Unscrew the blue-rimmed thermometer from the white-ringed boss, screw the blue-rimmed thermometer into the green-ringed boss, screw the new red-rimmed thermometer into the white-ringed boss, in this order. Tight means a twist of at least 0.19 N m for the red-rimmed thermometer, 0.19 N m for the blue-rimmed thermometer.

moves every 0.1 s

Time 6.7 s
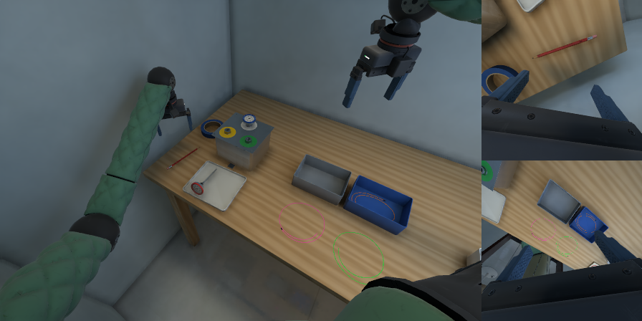C548 R580583371500600500596500527110e676507290 L435651422500600500404500473110e404643308 E484547

R500499498 L499499498
L506494499500509500500
L516487500500523500494e490479516
L526479502501537500500e471459524
L531475502500546500496e460440530
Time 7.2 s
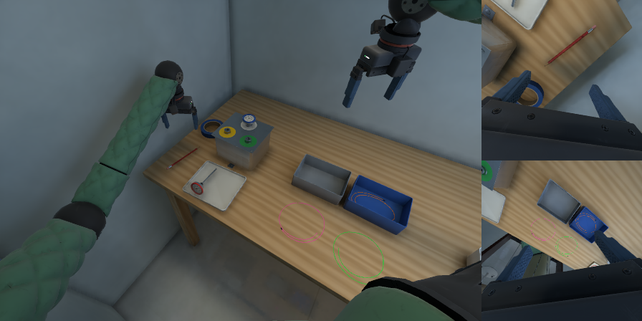C548 R579583371500600500596500527110e676507290 L444645423499600500401499516100e396635312 E484547

L534473501500550499500e473439531
L534474500500550499496e497455528
L536475501500552499500e504456528
L537480501499552499496e509458527
R500498498 L536485502500552499500e510456526
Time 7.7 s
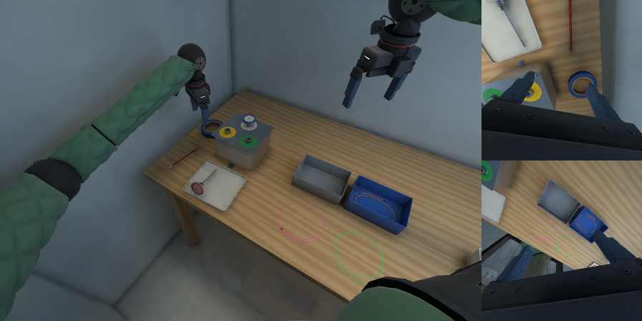C548 R580583371500600500596500527110e676507290 L464634424499600500459500591092e387609325 E484547

L536492501500551499496e516463524
L534494502500551500500e524473521
L536496501500552499496
L537496501500552499500
L535497502500551500496
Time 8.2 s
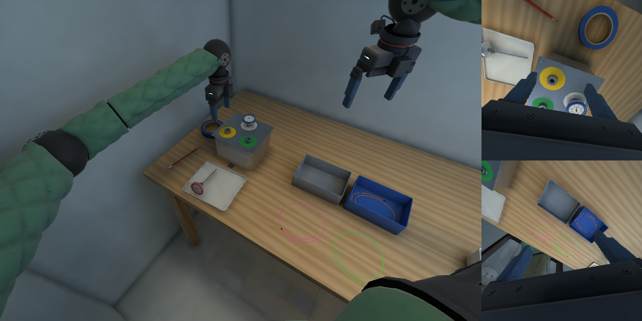C548 R580583370500600500596500527110e676507290 L484632426500600500554500584080e394595334 E484547

L537496501500553500500
L535496501501551500496
L536497501500552499500
L535497501500551499500e539486514
L530496500500544499500e535486512
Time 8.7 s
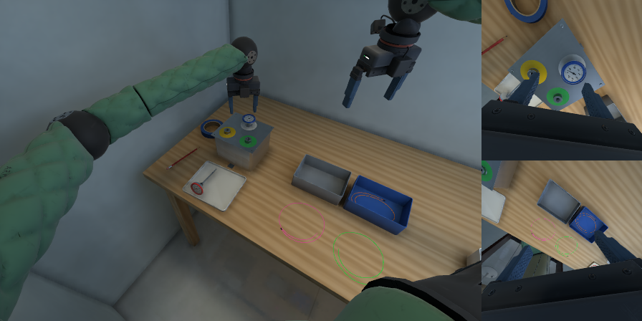C548 R579583370500600500596500527110e675507290 L504631427500600500600500502076e408586340 E484547

L522497500501532500500
L513498500501520500500
L505499499500508500497
L500498498500501499497
L499498498500500499497
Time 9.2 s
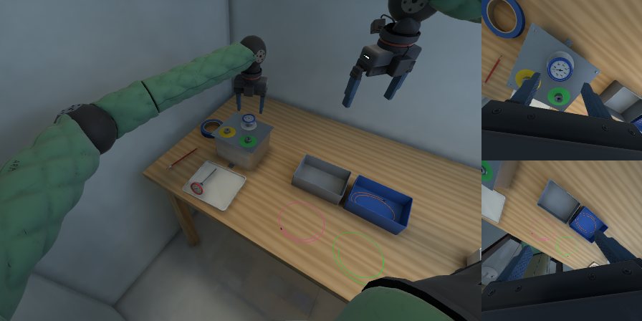C548 R579583370500600500596500527110e675507290 L509630427500600500597500477073e413583342 E484547

L499499499
hold
R500499498
hold
hold
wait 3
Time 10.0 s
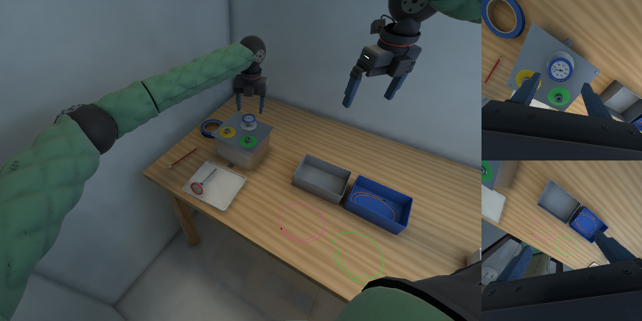C548 R579583370500600500596500527110e675507290 L509630427500600500597500477073e413583342 E484547

L499498497
hold
L499498498
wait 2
Le513493504
Le511482506
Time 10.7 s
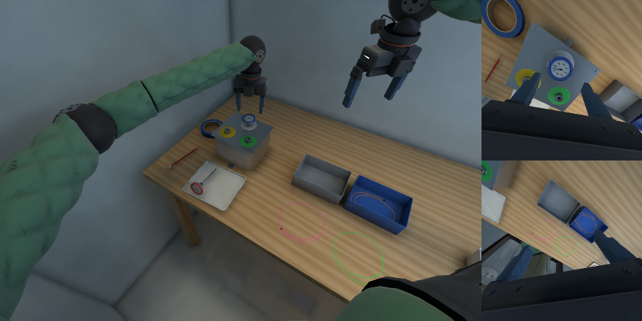C548 R579583370500600500596500527110e675507289 L509630427500600500597500477073e412582342 E484547

Le511473508
Le512471508
Le512470507
Le513470506
Le515473505
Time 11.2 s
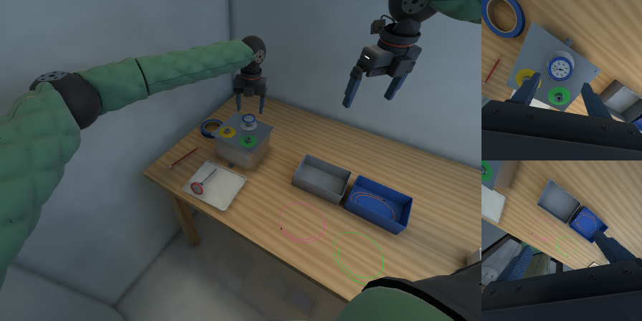C548 R579583370500600500596500527110e675507289 L509630427500600500597500477073e410564345 E484547

Le519474506
Le518481504
hold
hold
hold
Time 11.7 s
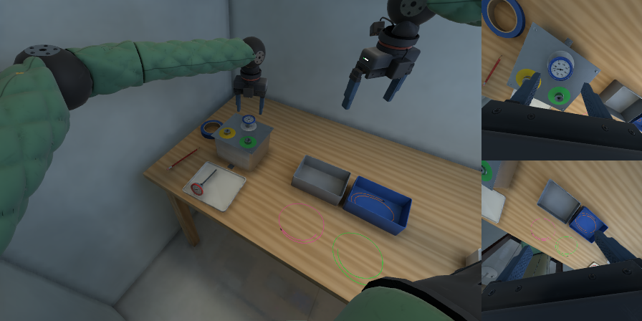C548 R579584370500600500596500527110e675507290 L509631427500600500597500477073e411554345 E484547

hold
hold
L499507499500500500497
L499516501
L499522502
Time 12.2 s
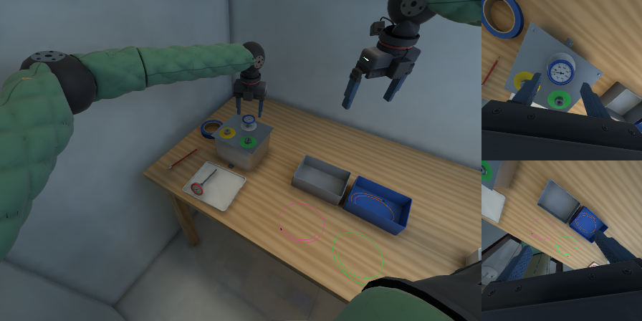C548 R579584370500600500596500527110e675507290 L509636428500600500597500477070e412557346 E484547

L499522503501500501494e520518502
L498520502e522515504
L498514501
L499507500
L499502499500500499483
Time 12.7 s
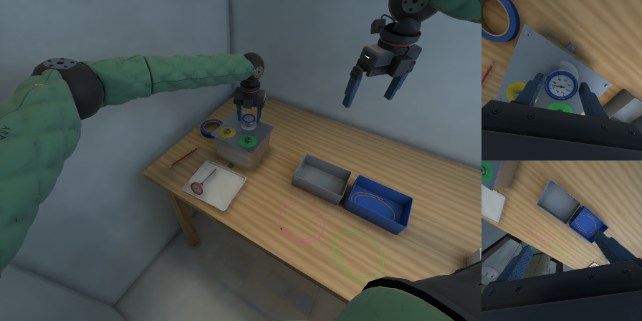C548 R579583370500600500596500527110e675507289 L508644429499600500597501477055e414560346 E484547

L499500499
hold
hold
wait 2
L500500498500477500500
L500500498500455500500e516508502
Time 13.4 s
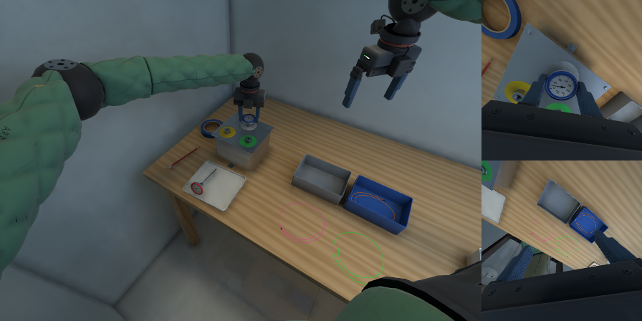C548 R579583370500600500596500527110e675507290 L508644429500600500600500491052e414561346 E484547

L500499498501447500500
L500499498501446500500e517506503
L500499498500446500500
L500499498500447500500e518507503
L500499498500446500500
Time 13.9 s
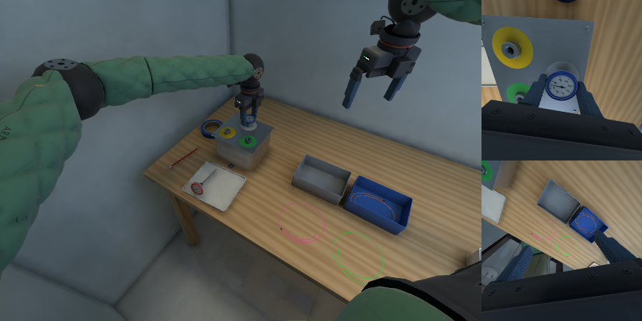C548 R579583370500600500596500527110e675507289 L508644429499600500561500579052e414560346 E484547

L500499499501446499500e516507503
L500499499501447499500
L500499499501446500500e516507502
L500499499501446500500
L500499499501448500500e516505502
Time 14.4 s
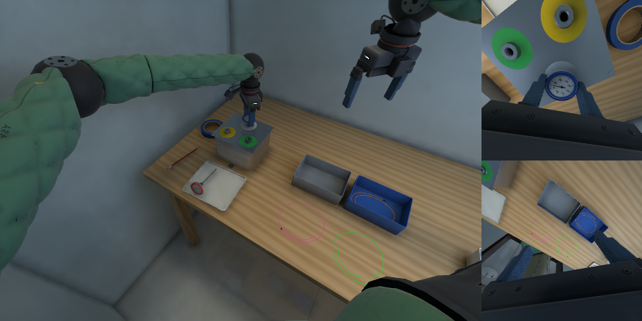C548 R579583370500600500596500527110e675507290 L508644429499600500463500593052e414559346 E484547

L500499499501448500500
L500499499501447500500e517507503
L500499499501447500500
L500499499501448500500e514506501
L500499499501447500500
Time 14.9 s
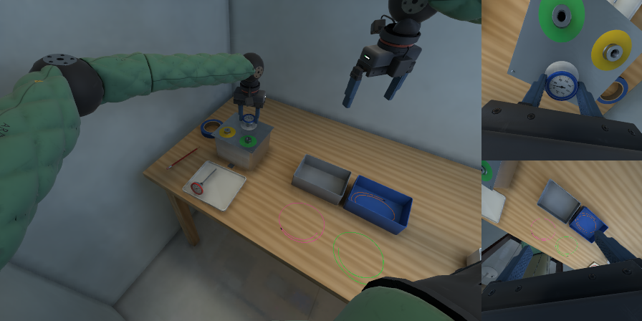C548 R579583370500600500596500527110e675507290 L508644429500600500402500518052e415558346 E484547

L500499499501448500500e517506503
L500499499501447500500
L500499499501448500500e517506503
L500499499500447500500
L500499499500448500500e517506502
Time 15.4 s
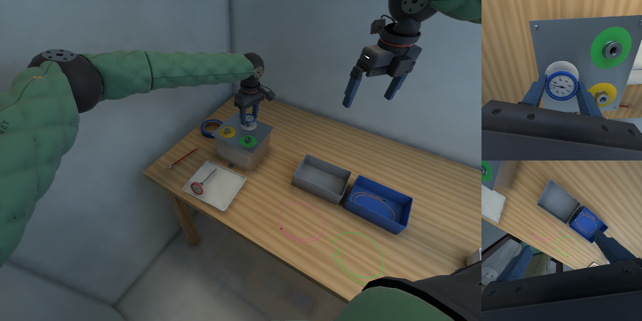C548 R579583370500600500596500527110e675507290 L508644429499600500432500427052e415557346 E484547

L500499499501446500500
L500499499501449500500e516505502
L500499499501465500500
L500499499501487500500
hold
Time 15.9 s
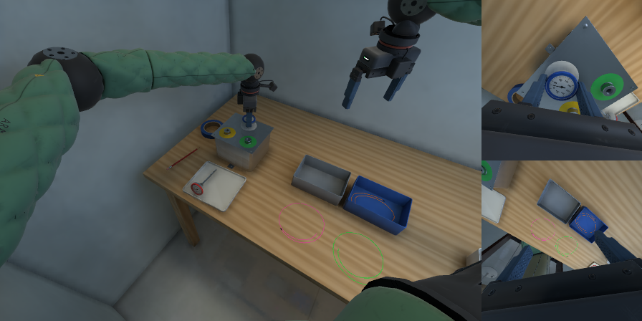C548 R579584370500600500596500527110e675507290 L508644429499600500498500400052e416555346 E484547

hold
L500499499501501499512
hold
hold
L499499498500500500500
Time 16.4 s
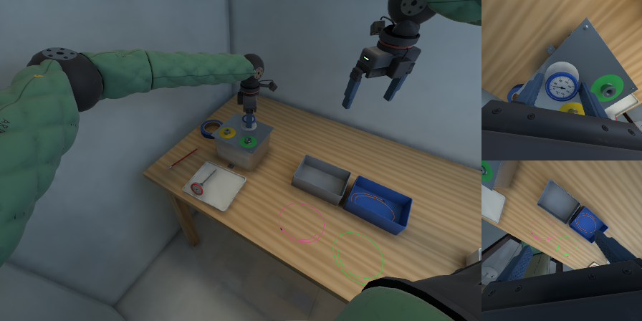C548 R579584370500600500596500527110e675507290 L509644429500600500498500400064e415556346 E484547

L498499498500501500500
L499499498500518500500
L499498498500540500500e515510502
L499498499500550500500
L499498499500553500500
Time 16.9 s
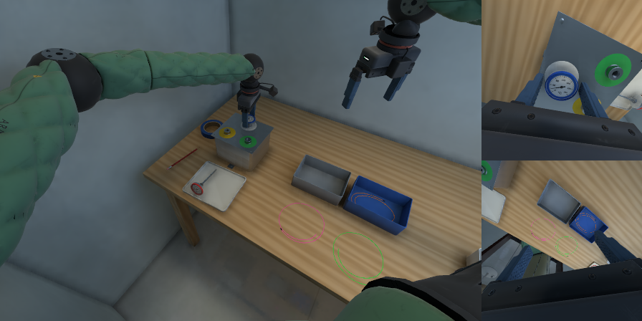C548 R579583370500600500596500527110e675507290 L508644429500600500451500413064e415556346 E484547

L500500498500554500500e515514502
L499499499500553500500
L499499499500553500500e517510503
L499499499500553500500
L500498498500552500500e514511501
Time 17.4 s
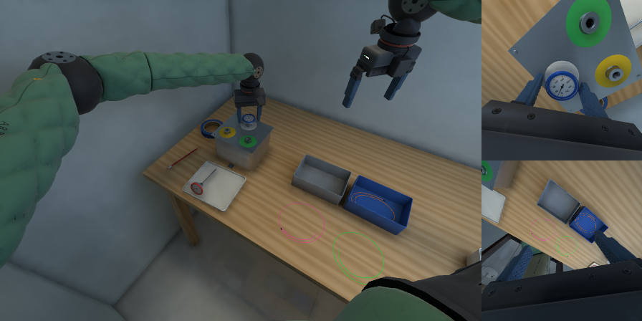C548 R579583370500600500596500527110e675507289 L508644429500600500400500497064e414558346 E484547

L499499498500552500500
L499499499500553500500e517510503
L499500499500553500500
L499498499500552500500e517510503
L499499498500553500500
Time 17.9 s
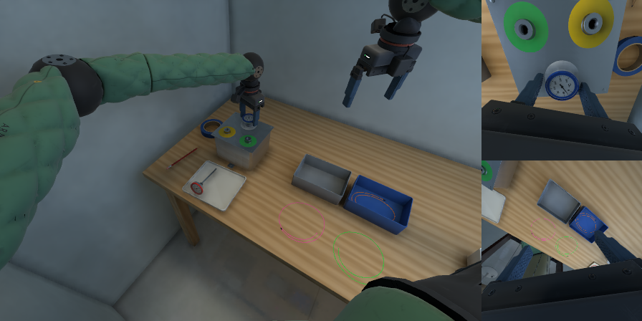C548 R579583370500600500596500527110e675507289 L508644429500600500444500583064e414558346 E484547

L499499498501554500500e516509503
L499500498500552501500
L499498499500553501500
L500499498500552500500e515511502
L499498499500553500500
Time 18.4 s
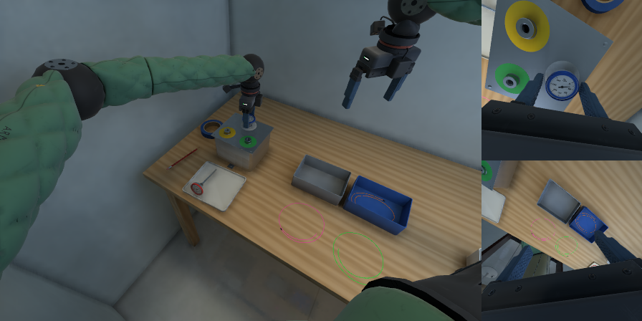C548 R579583370500600500596500527110e675507290 L508644429499600500542500591064e414560346 E484547

L499498499500552500500e514509501
L499499499500553500500
L499498499500554500500e517508503
L499499498500553500500
L500498499500553500484e516508502
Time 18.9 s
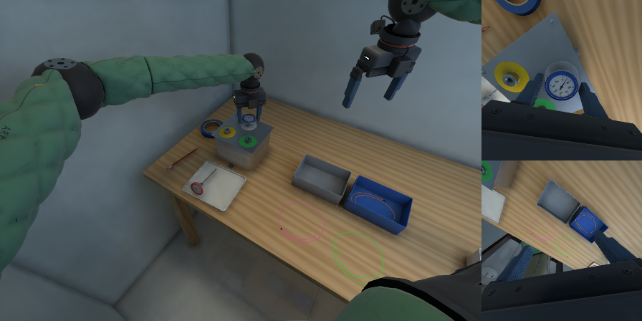C548 R579583370500600500596500527110e675507289 L508644429499600500599501513064e414560346 E484547

L500499499500539500500
L499499499500517500500
hold
hold
L500499498500486500500
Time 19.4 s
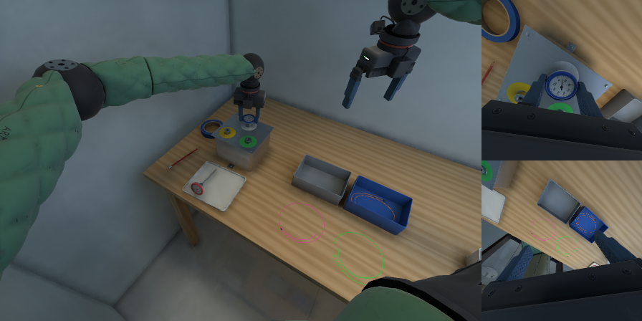C548 R579583370500600500596500527110e675507290 L508644429499600500597501478052e414561346 E484547

L500499498500464500500e516509502
L500499498501451499500
L500499498501448500500e514506501
L500499498500446500500
L500499498500447499500e517507503
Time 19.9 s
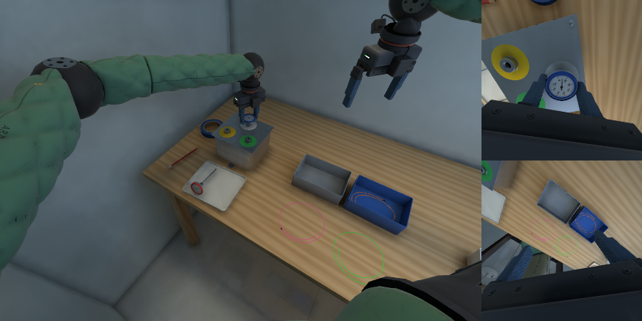C548 R579583370500600500596500527110e675507289 L508643429499600500580501560052e414560346 E484547

L500499498500447499500
L500499498501446500500e517507503
L500499498501447500500
L501499498501447499500e515506502
L500499498501448499500
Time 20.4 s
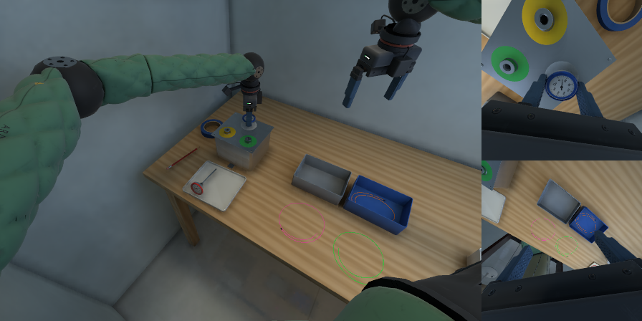C548 R579583370500600500596500527110e675507289 L508644429499600500491500600052e414559346 E484547

L500499498501447499500e516506503
L500499499501447500500
L500499499500447500500e518507503
L500499499501447500500
L500499499501447500500e515509502
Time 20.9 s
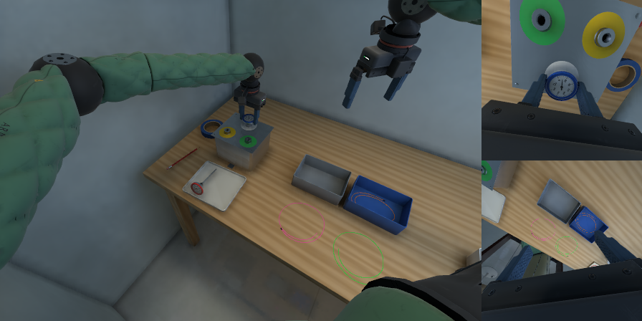C548 R579583370500600500596500527110e675507290 L508644429499600500411499546052e414558346 E484547

L500499499501447500500e516506502
L500499499501447500500
L500499499500447500500e517506502
L500499499500446499500
L500499499501447500500e514506501
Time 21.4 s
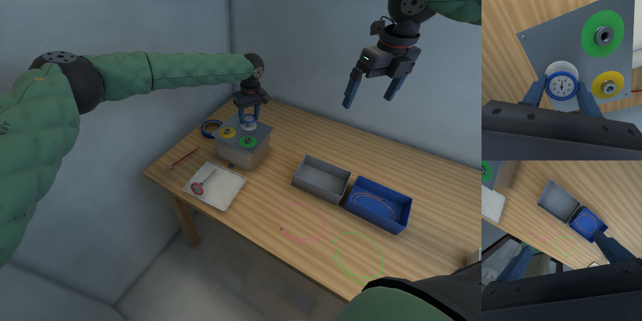C548 R579583370500600500596500527110e675507290 L508644429499600500415499448052e415557346 E484547

L500499499501447500500
L500499499501447499500e516506503
L500499499501447499500
L500499499501458500500
L500499499501479500500
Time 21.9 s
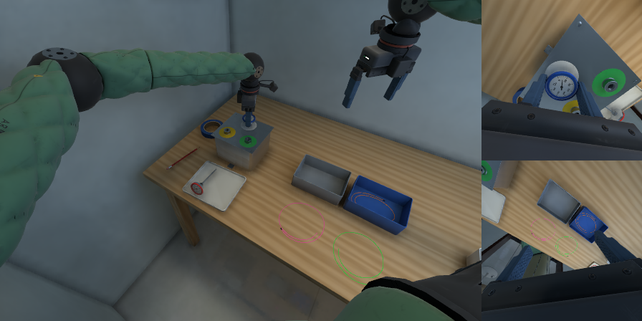C548 R579583370500600500596500527110e675507290 L508644429499600500493500400052e415556346 E484547

hold
hold
L500499498501500499512
hold
hold
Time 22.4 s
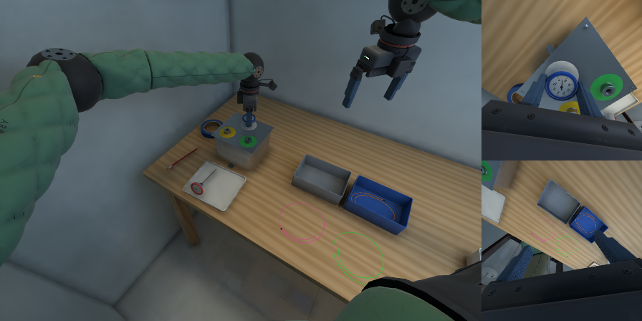C548 R579583370500600500596500527110e675507289 L509644429500600500498500400058e415556346 E484547

hold
L498498499500503500500
L498498499500521500500e517506503
L499499499500541500500
L500499499500550500500
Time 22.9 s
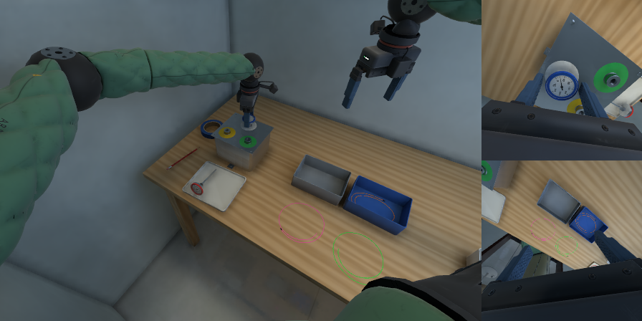C548 R579583370500600500596500527110e675507290 L508644429500600500466500406064e415556346 E484547

L499500498500553500500e516513503
L499499499500553500500
L499498499500553500500e515512502
L499499498500554500500
L499499498500553500500e515512502
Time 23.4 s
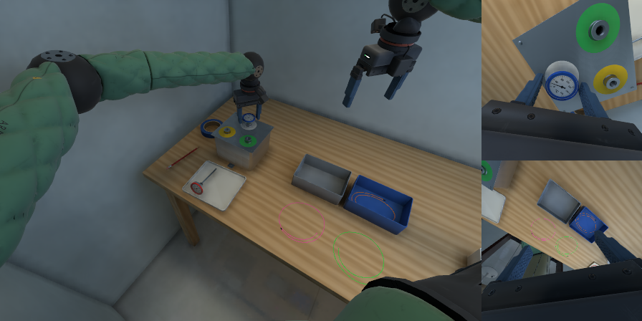C548 R579582370500600500596500527110e675507289 L508643429500600500402500478064e414557346 E484547

L499499498500553500500
L499498499500552500500e517509503
L499499499500552500500
L500499499500553500500e516511502
L499500498500553500500
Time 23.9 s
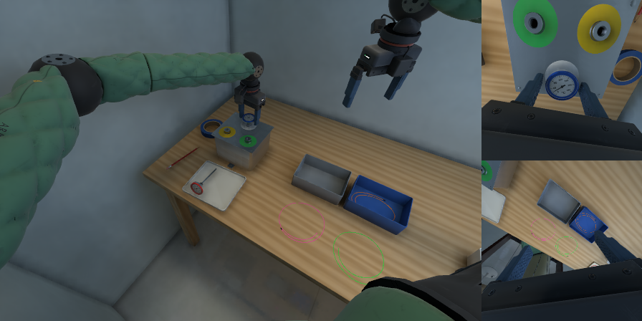C548 R579583370500600500596500527110e675507289 L509643429500600500431500572064e414558346 E484547

L499499498500552500500e517510503
L499499499500553500500
L499498499501554500500e516509503
L499500498500552500500
L499498499500551500500e517509503
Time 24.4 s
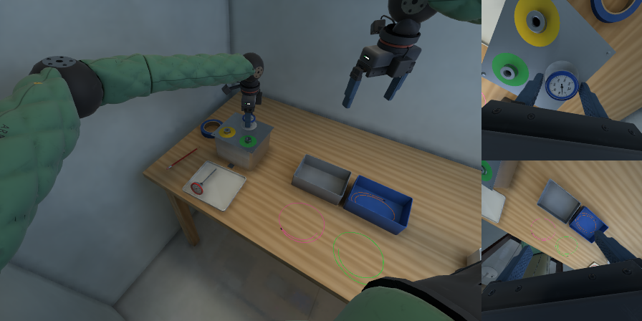C548 R579583370500600500596500527110e675507289 L508643429500600500524500597064e414560346 E484547

L500499499500554500500
L499498499501553500500e516508503
L499499498500552500500
L499498499500553500500
L500499498500553500500e516508502
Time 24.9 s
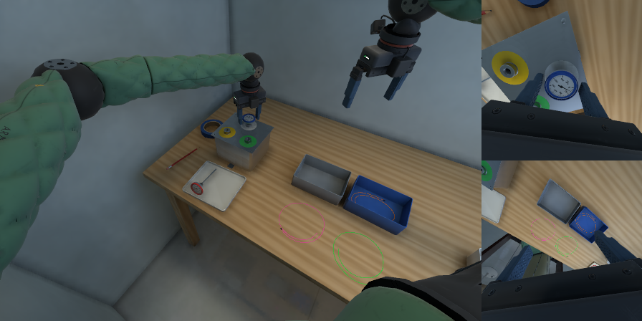C548 R579583370500600500596500527110e675507289 L508644429500600500595500530064e414561346 E484547

L499498499500552500483
L499498499500536500500
L499500498500515500500
hold
L500499498501499500500
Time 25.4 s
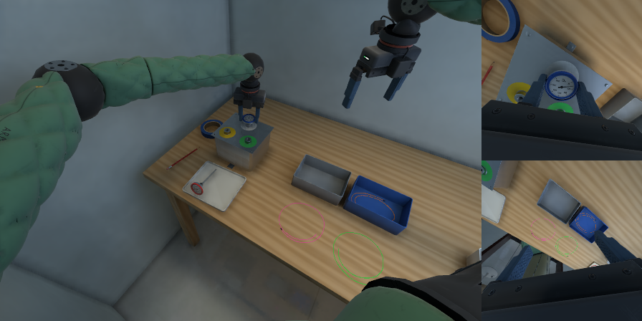C548 R579583370500600500596500527110e675507289 L508644429499600500597500477052e414561346 E484547

L500499498501483500500
L500499498500462500500e518505503
L500499498500450500500
L500499498500447500500e516508502
L500499498500447500500
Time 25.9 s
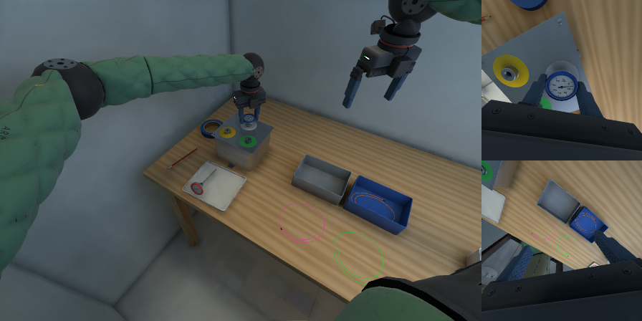C548 R579583370500600500596500527110e675507289 L508643429499600500590501544052e414560346 E484547

L500499498501447500500e517507503
L500499498501447500500
L500499498500446499500e515508502
L500499498500447499500
L500499498501446499500e516505503
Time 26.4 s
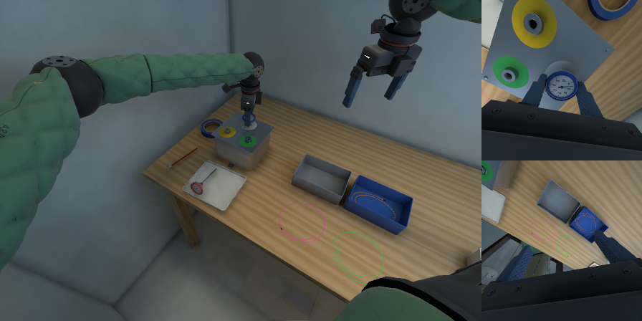C548 R579583370500600500596500527110e675507289 L508643429499600500509500600052e414559346 E484547

L500499498501448500500
L500499498501448500500
L500498498501447500500e515509502
L500498498500447499500e515505502
L500498498501448499500
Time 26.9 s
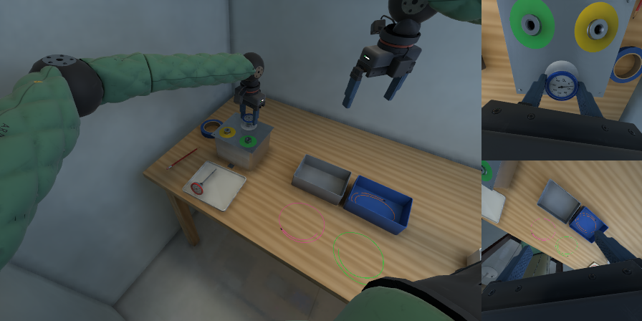C548 R579583370500600500596500527110e675507289 L508644429500600500420500560052e414558346 E484547

L500498498500448500500e518506503
L500498498500448500500
L500498498500447500500e516508502
L500498498501446500500
L500498498501446500500e517506503
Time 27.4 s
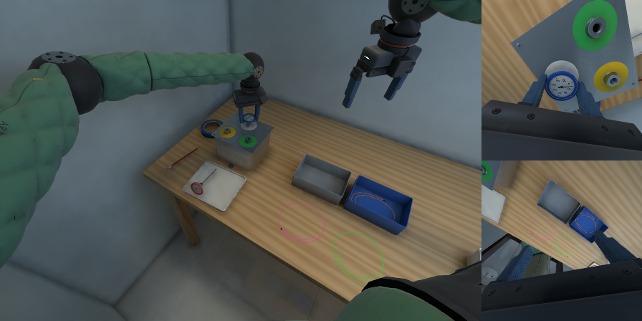C548 R579583370500600500596500527110e675507289 L508643429499600500407499464052e414557346 E484547

L500498498500448499500
L500498498500447499500e517505503
L500498498501447499500
L500498498501448500500
L500498498500460500500e518506503
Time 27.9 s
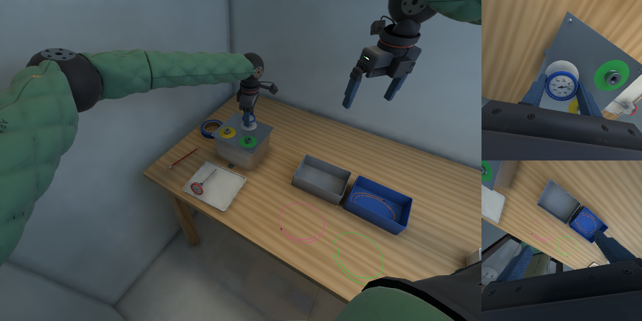C548 R579583370500600500596500527110e675507289 L508644429499600500481500402052e415556346 E484547

L500498498500481500500
hold
hold
hold
L500498498500500500512
hold
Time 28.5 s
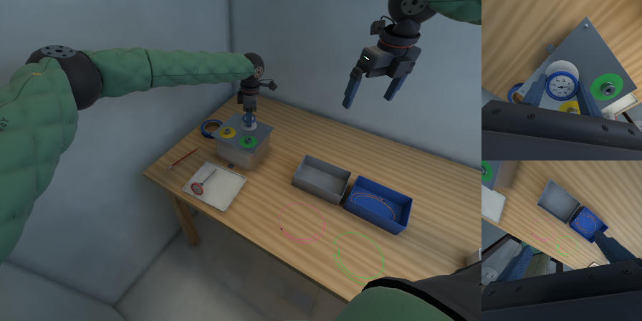C548 R579583370500600500596500527110e675507289 L508644429499600500498500400055e415555346 E484547

hold
L499499499
L499500499500513500500
L499500499500534500500
L499499499500548500500e513514501
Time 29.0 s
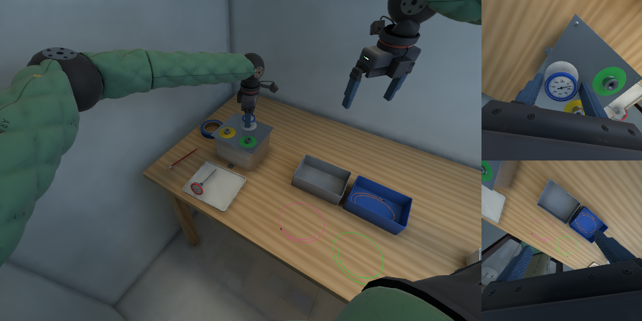C548 R579583370500600500596500527110e675507290 L509644429499600500474500403064e415556346 E484547

L499498499500552500500
L499498499500552500500e515510502
L499499498500553500500
L499498499500553500500e515510502
L499499499500553500500
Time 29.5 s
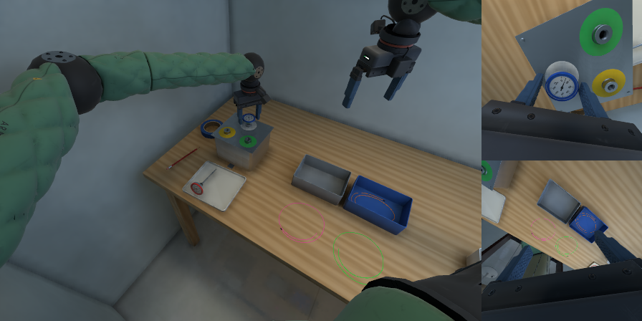C548 R579583370500600500596500527110e675507290 L508644429499600500404500471064e414557346 E484547

L499499499500553500500
L499500498499554500500e516511502
L499499498500553500500
L500498499500552500500
L499499498500552501500e516510502
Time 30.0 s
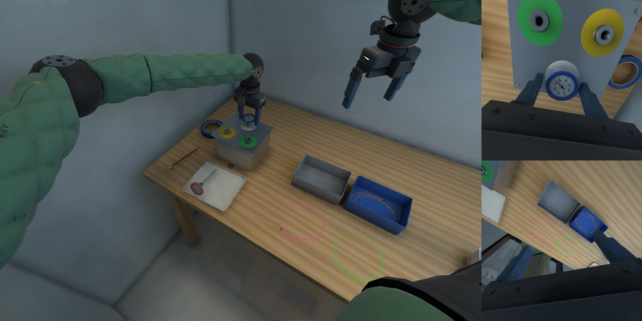C548 R579583370500600500596500527110e675507290 L509644429500600500425500566064e414559346 E484547

L499499498500552501500
L499498499500552500500e515511502
L499499499500554500500e515510502
L499499499500553500500
L500499498500553500500e517509503
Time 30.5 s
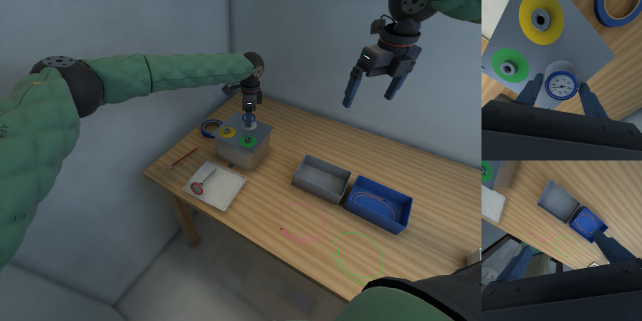C548 R579583370500600500596500527110e675507289 L508643429500600500517500599064e414560346 E484547

L499499498500552500500
L499497499500552500500e515510502
L499499499500552500500
L500499499500554500500e515508501
L499499498500553500500
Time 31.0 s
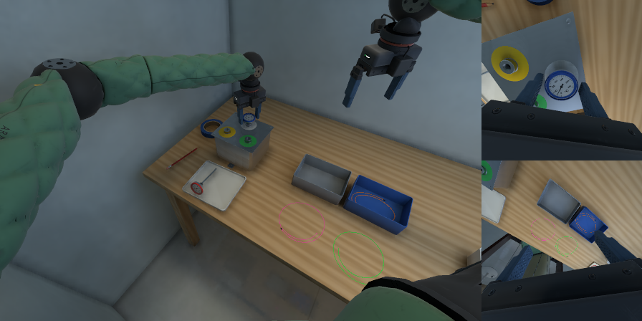C548 R579583370500600500596500527110e675507289 L508643429500600500593500537064e414560346 E484547

L499498499500552500500e516507502
L499499499500545500484
L500498499500524500500
hold
hold
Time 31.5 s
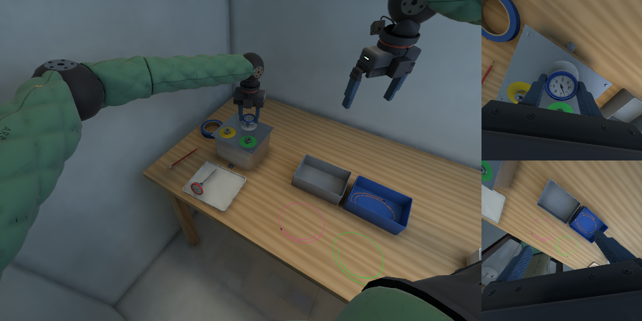C548 R579583370500600500596500527110e675507290 L508644429499600500597501478052e414561346 E484547

hold
hold
L500499498501492500500
L500499498501471500500
L500499498500453500500e515507501
L500499498500447499500
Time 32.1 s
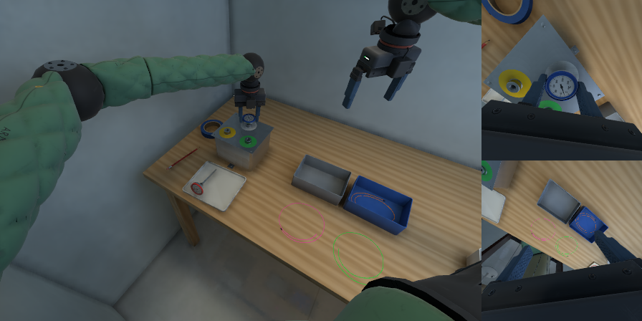C548 R579583370500600500596500527110e675507289 L508644429499600500599501517052e414561346 E484547

L500499498500447500500e516507502
L500499498500447500500
L500499498501446500500e517506503
L500499498501448500500
L500499498501447499500e516506503
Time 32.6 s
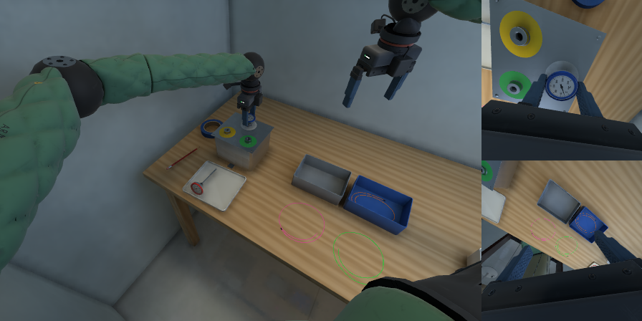C548 R579583370500600500596500527110e675507289 L508643429499600500538500592052e414559346 E484547

L500498498501446499500
L500498498500447499500e515507502
L500498498501447499500
L500498498501448500500e515509502
L500498498500447500500e518506503
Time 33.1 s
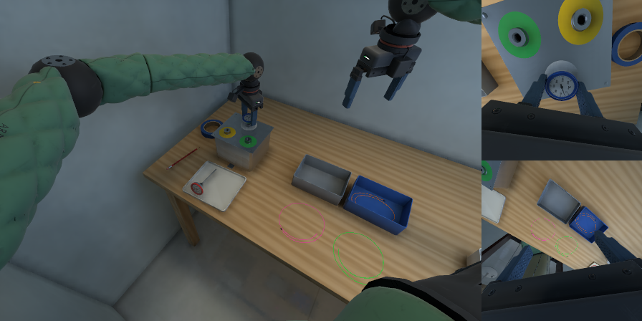C548 R579583370500600500596500527110e675507289 L508643429500600500441500580052e414559346 E484547

L500498498500447500500
L500498498500448500500e516507502
L500498498501448500500
L500498498501447500500e517506503
L500498498500448500500
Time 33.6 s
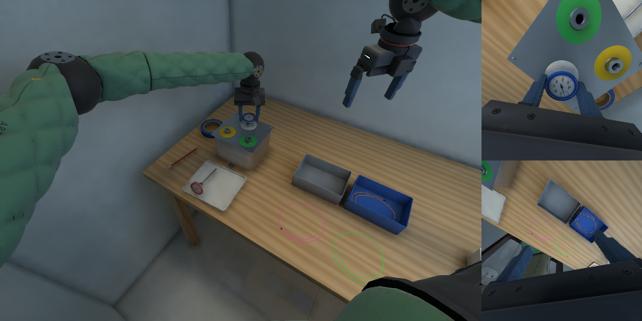C548 R579583370500600500596500527110e675507289 L508643429499600500400499492052e414557346 E484547

L500498498500448500500e518508503
L500498498500447500500e518505503
L500499498501447499500
L500499498501448500500e517507503
L500498498500446500500
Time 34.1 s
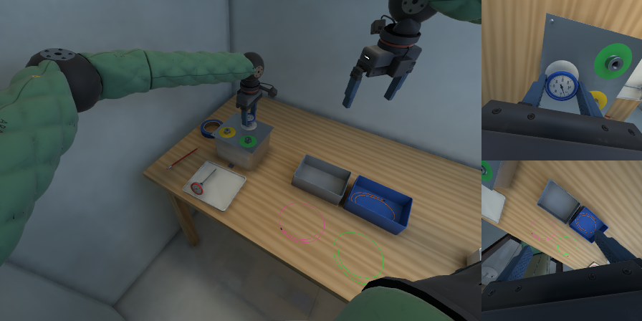C548 R579583370500600500596500527110e675507289 L508643429499600500454500411052e415555346 E484547

L500498498500452499500e515507502
L500498498500471499500
hold
L500498498500499500500
hold
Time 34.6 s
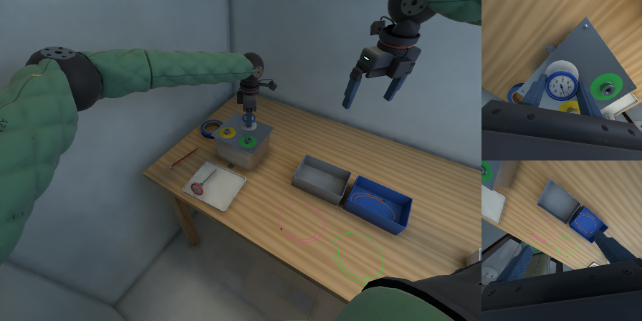C548 R579583370500600500596500527110e675507289 L508644429500600500498500400052e415555346 E484547

L500498498500500500512
hold
hold
L499499499
L499499499501506500500
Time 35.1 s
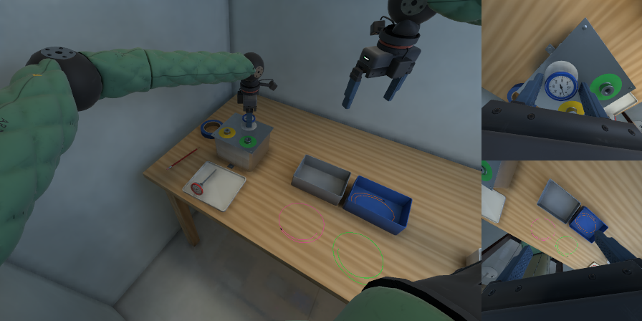C548 R579583370500600500596500527110e675507290 L508644429500600500497500400064e415555346 E484547

L499499499500525500500
L499499499500544500500e515511502
L499499499500552500500
L499498499500553500500
L499499498500553500500e516512503
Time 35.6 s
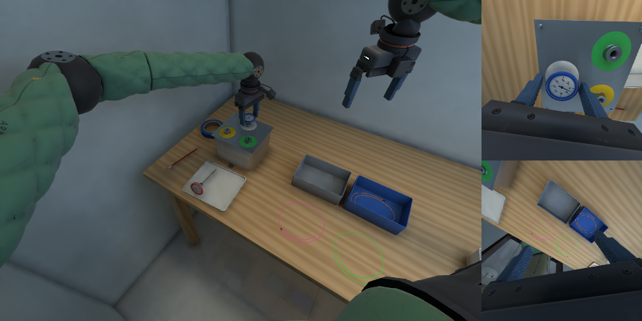C548 R579583370500600500596500527110e675507289 L508643429500600500423500437064e414557346 E484547

L499499498500553500500
L499498499500554500500e515512502
L499500499500553500500
L499499499500552500500e517510503
L499499498500552501500
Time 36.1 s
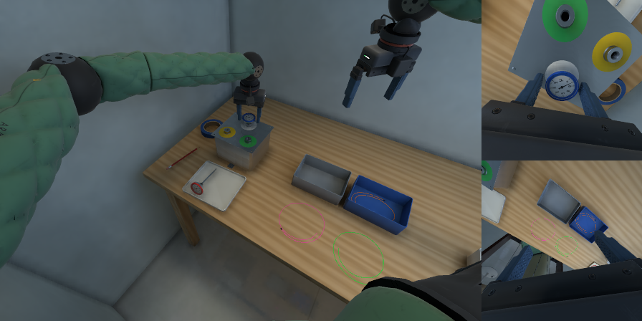C548 R579583370500600500596500527110e675507289 L508643429500600500406500533064e414558346 E484547

L499498498500552500500e515510502
L499499498500552500500
L499499499500554500500e516509502
L499500499500552500500
L499498499500553500500
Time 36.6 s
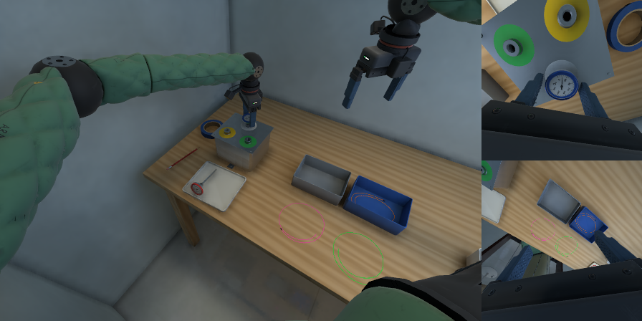C548 R579583370500600500596500527110e675507290 L508644429500600500478500598064e414559346 E484547

L499499498500552500500e515510502
L500498499500552500500
L500498499501552500500e515509502
L499499498500553500500
L499498499500553500500e517509503
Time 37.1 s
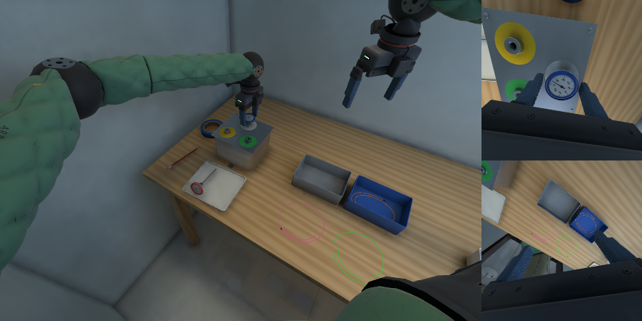C548 R579583370500600500596500527110e675507289 L508643429500600500572500570064e414560346 E484547

L500499499500553500500
L499499499500552500500e516509502
L499499498500553500500
L499498498501551500484e514508502
L499499498500533500500
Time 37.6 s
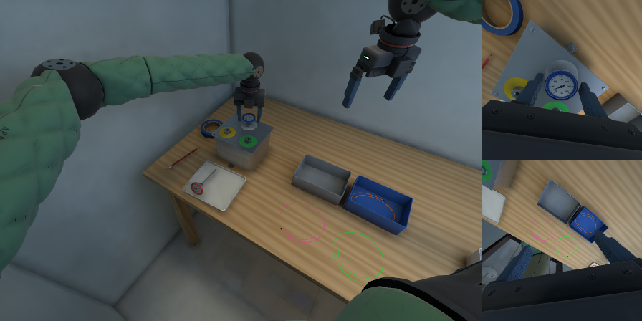C548 R579583370500600500596500527110e675507289 L508643429500600500598500482064e413560346 E484547

L499499499500511500500
hold
L500499499500497500500
L500499499500479500500
L500499499501459500500e517507503
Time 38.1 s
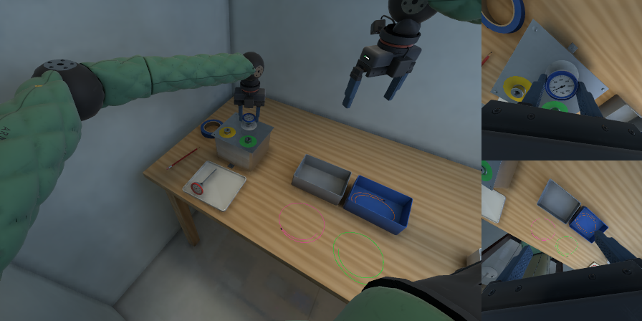C548 R579583370500600500596500527110e675507290 L508643429499600500600500499052e414561346 E484547

L500499499501449500500
L500499499501446500500e516505502
L500499499500446500500
L500499498500446499500e516508503
L500499498501446499500
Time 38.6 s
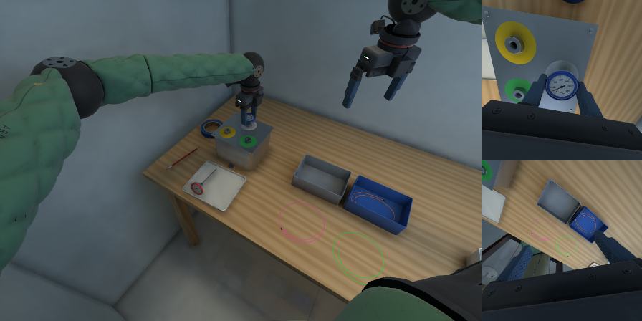C548 R579583370500600500596500527110e675507290 L508643429499600500554500584052e414559346 E484547

L500499499501446500500e517507503
L500499498501447500500
L500499498501447499500e516506503
L500499498501446499500
L500499498500448500500e515507501
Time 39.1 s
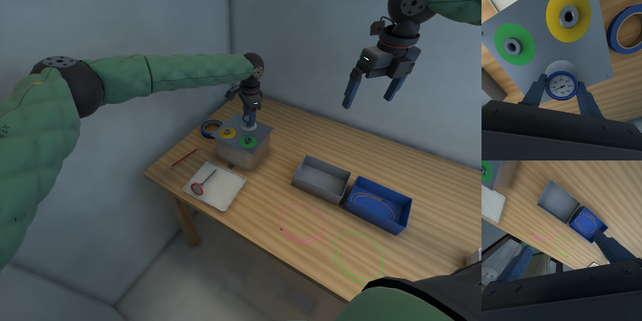C548 R579584370500600500596500527110e675507290 L508644429500600500457500590052e414559346 E484547

L500499498500447500500
L500499498501447500500e515508502
L500499498501446500500e517506503
L500499498500446500500
L500499498500447500500e516508502
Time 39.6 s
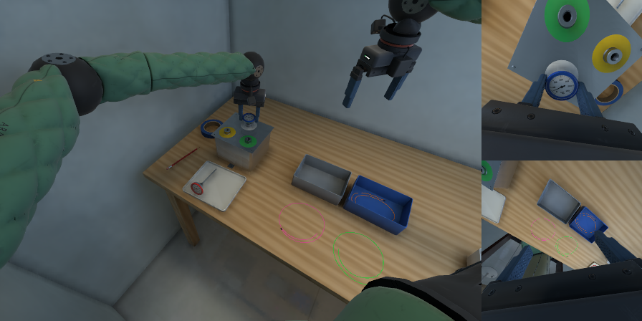C548 R579583370500600500596500527110e675507289 L508643429499600500401499510052e414558346 E484547

L500499498501448500500e517506503
L500499498501447500500e517505503
L500499498500447499500
L500499498500447499500e515508502
L500499498501448499500
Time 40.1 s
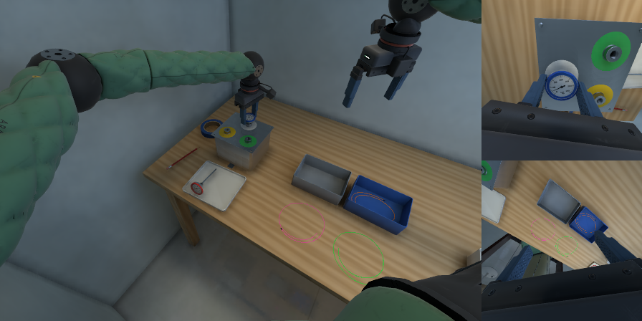C548 R579583370500600500596500527110e675507289 L508643429499600500438499421052e415556346 E484547

L500499498501447500500e517506503
L500499498501448500500
L500499498501463500500
L500499498501485499500
Le516507502
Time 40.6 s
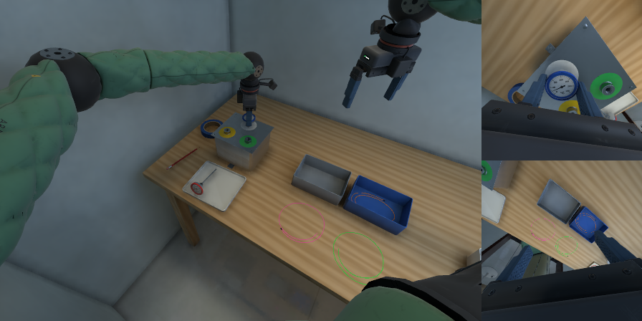C548 R579583370500600500596500527110e675507289 L508643429500600500498500400052e415556346 E484547

Re497500508
Le516508503
hold
hold
L500499498500501500512
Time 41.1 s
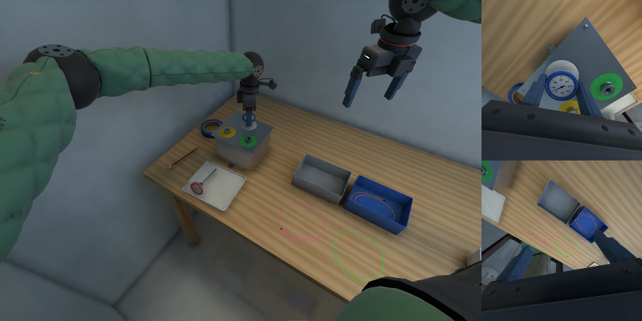C548 R579583370500600500596500527110e675507289 L508643429500600501498501400052e415554346 E484547

hold
hold
L499498499500500500500
hold
L499499499500516500500
L499499498500538500500
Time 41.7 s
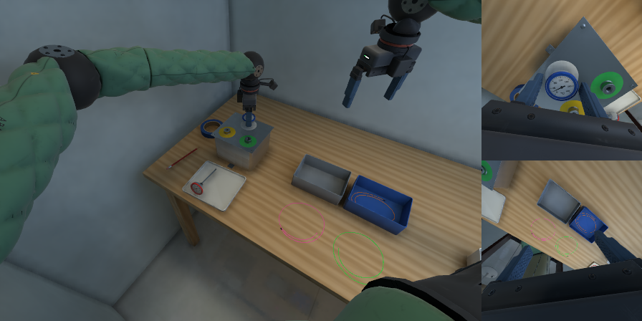C548 R579583370500600500596500527110e675507289 L508643429500600500488500401064e415555346 E484547

L499499498500550500500e516511503
L499499499500553500500
L499498499500554500500
L499500498500553501500e517513503
L499499499500553500500
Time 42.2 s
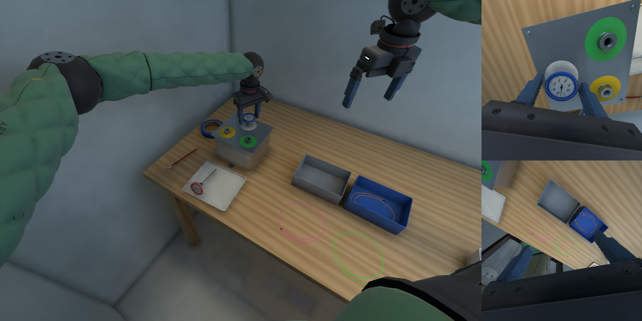C548 R579583370500600500596500527110e675507289 L508643429499600500410500456064e414557346 E484547

L500498499500552500500e517510503
L499499499500553500500
L499498498500553500500e516511503
L499499498500552500500
L499499499500553500500e517510503
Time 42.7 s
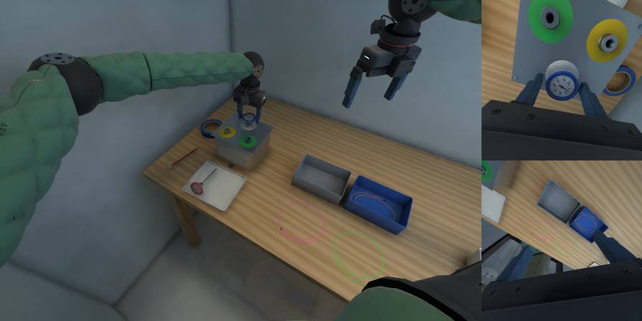C548 R579583370500600500596500527110e675507289 L509643429500600500415500553064e414558346 E484547

L499500499500552501500
L499498499500553500500e517510503
L499499498500553500500
L499499498500552500500e515511502
L500499498500553500500
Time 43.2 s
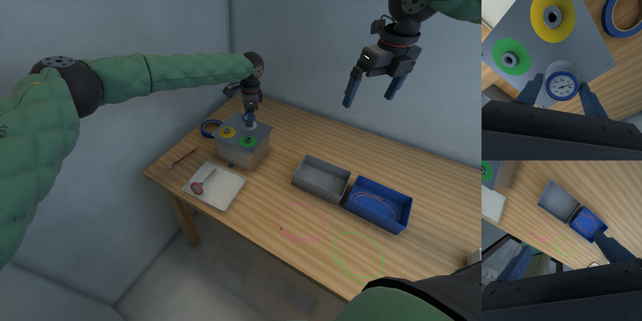C548 R579583370500600500596500527110e675507289 L508643429500600500500500600064e414559346 E484547

L500498499500553500500e515508501
L499499499500552500500
L499498499500552500500e516507502
L499499498500552500500
L499498499501553500500
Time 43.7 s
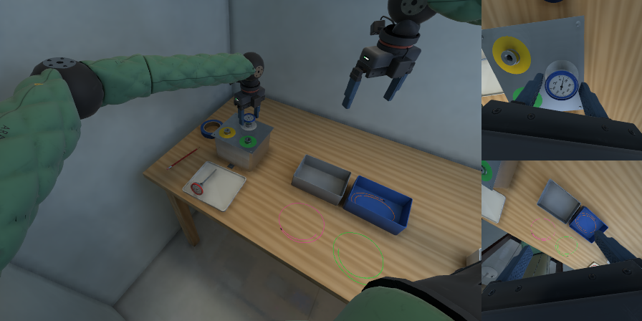C548 R579583370500600500596500527110e675507290 L508643429500600500585500552064e414560346 E484547

L499499499500552500500e514510501
L499499499500553500500
L500499499500540500483e515507501
L499499498500520500500
hold
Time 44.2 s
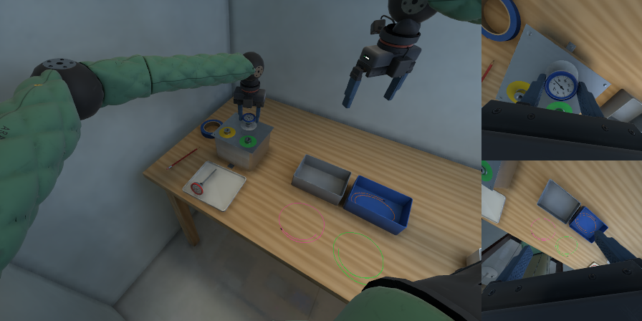C548 R579583370500600500596500527110e675507289 L508643429500600500597500478052e414560346 E484547

hold
L500499498500487500500
L500498498500466500500
L500498498501452500500e517506503
L500498498501446500500
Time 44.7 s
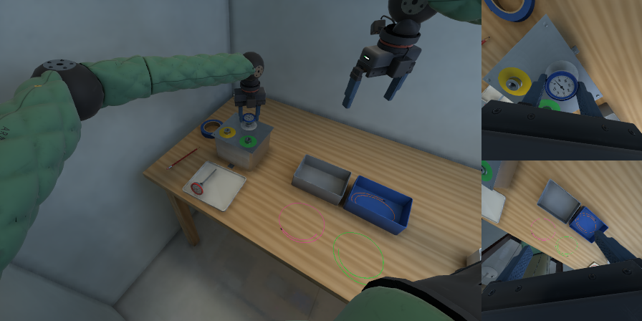C548 R579583370500600500596500527110e675507289 L508643429499600500598500521052e414560346 E484547

L500498498500447500500e516508502
L500498498500447499500e518507504
L500498498500446499500
L500498498501447500500e516506502
L500498498501447500500
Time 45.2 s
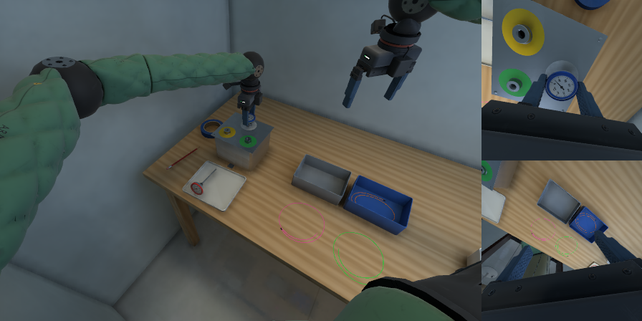C548 R579583370500600500596500527110e675507289 L508643429499600500533500594052e414559346 E484547

L500498498501447499500e516506503
L500498498501446499500
L500498498501447499500e515508503
L500498498501448500500
L500498498501447500500e517506503
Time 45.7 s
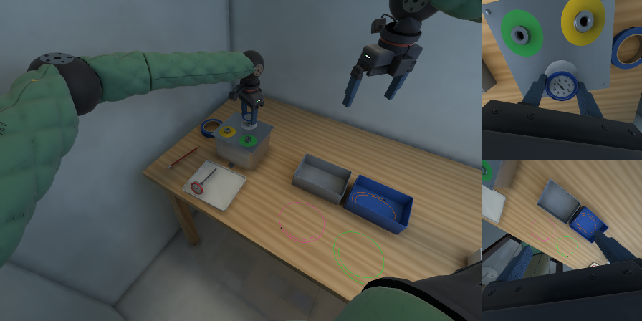C548 R579582370500600500596500527110e675507289 L508642429500600500437500578052e414558346 E484547

L500498499501448500500
L500498499501446500500e518505503
L500498499501447500500
L500498499501446500500e517506503
L500498498500447500500
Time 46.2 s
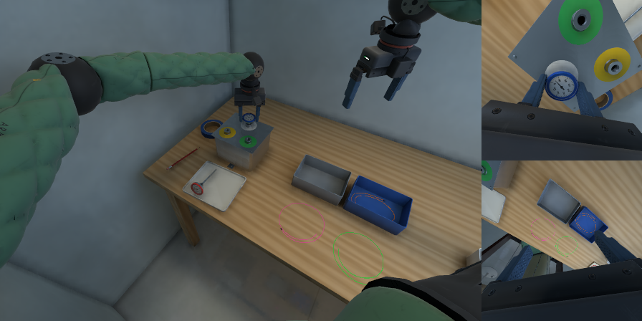C548 R579583370500600500596500527110e676507289 L508643429500600500401500488052e414557346 E484547

L500498498500447500500e516507502
L500498498500447500500
L500498498500448500500e518505503
L500498498501447500500
L500499498501447500500e517505503
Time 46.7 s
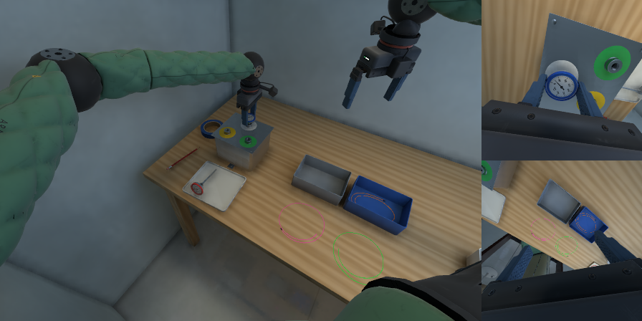C548 R579583370500600500596500527110e675507289 L508643429499600500457500409052e415556346 E484547

L500499498501455500500
L500499498501476499500
hold
hold
L500499498500500500512
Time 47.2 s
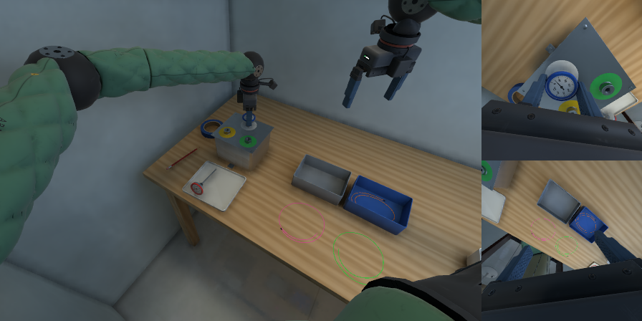C548 R579583370500600500596500527110e675507289 L508643429500600500498500400052e415555346 E484547

hold
hold
hold
L499499499501502500500
L499499499500519500500
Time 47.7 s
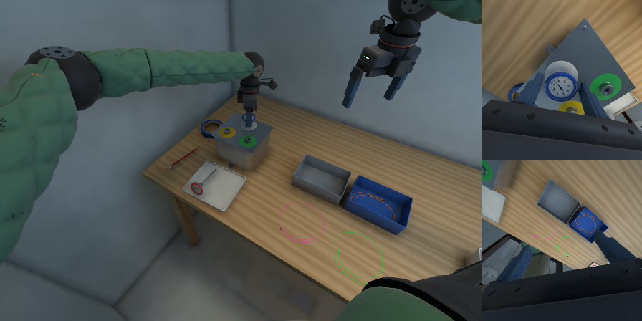C548 R579583370500600500596500527110e675507290 L509643429500600500497500400064e415555346 E484547

L499498499500540500500e515510502
L499499499500550500500
L499498499500553500500
L499499498500553500500e516512503
L499499499500553500500
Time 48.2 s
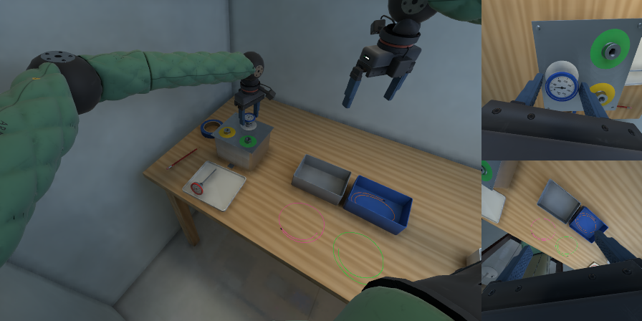C548 R579583370500600500596500527110e675507289 L508643429500600500420500440064e414557346 E484547

L499498499500553500500e515512502
L499499498500552500500
L499498498500553500500e515508502
L499499498500553501500
L499499499500553501500
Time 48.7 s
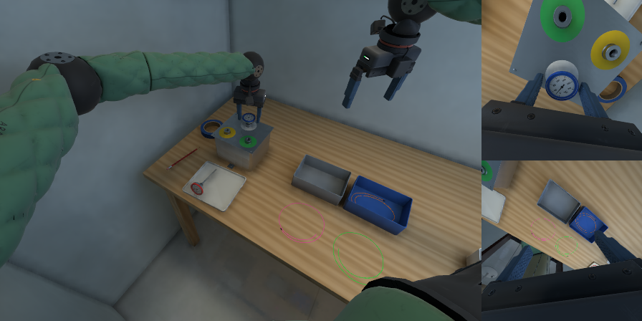C548 R579583370500600500596500527110e675507289 L508643429500600500407499537064e414558346 E484547

L499500499500553500500e515512502
L499499499500554500500
L499498499500552500500e515510502
L499499498500552500500
L499499498500553500500e515510502
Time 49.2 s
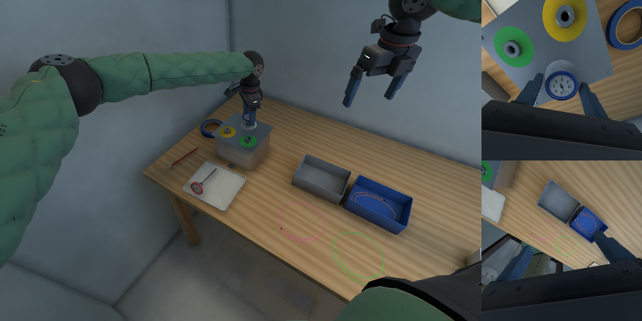C548 R579582370500600500596500527110e675507289 L508642429500600500481500598064e414559346 E484547

L500499498500554500500
L500498499500553500500e516509502
L499499499500552500500
L499498499500553500500e517508503
L499499498500554500500
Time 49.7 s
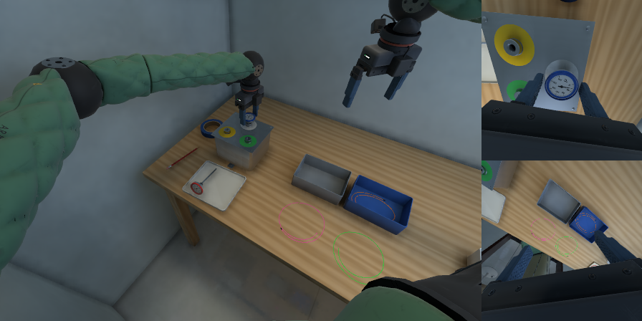C548 R579583370500600500596500527110e675507289 L508642429500600500574500567064e414560346 E484547

L499498499501553500500e516509503
L499499499500552500500
L499498499500552500483e517509503
L499500498500539500500
L499499498501518500500
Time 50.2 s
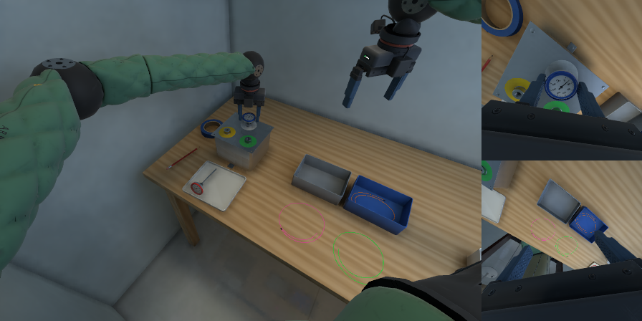C548 R579583370500600500596500527110e675507289 L508642429500600500598500481052e413560346 E484547

hold
hold
L500499498500485500500
L500499498500463500500e518506503
L500499498500450500500
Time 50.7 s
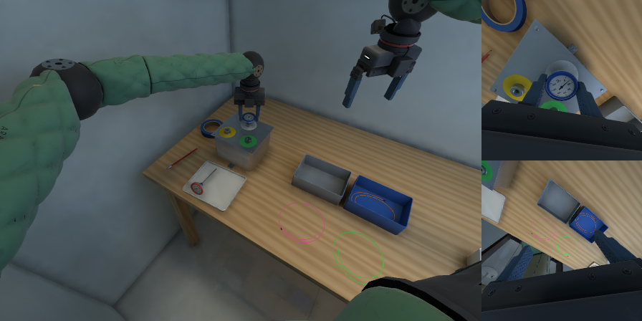C548 R579583370500600500596500527110e675507289 L508642429500600500600500503052e414560346 E484547

L500499498500447500500e518507503
L500499498500447500500
L500499498500446500500e515507501
L500499498500447500500
L500499498501447500500e517507503
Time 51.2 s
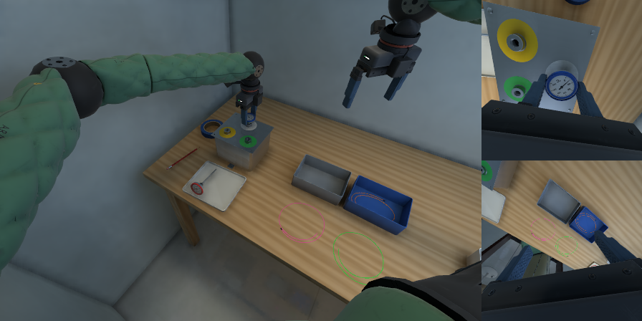C548 R579583370500600500596500527110e675507289 L508643429499600500550500587052e414560346 E484547

L500499498501448500500
L500499498501446499500e516505503
L500499498501447499500
L500499498501448499500
L500499498501446500500e517506503
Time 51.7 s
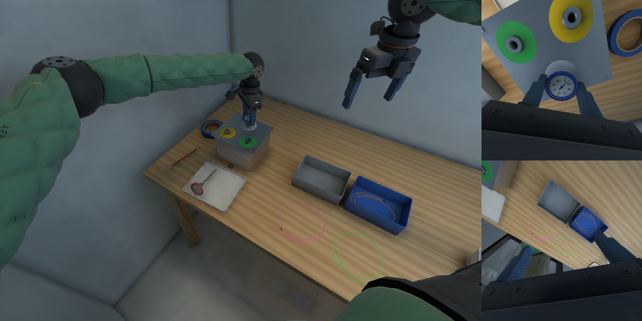C548 R579584370500600500596500527110e675507290 L508643429500600500453500588052e414560346 E484547

L500499498500447500500
L500499498501448500500e517506503
L500499498501448500500
L500499498500448500500e516508502
L500499498500448500500
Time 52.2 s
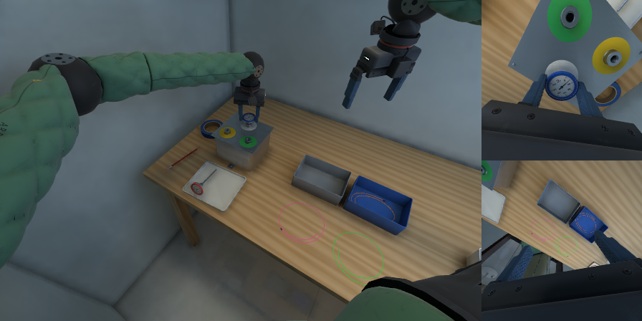C548 R579583370500600500596500527110e675507289 L508642429499600500400499506052e414557346 E484547

L500499498501448500500e517505503
L500499498501447500500
L500499498500447500500e516508502
L500499498500447499500
L500499498501448499500e516505503
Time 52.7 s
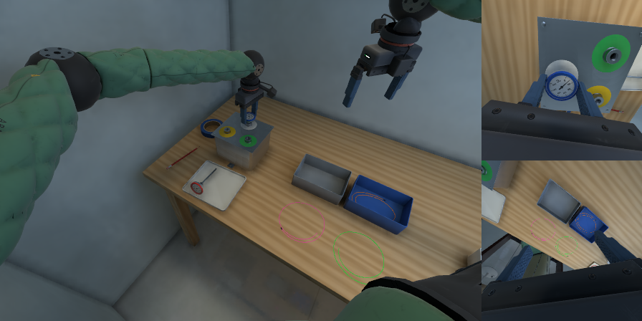C548 R579582370500600500596500527110e675507289 L508642429499600500442500419052e415556346 E484547

L500499498501447500500
L500499498501457500500
L500499498501479499500
hold
hold
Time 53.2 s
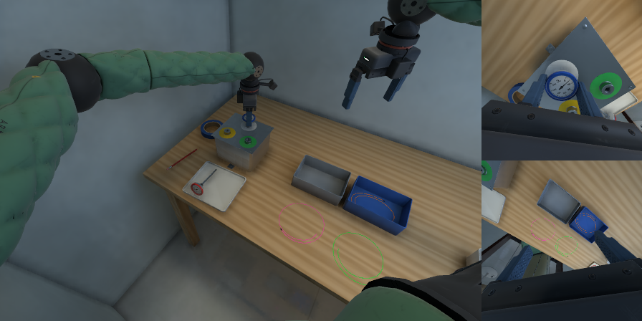C548 R579584370500600500596500527110e675507289 L508643429500600500498500400052e414556346 E484547

L500499498500500500500
hold
hold
L500499498500501500512
hold
hold
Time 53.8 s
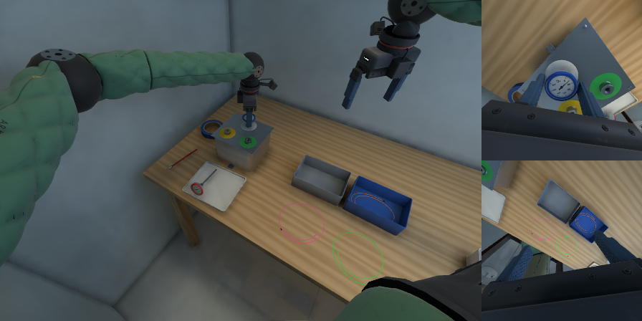C548 R579584370500600500596500527110e675507289 L509643429500600500498500400064e415556346 E484547

L499498499
L499498499500510500500e517508503
L499499499500531500500
L499499499500547500500e515512502
L499499499500551500500
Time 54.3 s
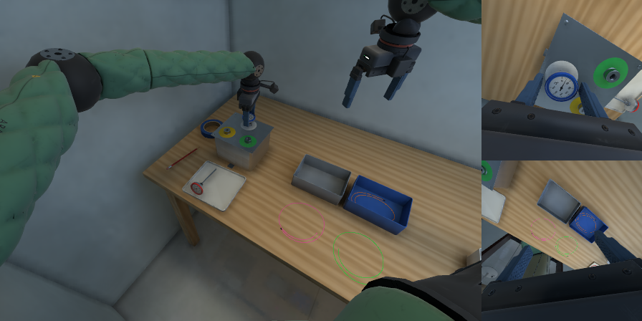C548 R579583370500600500596500527110e675507289 L508642429500600500457500410064e415556346 E484547

L499498499500552500500e515511502
L499499498500553500500
L499498498500553500500e516510503
L499499498500552500500
L499498499500552500500e515511502
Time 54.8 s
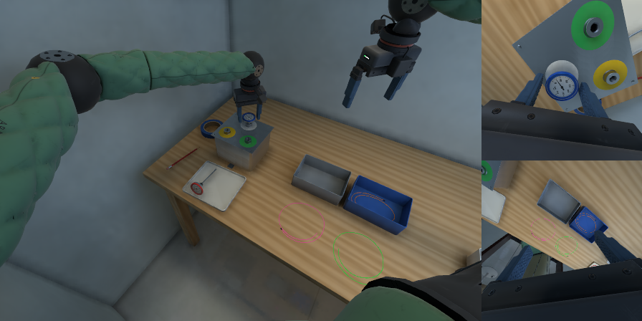C548 R579583370500600500596500527110e675507289 L508642429500600500401500486064e414557346 E484547

L499500499500553500500
L499499499500552500500e515512502
L499500498500553501500
L499499498500553501500e516509502
L500499498500552500500
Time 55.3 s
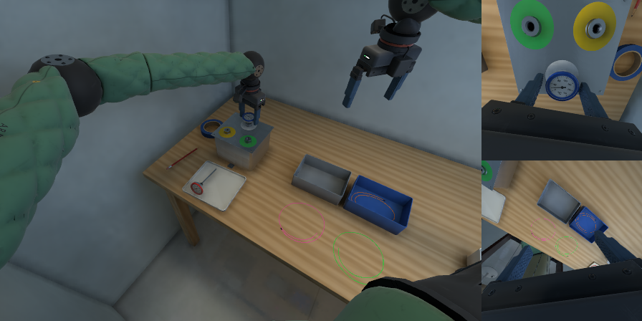C548 R579583370500600500596500527110e675507289 L508642429499600500436499577064e414558346 E484547

L500498499500552500500e516508502
L499499499500552500500
L499498499500552500500e515510502
L499500498500552500500
L499498499500552500500e515510502
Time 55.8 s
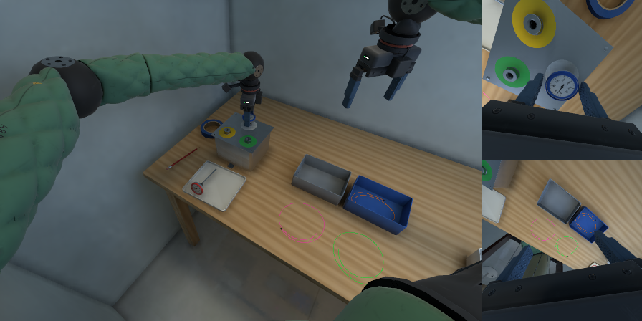C548 R579583370500600500596500527110e675507289 L508642429500600500531500595064e413560346 E484547

L499498499500552500500
L500498499500552500500e518507503
L499499498500541500484
L499499498500522500500
hold
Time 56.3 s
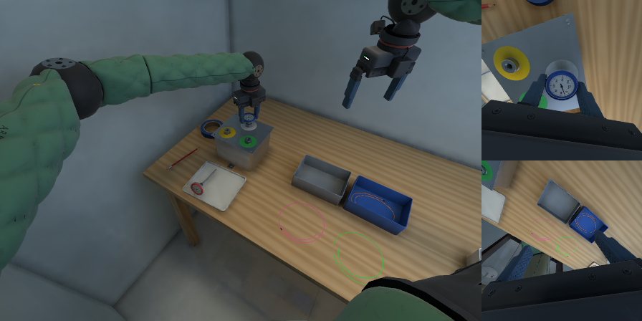C548 R579583370500600500596500527110e675507290 L508643429500600500589500545052e413560346 E484547

L500499499
L500499499501489500500
L500499499501469500500e515507502
L499499499500453500500
L499499499500447500500e516507502
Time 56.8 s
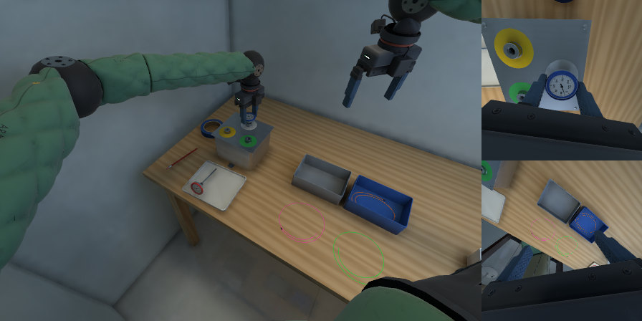C548 R579583370500600500596500527110e675507289 L508642429500600500563500577052e414559346 E484547

L499499499500448500500
L499499499500447500500e518505503
L499499498501448500500
L499499498501447500500
L499499498500448500500e517508503
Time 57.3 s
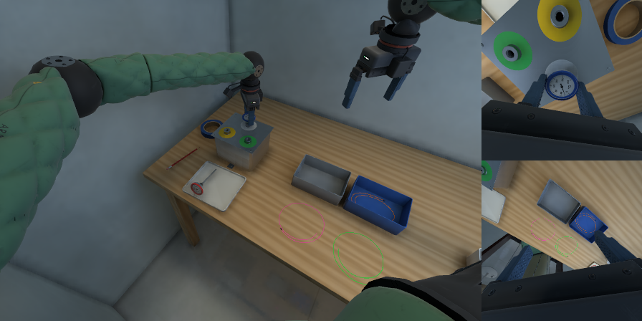C548 R579583370500600500596500527110e675507290 L508642429499600500470500595052e414559346 E484547

L500499498500447500500
L500499498501447500500e516505502
L500499498501448500500
L499499498500447500500e516506502
L499499498500447500500
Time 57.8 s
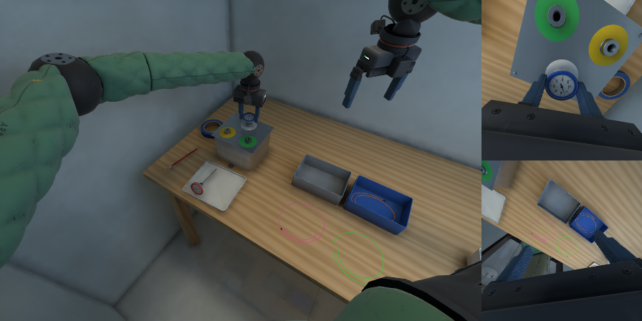C548 R579583370500600500596500527110e675507289 L508642429500600500403500525052e414557346 E484547

L500499498501447500500e517507503
L500499498501447500500
L500499498500449500500e518506503
L500499498500447499500
L500499498500447499500e516508503
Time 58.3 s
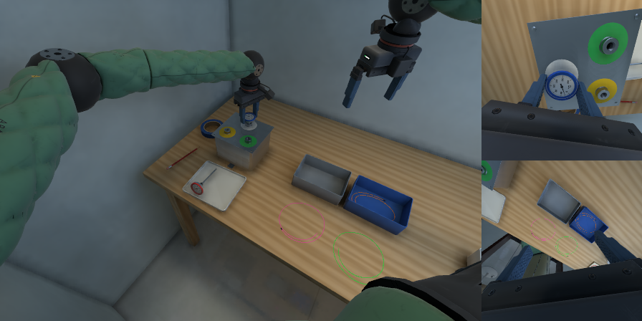C548 R579583370500600500596500527110e675507289 L508642429499600500428500431052e414556346 E484547

L500499498501449500500
L500499498501448500500e515506502
L500499498500457500490
L500498498500479500500
L500497499
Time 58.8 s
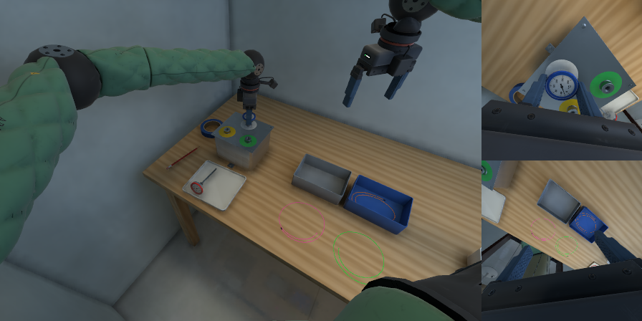C548 R579582370500600500596500527110e675507289 L508641429499600500496500400052e415554346 E484547

L500495499
L500494498500500499500
L500495498
hold
hold
hold
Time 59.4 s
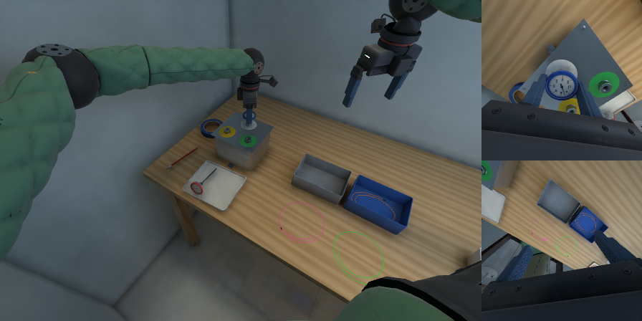C548 R579582370500600500596500527110e675507289 L508640429500600500498500400052e414554346 E484547

hold
L499490499
L499479499e515495503
L499468498
L499460498
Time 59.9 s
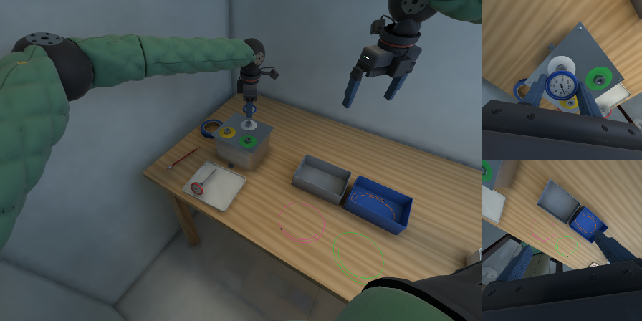C548 R579583370500600500596500527110e675507289 L508631429500600500498500400052e413549346 E484547

L499457498
L500457498e514487502
L500459493500501500500e511485501
L499463486500503500500e506486500
L498480472500507500500
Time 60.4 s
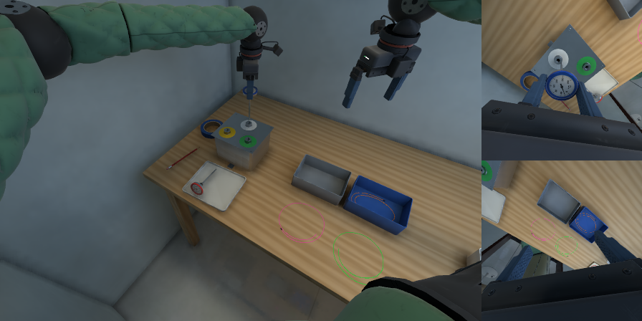C548 R579583370500600500596500527110e675507289 L509610425500600500494500400052e410537344 E484547

L497493461500509500500
L497501457500510500500
L497503459499510500500e492503498
L498507470499507500500
L499510484499504500500
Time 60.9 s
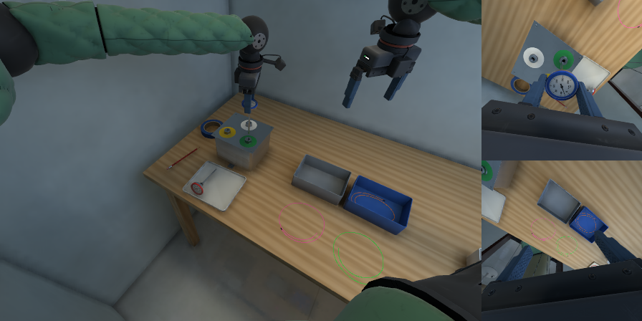C548 R579583370500600500596500527110e676507290 L508612406500600500478500402052e399534341 E484547

L500508493
hold
hold
hold
L498503498
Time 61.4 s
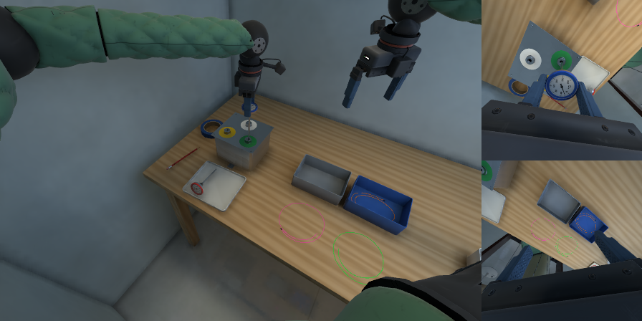C548 R579583370500600500596500527110e675507290 L508614405500600500478500403052e398536341 E484547

L497510499
L497520500
L498528500
L499532499501500500500e513524506
L500534498e514525506
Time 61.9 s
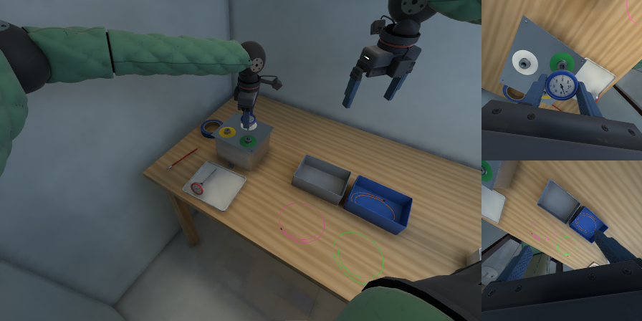C548 R579583370500600500596500527110e675507290 L507629405500600500478500403052e399543342 E484547

L500533498e515526506
L499527498e514522505
L499520498
L499511499
L499508499
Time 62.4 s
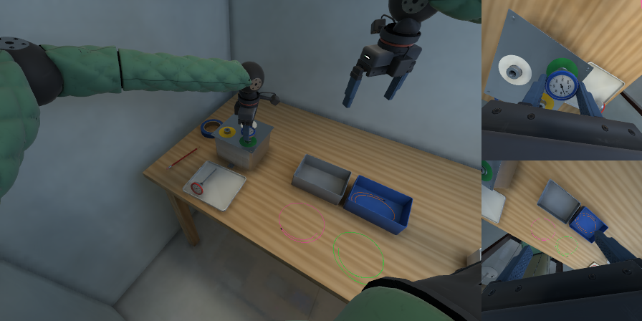C548 R579583370500600500596500527110e675507289 L507640405500600500478500403052e400550343 E484547

L500507498
L500504498
hold
L499500499
hold
L499500499500503500506
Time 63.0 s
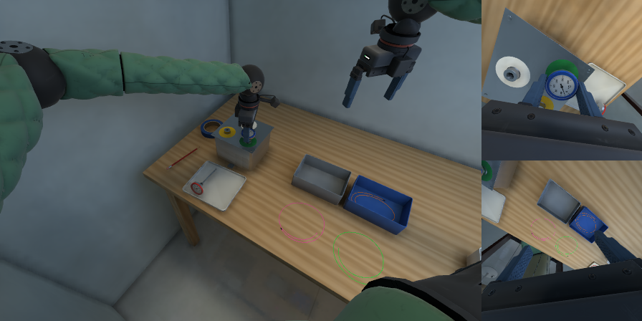C548 R579583370500600500596500527110e675507290 L507642405500600500477500403052e400551343 E484547

L499500499500522500500e511507504
L499500498500543500500
L500500498500552500500e510509503
L499500498500552500500
L499500498500553500500e510510503
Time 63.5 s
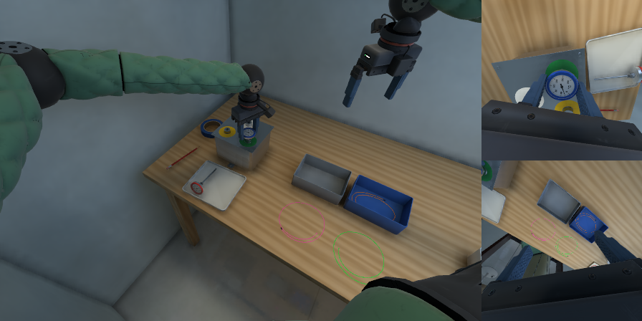C548 R579582370500600500596500527110e675507290 L507642405500600501412500452052e400552343 E484547

L499500498500554500500
L499500498500553500500e510511503
L499500498500553501500
L499500498500553501500e511509503
L499500498500554501500e512507503
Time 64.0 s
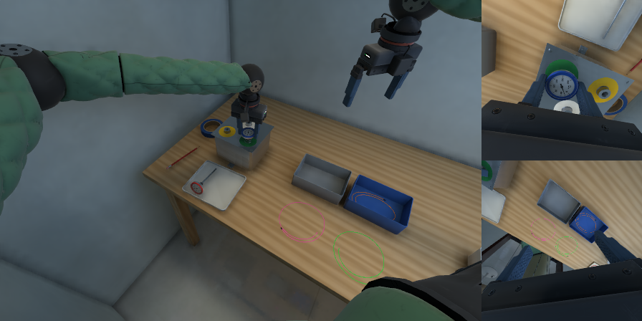C548 R579582370500600500596500527110e675507289 L507641405500600501413500548052e400553343 E484547

Re497497508 L499500498500553501500
L499500498500554501500e511509503
L498500498500553501500e511509503
L498500498500554501500e511507503
L498500498500553500500
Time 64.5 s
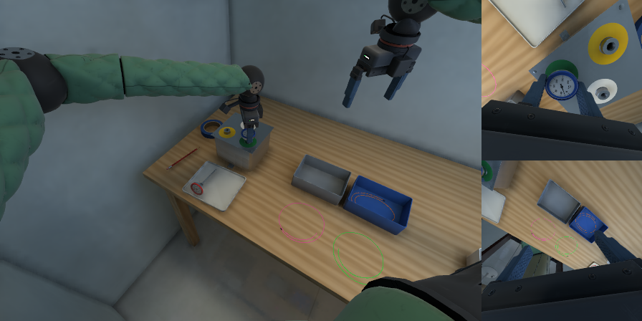C548 R579583370500600500596500527110e675507290 L507643405500600500496500600052e400554343 E484547

L498500498500552500500e511507503
Re497501507 L498500499500554501500
L499500499501553501500e511509503
L499500499500552500500e511510503
L499500499500552500500
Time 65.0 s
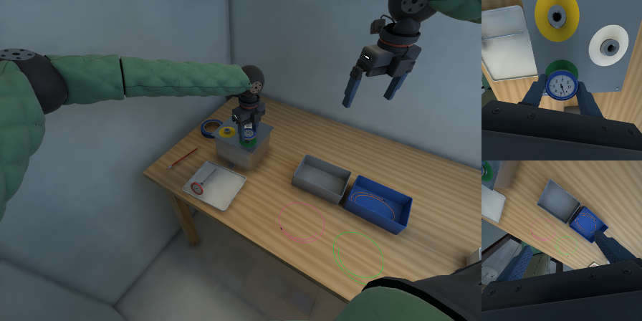C548 R579583371500600500596500527110e675507290 L507643405500600500583500556052e399555343 E484547

L498500499500552500500e511506503
Re498503507 L499500499500552500500
L499500499501552501500
L499500499501553501500e511509503
L499500499500535500500
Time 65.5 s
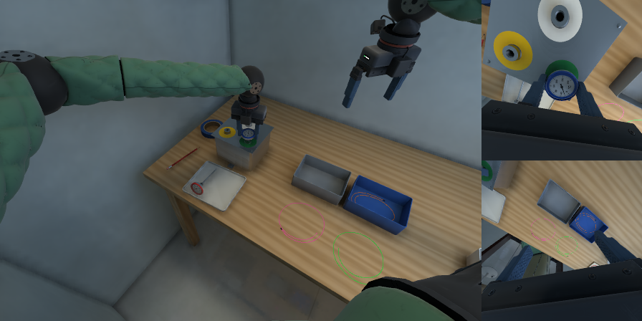C548 R579583371500600500596500527110e675507290 L507643405500600501593500463052e399555343 E484547

hold
L499500499500502500500
hold
hold
L499500499500499500512
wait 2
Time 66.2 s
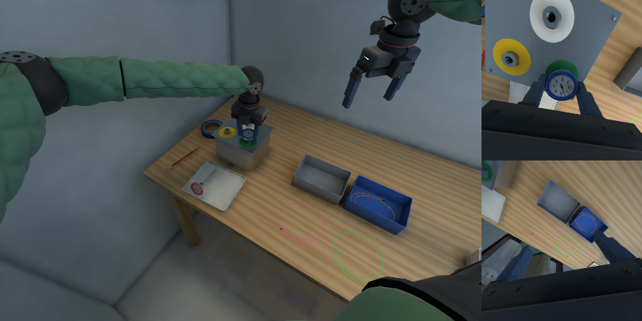C548 R579583371500600500596500527110e675507290 L507643405500600501591500458052e399556343 E484547

hold
L500498499500498500500
L500497498500482500500e513505504
L500497498500460500500
L499497498500450500500e511504503
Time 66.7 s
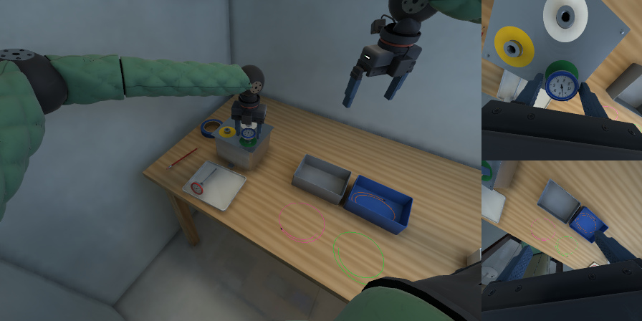C548 R579583370500600500596500527110e675507289 L507642405500600500599500487064e399555342 E484547

L499498499500448500500
L499499499501446500500e511507503
L499500498501448500500e511505503
L499499499500448499500
L500499499500447499500e511506503
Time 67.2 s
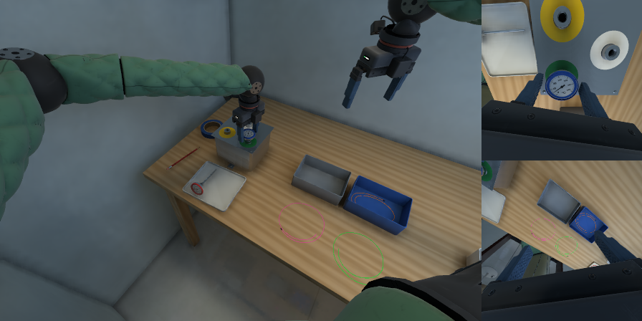C548 R579583370500600500596500527110e675507290 L507643405500600501564499577064e399555342 E484547

L499500498500446500500
L500498498500448500500e511507503
L499499499500446500500
L499499499500447500500e511506503
Re497497508 L499498499500448499500
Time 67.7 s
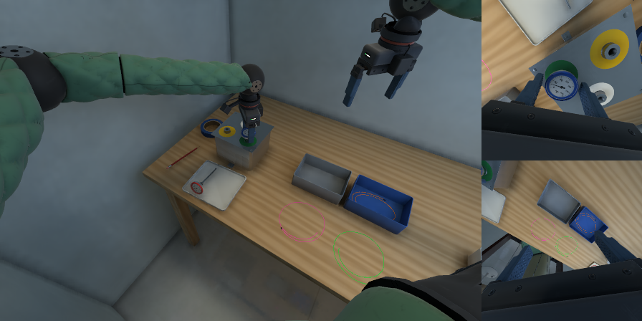C548 R579582370500600500596500527110e675507289 L507641405500600500467499595064e400553343 E484547

L499498499500447499500
L499498499500448500500
L499501498500447500500e513508504
L500499499501447500500
L500498499501447500500e511506503
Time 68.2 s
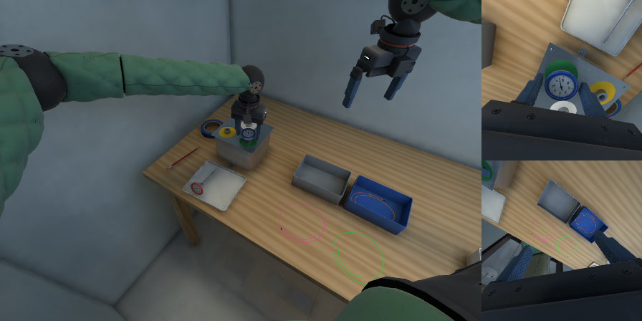C548 R579583370500600500596500527110e675507290 L507642405500600501403499523064e400553343 E484547

L499499498500447499500e510504503
L499499498500447499500
L499498499500447499500
L499499499500448499500e512505504
L499499499500447500500
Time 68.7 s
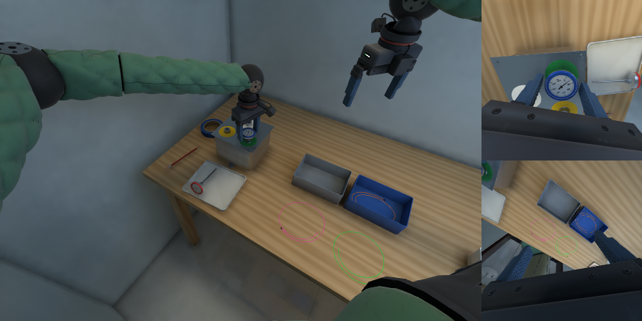C548 R579582370500600500596500527110e675507289 L507642405500600500430500429064e400551343 E484547

L500498498500448500484
L500500498500460500500e511507503
L499499499501482500500
hold
hold
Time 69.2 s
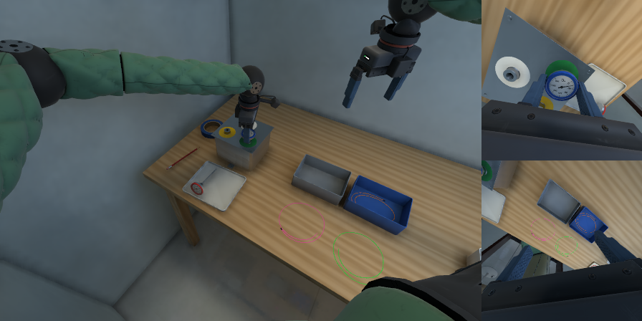C548 R579583370500600500596500527110e675507290 L507642405500600501478501402052e400551343 E484547

L499498498500515500500
L499498498500536500500e510509503
L499498498500549500500
L499498498500554500500e510511503
L499498498500553500500e512507504
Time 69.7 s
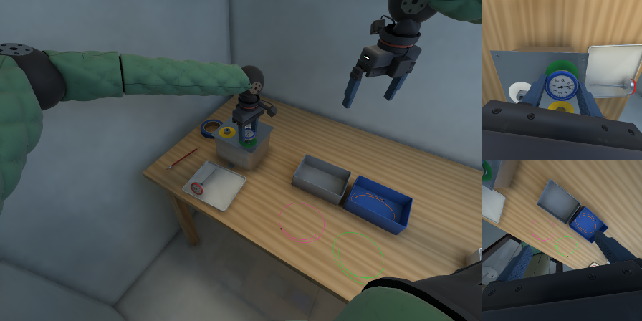C548 R579583370500600500596500527110e675507289 L507643405500600501423501437052e400552342 E484547

L499498498500553501500
L499499498500554501500
L499499498500553501500e511509503
L499499498500553501500
L499499498500553501500e513508504
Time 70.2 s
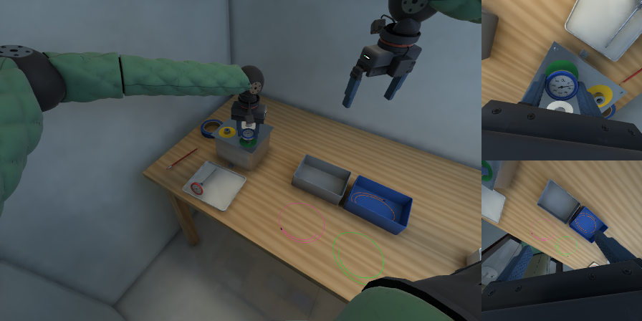C548 R579583370500600500596500527110e675507289 L507643405500600501405500533052e399554342 E484547

L499499498500553501500
L499499498500553501500e513508504
L499499498500553501500
L499499498501553501500e513508504
L499499499501553501500
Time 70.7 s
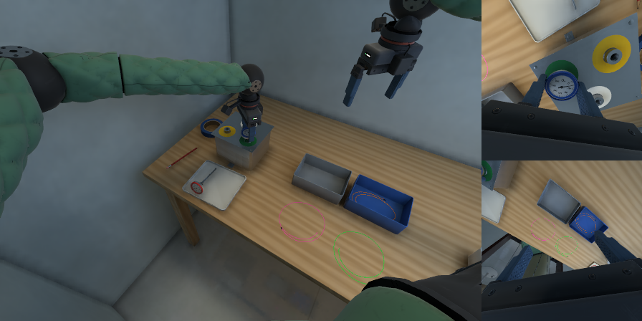C548 R579582370500600500596500527110e675507289 L507642405500600500477500597052e399554342 E484547

L499499499501554501500e513507504
L499499499500553500500
L499499498500553500500e511506503
L499499498500553500500
L499499498501552501500e511507503
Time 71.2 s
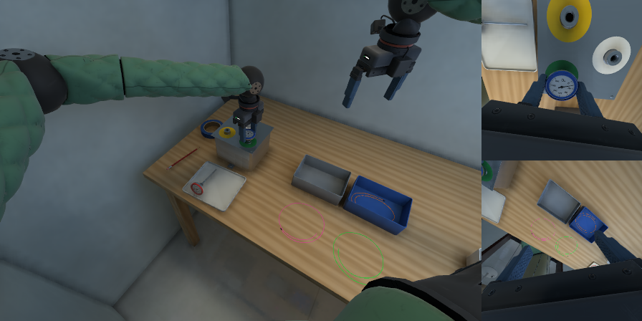C548 R579583370500600500596500527110e675507290 L507643405500600500571500570052e399555342 E484547

L499499499501553501500
L499499498500554500500e511506503
L499499498499553500500
L499499498500553501500
L499499499500543501500e511508503
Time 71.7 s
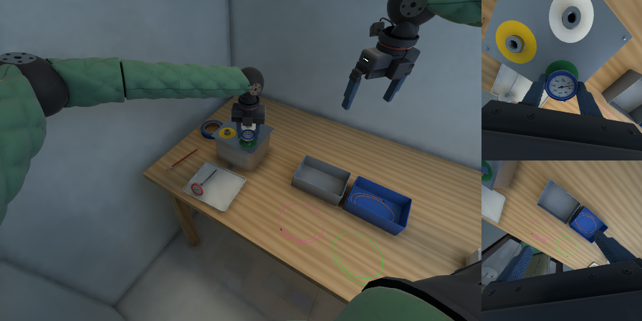C548 R579584370500600500596500527110e675507290 L507644405500600501597500477052e399556342 E484547

L499499499500522500500
hold
hold
hold
L499499499500500500512
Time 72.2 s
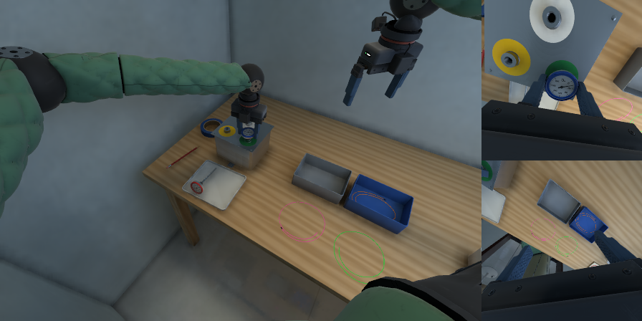C548 R579581370500600500596500527110e675506289 L507641405500600500591500458052e399554343 E484547

hold
hold
hold
L499498498501489500500
L500498498501468500500
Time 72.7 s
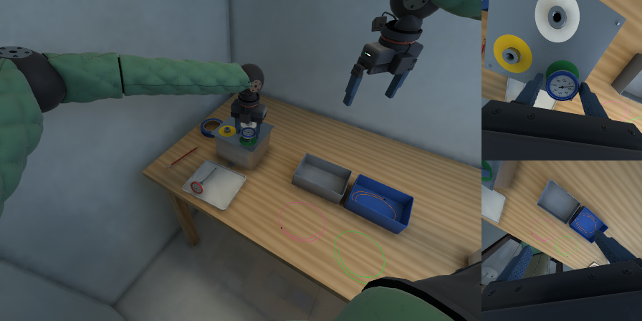C548 R579581370500600500596500527110e675506289 L507641405500600501596500472064e399554342 E484547

L500499498500453500500e513507504
L500499498500449500500e514503504
L499498499500447499500
L499498499500447499500e512505504
L499501498500447500500
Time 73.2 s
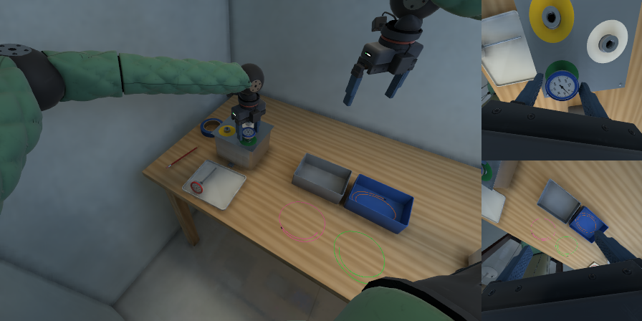C548 R579581370500600500596500527110e675506289 L507641405500600500577500564064e399552343 E484547

L500498499500448500500e513505504
L499498499500446500500
L499499499500447500500e511505503
L499499498500448499500
L499498499500448499500e510505503
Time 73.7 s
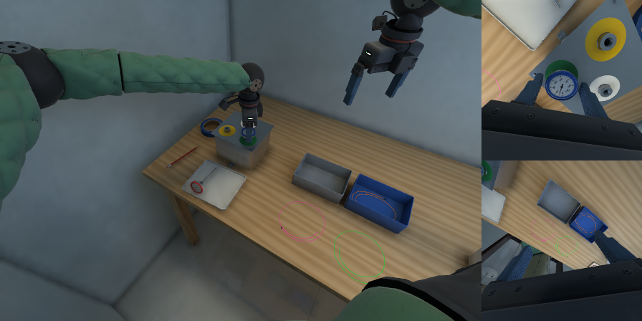C548 R579581370500600500596500527110e675506289 L507641405500600500485500599064e400552343 E484547

L499499499500447500500
L500498499500448500500
L500500498500448500500e512507504
L499499498500447500500
L499498499501446500500e511505503
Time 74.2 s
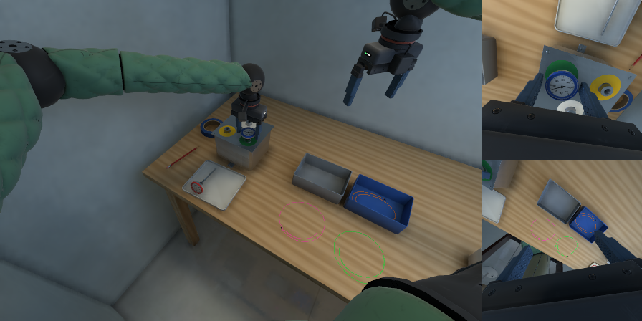C548 R579581370500600500596500527110e675506289 L507641405500600500408499539064e400551343 E484547

L499499499501448499500e510505503
L499499499500448499500e511504503
L499500498500447499500
L500499498500448500500e512505503
L499499498500447500500
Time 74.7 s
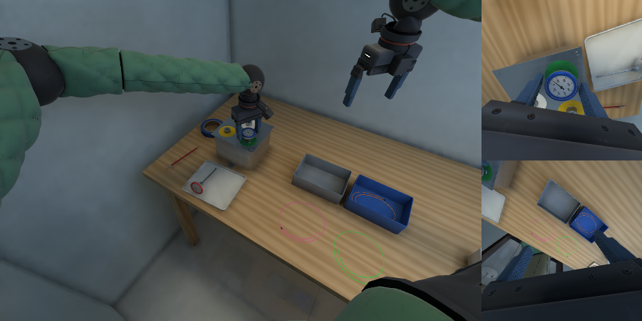C548 R579582370500600500596500527110e675506289 L507641405500600500417500444064e401550343 E484547

L499498499500447500500e511505503
L499499499500447499500e513503504
L499499499501454499483
L499499499501473500500
hold
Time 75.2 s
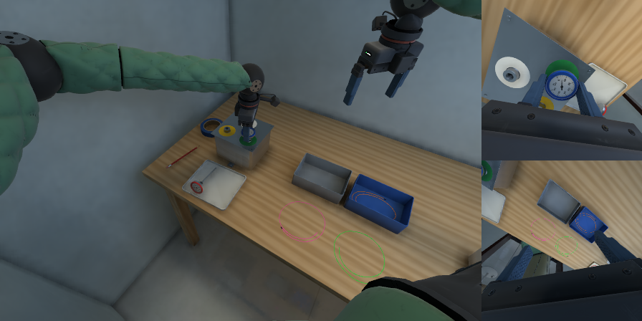C548 R579581370500600500596500527110e675506289 L507641405500600501478501402052e401548343 E484547

hold
L500498498500507500500
L500498498500527500500e512509504
L500498498500545500500
L500498498500552500500e509513503
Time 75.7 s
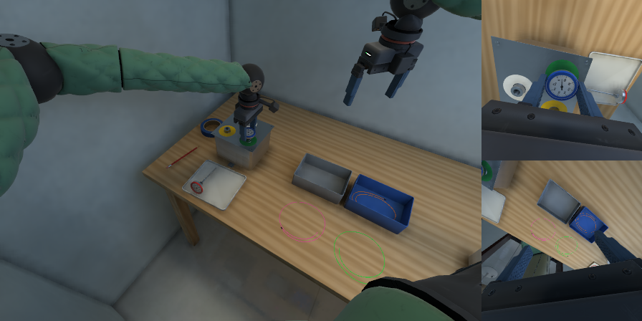C548 R579581370500600500596500527110e675507289 L507641405500600501436501424052e401549343 E484547

L499498498500553501500e510511503
L499498498500553501500e513508504
L499498498499553501500
L499498498499554501500e512512504
L499498498500554501500
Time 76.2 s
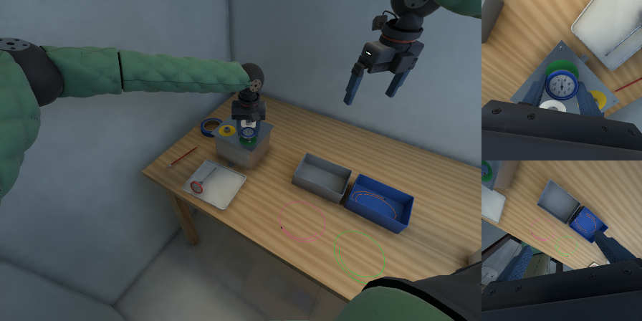C548 R579581370500600500596500527110e675507289 L507642405500600501401500515052e400551342 E484547

L499499498500553501500e512509504
L499499498500553501500
L499499498500553501500e512507504
L499499498500553501500
L499499498500554501500e511510503
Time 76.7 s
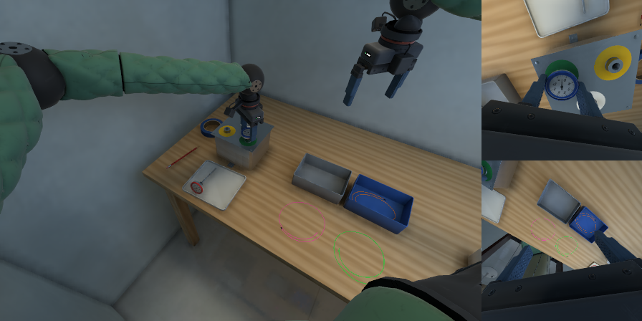C548 R579581370500600500596500527110e675506289 L507641405500600500461500592052e400552343 E484547

L498498498501553501500
L498498498501552501500e510506503
L498498498500552501500
L498498499500553501500e511509503
L499498499500552500500e511507503
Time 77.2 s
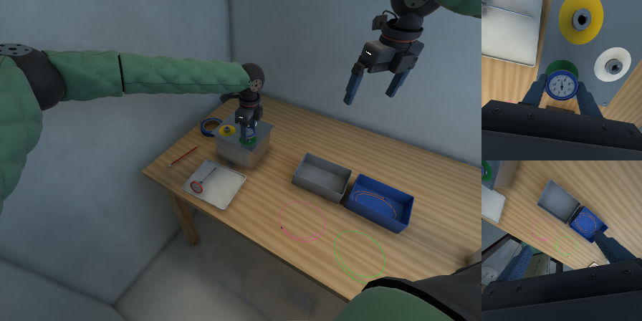C548 R579581370500600500596500527110e675506289 L507641405500600500557500582052e399553342 E484547

L499498499500553500500
L498498499500554500500e512508504
L498498499501554500500
L499498499501553501500e511507503
L499498499500553501500
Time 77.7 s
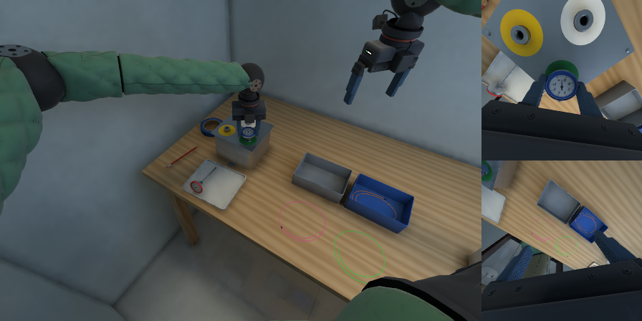C548 R579581370500600500596500527110e675506289 L507641405500600501600500505052e399553342 E484547

L499498499500550500500e511506503
L499499499500529500500
L499498499500511500500
hold
hold
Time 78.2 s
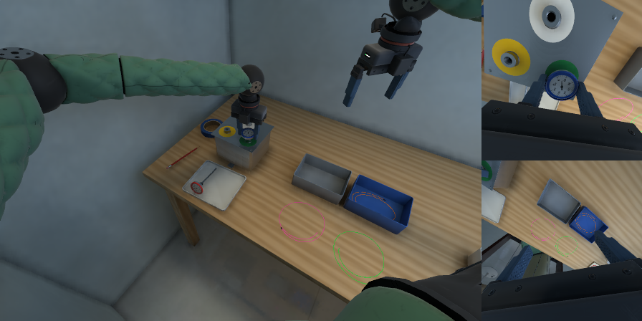C548 R579582370500600500596500527110e675507289 L507642405500600500591500458052e399554342 E484547

L499498499500499500512
hold
hold
hold
L500500498500496500500
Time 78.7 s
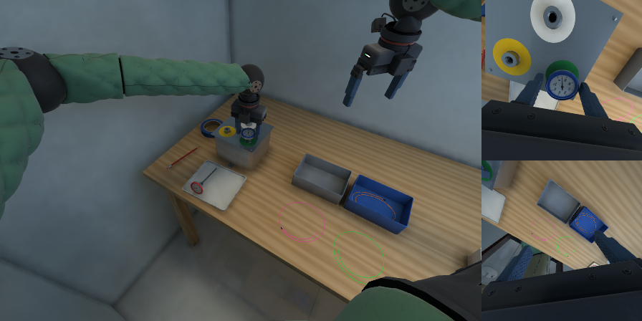C548 R579582370500600500596500527110e675507289 L507642405500600500591500459064e399554342 E484547

L500500498500478500500
L499499499501458500500e511507503
L499498499501449500500e511503503
L500498499500447499500
Re497501506 L500500498500448499500e512508503
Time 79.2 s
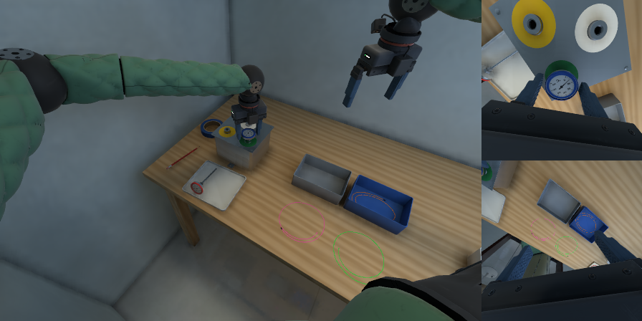C548 R579582370500600500596500527110e675507289 L507642405500600501591500541064e399554343 E484547

L499499499500447500500
L499498499500447500500e513506504
L499499498500446500500
L499499498500448500500e511505503
L499499499500448499500
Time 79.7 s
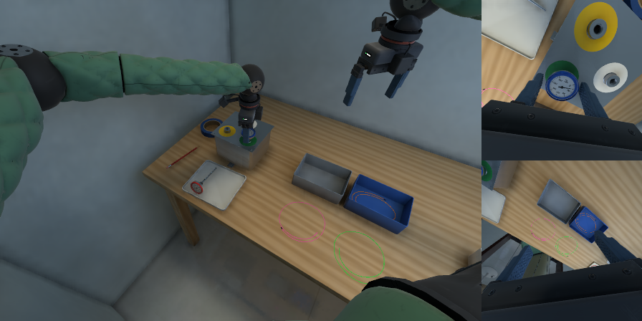C548 R579581370500600500596500527110e675506289 L507641405500600500513500599064e400553343 E484547

L499498499500447500500e511505503
L499499499500448500500
L500498499501448500500e513504504
L499499498500447500500
L499498499500448499500e510505503
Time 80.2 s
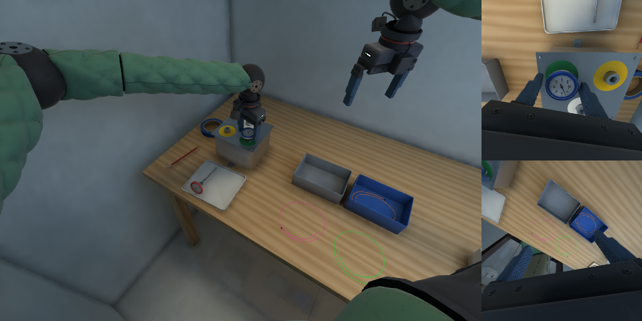C548 R579581370500600500596500527110e675506289 L507641405500600500423500564064e400552343 E484547

L499499499500447499500
L499498499500447500500e512505504
L500500498500447500500e514504504
L500499499501448499500
L499499498501447499500e510506503
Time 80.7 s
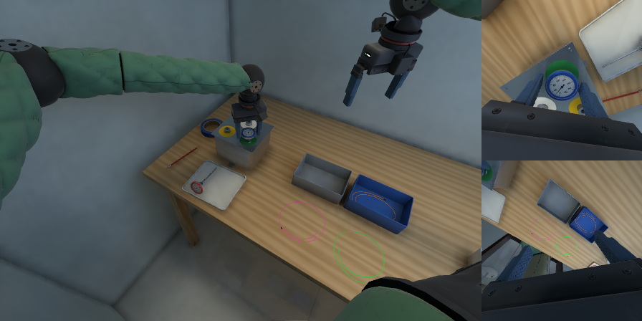C548 R579582370500600500596500527110e675506289 L507642405500600501405500468064e400551343 E484547

L499499498500448500500
L499499499500448500500e514503504
L499499499500447499500
L499498499500448499484e511504503
L499499498500466500500
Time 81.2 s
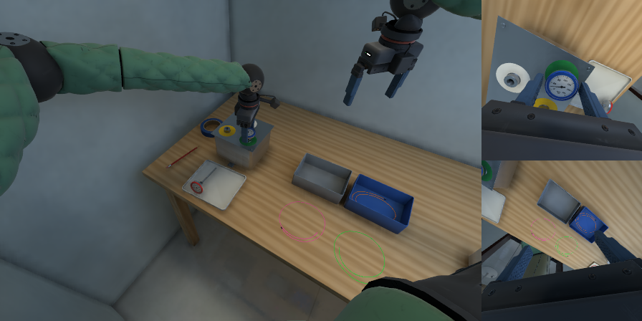C548 R579581370500600500596500527110e675505289 L507641405500600500473500404064e401547343 E484547

L500498499500487500500
hold
L499499498501502500500
L499499498501519500500
L499499498500540500500e509511503
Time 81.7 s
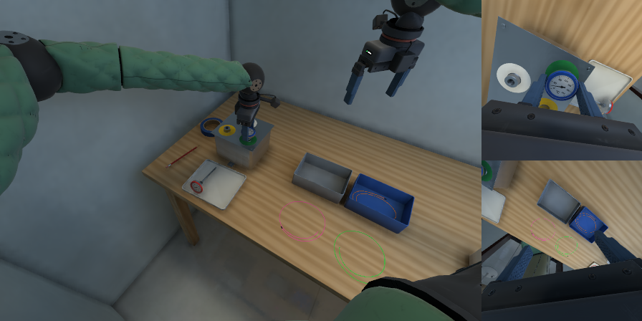C548 R579581370500600500596500527110e675506289 L507641405500600501458501409052e401548343 E484547

L499499498500550500500
L499499498500552500500e510510503
L499499498500553501500
L499499498500554501500e510511503
L499499498500553501500
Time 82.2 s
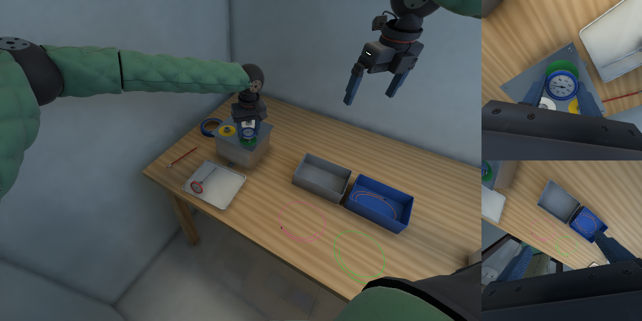C548 R579581370500600500596500527110e675506289 L507642405500600501401500486052e400550342 E484547

L499499498500553501500e511511504
L499499498500553501500
L499499498500553501500e512508504
L499499498500553501500
L499499498500554501500e513508504
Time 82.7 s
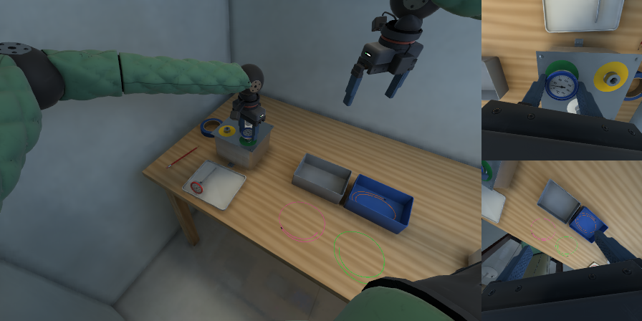C548 R579581370500600500596500527110e675506289 L507641405501600500436500577052e399552342 E484547

L499499498500553501500
L499499498501554501500e513507504
L499499498501553501500
L499499499501554501500
L499499499500552500500e511507503
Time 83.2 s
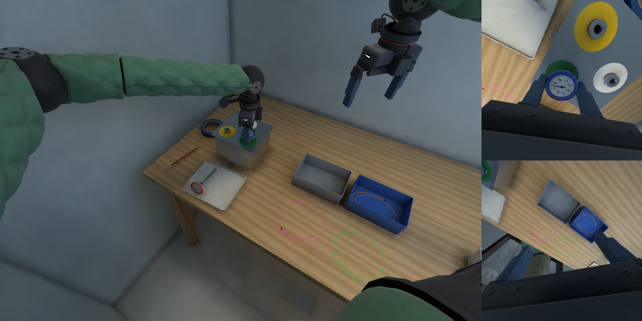C548 R579582370500600500596500527110e675506289 L507642405500600500532500595052e400554342 E484547

L499499499500552500500
L499499499501553501500
L499499499501552501500e511507503
L499499499500554500500
L499499499500554500500e510509503
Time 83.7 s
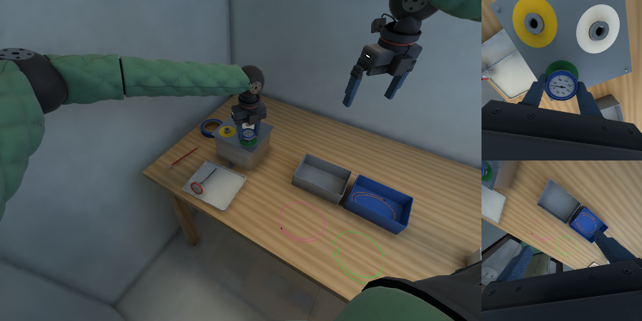C548 R579582370500600500596500527110e675506289 L507642405500600501597500523052e399554343 E484547

L499499499500554500500
L499499499500553501500e511507502
Re498496509 L499499499500538501500
L499499499500516500500
hold
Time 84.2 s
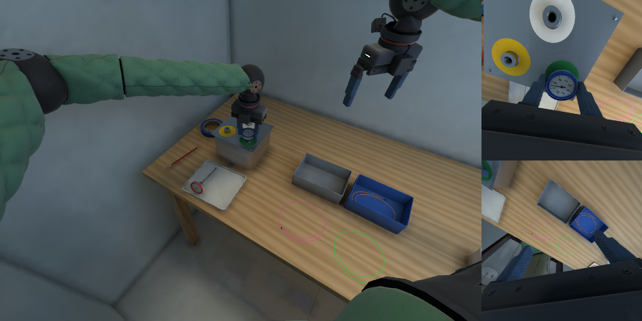C548 R579582370500600500596500527110e675506290 L507642405500600500591500459052e399555343 E484547

hold
L499499499501500500512
hold
hold
hold
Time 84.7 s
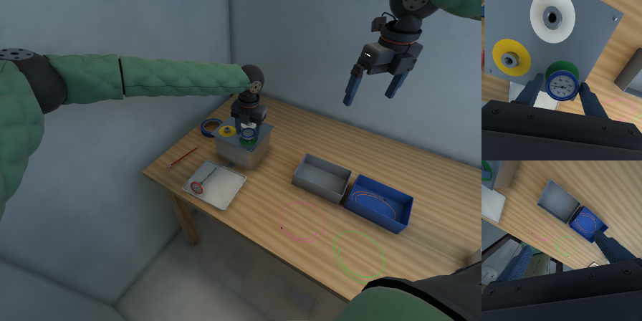C548 R579582370500600500596500527110e675506289 L507642405500600501591501458064e399554342 E484547

hold
L500498498500486500500
L500498498500464500500e513506504
L500499498500451499500e513503504
L499499499500447499500
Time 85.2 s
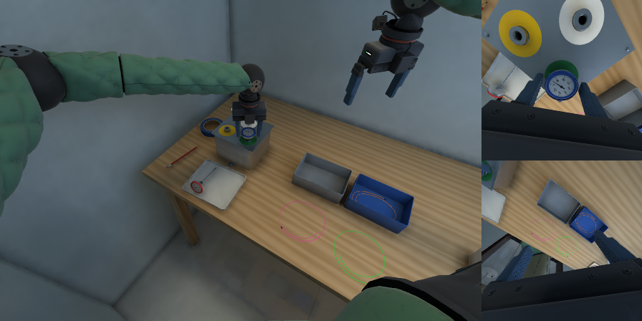C548 R579581370500600500596500527110e675507289 L507641405500600501599500513064e400554342 E484547

L498498499500447500500e511505503
L499500498500448500500
Re497500507 L500499499500447500500e512506504
L499500498500446500500
L499498499500447500500e511504503
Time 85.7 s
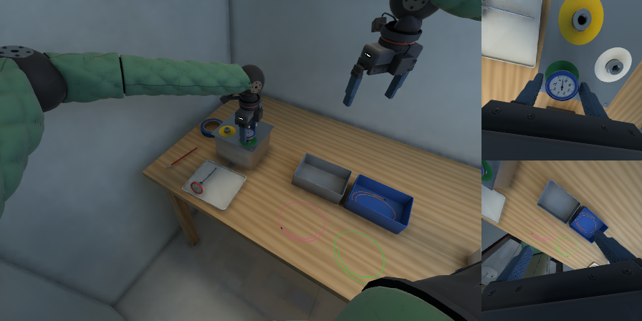C548 R579582370500600500596500527110e675506289 L507642405500600500541500591064e400553343 E484547

L499498499500448499500
L499499499501447500500e511505503
L499499499500447500500
L500498499500448499500e512505504
L499499498500447500500
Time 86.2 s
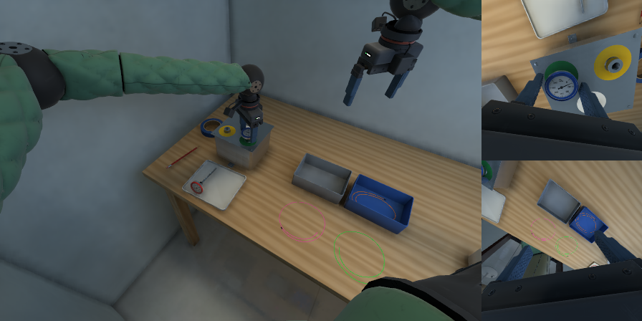C548 R579581370500600500596500527110e675506289 L507641405500600501444499583064e400552343 E484547

L500498498500447500500
L500499499500448499500e510505503
L499499499500447499500
L499498499500446500500e511506504
L499500498500448500500e513506504
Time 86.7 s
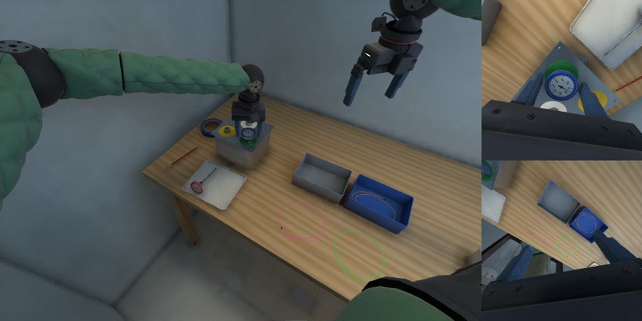C548 R579582370500600500596500527110e675506289 L507642405500600500400500496064e400551343 E484547

L500499499501447500500
L499499499501447500500e511506503
L499499498500447499500e511503503
L499498498500447499500
L499499499500447500500
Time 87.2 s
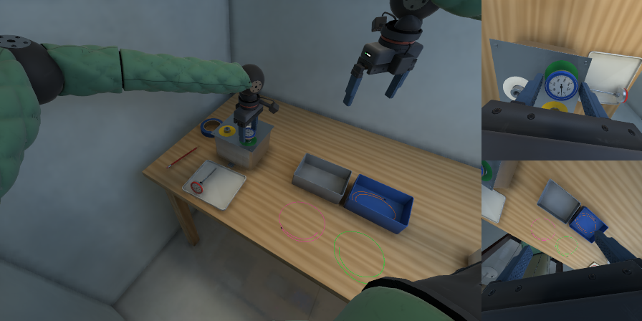C548 R579581370500600500596500527110e675506289 L507642405500600500451500413064e401549343 E484547

L499499499500457500484e513507504
L499499499500479500500
hold
hold
hold
hold
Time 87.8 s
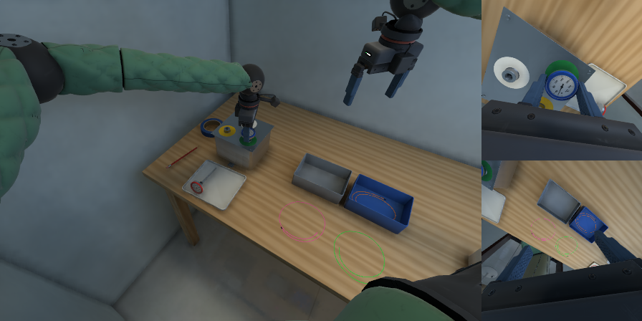C548 R579581370500600500596500527110e675506289 L507642405500600500478500402052e401549343 E484547

L500498498501510500500
L500498498501532500500e510508503
L500498498500547500500
L500498498500552500500e510511503
L499498498500554500500
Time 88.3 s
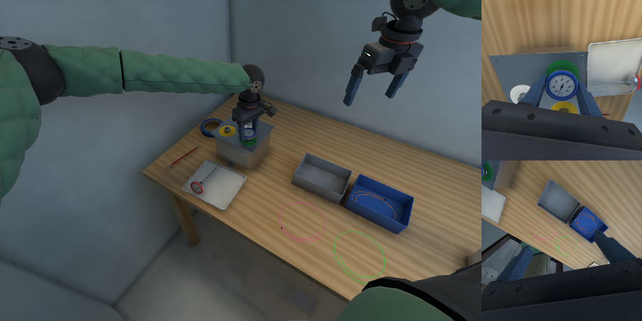C548 R579581370500600500596500527110e675506289 L507642405500600501419500442052e401550343 E484547

L499498498500552500500e510510503
L499498498500552500500
L499498498500554500500e510510503
L499498498500553501500
L499498498500554501500e512508504
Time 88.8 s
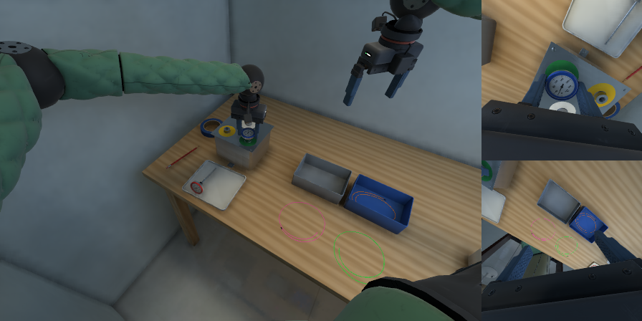C548 R579581370500600500596500527110e675506289 L507642405500600501407500538052e400551342 E484547

L499499498500553501500
L499499498500553501500e511508503
L499499498500553501500
L499499498500553501500e511510503
L499499498500553501500e513508504
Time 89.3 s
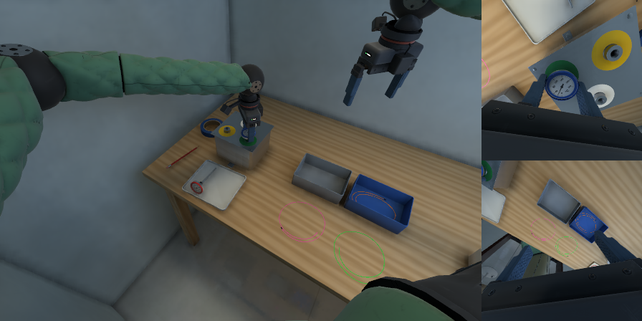C548 R579581370500600500596500527110e675506289 L507642405500600500483500599052e400552342 E484547

L498499498500553501500
L498499499500554500500e510507503
L498499499500554500500
L498499499501553501500
L499499499501553501500e511509503
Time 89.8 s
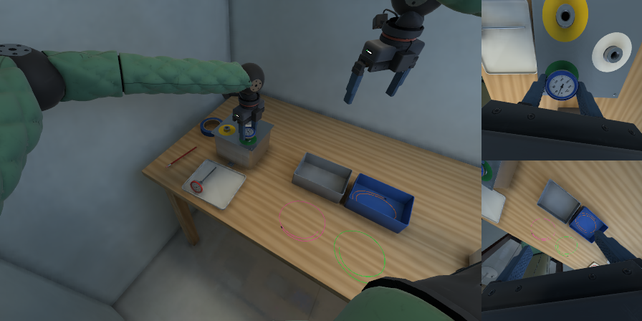C548 R579580370500600500596500527110e675506289 L507641405500600501575500566052e399553343 E484547

L499499499500553500500e511506503
L499499499500553500500
L499499499500553501500e511509503
L499498499500552501500e512506503
Re498499508 L499498499500547501500
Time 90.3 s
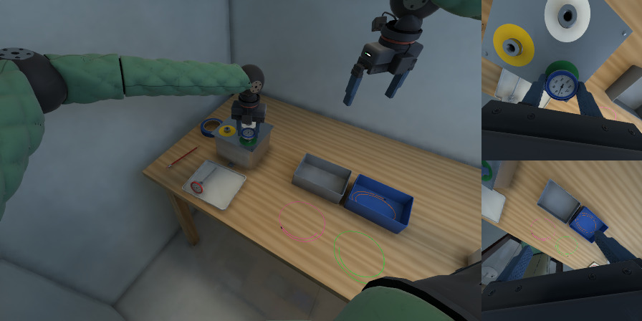C548 R579582370500600500596500527110e675507289 L507643405500600500596500472052e399555342 E484547

L499499499500526500500
hold
hold
hold
L499499499501500500512
hold
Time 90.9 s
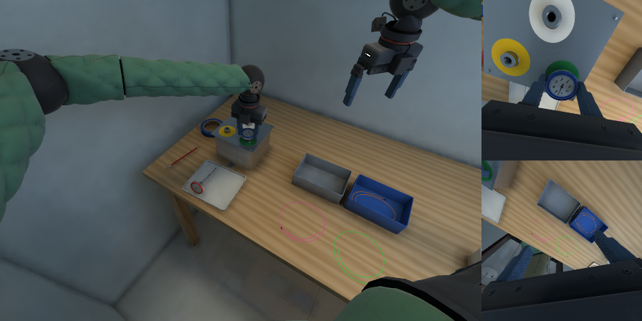C548 R579582370500600500596500527110e675506289 L507642405500600501591501458052e399555343 E484547

hold
hold
L500498498500493500500
L500498498500473499500e513503504
Re497500507 L500499498500455499500
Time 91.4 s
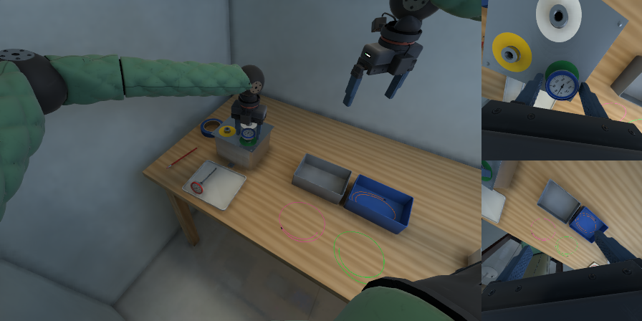C548 R579582370500600500596500527110e675507289 L507643405500600501597500475064e399555342 E484547

L499499499500448500500e513507504
L499500498500448500500
L499497500500446500500e511505503
L499500499500447500500
L500499498500447500500e513503504
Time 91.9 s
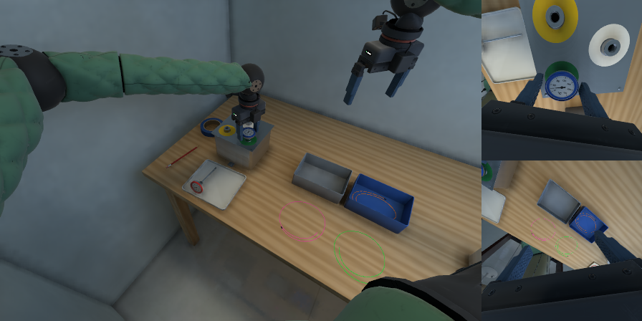C548 R579581370500600500596500527110e675506289 L507641405500600500572500569064e400553343 E484547

L499498498500448499500
L499498499501447500500
L499499499500446500500e513507504
L500499498500446499500
L499499499500448499500e510504503
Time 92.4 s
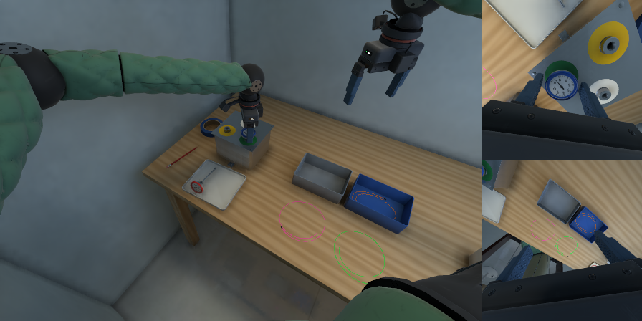C548 R579581370500600500596500527110e675506289 L507641405500600501478499598064e400552343 E484547

L499499499500448500500
L500498499500446500500
L500499498500448500500e511505503
L499499499500447500500
L499498499500448499500e511505504
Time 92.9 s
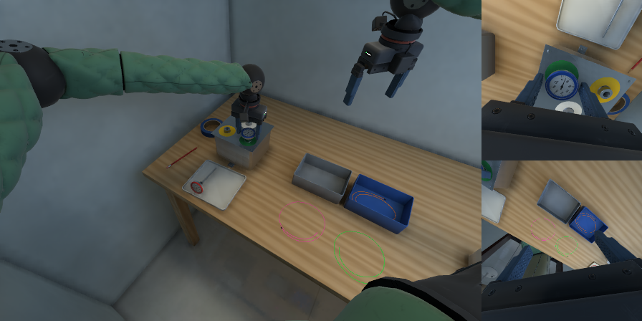C548 R579581370500600500596500527110e675506289 L507642405500600500406499535064e400551343 E484547

L499500498500446499500
L499498499501447500500e511505503
L499499498500448500500
L499499499500447499500e512505503
L499500499500447499500
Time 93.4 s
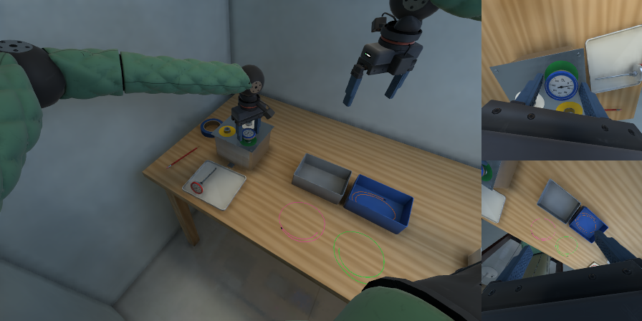C548 R579582370500600500596500527110e675506289 L507642405500600500422500438064e400551343 E484547

L499498499500447500500e513505504
L499499498500450500483
L500499499501470500500
L499500498e511506503
Le511504503
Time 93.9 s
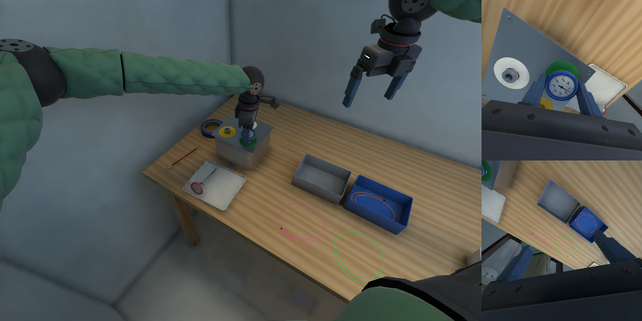C548 R579582370500600500596500527110e675506289 L507643405500600501478501402052e401550343 E484547

L499498499500504500500
L499498499500523500500
L499498499500543500500e510511503
L499498499500551500500
L499498499500552501500e511510503
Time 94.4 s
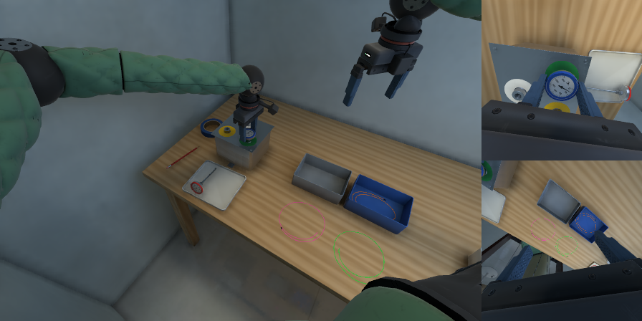C548 R579582370500600500596500527110e675506289 L507642405500600501430501428052e400551343 E484547

L499498499500552501500e511508503
L499499499500552501500
L499499499500552501500e512509504
L499499499500553501500
L499499499500554501500e513508504
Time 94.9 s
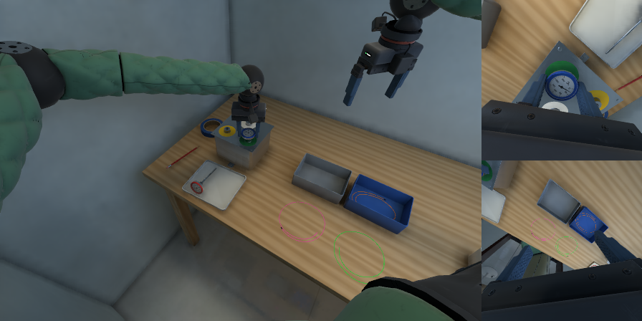C548 R579581370500600500596500527110e675506289 L507642405500600501402500520052e400552343 E484547

L499499499500554501500
L499499499500552501500e513508504
L499499499501552501500
L499499499501553501500e511507503
L499499499501552501500
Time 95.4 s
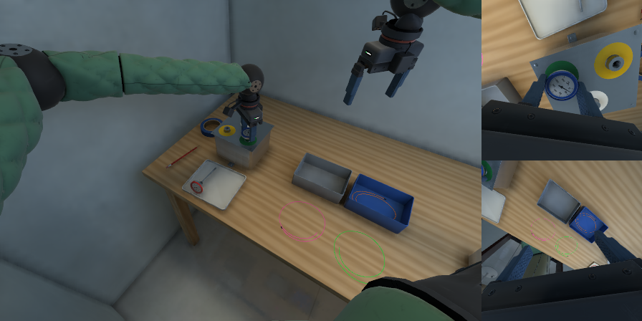C548 R579581370500600500596500527110e675506289 L507642405500600500466500594052e400552343 E484547

L499499499501553501500e513507504
L499499499501554500500
L499499499501553500500e510508503
L499499499501553500500
L499499499501554500500e512507504
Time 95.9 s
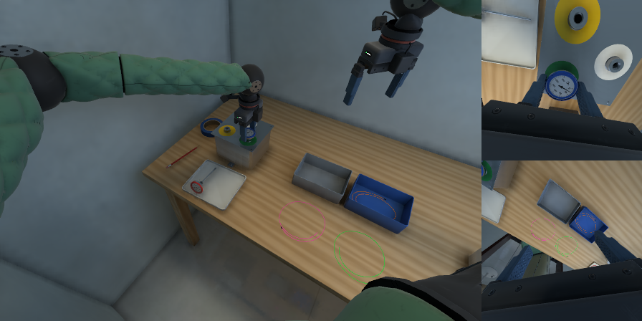C548 R579581370500600500596500527110e675506289 L507642405500600500562500578052e400553343 E484547

L499499499501553500500
L499499499501553500500e511508503
Re498497509 L499499498500552500500
L499499498500553500500
L499499498500551500500e511507503
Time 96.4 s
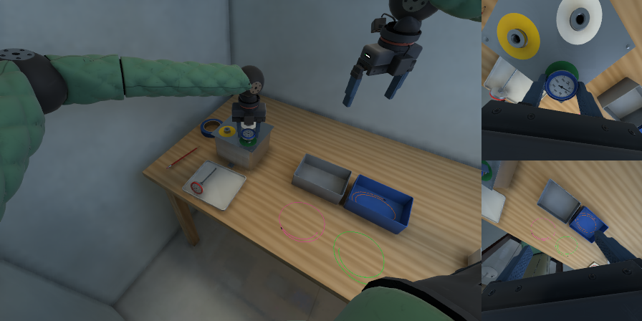C548 R579582370500600500596500527110e675507289 L507642405500600500599500488052e399555342 E484547

L499499498500534500500
L499499498500514500500
hold
hold
L499498498500500500512
hold
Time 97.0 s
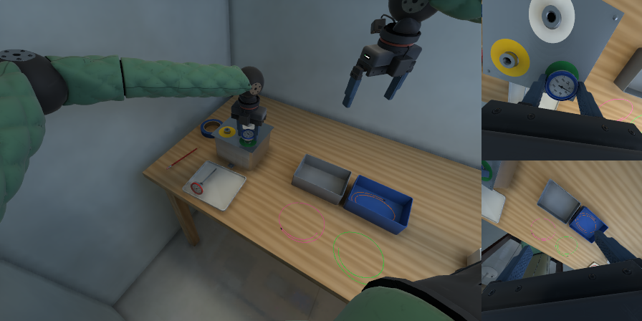C548 R579583370500600500596500527110e675507289 L507643405500600500591500458052e399555342 E484547

hold
hold
L499499499500498500500
L500500499500482500500
L500499499500461500500e513508504
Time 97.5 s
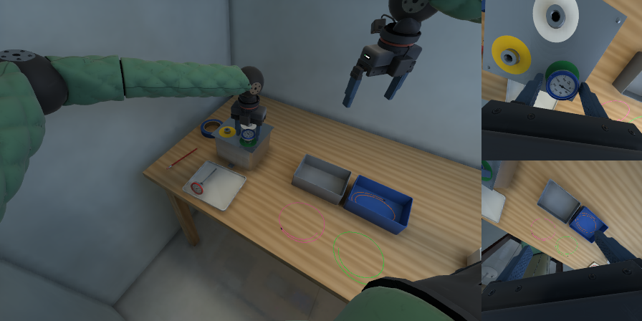C548 R579583370500600500596500527110e675507290 L507643405500600500595500469064e400555343 E484547

L499499499500449500500
L499498499501447500500e511504503
L499498498501447500500
L500499498500447500500e512504503
L499501498500446499500
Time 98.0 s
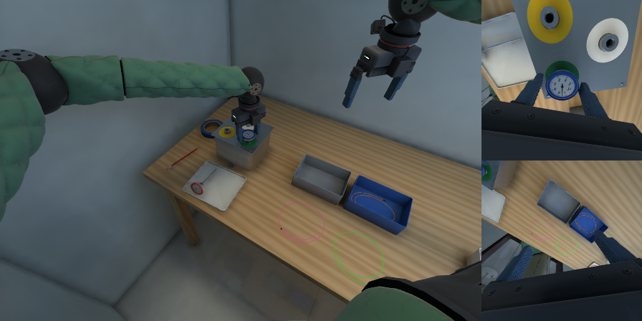C548 R579583370500600500596500527110e675507290 L507644405500600501578500563064e400555343 E484547

L500498499500447500500e511507503
Re497501507 L499499499500447500500
L500498499500448500500
L499497499500447499500
L499501498500448499500e510510503
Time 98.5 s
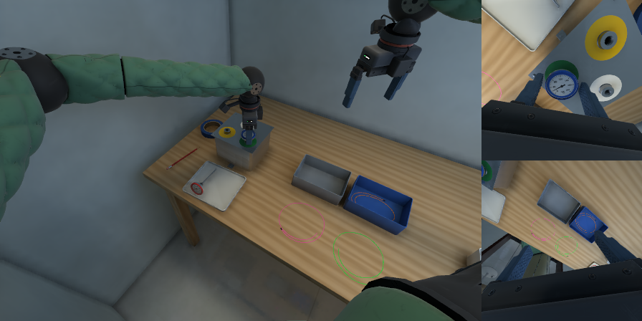C548 R579583370500600500596500527110e675507290 L507643405500600500488500599064e400554343 E484547

Re497500507 L499499499500446500500
L500498499500447500500
L499497499501448500500
L498501498500448500500e511509503
L499499499500446499500
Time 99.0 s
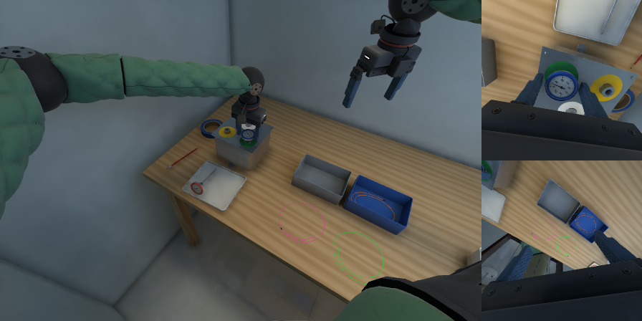C548 R579583370500600500596500527110e675507290 L507644405500600500409499541064e400554343 E484547

Re497499507 L500499499501448499500e512505503
L499500498500447500500
L500498499500447500500e513504504
L499498499500446499500
L499498499501447499500e510505503
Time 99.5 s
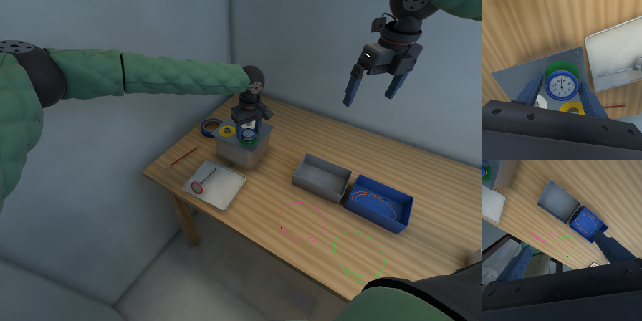C548 R579582370500600500596500527110e675506289 L507642405500600500417500445064e400551343 E484547

L499499498500447500500
L500499498500448500483e513505504
L499500498500461500500
L499498499500482500500
hold
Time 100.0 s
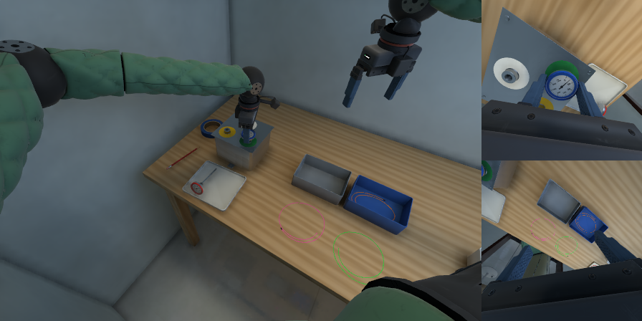C548 R579583370500600500596500527110e675506289 L507643405499600500478500402052e401551343 E484547

hold
L499499499500515500500
L499499499500536500500e510508503
L499499498500549500500
L499499498500553500500e510509503
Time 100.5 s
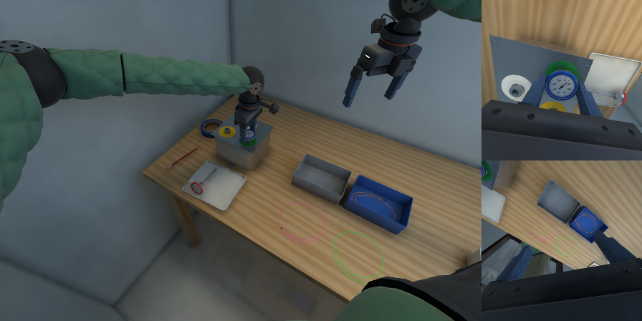C548 R579582370500600500596500527110e675506289 L507643405500600501437500422052e400552343 E484547

L499499498500553500500
L499499498500553500500e510511503
L499499498500554500500
L499499498500554501500e511510503
L499499498500554501500e513507504
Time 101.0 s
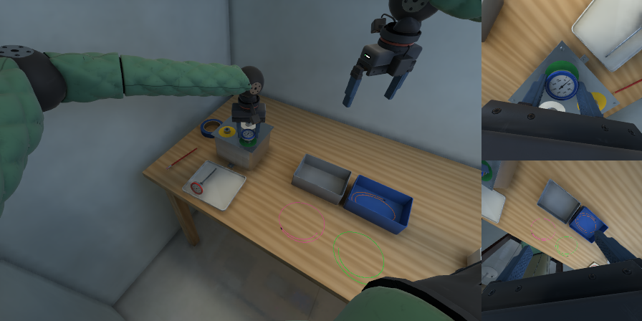C548 R579582370500600500596500527110e675506289 L507643405500600501401500513052e400553342 E484547

L499499498500553501500
L499499498500552501500e512508503
Re498497509 L499499498500553501500
L499499498500553501500e512506503
L499499499501553501500
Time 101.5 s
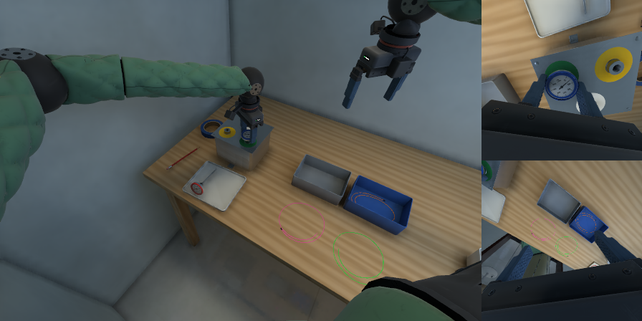C548 R579583370500600500596500527110e675507290 L507644405500600500459500591052e400554343 E484547

L499499499500553500500e511507503
L499499499500552500500
L499499499501552501500
L499499499501553501500e511508503
L499499499500552500500
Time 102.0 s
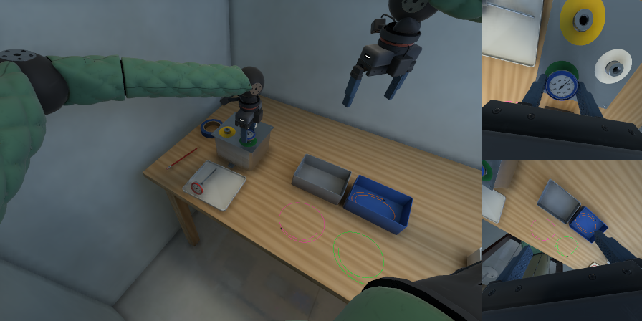C548 R579582370500600500596500527110e675506289 L507643405500600500555500583052e400555343 E484547

L499499499500553500500e511506503
L499499499500554500500
L499499499500553500500e511507503
L499499499500552500500
L499499499501552501500e511508503
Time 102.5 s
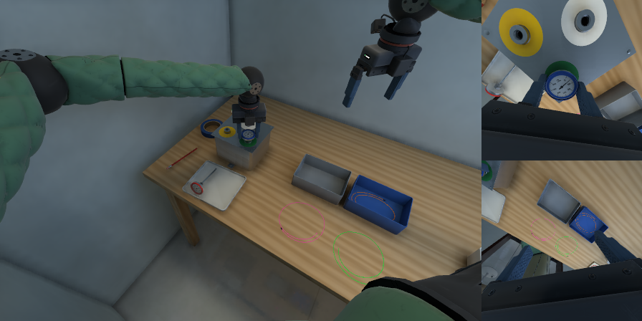C548 R579582370500600500596500527110e675506290 L507643405500600500600500496052e400555343 E484547

L499499499501542501500
L499499499500523500500
hold
hold
L499499499500499500512
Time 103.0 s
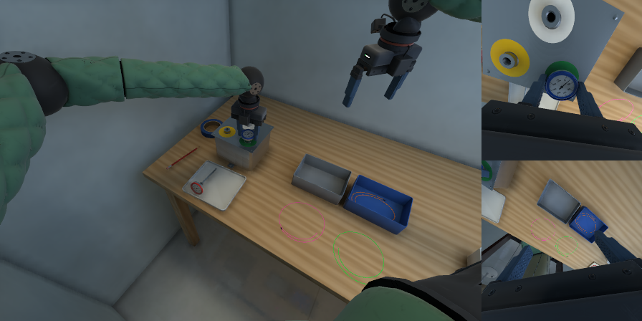C548 R579582370500600500596500527110e675506290 L507643405500600500591500458052e399556343 E484547

hold
hold
hold
L500499498500498500500
L500498498500480500500e513504504
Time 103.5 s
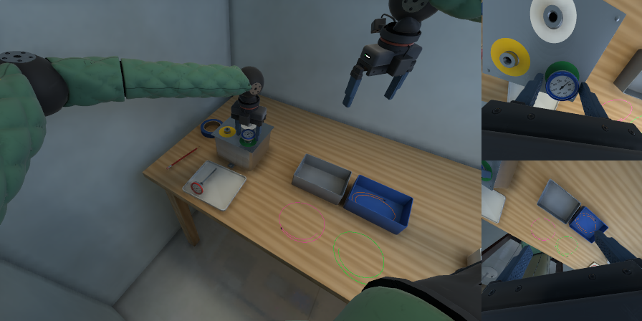C548 R579582370500600500596500527110e675506289 L507643405500600500593500464064e399555342 E484547

L500498498500459500500
L499499498501450500500e511505503
L499499499501449500500
L499499499500447500500e512505503
Re497501508 L499501498500448499500
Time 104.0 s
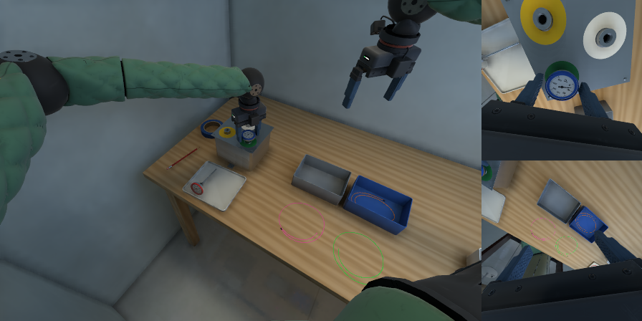C548 R579583370500600500596500527110e675507290 L507644405500600501583500556064e400556343 E484547

L499499499500447499500e511505503
Re497502507 L499499498500448500500
L500497499500449500500
L500500498500447500500e512507503
Re497500508 L499498499500447500500
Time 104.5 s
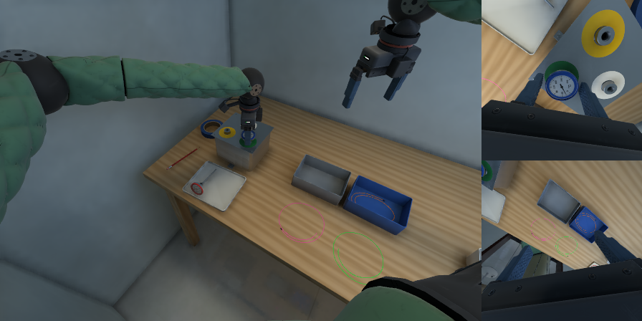C548 R579584370500600500596500527110e675508290 L507645405500600501498499600064e400556342 E484547

L499499499500448499500e511506503
L499500498500447499500
L499496499500447500500e511504503
L499500498500448500500e513507504
L500499499501447500500e511507503
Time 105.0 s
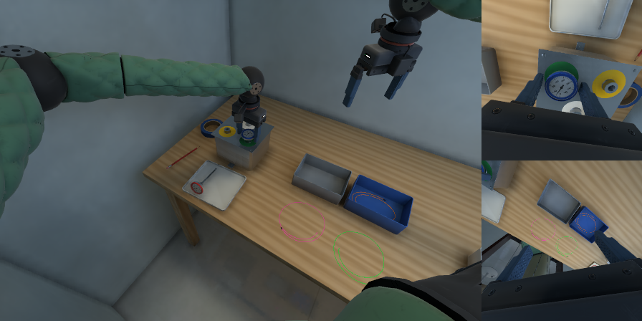C548 R579582370500600500596500527110e675506289 L507643405500600501414499552064e400553343 E484547

L500498499500448499500e511506503
L499498499500448499500
L499499499500447500500e513505504
L499501498500448500500
L500498499501448500500e511504503
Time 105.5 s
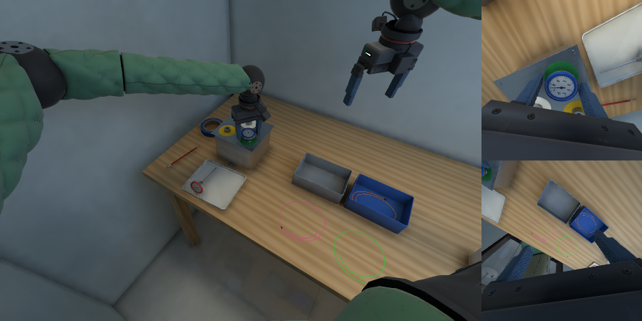C548 R579581370500600500596500527110e675507289 L507642405500600500411500455064e400552343 E484547

L499497499501450499496
L499499498500468499500
hold
L499499499500499500496
hold
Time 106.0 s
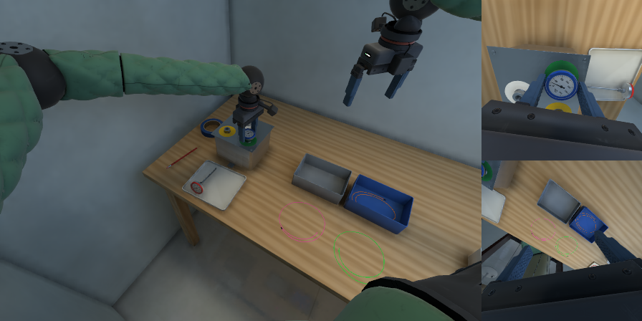C548 R579582370500600500596500527110e675507289 L507643405500600500434500425056e400552343 E484547

L500499499500500500496
hold
L499498498500500500496
hold
hold
L499498498500503500506
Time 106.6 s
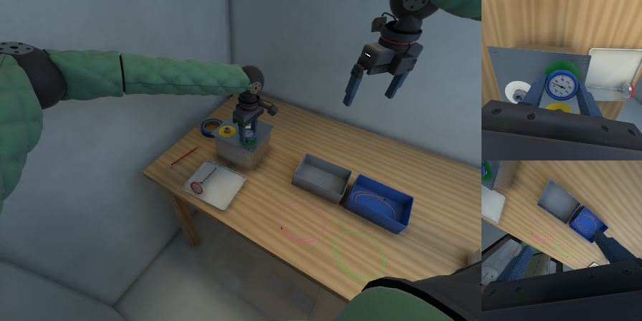C548 R579582370500600500596500527110e675507289 L507643405500600500434500425052e400552343 E484547

L499498498500520500500e511506503
L499498498500541500500
L499498498500551500500e511508503
L499498498500552500500
L499498498500554500500e511509503
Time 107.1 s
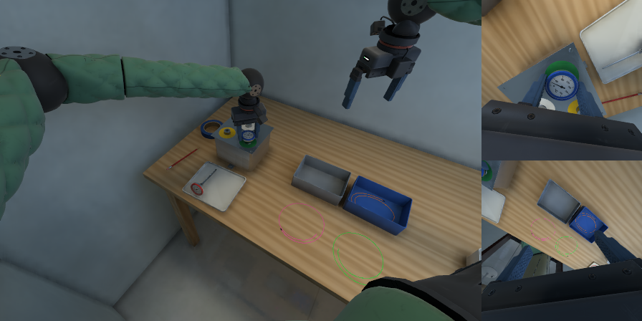C548 R579584370500600500596500527110e675507289 L507645405500600500401500485052e400554342 E484547

L499498498500554501500
L499498498500552501500e511509503
L499498498500552500500e511506503
L499499498500554500500
L499499498500553501500
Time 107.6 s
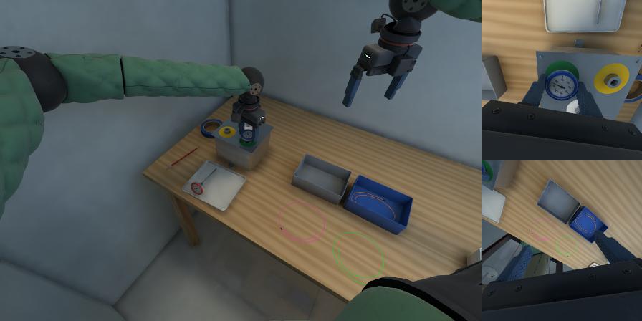C548 R579583370500600500596500527110e675507289 L507644405500600500435500576052e400554342 E484547

L499499498501553501500e511509503
L499499498501554500500
L499499498500553501500e512505503
L499498499500553501500
L499499499500553501500
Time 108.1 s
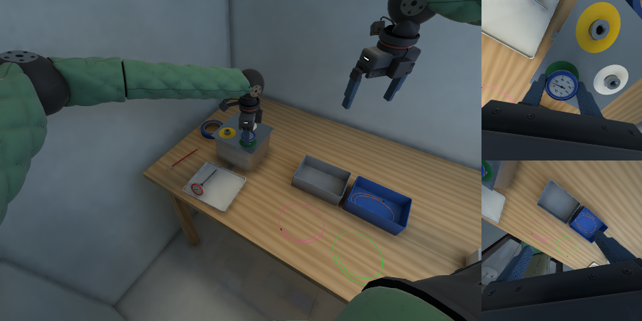C548 R579584370500600500596500527110e675507290 L507645405500600500531500595052e400556342 E484547

L499499499500552500500e511507503
L499499499500553500500
L499499499500552500500
L499498499500553500500e511506503
L499498498501554500500
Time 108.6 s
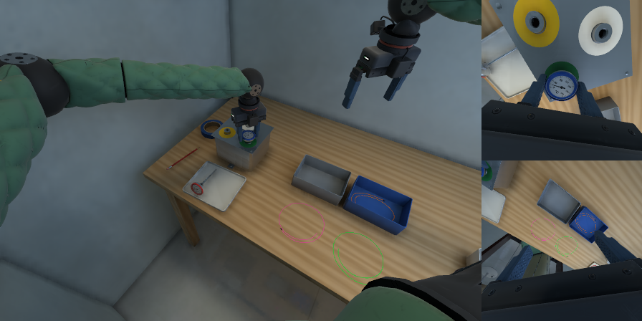C548 R579583370500600500596500527110e675507290 L507645405500600500596500528053e400556343 E484547

L499498498500554501500
L499499498500551501500e511509503
L499499498500534500500
hold
L499498499500503500500
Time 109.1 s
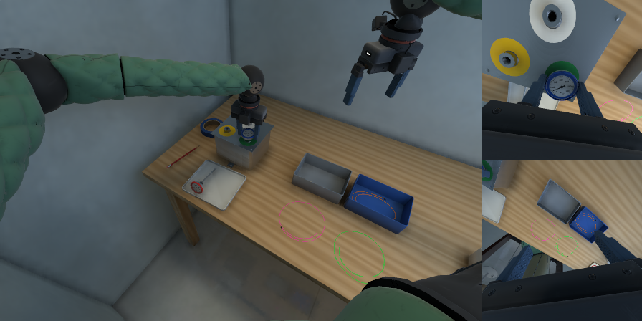C548 R579581370500600500596500527110e675506289 L507643405500600500591500459052e400554343 E484547

hold
L499499499501500500519
hold
hold
hold
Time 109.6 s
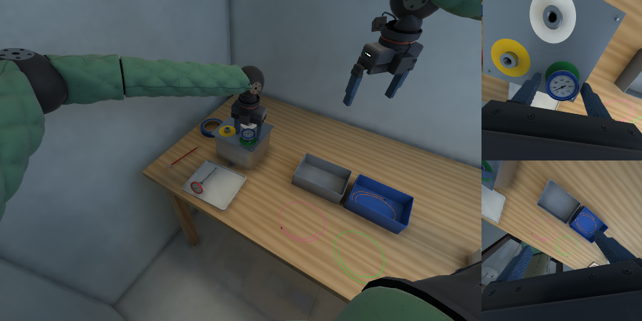C548 R579581370500600500596500527110e675506289 L507643405500600501591501459071e400554343 E484547

L500497498
L500487498
L498475497
L488471490499501500500
L476475480497501501503e486489495
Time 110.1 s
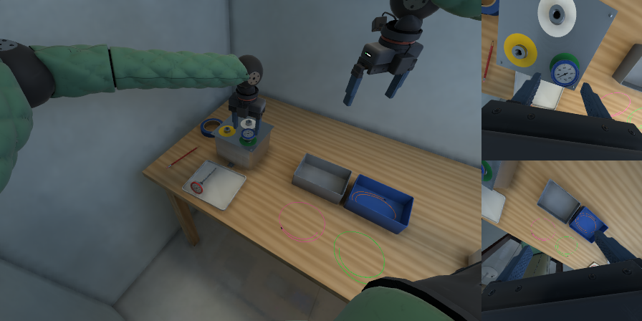C548 R579581370500600500596500527110e675507289 L504633403499600500591501458071e396550341 E484547

L463486471496501501500e475494491
L455497464496501502500e468499487
L451504461496502502500e466503485
L452506461495502502500e465507483
L455508464495501502500e470505484
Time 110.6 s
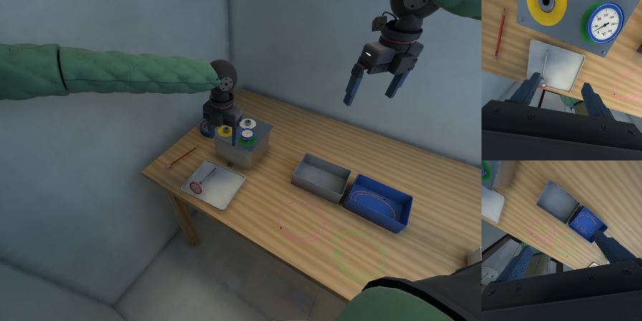C548 R579581370500600500596500527110e675507289 L486632388497600495590500456074e376546333 E484547

L498500497500500500500
R497499497 L496501497
hold
hold
L500501500
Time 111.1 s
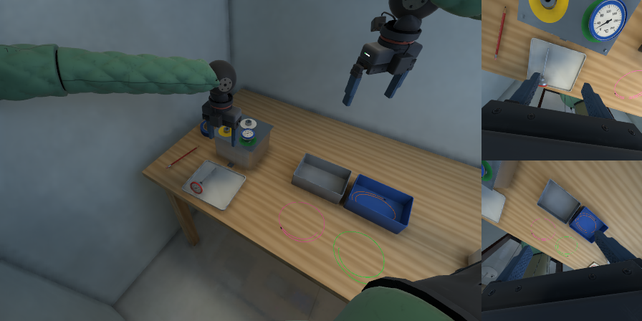C548 R579582370500600500596500527110e674506289 L485632387497600495590500456074e375546332 E484547

L501499499
L504498500
L506498502
L506499502
hold
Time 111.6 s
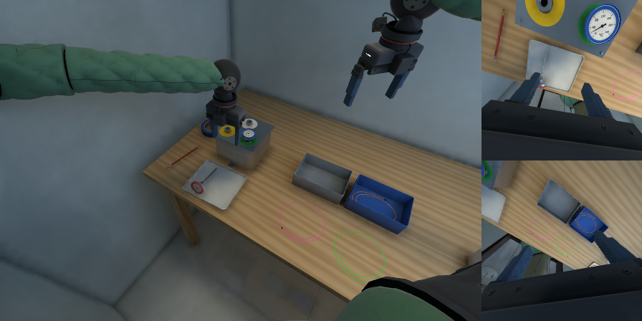C548 R580581370500600500596500527110e676507289 L488632389497600495590500456074e379546334 E484547

hold
R500498498
R499498498
E504499
E523495
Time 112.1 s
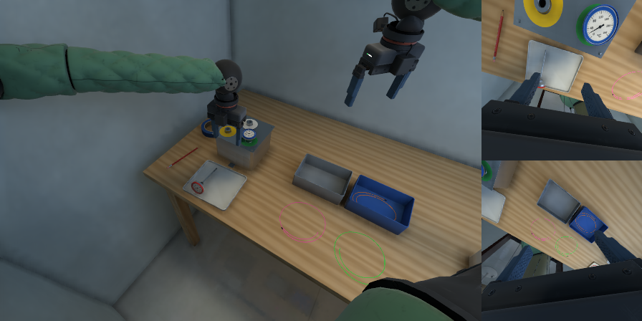C548 R581582370500600500597500526110e676507287 L490632389497600495589500455074e380546336 E485547

E554489
E588483
E611479
E620477
E612478
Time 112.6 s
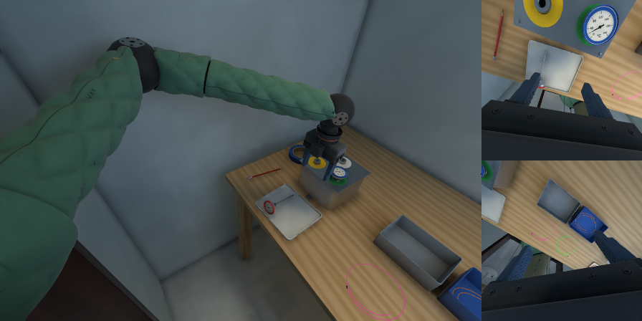C542 R639584312500600500597500476110e682509194 L569634373495600497556500417074e447548380 E514542

E585483
hold
hold
hold
hold
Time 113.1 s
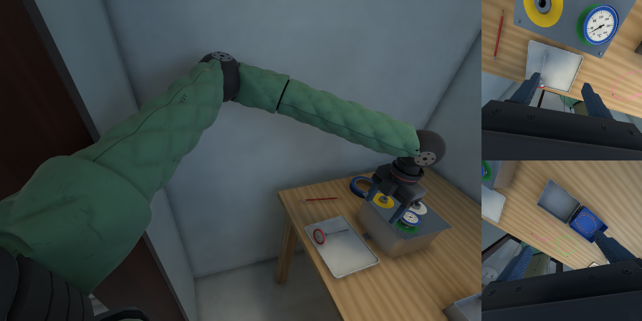C540 R655585277500600500589500454110e670510153 L600635353494600498536500407074e483549387 E527539

hold
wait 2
Le510501497
Le516485494
L499499499e519468491
Le522462488
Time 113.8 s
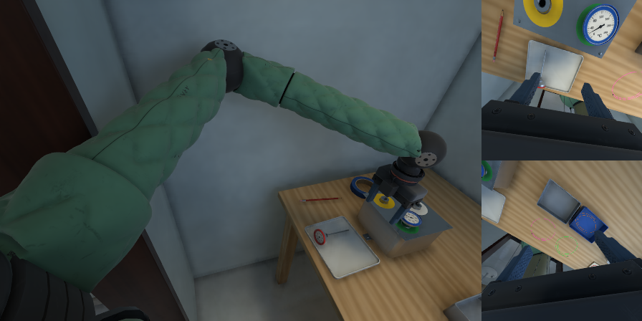C540 R655585277500600500589500454110e670510152 L600635352494600498536500407074e486540386 E527539

Le521464487
Le523467485
Le525469483
Le526469481
Le526471480
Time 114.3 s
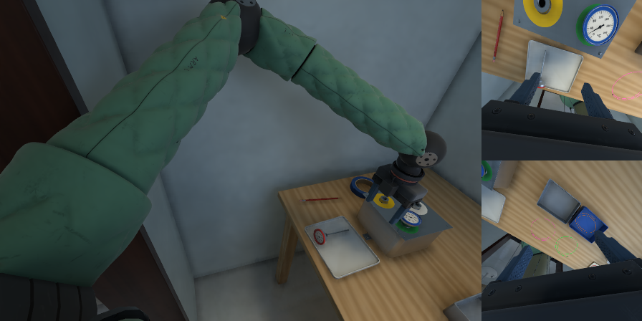C540 R655585277500600500589500454110e670510153 L600635353494600498536500407074e493517378 E527539

Le528474478
Le528476477
Le528479477
Le528481476
Le528484475
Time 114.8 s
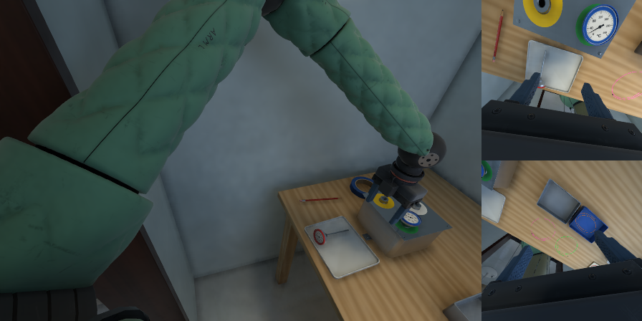C540 R655585278500600500589500454110e670510153 L600635353494600498536500407074e504498365 E527539

Le527487476
Le526492479
hold
L498499500
hold
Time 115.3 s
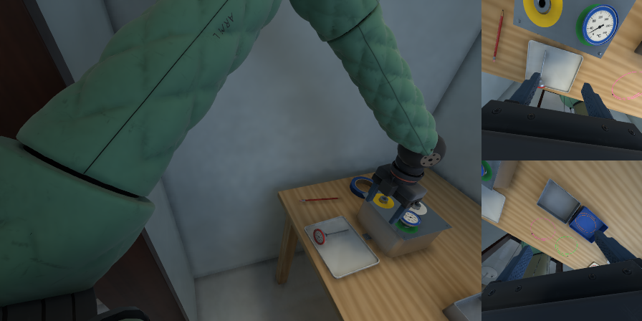C540 R654585278500600500589500454110e669510154 L600635353494600498536500407074e510490356 E527539

hold
hold
L489502500500500501500e501516510
L478506501499500502500e490522520
L468510504499501502500e480529529
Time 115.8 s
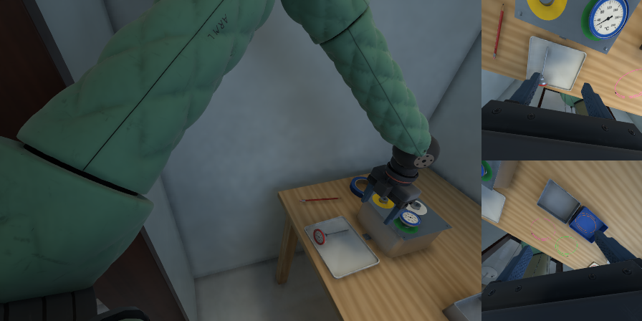C540 R654585278500600500589500454110e669510153 L595637353493600497536500407074e506492360 E527539

L464512505499501502500e475533532
L469511503499501502500e478533529
L478507502499500502500e486530522
L489503500e497522512
Le505515505
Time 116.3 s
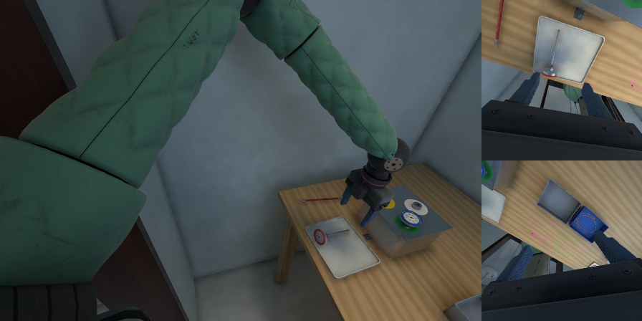C540 R655585277500600500589500454110e670510152 L583641355490599496535500406074e494501371 E527539

hold
hold
L509495503501499499500e504523509
L523490507501498498500e501538516
L537485510501496497500e502551519
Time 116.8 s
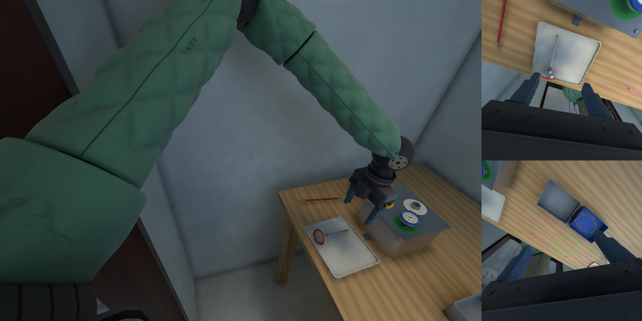C540 R655585278500600500589500454110e670510153 L588640356491600497536500407074e491508376 E527539

L547481513502495496500e515542509
L551476516502494495500e529523496
L549472516502493495500e532511490
L542466521502492496500e527507490
L532462526502492497500e524504490
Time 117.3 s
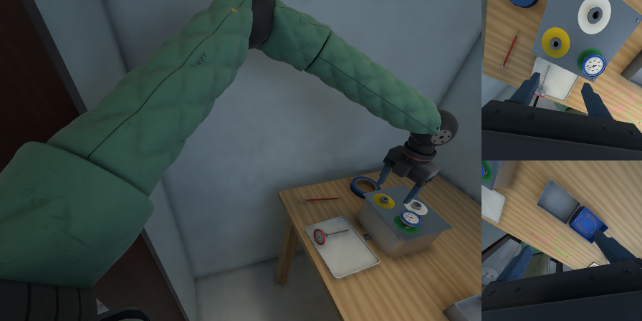C540 R655585277500600500589500454110e669510152 L614626366498600499547500412074e498515375 E527539

L522457532501492498500e518501492
L515454536501491499500e515501493
L509453537501491499500e514499493
L506455535500492499500e514500493
L507452535500491500500e516501492
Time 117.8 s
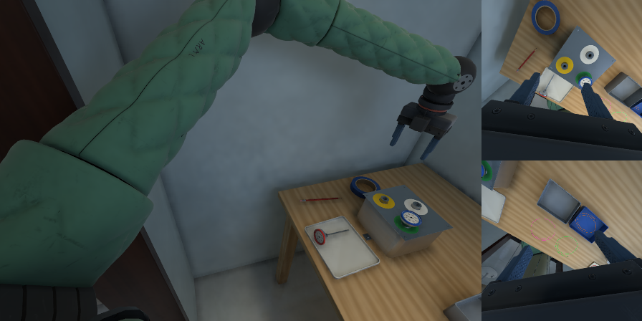C540 R654585277500600500589500454110e670510152 L623601385500600500561500421074e499509372 E527539

L506455534500491500500e520503491
L506453536501492500500e523505490
L505453536501492500500e526507489
R498498499 L505454535500491500500e531509487
L505454535500491500500e536512485
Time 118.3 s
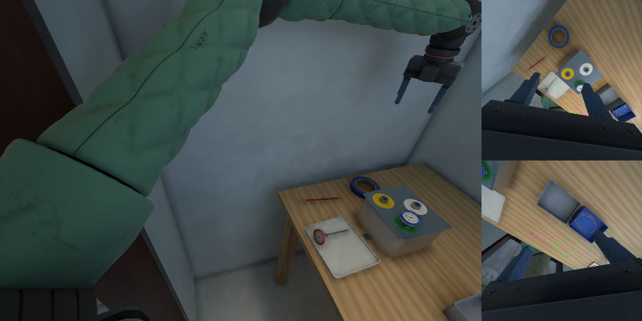C540 R654585277500600500589500454110e669510153 L627576405500600499574500432074e503505368 E527539

L504459532501492500500e539515484
L503465526501493500500e540517483
L501477516501496500500
L500487509501498500500
L498495504
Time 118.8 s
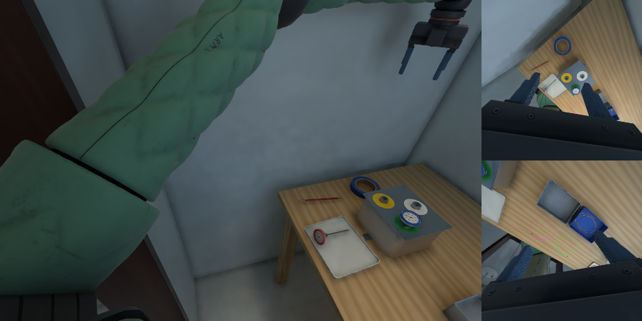C540 R654585277500600500589500454110e669510152 L630561417499600500580500440074e511505364 E527539

L497498501
hold
hold
hold
hold
R499499499
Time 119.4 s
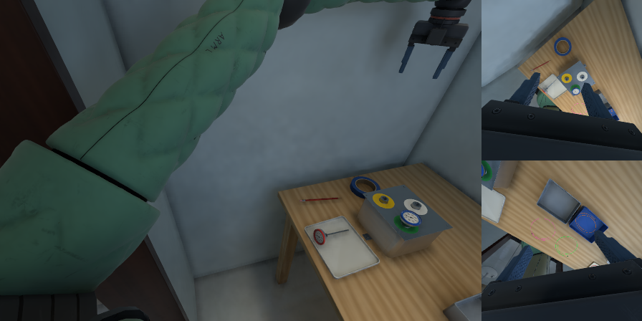C540 R654585277500600500589500454110e669510152 L630560417499600500580501440074e511505364 E527539

R499500498
R499501497
R500502497501500501500
R501502497
R501503496501500501500
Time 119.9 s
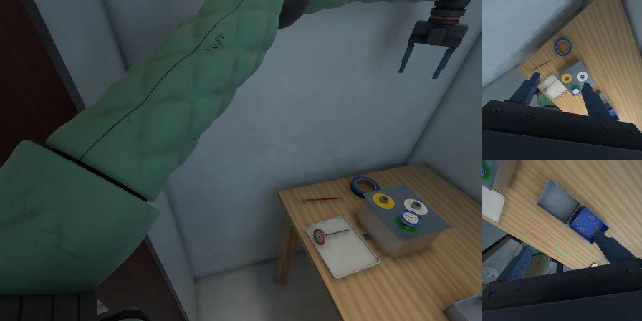C540 R655586276499600501589502454110e670513151 L630560417499600500580500440074e511505364 E527539

R501505496501499502500
R501506496501499502500
R502506496501500501500e504510501
R501507496502499502500e504512501
R500508495502499502500e504515500
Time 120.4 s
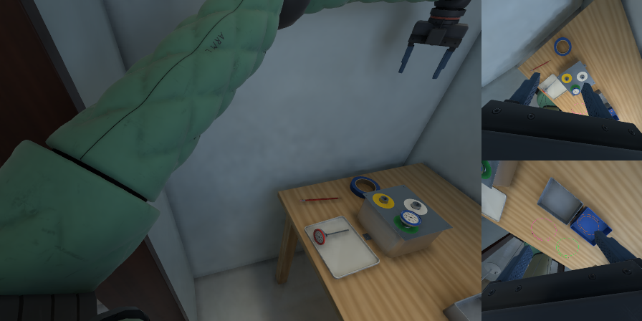C540 R657591275494600504589507456110e671521147 L630560417500600500580500440074e511505364 E527539

R501509495501499502500e506519501
R500511496501498503500
R500512497502498503500
R499513497502498503500e506526501
R497514498502497503500e508535502
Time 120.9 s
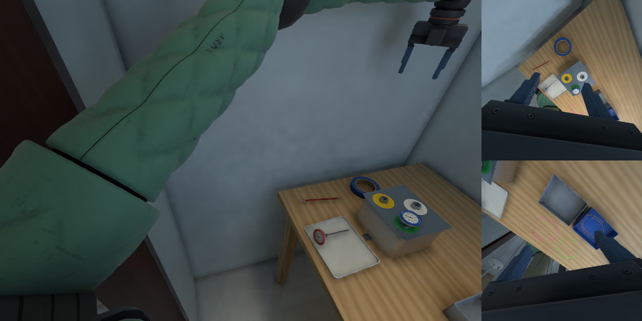C540 R658598274488599507590513459110e672529144 L630560418499600500580500440074e511505364 E527539

R496514500502497503500e509540503
R495515502503497503500e509544505
R493517504503496503500e510552507
R492518506503495503500e510554508
R491518507503495504500e510556511
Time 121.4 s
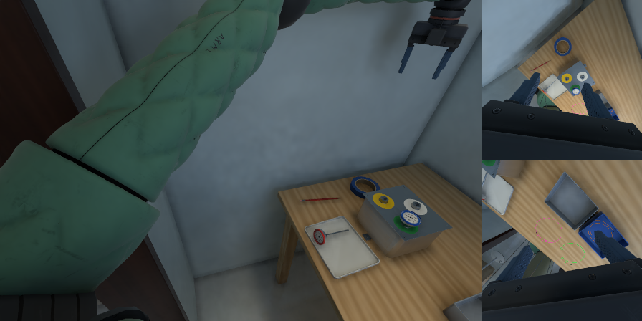C540 R655608277482598510592521467110e674543145 L630560418499600500580500440074e511505364 E527539

R488518509503495504500e509558513
R486517512503494504500e509557516
R485518514503493503500e508554519
R482517516503492503500e507552523
R480517518503492503500e506550526
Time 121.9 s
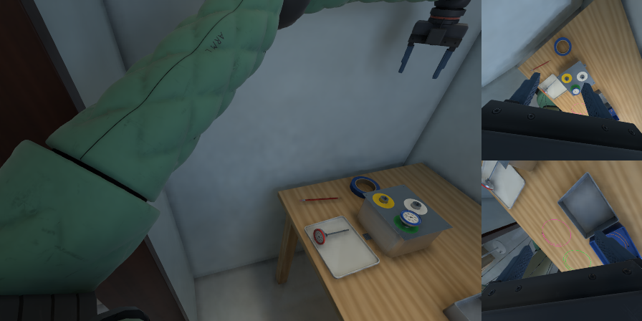C540 R647618285473595512594529480110e677565151 L629560418499600500580501440074e511505364 E527539

R478517520504491503500e505544527
R475516522504490503500e505541531
R474513523504490502500e504539534
R471512525504490502500e504535536
R469512526503489502500e504531540
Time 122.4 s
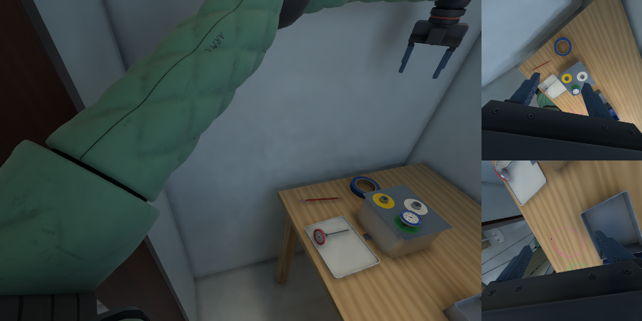C540 R633627298465593513594535501110e680583166 L630560417499600500580501440074e511505364 E527539

R468510526503488501500e503529541
R465509527504487501500e501528544
R463507528504486500500e501524546
R462505528504486500500e500519549
R460504528504486499500e499516550
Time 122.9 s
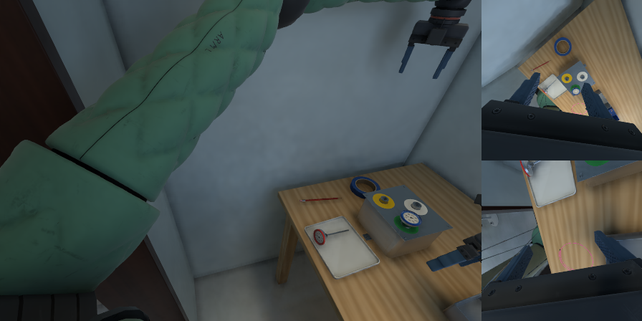C540 R616632312462592510590535525110e681595189 L630560417499600500580501440074e511504363 E527539

R459503527504485498500e498513552
R459502525503485498500e498507551
R460501523503485497500e497504550
R459500522504484496500e495501551
R459499521504484496500e494497551
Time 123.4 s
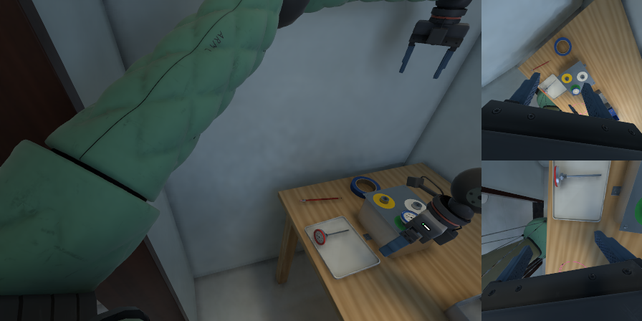C540 R592634327465594504579527555110e680598218 L630560417499600500580501440074e511504363 E527539

R459499519503484495500e493493551
R460499517503484494500e491490551
R463498516503485494500e491487547
R464498514503485494500e489484547
R466499512503484493500e488482545
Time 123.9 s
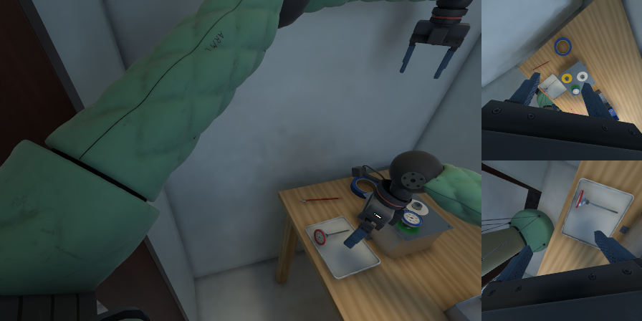C540 R572633336475597500561515578110e675590246 L630560416499600500580501440074e511504362 E527539

R467499511503484491500e487478545
R471499510502485491500e486476542
R472500509502485491500e484474541
R476501507502486490500e484476536
R479500506502486490500e483474534
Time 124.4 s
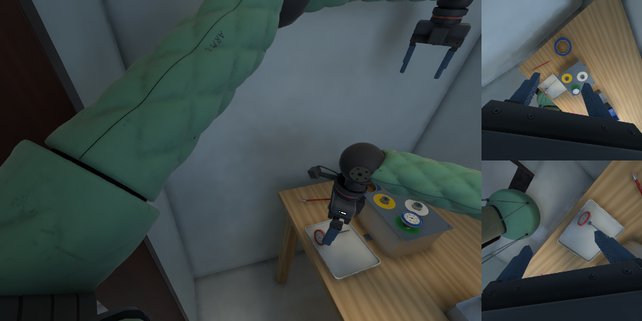C540 R558635340493600500538503593110e666575271 L630560416499600500580500440074e511504362 E527539

R482500506502486490500e482471532
R484501505502487489500e482469530
R487501505501488489500e482470527
R490501505501488489500e482471524
R493500505501488488500e480472523
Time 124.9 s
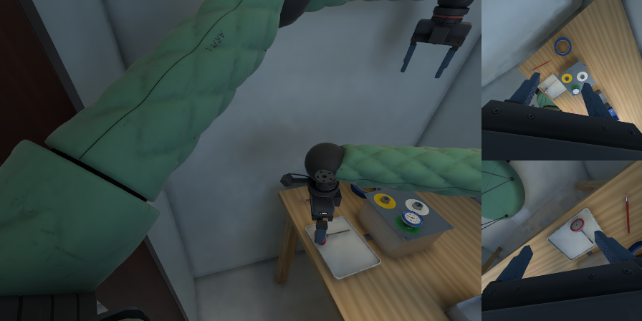C540 R552635344514599503513495599110e655556289 L630560416499600500580500440074e512504362 E527539

R495500504501489488500e481472520
R496500504501490489500e482473517
R499499505501490489500e482473515
R501498505501491489500e481473514
R502498504501492489500e482476512
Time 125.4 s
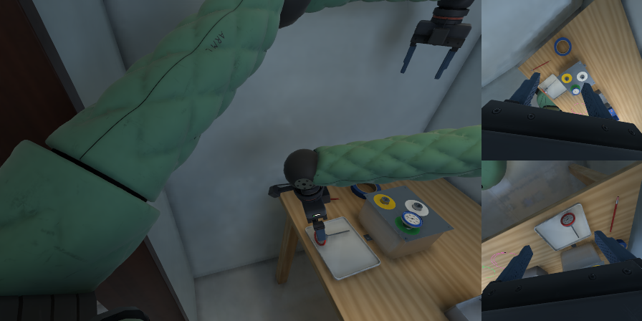C540 R552636346533594509493492599110e642538300 L630560416499600500580500440074e512504362 E527539

R503498505501492489500e481477511
R505497505501492489500e483478509
R506496505500493490500e484480507
R506496505500494491500e485481506
R506495505501495491500e484482506
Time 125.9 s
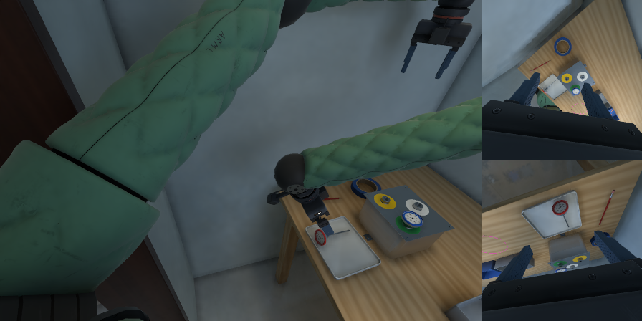C540 R556634350549586516478494597110e631523306 L630560416499600500580500440074e512504362 E527539

R506495505501495491500e486484505
R506495504500496492500e488488504
R507495504500496492500e489488503
R506495504500496493500e489490503
R505495503500497494500e492493502
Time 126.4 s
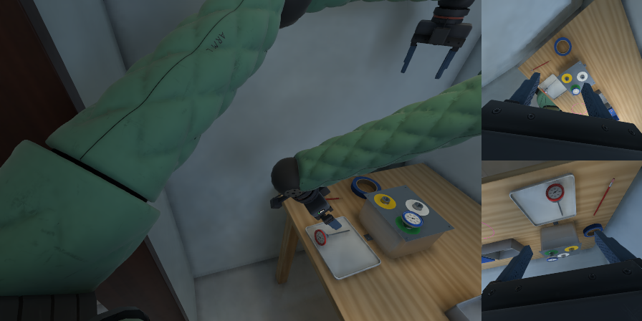C540 R560632352559578521470498595110e621513309 L631560416499600500580500440074e512504361 E527539

R505495503500498495500e494494501
R504496502500498495500e496495501
R503496502500498496500e497498501
R502496502501499497500e498500501
R501497501501499498500e501502500
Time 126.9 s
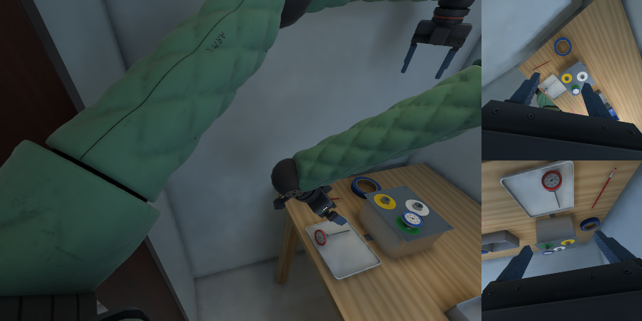C540 R563630354564573523467499594110e616507309 L631560416499600500580500440074e513504361 E527539

R500498500500499498500e502503500
hold
hold
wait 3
R497499499
hold
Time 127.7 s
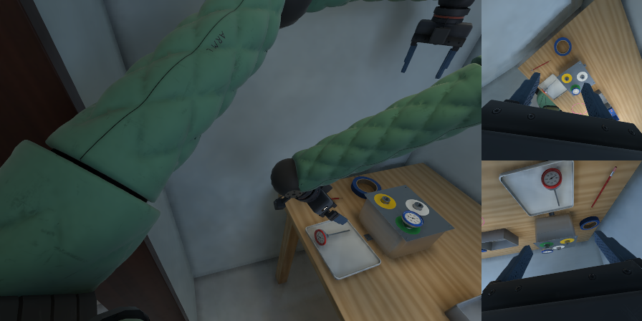C540 R563630354565572523466500594110e615506310 L631560416499600500580501440074e512504361 E527539

hold
R498499499
hold
R498499499500500500495
R498507500
R498516500500500500489
R498526499
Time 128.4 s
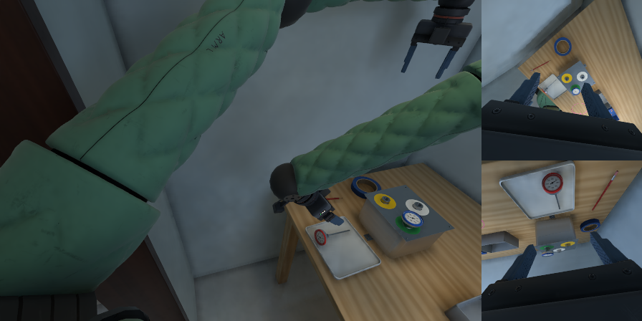C540 R563635354565572523466500594096e614509311 L631560416500600500580501440074e513504362 E527539

R498534500500500499492
R498537500e496533514
R498537500500501500491e503539511
R498537499e510548508
R499539499501500500492e518559504
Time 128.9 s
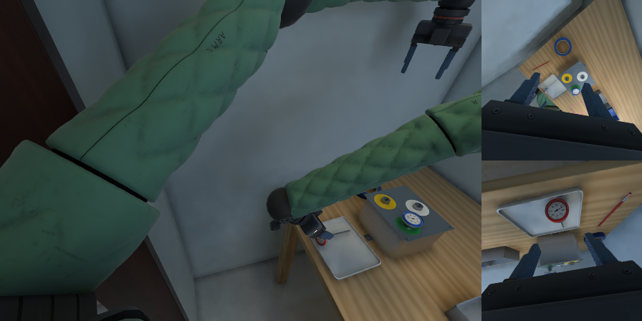C540 R563656354566572523467500594071e614527318 L631560416500600500580500440074e513504361 E527539

R502534500e518552500
R505530501e509538500
R505526502e511533498
R505521503e516538494
R506518502e516532493
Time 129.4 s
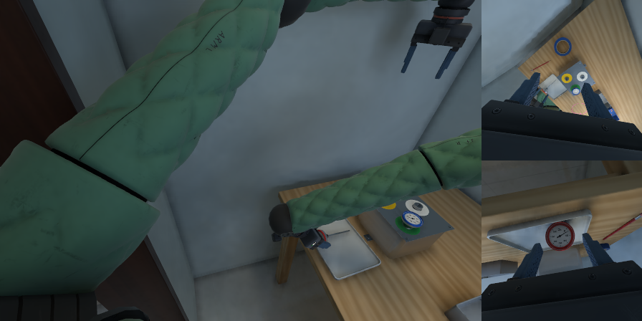C540 R566672355566572523467500594071e620548317 L631560416500600500580500440074e512504361 E527539

R506516501500500500497e508522496
R503509501e504511498
R500504500500500500474e504507498
Re504504498
hold
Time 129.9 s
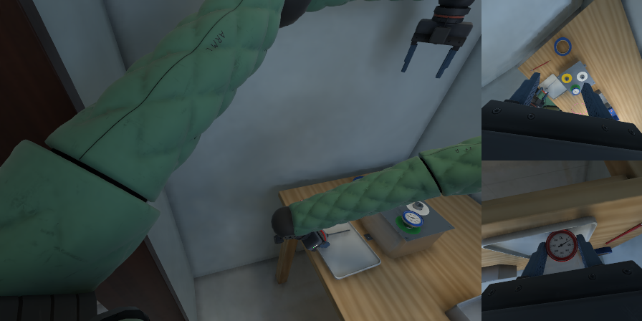C540 R568675356566572523467500594052e621552317 L631560416500600500580500440074e512504361 E527539

hold
hold
hold
R499490499
R499478499
R498466499499501502500
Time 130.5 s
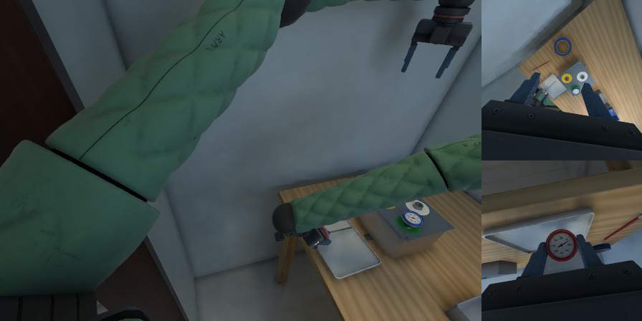C540 R568669355565572523467500594052e622549316 L631560416499600500580500440074e512504361 E527539

R497456499498502505500
R497449499497503506500
R498445499497503507500e522469480 L498499499
R497444499498503507500e522470479
R498444499498503508500e523473476
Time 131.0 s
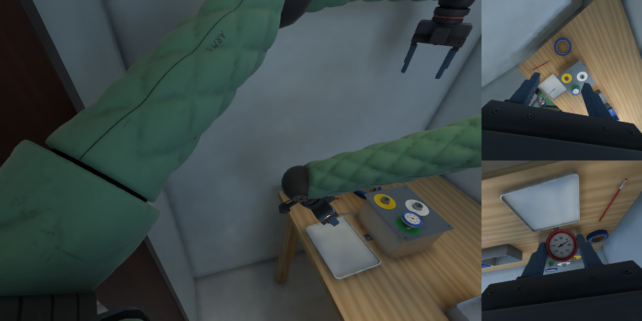C540 R567641355556581517472500596052e633532307 L631560416499600500580501440074e512504361 E527539

R503444500497504510500e529475470
R510446501496505512500e535482464
R522452502496506515500e544491455
R532461503496507518500e550502448
R541472505496507521500e551514445
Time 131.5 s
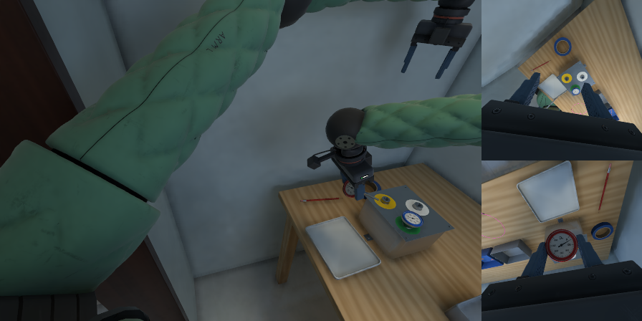C540 R579615356532595506482500598052e652520285 L631560416500600500580500440074e512504362 E527539

R546483506496508522500e548525446
R548491507497508521500e541529450
R549493509498508521500e535533454
R549494509499508521500e530533457
R548494508500507521500e524532462
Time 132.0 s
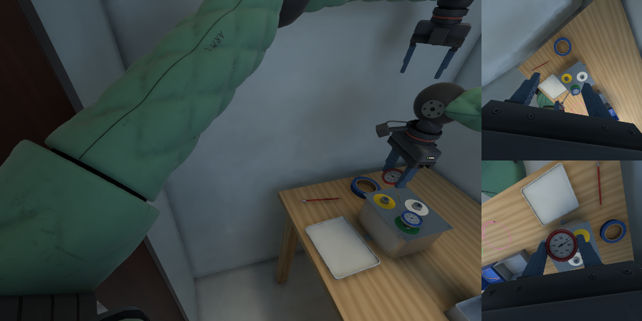C540 R606611361491600499497500600052e673533257 L630561416500600500580500440074e511504362 E527539

R549493508500507521500e519531467
R549493508500508521500e515532472
R551492509501508522500e512533477
R549493509502508521500e508531485 L497499500
R542498508502507518500e504527493
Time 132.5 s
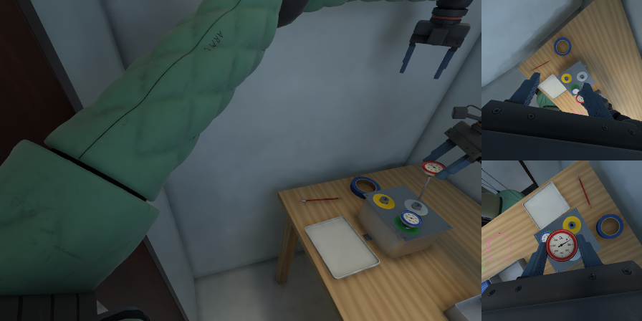C540 R634608366452588505511500599052e681546239 L630560416499600500580501440074e510504363 E527539

R534505507502505515500
R518511504501503508500
R504515501
R498510499500500500500
R498503499
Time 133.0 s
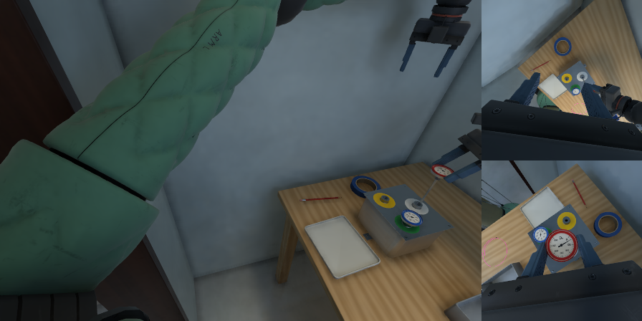C540 R641613367443582508515500599052e682553236 L629559416500600500580500440074e510503362 E527539

hold
hold
R499503501
R499510503
R499519502e496512513
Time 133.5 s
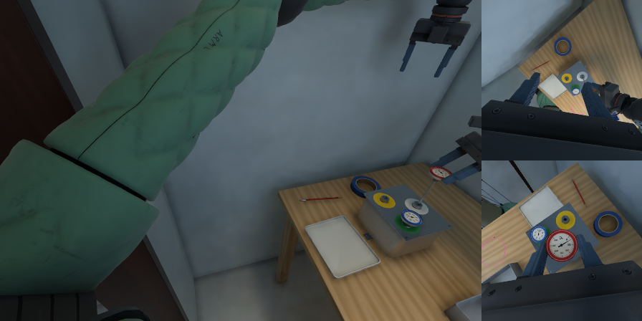C540 R641617368443582508515500599052e682554237 L629560416500600500580500440074e510504362 E527539

R499526500e496515513
R498531499e496520512
R498535498e495523514
R498533499e495521513 Le528522492
R498529499e495519513
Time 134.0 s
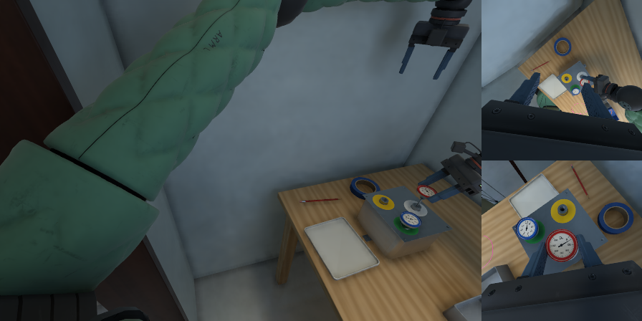C540 R641636368443582508515501599052e682561239 L629561416500600500580500440074e510503363 E527539

R499522499e495519513
R500511499
R498509498
R498507499
R498503500
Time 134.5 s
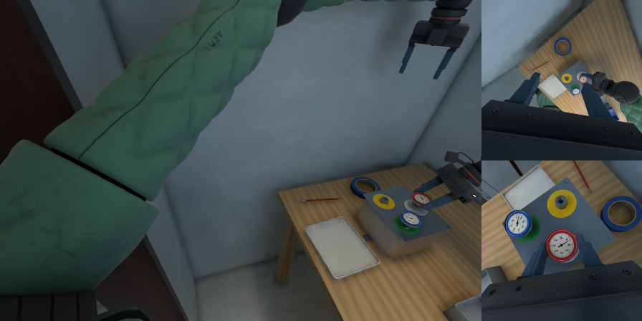C540 R641643368443582508515500599052e681566239 L629561416500600500580500440074e510504363 E527539

hold
hold
R499499500500501500516
hold
hold
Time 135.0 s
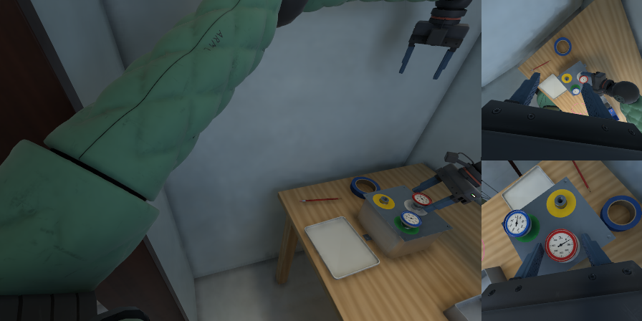C540 R641643368443582509515500599068e681566239 L629561416500600500580500440074e510504363 E527539

hold
R498499499500491495500
R498500498500477486500e489494534
R498501498502467480500
R499500499504463479500e487488536
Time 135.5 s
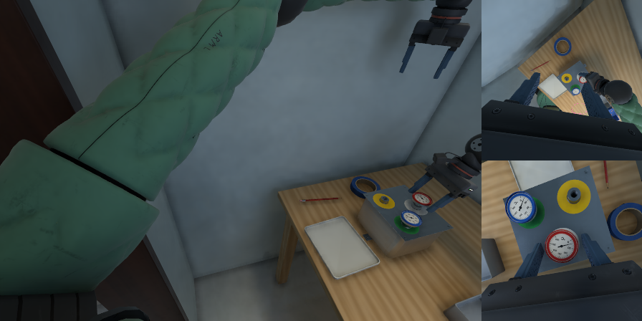C540 R641644367461592493479498598068e679561247 L629560416500600500580500440074e510503362 E527539

R499499499506463479500 L497499500
R500498499508463480500
R501499500511464483500e495495513
R501499500512464485500 L499499498
R500499500510464490500e499499502
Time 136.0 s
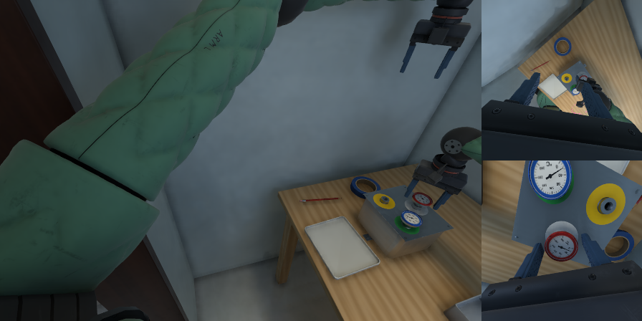C540 R642644367498600498420500560068e678554251 L630560416499600500580501440074e511503362 E527539

R499499500505463496500
R499498501501472499500
R498499500500488500500
L497499500
hold
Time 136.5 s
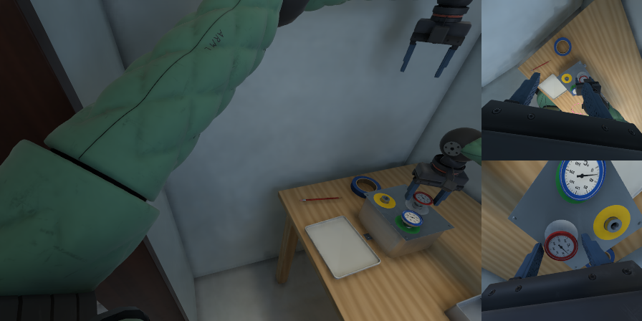C540 R642643368500600500405500531068e678552250 L630560416499600500580500440074e511504362 E527539

hold
hold
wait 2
R499498500
hold
hold
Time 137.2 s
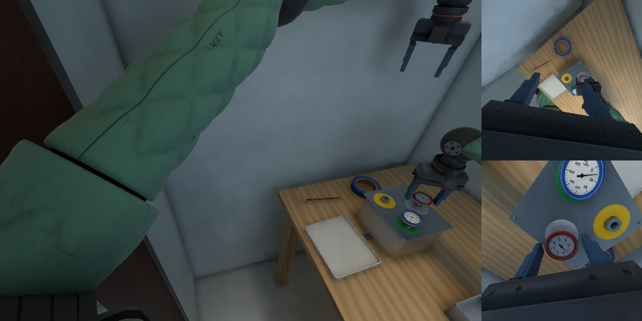C540 R643643368500600500405500531068e678552250 L630559416500600500580500440074e511503362 E527539

hold
R498499499500500500496
R497500498500500500480
hold
hold
hold
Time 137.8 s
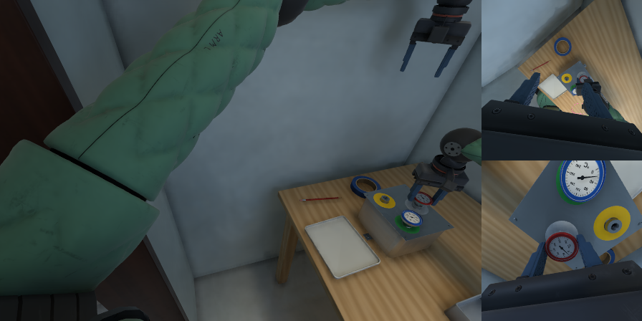C540 R642643367500600500405500531052e678552250 L630559416499600500580500440074e510503362 E527539

R498498500500503500500
R498499500500522500500e497507508
R498499500500543500500
R498500500500552500500e496507510
R498500500500552500500
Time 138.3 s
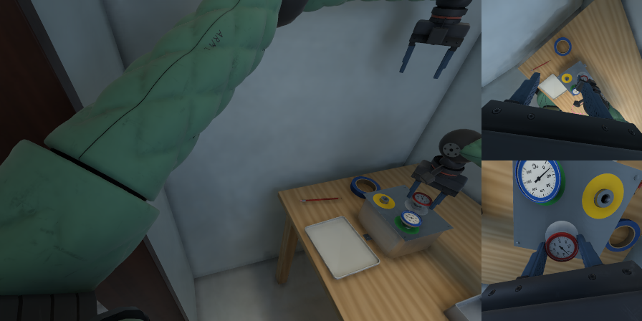C540 R642644368500600500442500582052e678553251 L630560416500600500580500440074e510504363 E527539

R498500500500552500500e497505507
R499500500500553500500
R498500500500554500500e497508508
R499500499500554500500
R498500499500552500500e497507507
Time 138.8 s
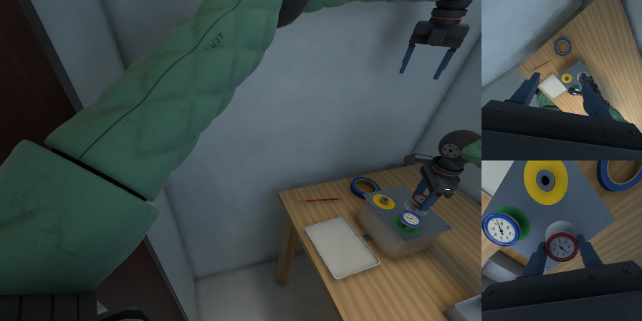C540 R642645368500600500539500592052e678554251 L630561416500600500580500440074e511504362 E527539

R498500499500553500500
R498500499500553500500e497506507
R498500499500554500500
R498500499500552500500e497505507
R498500499500552500500
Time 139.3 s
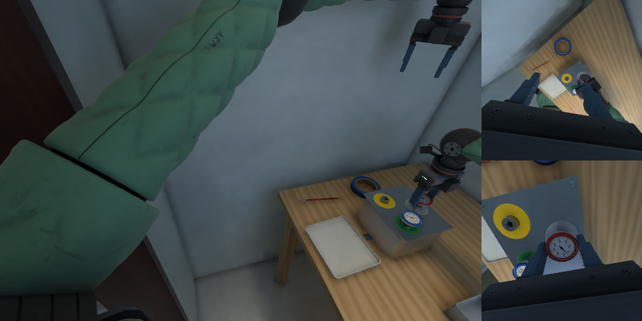C540 R642643368500600500599500516052e678551251 L630560416499600500580500440074e510503362 E527539

R498500499500554500500
R498500499500554500500e497507508
R498500499500553500500
R498500499500552500500e497507508
R497500499500552500500
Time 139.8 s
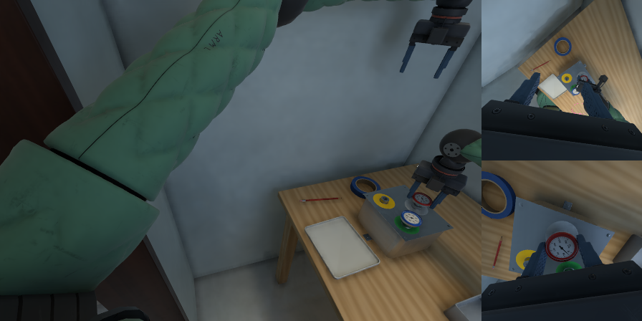C540 R642644368500600500564500424052e678552251 L630560416500600500580500440074e510504362 E527539

R497500499500553500500e497507508
R497500499500552500500 L498500499
R497500499500554500500e496506509 Le527522492
R497500499500554500500
R497500499500551500500e496506510
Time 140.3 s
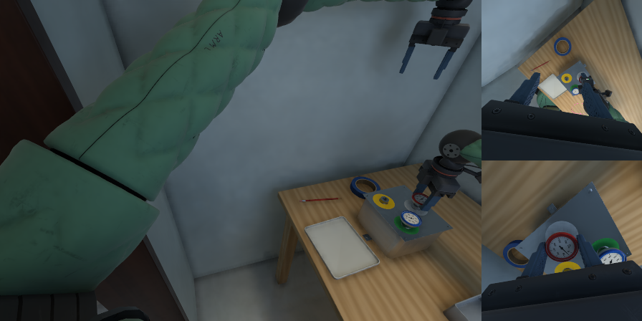C540 R642644368500600500469500405052e677552251 L630560416500600500580500440074e510504362 E527539

R497500499500535500500
hold
R497499500500502500500
hold
hold
R497499500500499500512
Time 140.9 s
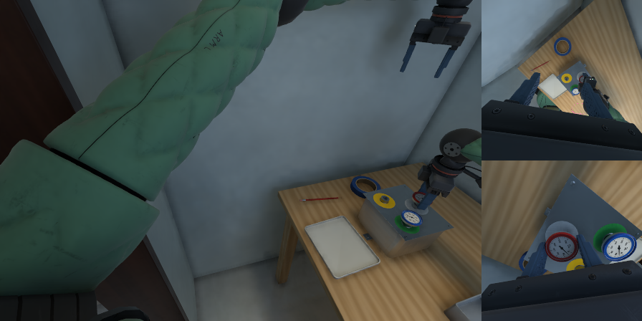C540 R642644368500600500450500414052e677550251 L630560416499600500580500440074e510503362 E527539

hold
hold
hold
R499499499500498500500
R499498499500482500500 L498499499
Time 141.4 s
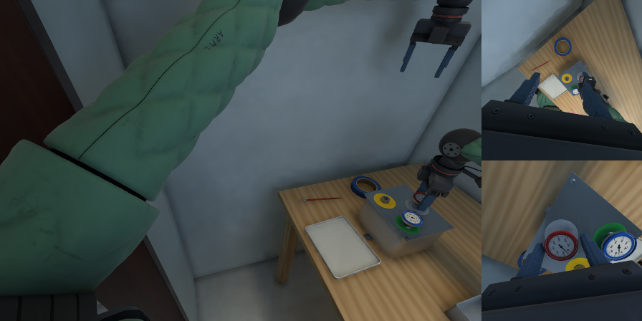C540 R642644368500600500451500413064e678551251 L630560416500600500580500440074e511503362 E527539

R499498499500461500500e497507508
R499498499500449500500
R498498500500447500500
R498499500500447500500e497509508
R499499499500447500500
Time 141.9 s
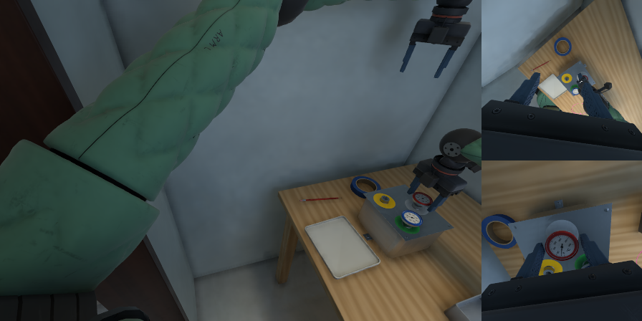C540 R642644368500600500537500407064e678551251 L630560416500600500580500440074e510503362 E527539

R499498499500447500500e497507508
R498499499499448500500
R498499500500447500500e497507508 L498499499
R498500499500447500500
R499499499500447499500e497507507
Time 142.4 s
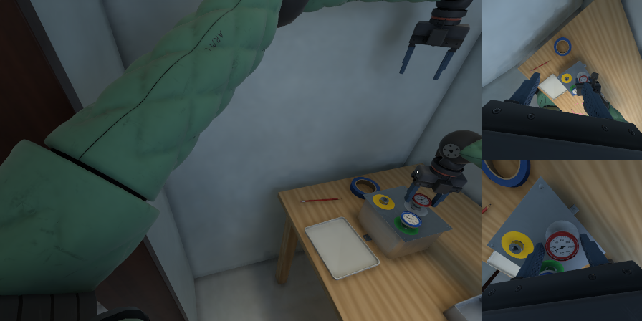C540 R642645367500600500598500482064e678553250 L630561416500600500580500440074e510504362 E527539

R498499499500446500500
R498497500500447500500e497509508
R499498500500447500500
R498499500500448500500e497508508
R498499499500448500500
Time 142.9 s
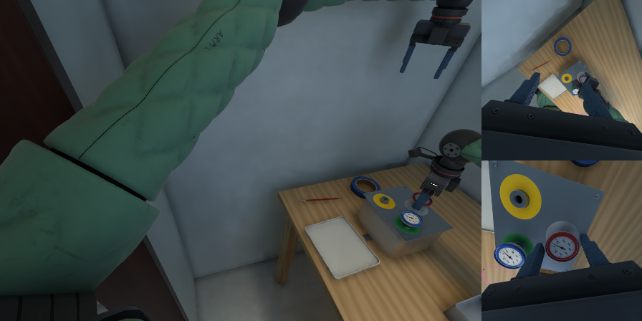C540 R642645367500600500567500575064e678553250 L630561416499600500580500440074e510504362 E527539

R499498500500446500500e497505508 Le526521492
R499500499500447500500
R498498500500448500500e497508507
R498498499500448500500
R499498499500448500500e497505507
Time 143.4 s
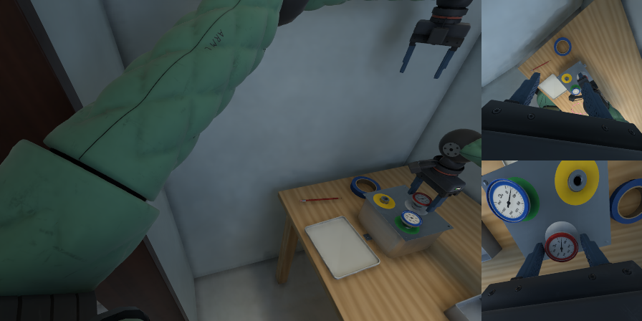C540 R642644368500600500472500596064e678553250 L630560416499600500580500440074e511503362 E527539

R499499499500446500500
R498498500501447500500e497508508
R498499499501448500484
R499498500500462500500
R499499500500484500500
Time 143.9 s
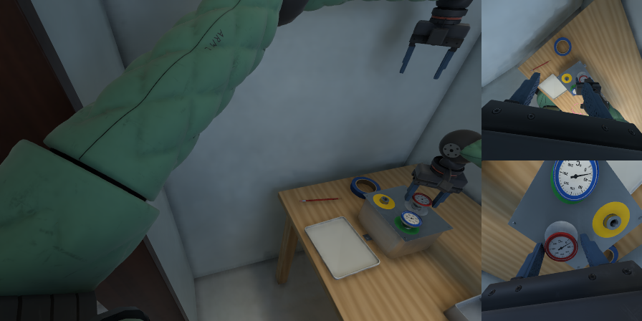C540 R642644368500600500406500534056e678554250 L630561416500600500580500440074e511503362 E527539

hold
hold
R498499499500514500500e496504509
R498499499500536500500
R497499499500549500500e497506508 Le527522492
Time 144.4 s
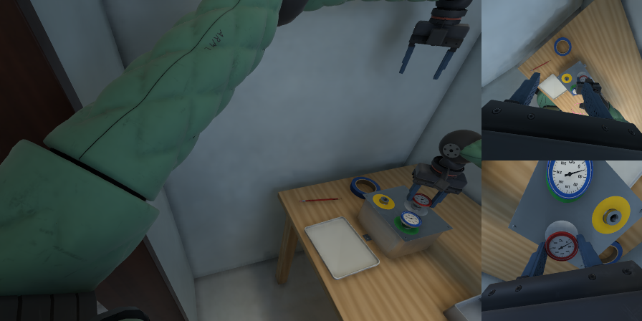C540 R642645368500600500416500554052e678554250 L630561416500600500580500440074e510503362 E527539

R497499499500553500500
R497499499500553500500e496507510
R497499499500554500500
R497499499500553500500e497508508
R497499499500553500500
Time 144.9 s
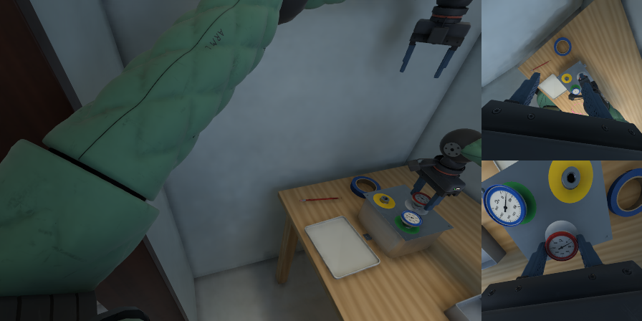C540 R642644367500600500501500600052e678553250 L630560416500600500580500440074e510503362 E527539

R497499499500553500500e496506510
R497499499500553500500
R497499500500554500500e496506510
R497499499500554500500
R497499500500553500500e497509508
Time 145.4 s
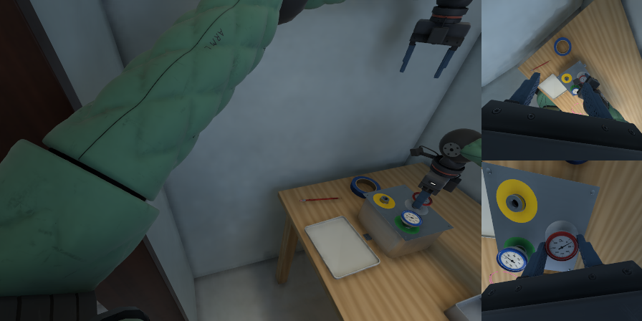C540 R642644368500600500585500552052e677552251 L630560416500600500580500440074e510503362 E527539

R498499499500554500500e497508508
R497499500500553500500 Le526527495
R497499500500554500500e497506507
R497499500500554500500
R498499499500554500500e497507508
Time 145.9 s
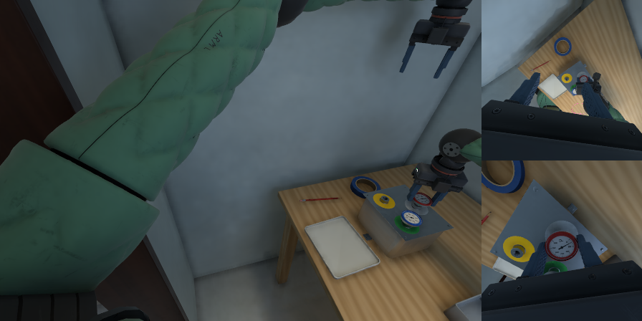C540 R642644368500600500589500454052e677552251 L629560416499600500580500440074e510504362 E527539

R498499499500553500500
R498499499500553500500e497506508 Le527522492
R497499500500553500500
R497499500500554499500e497505507
R497499500500553499500
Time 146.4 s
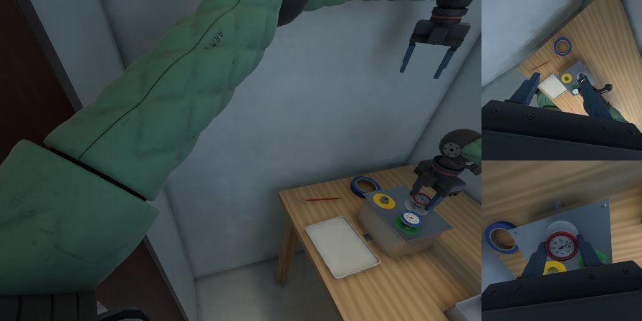C540 R642644368500600500507500400052e677552251 L630560416499600500580500440074e510503362 E527539

R497499499500552500500e497508508
R498499499500544500500
R498499499500522500500
hold
hold
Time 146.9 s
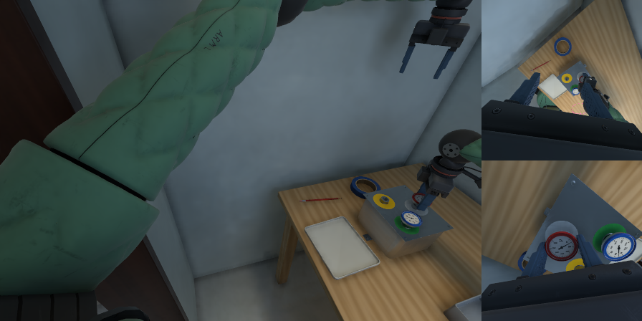C540 R642645367500600500451500413052e677552251 L630560416500600500580500440074e510504362 E527539

R497499500500500500512
hold
hold
hold
R499499499500498500500
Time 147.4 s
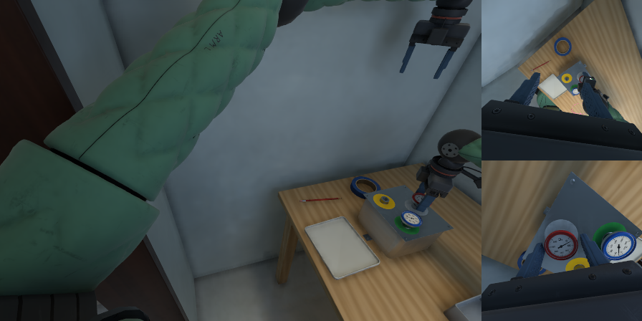C540 R642645368500600499451500413064e677552251 L630560416500600500580500440074e511504362 E527539

R499499499500480500500e497505507
R499499499500459500500
R499498499500448500500e497508508
R499497500500447500500
R498498500500448500500e497508508
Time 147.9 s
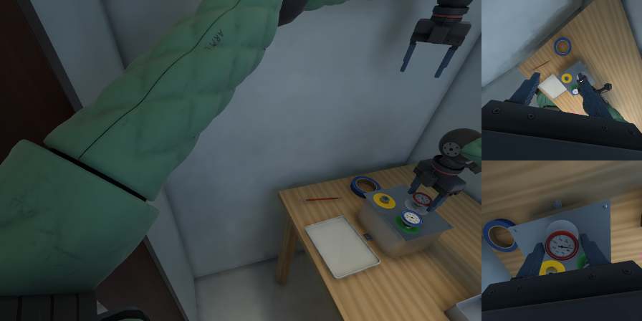C540 R642644368500600500531500405064e677551251 L630560416499600500580500440074e511503362 E527539

R499499499500448500500
R499499499500448500500e497508508
R499500499500446500500
R498499500500447500500e497509508
R498499499500448500500
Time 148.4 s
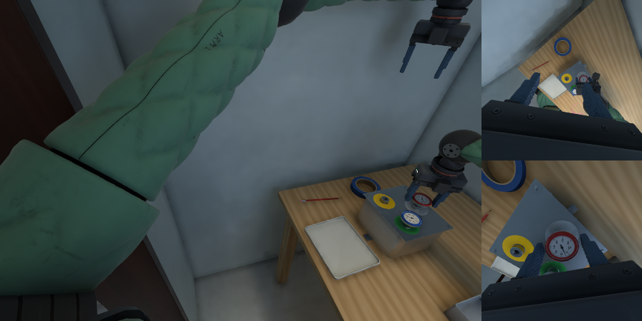C540 R642645368500600500597500476064e678553250 L630560416500600500580500440074e510504362 E527539

R498498500500447500500e497506509 Le526523493
R498499499500447500500
R498498500500446500500e497508508
R499499499500448500500
R499498500500447500500e497506509 Le527522492
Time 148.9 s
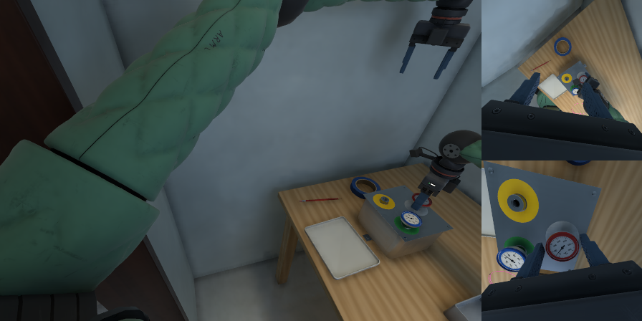C540 R642645367499600500572500570064e678553250 L630561416500600500580500440074e510504362 E527539

R499499499500447499500
R498498500500448499500e497506507
R498499499500448500500
R498498500500448500500e497509508
R499499499500447500500
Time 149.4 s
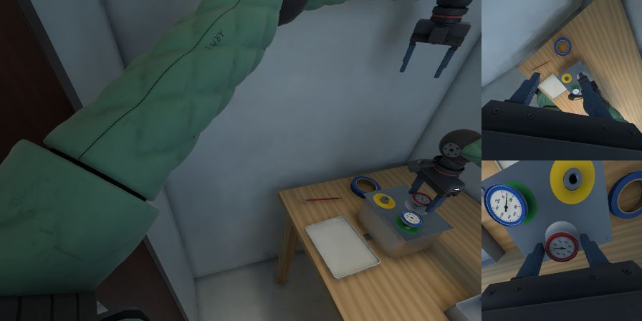C540 R642644368500600500479500598064e678553250 L630560416500600500580500440074e511503362 E527539

R498498500500447500500e497506507
R499499499500448500500
R499498500500448500500e497508508
R499499499500448500484
R498498500500463500500e497506508 Le526522493
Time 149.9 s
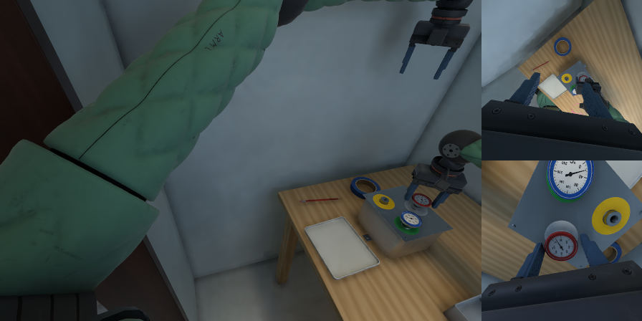C540 R642645367500600500407500537062e678554250 L630561416500600500580500440074e511503362 E527539

R498500499500484500500
hold
hold
R498498500500516500500
R498498500500538500500e497507507
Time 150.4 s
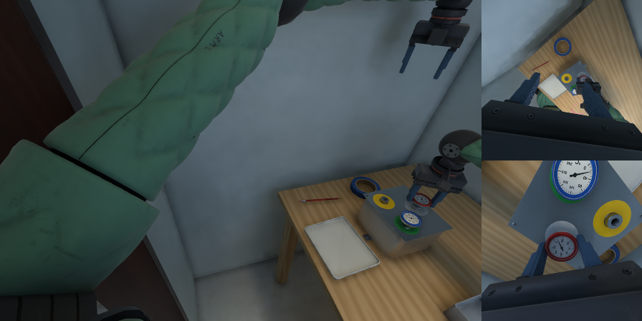C540 R642645368500600500412500547052e678554250 L630561416500600500580500440074e510503362 E527539

R498498500500550499500
R498499500500554499500e497506507
R498498500500554500500
R498498500500553500500e497506507
R498498499500552500500
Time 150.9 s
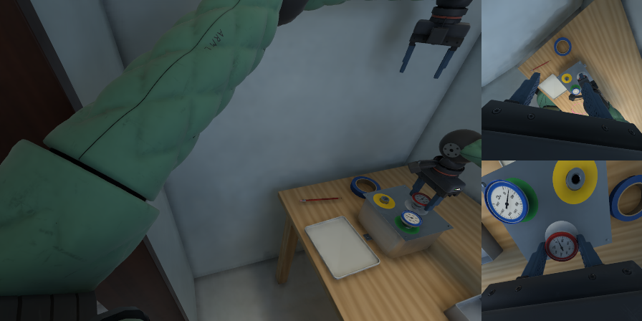C540 R642644368500600500494500600052e678553250 L630560416499600500580500440074e510503362 E527539

R498499499500552500500e497507508
R498498499500553500500
R498499500500553500500e496506509 Le527522493
R498498499500552500500
R498499499500553500500e496506510
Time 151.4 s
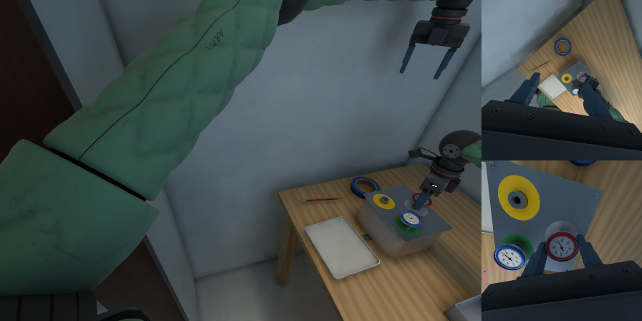C540 R642645367500600500581500558052e678553250 L630561416500600500580500440074e510503362 E527539

R498499499500553500500
R497499499500553500500
R498499499500553500500e497508508
R498499499500552500500
R497499499500554500500e496506510
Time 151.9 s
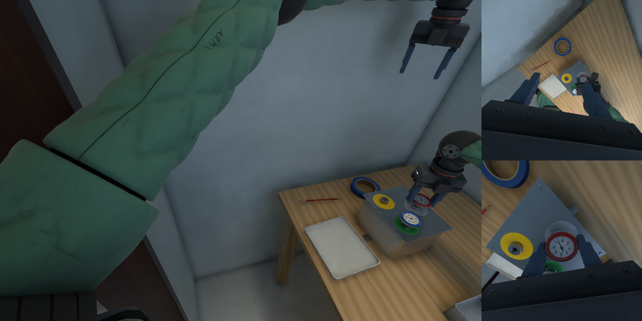C540 R642645368500600500592500462052e678553250 L630561416500600500580500440074e510503362 E527539

R497499499500554500500
R497498499500553500500e496505510
R497498499500554500500
R497498499500553500500e497507508
R497498499500554500500
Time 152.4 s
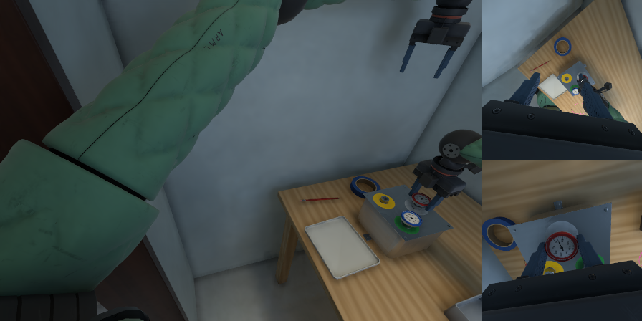C540 R642645367500600500515500401052e677552251 L629560416500600500580500440074e510503362 E527539

R497498499500552500500e497508508
R497498499500552500500e496506510
R497498499500541500500
R497498500500519500500
hold
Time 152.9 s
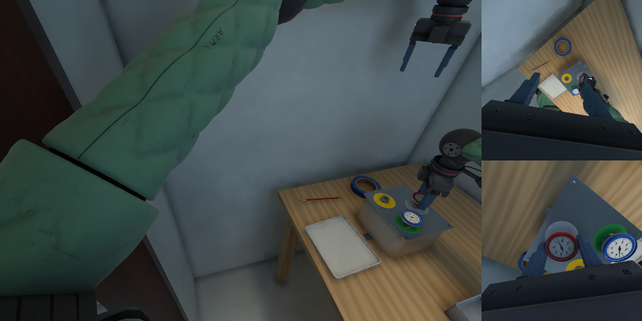C540 R642644367500600500450500413052e677551251 L629559416500600500580500440074e510503362 E527539

hold
hold
R497498500500499500512
hold
hold
R499499499
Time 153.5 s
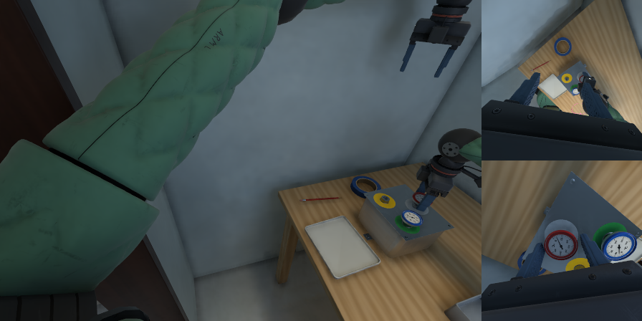C540 R642644368500600500450500413064e677551251 L629559416500600500580500440074e511503362 E527539

R500499499500488500500
R500499499500467501500e497506508
R499499499500452501500
R498498499500446500500
R498499499500447499500e497510508
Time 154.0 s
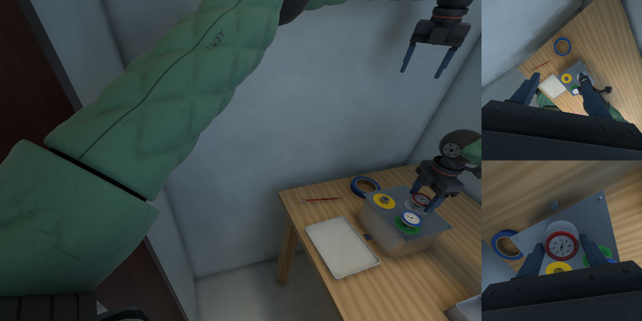C540 R642644367500600500513500401064e678552251 L630560416499600500580500440074e511503362 E527539

R498499500500448500500e496506510
R498499500500447500500
R499499499500446500500e497508508
R499498499500446500500
R499498499500447500500e497507508
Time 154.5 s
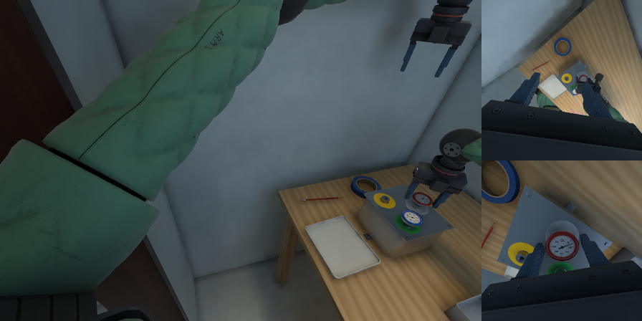C540 R642644368500600500591500458064e678552251 L630559416500600500580500440074e511503362 E527539

R499499499500447500500
R498499500500446500500e497509508
R498500500500447500500
R498499500500448500500e497506507
R498499499500448500500
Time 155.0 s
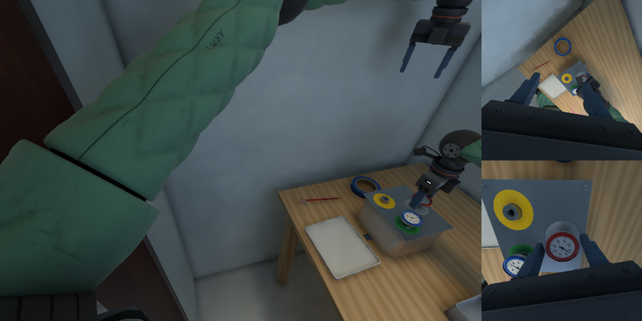C540 R642644367499600500583501555064e678552251 L630560416500600500580500440074e511503362 E527539

R498497500500447499500e497508508
R499498499500448499500
R499499499500447500500e497506507
R499500499500448500500
R498497500500447500500e497508508
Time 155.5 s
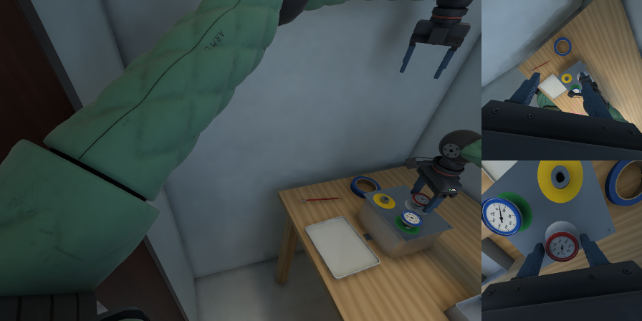C540 R642644368500600500498500600064e678553251 L630560416499600500580500440074e511503362 E527539

R498499499500446500500
R498499500500448500500e497506508 Le526522493
R499499499500448500500
R499497500500447500500e497507507
R499498499500455500483
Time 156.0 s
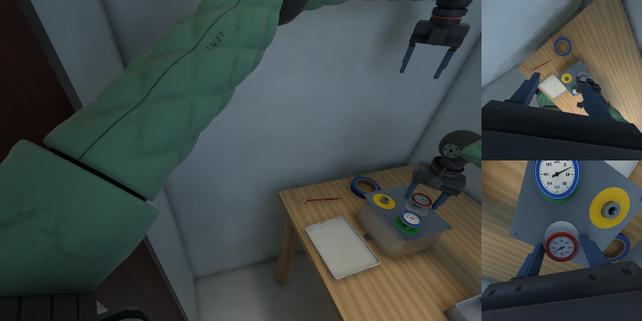C540 R642645367500600500413500550064e678553250 L630560416500600500580500440074e511503362 E527539

R498498500500477500500
R498499500500494500500
hold
R498499500500508500500
R498499500500529500500e497506507
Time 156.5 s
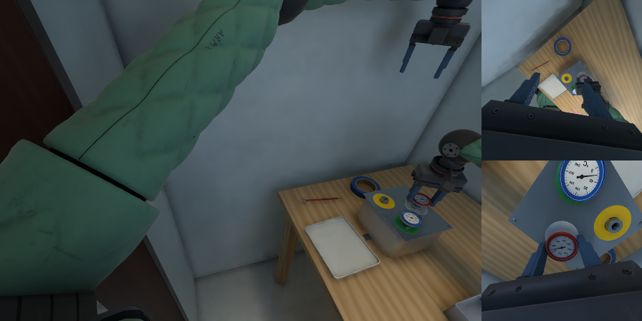C540 R642645368500600500406500535052e678554251 L630560416500600500580500440074e511503362 E527539

R498499500500547500500
R498499500500553500500e497506507
R498499500500554500500
R498499500500554499500e497505508 Le527522492
R498499500500554499500
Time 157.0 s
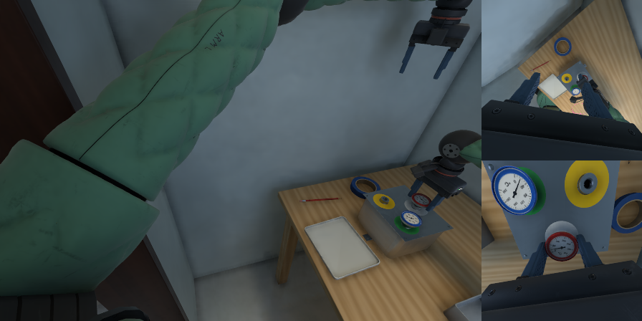C540 R642645368500600500476500597052e678553251 L630561416499600500580500440074e511503362 E527539

R498499500500553500500e497505507
R498499499500554500500
R498499499500553500500
R498499499500553500500e497506507
R498499499500553500500
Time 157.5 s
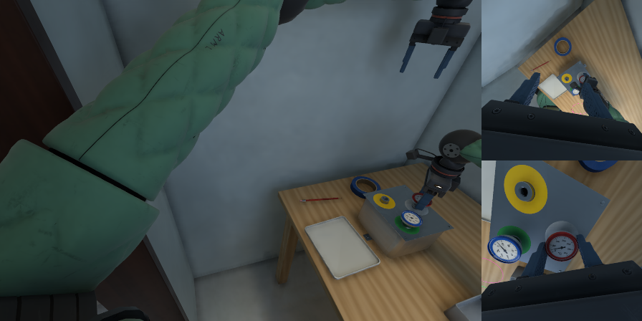C540 R642644367500600500569500572052e678552251 L630560416500600500580500440074e511503361 E527539

R498499499500553500500
R498499499500554500500e497508508
R498499499500553500500
R497499499500552500500e497507508
R497499499500554500500e496505509 Le525527496
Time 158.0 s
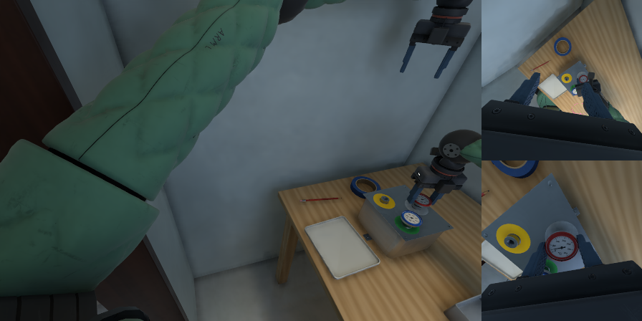C540 R642645368500600500598500479052e678553250 L630560416499600500580500440074e511503362 E527539

R497499499500553500500
R497499499500552500500e497508508
R498499499500553500500
R497499499500553500500e496507510
R497499499500554500500
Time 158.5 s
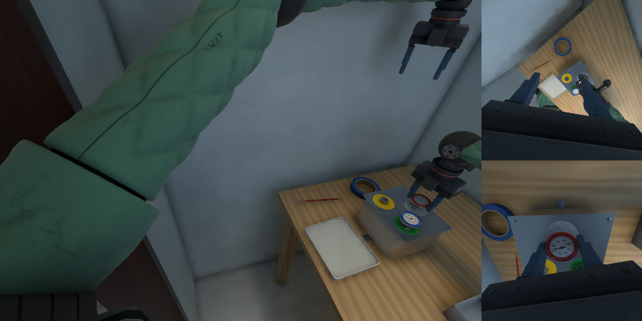C540 R642645368500600500534500406052e677553251 L629561416499600500580500440074e510504363 E527539

R497499499500553500500e496505510
R497499499500553500500
R497499499500548500500
R497499499500528500500
R497499500500510500500
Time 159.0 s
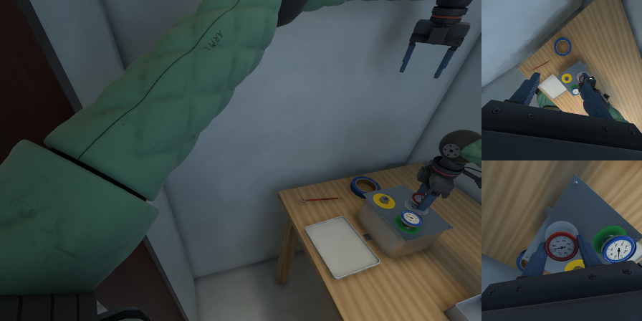C540 R642645367500600500452500412052e677552250 L629560416499600500580500440074e510504362 E527539

hold
hold
R497499500500499500512
hold
hold
hold
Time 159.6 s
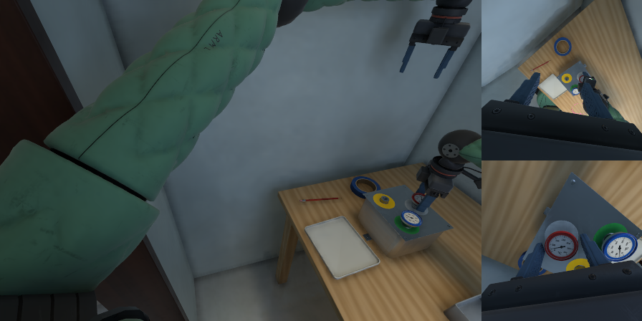C540 R642645368500600500450500413064e677552251 L629560416500600500580500440074e510504362 E527539

R499499499500495500500
R499499499500475500500e497504507
R499499499500456500500 L498499499
R499498499500448500500e497507508
R499498499500448500500
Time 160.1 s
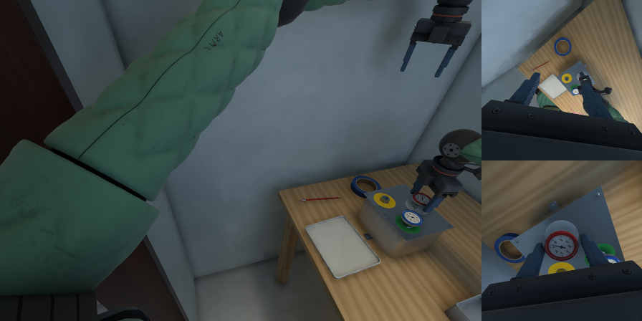C540 R642645367500600500505500400064e677551251 L630560416499600500580500440074e510504362 E527539

R498498500500448500500
R498499499500447500500e497509508
R499499499500448500500
R499499500500447500500e496507510 L498499499
R499500499500447500500
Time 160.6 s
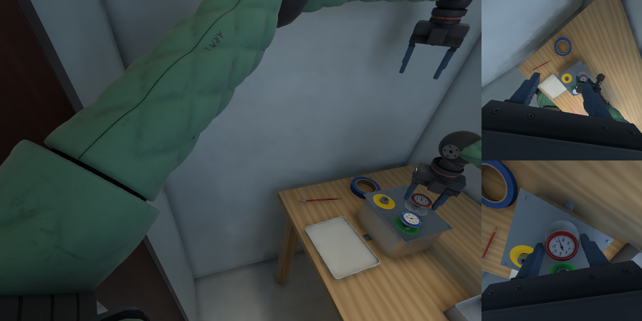C540 R642645367499600500587500451064e678553251 L630560416500600500580500440074e510504362 E527539

R498498500500448499500e497506507
R498499499500447499500
R498498500500448500500e497508508
R499498499500446500500
R499499499500447500500e497508508
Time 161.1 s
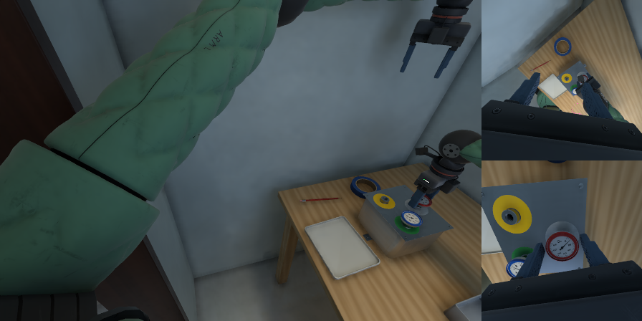C540 R642645368500600500588500548064e678553250 L630560416500600500580500440074e510504362 E527539

R498500499500447500500
R498498500500447500500e496506509
R498498500500447500500
R499497500500448500500e497506507
R499499499500447499500
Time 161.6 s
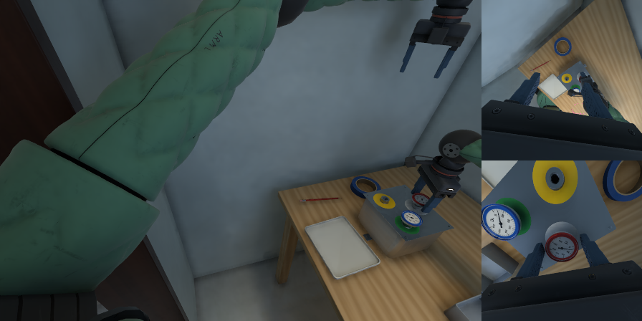C540 R642645367499600500505500600064e678552251 L630560416500600500580500440074e510504362 E527539

R498499500500447499500
R498499499500447500500e497509508
R499498499500447500500
R499498500500447500500e497506507
R498499499500450500484
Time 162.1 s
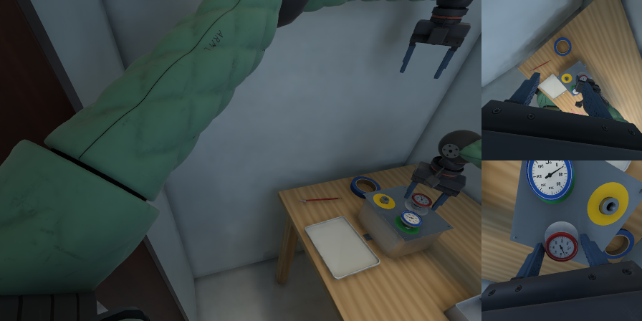C540 R642645367500600500418500557064e678554251 L630560416499600500580500440074e510504362 E527539

R498498500500467500500
R499499499500488500500
hold
R498499500500503500500
R498499500500521500500e496504509
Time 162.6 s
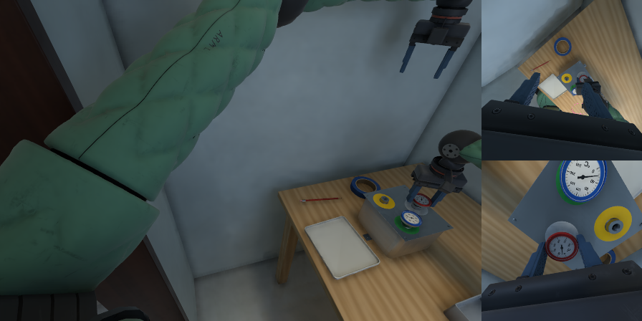C540 R642645367500600500405500532052e678554250 L630560416500600500580500440074e510504362 E527539

R498499500500541500500
R498499500500551500500e497508508
R498499500500553500500e497507507
R498499500500553500500
R498499500500552500500e497507507
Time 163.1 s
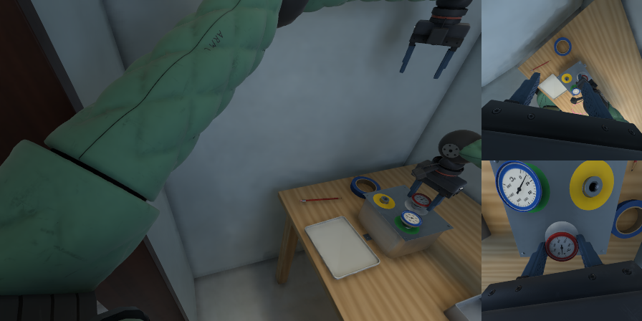C540 R642645368500600500467500594052e678554251 L630560416499600500580500440074e510504362 E527539

R498499500500554500500
R498499500500552500500e497506507
R498499499500554499500
R498499499500554499500e497507508
R498499499500553500500e497506507
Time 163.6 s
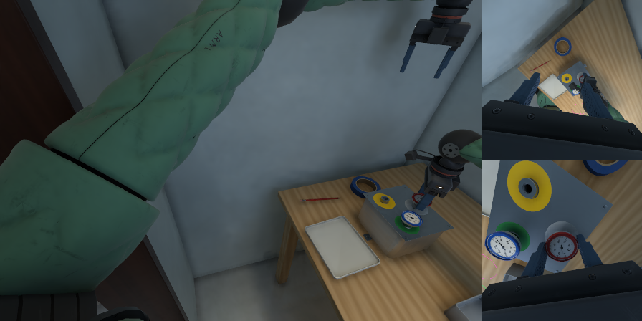C540 R642645367500600500563500578052e678553251 L630560416499600500580500440074e510504362 E527539

R498499499500554500500
R498499499500554500500e497506507
R498499499500553500500
R498499499500553500500
R498499499500552500500e497508508
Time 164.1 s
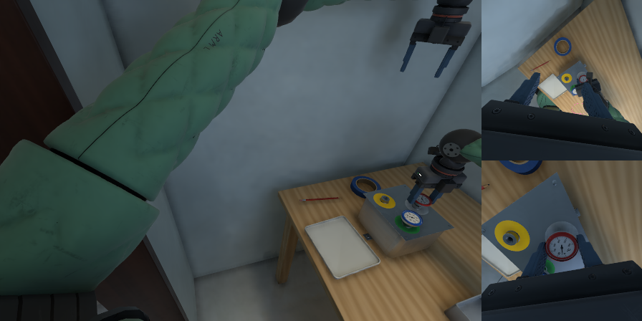C540 R642644368500600500599500487052e678553251 L630560416499600500580500440074e510503362 E527539

R497499499500553499500
R497499499500554499500e497505507
R497499499500553500500
R497499499500552500500e497508508
R497499499500552500500e497504507
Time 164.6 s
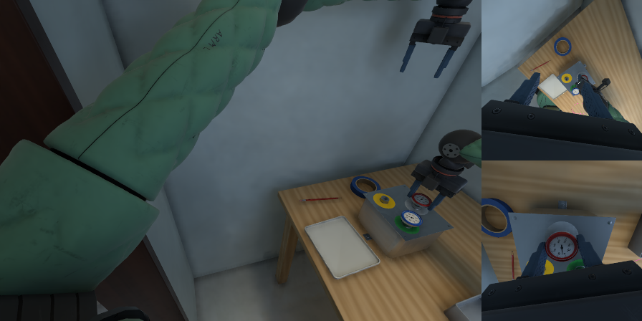C540 R642645368500600500541500409052e677552251 L629560416499600500580500440074e510504362 E527539

R497499499500553500500
R497499499500554500500e497509508
R497499499500553500500
R497499500500536500500e497508508
R497499500500515500500
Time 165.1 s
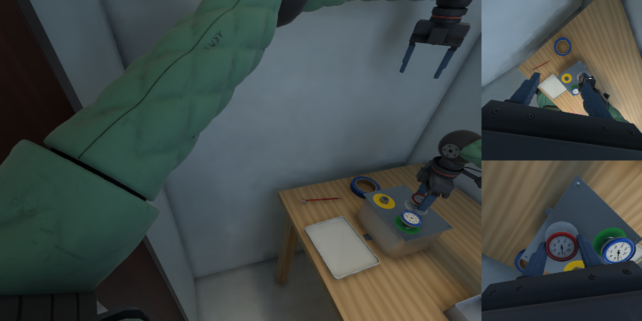C540 R642646367500600500453500412052e677553251 L629561416499600500580501440074e510504363 E527539

hold
hold
R497499500500500500512
hold
hold
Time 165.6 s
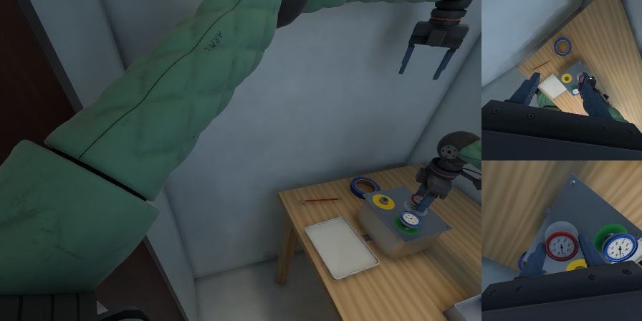C540 R642646368500600500450500413064e677553251 L629561416500600500580500440074e510504363 E527539

hold
R499499499500499500500
R499499499500484500500 L498499499
R499498499500462500500e498509505
R499498499500450500500e497506507
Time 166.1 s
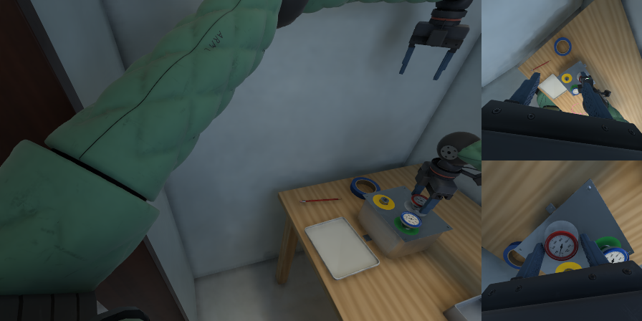C540 R642646367500600500486500401064e677554251 L630561416499600500580501440074e510504363 E527539

R499498500500447500500
R498499500500447500500e497507507
R498499499500448500500
R498498499500446500500 L498499499
R499499499500447500500e497507507
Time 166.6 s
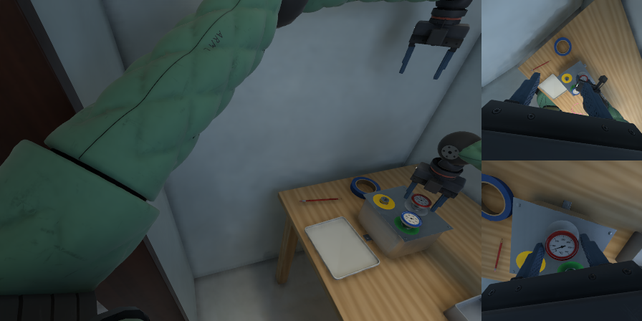C540 R642646367500600500577500436064e678554250 L630561416500600500580500440074e510504362 E527539

R499499500500447500500
R498498500500447500500e496507510
R498499499499447500500
R499498500500448500500e497506507
R499499500500447500500
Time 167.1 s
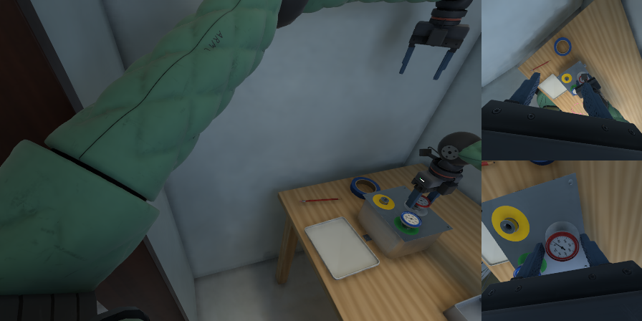C540 R642646368500600500595500531064e678554251 L630561416500600500580500440074e510504363 E527539

R498498499500447500500
R498499499500447500500e498509508
R499499500500448500500
R498499500500447500500e497507509
R498499499500447500500
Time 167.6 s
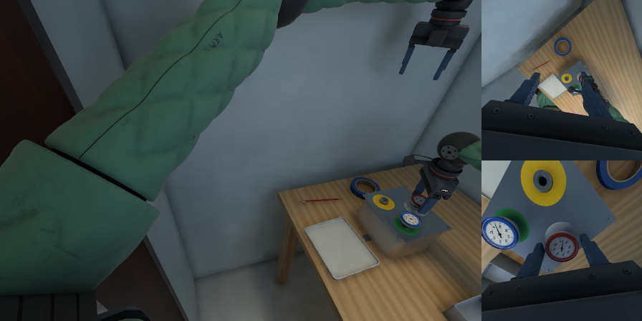C540 R642646368500600500523501597064e678555251 L630561416499600500580500440074e510504363 E527539

R499498499500447500500e498507507
R499499499500447500500
R498499499501447500500e498507508
R498499499501448500500
R499498500500448500500e497506508
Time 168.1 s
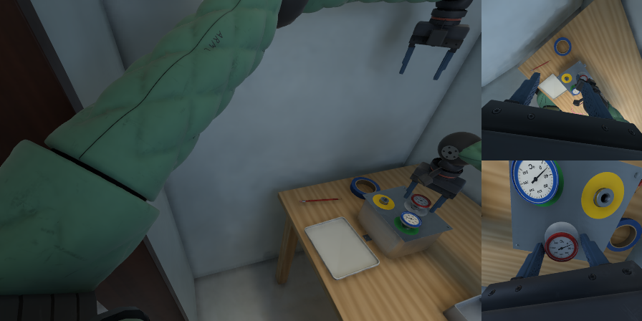C540 R642646367500600500430500571064e678555250 L630561416500600500580500440074e510504363 E527539

R499499500500448500500
R498498500500459500484
R498499499500481499500e497506508
hold
R498499499500500500500
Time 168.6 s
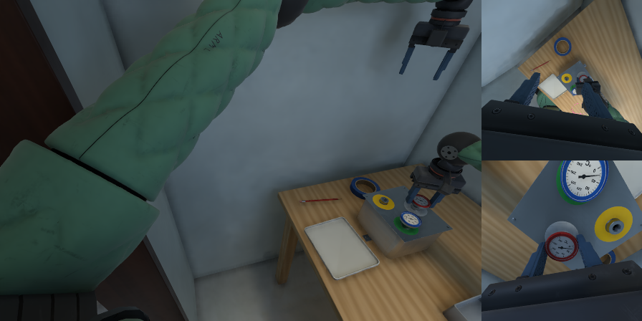C540 R642646367500600500405500531052e678554251 L630561416499600500580500440074e510504363 E527539

hold
hold
R498498500500513500500
R498499500500534500500e497508508
R498499500500548500500
R498499500500553500500e498507508
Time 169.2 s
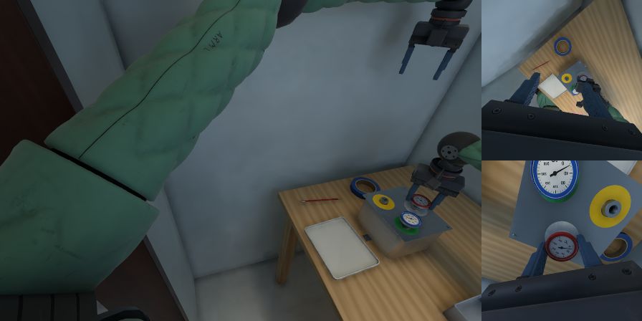C540 R642646368500600500427500568052e678555251 L630561416500600500580500440074e510504363 E527539

R498499500500553500500
R498499500500554500500e498507507
R498499500500553500500
R498499500500553499500e498506508
R498499499500553499500
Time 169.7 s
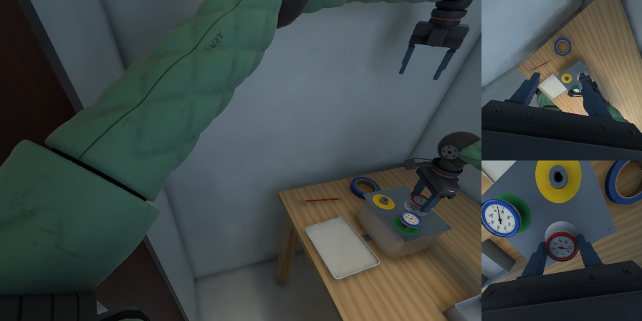C540 R642646368500600500520500598052e678554251 L630561416499600500580500440074e510504363 E527539

R498499499500553500500e497506508
R498499499501552500500
R498499499501553500500e497506508 Le527522492
R498499499500554500500
R497498499500554500500
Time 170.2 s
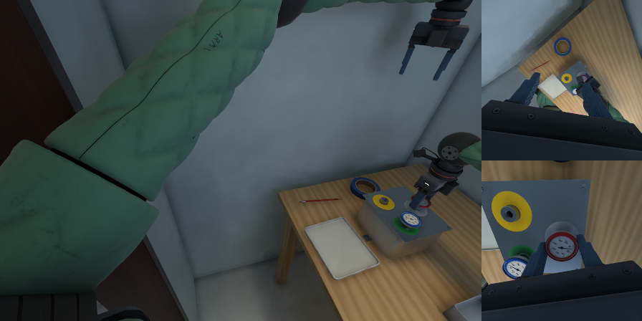C540 R642646367500600500594500535052e678554251 L630561416500600500580500440074e510504362 E527539

R497498499500553500500e497507509
R497498499500552500500
R497498499500553500500e497507509
R498498499500552500500
R497498499500554500500e497507509
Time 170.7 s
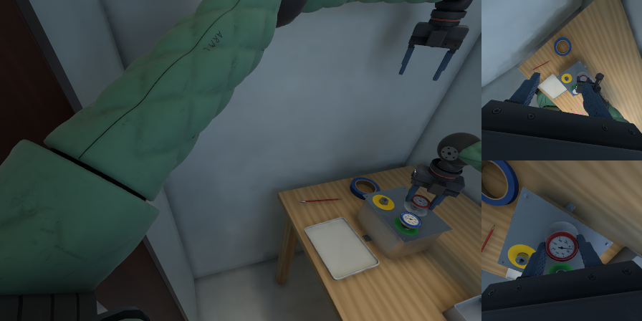C540 R642647367500600500579500438052e678555250 L629562416500600500580500440074e510504363 E527539

R497498499500552500500
R497498499500553500500e496506509 Le528523492
R497498499500553500500
R497498499500553500500e497508509
R497498499500553500500
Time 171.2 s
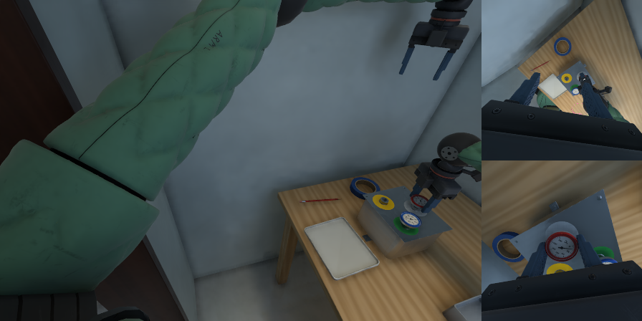C540 R642647367500600500489500401052e677554250 L629562416500600500580500440074e510504362 E527539

R497498499500544500500e496506509 Le528523492
R497498499500523500500
hold
hold
R497498500500500500512
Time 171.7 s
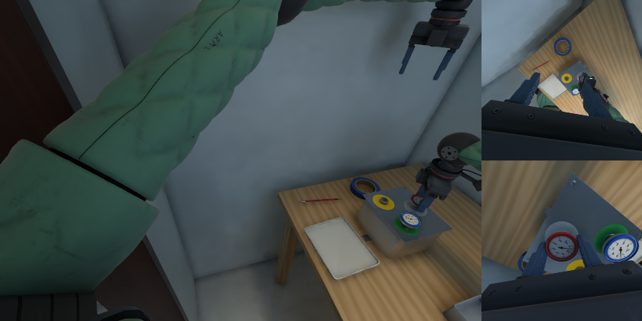C540 R642647367500600500450500413052e677554251 L629561416500600500580500440074e510503362 E527539

hold
hold
hold
R499499499500498500500
R500499499500482500500
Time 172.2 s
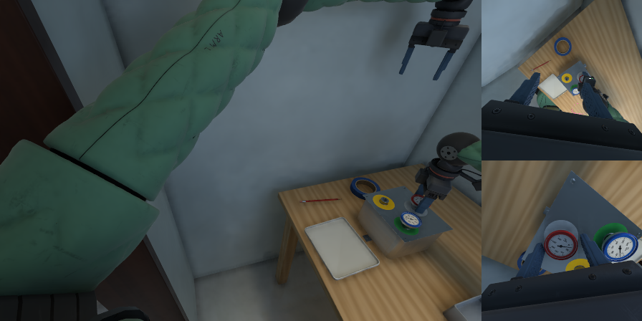C540 R642647368500600500451500413064e678554251 L630561416500600500580500440074e511504362 E527539

R499499499500460500500e497509507
R499499499500450500500
R498498500500448500500e497507509
R498498500500447500500 Le525525495
R498498500500447500500e496507510
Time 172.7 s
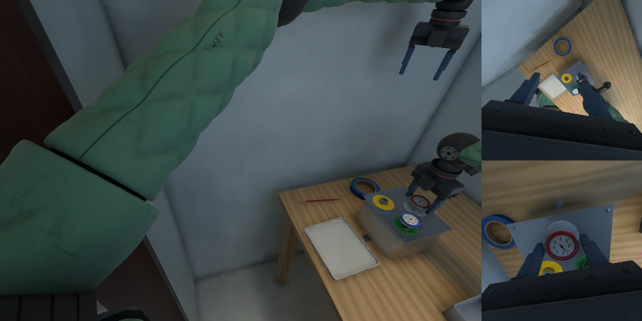C540 R642647368500600500538500407064e678554251 L630561416500600500580500440074e510504363 E527539

R499499499500447500500
R499498500500448500500e498508508
R499500499500448500500
R498499499500447500500e497506509
R498499499500448499500
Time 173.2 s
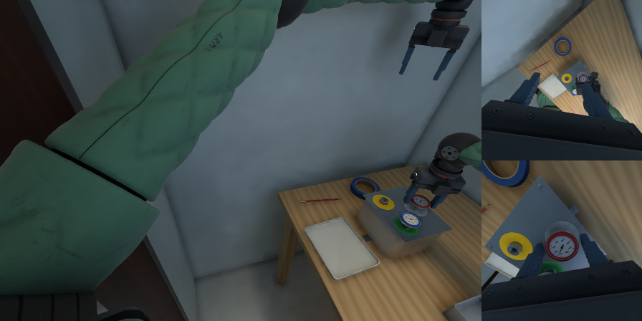C540 R642647367499600500598501482064e678555250 L630562416499600500580501440074e510504363 E527539

R498498500500446499500e497507509
R498499499500447500500
R499498500500447500500e497507508
R499499499500448500500
R498499499500447500500e497507509
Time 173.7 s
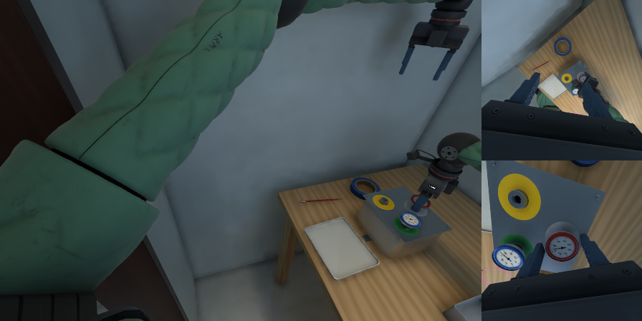C540 R642647367500600500566500575064e678555250 L630562416500600500580500440074e510504363 E527539

R499499499500447500500
R499498500500447500500e497507509
R498498500500447500500
R498498500500447500500e497507509
R499499499500448500500
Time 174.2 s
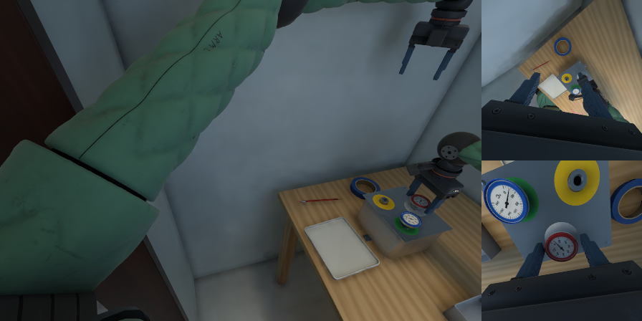C540 R642646368500600500472500596064e678555251 L630561416500600500580500440074e510504363 E527539

R499499499500446500500e498507508
R498499499500447500500
R498498500501448500483e498507508
R499499499501462500500
R499499499500482500500
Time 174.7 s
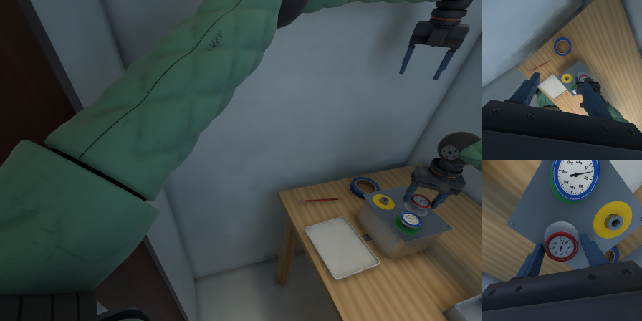C540 R642646367500600500406500534059e678554250 L630561416500600500580500440074e510504363 E527539

hold
hold
R498498500500514499500
R498499500500536499500e497506509
R498499500500550500500
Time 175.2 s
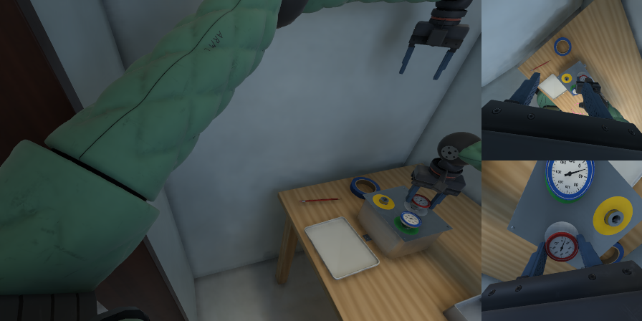C540 R642646367500600500416500555052e678554251 L630561416499600500580500440074e510504363 E527539

R498499500500552500500e497507508
R498499500500553500500
R498499500500553500500e497507508
R498499500500554500500
R498499500500553500500e498506508
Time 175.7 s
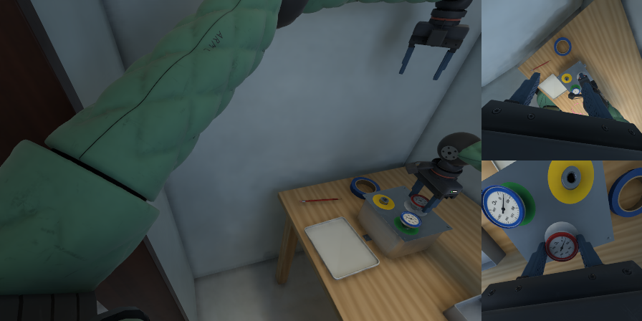C540 R642647368500600500502500600052e678555251 L630561416500600500580500440074e510504363 E527539

R498499499500553500500
R498499499500553500500e498507508
R498499499500553500500
R498499499500553500500e497507509
R498499499500554500500
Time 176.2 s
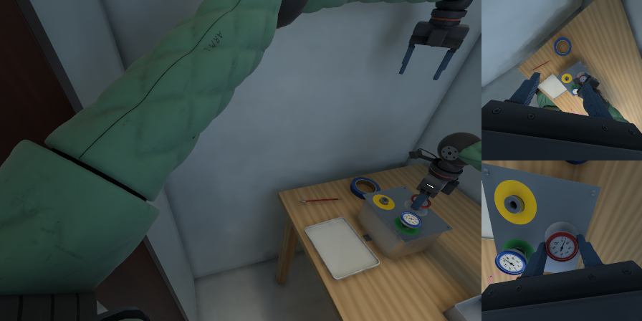C540 R642647368500600500586500551052e678554250 L630561416499600500580500440074e510504363 E527539

R498499499500553500500e497507509
R498499499500553500500
R497499499500552500500e497507509
R497499499500554500500
R497499499500553500500e497507509
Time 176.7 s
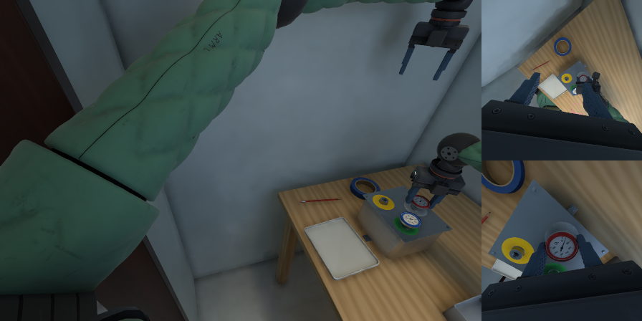C540 R642647368500600500589500454052e677555251 L630562416500600500580500440074e510504363 E527539

R497499499500553500500
R497499499500552500500e497507509
R497499499500553500500
R497499499500554500500e497507509
R497498499500552500500
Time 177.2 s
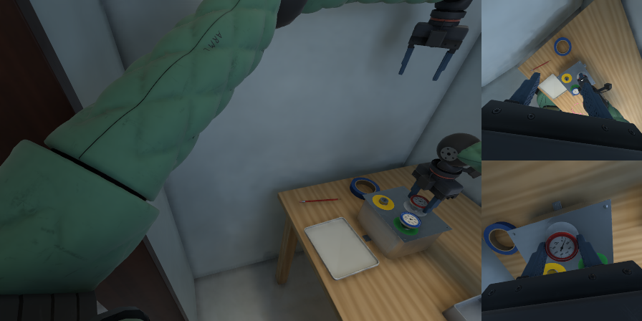C540 R642647368500600500508500400052e677554251 L629562416500600500580500440074e510504363 E527539

R497499499500553500500e497507508
R497498499500542500500
R497498500500522500500
hold
hold
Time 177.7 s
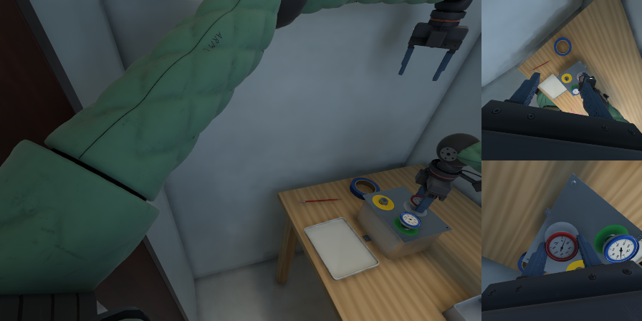C540 R642647367500600500450500413052e677555251 L629562416500600500580500440074e510504363 E527539

R497498500500500500512
hold
hold
R499499499
R499499499500497500500
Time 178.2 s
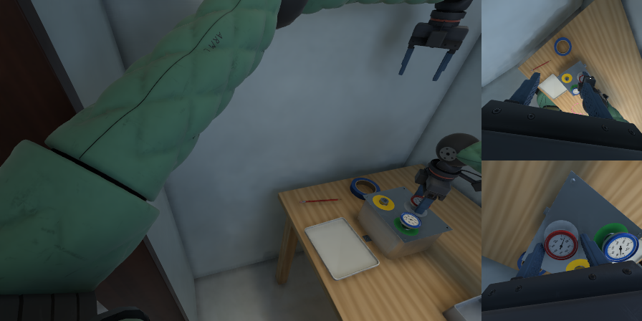C540 R642647367500600500450500413064e678555251 L630562416500600500580500440074e510504363 E527539

R499499499500480500500e497507508
R499499499500459500500
R498498500500450500500e497507508 L497499500
R498499500500447500500
R498499500500448500500e497507509
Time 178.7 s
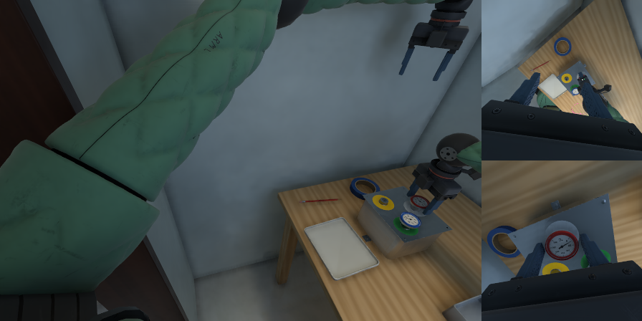C540 R642647368500600500520500402064e678555251 L630562416500600500580500440074e510505363 E527539

R499499499500448500500
R499498499500448500500e497507508
R499499499500447500500
R498498500500447500500e497507509
R498499499500447500500
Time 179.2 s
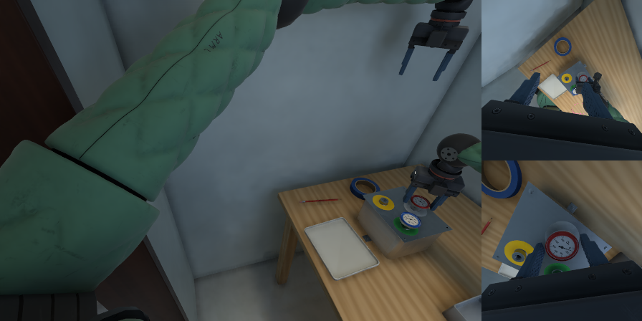C540 R642647368500600500594500465064e678555251 L630562416499600500580501440074e510505363 E527539

R498498500500448500500e497508509
R499499499500448499500
R499498499500448499500e497507509
R499499499500447500500
R498499500500447500500e497507509
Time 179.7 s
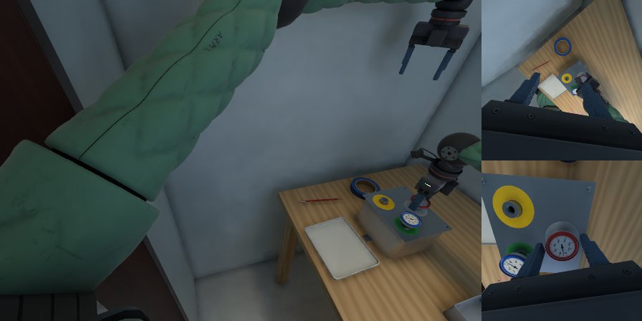C540 R642647367500600500580500560064e678555250 L630561416500600500580500440074e510504363 E527539

R498499500500447500500
R498498500500448500500e497507509
R499499499500447500500
R499498499500447500500e497507509
R499499499500448499500
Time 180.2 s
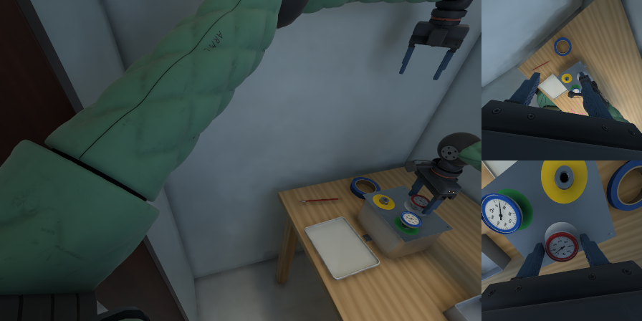C540 R642647367499600500492500600064e678555251 L630561416500600500580500440074e510504363 E527539

R498498500500447499500e497506508
R498499499500449500496
R498498500500467500500
R499499499500489500500
R499499499500498500496
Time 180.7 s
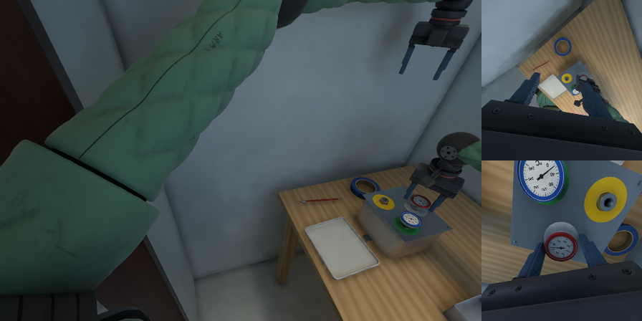C540 R642647368500600500430500571060e678555251 L630561416500600500580500440074e510504363 E527539

hold
R498499500500500500496
hold
R498499500500501500496
hold
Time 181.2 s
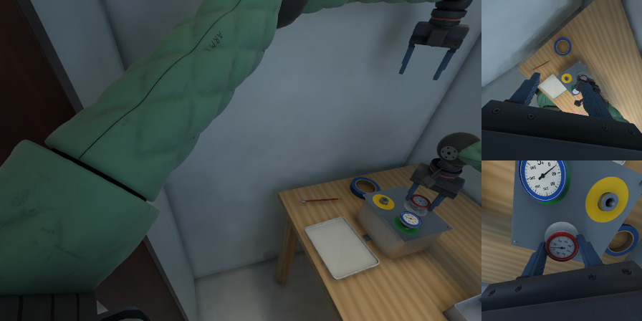C540 R642647368500600500430500571052e678555251 L630561416500600500580500440074e510504363 E527539

R498499500500500500496
R498499500500502500500e497504508
R498499500500520500500e497504508
R498499500500541500500
R498499500500551500500e498507507
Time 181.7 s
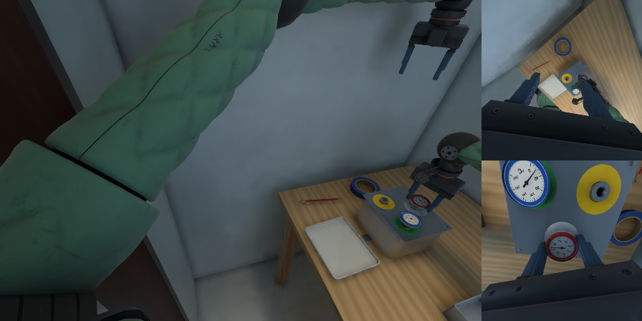C540 R642647368500600500455500589052e678555251 L630561416500600500580500440074e510504363 E527539

R498499500500553500500
R498499500500553500500e497507508
R498499500500554499500
R498499499500553499500e497507508
R498499499500553500500
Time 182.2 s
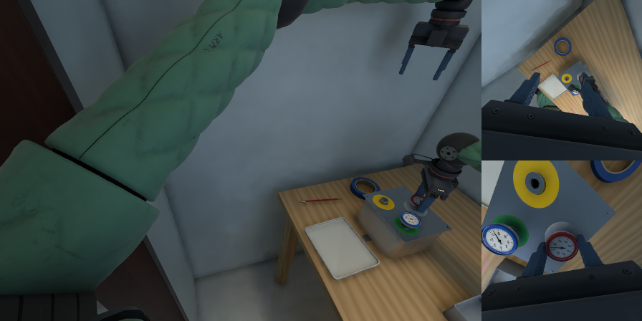C540 R642647368500600500552500585052e677554251 L630561416500600500580500440074e510504363 E527539

R498499499500552500500e498508507
R498499499500552500500e497506508
R498499499500553500500
R498499499500553500500e498508508
R498499499500554500500
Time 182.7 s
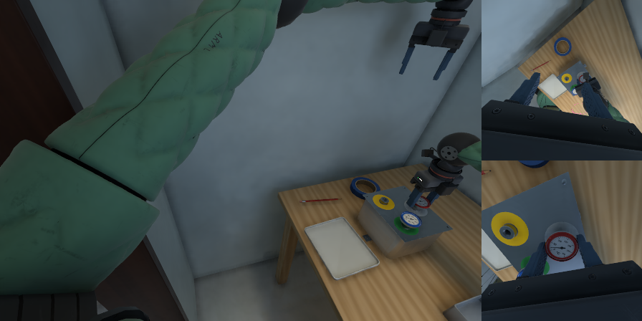C540 R642647368500600500600500502052e677554251 L630561416500600500580500440074e510504363 E527539

R497499499500553500500e498507508
R497499499500552499500
R497499499500552499500e498507508
R497499499500551500500e497506508
R497499499500553500500
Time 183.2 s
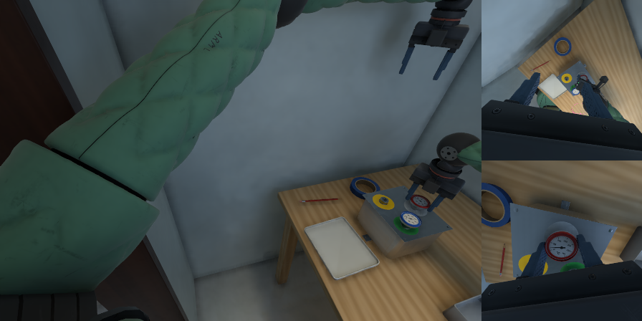C540 R642647367500600500556500417052e677554251 L629561416500600500580500440074e510504363 E527539

R498499500500554500500e497507509
R499499500500553500500
R498498500500555500500e497506509
R498498499500552499500
R499498499500534499500
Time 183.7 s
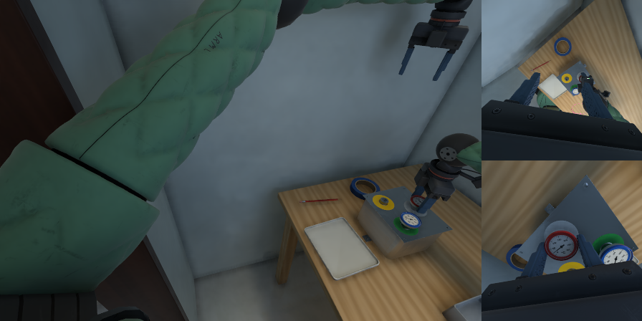C540 R642648368500600500461500408052e677555251 L630562416500600500580500440074e510505363 E527539

hold
hold
R499498499500501500500
R499498499500501500521
hold
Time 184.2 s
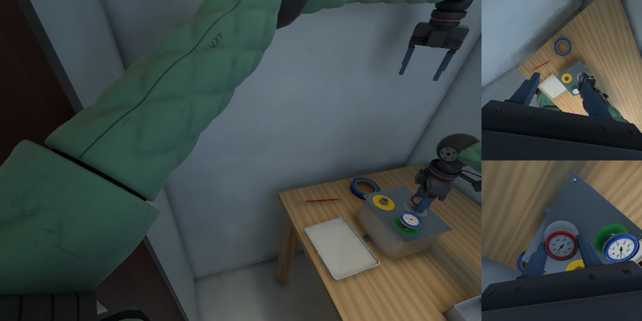C540 R642648367500600500451500413060e678555251 L630562416500600500580500440074e510504363 E527539

hold
hold
R498498500500500500503
R498491500
R498481499500500500506e498497506 Le526522492
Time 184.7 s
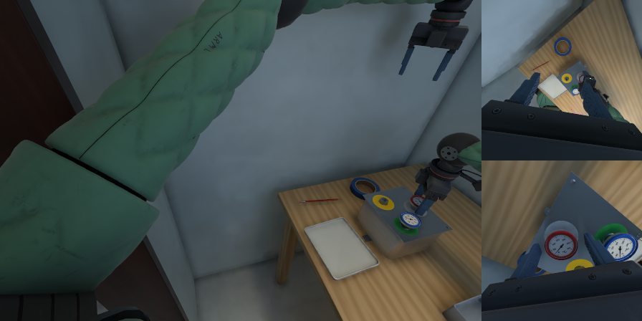C540 R642646368500600500450500413076e678554250 L630562416499600500580500440074e510505363 E527539

R499468499e498490504
R499458499500500499506
R499454499
R498457500
R498467500e497492506
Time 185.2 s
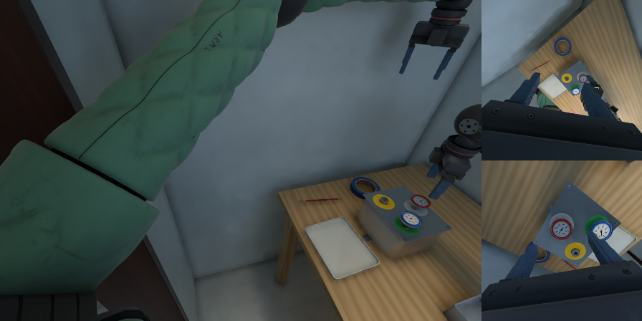C540 R642625368500600500450500413088e678545248 L630561416500600500580500440074e510504363 E527539

R498479500
R499490500
R499496499500500500503
hold
hold
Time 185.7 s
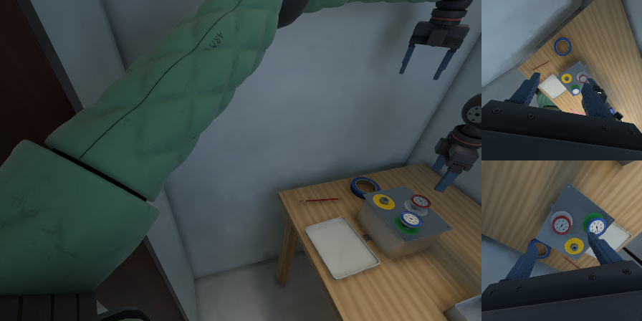C540 R642619367500600500450500413091e678542247 L630561416499600500580500440074e510504362 E527539

R498499500
hold
hold
hold
hold
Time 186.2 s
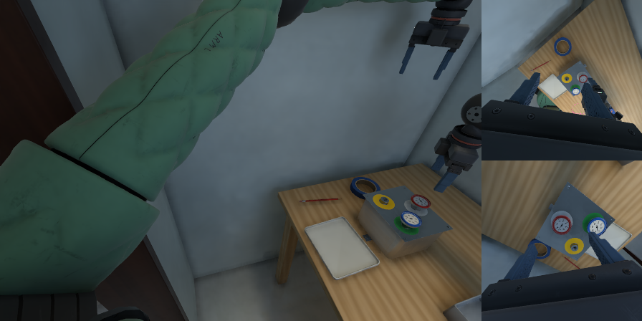C540 R642619368500600500450500413091e678542247 L630561416500600500580500440074e510504363 E527539

hold
hold
hold
hold
hold
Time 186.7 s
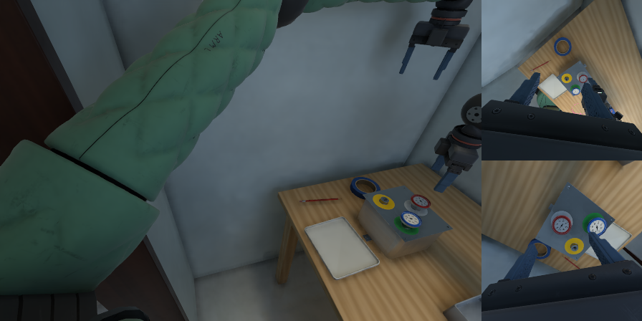C540 R642619368500600500450500413091e678542247 L630561416500600500580500440074e510504363 E527539

done
